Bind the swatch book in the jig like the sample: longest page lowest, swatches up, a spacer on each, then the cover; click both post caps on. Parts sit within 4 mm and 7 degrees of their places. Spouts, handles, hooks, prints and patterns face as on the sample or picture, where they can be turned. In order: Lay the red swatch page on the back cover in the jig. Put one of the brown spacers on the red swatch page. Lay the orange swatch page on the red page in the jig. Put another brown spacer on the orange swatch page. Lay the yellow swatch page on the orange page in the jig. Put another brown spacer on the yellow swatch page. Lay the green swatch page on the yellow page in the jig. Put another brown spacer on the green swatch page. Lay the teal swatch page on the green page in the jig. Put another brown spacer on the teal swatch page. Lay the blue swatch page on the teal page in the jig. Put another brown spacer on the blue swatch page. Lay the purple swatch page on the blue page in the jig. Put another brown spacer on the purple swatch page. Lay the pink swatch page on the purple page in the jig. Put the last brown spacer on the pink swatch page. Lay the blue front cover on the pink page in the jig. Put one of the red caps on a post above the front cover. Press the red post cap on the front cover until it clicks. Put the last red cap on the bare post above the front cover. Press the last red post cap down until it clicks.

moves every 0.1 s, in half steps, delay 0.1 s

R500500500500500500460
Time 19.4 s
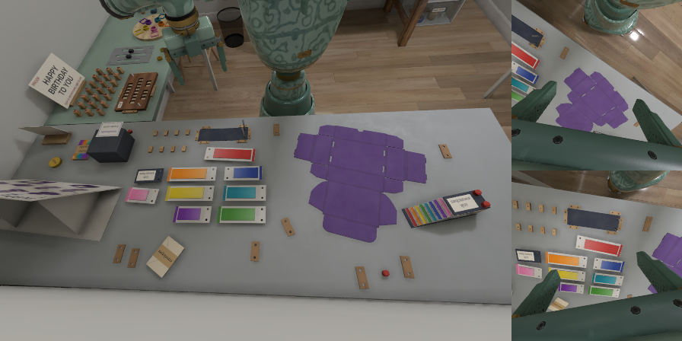C561 R456604380499600500595501533110e402572424 L538581409500600500595500532110e603529441

R514500503500494500460 L513502501
R534498507500482500460 L532508502
R558496512500470500500 L554514500
R578498513500460500500 L574520497
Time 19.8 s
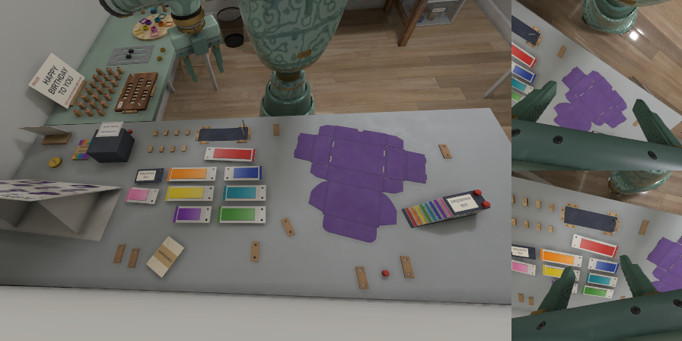C561 R461604381499600500591501541065e403570422 L542582409500600500595500532110e606529441

R590498516500454500500 L585522497
R595498515500452500500 L589524496
R594498517499452497500 L589524498
R594498517499452497500 L589522498
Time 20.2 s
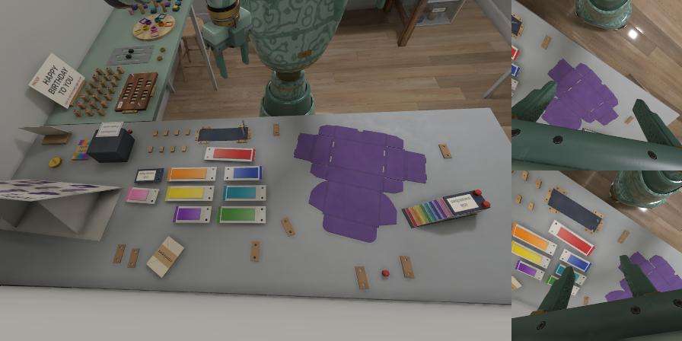C561 R484604384499600500568501573065e415558409 L563588408500600500595500532110e625535446

R595496515500450500500 L589522496
R596496514500450500500 L589524496e562538528
R597498516501452498500 L589524496
R597498516501452498500 L587524497
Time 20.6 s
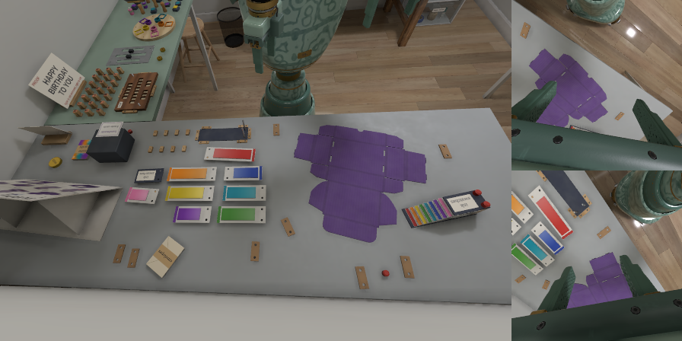C561 R505604388499600500537501593065e432552397 L583594407500600500595500532110e639543453

R593498515499450497500 L587524497
R591498514499452497500 L589524498
R579498512501460498500 L587522497
R561498509501470498500 L583522496
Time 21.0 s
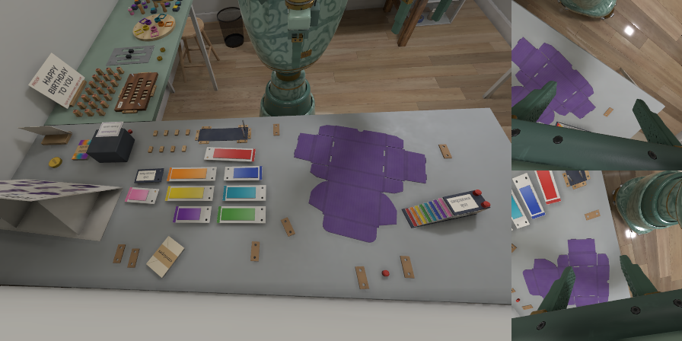C561 R523604391499600500505500600065e447550391 L600598406500600500595500532110e647549459

R535498505499482497500 L570518497
R512498502 L552514499
L530508501
R497500501500500500500 L511502500
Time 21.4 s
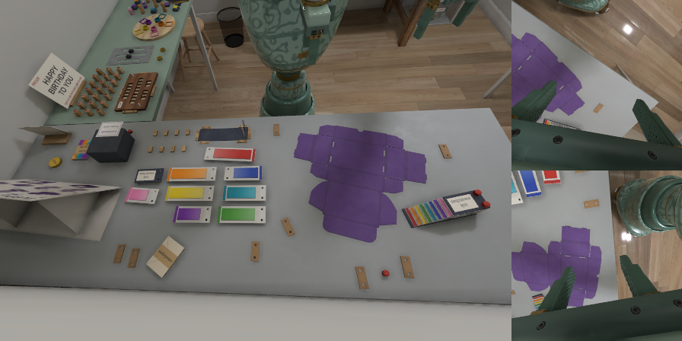C561 R529604392500600500494500600065e455550388 L615602405500600500595500532110e653555466

hold
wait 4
L499498502
hold
hold
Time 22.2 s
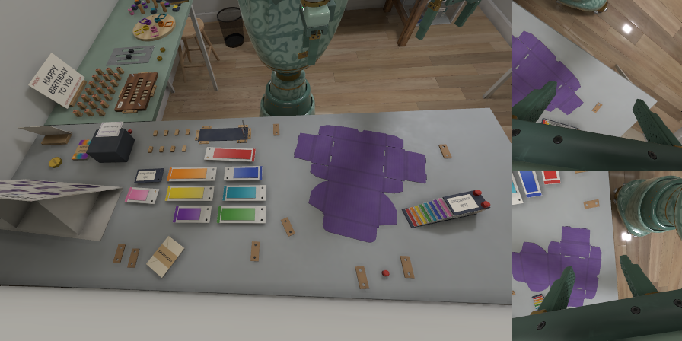C561 R529604392500600500494500600065e455550388 L615602405500600500595500532110e653555466

hold
B500498496
B502494486
B504489473
B505483460
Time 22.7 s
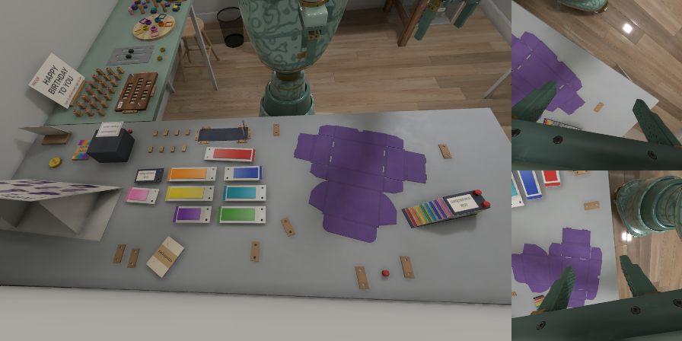C561 R527604392500600500496500600065e452550389 L613602403500600499595500531110e652555463

R496500499 L494498498 B505477449
B506473439
B507471432
B508469428
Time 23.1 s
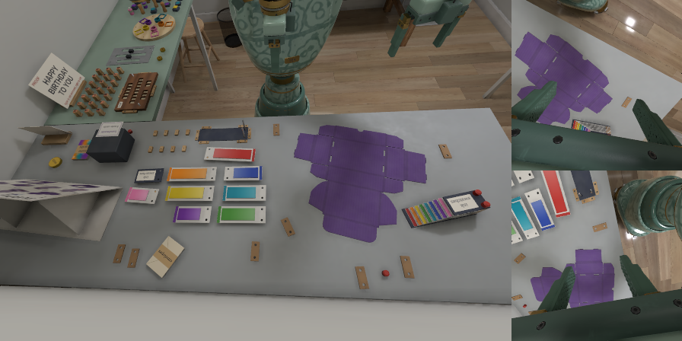C561 R498604387500600500514500599065e421550399 L585602383500600500599500513110e631555431

B508468427
B507468427
B507470431
L500498504500500500500 B506473438
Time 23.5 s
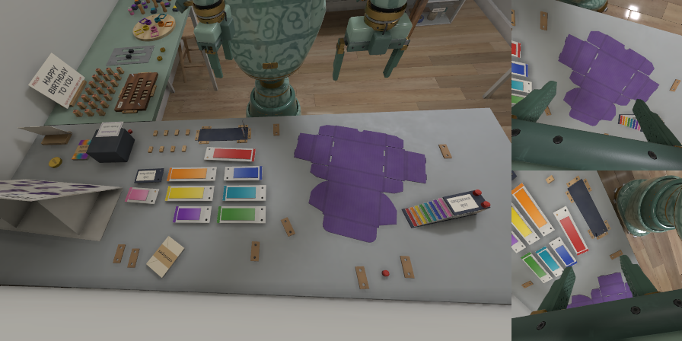C561 R467604387500600500533500594065e397550412 L551602366500600500600500493110e610555408

B506477446
B505481456
B504487469
B502492482
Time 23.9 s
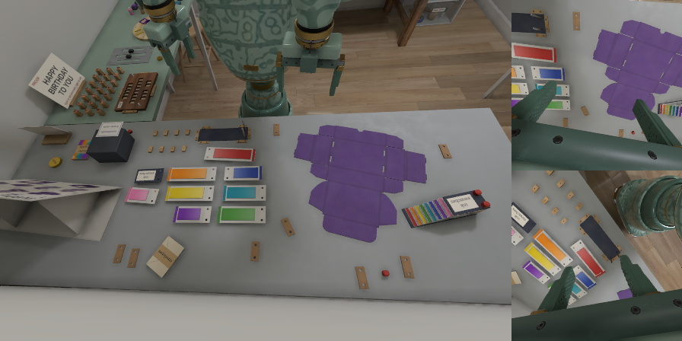C561 R440604393500600500548500588065e376550429 L519602358500600500597500477110e585555389

hold
hold
hold
hold
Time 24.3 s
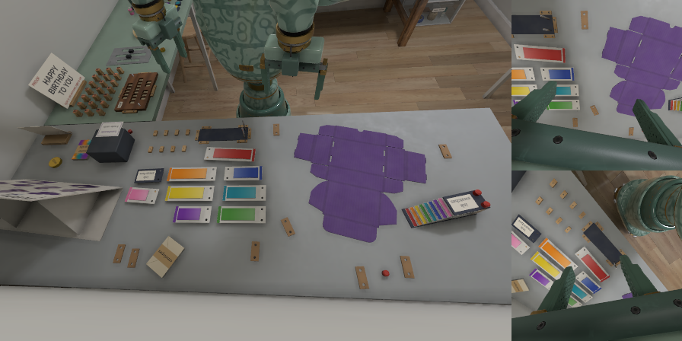C561 R435604394500600500551500586065e372550432 L514602357500600500596500474110e580555386

hold
hold
hold
hold
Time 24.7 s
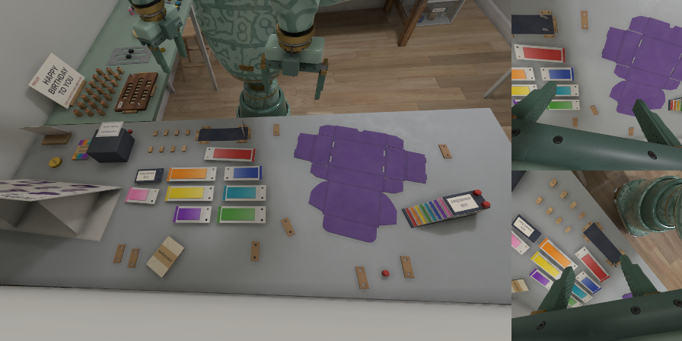C561 R435604394500600500551500586065e372550432 L514602357500600500596500474110e580555386

R500506500 L500506500
R500520500e499512497 L500520500e501512498
R500534500e498524495 L500534500e500524496
R499546497e497534492 L499546497e500534494
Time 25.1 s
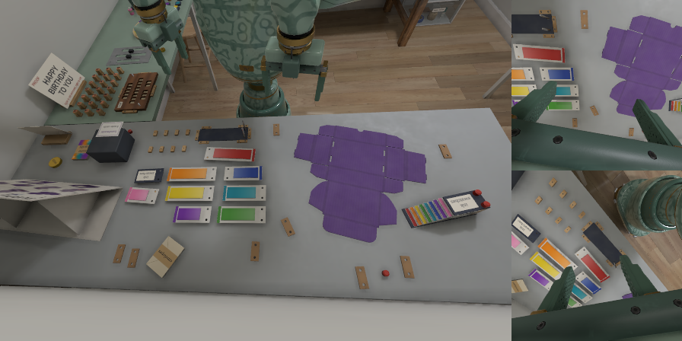C561 R435606394500600500551500586065e372551432 L514604357500600500596500474110e580556386

R499550497e495538492 L499550497502500501500e501540492
R499548502503500499500e495540490 L499546502e504542491
R501536503e497534492 L501538503e503536493
R502536501500500500500e497534492 L499536502e503536493
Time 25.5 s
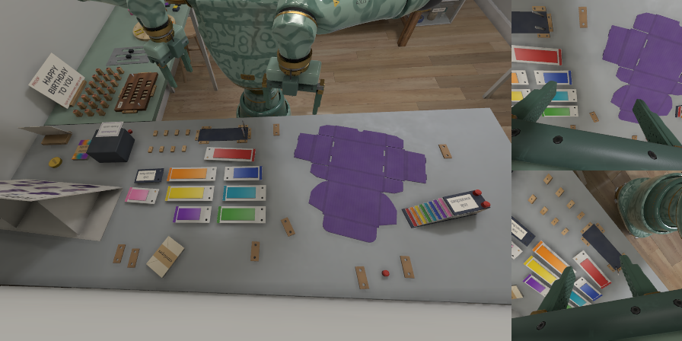C561 R435618394500600501551499586065e371561429 L514616357500600501596500474110e581567384

R500542500e495538490 L499540502e502540490
R500540500e495536492 L500538500e504538491
R499540502e495536490 L502540501e505538493
R501540503e495536490 L501540503e504540491
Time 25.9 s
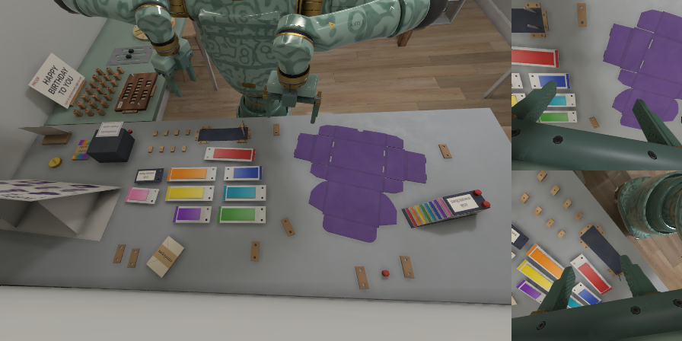C561 R435627394500600501551499586065e370570427 L514625356500600501596500474110e581576382

R501534503e495532492 L501534503e503536493
R500522504e496526494 L501522503e502530494
R500508504497500501500e500508500 L500508504498500499500
hold
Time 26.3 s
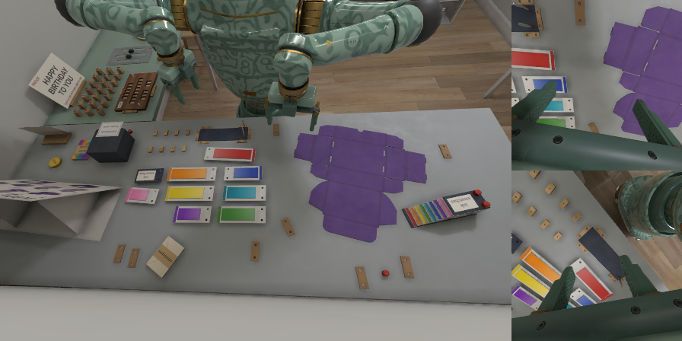C561 R435634394500600500551500586065e369575426 L514632357500600500596500474110e582582381

R503498503500500500500
hold
L500502500
R498502499 L502500501500500500460
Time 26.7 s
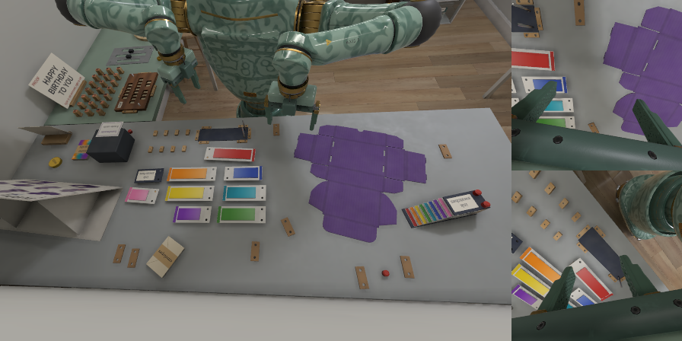C561 R436633394500600500551500586065e369574426 L514632357500600500596500474110e582582381

R503512493500496500500 L516504502500504500460
R510526480500490500500 L536510501500512500460
R518542464500484500500 L560518500502518501486
R523554453500482500500 L579524501502522501500
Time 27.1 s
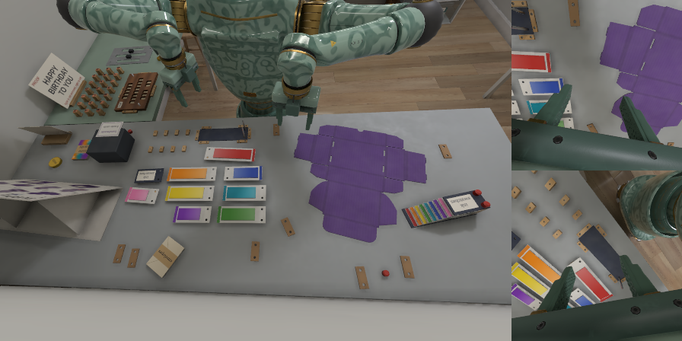C561 R436636392500600500548500588065e370577423 L518633357500600500595500470070e585584382

R524562449500480500500 L587526502500526500500
R525566447498478499500 L590526501500526500500
R524568445498476499500 L592526501500526500500
R524568445500476500500 L592528501500528500500
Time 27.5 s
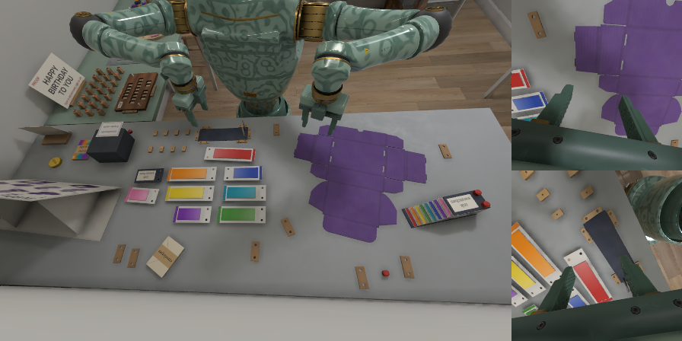C561 R442652380500600500532500595065e377591410 L539639357499600500587501451066e602596395

R525566447500478500500 L592528501501528498500
R524562449498478499500 L592526501501526498500
R519552458498482499500 L592526500498526499500
R514538469498488499500 L592528500498526499500
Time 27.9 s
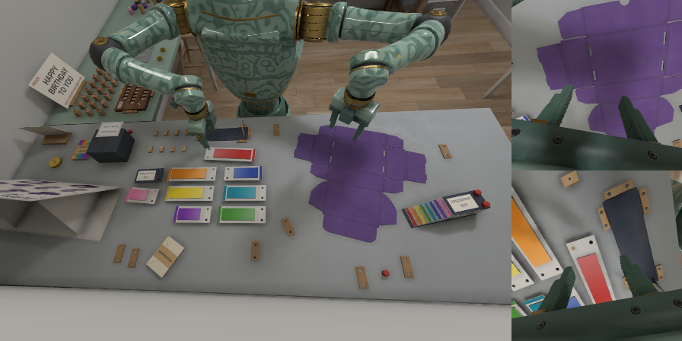C561 R447665370500600501517499599065e383600405 L557645357499600500576501435066e609603405

R508520484498492499500 L592526501501528498500
R502506494 L592526501501528498500
L590526501498526499500
L590526501498526499500e509524542
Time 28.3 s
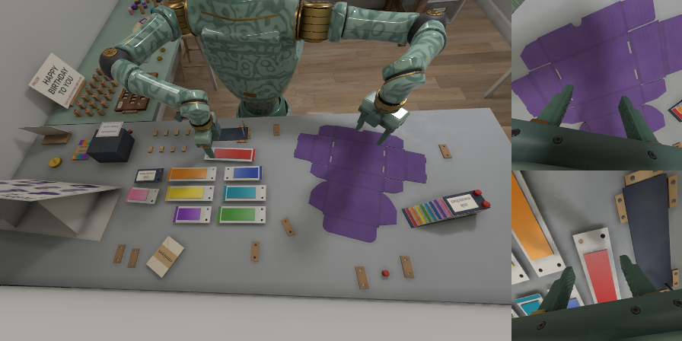C561 R449670365500600501510499599065e386605402 L577651357499600500561501421066e614610418

L592526500501528498500e504526534
L591528499501528498500
L591526499498526499500
L592526500498526499500
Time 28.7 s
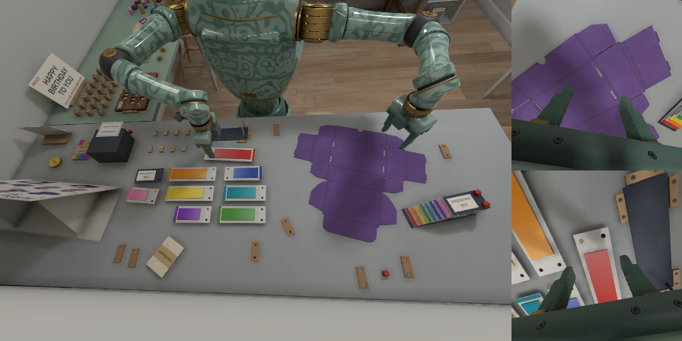C561 R449670365500600500510500599065e386605402 L600658357499600501541501409066e616616427

L592526500499528497500
L592526500499528497500e498518506
L592526500499526497500
L593526498499526497500
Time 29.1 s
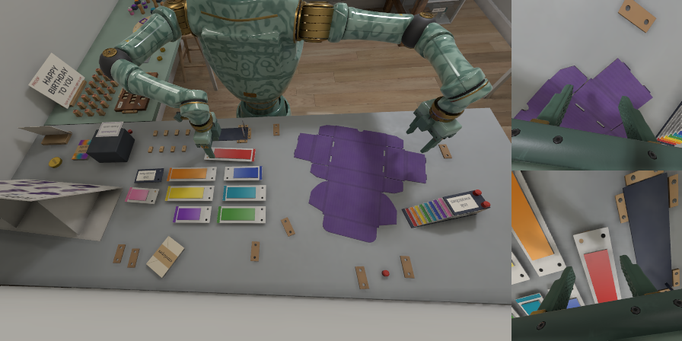C561 R449670365500600500510500599065e386605402 L620664357499600500522500402066e616618428

L591524499499526497500
L586522499499526497500
L572518498499522497500
L555512498499516497500
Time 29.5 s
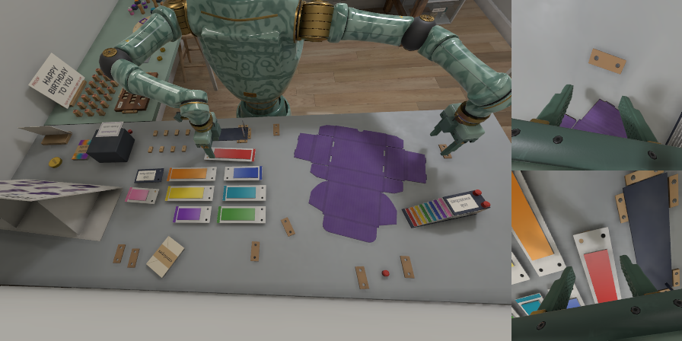C561 R449670365500600500510500599065e386605402 L637669357500600501505501400066e616617426

L531504497
hold
hold
hold
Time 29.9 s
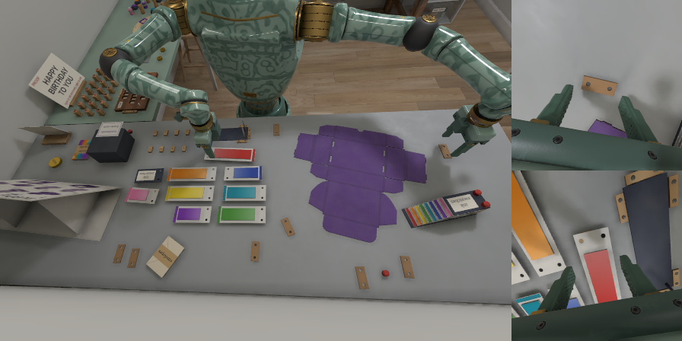C561 R449670365500600500510500599065e386605402 L645671357500600500497500400066e615616423

hold
hold
R504510500
R509522499
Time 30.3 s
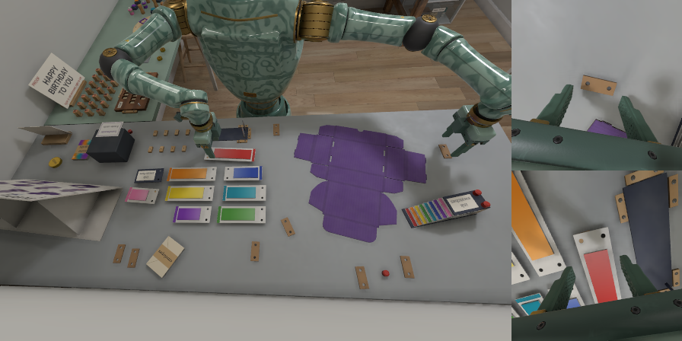C561 R449670365500600500510500599065e386605402 L645671357501600500498500400066e615616423

R509530499
R507532498
R504528500
R502522501
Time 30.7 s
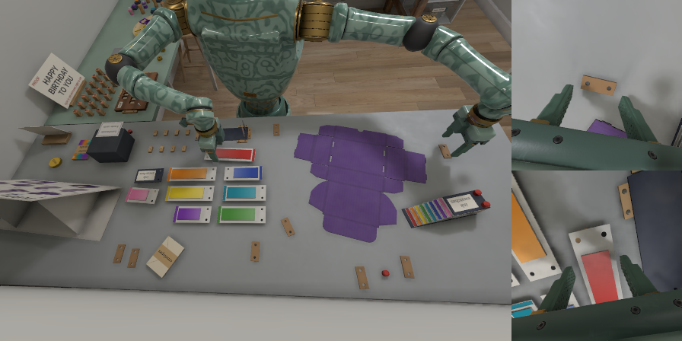C561 R451677365500600501510499599065e388609401 L645671357501600500498500400066e615616423

R501512503
R499504502
hold
hold
hold
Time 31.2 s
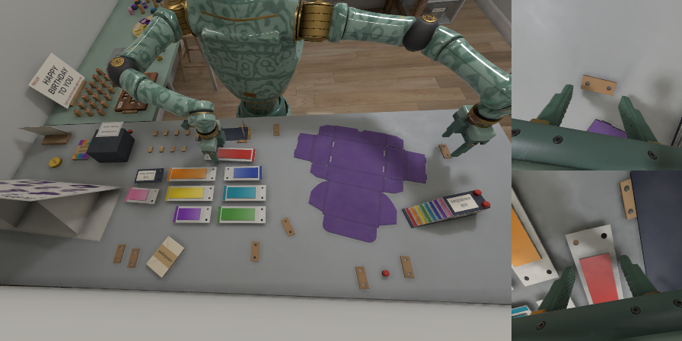C561 R451679365500600500510500599065e388611401 L645671357501600500498500400066e615616423

hold
hold
R499498502
hold
hold
R500498500500500500487
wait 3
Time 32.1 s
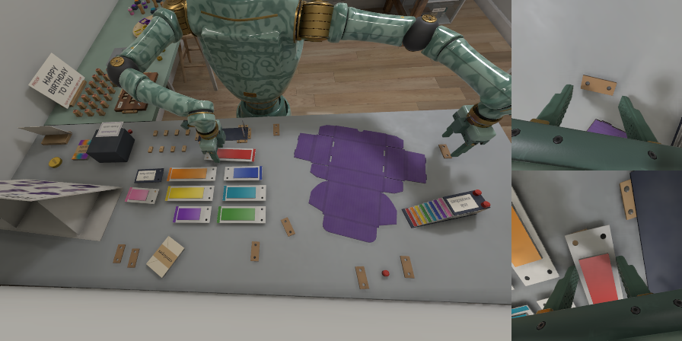C561 R451679365500600500510500599056e388611401 L645671357501600500498500400066e615616423

R499496502
R499476502
R501454503500496500500
R502436505500488500500
R502430507500478500500
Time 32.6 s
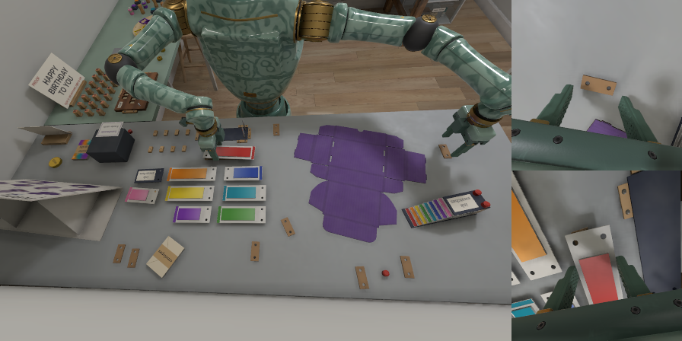C561 R451672365500600500508500600056e387606401 L645671357501600500498500400066e615616423

R502442511500462500500
R503462514500446500500
R506480517500432500500
R507494520500424500500
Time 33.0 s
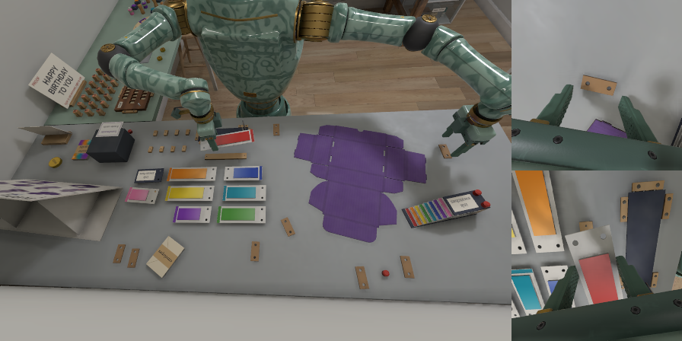C561 R452662367500600500481500598056e387602402 L645671357500600500498500400066e615616423

R507500522500422500500
R505500521500422500500
R505500521499420502500
R505500521499422502500
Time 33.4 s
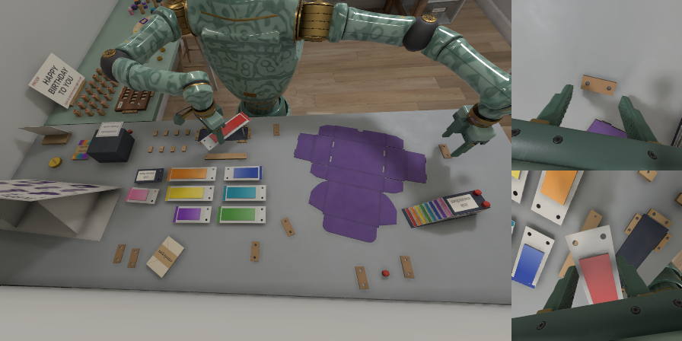C561 R453661372500600500424500565056e386608402 L645671357500600500498500400066e615616423

R507500522502422501500e500532500
R507500522502422501500
R505500519500422500500
R505498521500422500500
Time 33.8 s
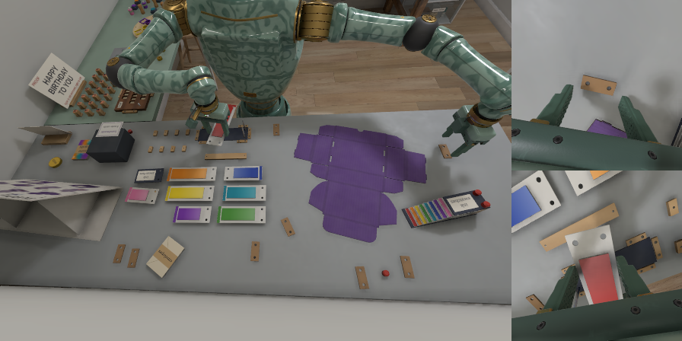C561 R455661377500600500401500510056e386614402 L645671356501600500498500400066e615616423

R505498521500422500500
R507500522502422501500
R507500520501420503500
R507500520499420502500e508534501
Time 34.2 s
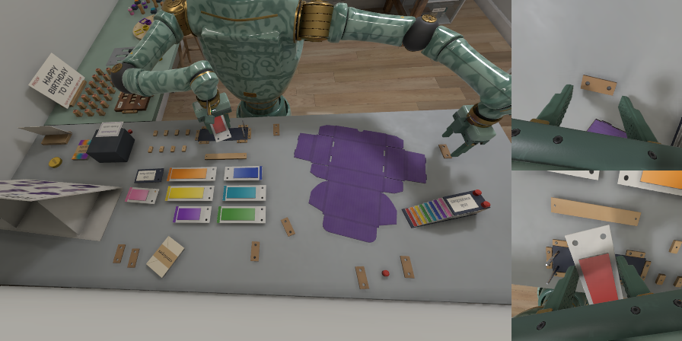C561 R456661381500600500412500452056e387619402 L645671357501600500498500400066e615616423

R505500521500422500500
R505500521500422500500
R507500520500424500500
R507500520502428501500e504508500
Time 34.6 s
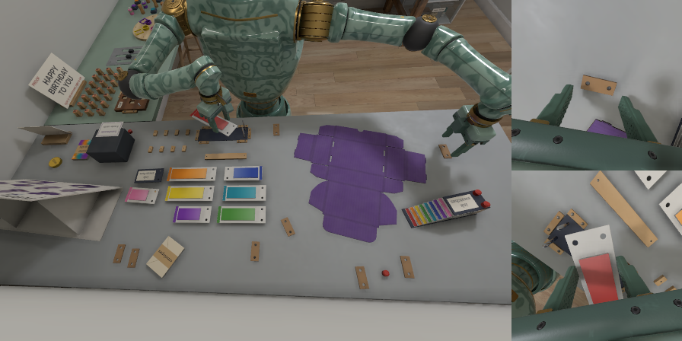C561 R457661385500600500449499414056e388625403 L645671357500600500498500400066e615616423

R504500517502440501500
R502498511500458500500
R502498507500478500500e500496500
Le499508497
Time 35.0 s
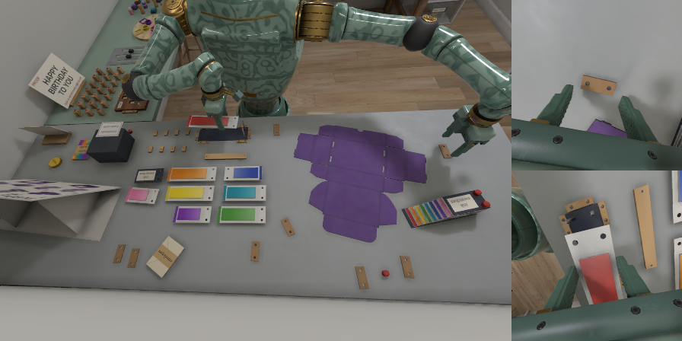C561 R458661389500600500492500400056e389627403 L645671357500600500498500400066e615616423

hold
R499500502500500500500
hold
hold
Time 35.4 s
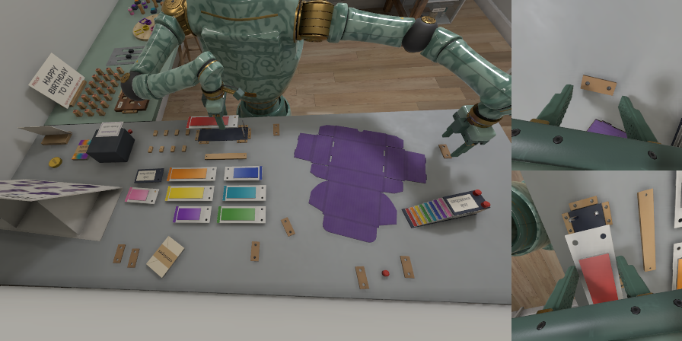C561 R458661389500600500496500400056e389626403 L645671357500600500498500400066e615617423

hold
R515504499 L503510499500502500500
R530508501 L505520498
R532512502 L507524498500502500500
R525514501 L506526500e501490492
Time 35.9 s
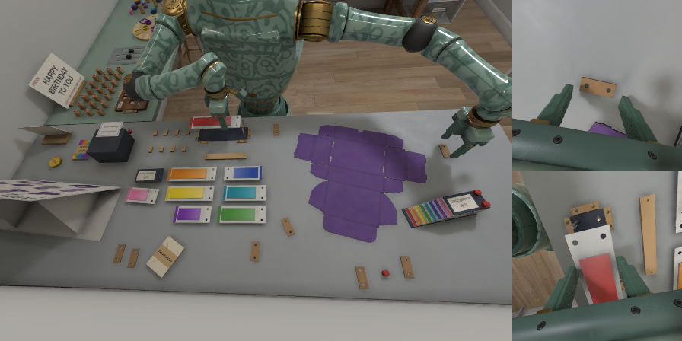C561 R461662389500600500496500400056e392627402 L645673356500600500497500400066e615616422

R513512501 L504524501e500488496
R504510501 L499518502e502492494
R499512502 L499508502
R499514502
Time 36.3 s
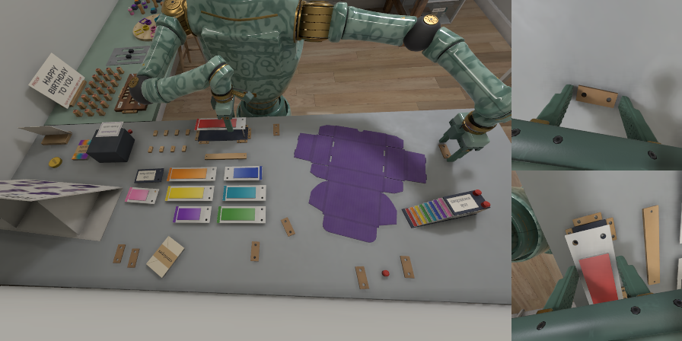C561 R465665389500600500496500400056e395630401 L646679356500600500496500400066e615614421

R500524500
R500536500
R497542501
R497544501
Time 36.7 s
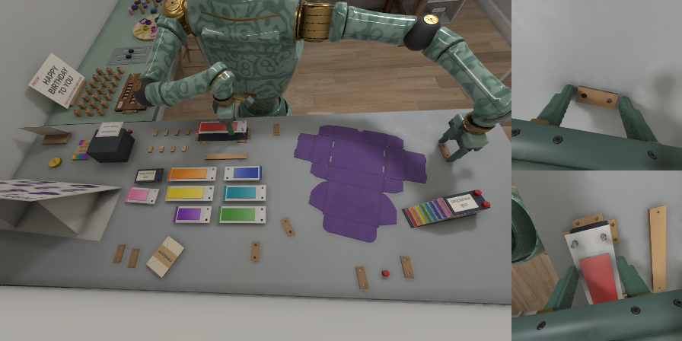C561 R465671389500600500496500400056e395634403 L646679356500600500496500400066e615614421

R499540502
R500532500
R500516500
hold
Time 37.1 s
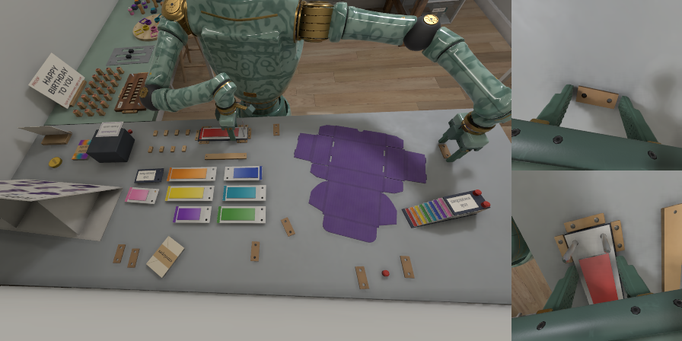C561 R465679389500600500496500400056e395642406 L646679356500600500496500400066e615614421

hold
R499500502500500500510 L500500500500500500486
hold
hold
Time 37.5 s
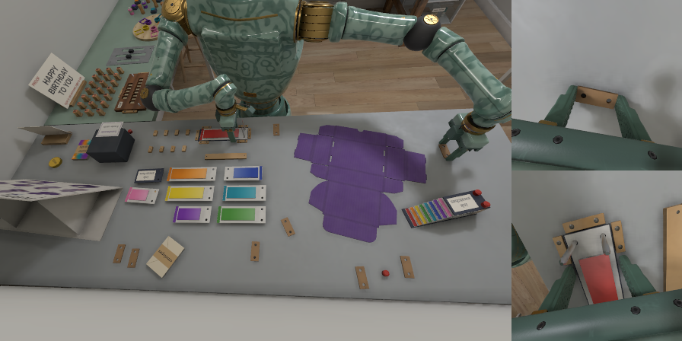C561 R465680389500600500496500400066e395643406 L646679356500600500496500400055e615614421

hold
R502486501 L499486502
R502464501e501472486 L497464501
R500442500e500452478 L489444502
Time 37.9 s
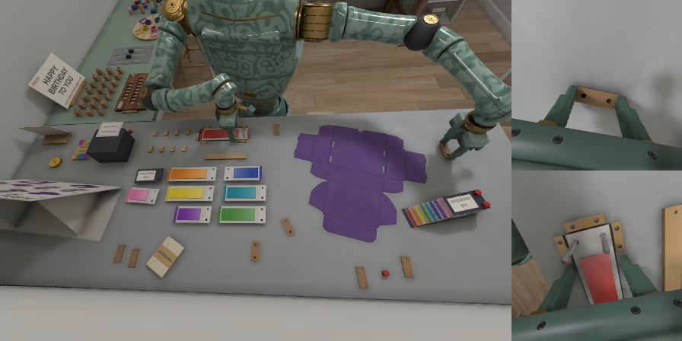C561 R465677389500600500496500400066e395640405 L646676356500600500496500400056e615614422

R499426502e497432475 L473430502
R498426499500504500500e495430479 L451436509
R497444497500512500500 L428456515501500503500
R491466490500526500500 L409478518
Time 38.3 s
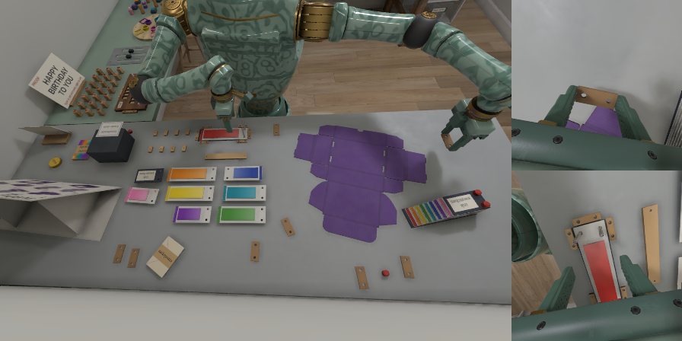C561 R465663389500600499493499400066e395629401 L638664357501600499496500400056e616615425

R486484480500544500500 L400492519e503514531
R482494474500560500500 L396498520e502512522
R477498470500572500500 L394500519e502504518
R476500469501578498500 L393500521e502496511
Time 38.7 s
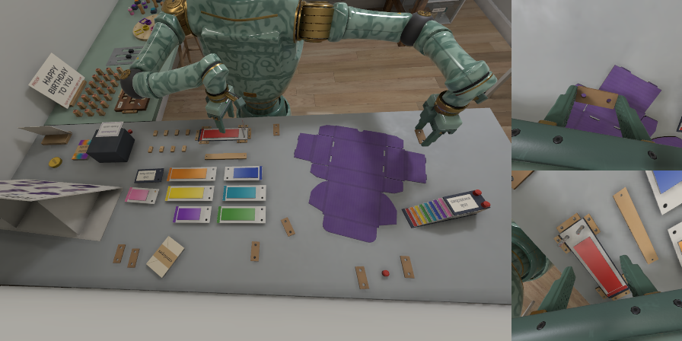C561 R461660383499600500450500413066e391620400 L614662362501600500496500400056e617618434

R476500467498578499500 L395502521e500498504
R476500467498578499500 L395502521
R477498465498578499500 L395500521
R476498467500578500500 L395500521
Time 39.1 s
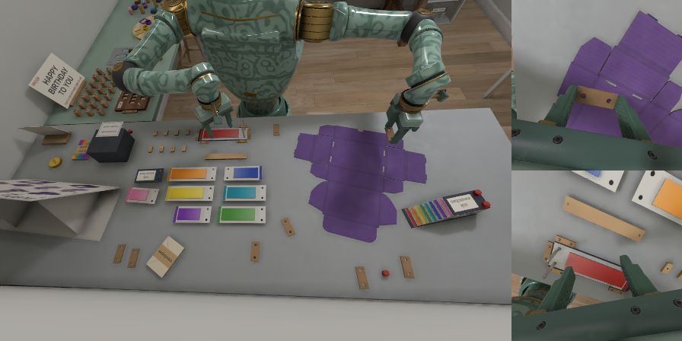C561 R456660376500600500413500451066e388616401 L595662365502600500496500400056e617617434

R476498467500578500500 L393500521
R476498467498576499500 L395500521e495490464
R476498467498576499500 L395500521
R476498467500578500500 L395500521
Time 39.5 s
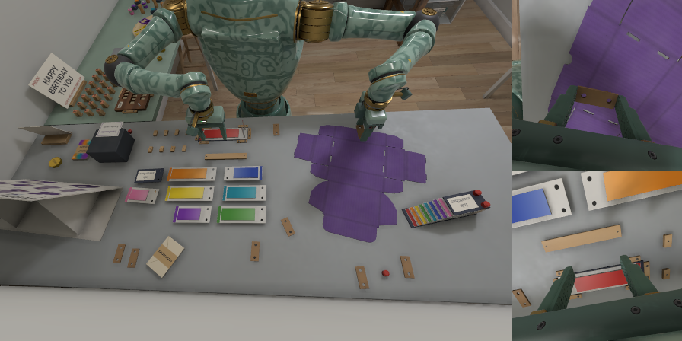C561 R451660369500600500400500508066e386610402 L572662370502600499496499400056e616614428

R477498465500578500500e497486503 L394500523
R478498468498578499500 L394500523
R476498467498578499500 L395500521
R475502465500578500500 L395500521
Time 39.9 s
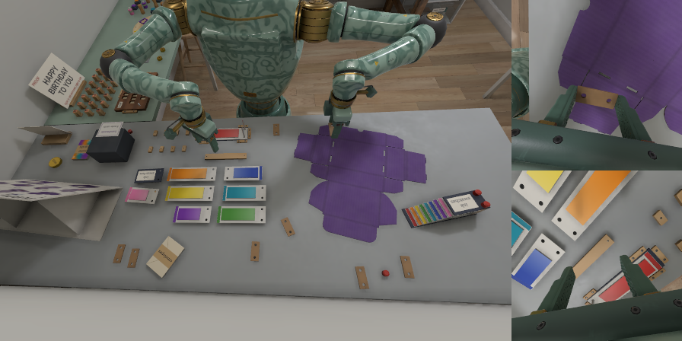C561 R446660361500600500423500563066e385606403 L550662374502600499496500400056e613609413

R475508465500578500500 L397500522
R473516459498576499500 L396500524e430462404
R469528453498574499500 L396500524
R469536458500564500500 L395500521501498503500
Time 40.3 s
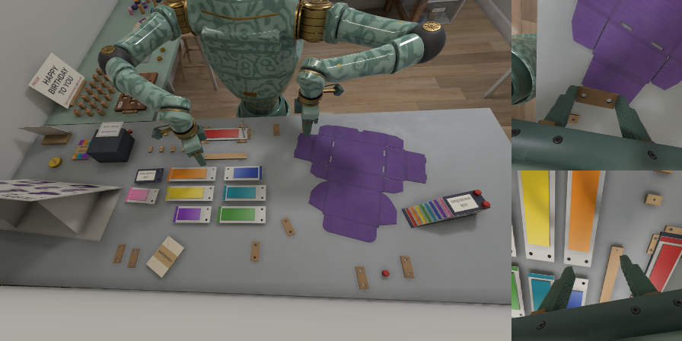C561 R440663352500600500472500596066e386604403 L527662378501600499496499400056e600602392

R475538465500548500500 L395502521
R483526476500530500500 L398500520
R493510491 L397500522
L396500524
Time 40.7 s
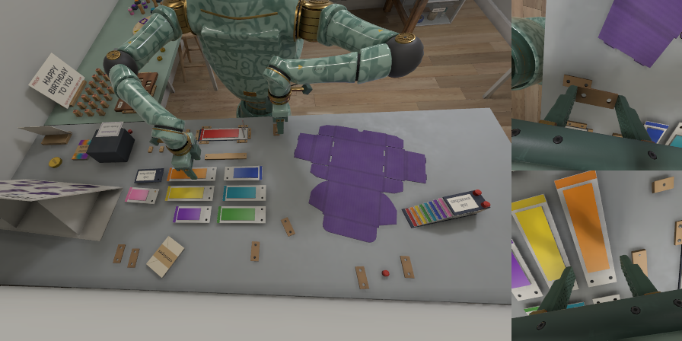C561 R435670345500600501504499600066e388606401 L505662382501600500497500400056e578596374

L397500522
L398500520
L398500520
L411500519500500500500
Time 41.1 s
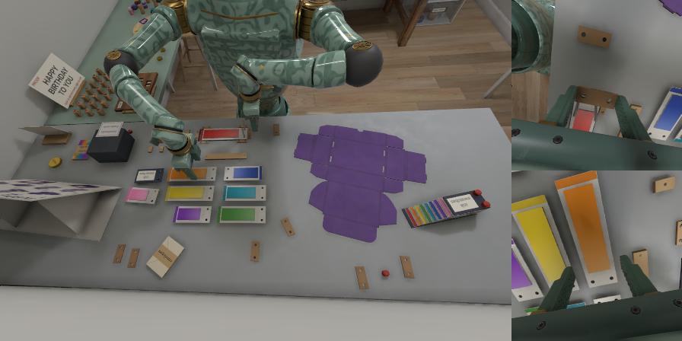C561 R435670345500600501503499600066e389607401 L480662387501600500497500400056e547592364

L431502516
L457502511
L481500505
hold
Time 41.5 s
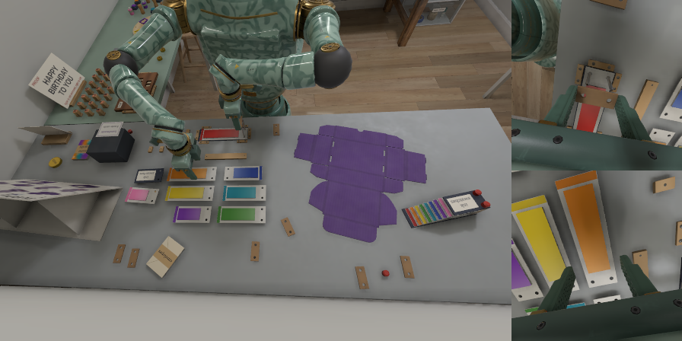C561 R435670345500600501503499600066e389607401 L470662389501600500497500400056e535592364

hold
hold
R502510501 L511500500
R506522500 L520500499
R509530499 L520500499
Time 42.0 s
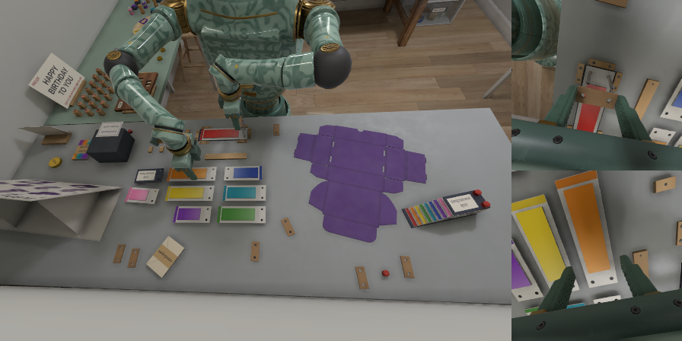C561 R435671345500600501503499600066e389607401 L470662389501600500497500400056e536592364

R507532498 L515500499500502500500
R503528499 L509504499
R500522500 L502506501
R499512502 L499510502
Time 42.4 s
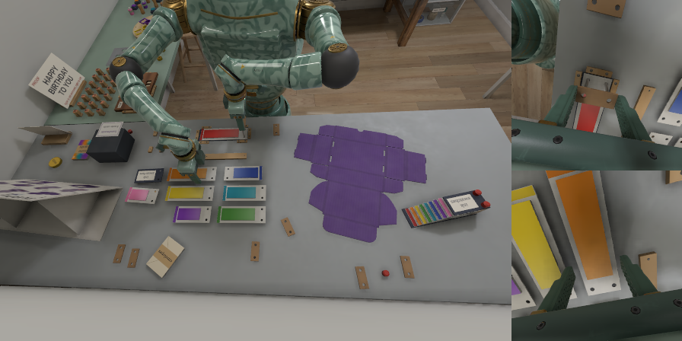C561 R437677344500600501503499600066e390611401 L474663388500600500496500400056e540592364

L499516502
L502524501
L502532501
L501540503
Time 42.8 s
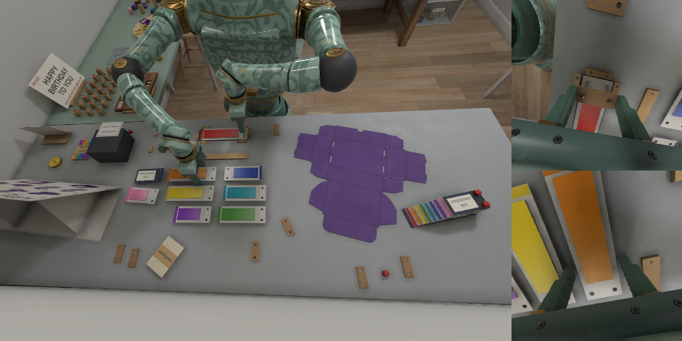C561 R436679344500600501503499600066e390612401 L474666388501600500496500400056e539595363

L499544502
L499538502
L502530501
L502516501
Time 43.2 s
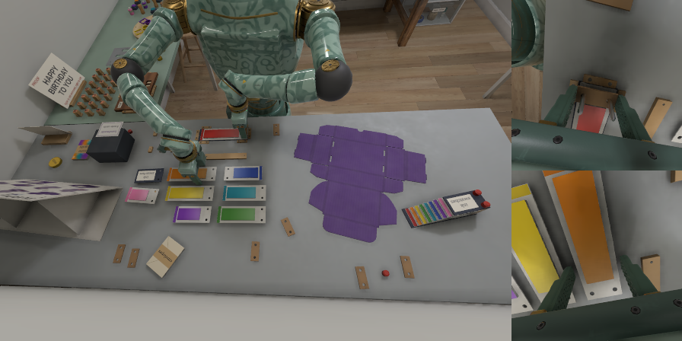C561 R436679344500600500503500600066e390612401 L473675389501600500496501400056e538602363

hold
hold
R500502500
hold
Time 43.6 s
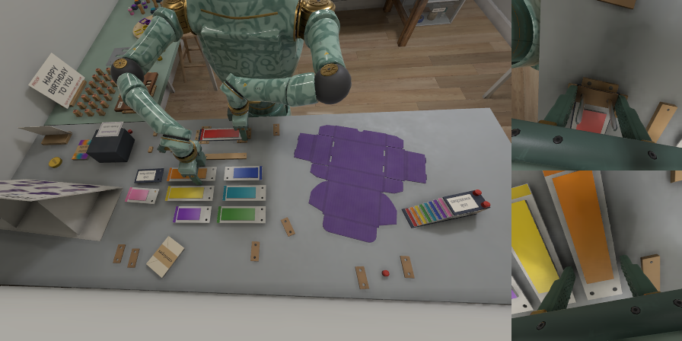C561 R436679344500600500503500600066e390612401 L474678388501600500496500400056e538603362

hold
hold
R501500503500498500487 L499498502500500500510
hold
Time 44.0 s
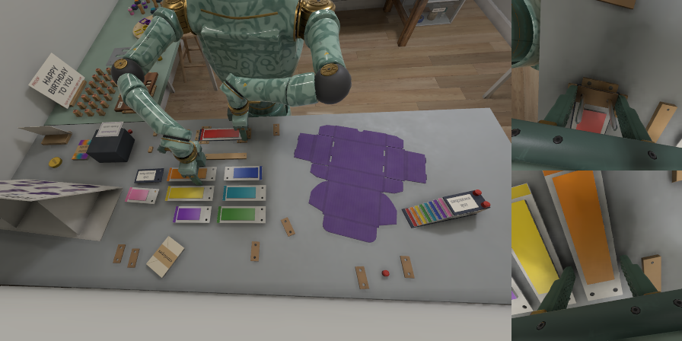C561 R436680344500600501503499600061e390613401 L474678388501600500496500400056e538603362

L500500500
R500498500
L500488500
L499466502
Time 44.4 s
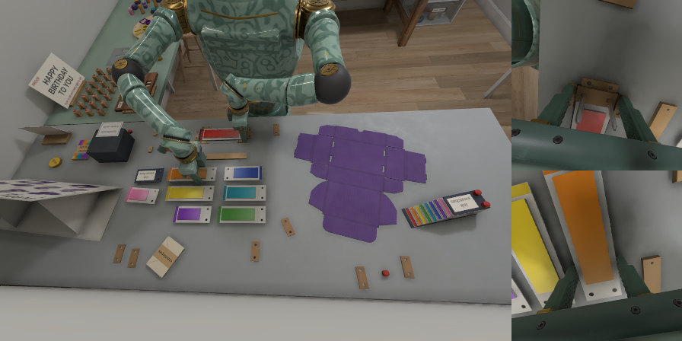C561 R436680344500600501502499600056e390613401 L474677388501600500496501400066e538603362

L499444502
L500428500
L502428494500498500500
L506446485499498502500
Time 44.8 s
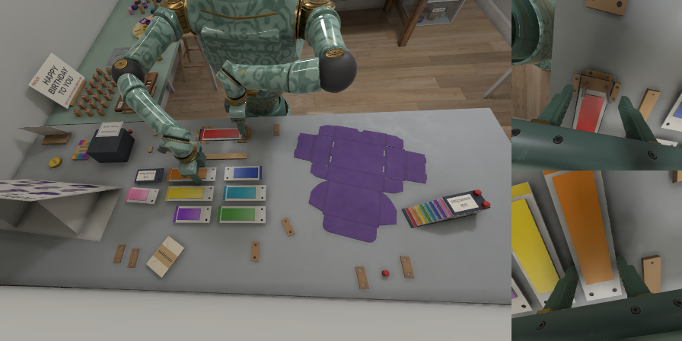C561 R436679344500600501502499600056e390613401 L474664388500600500496500400066e539595363

R501490503 L514468465500496504500
R502472501 L523486440500492504500
R505454504 L529496425500488506500
R512440509 L533500416499488508500
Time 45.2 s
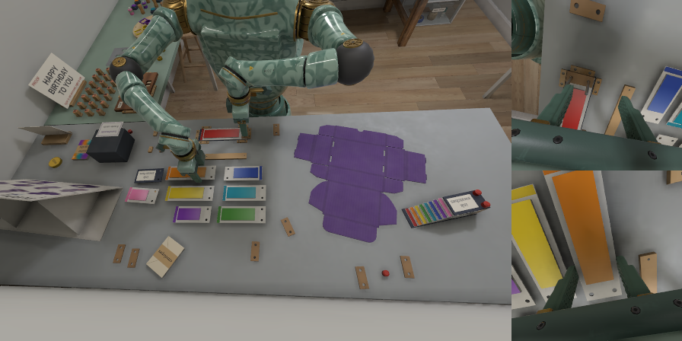C561 R437674345500600500502500600056e390610401 L478658376496600500502500400066e551592365

R523438518 L535500411498488510500
R540452530 L535500411498488510500
R553470540 L533500410499488508500
R564486546 L533500410497486507500
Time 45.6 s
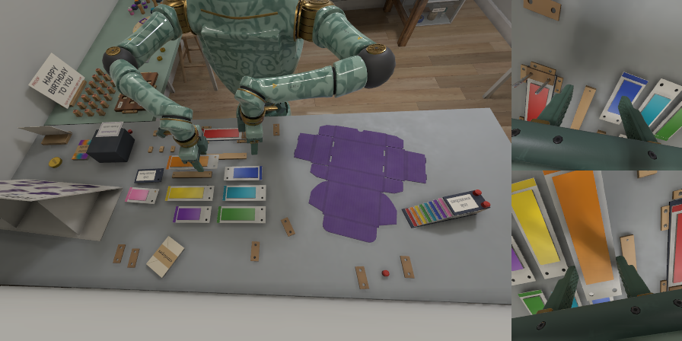C561 R443664349500600500502500600056e390603401 L485658358490599500510501401066e561596366

R568496550 L533500410496486509500
R570500551 L534498408496488509500
R570500551 L536498409497488507500
R570500551 L536500409497486507500
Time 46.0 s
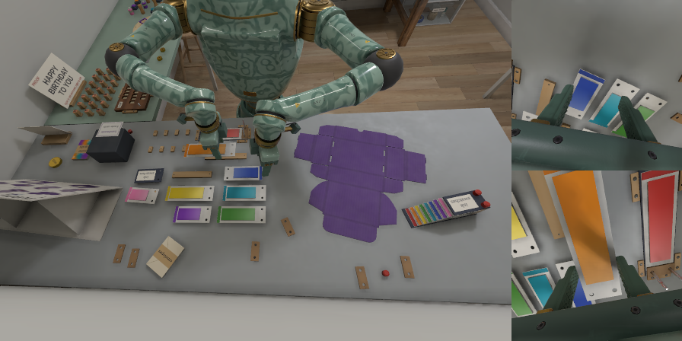C561 R458663360500600500502500600056e395600399 L492658338483599497520501402066e568601368

R568500550500502500500 L533500410495486509500
R565500547 L533502410495488509500
R555498541 L533508410495488507500
R543498532 L532520412495490507500
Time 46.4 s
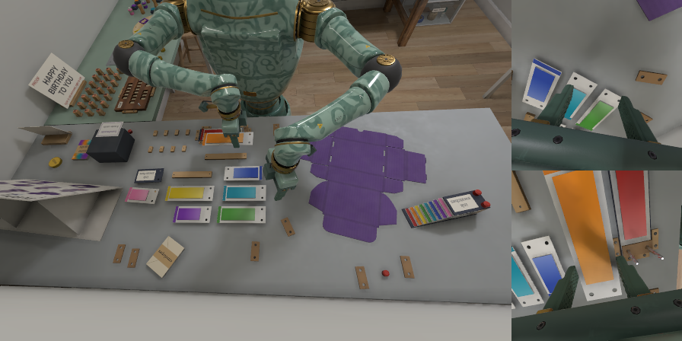C561 R473664371500600500503500600056e403598397 L500659318477597494529501404066e568604368

R526500521 L528530417495490507500
R510500508 L528540423496492505500
L523544436497494503500
L514538454
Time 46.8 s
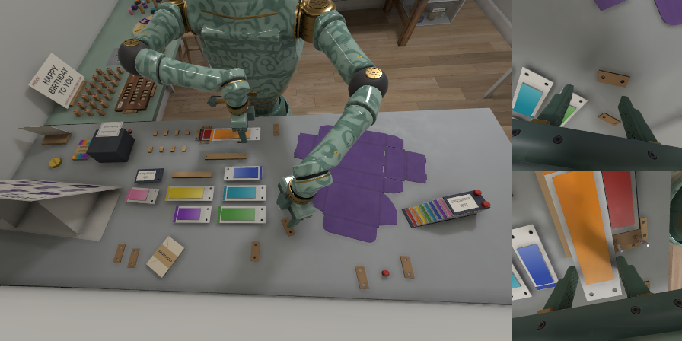C561 R478664374500600500503500600056e408597396 L507667300473596491535501406066e563611366

L508524473496498500500
L502508490
hold
L497498501500500500500
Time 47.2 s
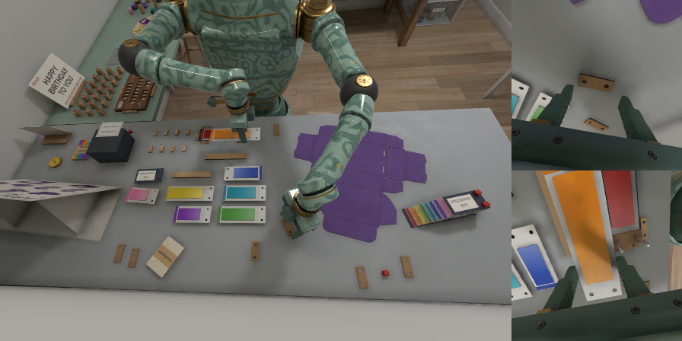C561 R478664374500600500503500600056e408597396 L509671295473596489537500407066e558614365

hold
hold
R486500518 L495506502
R471500536500498500500 L492514503
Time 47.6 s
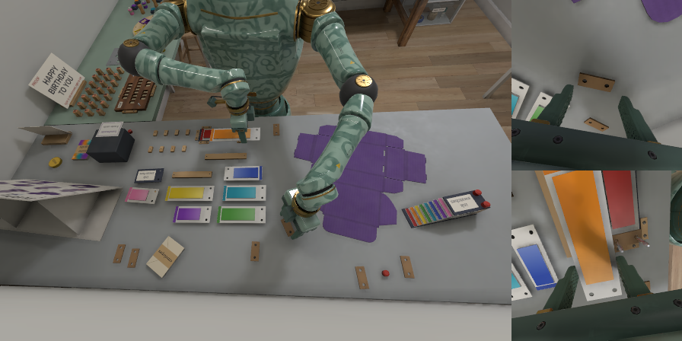C561 R477664375500600500503500600056e408597396 L508671295473596489537500407066e558614365

R462500543 L492520503
R461502545 L495522502
R464502542 L499522502
R468502537 L499518502
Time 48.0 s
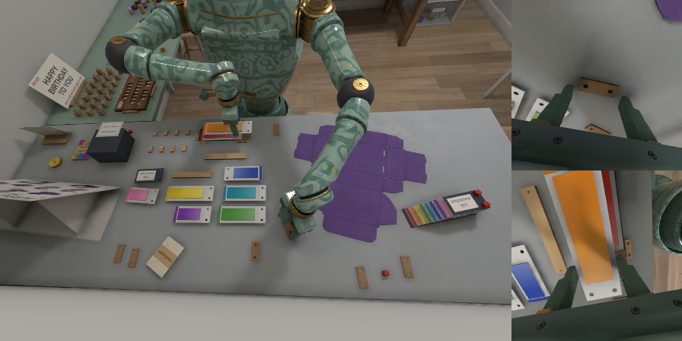C561 R468664385500600500502500600056e397595399 L507677295473596490537500407066e556617365

R476502529502498501500 L500508500
R484504519
R492504510
R499506504
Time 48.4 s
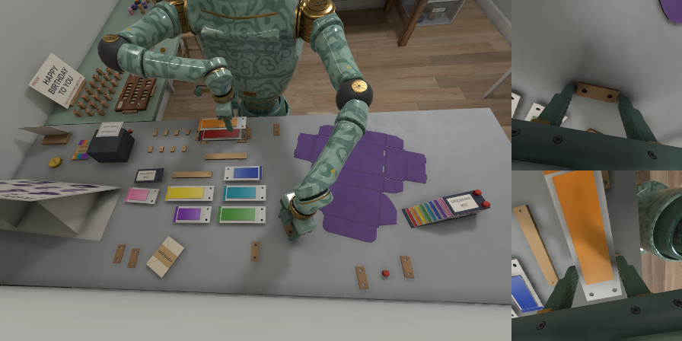C561 R464665389500600501501499600056e393595401 L507678295473596489537500407066e556618365

R502510501
R502516501
R500524500
R499530502
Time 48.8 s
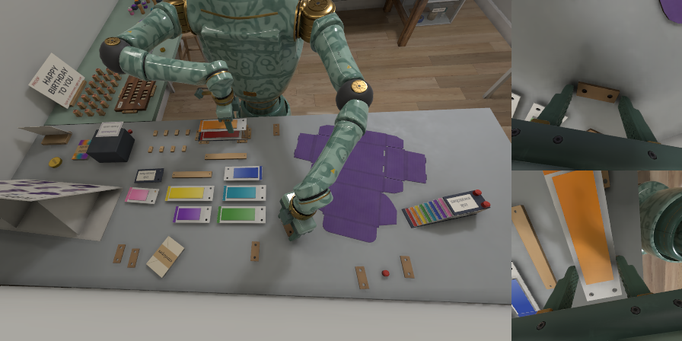C561 R464669389500600501501499600056e393598400 L507678295473596489537500407066e556618365

R499536502
R501540503
R500536500
R500528500
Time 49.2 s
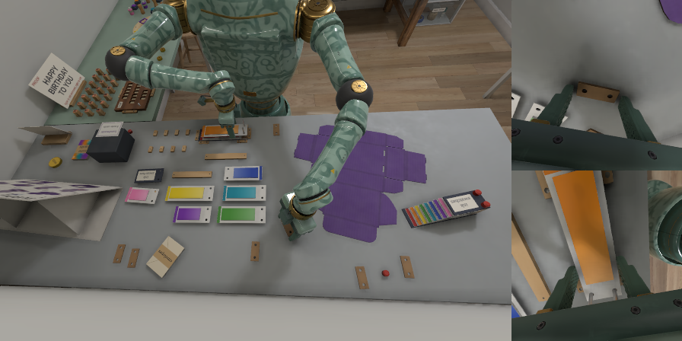C561 R464677389500600501501499600056e393602399 L507678295473596489537500407066e556618365

R500514500
hold
hold
R499500502500500500510 L499500502500500500487
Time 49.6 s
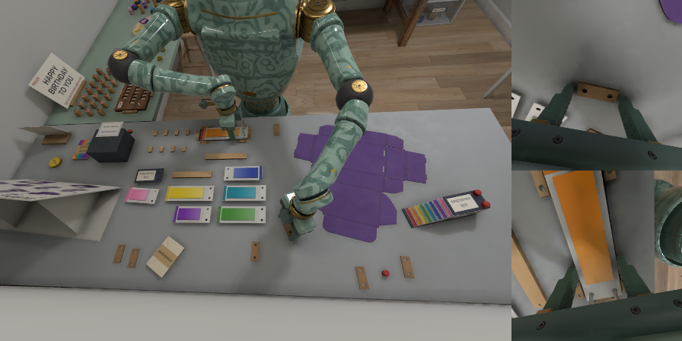C561 R464679389500600501501499600056e394605399 L507678295473596489537500407066e556618365

hold
hold
hold
R502488501 L500488500
R502466501 L499468502
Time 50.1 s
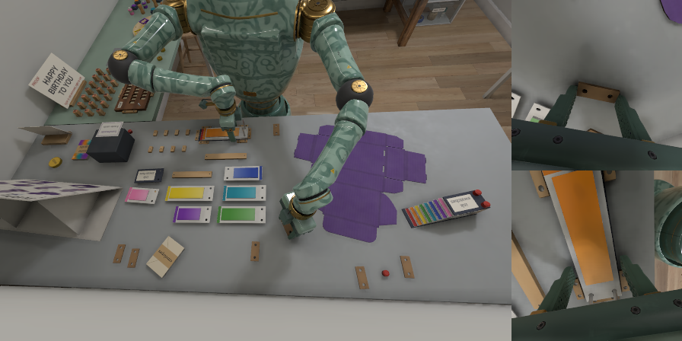C561 R464679389500600501501499600066e394605399 L507678295473596489537500407056e556618365

R499444502 L497446507500502500500
R499428502 L493432519
R498430495 L484436537500504500500e530462505
R492448482 L475452559500508500500
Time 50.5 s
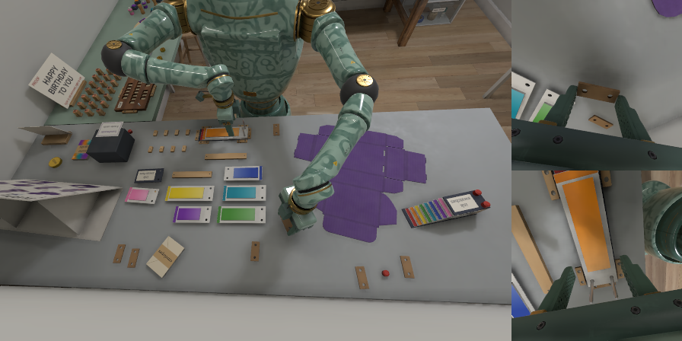C561 R464668389500600501501499600066e393597400 L506668297473596489536500407056e559613365

R482470463 L468472576502510501500
R471486442 L463488584504512501500
R463496425498502499500 L459496589502512501500
R459500418 L459500589502512501500
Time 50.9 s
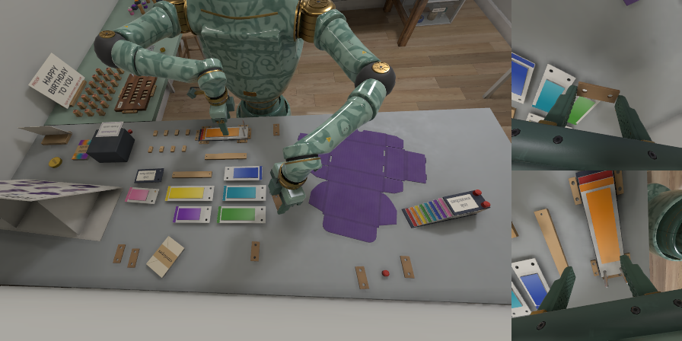C561 R459661379500600501501499600066e390594402 L499661314472596491529500404056e569608368

R457500412 L460500592502512501500
R457500412 L460500592502512501500
R457500412 L460500592502512501500
R457500412 L460500592502512501500e496488499
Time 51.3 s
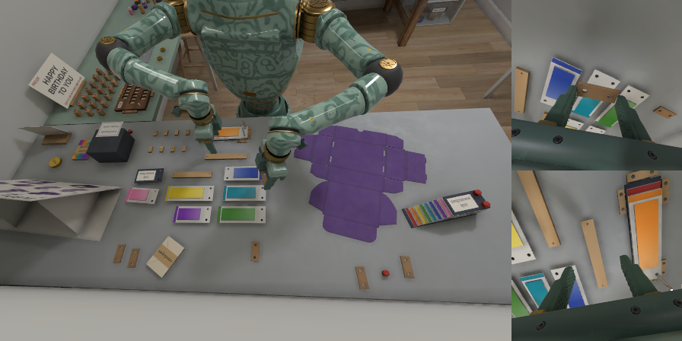C561 R450661359501600501502499600066e390598401 L490661334472596493520499402056e571607369

R459504411497502501500 L460498592502512501500
R459510411 L460498592502512501500
R458518415 L458500591502512501500
R461528418 L458500591502512501500
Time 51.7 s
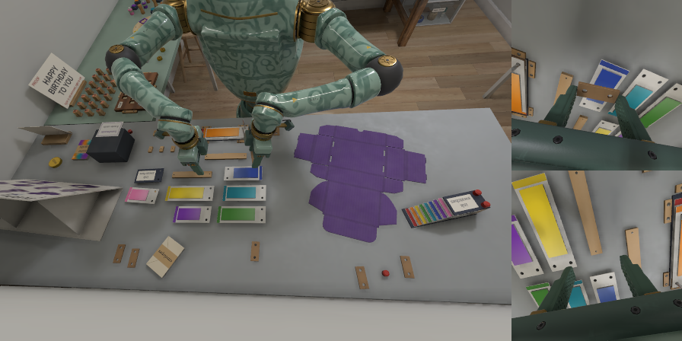C561 R441662340500600501503499600066e398604398 L481661354471596496512499401056e568605368

R469534432 L460498592502512501500
R478534451 L463498591502512501500
R487524472497502501500 L461498588502512501500
R495510490 L463498584502512501500
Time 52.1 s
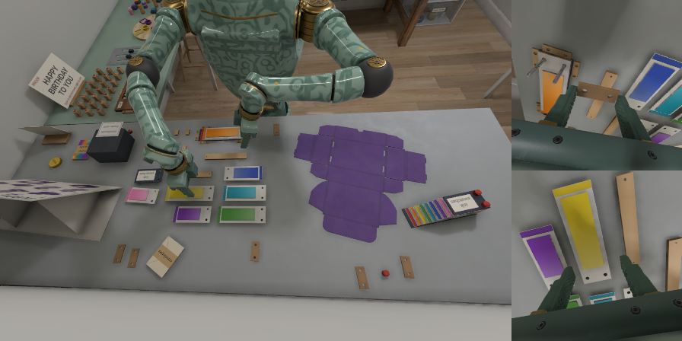C561 R435668328500600501503499600066e408609395 L474661371471596499504500400056e562604366

L468498576502510501500
L475498559500508500500
L484498535
L494500515
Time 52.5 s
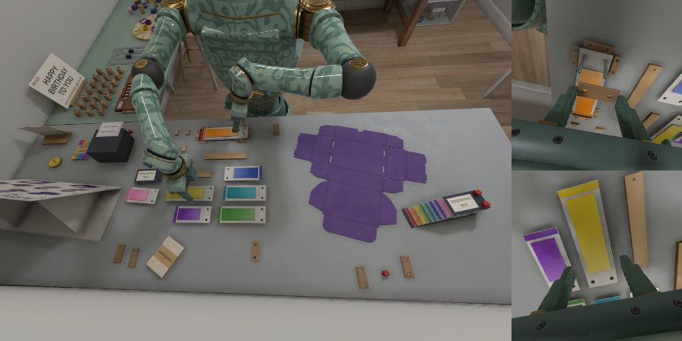C561 R434670326500600500504500600066e409610395 L467661387471596501497500400056e551602363

hold
hold
hold
R504510500 L514500501
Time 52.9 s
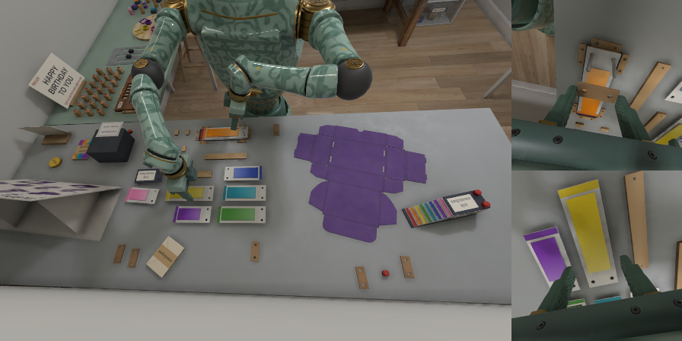C561 R435670326500600500504500600066e409610395 L466661388471596501496500400056e550602363

R506522500500498500500 L530500501
R508530501 L532502500
R506532500 L523502501
R503528499 L512504502
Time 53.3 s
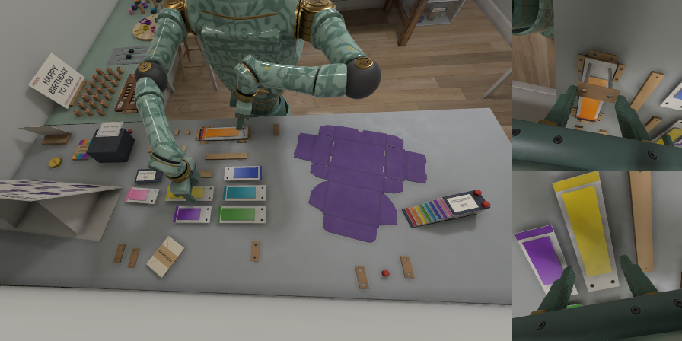C561 R436675326500600500503500600066e411613394 L471662388471596501496500400056e555602364

R500522500 L504508501
R502512501 L502512501
L500514500
L499522502
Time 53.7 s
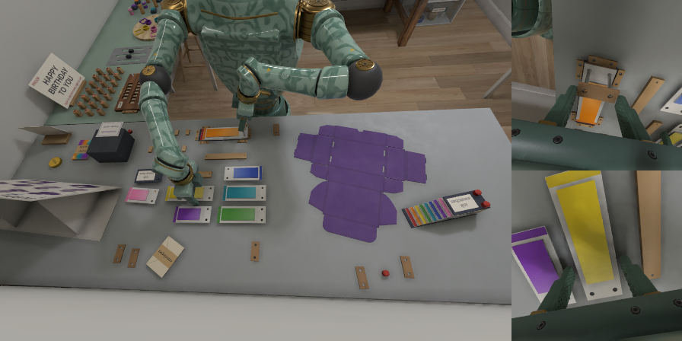C561 R436679326500600500503500600066e413616394 L472664388471596501496500400056e556603364

R499498502 L501530503
L501536503
L501538503
L501534503
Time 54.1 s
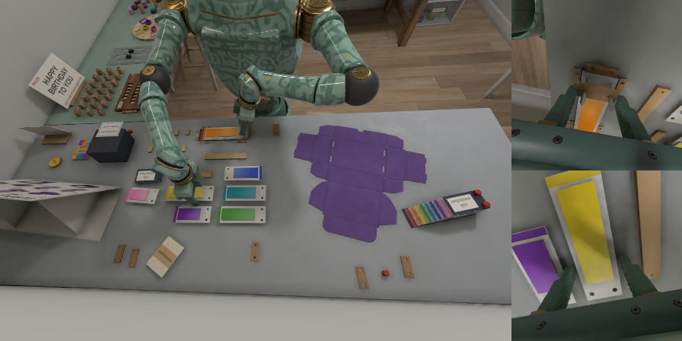C561 R436679326500600500503500600066e412616394 L472672388471596501496500400056e556610364

L502526501
L502514501
hold
hold
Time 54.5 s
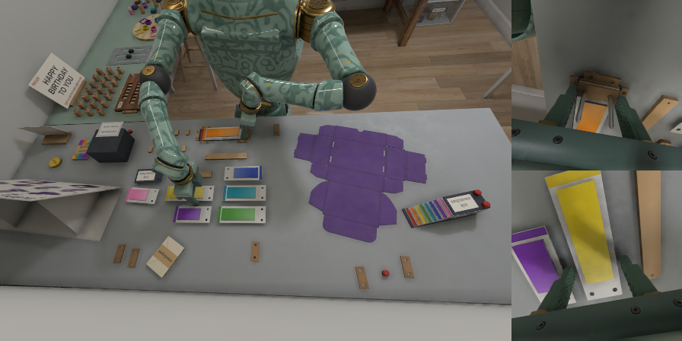C561 R436679326500600500503500600066e412616395 L472676388471596501497500400056e556613364

R500498500500500500487 L501500503500502500510
hold
hold
hold
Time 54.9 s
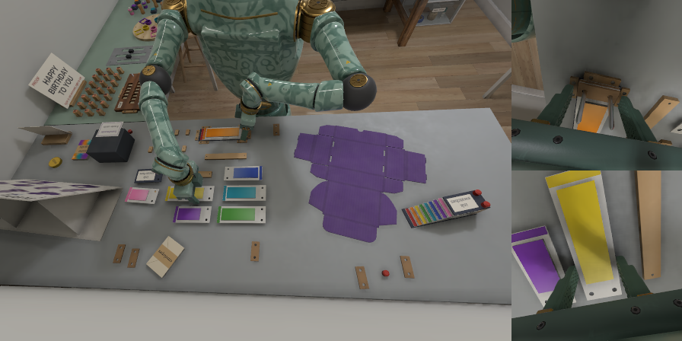C561 R436679326500600500503500600056e413616394 L472676388470596502496500400066e556613364

L500494500
L500476500
L500454500
L498436499
L500430496
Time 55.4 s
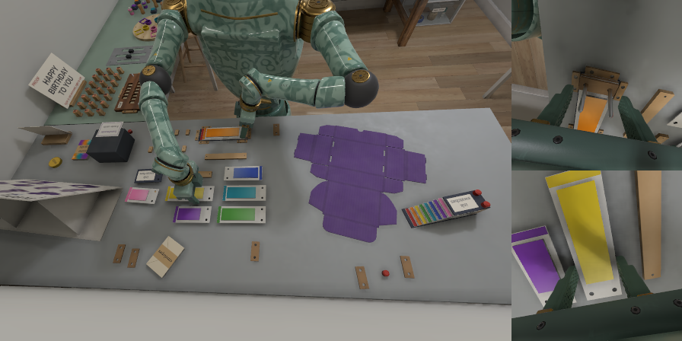C561 R436679326500600500503500600056e413616394 L472671388470596502496500400066e556609364

L503444482498498499500
L506466462494498498500
L512486436489498496500
R501496503 L516496414484496496500
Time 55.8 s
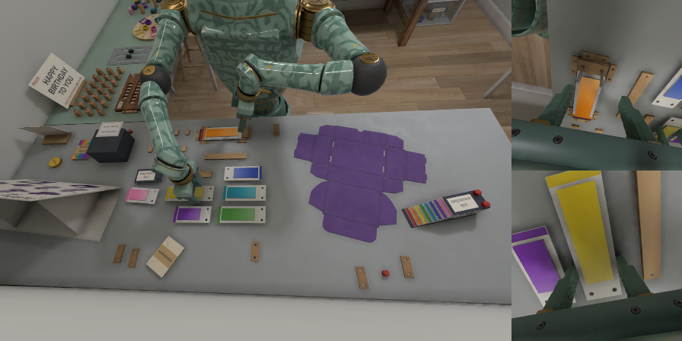C561 R436679326500600500503500600056e413616394 L473659384471596499496498400066e558600365

R501480503 L519500402484496496500
R501460503 L520500400483498495500
R507444509e484464502 L520500398481498495500
R516438519e475458503 L520500398483496495500
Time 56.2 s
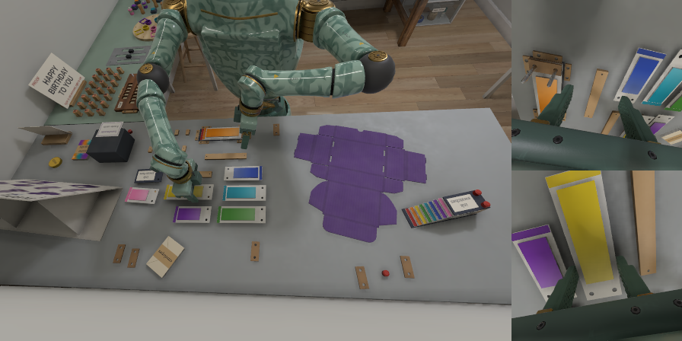C561 R436674326500600500503500600056e410611395 L477658361475596486498485401066e564601367

R527448534e467464507 L520500398483496495500
R541464548e465472508 L518500398481498495500
R551480561e467478508 L518498398481498495500
R557494567e476484508 L520498398480498496500
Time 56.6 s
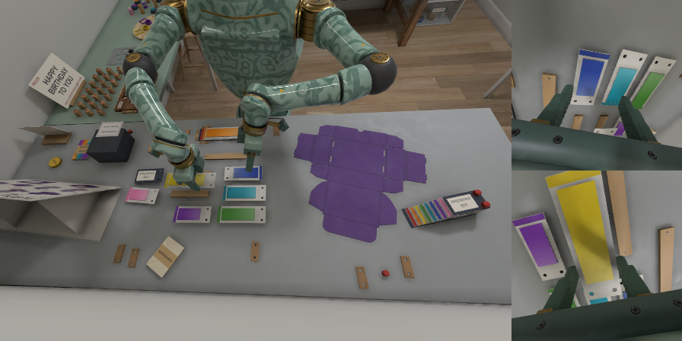C561 R442664333500600500503500600056e404606396 L481658341478594475500475403066e564602367

R559500570e485484505 L521500397480498496500
R560500571 L518504398480498496500
R560500571 L516514403483498495500
R559500568 L515522411484498496500
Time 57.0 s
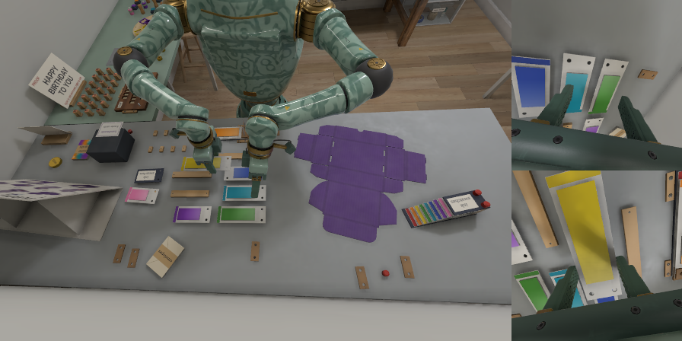C561 R456664349500600500503500600056e400601397 L486659315482591462500461408066e561607365

R561500569 L513526432488500498500
R561500569 L509524456492500499500
R557500567 L504514478
R553500563
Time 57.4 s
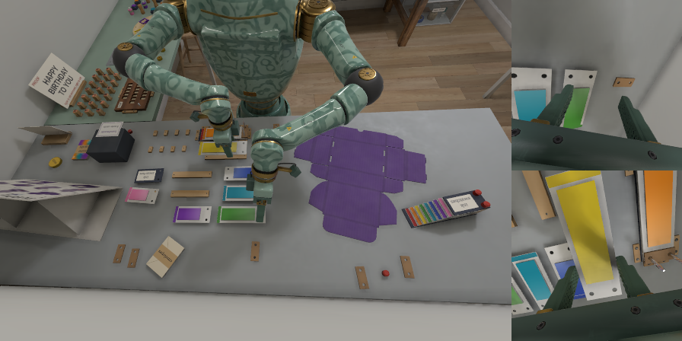C561 R468664362500600500503500600056e403599397 L489664303484588456500455411066e559610365

R542500551 L497498501
R531500536
R516500519
hold
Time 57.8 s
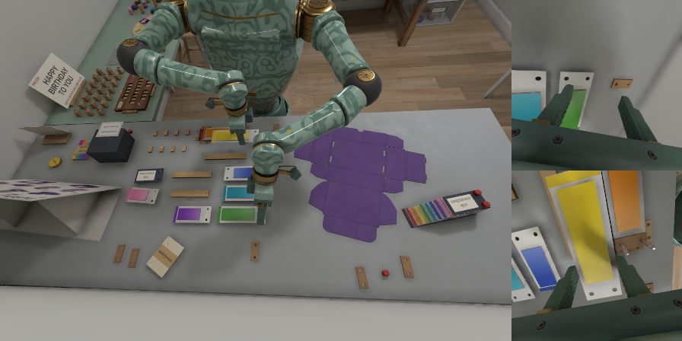C561 R477664373500600500503500600056e407596396 L489665302484588455500455411066e559611365

hold
R500498500
R497498503
R485498518
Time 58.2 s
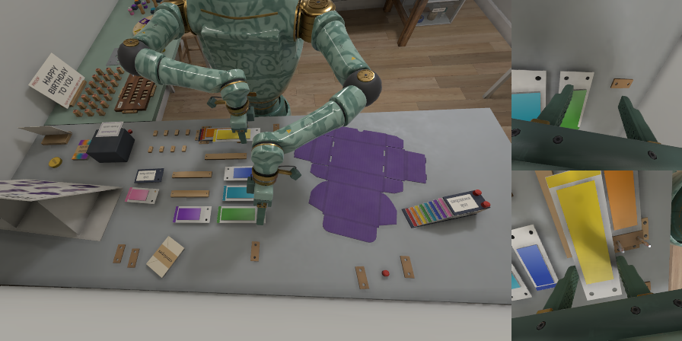C561 R477664374500600500503500600056e408596396 L488665302484588455500455411066e559611365

R472500534
R464500542
R464500544500498500500
R466500543
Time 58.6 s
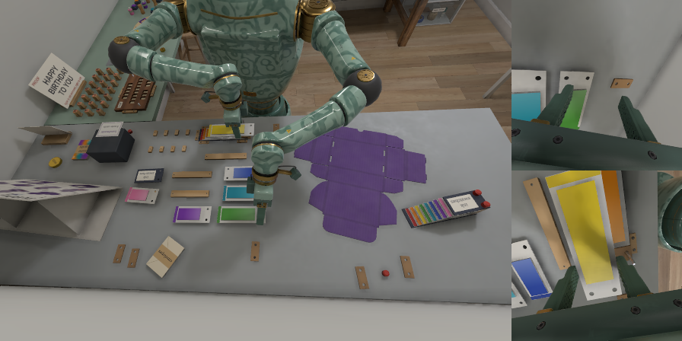C561 R471664381500600500503500600056e401595398 L488665302484588455500455411066e559611365

R468500539
R476502529
R484502519
R492504510
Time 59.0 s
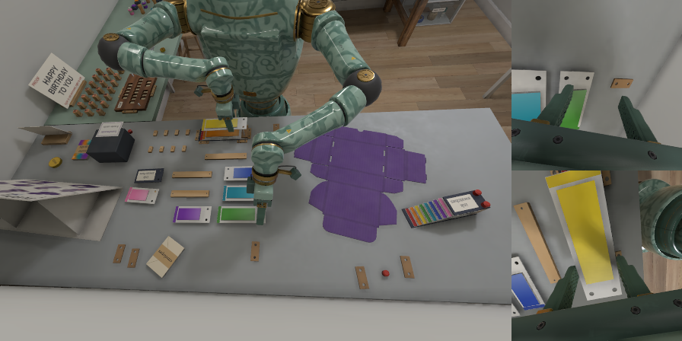C561 R464665389501600500502500600056e393594401 L488665302484588455500455411066e559611365

R499508504
R502510501
R502514501
R500520500499500502500
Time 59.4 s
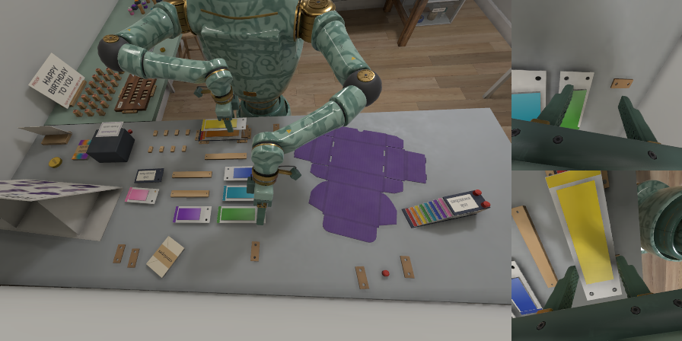C561 R464667389500600501502499600056e393596400 L488665302484588455500455411066e559611365

R500526500
R499532502
R499536502
R500530500
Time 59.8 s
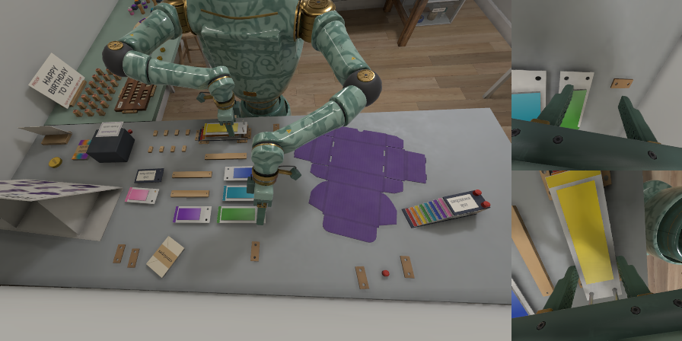C561 R464673389500600500502500600056e394599400 L488665302484588455500455411066e559611365

R502524501
R501512503
R499504502
hold
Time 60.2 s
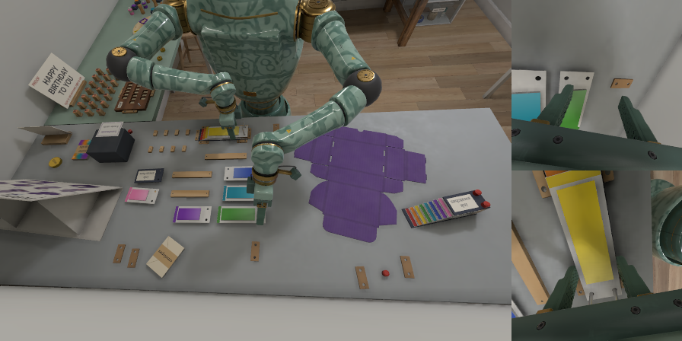C561 R464678389500600500502500600056e394603399 L488665302484588455500455411066e559611365

hold
R500500500500500500510
hold
hold
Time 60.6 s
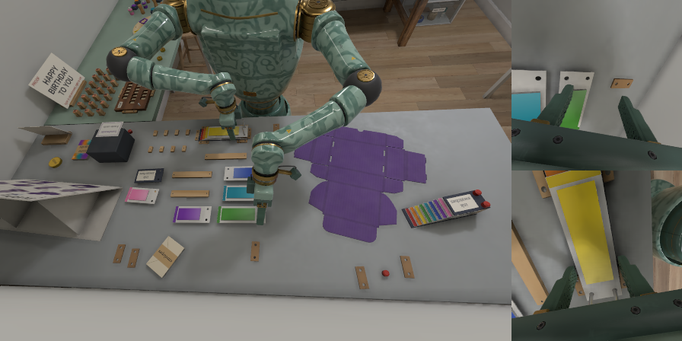C561 R464678389499600500502500600066e394603399 L488665302484588455500455411066e559611365

R499498502
R499488502
R500472500
R500454500
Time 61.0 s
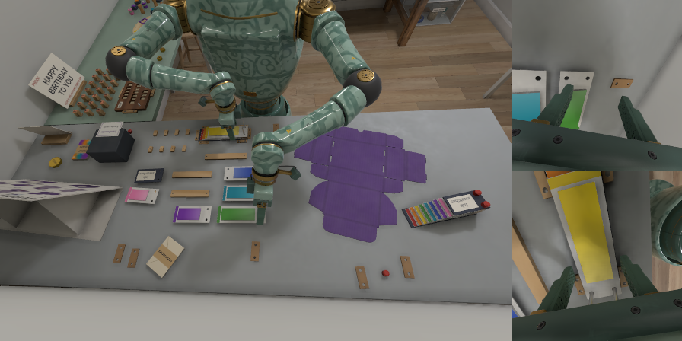C561 R464676389500600500502500600066e394602399 L488665302484588455500455411066e559611365

R501438503
R507438503501500498500
R514450501500500496500
R532468502499500491500
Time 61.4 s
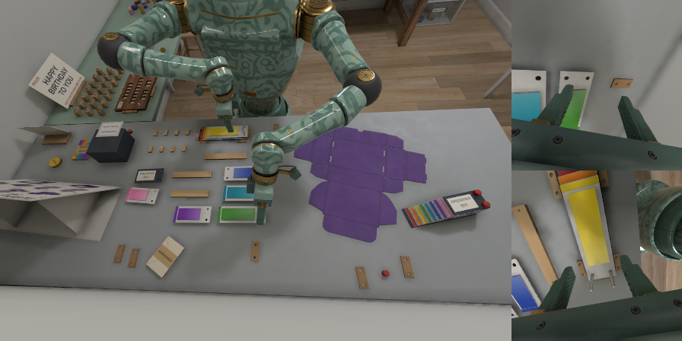C561 R466663389501600500502500600066e394592401 L488665302484588455500455411066e559611365

R552486503501500487500
R572498502500502483500
R585502501499502480500
R589508503497502480500
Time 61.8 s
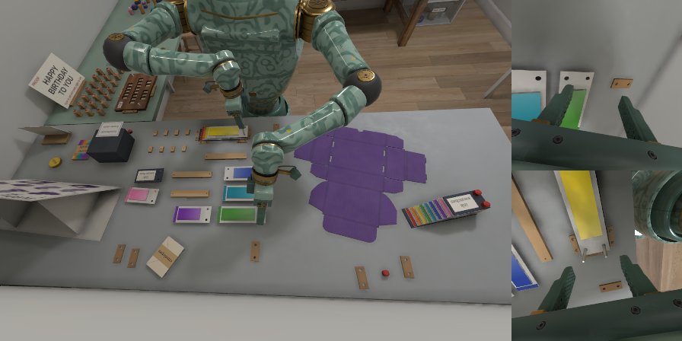C561 R481661389513599500503499600066e401595398 L488665302484588455500455411066e559611365

R589516503497502480500
R585524503499500480500
R578534503499500485500
R563536503498502489500
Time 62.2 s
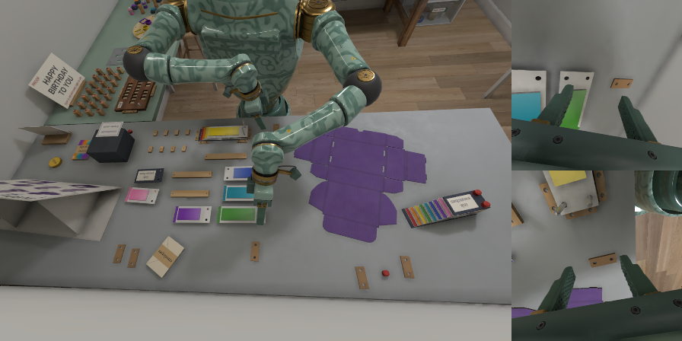C561 R497665390525597500503500600066e409601395 L488665302484588455500455411066e559611365

R544530502498502493500
R525520501500500496500
hold
R502502501
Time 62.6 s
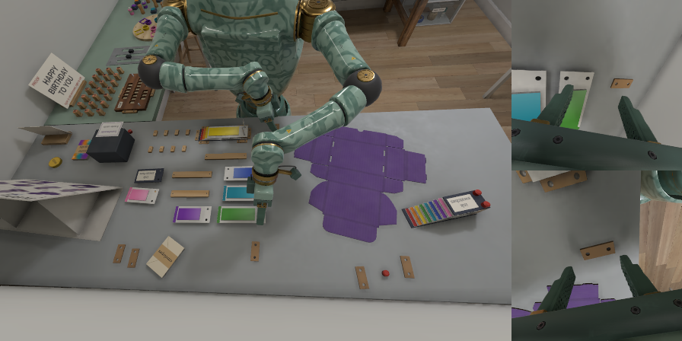C561 R506671390529596499504500600066e416608394 L488665302484588455500455411066e559611365

hold
hold
R503510503500498500500
R506522507500496500500
R506528507500496500500
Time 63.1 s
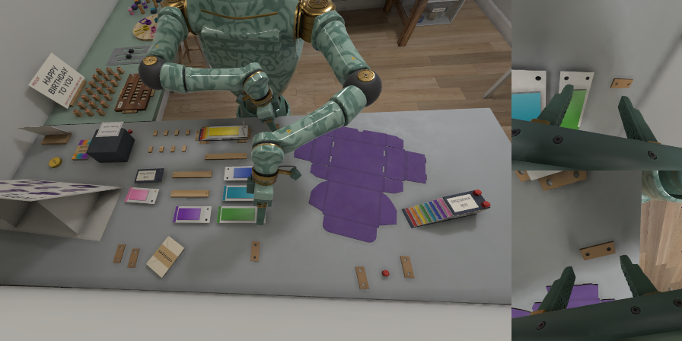C561 R506672391529596499503500600066e417609394 L488665302484588455500455411066e559611365

R505530504
R503528503500498500500
R501522503
R500510500
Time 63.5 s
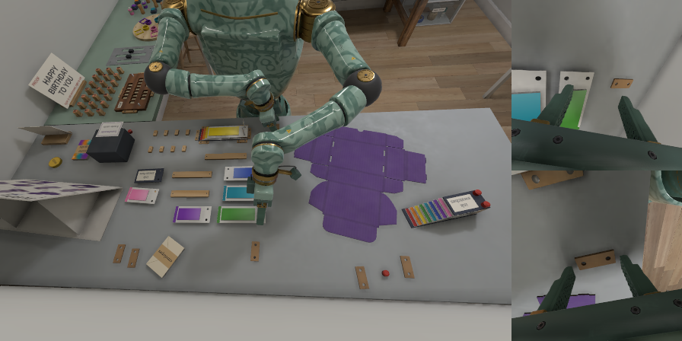C561 R507679392529596500501500600066e418614394 L488665302484588455500455411066e559611365

R500502500
hold
hold
R499498502498500499487
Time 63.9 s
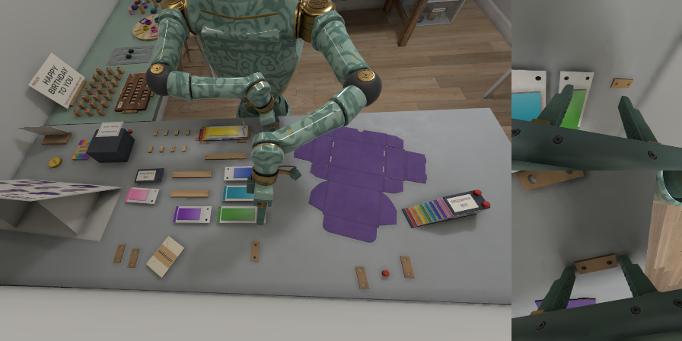C561 R507680391529596500501500600066e418615394 L488665302484588455500455411066e559611365

hold
R500500500500500500500
R500500500
R499490502 L497502501505500498500
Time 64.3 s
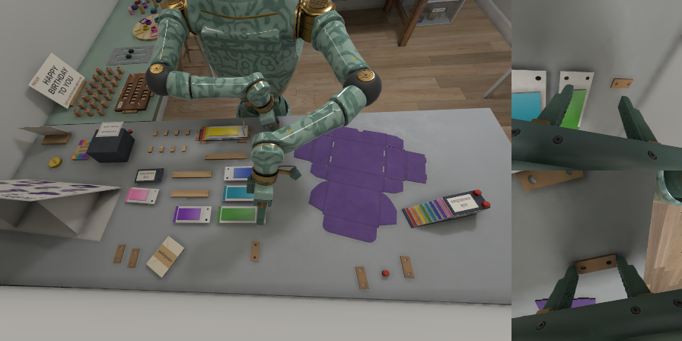C561 R507680391530596500501500600056e418615394 L488665302484588455500455411066e559611365

R499476502 L490506505513500494500
R497460501e498480499 L483508506523500492500
R492446499 L477512508533500487500
R481442499 L474514511538500485500
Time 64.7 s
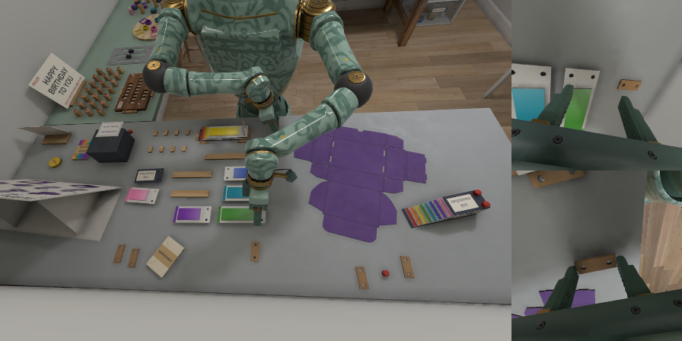C561 R507674392530596500501500600056e417612394 L486667303488594467498467406066e553610363

R467448498 L472514511540498486500
R450462496 L477510510535498488500
R438478495 L482506508526498489500
R431488495500502500500 L490502505516498493500
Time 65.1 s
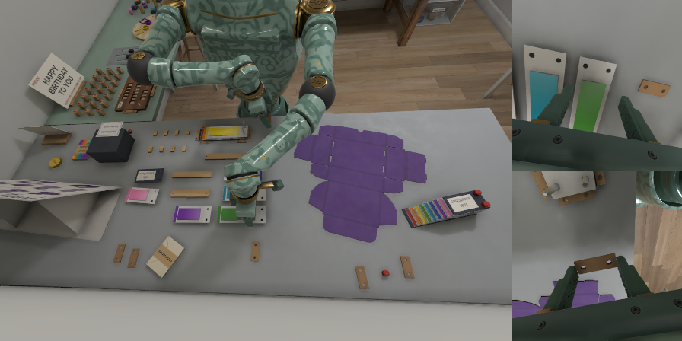C561 R498664390530595500501500600056e410605395 L480670305498600495496495400066e530611363

R431496495 L497500503
R444500495
R458500497501500503500
R473500498
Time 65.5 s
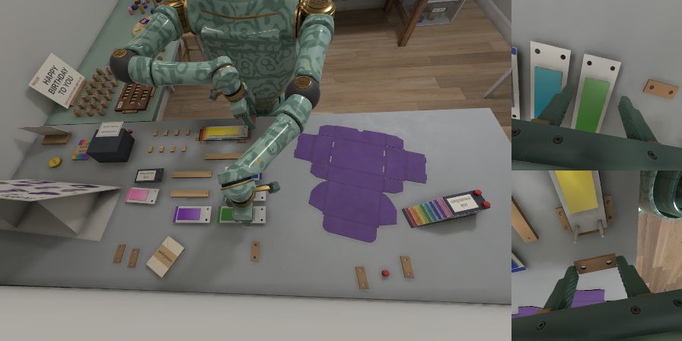C561 R483663389530595500502500600056e394604399 L479670306500600500496500400066e521612364

hold
R499498502
hold
hold
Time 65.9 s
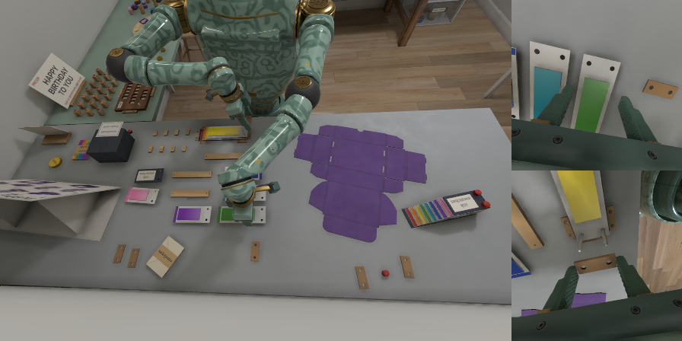C561 R482663388529596500502500600056e393604399 L479670306500600500496500400066e522612364

R486500503 L497508503
R475500503 L494518504
R473502502 L494522504
R480502503 L497524503
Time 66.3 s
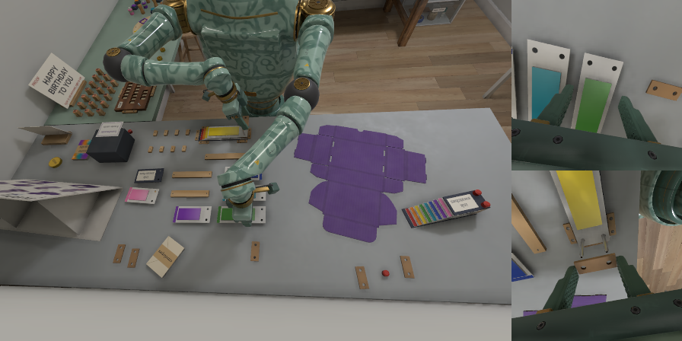C561 R478663389529596500502500600056e390604401 L478673306500600500497500400066e521613365

R489504502 L499522502
R497506501 L499518502
R499510502
R501514503 L500502500
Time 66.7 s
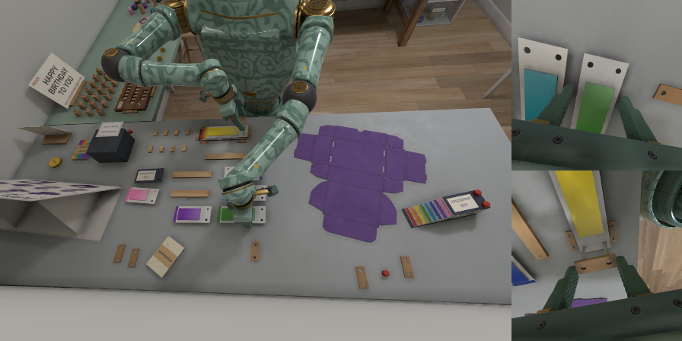C561 R476665389529596500502500600056e388605402 L478678306500600500497500400066e520616365

R500520500
R500526500
R500532500
R501534503
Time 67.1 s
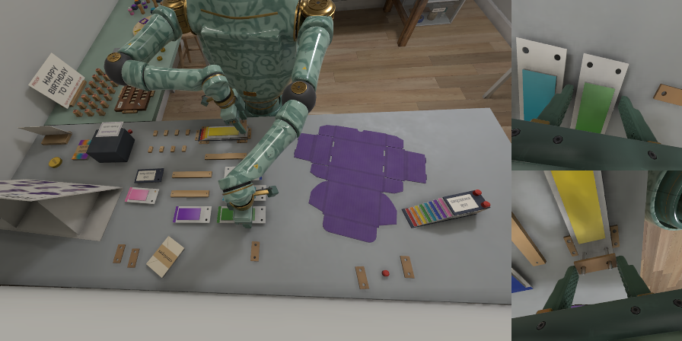C561 R476670389529596500502500600056e388608402 L478678306500600500497500400066e519616365

R501528503
R499522502
R500512500
R500504500
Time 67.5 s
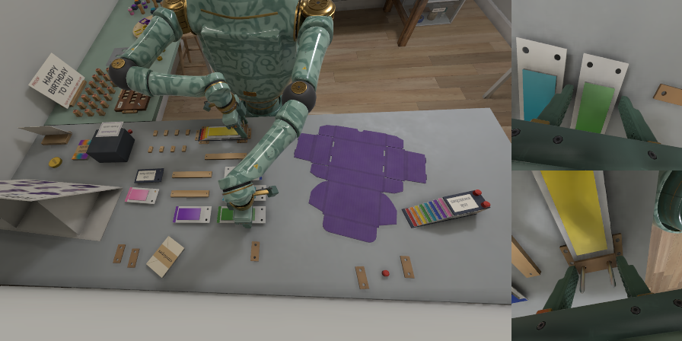C561 R476676389529596500502500600056e388613402 L478678306500600500497500400066e519616365

hold
hold
R499498502501500498510 L501498503500500500487
hold
R502498501500500500500
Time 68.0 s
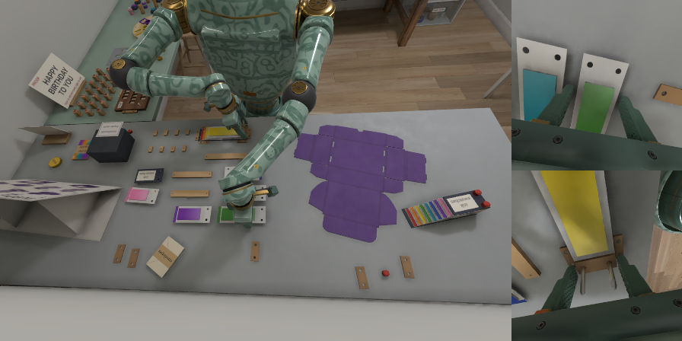C561 R476676389530595500502499600066e387614402 L478678306500600500497500400055e520616365

hold
R499496502 L500494500
R499480502 L500478500
R500460500 L499456504
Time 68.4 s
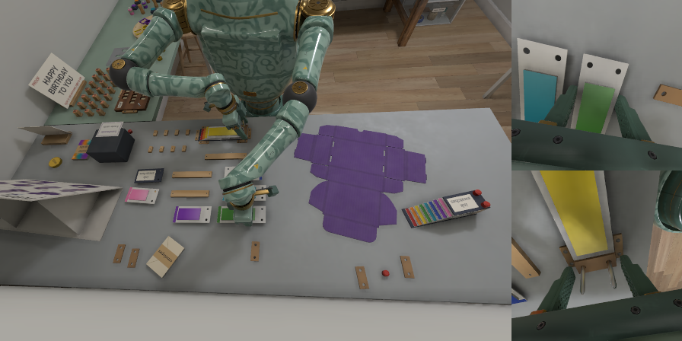C561 R476675389530595500502499600066e388612402 L478677306500600500497500400055e520615365

R499442502 L499438514500502500500
R497434501 L497430529500504500500e543456489
R485446501500500504500 L494440554502508501500
R467466498500500506500 L492460576502512501500
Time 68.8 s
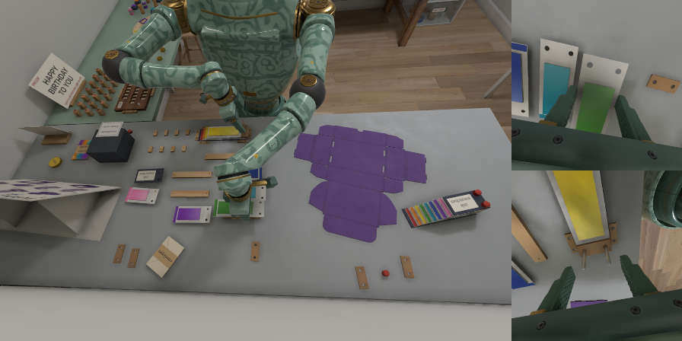C561 R476664389530595500502499600066e387605402 L478665309500600499495499400055e526609363

R443486493500500511500 L489478588503516499500
R421496488501500515500 L488490596503516499500
R411500487500500517500 L487496600502516501500
R406500487500500517500 L487496600502516501500
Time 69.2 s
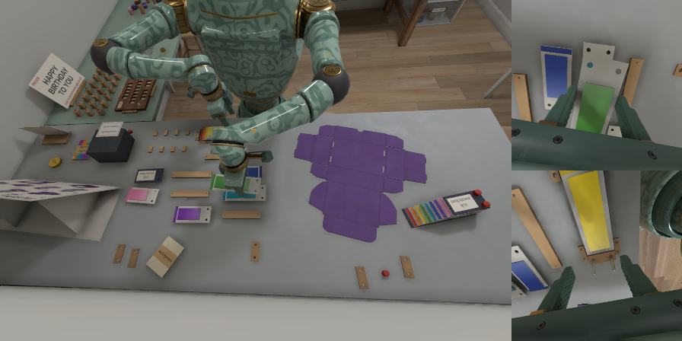C561 R463660387522598500502500600066e380600406 L475659327500600499484499401055e539604362

R404502488502500518500 L487498600504516500500
R404502486502500518500 L487498600504516500500
R407508485500500517500 L487496600502518501500
R414512488500500517500 L487496600502518501500
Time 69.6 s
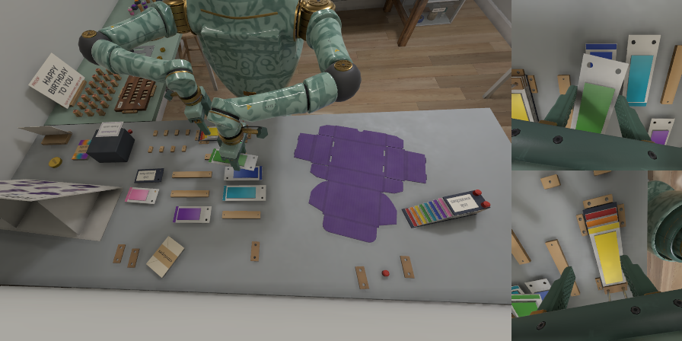C561 R440661383508600500502500600066e369597416 L472658351500600499471499404055e544601363

R433516491499500513500 L487496600503516499500
R455518493499500508500 L487496600503516499500
R477512498 L489496601502516501500
L489496601502516501500
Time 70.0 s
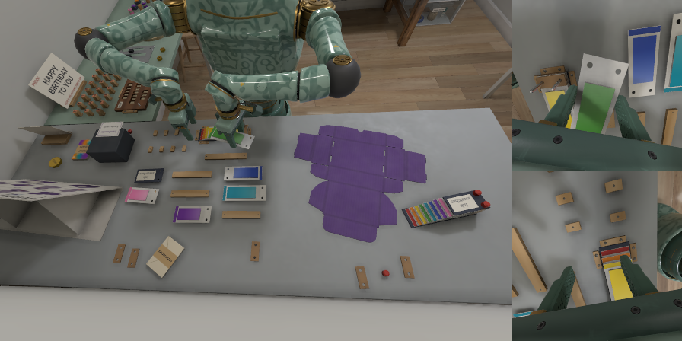C561 R427664381501600500502500600066e365599420 L470658372500600499459499409055e541598363

L487496600503516499500
L488496598503518499500
L488496596502516501500
L488496592502516501500
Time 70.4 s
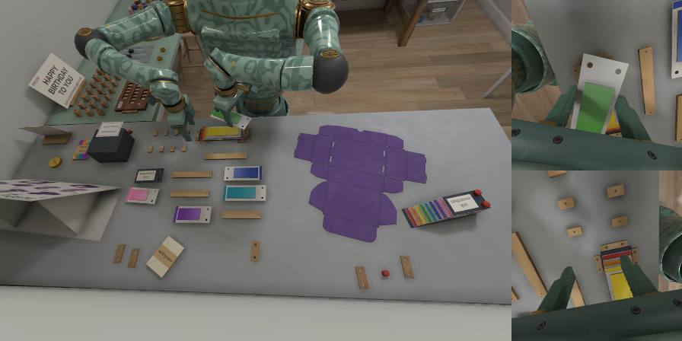C561 R427664381500600500502500600066e365599420 L467657391501600499449500414055e534595364

L491498574502512501500
L493498551502508501500
L497498529
hold
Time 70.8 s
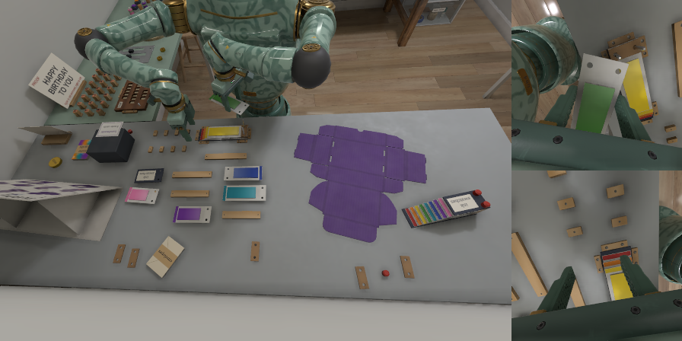C561 R427664381500600500502500600066e365599420 L465657407500600499441500419055e524592366

hold
hold
B501498503
B503492512
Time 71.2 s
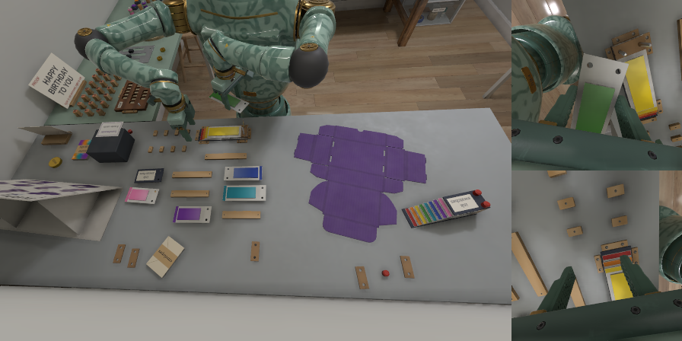C561 R427664381500600500502500600066e365599419 L465657408500600500441500419055e523592366

B505484526
B508475539
B512468550
R498500499 B514462560
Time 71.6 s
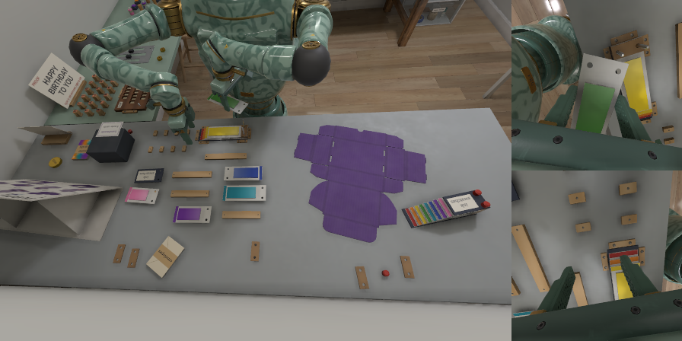C561 R428664375500600500493500600066e362599405 L464657405500600500449500414055e525592369

B516458567
B518456572
B518454573
B518454573
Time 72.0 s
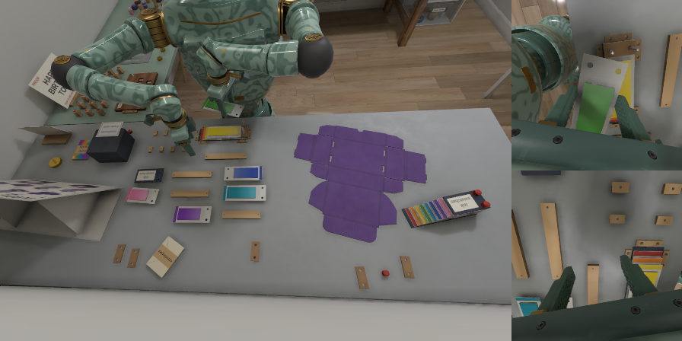C561 R431664363500600500475500597066e360599384 L460657400500600500465500406055e528592375

B517457570
B515460564
B513465555
L499498502 B511471546
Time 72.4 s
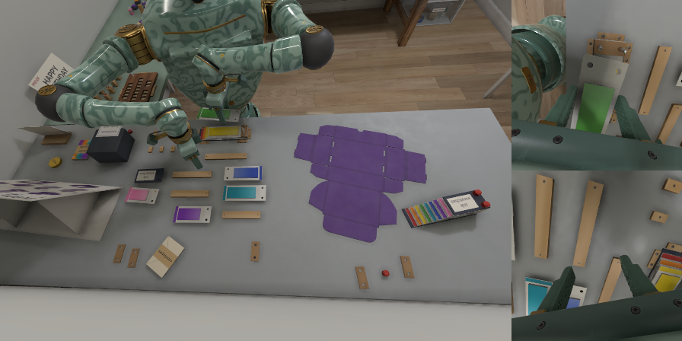C561 R438665349500600500453500588066e365599351 L458657392500600500488500401055e529592384

B508479534
B504487521
hold
hold
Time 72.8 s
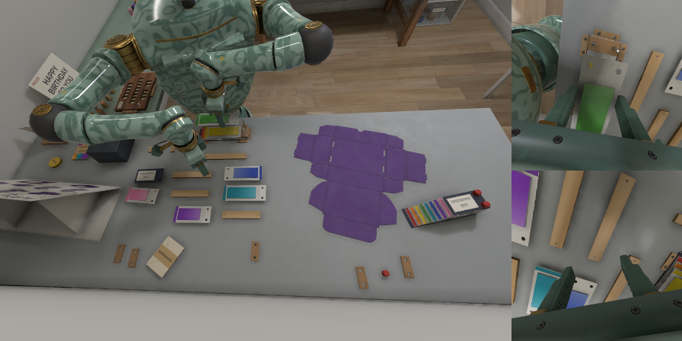C561 R441665344500600500445500584066e368599342 L458657389500600500497500400055e529592387

hold
hold
hold
hold
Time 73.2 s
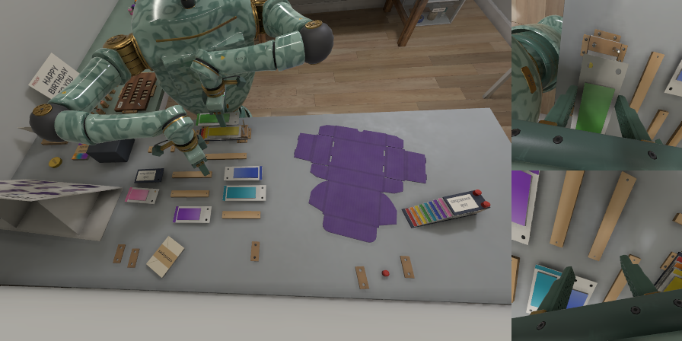C561 R441664345500600500445500584066e368599342 L458657389500600500497500400055e529592387

R498498499
R488500487500504500500 L499506502
R477502470500508500500 L499512502
R462506453500512500500 L499516502
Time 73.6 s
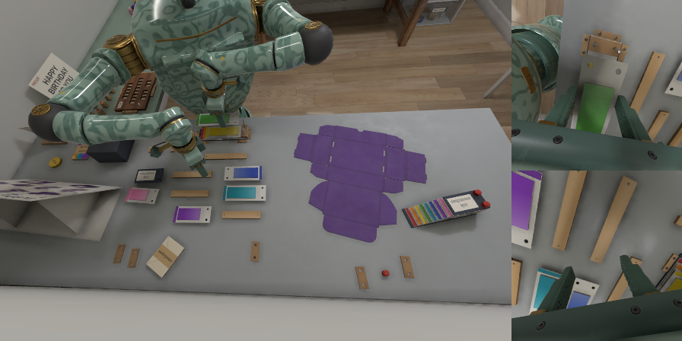C561 R440665343500600500447500585066e367599342 L458658389500600500497500400055e529592387

R452506441500514500500 L501518503
R449506433500516500500 L501516503500502500500
R448506430500518500500 L500512500
R446506430499518502500 L500506500
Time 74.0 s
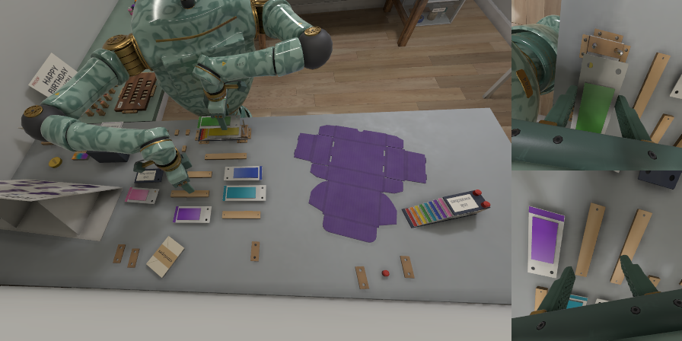C561 R428666327501600501459500591066e357602346 L458662389500600500496500400055e529596386

R446506430497518501500 L499502502
R446506430498518499500
R448506430500516500500
R448506430500516500500
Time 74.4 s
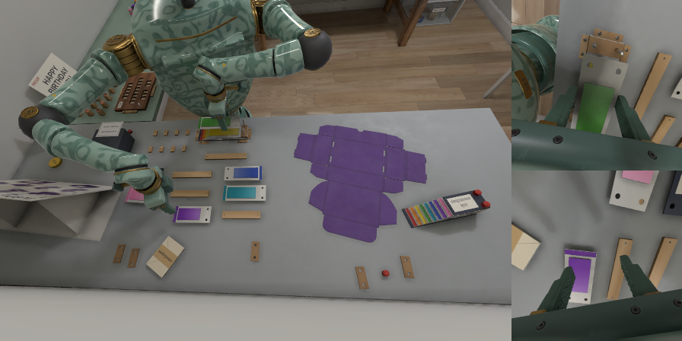C561 R417668313500600500470500595066e353604347 L458662389500600500496500400055e529596386

R448506430497518501500
R446506430497518501500
R446506430500516500500
R448506430500516500500
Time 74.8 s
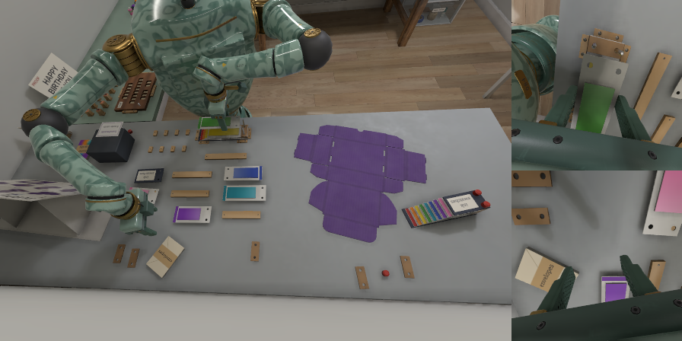C561 R404670295500600501484499599066e353607347 L458662389500600500496500400055e529596386

R450506431497518501500
R449506433497518501500
R454504437497516501500
R464502449497512501500
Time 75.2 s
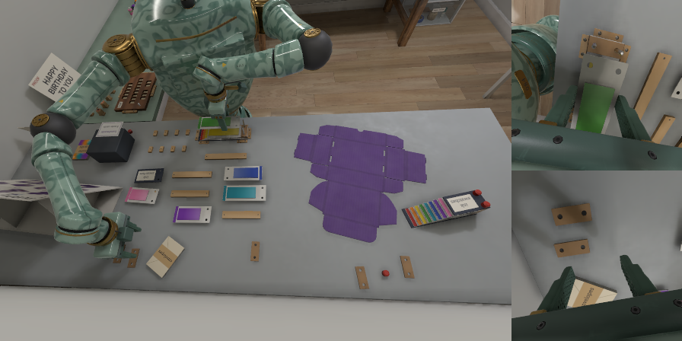C561 R394671282500600501496499600066e357608345 L458662389500600500496500400055e529596386

R475502465498508499500
R488500480
hold
R502498501499500502500
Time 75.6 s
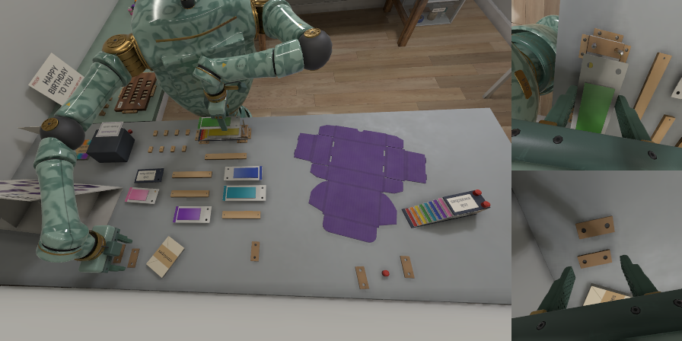C561 R389672275501600500501500600066e363610343 L458662389500600500496500400055e529596386

hold
hold
R501510498 L513500501
R503522497 L523502501
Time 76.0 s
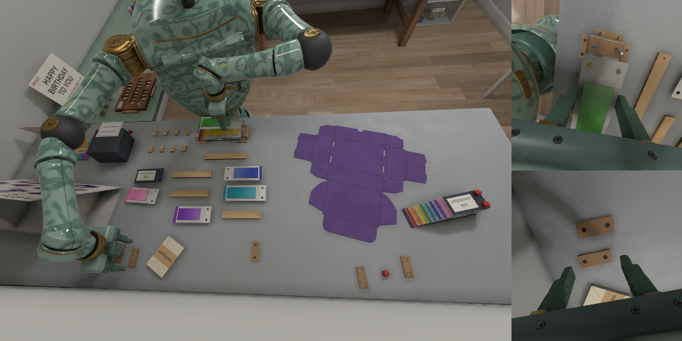C561 R389673275500600500501500600066e363611343 L459662389500600500496500400055e530596386

R505528498 L525504501
R503530497 L519504501
R501528498 L510506502501500498500
R500520500e504504500 L504508501
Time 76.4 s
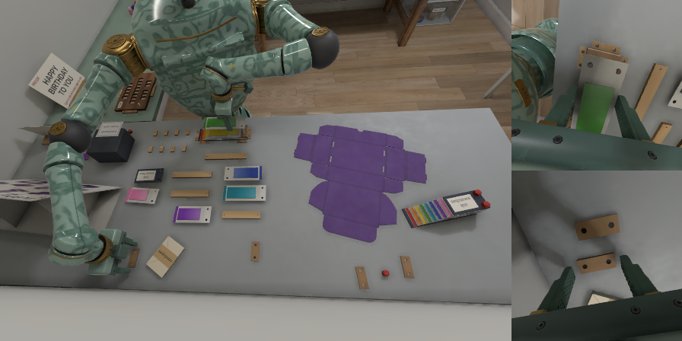C561 R390680274500600500501500600066e366614342 L463663389500600500496500400055e534597388

R500510500 L500510500
L500514500
L499526502
L499536502
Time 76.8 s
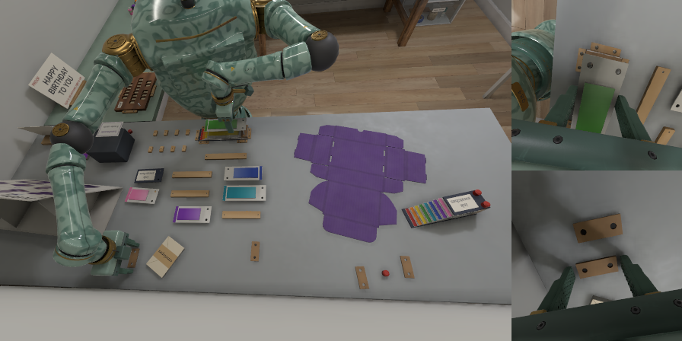C561 R390681274500600500501500600066e366614342 L463667389501600500496500400055e534600387

R499500502500502500500 L499538502
L501534503
L501520503
hold
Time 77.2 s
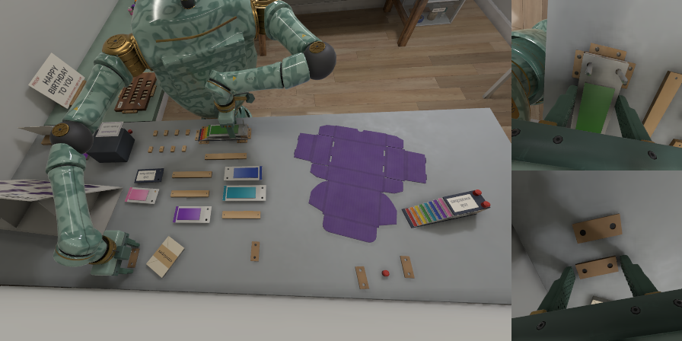C561 R390681274500600500502500600066e366614342 L463674389501600500496500400055e534605387

L499500502
hold
R500498500500500500487 L499500502500500500510
hold
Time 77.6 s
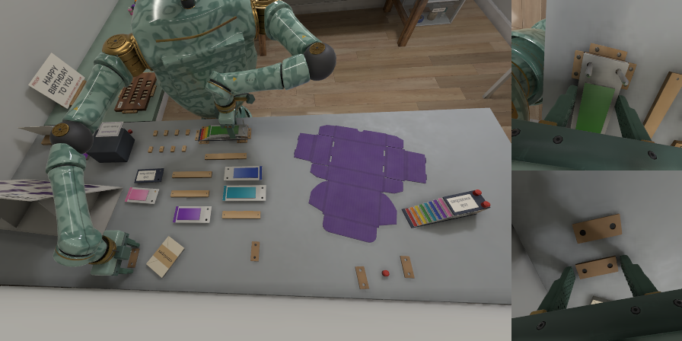C561 R390681274500600500502500600055e366614342 L463674389500600500496500400057e534606387

hold
L500498500
R501494503 L500494500
R501476503 L500478500e504490501
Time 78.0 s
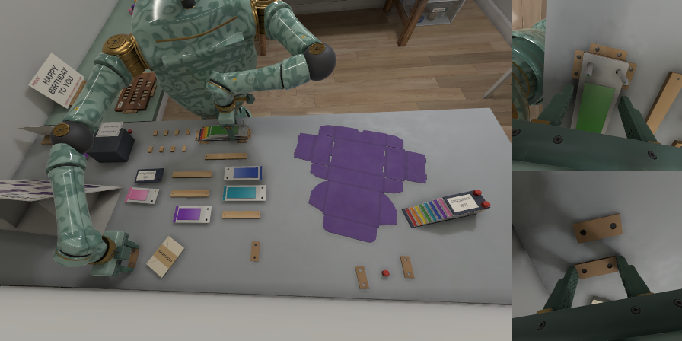C561 R390681274500600500501500600056e366614342 L463674389500600500496500400065e534605387

R500456504 L500458500
R508438512 L500442500
R517430524 L501436496
R533440543 L508450484
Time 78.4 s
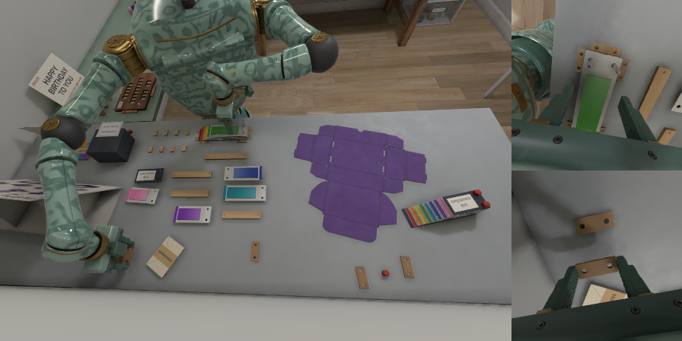C561 R391670276500600500502500600056e363610343 L463665389500600500496500400065e534600388

R546460559 L516470465
R554480570e469476514 L524486443
R560494577e476480512 L531496426
R564500579 L536500418
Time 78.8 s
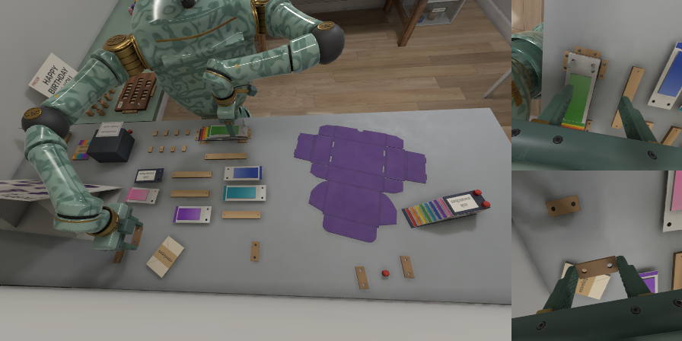C561 R403663291500600499502501600056e355602346 L468659377500600501496501400065e538596391

R562502578 L538502414
R562500578 L539502412498498499500
R562500578 L536500413e503522499
R562500578 L536500413e494526493
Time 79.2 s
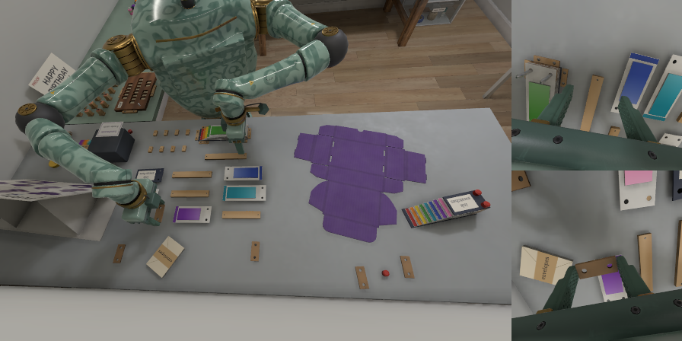C561 R415663305500600499502501600056e354601347 L475659360500600501497501400065e540599391

R562500578 L539502412e488520491
R562500578 L539504412
R564500579 L536508413
R562500578 L535516417
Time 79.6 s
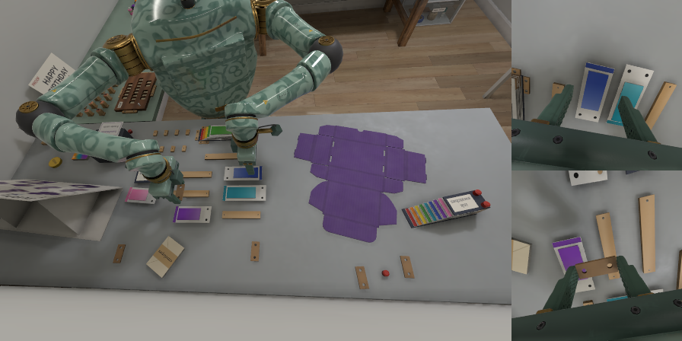C561 R428663322500600500502500600056e358598345 L484659341500600501497501400065e538603389

R562500578 L534522423496500499500
R562500578500502500500 L524526443
R562498578 L515526461
R560498577 L508516479
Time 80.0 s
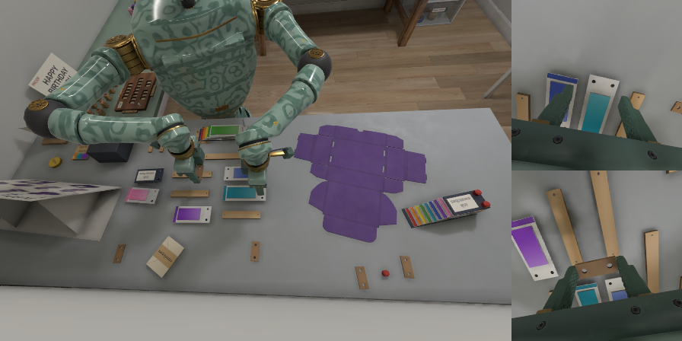C561 R442663339499600499503501600056e368596343 L490664326500600501497501400065e531609386

R561500575
R561500575
R561498575
R561498575
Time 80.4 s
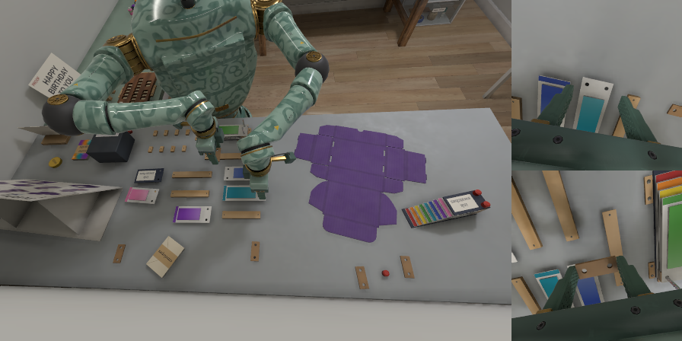C561 R457663358500600499503501600056e387591341 L490666324500600500497500400065e530610385

R561500575
R561500575
R561498575
R559498574
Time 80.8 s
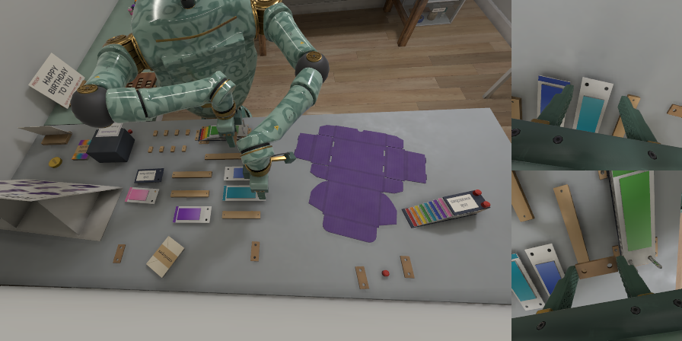C561 R469663373499600500503500600056e402589343 L490666324500600500497500400065e530610385

R556498571
R545498556
R532498540
R515498521
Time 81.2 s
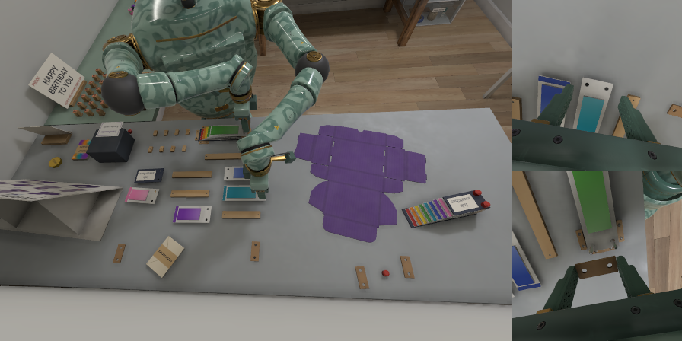C561 R480663387500600500502500600056e418587350 L491666324500600500497500400065e530610385

R504500506500502500500
hold
hold
R483500504
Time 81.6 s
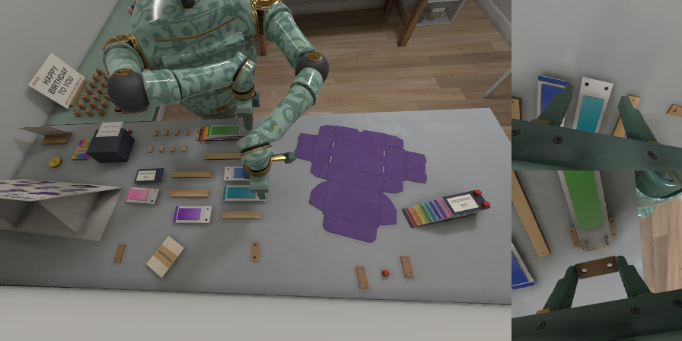C561 R481663389500600500504500600056e421587351 L490666324500600500497500400065e530610385

R467502507
R466502504
R474504505502500501500
R488506504
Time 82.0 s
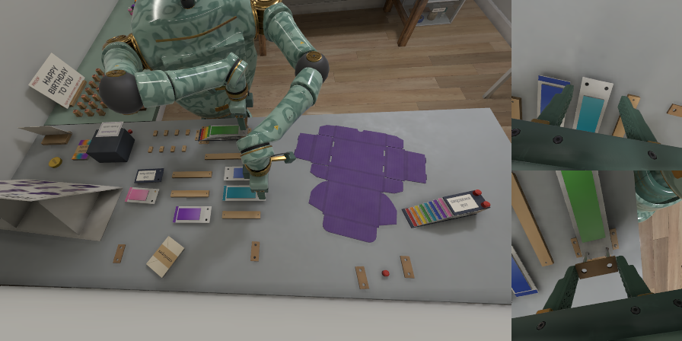C561 R475664390500600500504500600056e417586349 L490666324500600500497500400065e530610385

R495508502
R500510500
R500514500
R499526502
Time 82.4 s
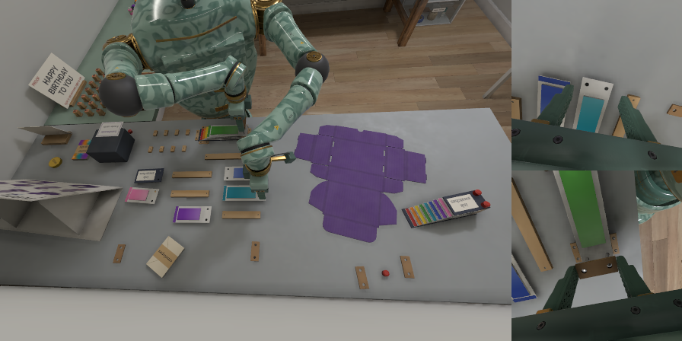C561 R474666390500600501503500600056e417587349 L490666324500600500497500400065e530610385

R499534502
R499536502
R499532502
R500520500
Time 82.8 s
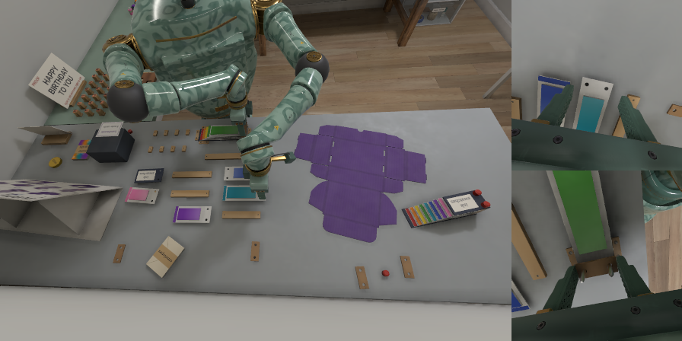C561 R474674390500600500503500600056e419592348 L490666324500600500497500400065e530610385

hold
hold
hold
R499498502500500500510
hold
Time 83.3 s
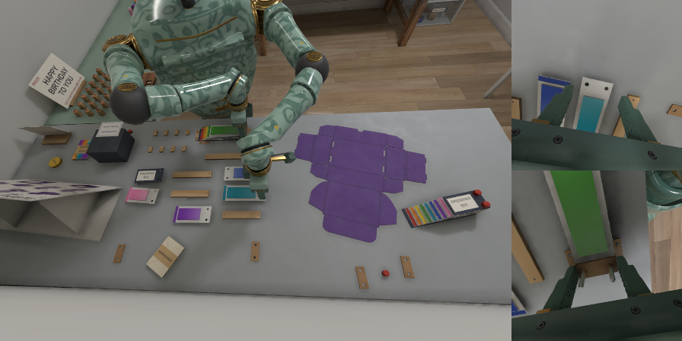C561 R474675390500600501503499600064e419594348 L490666324500600500497500400065e530610385

hold
hold
R500486500 L493502502
R500464500 L482506502
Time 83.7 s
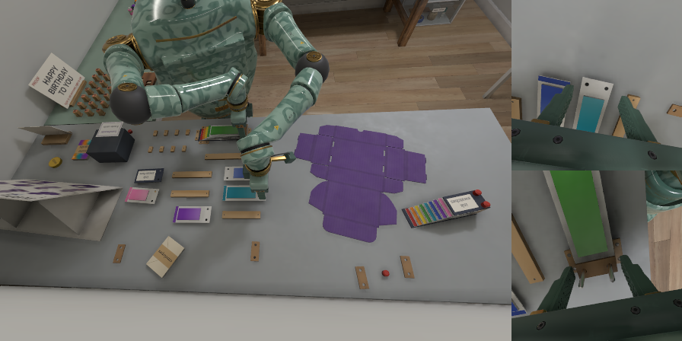C561 R474674390500600501503499600066e419593348 L490666324500600500497500400065e529610385

R498446499 L471510502
R494438498498502499500 L461514502
R487448489499512497500 L461514502
R474468473501526498500 L467512502
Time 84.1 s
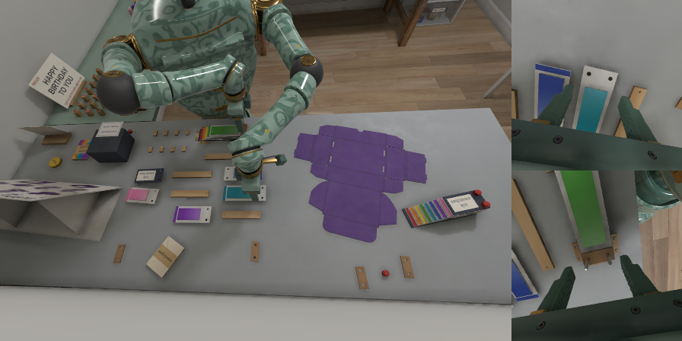C561 R474663389500600500505500600066e417586349 L483668325500600500497500400065e526612384

R458486454501540498500 L480508503
R444496435500554496500
R437498426498564495500 L497500501
R433500424496566494500e405490491
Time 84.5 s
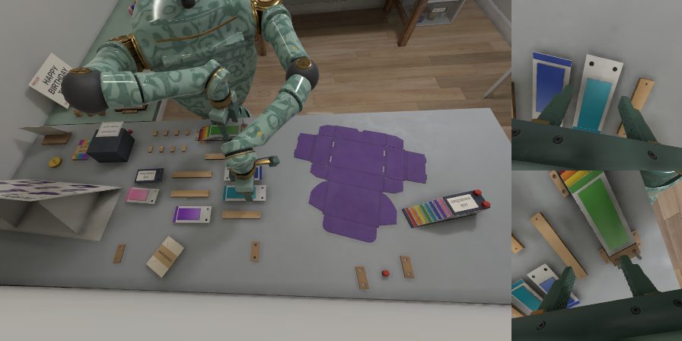C561 R464661377503600499539499592066e403581346 L480670325500600500497500400065e523613383

R431500424495566496500
R431500424495566496500
R434498423495566496500
R434498423494566498500
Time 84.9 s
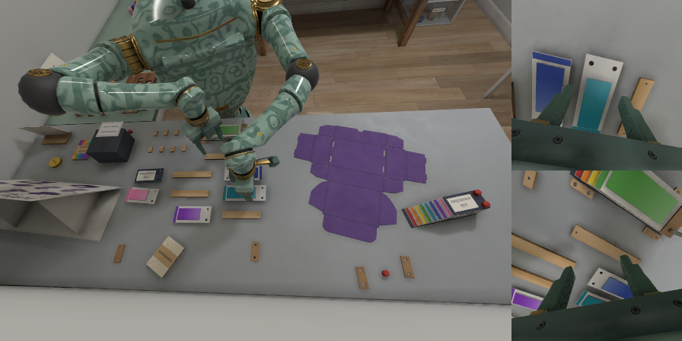C561 R449661359506600494579499561066e381579345 L480670325500600500497500400065e523613383

R432500422494566500500
R430500421494566500500
R430498421494566500500
R431498419493566502500
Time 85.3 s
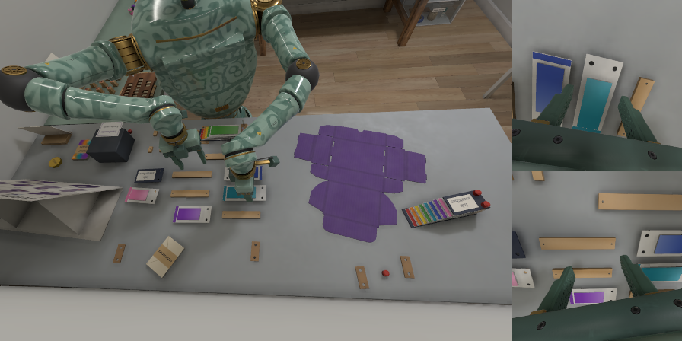C561 R433661341503599488599499515066e365578349 L480670325500600500497500400065e523613383

R431500419492566503500e458516509
R430500421492566503500e457532505
R428500420494566504500e466528504
R428498420494566504500e478524502
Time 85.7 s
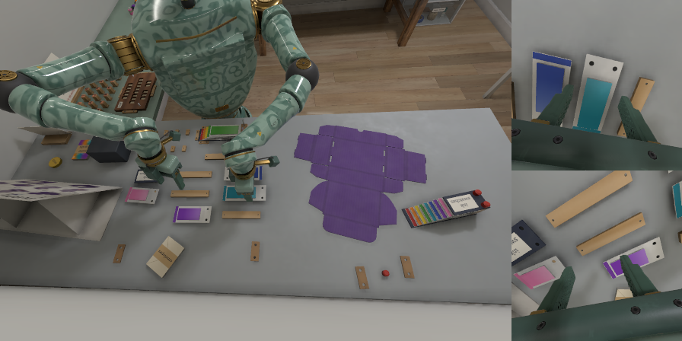C561 R416661321493598484591500459066e353583352 L480670325500600500497500400065e523613383

R427498422493566506500e483524500
R427498422493566506500e496510499
R429500423495566507500e508502495
R429498423497566507500e516502491
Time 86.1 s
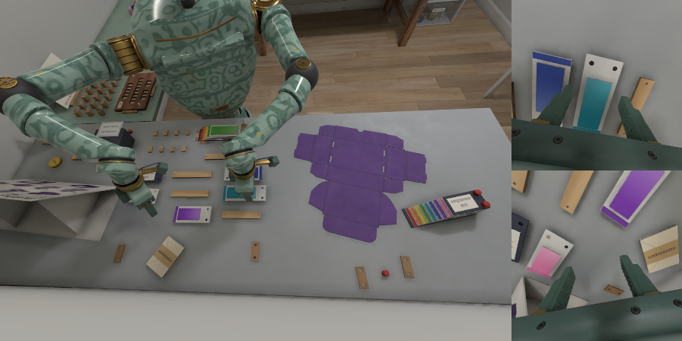C561 R402660306483598486564500423066e351586352 L480670325500600500497500400065e523613383

R428504425497564507500e519520484 Le500502500
R430512426497560507500e524526482
R433524429497554507500e535532475
R439534431498546506500
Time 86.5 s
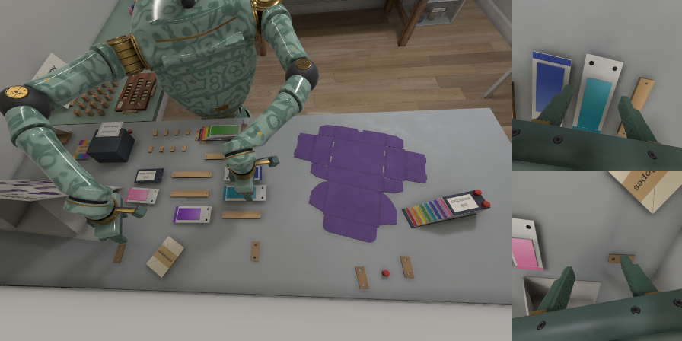C561 R384663288473596496517501401066e357591347 L480670325500600500497500400065e523613383

R450538442498536506500e539550477
R464536460499522504500e528548483
R479526477499512502500
R494512489
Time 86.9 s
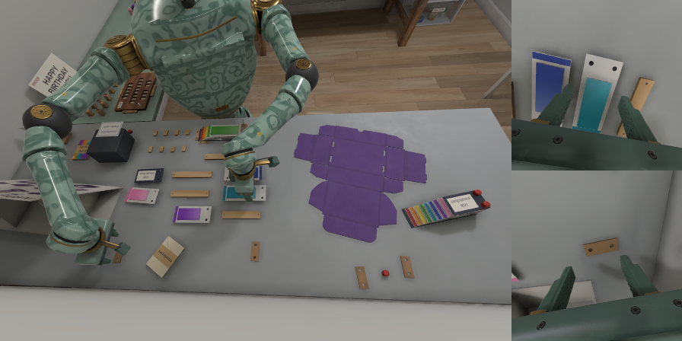C561 R376671278471596502496501400066e364600343 L480670325500600500497500400065e523613383

hold
R502498501
hold
L499504502
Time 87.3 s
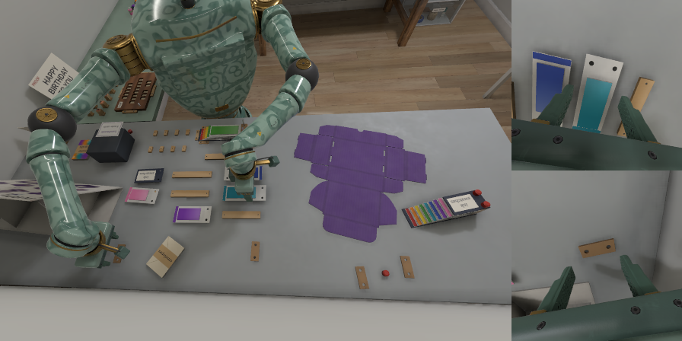C561 R376672278471596501497501400066e364601343 L480670325500600500497500400065e523613383

L497512501
L496518500
L496522500
L497524501
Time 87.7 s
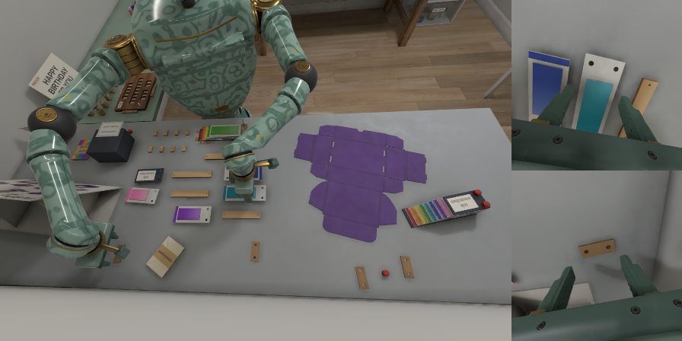C561 R376672278471596501497500400066e364601343 L479673325500600500497500400065e522615383

L497520501
L500512500
L499506502
hold
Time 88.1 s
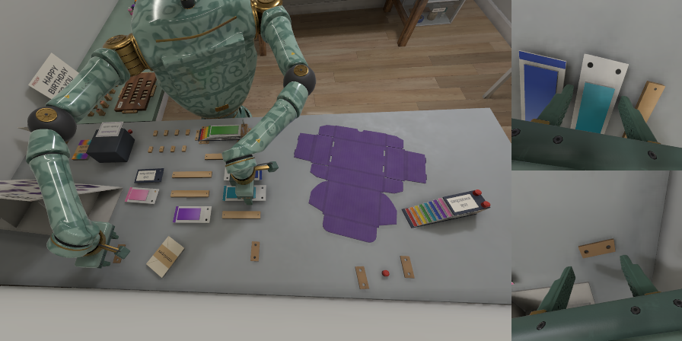C561 R376672278471596501497500400066e364601343 L479677324500600500497500400065e522617383

hold
L500498500
hold
hold
L499498502500502500487
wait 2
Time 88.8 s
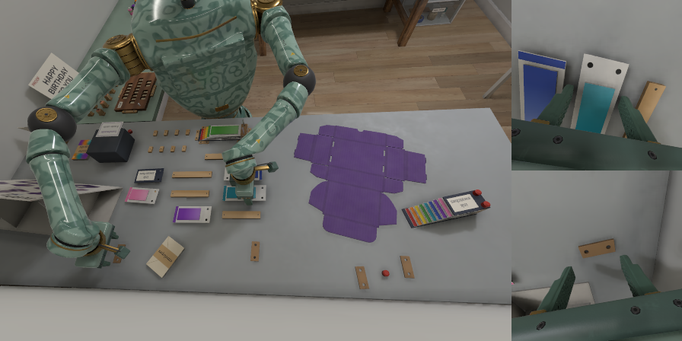C561 R376672278471596501497500400066e364601343 L479677324500600500496500400065e521618383

hold
hold
hold
L502488501
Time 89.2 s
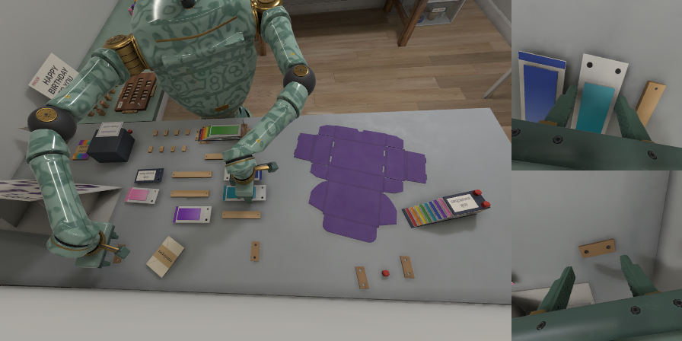C561 R376672278471596501497500400066e364601343 L479677325500600500496500400055e521618383

L502468501
L497450507
L493438519
L488442536500498500500
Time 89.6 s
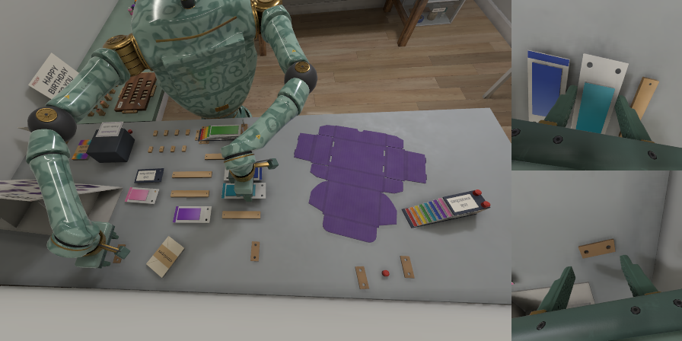C561 R376672278471596501497501400066e364601343 L479671325500600500496500400055e523614383

L482458557
L477476577e532468510
L472490588
L471498592
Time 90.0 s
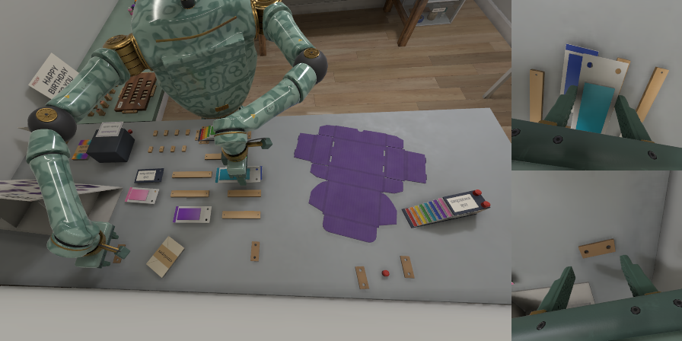C561 R376672278471596501497501400066e364601343 L474662339500600499497499400055e531605386

L469502591
L469502591
L470500593504500501500
L470500593
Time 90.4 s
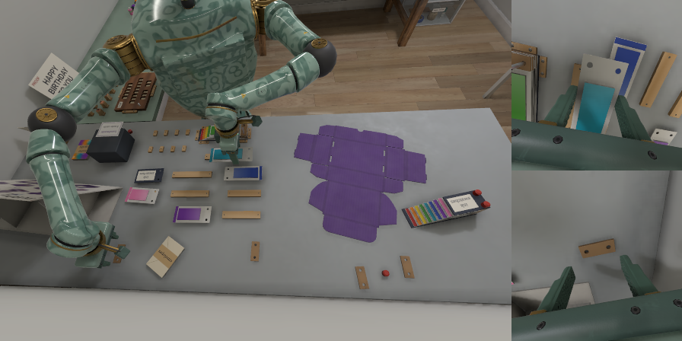C561 R376672278471596501497501400066e364601343 L468662356501600499497499400055e534603387

L469500591
L470500589
L470500587
L474500578
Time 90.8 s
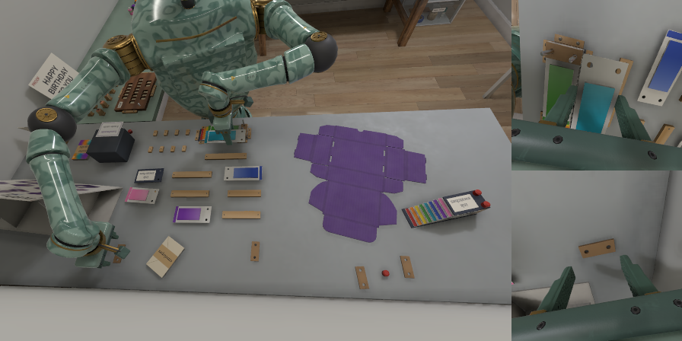C561 R376672278471596501497501400066e364601343 L462662376500600499497499400055e533599387

L481500559
L487500538
hold
hold
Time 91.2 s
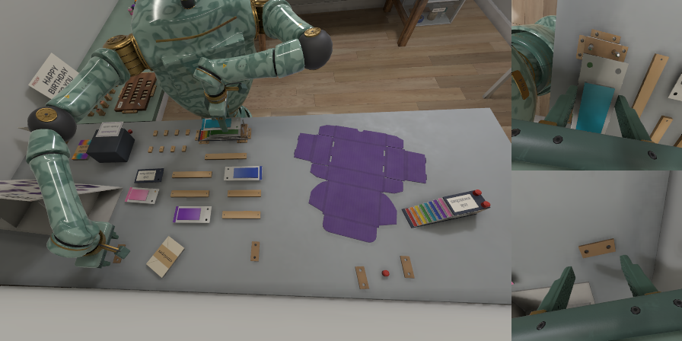C561 R376672278471596501497500400066e364601343 L458662389500600500497500400055e529595386

L499498502
hold
R500502500 L506500502
R501512498 L519502501e523514507
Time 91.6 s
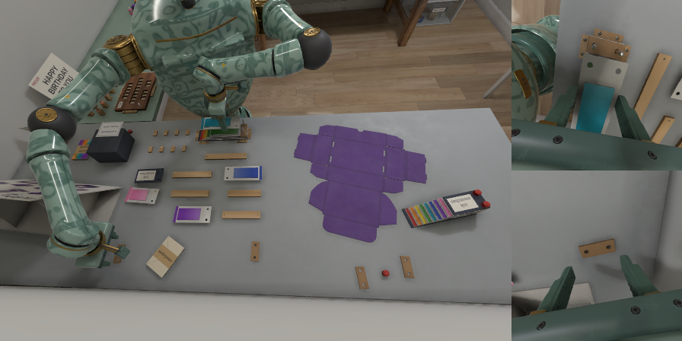C561 R376672278471596501497500400066e364601343 L458662389500600500497500400055e529595386

R501522496 L523502501502502501500e524512509
R501528496 L521502502e522508509
R499526497 L514504501
R500522500 L506506500
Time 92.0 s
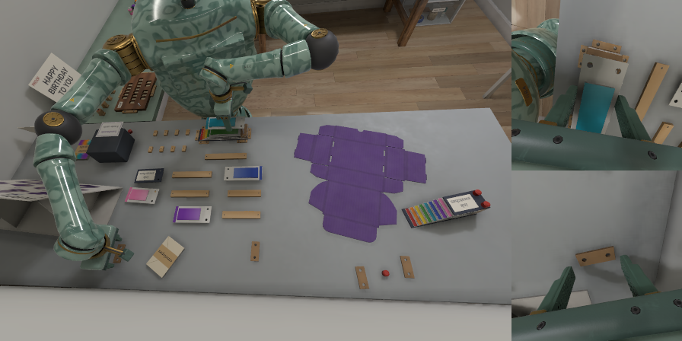C561 R376678277471596502497501400066e366605342 L463663389500600501496501400055e534598388

R500514500 L502508501
L499512502
L499520502
L499528502
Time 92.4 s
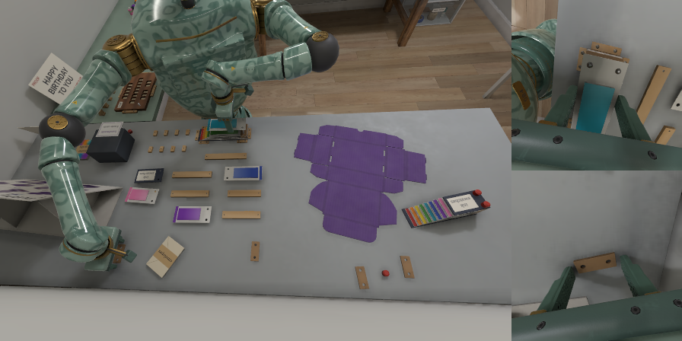C561 R376680277471596501497501400066e367606342 L463666389500600501496501400055e534600388

L499530502
L499530502
L499522502
L499510502
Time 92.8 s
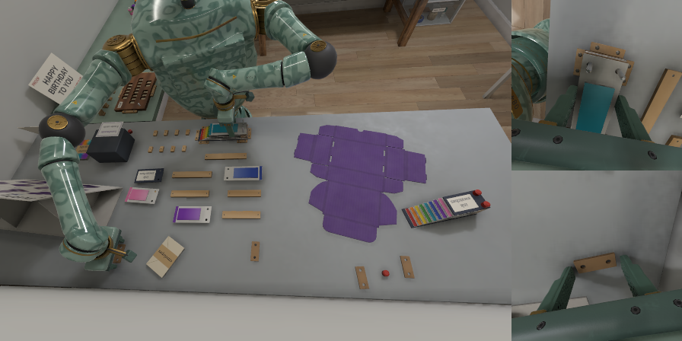C561 R376680277471596501497500400066e367606342 L463672389500600501496501400055e534604387

hold
hold
R499500502500500500487 L501500503500500500510
hold
hold
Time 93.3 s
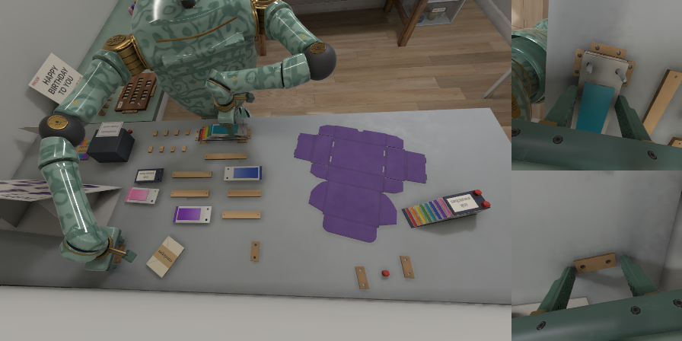C561 R376680277471596501497500400056e367606342 L463673389500600501496501400065e534605387

L500498500
R500488500 L500488500
R501466503 L500470500
R505446508500494500500 L500454500
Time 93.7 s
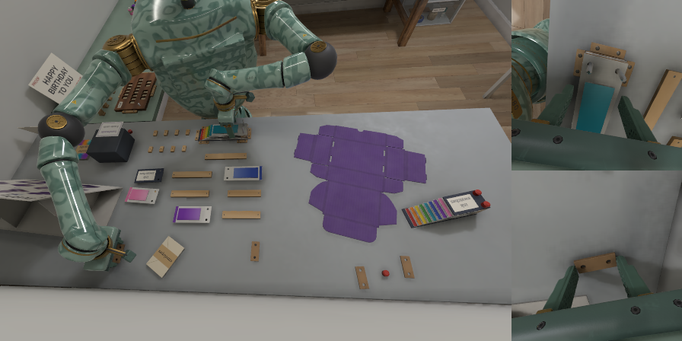C561 R376678277471596501497501400056e367605342 L463671389500600501496501400065e534605387

R509432514500486500500 L502442501
R521434528500474500500 L512448502
R535446544500458500500 L528464506
R548464557500444500500 L548482508
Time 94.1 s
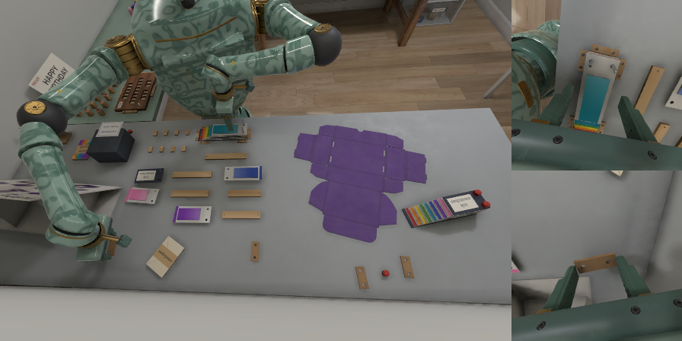C561 R379664281471596497512500401056e360597345 L465660389500600501496501400065e536596389

R557480567500434500500e453476527 L567492509e566506541
R562492573500430500500e458484525 L581498512e578514554
R563496576500428500500 L586500512e580516564
R562496578501426498500 L587500513
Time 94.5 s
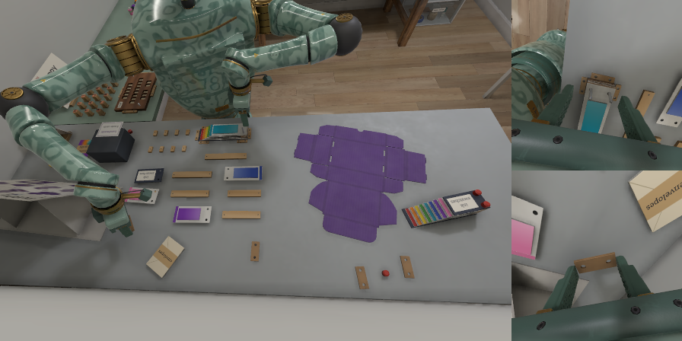C561 R393661298477595481564500423056e348591352 L483659391500600500496500400065e554597402

R563494576501428498500 L589500513
R565494577502428501500 L589502513
R565496577502426501500 L589504513
R564498579502426501500 L587508513
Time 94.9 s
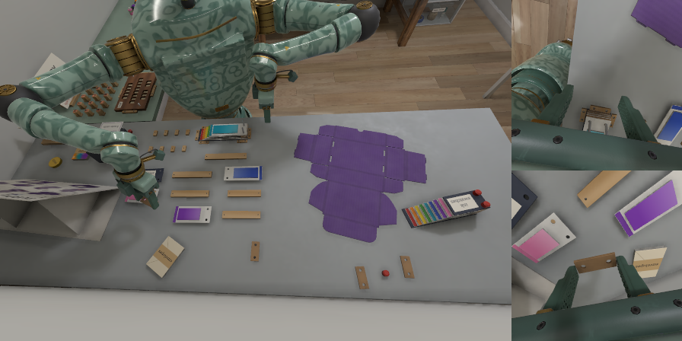C561 R407659315490595472595500469056e344592354 L502659394500600500496500400065e569600421

R564498579500428500500 L582516510498500499500
R566496579501428498500 L570520508
R566496579503426499500 L551522507
R563498580502426501500 L528518505
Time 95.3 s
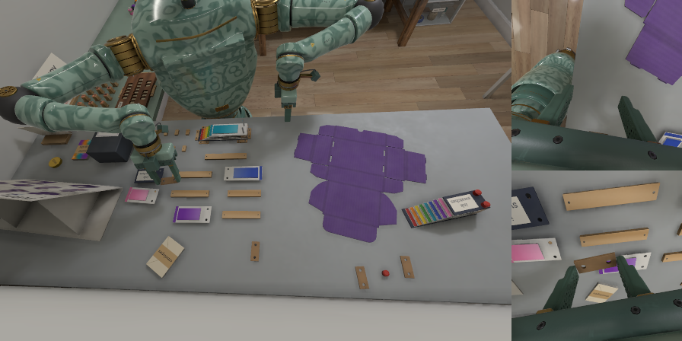C561 R420659330505595471599500517056e344593353 L516663396499600500496500400065e575604436

R563498580502428501500 L510508502
R563496580500428500500
R564496583500426500500
R564498583502426501500
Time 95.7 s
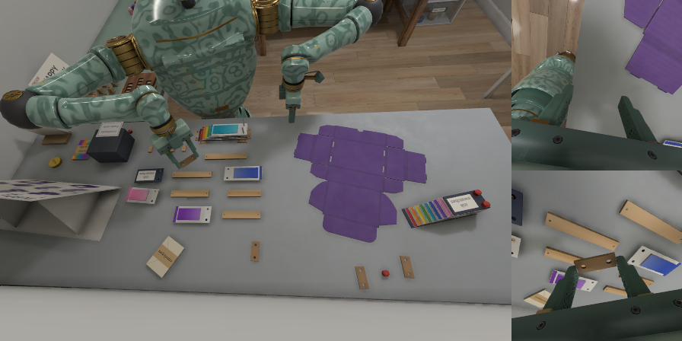C561 R435658350520596478570501572056e353594348 L519664396500600500496500400065e577606440

R562498582503426499500
R562496584503428499500
R562496584500428500500
R562496584500426500500
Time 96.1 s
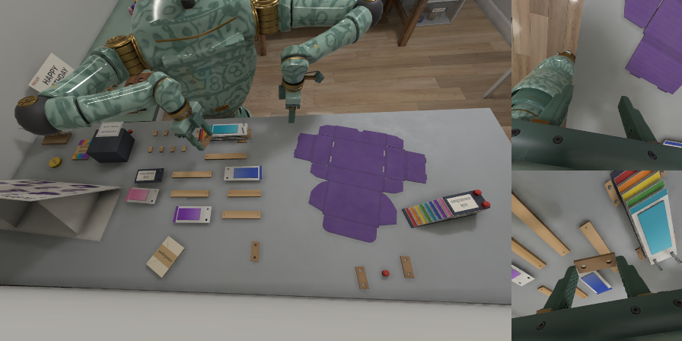C561 R447657367527596491529501596056e362594345 L519664396500600500496500400065e577606440

R562496584502426501500
R560496583502428501500
R557496580503430499500
R550498571503438499500
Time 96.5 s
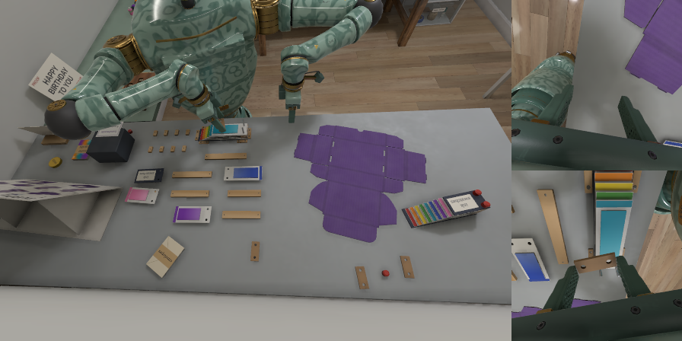C561 R460656385527596507474501596056e382595341 L519664396500600500496500400065e577606440

R537498555501454498500
R523498535500470500500
R509498514
R500498504501498498500
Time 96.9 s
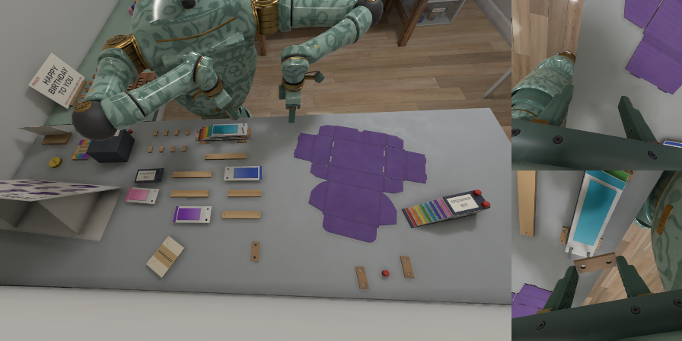C561 R467656395524596515445500584056e397598341 L519664396500600500496500400065e577606440

hold
R500500500
B500502497
B500509487
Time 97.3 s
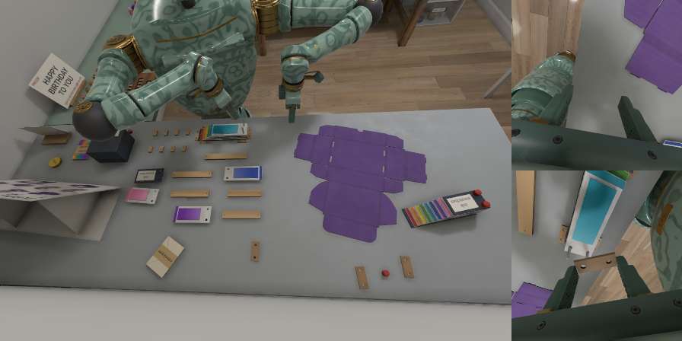C561 R467656395525596515446501584056e396598341 L519664396500600500496500400065e577606440

B501519474
B502528461
L504500501 B503536450
B503543440
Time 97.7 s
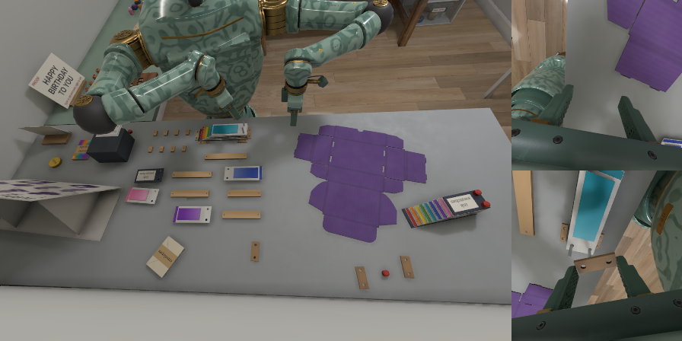C561 R469656395526596513454501589056e394598346 L521664391500600500487500401065e582606431

B504548433
B505551428
B505552427
B504551428
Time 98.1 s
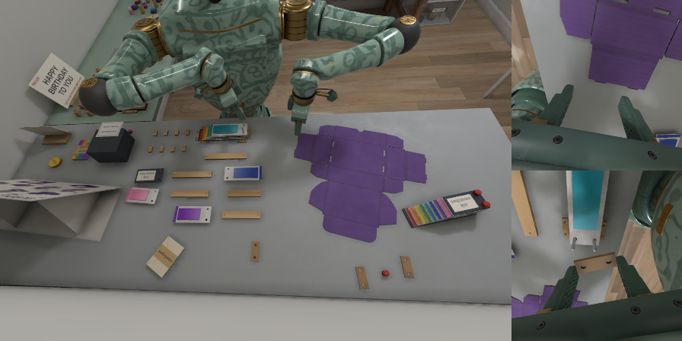C561 R477656393528596506476501597056e392598365 L526664377500600500464500407065e595606400

B504549431
B504544438
B503538447
B502531457
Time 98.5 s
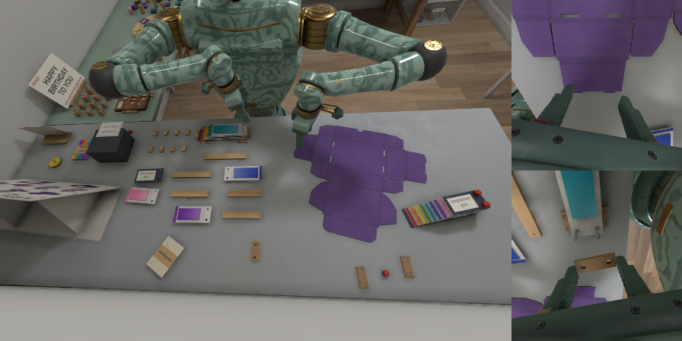C561 R482656391529596501495501600056e393598379 L527664365500600500446500416065e599606375

B501522470
B501512484
hold
hold
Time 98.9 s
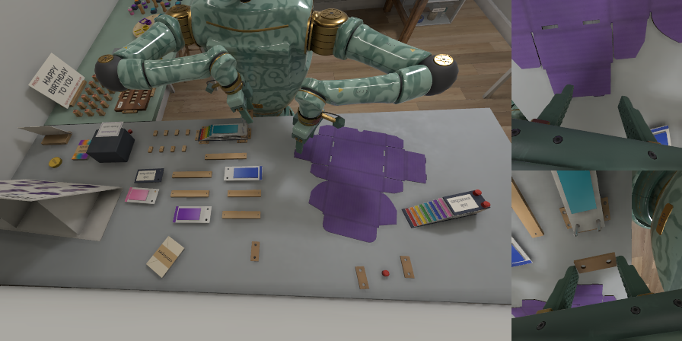C561 R484656390529596499501501600056e394598383 L527664362500600500441500419065e600606367

hold
hold
hold
hold
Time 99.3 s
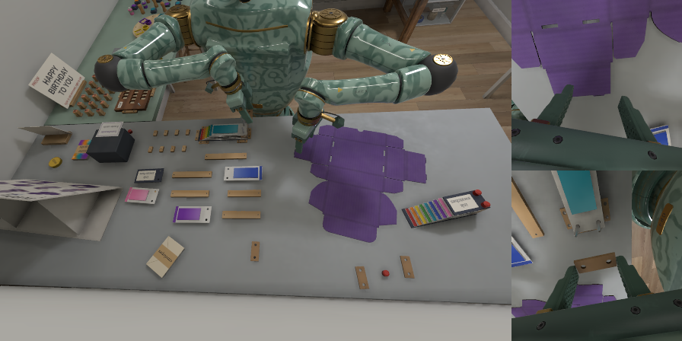C561 R483656390529596499501501600056e394598383 L527664362500600500441500419065e599606367

R497506501 L505500483501488503468
R496514500500502500500 L512502459502472505500
R496522500 L518504436505458508500
R494524500500502500500 L520506420505450510500
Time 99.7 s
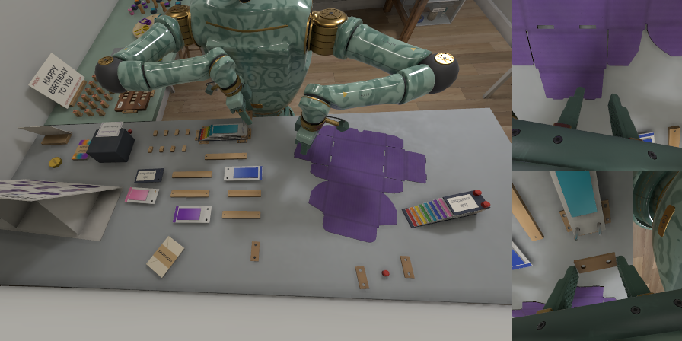C561 R483658390529596499502501600056e394599383 L529665356497600501454500411033e601607368

R494520500 L523506413503444514500
R496516500500502500500 L524506411501442513500
L526504407499442513500
L524504404497440514500
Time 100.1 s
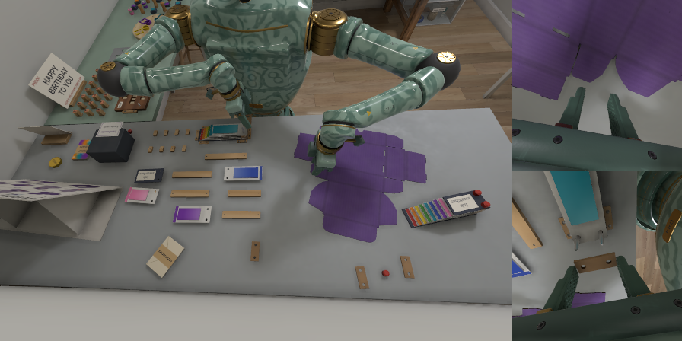C561 R482663390529596499503501600056e393603383 L535666334485599500500500400033e604609372

L524506404497440514500
L524506404495442513500
L524504404492442514500
R499500502 L526504405490440513500
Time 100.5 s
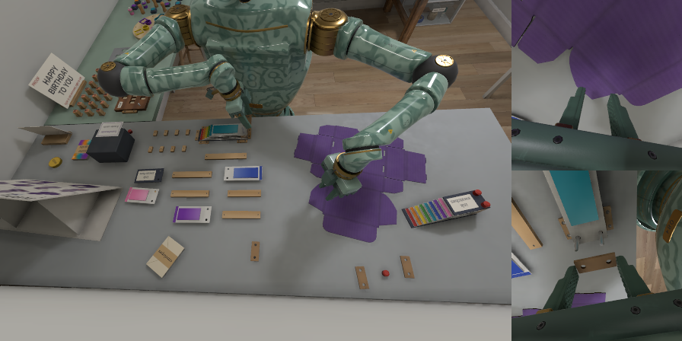C561 R482663390529596499503501600056e393603383 L539667315477597491538501408033e604610371

L527504403489440511500e486500486
L527504403487442510500e483498483
L529502404486442508500
L529502404486442508500
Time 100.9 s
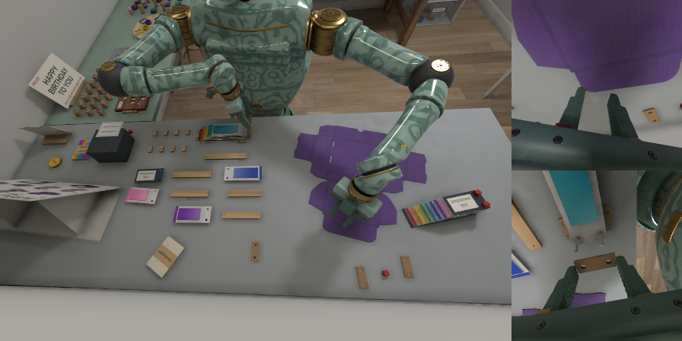C561 R481663390529596499503501600056e392603383 L545668294476594474575500433033e601611368

L530502402484442507500
L531502403483440504500
L531502405483442504500
L528502412484448502500
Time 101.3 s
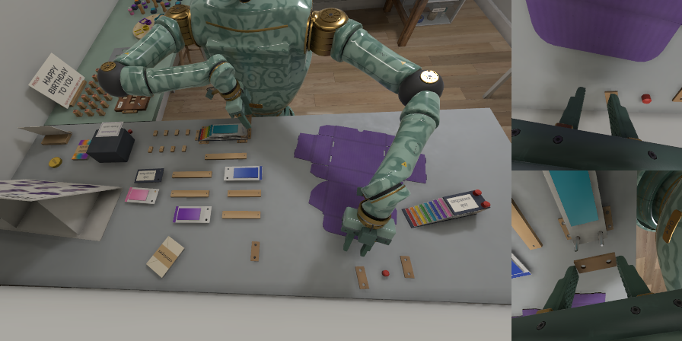C561 R482663390529596499503501600056e393603383 L552669273488589457596500473033e594612362

L522500431487458501500
L516498453489468500500
L508498475494482498500
L501498492
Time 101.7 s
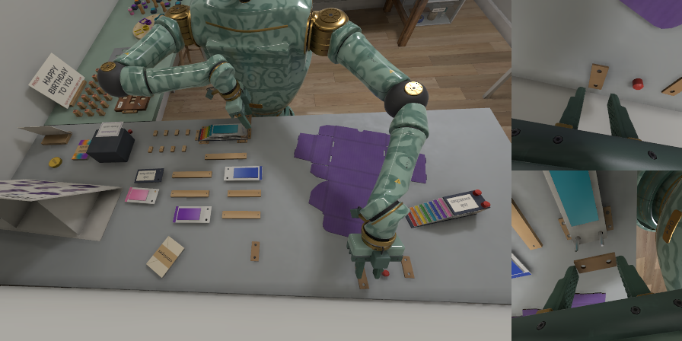C561 R481663390529596499503501600056e393603383 L557670259500586449600501501033e584614355

L501498498498500499500
hold
hold
R487500499
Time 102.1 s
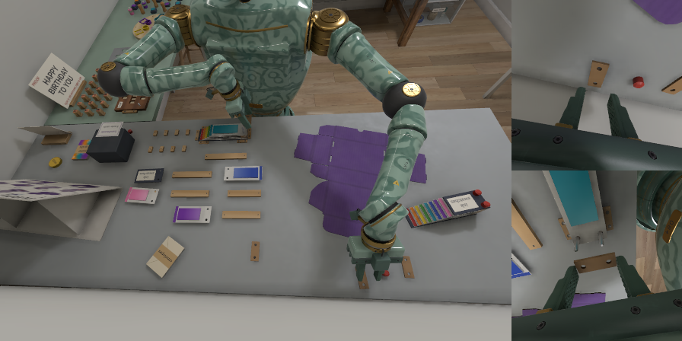C561 R482663390529596499503501600056e392603383 L557670259501585448600500502033e582614354

R475500497 L499498502
R473500498
R479502498
R489504500
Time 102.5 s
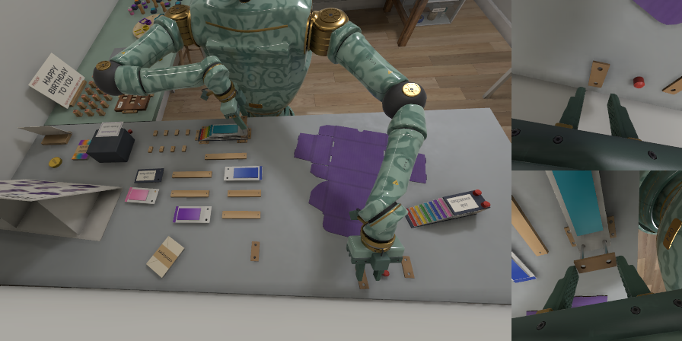C561 R477663389529596499503501600056e388604386 L557670259501585448600500502033e583614354

R497508501
R500510500
R500514500
R500522500
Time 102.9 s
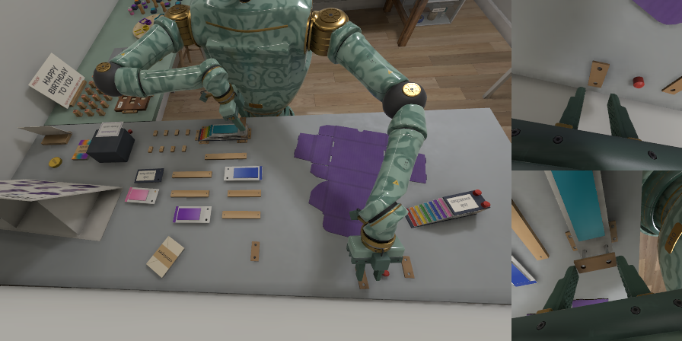C561 R476665389529596499503501600056e387605387 L557670259501585448600500502033e583614354

R501528503
R501530503
R499526502
R499514502
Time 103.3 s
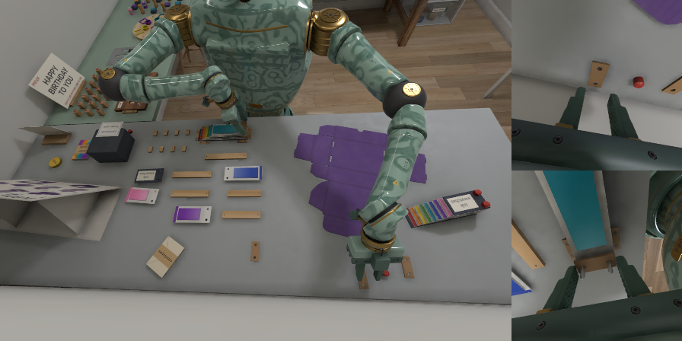C561 R476672389529596499503501600056e387611387 L557670259501585448600500502033e583614354

R500504500
hold
hold
R499498502500500500510
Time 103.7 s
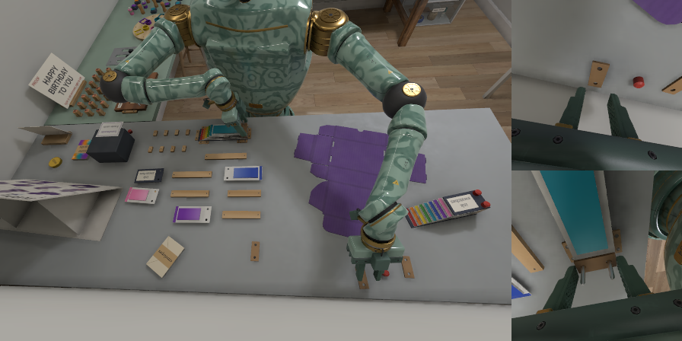C561 R476673389529596499503501600056e387612387 L557670259501585448600500502033e583614354

hold
hold
hold
R500496500
R500480500
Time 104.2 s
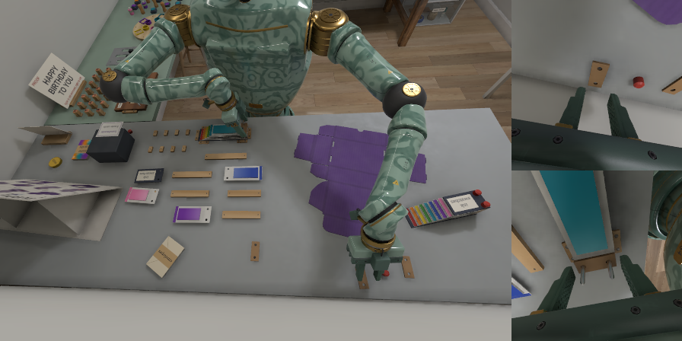C561 R476673389529596499503501600066e387611387 L557670259501585448600500502033e583614354

R502464501
R500452500 L499498502
R500448496501500503500
R498460478500500506500
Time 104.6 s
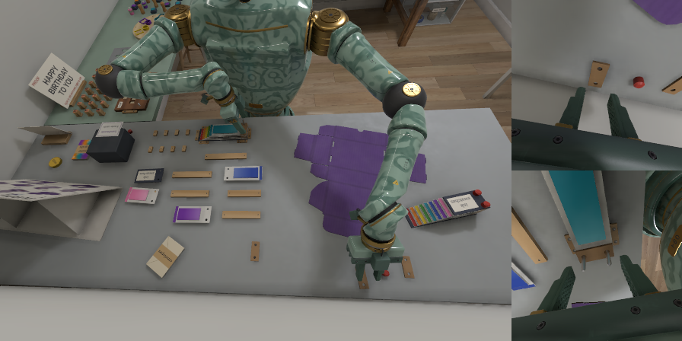C561 R476666388529596499503501600066e387606387 L557670259501585448600500502033e583614354

R494478459501500509500
R492492439502500511500
R489498425501500515500
R490500417500500517500
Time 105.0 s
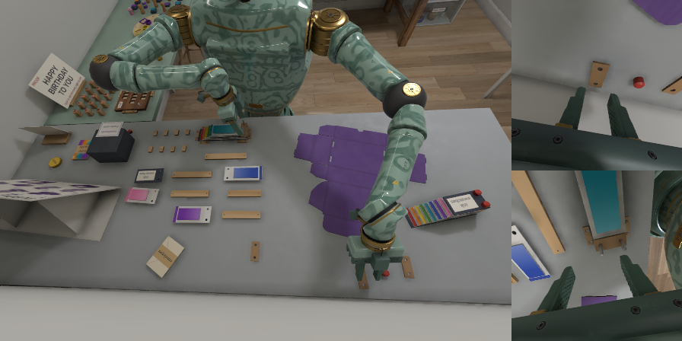C561 R475660377521598499503500600066e391598385 L557670259501585448600500502033e583614354

R488504414499502519500e540496481
R488510414500502517500
R490518417501500515500
R489528423499500514500
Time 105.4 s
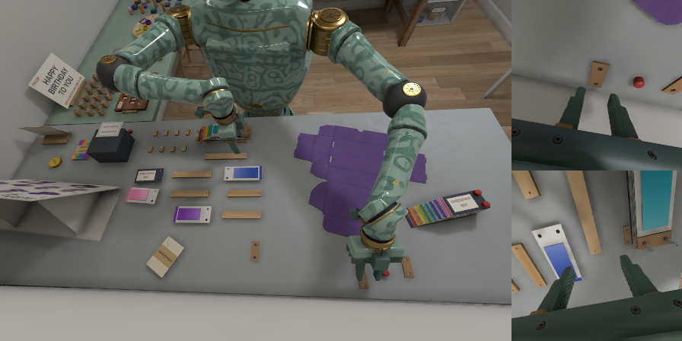C561 R472662358508600500503499600066e399599381 L557670259501585448600500502033e583614355

R490536432499500513500
R492534448499500508500
R496526466
R498516484
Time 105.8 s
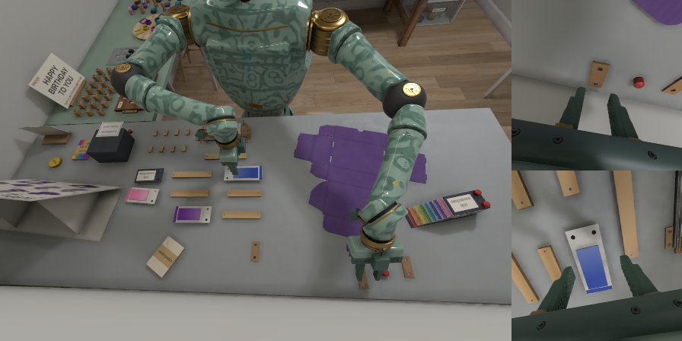C561 R471669345500600501503499600066e406603378 L557670259501585448600500502033e583614355

hold
R500500500
hold
R502500501
R503510503
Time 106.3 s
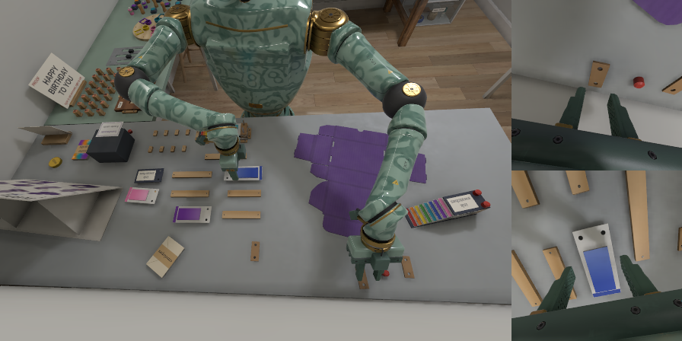C561 R470670343500600500503500600066e406604378 L557670259501585448600500502033e583614355

R504520501
R504528501
R504530501
R502528501
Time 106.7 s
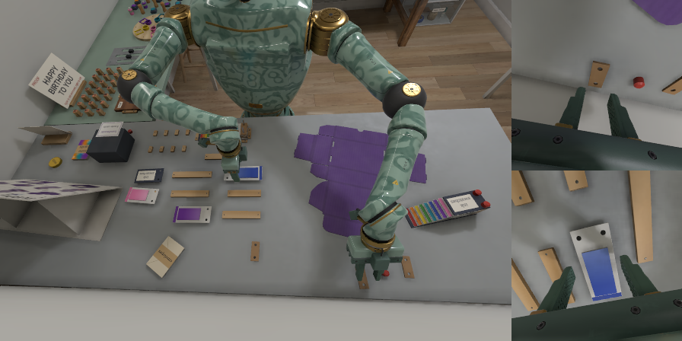C561 R471674343500600500503500600066e406607378 L557670259501585448600500502033e583614355

R501520503500498500500
R499512502
hold
hold
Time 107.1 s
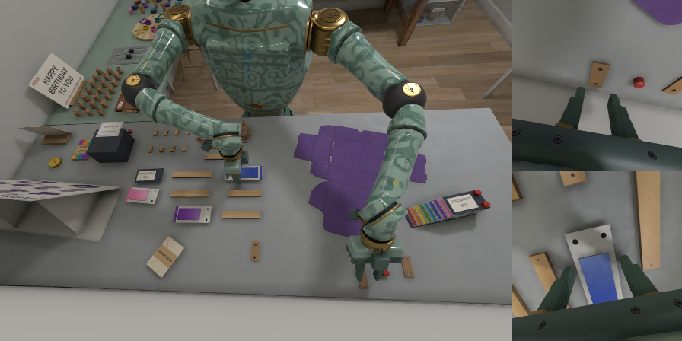C561 R471679343500600500502500600066e407610378 L557670259501585448600500502033e583614355

hold
R501498503500500500487
hold
hold
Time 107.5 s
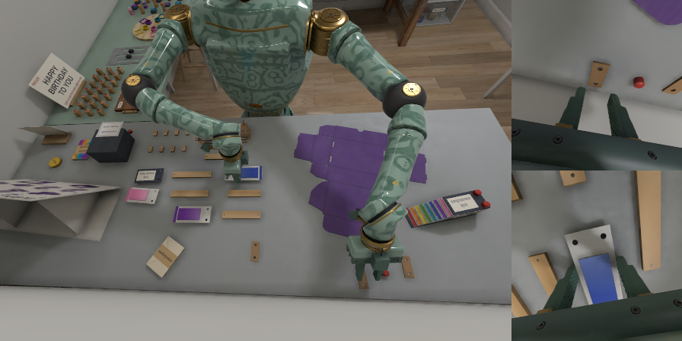C561 R471679344500600500502500600055e407610378 L557670259501585448600500502033e583614355

R500498500
R500486500
R499464502
R500446504500494500500
R498438510500484500500
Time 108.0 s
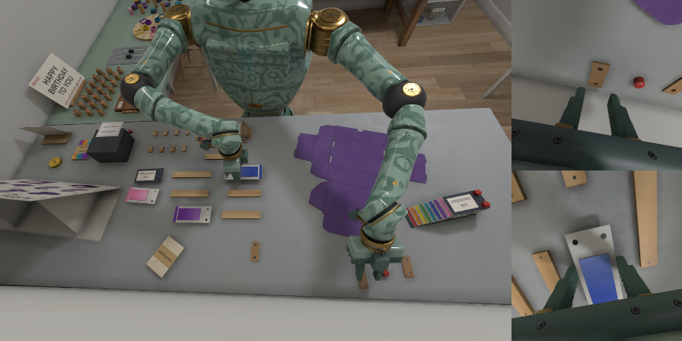C561 R471676343500600500502500600056e407608378 L557670259501585448600500502033e583614355

R495444517500470500500
R494458526500454500500
R492478531499440502500
R491492535500428500500
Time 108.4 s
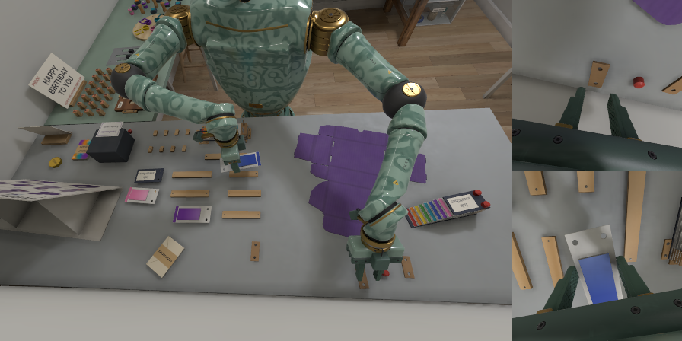C561 R471664347500600500480500598056e404602379 L557670259501585448600500502033e583614355

R491498539500424500500
R490500541500424500500
R491500539500422500500
R491502539501422503500
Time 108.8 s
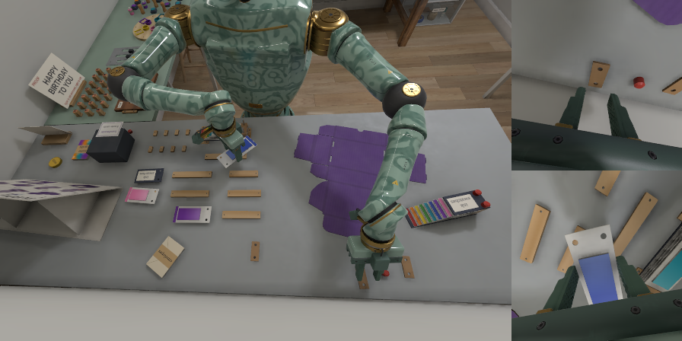C561 R468663356501600500425501566056e397607381 L557670259501585448600500502033e583614355

R490500541501424503500
R490500541500424500500
R489500539500422500500
R489500539502422501500e486532508
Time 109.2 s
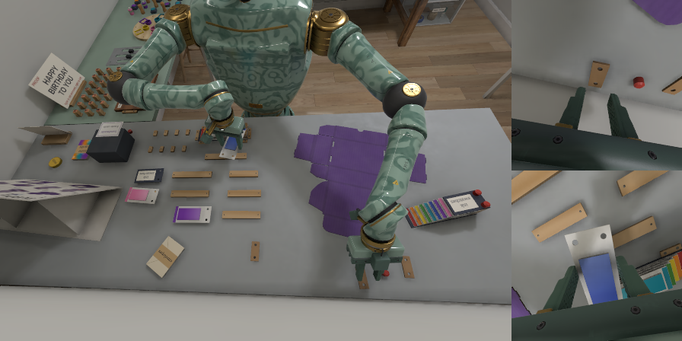C561 R466663364500600500402500520056e395611382 L557670259501585448600500502033e583614355

R490502541502424501500
R491502539500424500500
R491500539499424502500
R490500541501422503500
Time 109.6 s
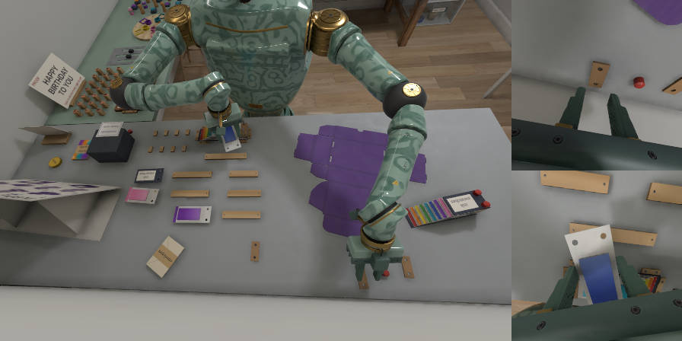C561 R464664373500600500411500455056e391618385 L557670259501585448600500502033e583614354

R491500539502422501500
R491500539502424501500e494530510
R490500541501424503500e496530509
R491500539499424502500
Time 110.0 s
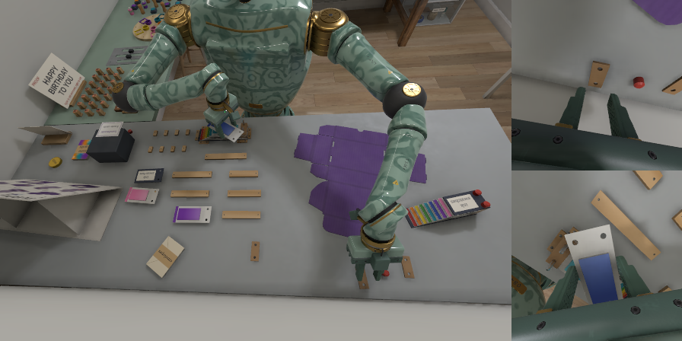C561 R462664382500600500452500412056e390624387 L557670259501585448600500502033e582614355

R491500533500436500500
R494500526502450501500
R498500516502468501500
R499500508
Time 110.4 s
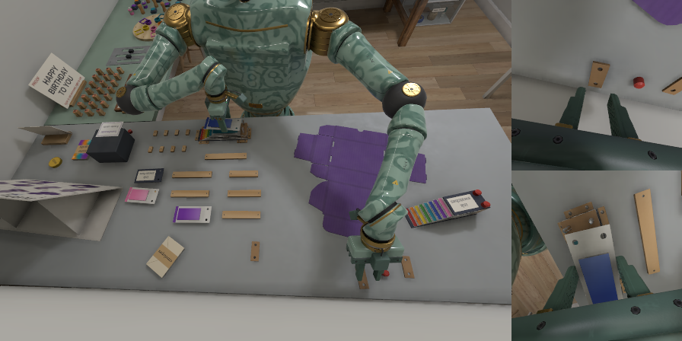C561 R460664388500600500492500400056e389627388 L557670259501585448600500502033e582614355

hold
hold
hold
R513500501 L498508499
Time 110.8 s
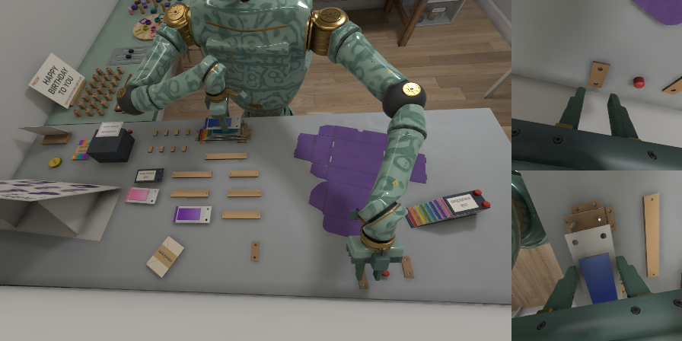C561 R460664389500600500497500400056e389627388 L557670259501585448600500502033e582614355

R521500502 L496518499500498500500
R522500500 L496524499
R517500500 L497524501
R510504502 L499524502
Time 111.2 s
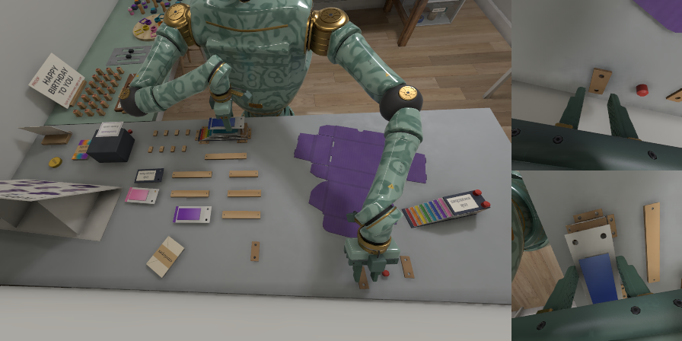C561 R464664389500600501497501400056e392627386 L556674258501585448600500503033e581615354

R504506501 L502518501
R500510500 L500508500
R499514502 L499502502
R499520502
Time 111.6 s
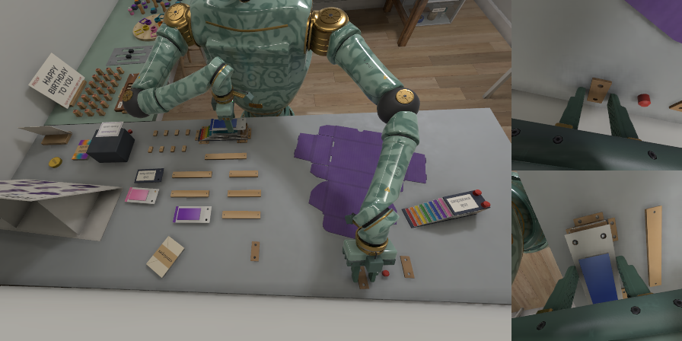C561 R465666389500600501497501400056e394629386 L556678258502585448600500503033e580617354

R499524502
R499526502
R499522502
R500512500
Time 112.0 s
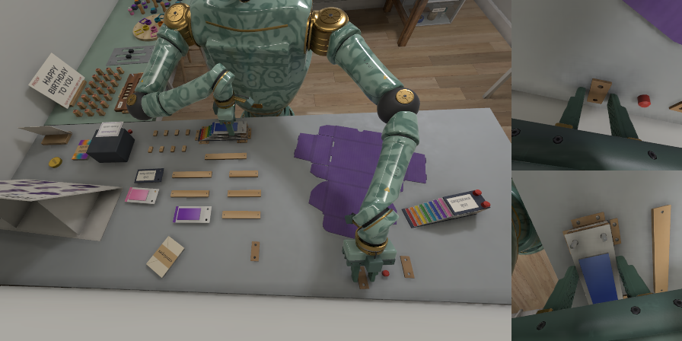C561 R465672389500600500497500400056e393634388 L556678258502585448600500503033e580617354

hold
hold
hold
R499500502499500502510 L499498502500500500487
Re503506499
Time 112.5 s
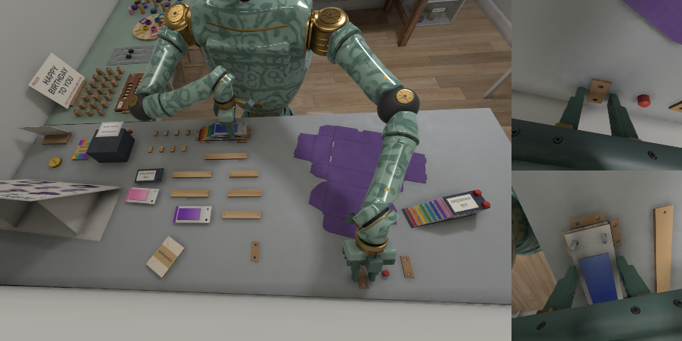C561 R465673389500600500497500400056e393635388 L556678258502585448600500503033e580617354

Le501492498
hold
R502486501 L500486500
R502466501 L500464500
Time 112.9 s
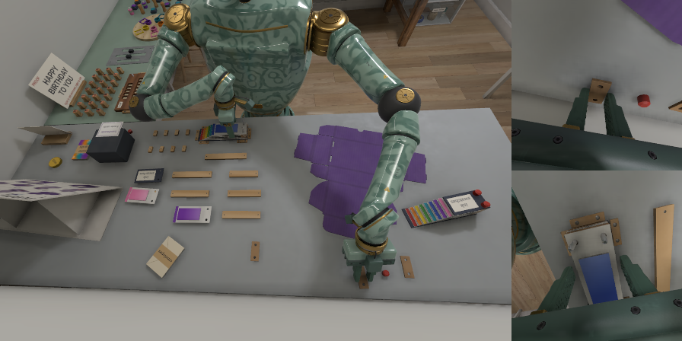C561 R464673389499600500497500400066e394636388 L556678258502585448600500503023e580616354

R500452500498502499500 L495444509500504500500
R499446497498506499500 L486430520500512500500
R496456488501516498500 L471438536500526500500
R490474475501530498500 L457456556500540500500
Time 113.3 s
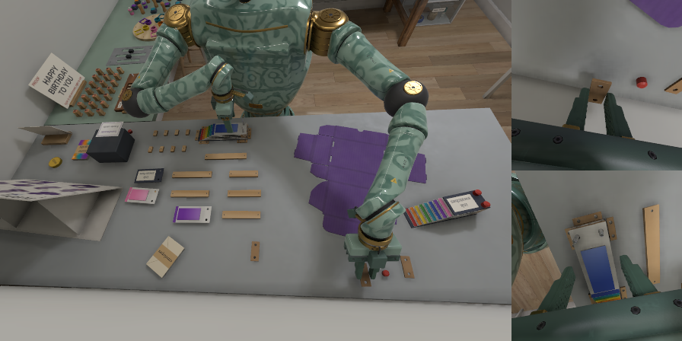C561 R464662388499600499493499400066e393624385 L554665261498585448600500496023e586611356

R483490461500546500500 L444476573502552501500
R480496447500562500500e480484507 L435490584502558501500
R478498440500572500500e479486509 L433498590502562501500
R475498437500576500500e482484508 L432500592502562501500
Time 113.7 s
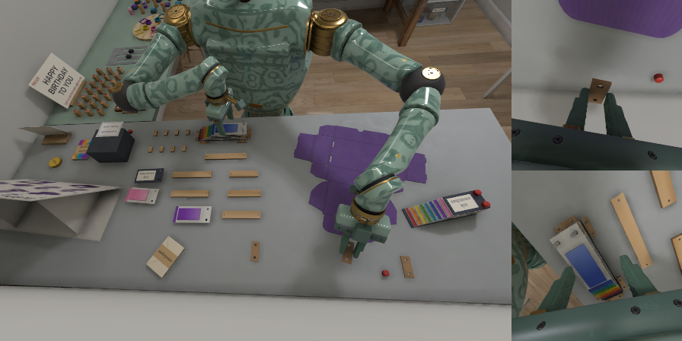C561 R461660380500600500462500408066e390621386 L543660275481585451593499463023e594610362

R475498439498576499500e484482507 L432500592501562503500
R475498437498576499500e490482505 L434502592501562503500
R475498437498576499500 L435500595502564501500
R477498437498574499500 L435500595502564501500
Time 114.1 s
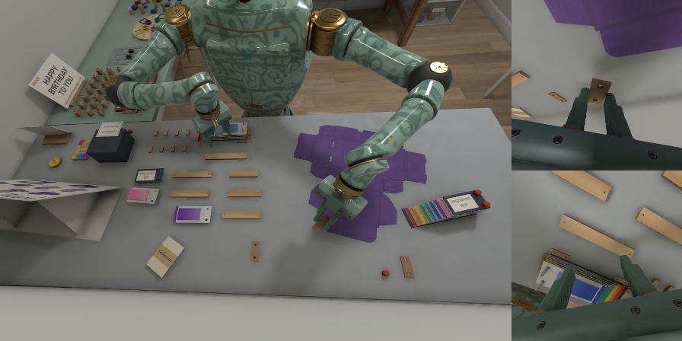C561 R455660364500600501413500451066e386616387 L527660297459585467562499421023e601611368

R477500437500574500500 L436500593502562501500
R475498437500576500500 L437500596502562501500
R475498437497576501500 L439500596502564501500e484500485
R477498437497574501500 L439500596502564501500e479498481
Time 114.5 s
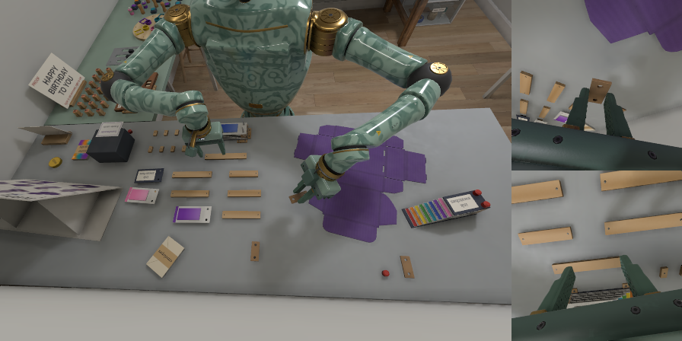C561 R451660352500600502400500500066e386612387 L515660315450585486525499403023e600612367

R477498437498574499500 L440500595502562501500
R477498437498576499500 L441500597502562501500
R477500437498576499500 L441498595502562501500
R477498437498576499500 L442498593502562501500
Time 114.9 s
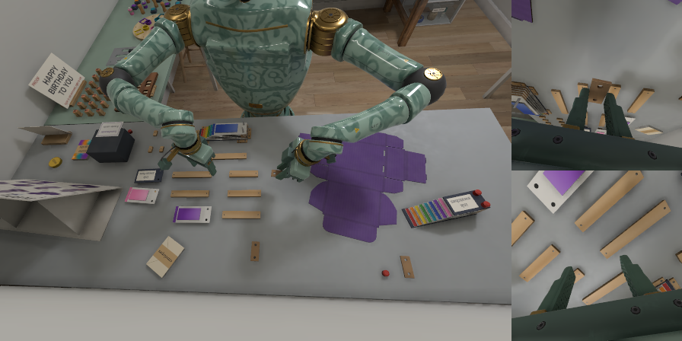C561 R446660337500600501416500555066e389608385 L502661336449586511478499403023e595613363

R476502435500576500500 L444498594502562501500
R475508432499574502500 L447498593502562501500
R474518430497570501500 L447500593500562500500
R474532428498566499500 L447500593500562500500
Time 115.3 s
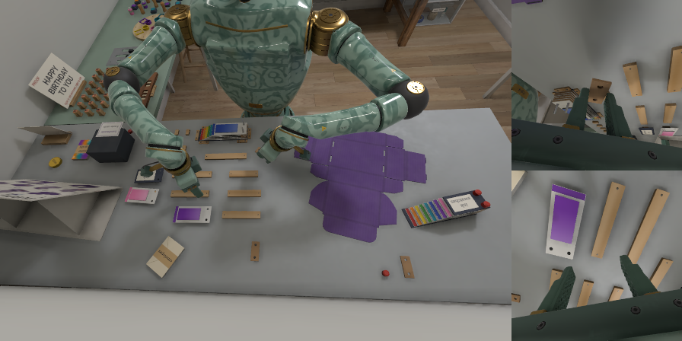C561 R440661322500600501461499592066e396606381 L490660356460585533435500424023e582614355

R478540436500554500500 L449498592500560500500e408498466
R484536453499534502500 L451498588502560501500
R491524473497518501500 L451498586502560501500
R495512490 L451498586500558500500
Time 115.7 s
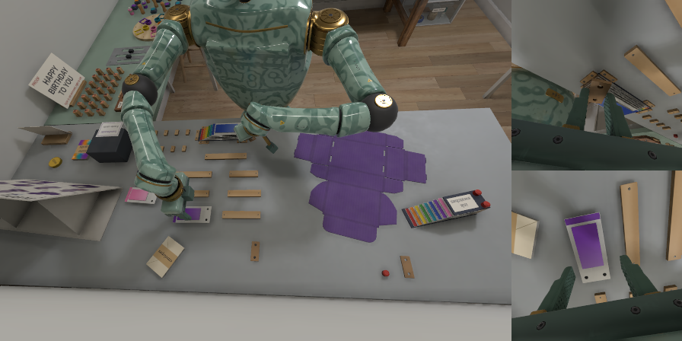C561 R435669309500600501501499600066e409610377 L479661376480586548408500462023e562615347

L458498576500552500500
L467498558499540502500
L480498535499524502500
L492500514500510500500
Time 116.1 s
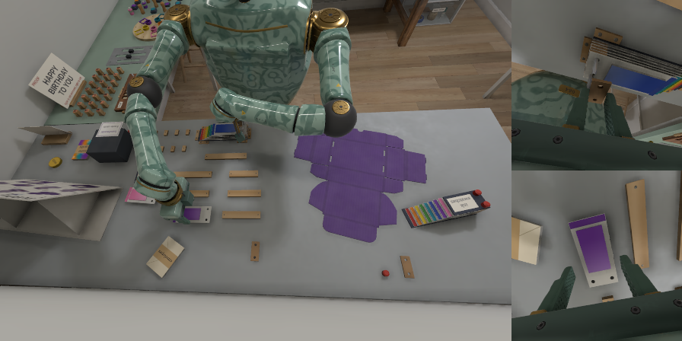C561 R434670307500600500504500600066e411611377 L469660392500586552400500500023e539615346

R502498501
hold
hold
R502510501 L513500490
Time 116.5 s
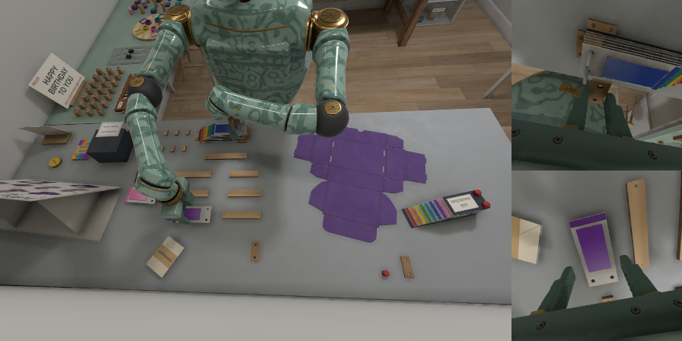C561 R434670307500600500503500600066e411611377 L468661394503586552400500505023e536615346

R504522501 L523500479502500501500
R506530500 L524502477
R506532500 L520504482
R502528501 L510504491
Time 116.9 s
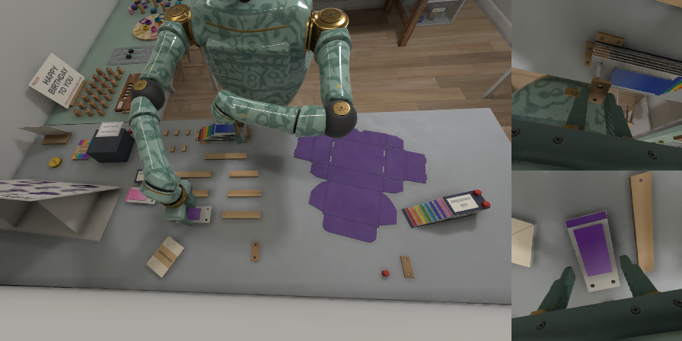C561 R435675307500600500503500600066e412614376 L472661390502585552400499505023e541616345

R500522500 L503506497
R499512502 L500510500
L502516501
L501526503
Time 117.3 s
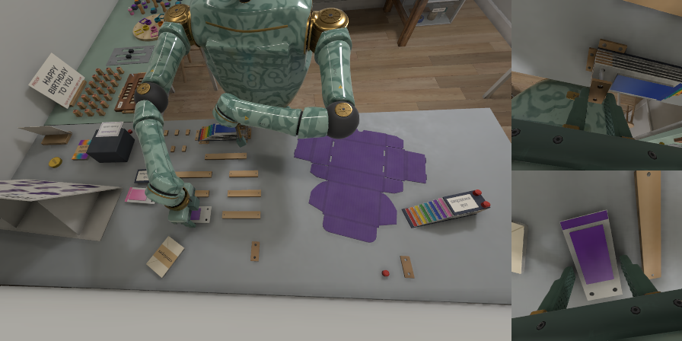C561 R435680307500600500503500600066e413616376 L473663389502585552400500505023e543617346

L501534503
L499522502
hold
hold
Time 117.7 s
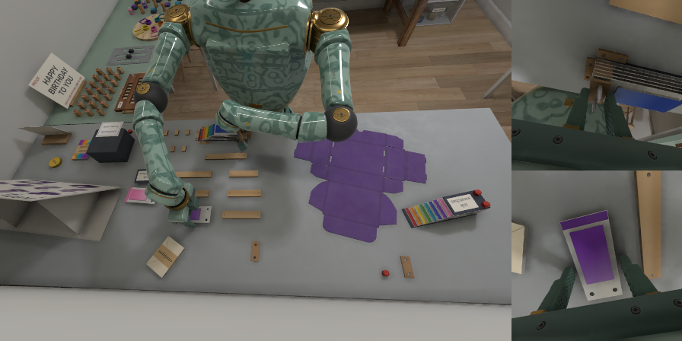C561 R435679307500600500503500600066e413616376 L473668389502585553400500505023e543621346

hold
R502500501500500500487 L502500501499500502506
hold
hold
hold
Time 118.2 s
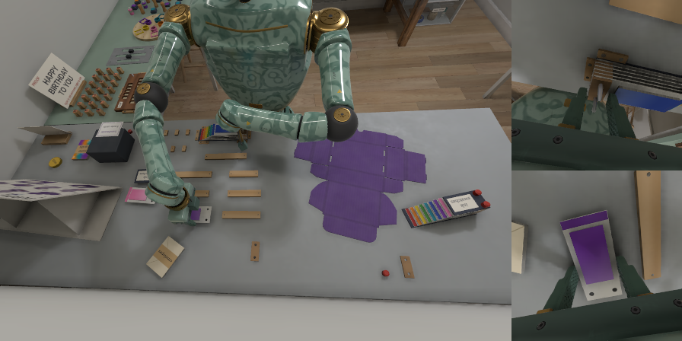C561 R436680307500600500503500600055e413616376 L473668389502585552400499505029e544621346

L500494500
L500476500
L498458499
L498454495498494499500
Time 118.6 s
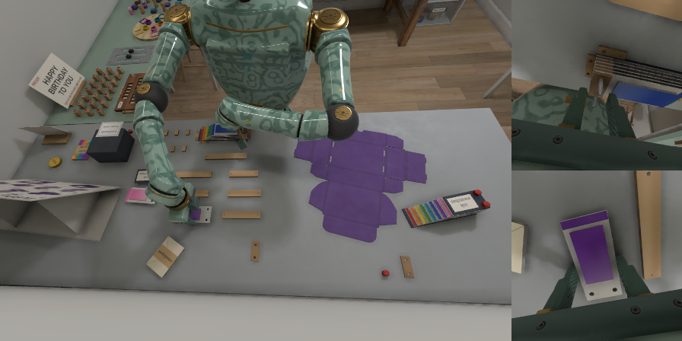C561 R436680307500600500503500600056e413616376 L473664389501585552400499505029e543618346

L499460485498484499500
L500474466498468499500
R500498500 L500490446498452499500
L500498427496438499500
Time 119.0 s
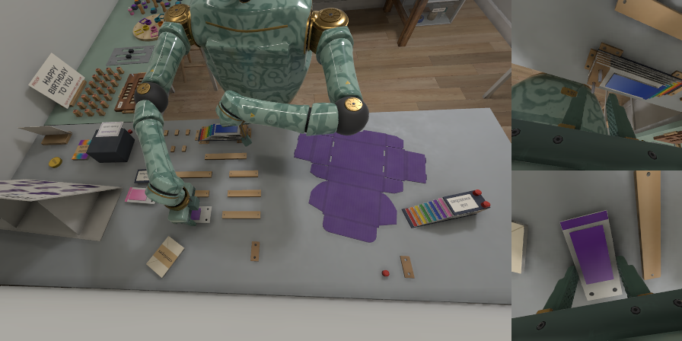C561 R436680307500600500503500600056e413616376 L473658381490586550402499481029e551613345

L500500416494428498500
L503500411493424497500
L503500411493424495500
L503500409495424496500e541478510
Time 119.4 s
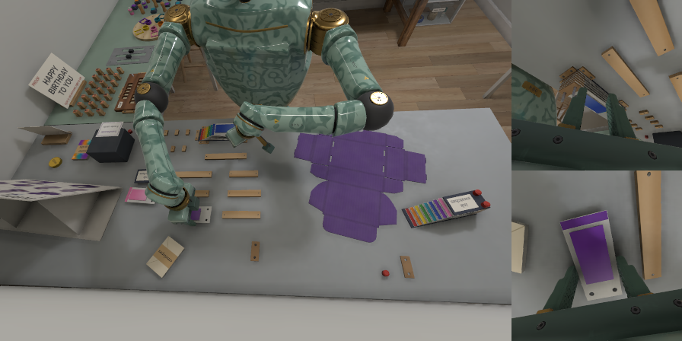C561 R436679307500600500503500600056e413616376 L473658365470588536423500437029e561612347

R499496502 L504500407495424496500
R501478503 L508500409496424494500
R501456503 L508500409496424494500
R506440513 L510500409498424493500
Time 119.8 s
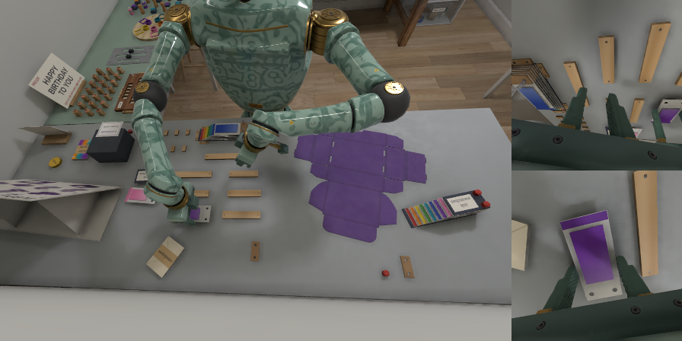C561 R436676307500600500503500600056e413615376 L475658344459590513471500404029e568607348

R516434525 L511500410498424493500
R528446545 L510500409498424493500
R538464562e451468515 L512500408500424494500
R546484576 L514500409500424494500
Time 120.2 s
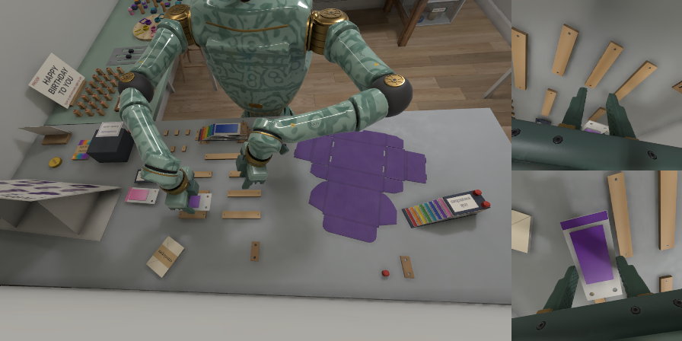C561 R441664316500600499503501600056e402607379 L477658321464592487536500407029e566601348

R550496582 L515500411502424494500e460472493
R552500582 L515500411502424494500e451472494
R552500582 L515502411502424494500
R553500585 L516510410502426494500
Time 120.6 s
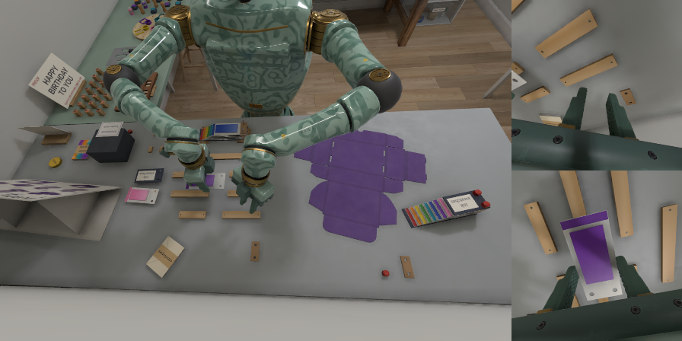C561 R451663331500600499503501600056e397604381 L480659303478594474577500436029e559597347

R553502585 L516524410503428497500
R552502582 L514536413503438499500
R553502583 L512544425503452499500
R553500583 L507540443501468498500
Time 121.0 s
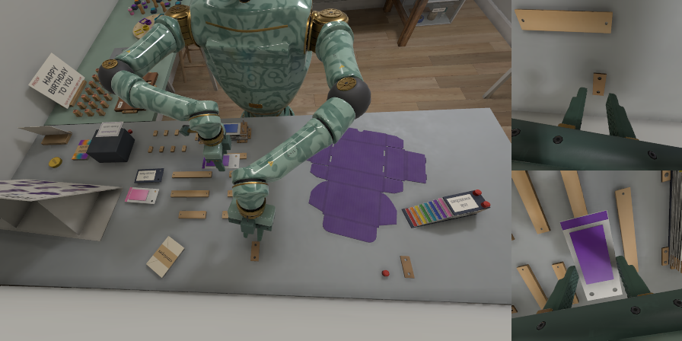C561 R462663349500600499503501600056e395601382 L483665284494595471598501481029e544600346

R553500583 L504532463499480497500
R552500582 L502518484498490499500
R548500575 L499506497
R539500560500500500500
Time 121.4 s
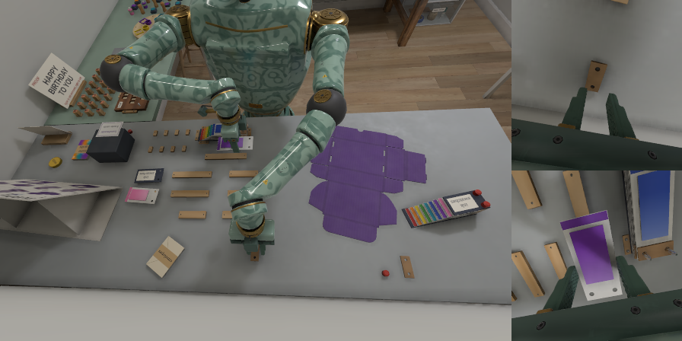C561 R473663367500600499503501600056e400597381 L484671277498596470600500495029e533607346

R528500545
R514500525
hold
hold
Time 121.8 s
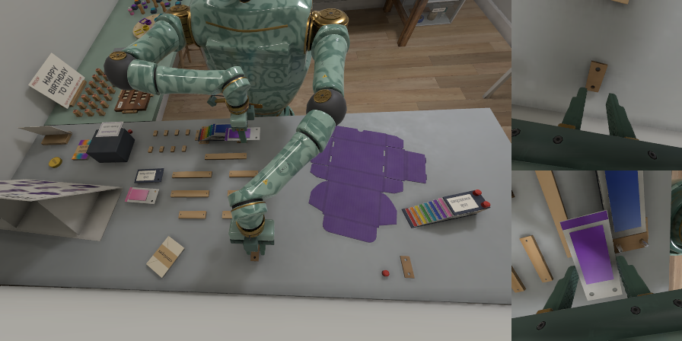C561 R477663374500600499503501600056e405594379 L484671277498595470600500495029e533607346

hold
R486500518 L497508503500502500504
R472500534 L492518503
R462502541 L492522505500502500500
R462502543502500501500 L494524504500502500500
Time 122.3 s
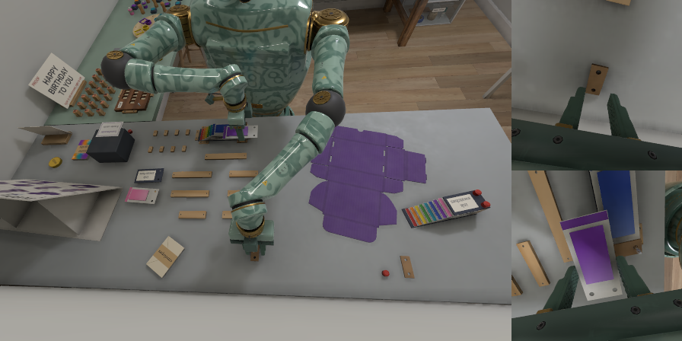C561 R474664378500600499503501600056e402594381 L484673277498596470600500494033e532608346

R465502540 L497522501500502500500
R468502537 L499518502
R476502527 L499508502
R485504518 L500502500
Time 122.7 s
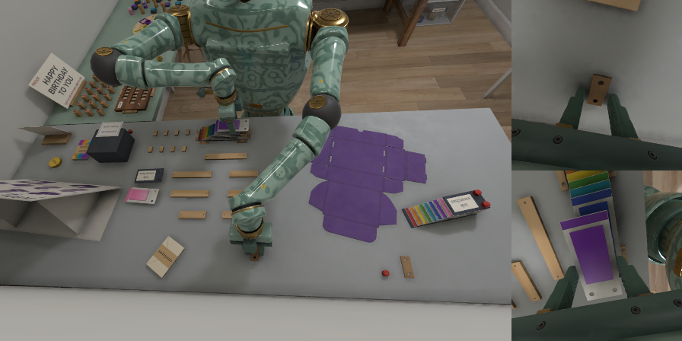C561 R466664386500600500503500600056e394593384 L483678277498596471600500493033e531611347

R494506510
R499508504
R500510500
R500514500
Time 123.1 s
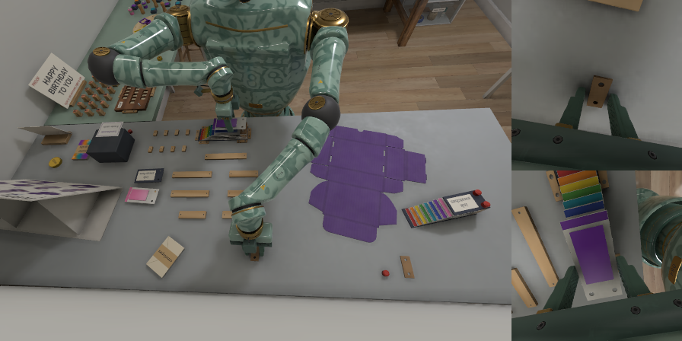C561 R464666389500600500503500600056e393594385 L483679277498596471600500493033e531612347

R501524503
R501530503
R500520500
R500506500
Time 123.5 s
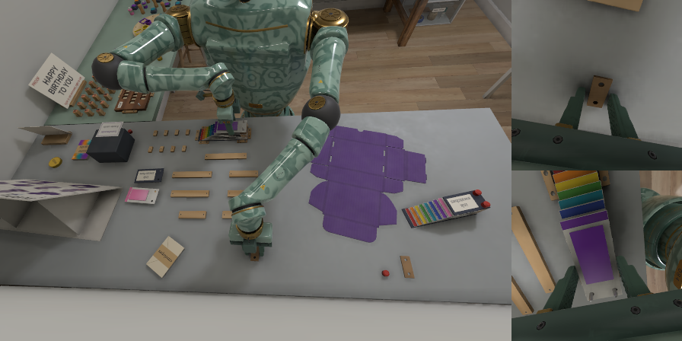C561 R464672389500600500503500600056e393598384 L483679277498596471600500493033e531612347

hold
hold
R499500502500500500510 L501498503500500500487
hold
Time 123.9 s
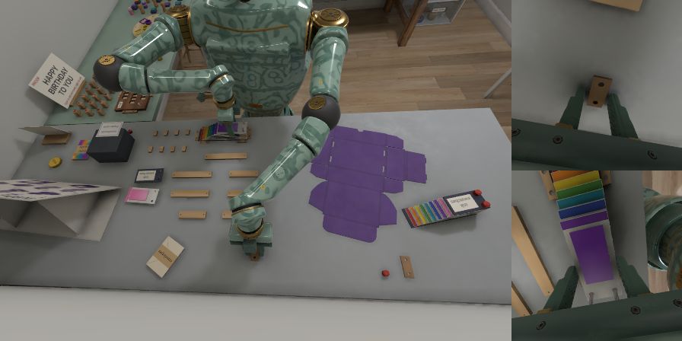C561 R464672389500600500503500600056e393599384 L483679277498596471600500493031e531612347

hold
hold
R502494501 L500496500
R502476501e495490502 L500476500
R500458500 L499454504500502500500
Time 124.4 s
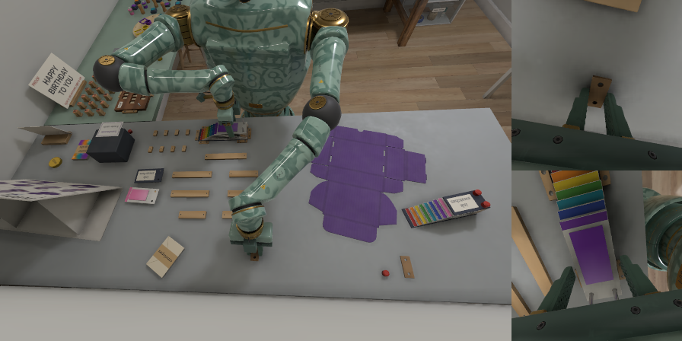C561 R464672389500600500503500600066e393598384 L483678277498596471600500493023e531612346

R493452497 L499438514500510500500e523454496
R483456489 L495434528500520500500
R465472474 L491446550502536501500
R447488460500502500500 L488462570503554499500
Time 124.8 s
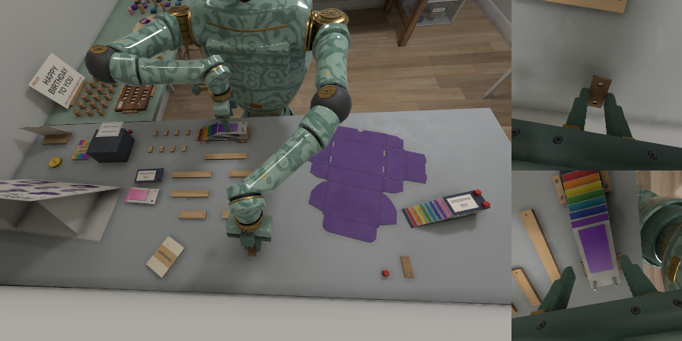C561 R462662387500600500503500600066e390592386 L482666280495595470599500485023e536603346

R434496449 L483480588503566499500
R426500443500502500500 L482494600502574501500
R422500442500504500500 L483498605502578501500
R423500440 L482500607502578501500e543502504
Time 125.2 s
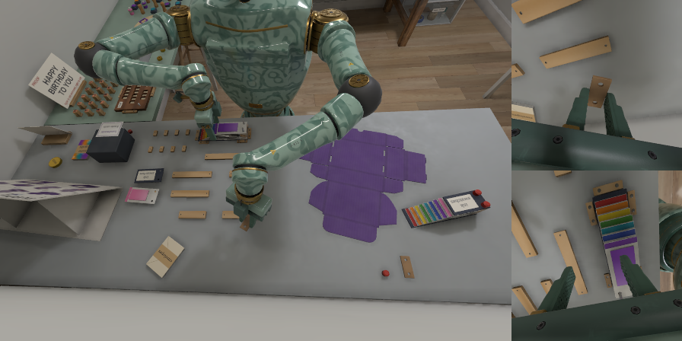C561 R446661375501600501505499600066e375596397 L478661301481595477576500436023e554599346

R423498440497502501500 L482500607502578501500e531504503
R423498440497502501500 L484500607503580499500e529516503
R423500440499504502500 L486500608503580499500e519520501
R423500440 L486502608502578501500e506514500
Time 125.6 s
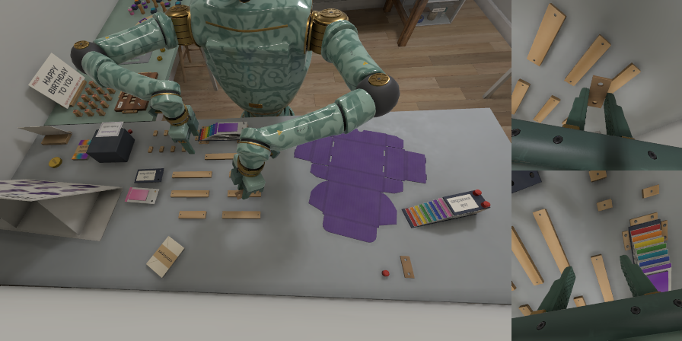C561 R431660363501600500506500600066e369598403 L475661321472595489534499406023e560600347

R423498440499502502500 L486500608502578501500e498512499
R423498440 L486500608502580501500e491518496
R423500438497504501500 L486500606502578501500
R423502438 L488500607503578499500
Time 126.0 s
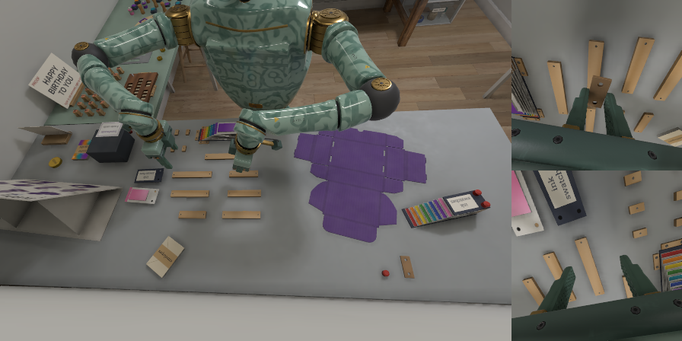C561 R414661349500600501508499600066e367601405 L472661344471596506476499403023e560603347

R423504440 L489500610503578499500
R424512441497502501500 L490500608502578501500
R430526443 L492500604502578501500
R437532447499502502500 L492498602502578501500
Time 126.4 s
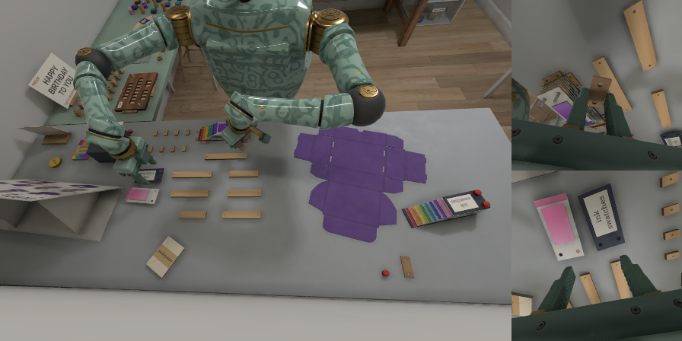C561 R397662336501600500510500599066e368605404 L470661367480596521425499433023e553606345

R452534458499502502500 L492498602500576500500
R468530472 L493498594500570500500
R484516485 L496498576502558501500
R498504495 L498498555503540499500
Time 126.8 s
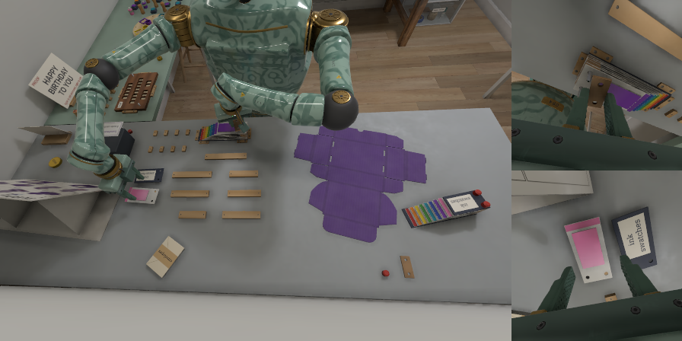C561 R385670326500600501512499599066e372610398 L468661391497596529400500491023e535608346

L499500530500520500500
L499500508500506500500
hold
hold
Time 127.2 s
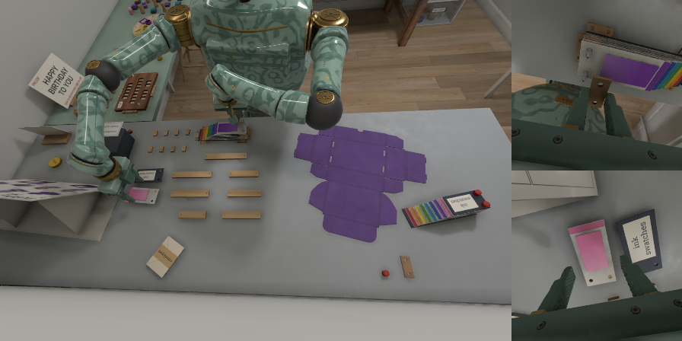C561 R385670326500600500511500599066e372610398 L468661396501596529400500505023e531608346

R501510498 L508500490
R501520496 L516500481
R502528494500498500500 L522500476
R501530496 L520500476
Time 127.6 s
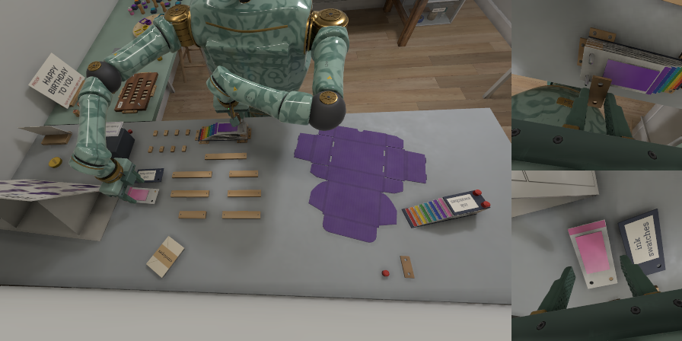C561 R385674325500600500511500599066e373613397 L470661393501596530400500504023e536609346

R502526501 L515502482
R502520501 L511504489
R500512500 L507504494
L503506499
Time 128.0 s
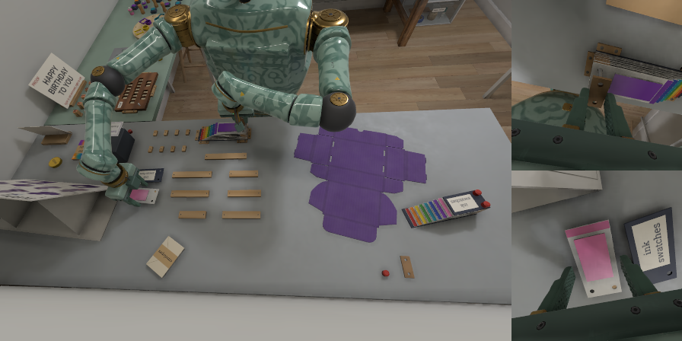C561 R385679325500600500510500599066e374615397 L473662389501595530400500504023e540609345

L500510500
L499514502
L501520503
L502522501
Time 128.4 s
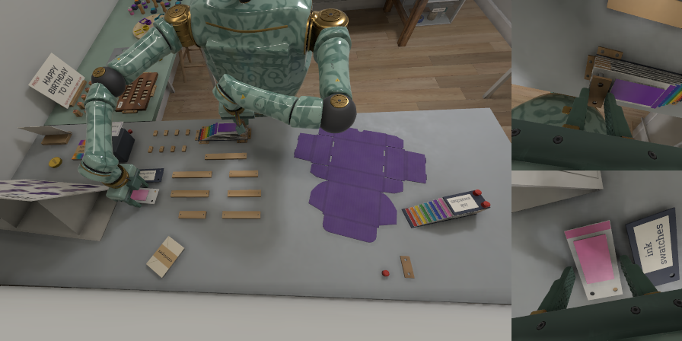C561 R385679325500600500511500599066e374615397 L473665389501596530400500504023e539612345

L502514501
hold
hold
hold
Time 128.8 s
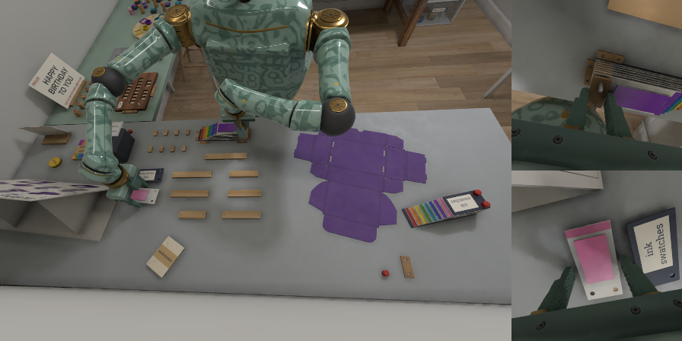C561 R385679325500600500511500599066e374615397 L473667389501596530400500504023e540613345

R502498501500500500487 L500498500500500500506
hold
hold
L499500502
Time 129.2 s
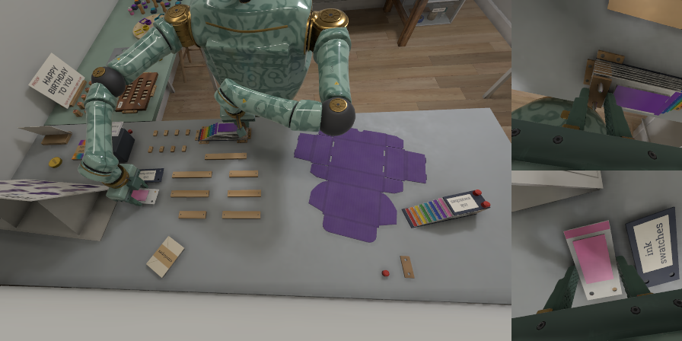C561 R386679325500600500511500599056e374615397 L473667389501595530400500504023e540613345

hold
hold
R499488502 L502486501
R501466503 L502466501
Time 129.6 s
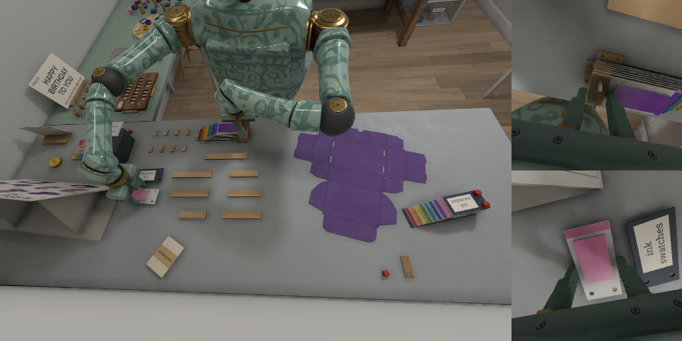C561 R386679325500600500510500599056e374615397 L473667389501595530400500504029e539613345

R509446505 L507456494
R519436512 L518462481496500500500
R539442522500498500500 L536474463491500501500
R559460531 L553490446489500500500
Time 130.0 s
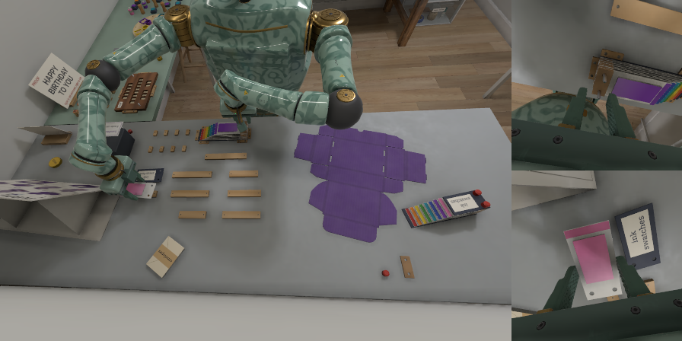C561 R390666327500600500510500599056e371609399 L477658385501596526400500504029e545606345

R575478540e491474512 L565498433487500499500
R581492545500498500500 L570502426485500501500
R587498547 L573502423483502500500
R589500547503498499500 L573500423483502500500
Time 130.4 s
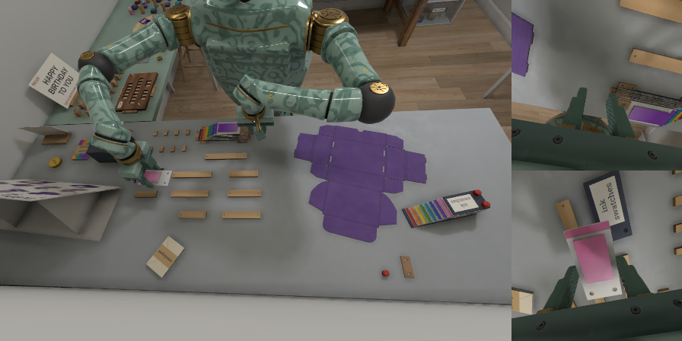C561 R405663335499600499509501600056e370605401 L490658371500599517400499504029e559605346

R589500547503498499500 L571500422483500500500
R589502547 L571500422483500500500
R588500545501498498500 L573500423483500500500
R588500545501496498500 L574500421483500500500
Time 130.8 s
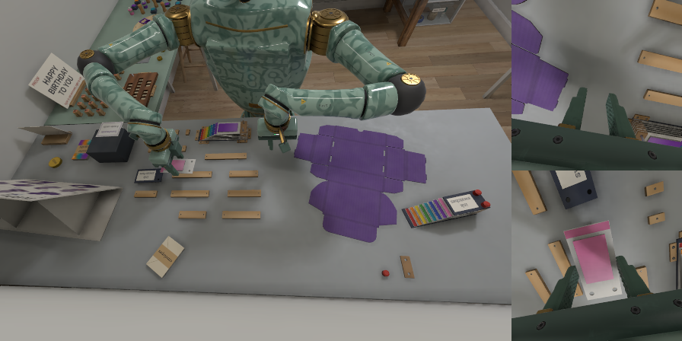C561 R424663346500600499508501600056e372603399 L506658354500600505400499505029e577605352

R587500547 L574502421483500500500
R587500547502498501500 L574500421483500500500
R588500545 L571500422483500500500
R588500545501498498500 L571500422483500500500
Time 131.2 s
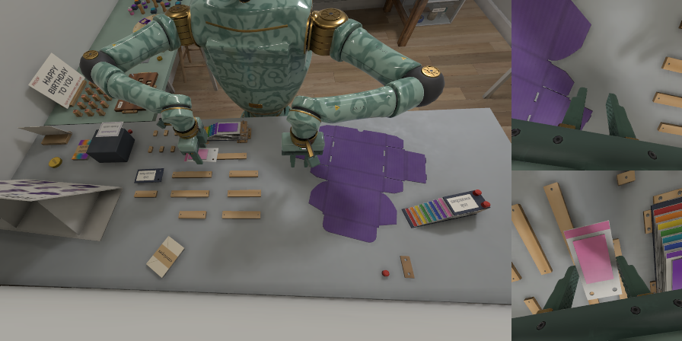C561 R446664357499600500506500600056e381599391 L524658334499600491400499504029e593609361

R585500546 L571500422483500500500
R585500546500498500500 L572498421483500500500
R584500543500496500500 L574498421483500500500
R584498543 L573500423481500499500
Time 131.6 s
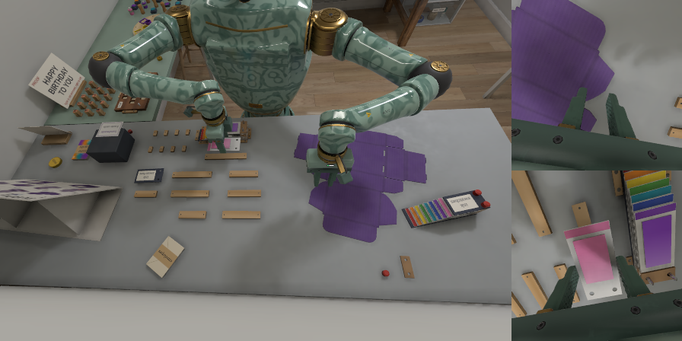C561 R465664367499600500504500600056e394596384 L540658317499598480400500504029e601611368

R571498538 L571500422480500501500
R555500530 L571498422482500502500
R534500518 L572496421483500500500
R514498508 L570498420481500499500
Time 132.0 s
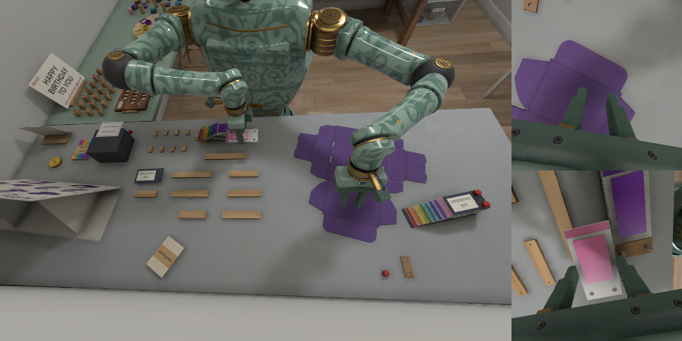C561 R476664374500600500504500600056e403594380 L554658302498595469400500504029e604613371

L569498422481500499500
L571498422483500500500
R499500502500498500500 L571506422483500500500
L571516422483500500500
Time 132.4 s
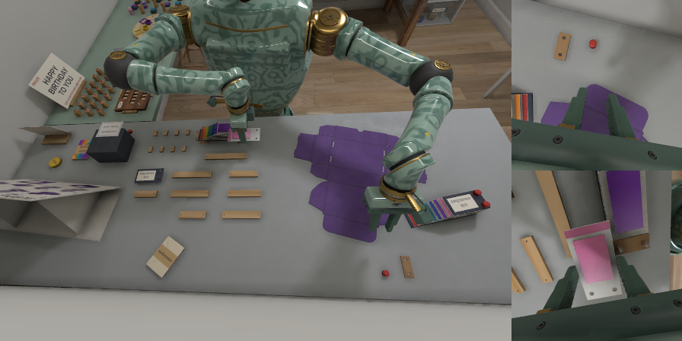C561 R477664374500600500504500600056e405594379 L570658285498591458400500504029e604615372

L567528427485500501500
L560538433487500501500
L551542445489498500500
L538538459492498499500
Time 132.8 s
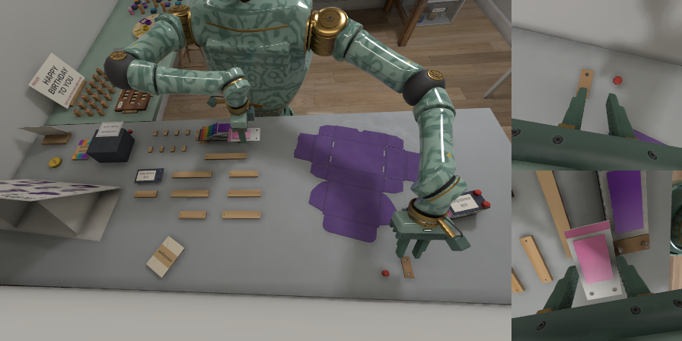C561 R477664374500600500503500600056e405594379 L586666268498586450400500504029e600620368

L520526476
L505512491
L501502498498500499500
hold
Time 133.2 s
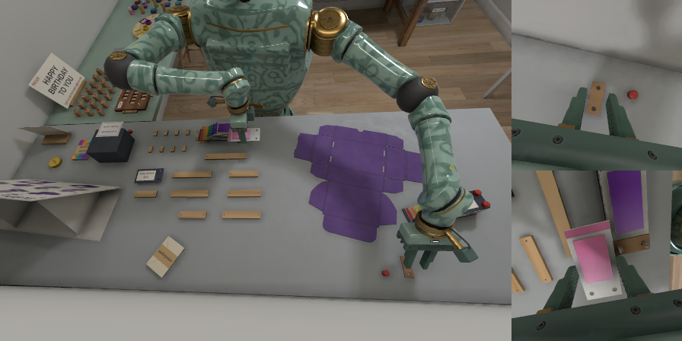C561 R477664374500600500503500600056e405594379 L589670265498585448400500504029e597621366

hold
hold
R485500518 L496508500500502500504
R470500533 L494516498500504500500
R464500542 L496522499
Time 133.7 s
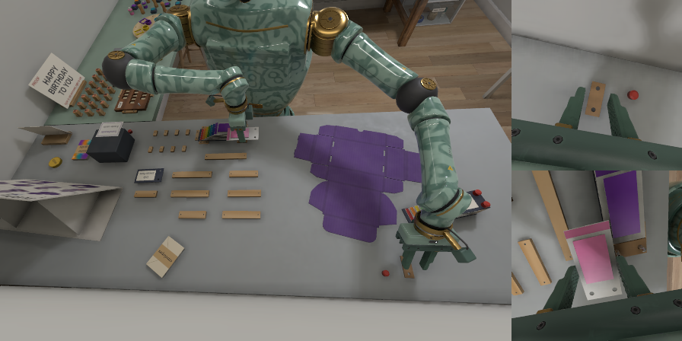C561 R474664377500600500503500600056e402594381 L588672265497585448400500505033e597622366

R464500544 L498526499500502500500
R464500542 L499524502
R468502537 L499516502
R476502529 L499508502
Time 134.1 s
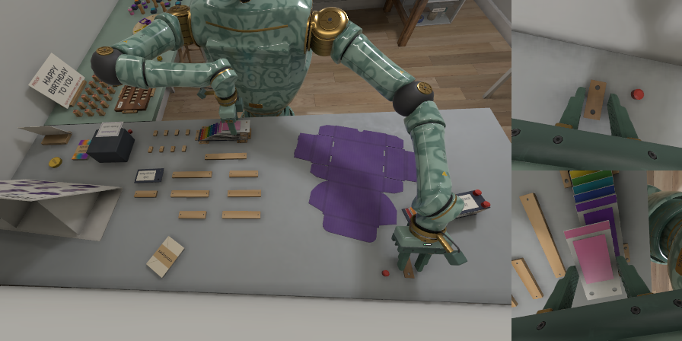C561 R466664386500600500503500600056e394593384 L588677265497585448400500506033e596624365

R485502518
R494504510
R499508504
R499510502 L500498500
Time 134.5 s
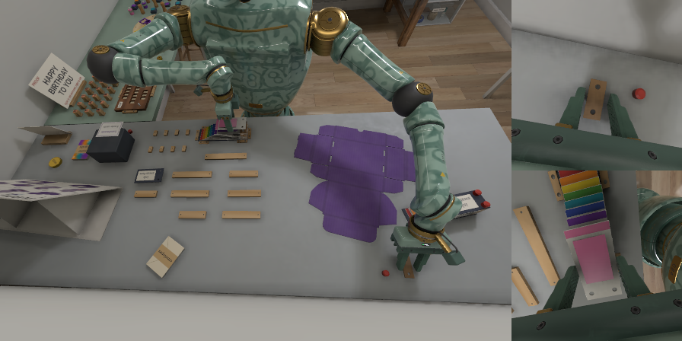C561 R464665389500600500503500600056e393593385 L588678265497585448400500506033e596624365

R500514500
R500518500
R499520502
R499514502
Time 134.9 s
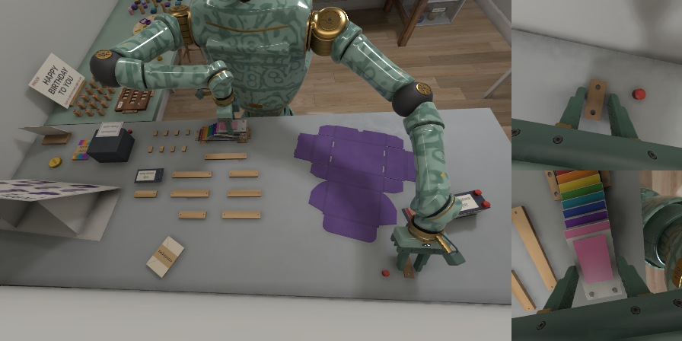C561 R464669388500600500503500600056e393595384 L588678265497585448400500506033e596624365

hold
hold
R502500501500500500510 L499500502500500500487
hold
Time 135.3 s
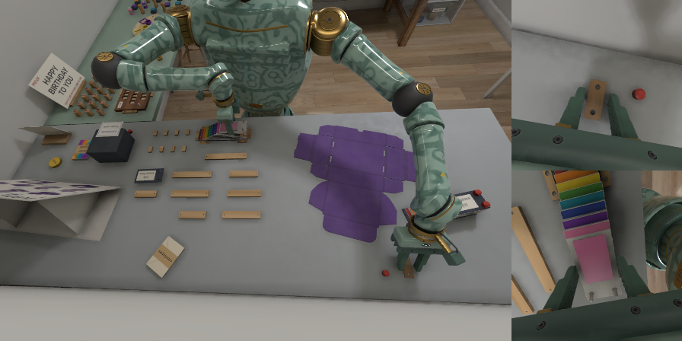C561 R464670389500600500503500600058e393597384 L588678265497585448400500506033e596624365

hold
R499498502
R499494502 L502494501
R500478500 L502476501
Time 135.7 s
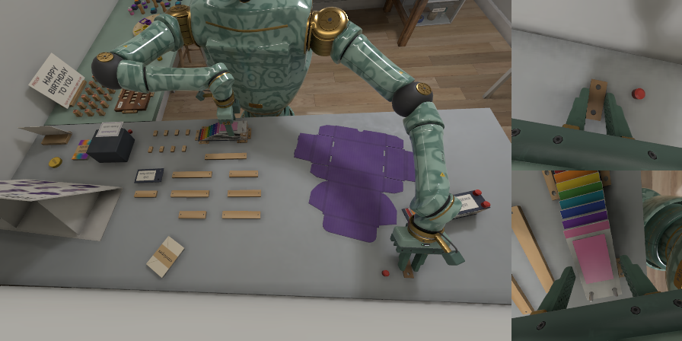C561 R464670389500600500503500600066e393597384 L587678265497585448400500506023e596624365

R498460499 L497454501500498500500e508474501
R489458496 L489436511500492500500e516468508
R475464488 L481430522500482500500
R455478478 L464444537500468500500
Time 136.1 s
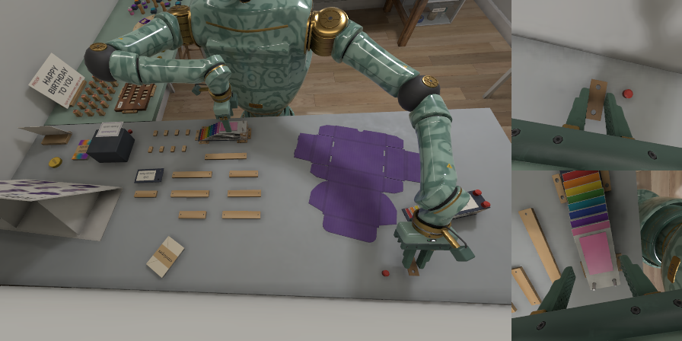C561 R461661387500600500503500600066e389590387 L585665267501585448400500499023e599619367

R438492467e441516537 L449464553500456500500
R423500459 L440482565500446500500
R416500457500498500500 L436496572499440502500
R416500457 L432500575501438503500
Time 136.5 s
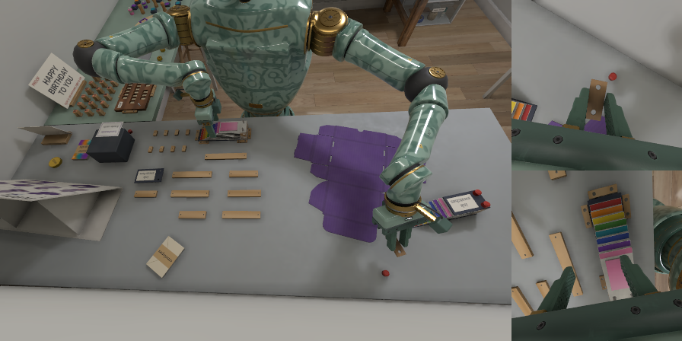C561 R448661379500600500503500600066e379593394 L575660278518585451406500467023e601616369

R416500457 L433500577502438501500
R417500455 L432500576503438499500
R417498455 L431502578503438499500e453484460
R415498454 L431500578503438499500e446470457
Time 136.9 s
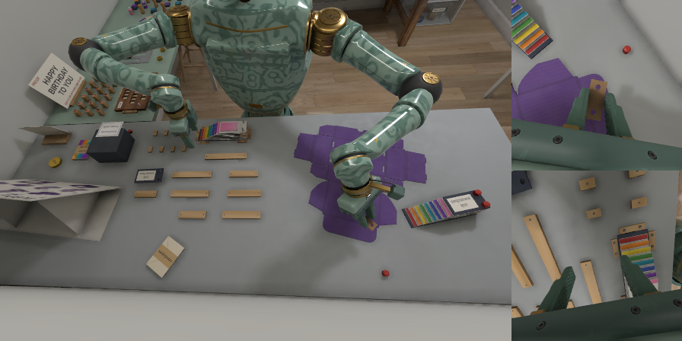C561 R427661368500600501502499600066e365598408 L558660297539585466435499424023e593615361

R417500455499498502500 L431498578503438499500e441460458
R417500455 L430500580500438500500e436450460
R417502455 L430500580500438500500
R417506455 L429498582503436499500
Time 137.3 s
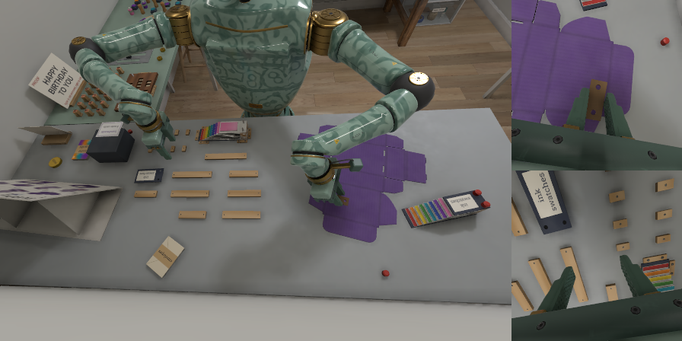C561 R408661357500600501501499600066e361601414 L543660314550585486475499403023e580604353

R419512455 L428498581503436499500
R422524457 L426498581502438501500
R432532461497498501500 L426498581502438501500
R449534471 L424498580500436500500
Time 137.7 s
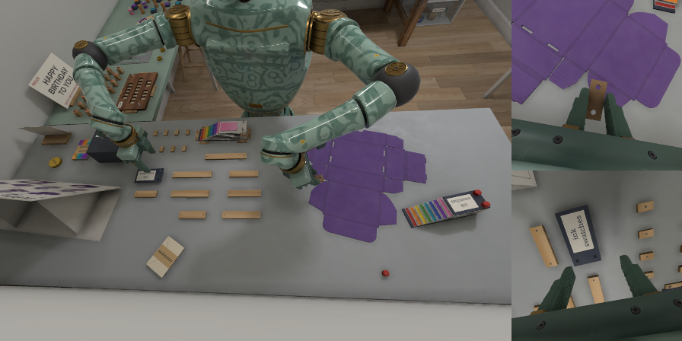C561 R393665349500600501501499600066e360605415 L529660329552585507515499401023e568596349

R465528480 L422498579500436500500
R483516489 L419500580501438503500
L419500580501438503500
L420500578502438501500e467496498
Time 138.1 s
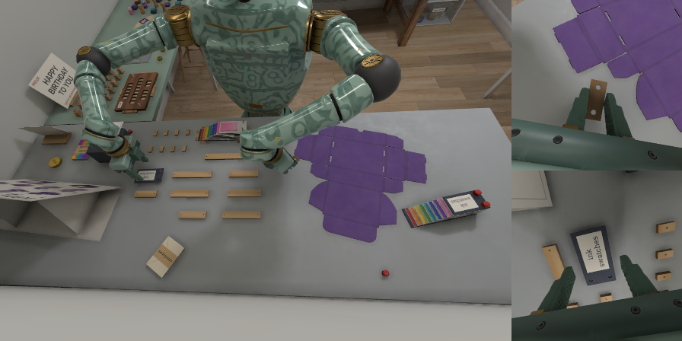C561 R386670345500600500500500600066e360609414 L512660346543585530558499419023e556589348

L418500578502436501500
L416500577501436503500
L416498577499438502500
L417500575499440502500e486510497
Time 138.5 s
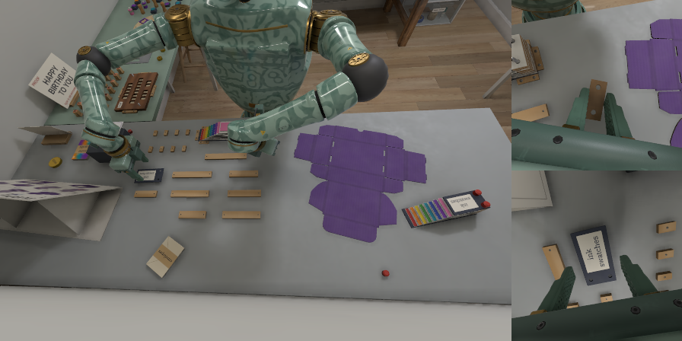C561 R386670345500600500500500600066e360609414 L495660363525585546589499454023e549588348

L419500569501442503500e491520495
L435500556501452503500e491514496
L454498542501466503500e492504499
L473498524501482503500e496498500
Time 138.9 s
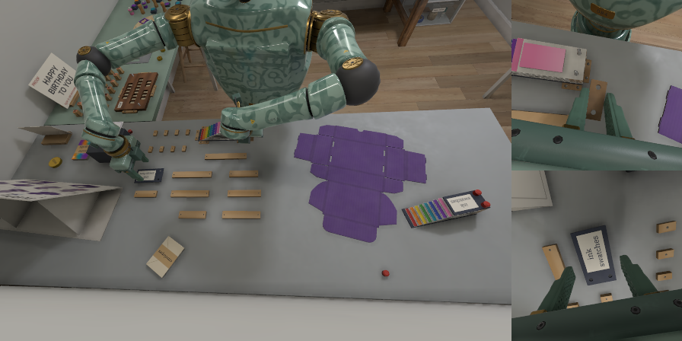C561 R386670345500600500500500600066e360609414 L480660376506586551599499490023e546589347

hold
hold
hold
hold
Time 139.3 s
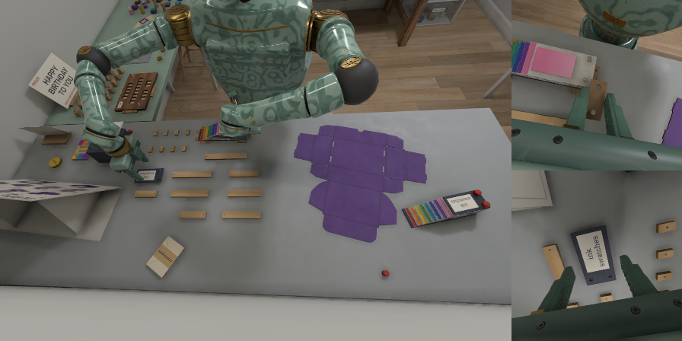C561 R386670345500600500500500600066e360609414 L478660378503585552600500495023e545589347

R501510498 L493500519
R499522497 L485500537
R499530497 L481502544
R499532497 L483502545
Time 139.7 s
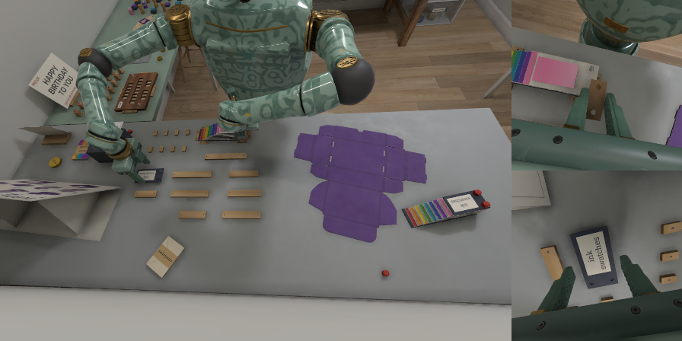C561 R386674345500600500500500600066e361611414 L475661384503585552600500495023e541589348

R498528499500498500500 L486502535
R500522500 L491502524
L495504513
R500502500 L500506504
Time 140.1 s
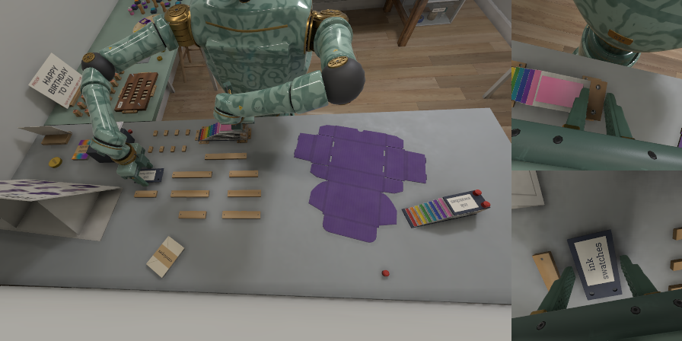C561 R386680344500600500499500600066e361613413 L473662390503585552600500495023e538589348

L502510501
L500514500
L500512500
L500510500
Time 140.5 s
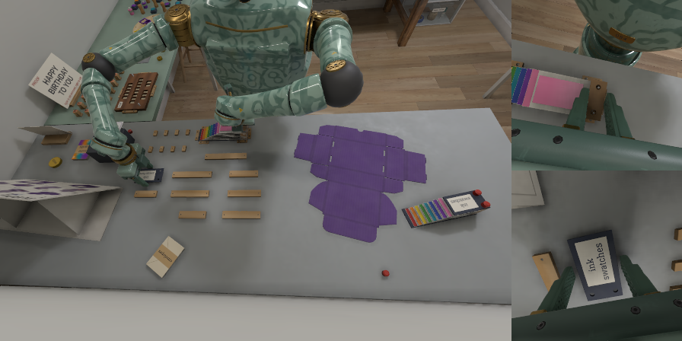C561 R386680344500600500499500600066e361613413 L473664390503585552600500495023e538590348

L502506501
hold
hold
hold
R501498503500500500487 L500500500500500500506
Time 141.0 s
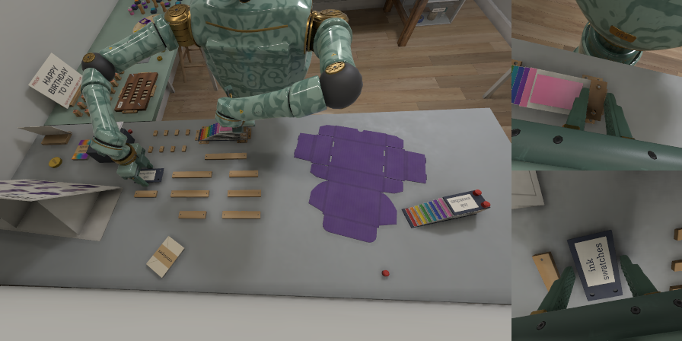C561 R386680344500600500499500600066e361613413 L473665390503585552600500495023e538591347

hold
hold
hold
R500488500 L501488503
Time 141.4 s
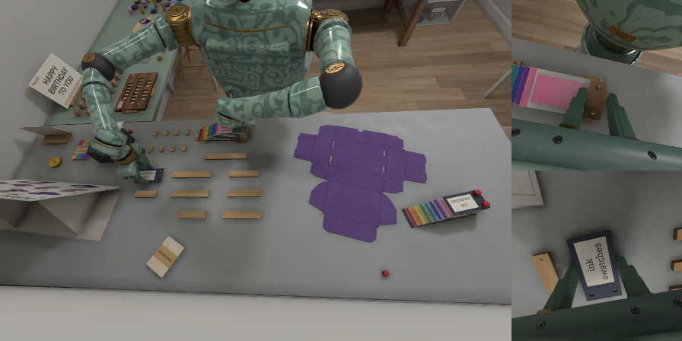C561 R386680345500600500499500600056e361613413 L473665390503585552600500495029e538591347

R502466501 L502468501
R509446504 L507460492497500501500
R522434509 L518468477493500502500
R544440515 L533482459491500501500
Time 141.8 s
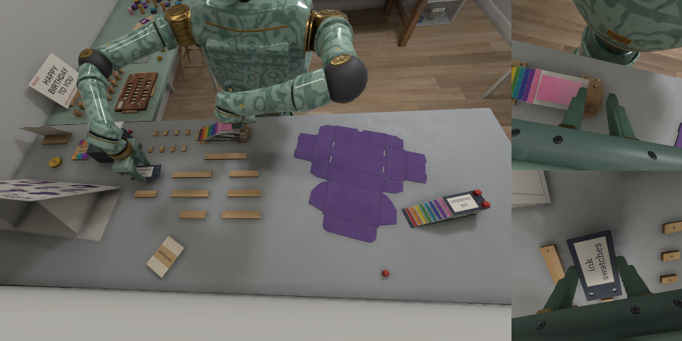C561 R388669345500600500499500600056e361609414 L475658387502587550600500495029e541586348

R567460522 L548492442487500499500
R584480526500502500500 L558500428485500501500
R592492527 L563502421483500500500
R596498529e520482471 L563502421483500500500
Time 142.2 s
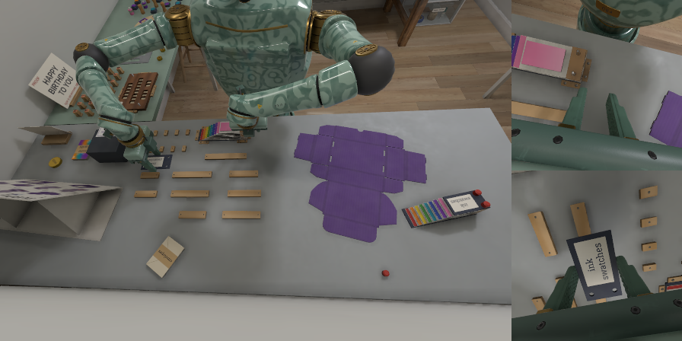C561 R405664350499600499500501600056e362604411 L487658372501591540600500496029e555584349

R595500531 L561500421481500499500
R595500531501502498500 L564502420481500499500
R595500531 L564500420481500499500
R596500529 L564500420481500499500
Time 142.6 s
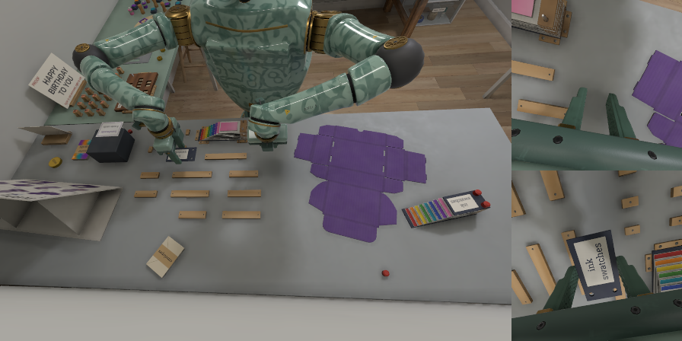C561 R424664356500600499501501600056e367602405 L499658357501596529600500496029e565584352

R595500531 L564502420480500501500
R593500530 L564502420480502501500
R594498528500502500500 L561500421481500499500
R595498531 L561500421481500499500
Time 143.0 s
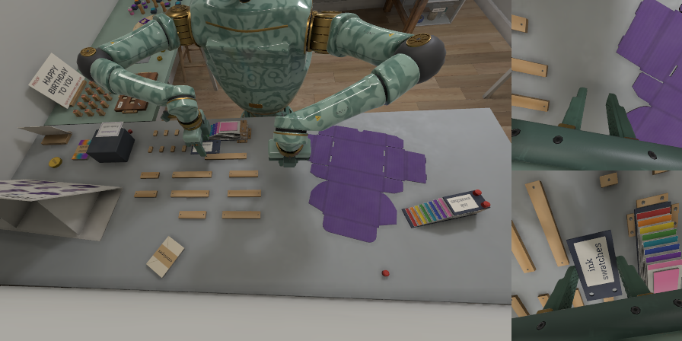C561 R445664363499600500501500600056e377599395 L513658339500599516600501496029e577585355

R595500531 L562500419481500499500
R594500528 L564500420481500499500
R590498527501502498500 L561500421480500501500
R580498525 L561498421480500501500
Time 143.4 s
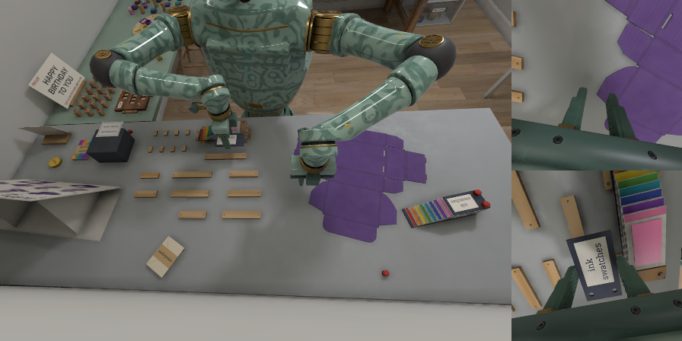C561 R466664370499600500502500600056e393595384 L526659321500600502600500496029e585588358

R561500519 L562498419481500499500
R538500513 L562498419481500499500
R515498506 L562500419480500501500
L560498418480500501500
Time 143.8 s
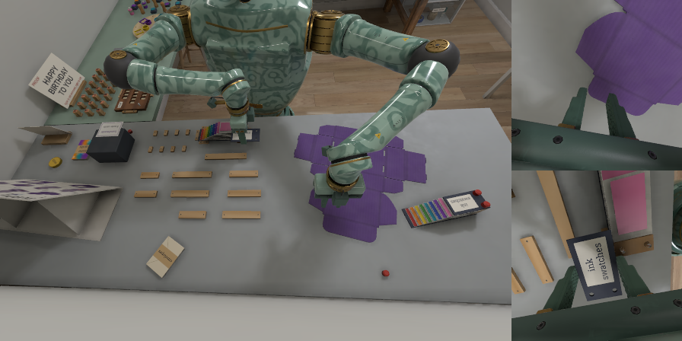C561 R478664374500600500503500600056e405594379 L540658303500599489600500496029e590593361

L562498419481500499500
L562498419481500499500e501514498
L562502419480500501500e496512494
L559508420480500501500
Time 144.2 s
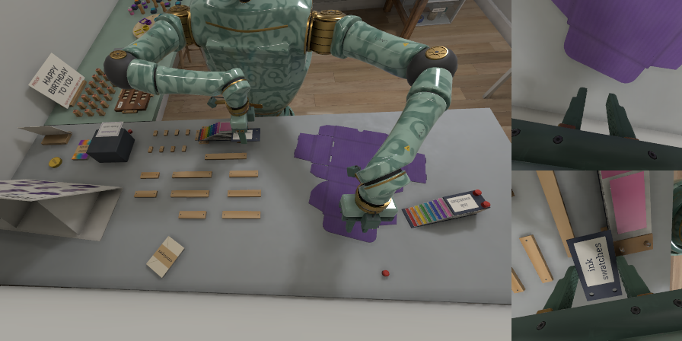C561 R477664374500600500503500600056e405594379 L556659283499597475600500497029e591597360

L558516422481500499500
L555528425484500498500
L552538432487500499500
L543540444489500500500
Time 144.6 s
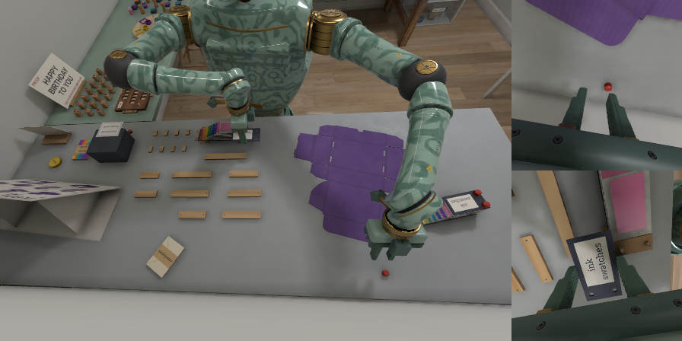C561 R477664374500600500503500600056e405594379 L568665267499594465600500497029e586604356

L529536458492500499500
L516524474494500500500
hold
hold
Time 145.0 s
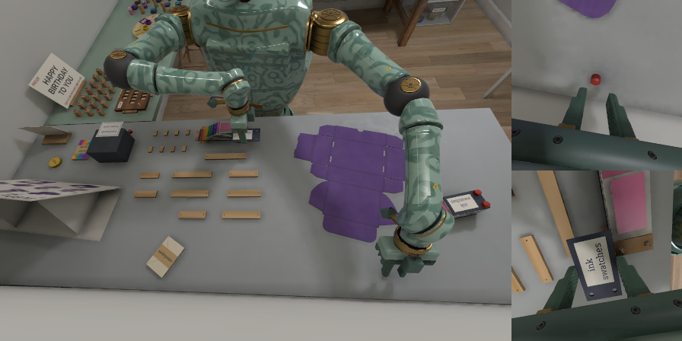C561 R477664374500600500503500600056e405594379 L573671261499592462600500497029e581609354

hold
hold
L500500500
R499500504 L500500500
R486500518 L496508499
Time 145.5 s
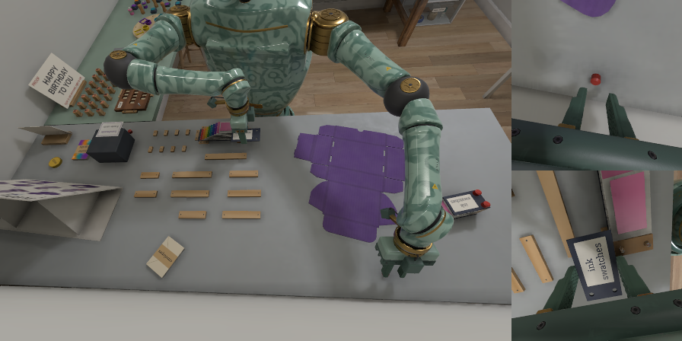C561 R477664374500600500503500600056e405594379 L573671261499592461600500497029e581609354

R472500534 L494516498
R464500544 L494522500
R463500546 L494526500
R464500544 L497522501
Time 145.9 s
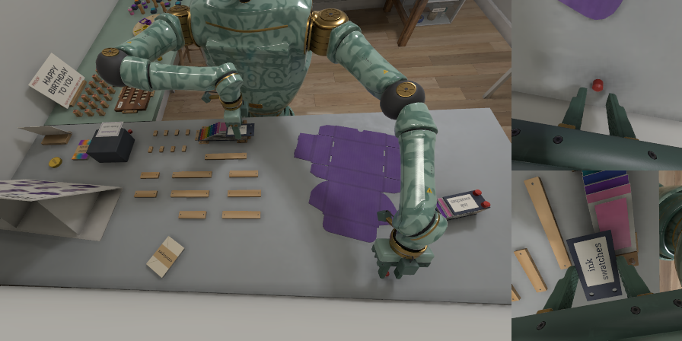C561 R471664381500600500503500600056e400593382 L572675260499592461600500497029e580611353

R468502539 L499518502
R476502529 L502510501
R485502518
R492504510
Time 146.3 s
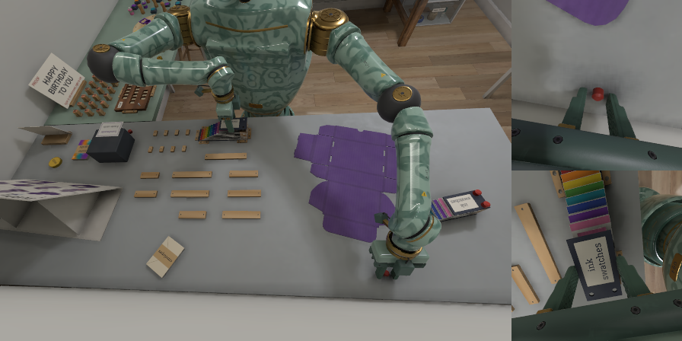C561 R465665388500600500503500600056e394592385 L572678260499592461600500497029e579613352

R499508504 L499498502
R502510501
R500512500e503516497
R499514502e503516497
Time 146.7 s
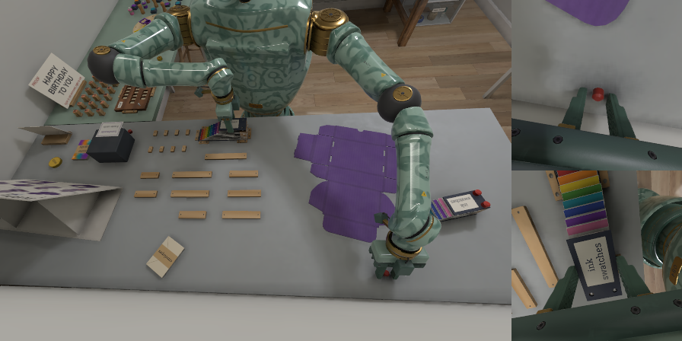C561 R464667389500600500503500600056e393593385 L572678260499592461600500497029e579613353

R499512502e499512497
Re501510498
hold
hold
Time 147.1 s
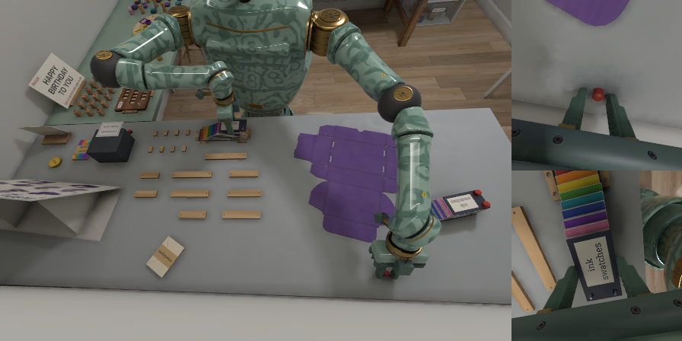C561 R464669389500600500503500600056e393596384 L572678260499592461600500497029e579613353

hold
R500500500500500500510 L500498500500500500471
hold
hold
hold
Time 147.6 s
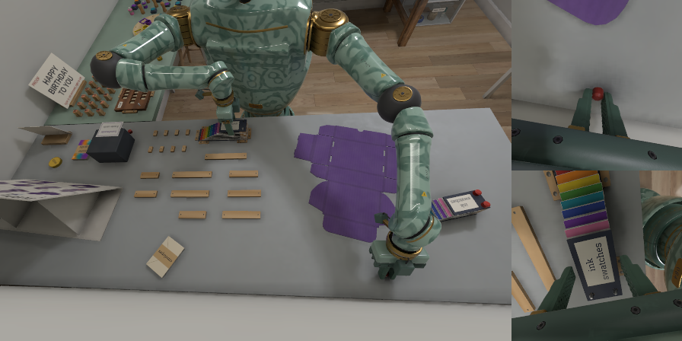C561 R464669389500600500503500600066e393596384 L572678260499592461600500497015e579614352

R501486503 L499488502
R499464502 L499466502
R491444501498504499500 L495442507500504500500e514464508
R477432498499508497500 L487428516500510500500e525456512
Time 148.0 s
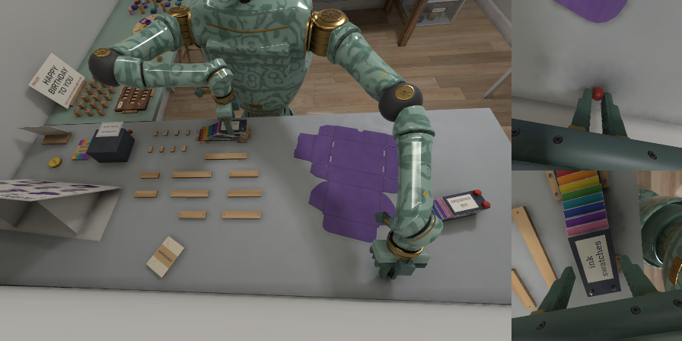C561 R464664389500600500503500600066e391590386 L571674260499592461600500497015e581609353

R456440491500516496500 L472432532500516500500e542460525
R431460484500526494500 L456450552502526501500e552468533
R416480480498532493500 L442470566502534501500e551474535
R407492479498534493500 L434486575502540501500e548488536
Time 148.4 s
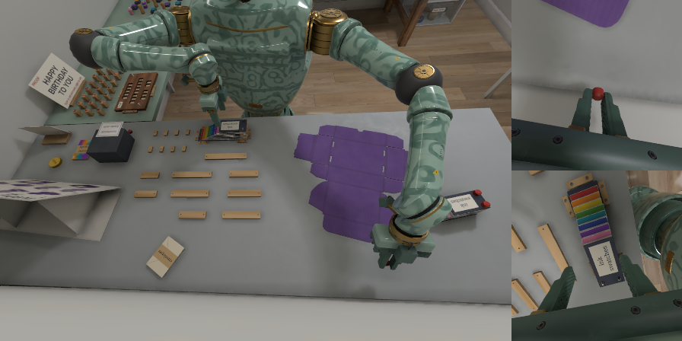C561 R452652385504600499519500598066e375586400 L564661269493592461598499481015e591602360

R404498477497536492500 L432496581502542501500e543498534
R402500477497538492500 L432500581503544503500
R401502479497538492500 L430500580503544503500
R400500482495538492500 L432500581502542501500
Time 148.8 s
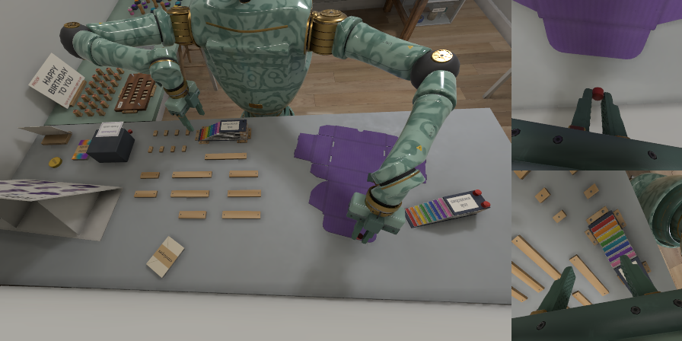C561 R433652381509599496542500591066e362591415 L552660284483592465589499455015e598602365

R399500491494538493500 L431500583502542501500
R399500499494540493500 L431500583502544501500
R399500510494540493500 L431500583502544501500
R400502521491540495500 L431500583501542503500e503496503
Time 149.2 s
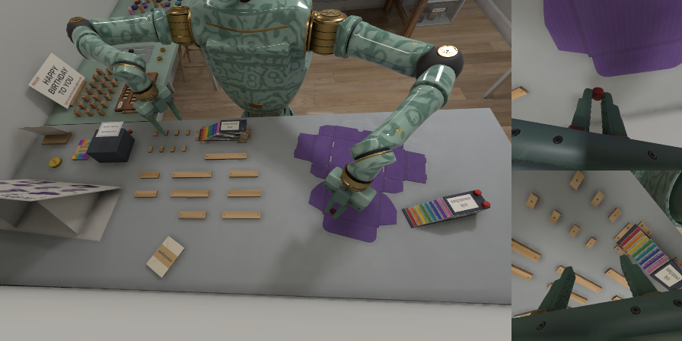C561 R408652378514598487569499572066e351601444 L535660303472592473567499426015e602603369

R404502531491540495500 L433500583501542503500
R409500542491540495500 L433498583502544501500
R412500549493540497500 L433500583502544501500
R415500557492538499500 L433500583502544501500
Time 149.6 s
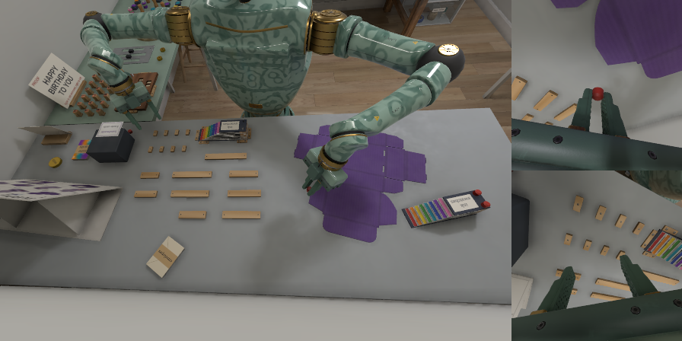C561 R387652386514596476588499548066e352609469 L521659321465592484540499408015e601602368

R418500561492536499500e536540606 L436498582502542501500
R418500562493536497500e541542598 L436498582502542501500
R418502561493536497500e545540584 L436500582502542501500
R418508561492536499500e548540575 L436500582502542501500
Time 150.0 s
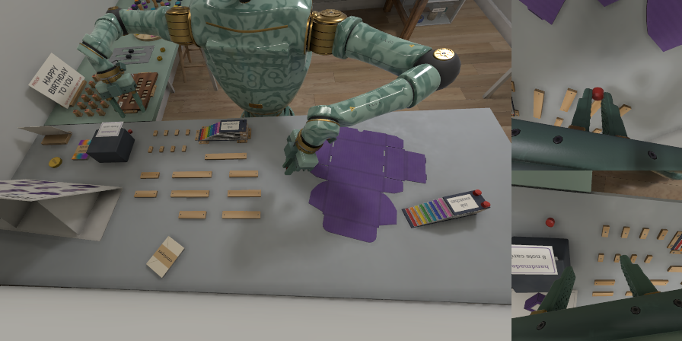C561 R368652399508594467598499522066e361618491 L506660339462592496509500400015e595601363

R430518552493532502500 L438498581499542502500
R449530536496522500500 L438498581499542502500
R470546516497514501500 L438500581502542501500
R488562498497506501500e512522507 L438500581502542501500e428492464
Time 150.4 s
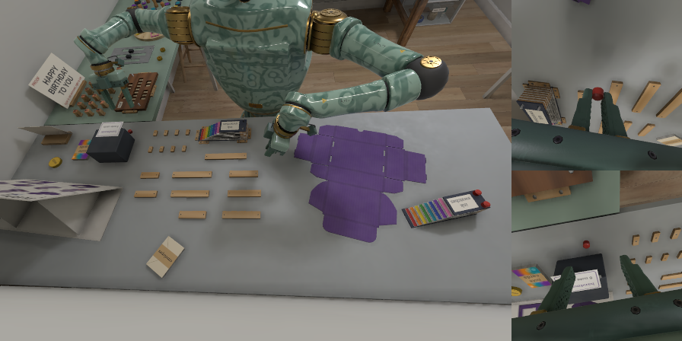C561 R355657409501592462600500501066e368624500 L492660358462592509477499403015e583601355

R498562484e500518494 L438498581502542501500
R501550477e491512484 L438498581500542500500
R502534479 L441498580500542500500
L444498579501540503500
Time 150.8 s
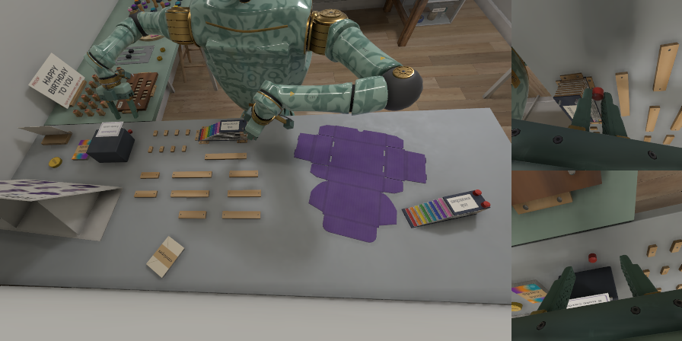C561 R354669406500592461600500500066e368627499 L480660373467592519450500413015e569599349

L450500568501534503500
L461498551500526500500
L477498532500516500500
hold
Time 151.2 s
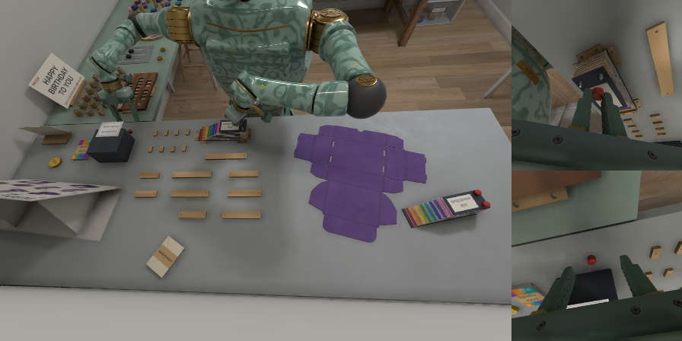C561 R354670405500592461600500500066e367627498 L469660389474592528428500430015e549599346

L499500502501502503500
hold
R500500500 L500500500500500500500
hold
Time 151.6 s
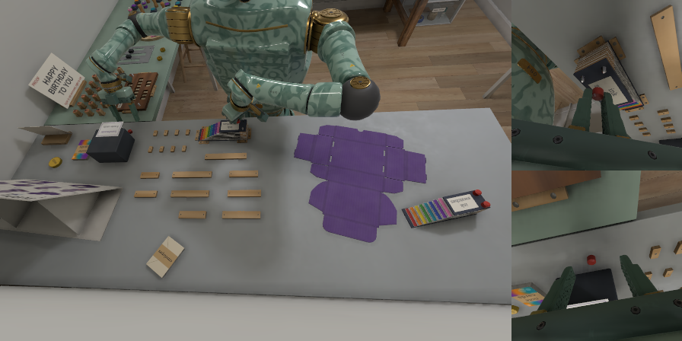C561 R354670405500592461600500500066e367627498 L468660390473592529427500432015e549600346

R500500500500500500465 L503498499
R496506494 L511502489
R491514490 L519504479
R487520484 L519508479
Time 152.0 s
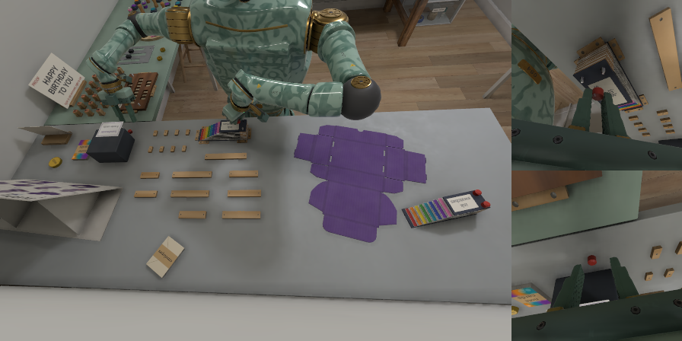C561 R353671404500592461600500500030e367627498 L469660389473592528427500432015e550600346

R488524482 L517510485
R492522482 L510510491
R498518484 L503508497
R499516485 L500510500
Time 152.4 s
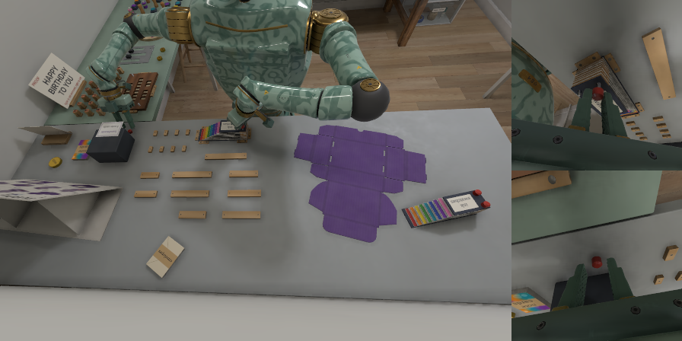C561 R351677400500592461600500500031e363625493 L472662385473592529427500432015e555602346

R501514487 L499512502
R500508494 L502510501
L502504501
hold
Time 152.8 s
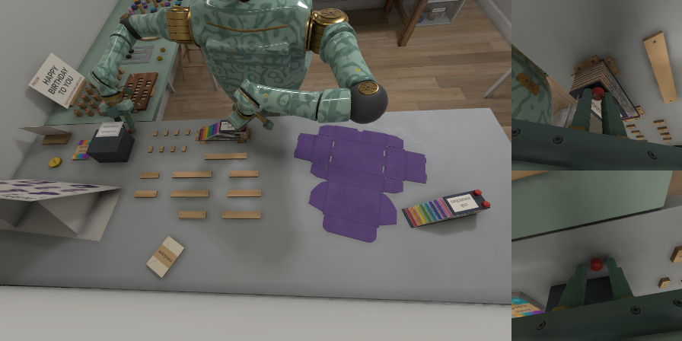C561 R351680398499592461600501500031e362625492 L472664385473592529427500432015e555604346

hold
L500500500500500500510
hold
hold
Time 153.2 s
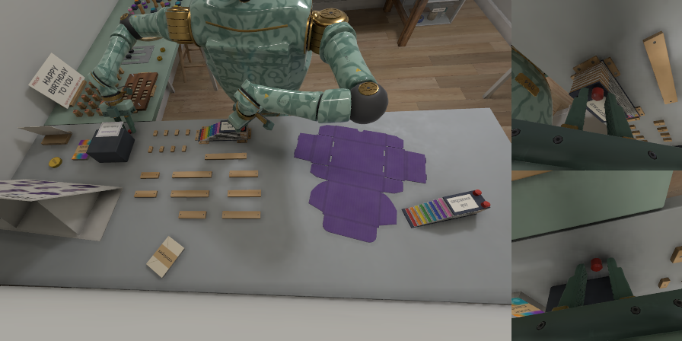C561 R351680398499592461600501500031e362625492 L472665385473592528427500432025e555604346

hold
L501498503
L502488501
L500480500499500497500
L500484500494500493500
L501492498489500489500
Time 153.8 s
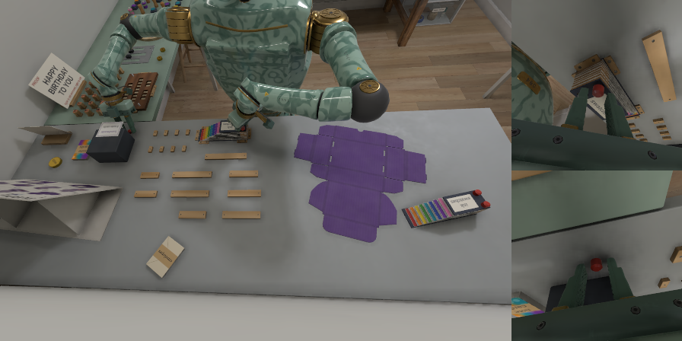C561 R351679398499592461600501500031e362625492 L472662385474592528427500432025e554602346

L503496499482500485500
L503498497478500481500
L503500497476500478500
L503500497476500478500
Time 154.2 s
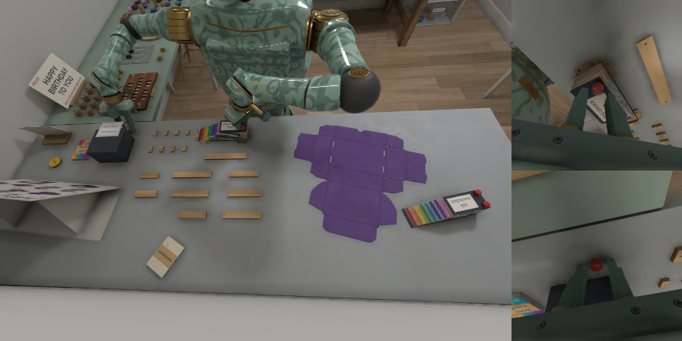C561 R351679398499592461600501500031e362625492 L473661384487598514427500431025e542590347

L503498499479500481500
L503496499484500485500
L503498499490500492500
hold
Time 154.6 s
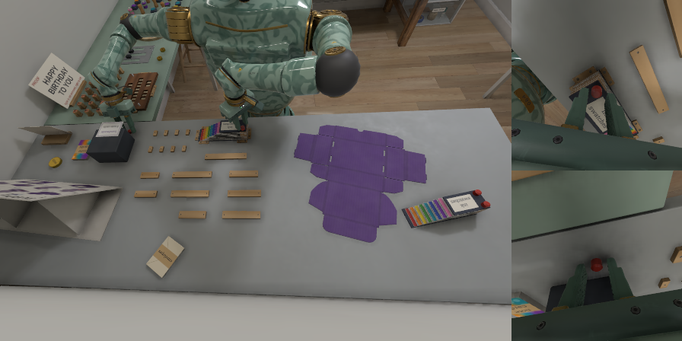C561 R351680398499592461600501500031e362625492 L473661384499600501427500431025e534584350

hold
L500500500500500500475
hold
hold
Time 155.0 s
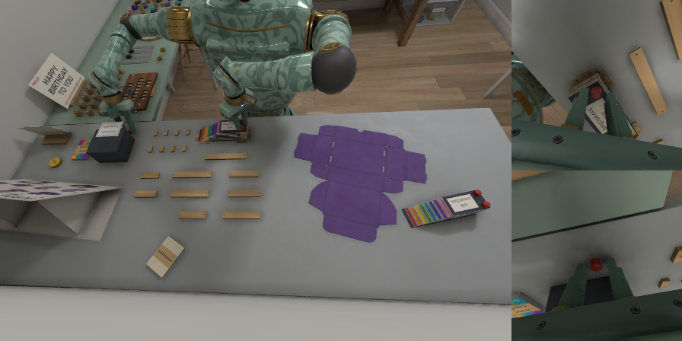C561 R351679398499592461600501500031e362625492 L473661384500600500427500431001e533583350

hold
hold
L501504503
L501508503
L500506500
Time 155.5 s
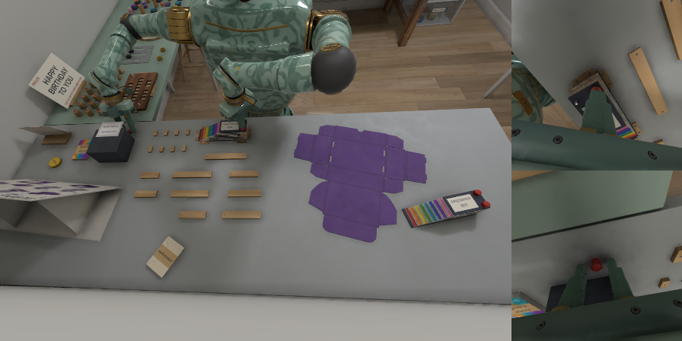C561 R351679398499592461600501500031e362625492 L473662384500600500427500431000e533583350

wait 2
L500506500
L500510500
L502516501
L502520501
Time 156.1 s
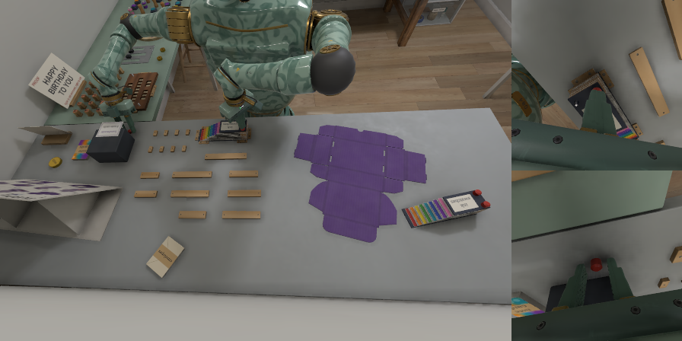C561 R351679398499592461600501500031e362625492 L473663384500600499427499431000e533584350

L500522500
L500524500
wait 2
L502518501
L502512501
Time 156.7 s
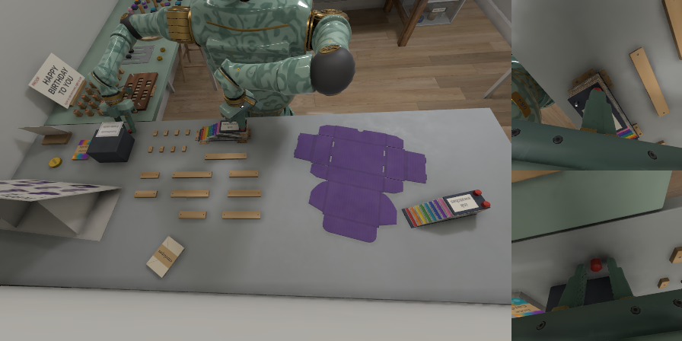C561 R351679398499592461600501500031e362625492 L473663384500600499427499431000e532584350

L500506500
L500502500
hold
L500502500
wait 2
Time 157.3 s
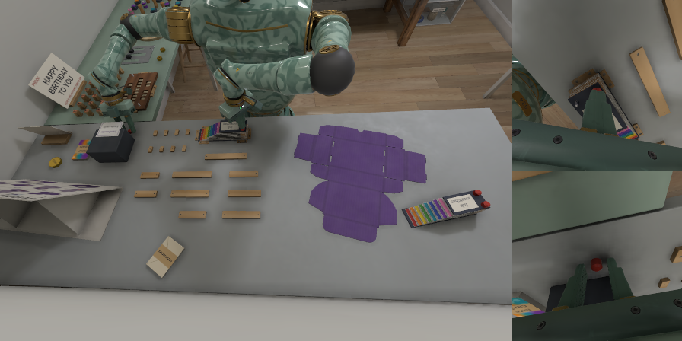C561 R351679398499592461600501500031e362625492 L473663384500600500427500431000e532584350

R500500500501500498470 L500502500500500500530
hold
hold
hold
R501490509e508510512 L502488501
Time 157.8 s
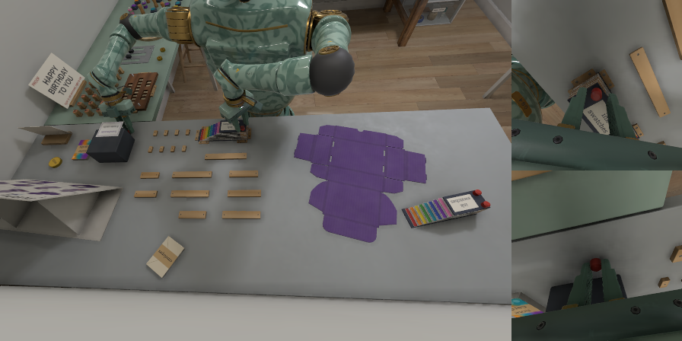C561 R351679398500592461600500500015e362625491 L473663384500600500427500431030e532584350

R499472523e517512524 L504472500
R500452534e520504531 L515466495
R502434539e520500531 L530474490
R505424530500498500500e512492520 L548484480
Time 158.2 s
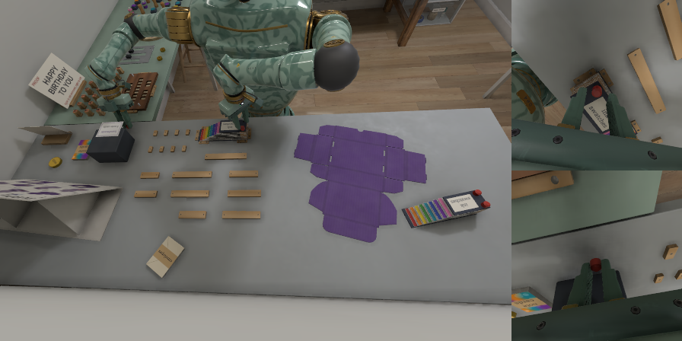C561 R351672403500592461600500500015e366626497 L475658383500600499427500431030e538580351

R511422511502494501500e496484500 L568494473
R528432489502486501500 L581498467
R551448473500472500500 L586500467
R573466462500462500500 L586500467
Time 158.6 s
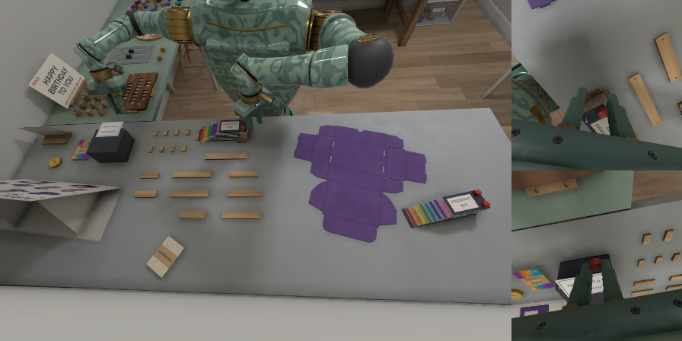C561 R354657404502592461600500505015e365623497 L488656378500600499427499431030e552581350

R586482454500454500500e468480451 L587502465501500498500
R594494451500450500500e466482439 L587506465
R594498451498450499500 L586510467
R594498453498450499500 L583518468
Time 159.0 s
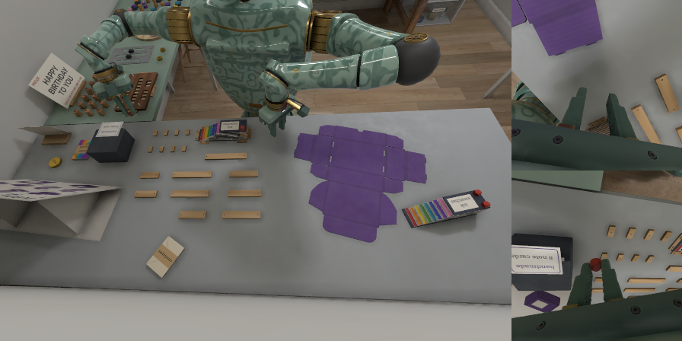C561 R372653395514592464593500538015e358618486 L507657370500600500427500431030e576585355

R594498453498450499500 L576530470
R595498455500450500500 L563534475
R595500460500450500500 L545530483
R598498468498448499500 L528520489
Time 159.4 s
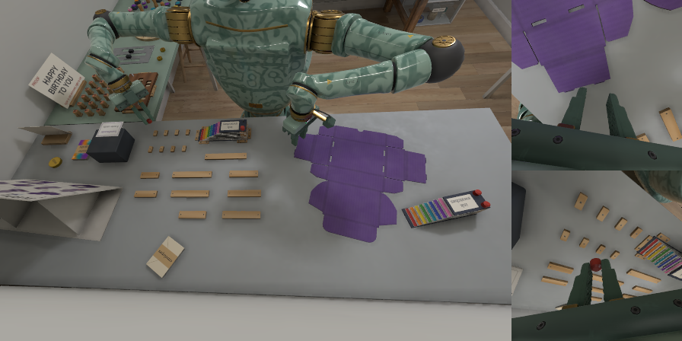C561 R396653384527593474568500573015e351607463 L525663363500600500427500431030e597595365

R601498477499448497500 L512510496500500500500
R601498488499448497500e506462402
R602498497498446499500e514460403
R603498506498446499500
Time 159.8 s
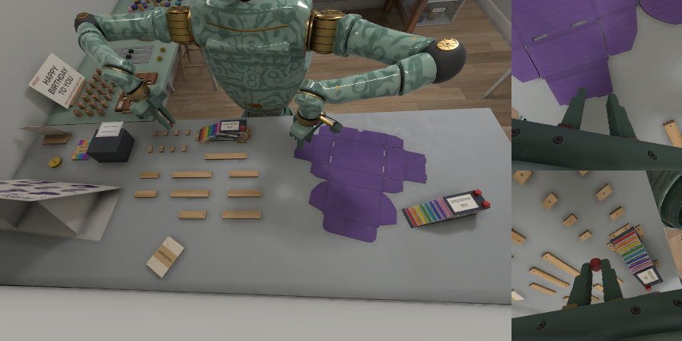C561 R415653379535592485539500592015e351600446 L527666362500600500427500432030e598597366

R602498514500448500500
R600498524501448498500
R600500530499450497500
R598500534498450499500
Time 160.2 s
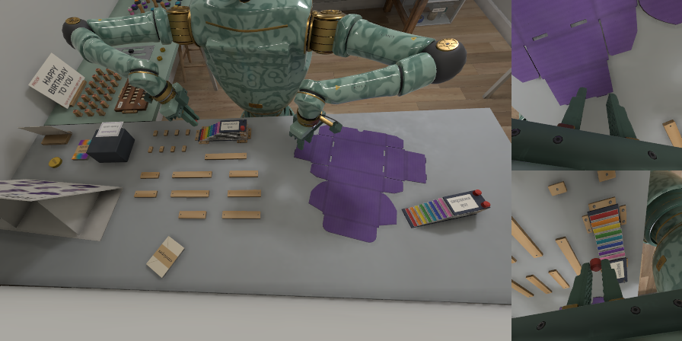C561 R438653383538592500499500600015e357594424 L527665362500600500427500432030e598597366

R598498534500450500500
R596498533501452498500
R595500533499452497500
R591508531499452497500e588498416
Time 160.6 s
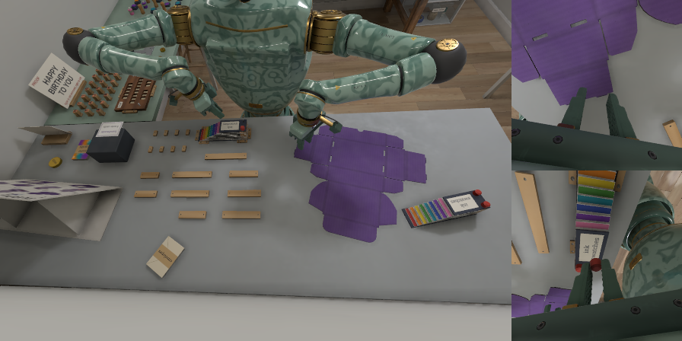C561 R462653391535592516458500591015e375591398 L527665362500600500427500431030e598597366

R585522529501456498500
R567532522501468498500
R539538511499482497500
R516532504498492499500
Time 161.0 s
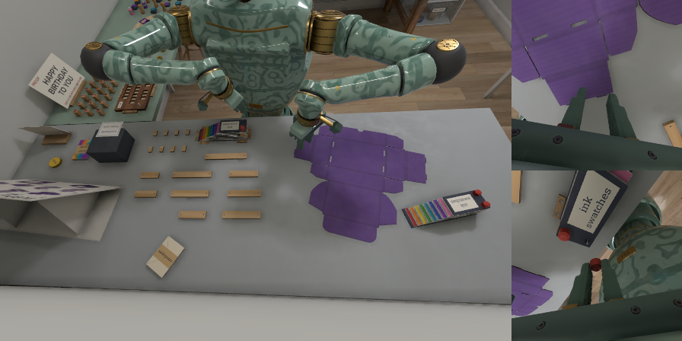C561 R479658397529592526434500575015e391594386 L527666362500600500427500432030e598597366

R506516502
hold
hold
hold
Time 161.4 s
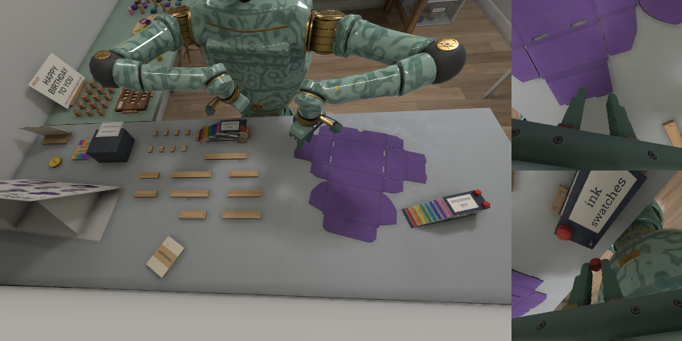C561 R480662398529592526432501574015e392596385 L527665362500600500427500432030e598597366

R488502491
R481504482
R481506482
R484508485
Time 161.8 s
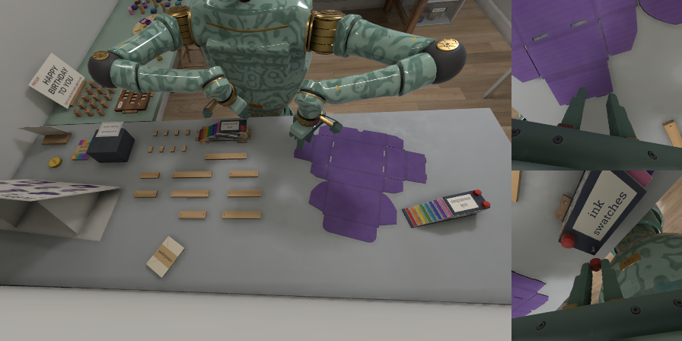C561 R477662395529592526432501574015e390597386 L527665362500600500427500431030e598597366

R492510493
R498508499
R500510500
R499512502
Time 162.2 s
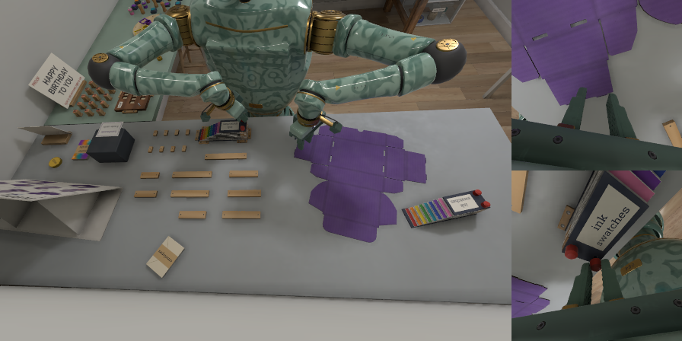C561 R476665393529592526432501574015e388599386 L527665362500600500427500431030e598597366

R499508502
R500504500
hold
hold
R500502500500500500510
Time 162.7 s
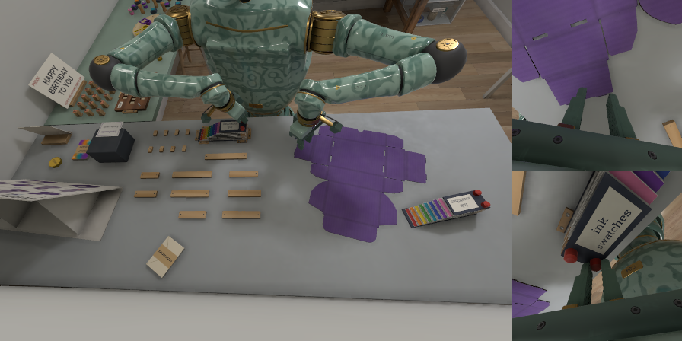C561 R476666393529592526432501574015e388600386 L527665362500600500427500431030e598597366

hold
hold
hold
R501494503
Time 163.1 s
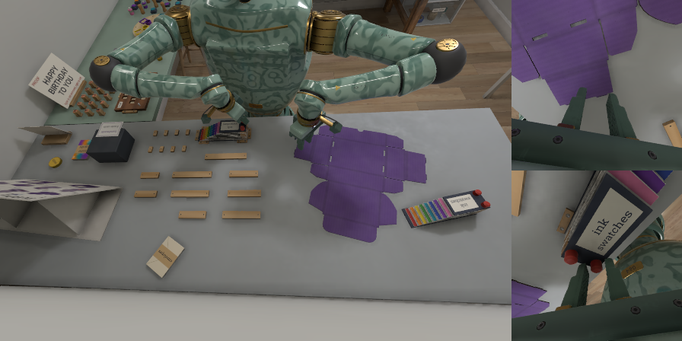C561 R476666393529592526432501574025e388600386 L527665362500600500427500432030e598597366

R501484503
R500482500497500503500
R498488499493500508500
R498494499488500515500
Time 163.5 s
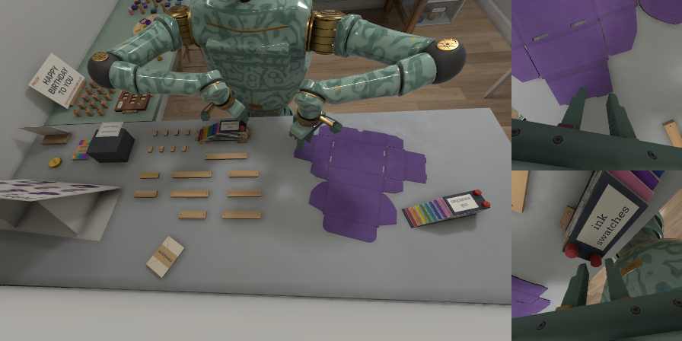C561 R476664393527594523432501574025e389596386 L527665362500600500427500431030e598597366

R498496499481500521500
R499498497478500524500
R499500497478500524500
R498498499481500522500
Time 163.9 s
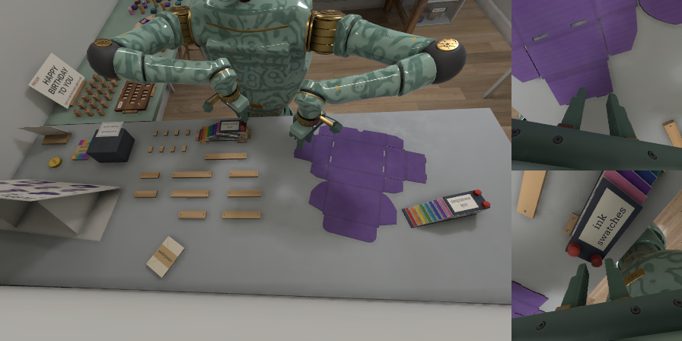C561 R475663393510599509432501574025e400585384 L527665362500600500427500431030e598597366

R498498499484500519500
R498498499489500513500
hold
R500498500499500502500
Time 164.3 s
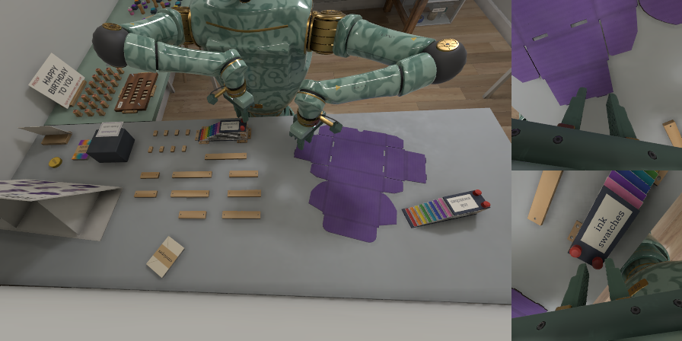C561 R475663392501600500432500574025e407579383 L527665362500600500427500432030e598597366

hold
hold
hold
R499500502500500500475
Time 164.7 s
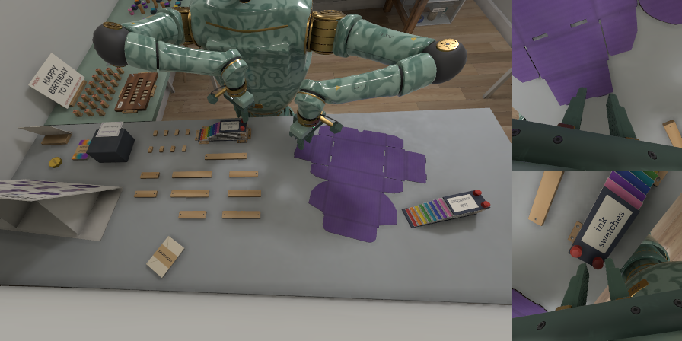C561 R475663392500600500432500574025e408579383 L527665362500600500427500432030e598597366

hold
hold
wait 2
R499504502
R499508502
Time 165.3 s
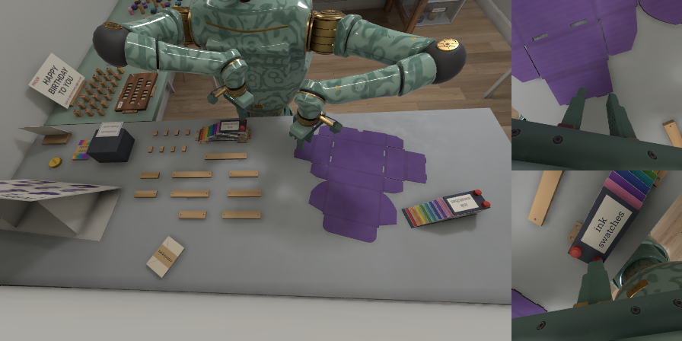C561 R475663392500600500432500574000e408579383 L527665362500600500427500431030e598597366

R502506501
hold
R500502500
hold
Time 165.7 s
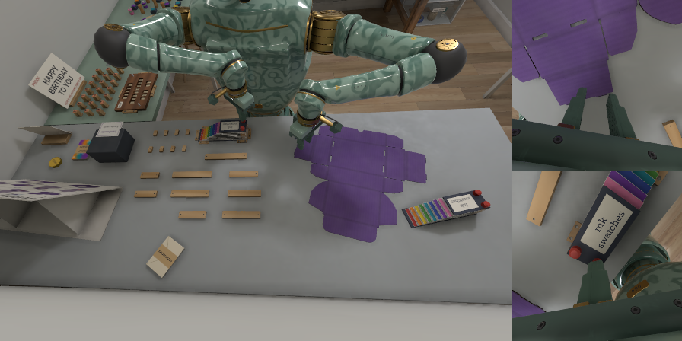C561 R475664393500600500432500574000e408580383 L527665362500600500427500431030e598597366

hold
R500506500
R500512500
R500516500
R500520500
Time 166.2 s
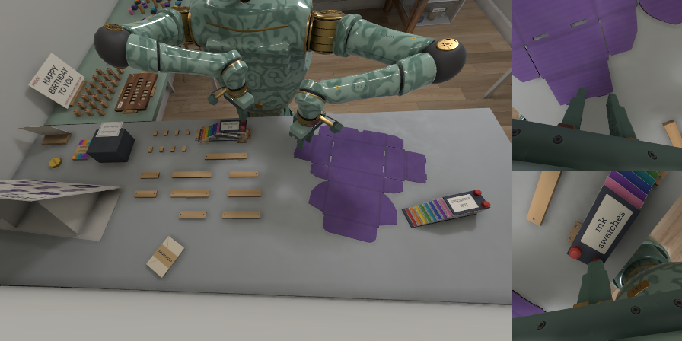C561 R475664393500600500432500574000e408580383 L527665362500600500427500432030e598597366

R500522500
R500526500
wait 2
R500518500
R500512500
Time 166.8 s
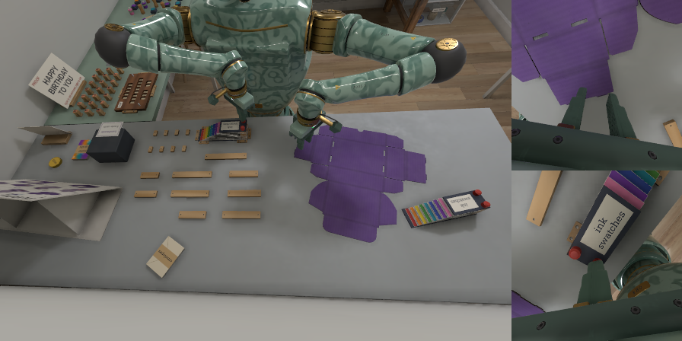C561 R475665393500600500432500574000e408580383 L527666362500600500427500431030e598597366

R500508500
R500504500
R500502500
hold
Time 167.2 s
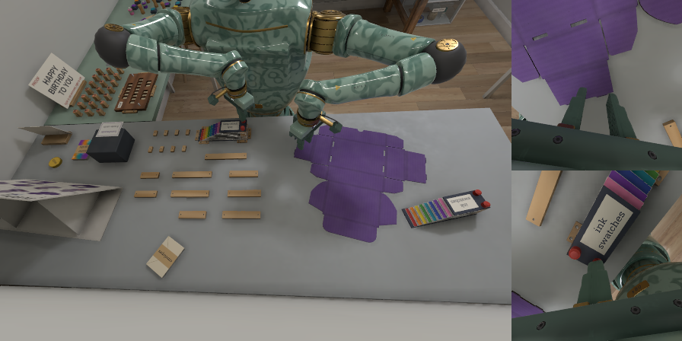C561 R475664393500600500432500574000e408580383 L527665362500600500427500431030e598597366

hold
R500488500500500500540
R497474501500500500540
R489462500500500500540
R477458499500498500520
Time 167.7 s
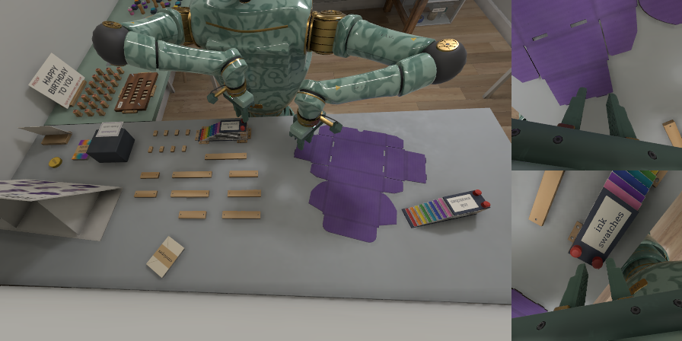C561 R475662392500600500432500574041e408578384 L527665362500600500427500431030e598597366

R460458497
R448460495
R448464495
R452466496
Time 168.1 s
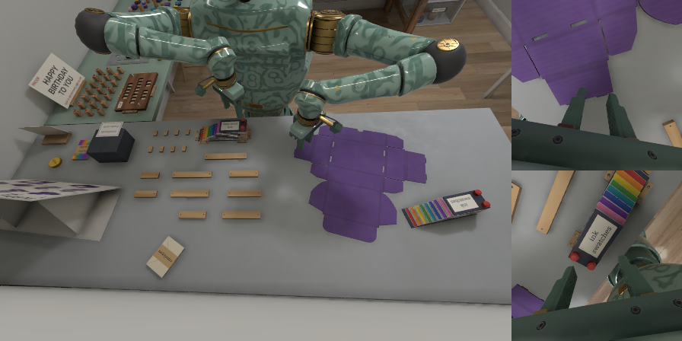C561 R465652391500600500432500573061e394572392 L527665362500600500427500431030e598597366

R462472498500500500500
R473482498
R486492499
hold
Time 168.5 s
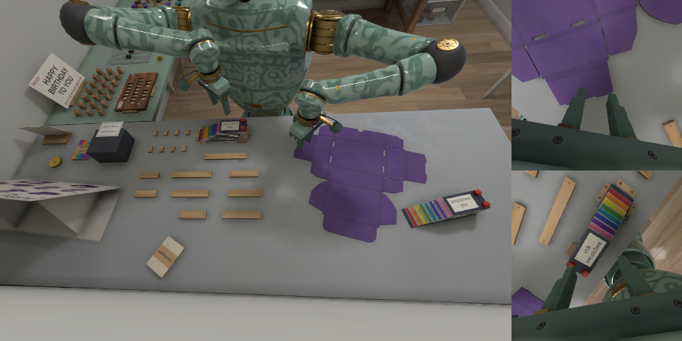C561 R458646391501600500432500573061e387571397 L527665362500600500427500431030e598597366

hold
hold
hold
hold
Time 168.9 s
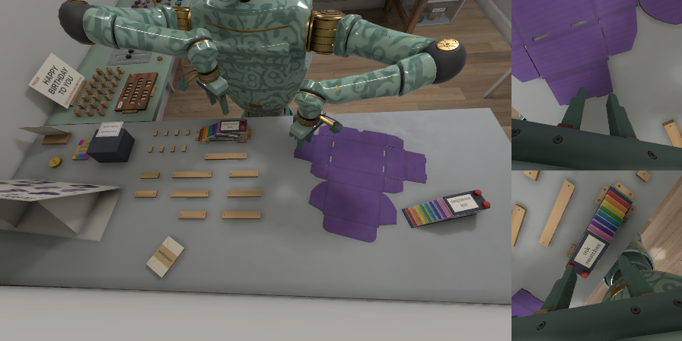C561 R458646390500600500432500573061e387571398 L527665362500600500427500431030e598597366

hold
hold
hold
hold
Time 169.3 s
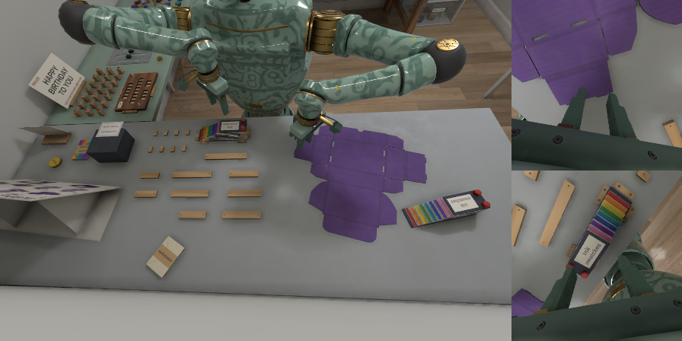C561 R458646390500600500432500573061e387571398 L527665362500600500427500432030e598597366

hold
hold
hold
hold
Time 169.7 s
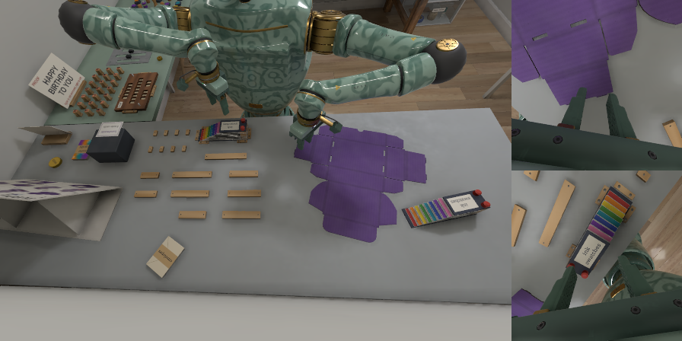C561 R458646390500600500432500573061e387571398 L527665362500600500427500432030e598597366

done
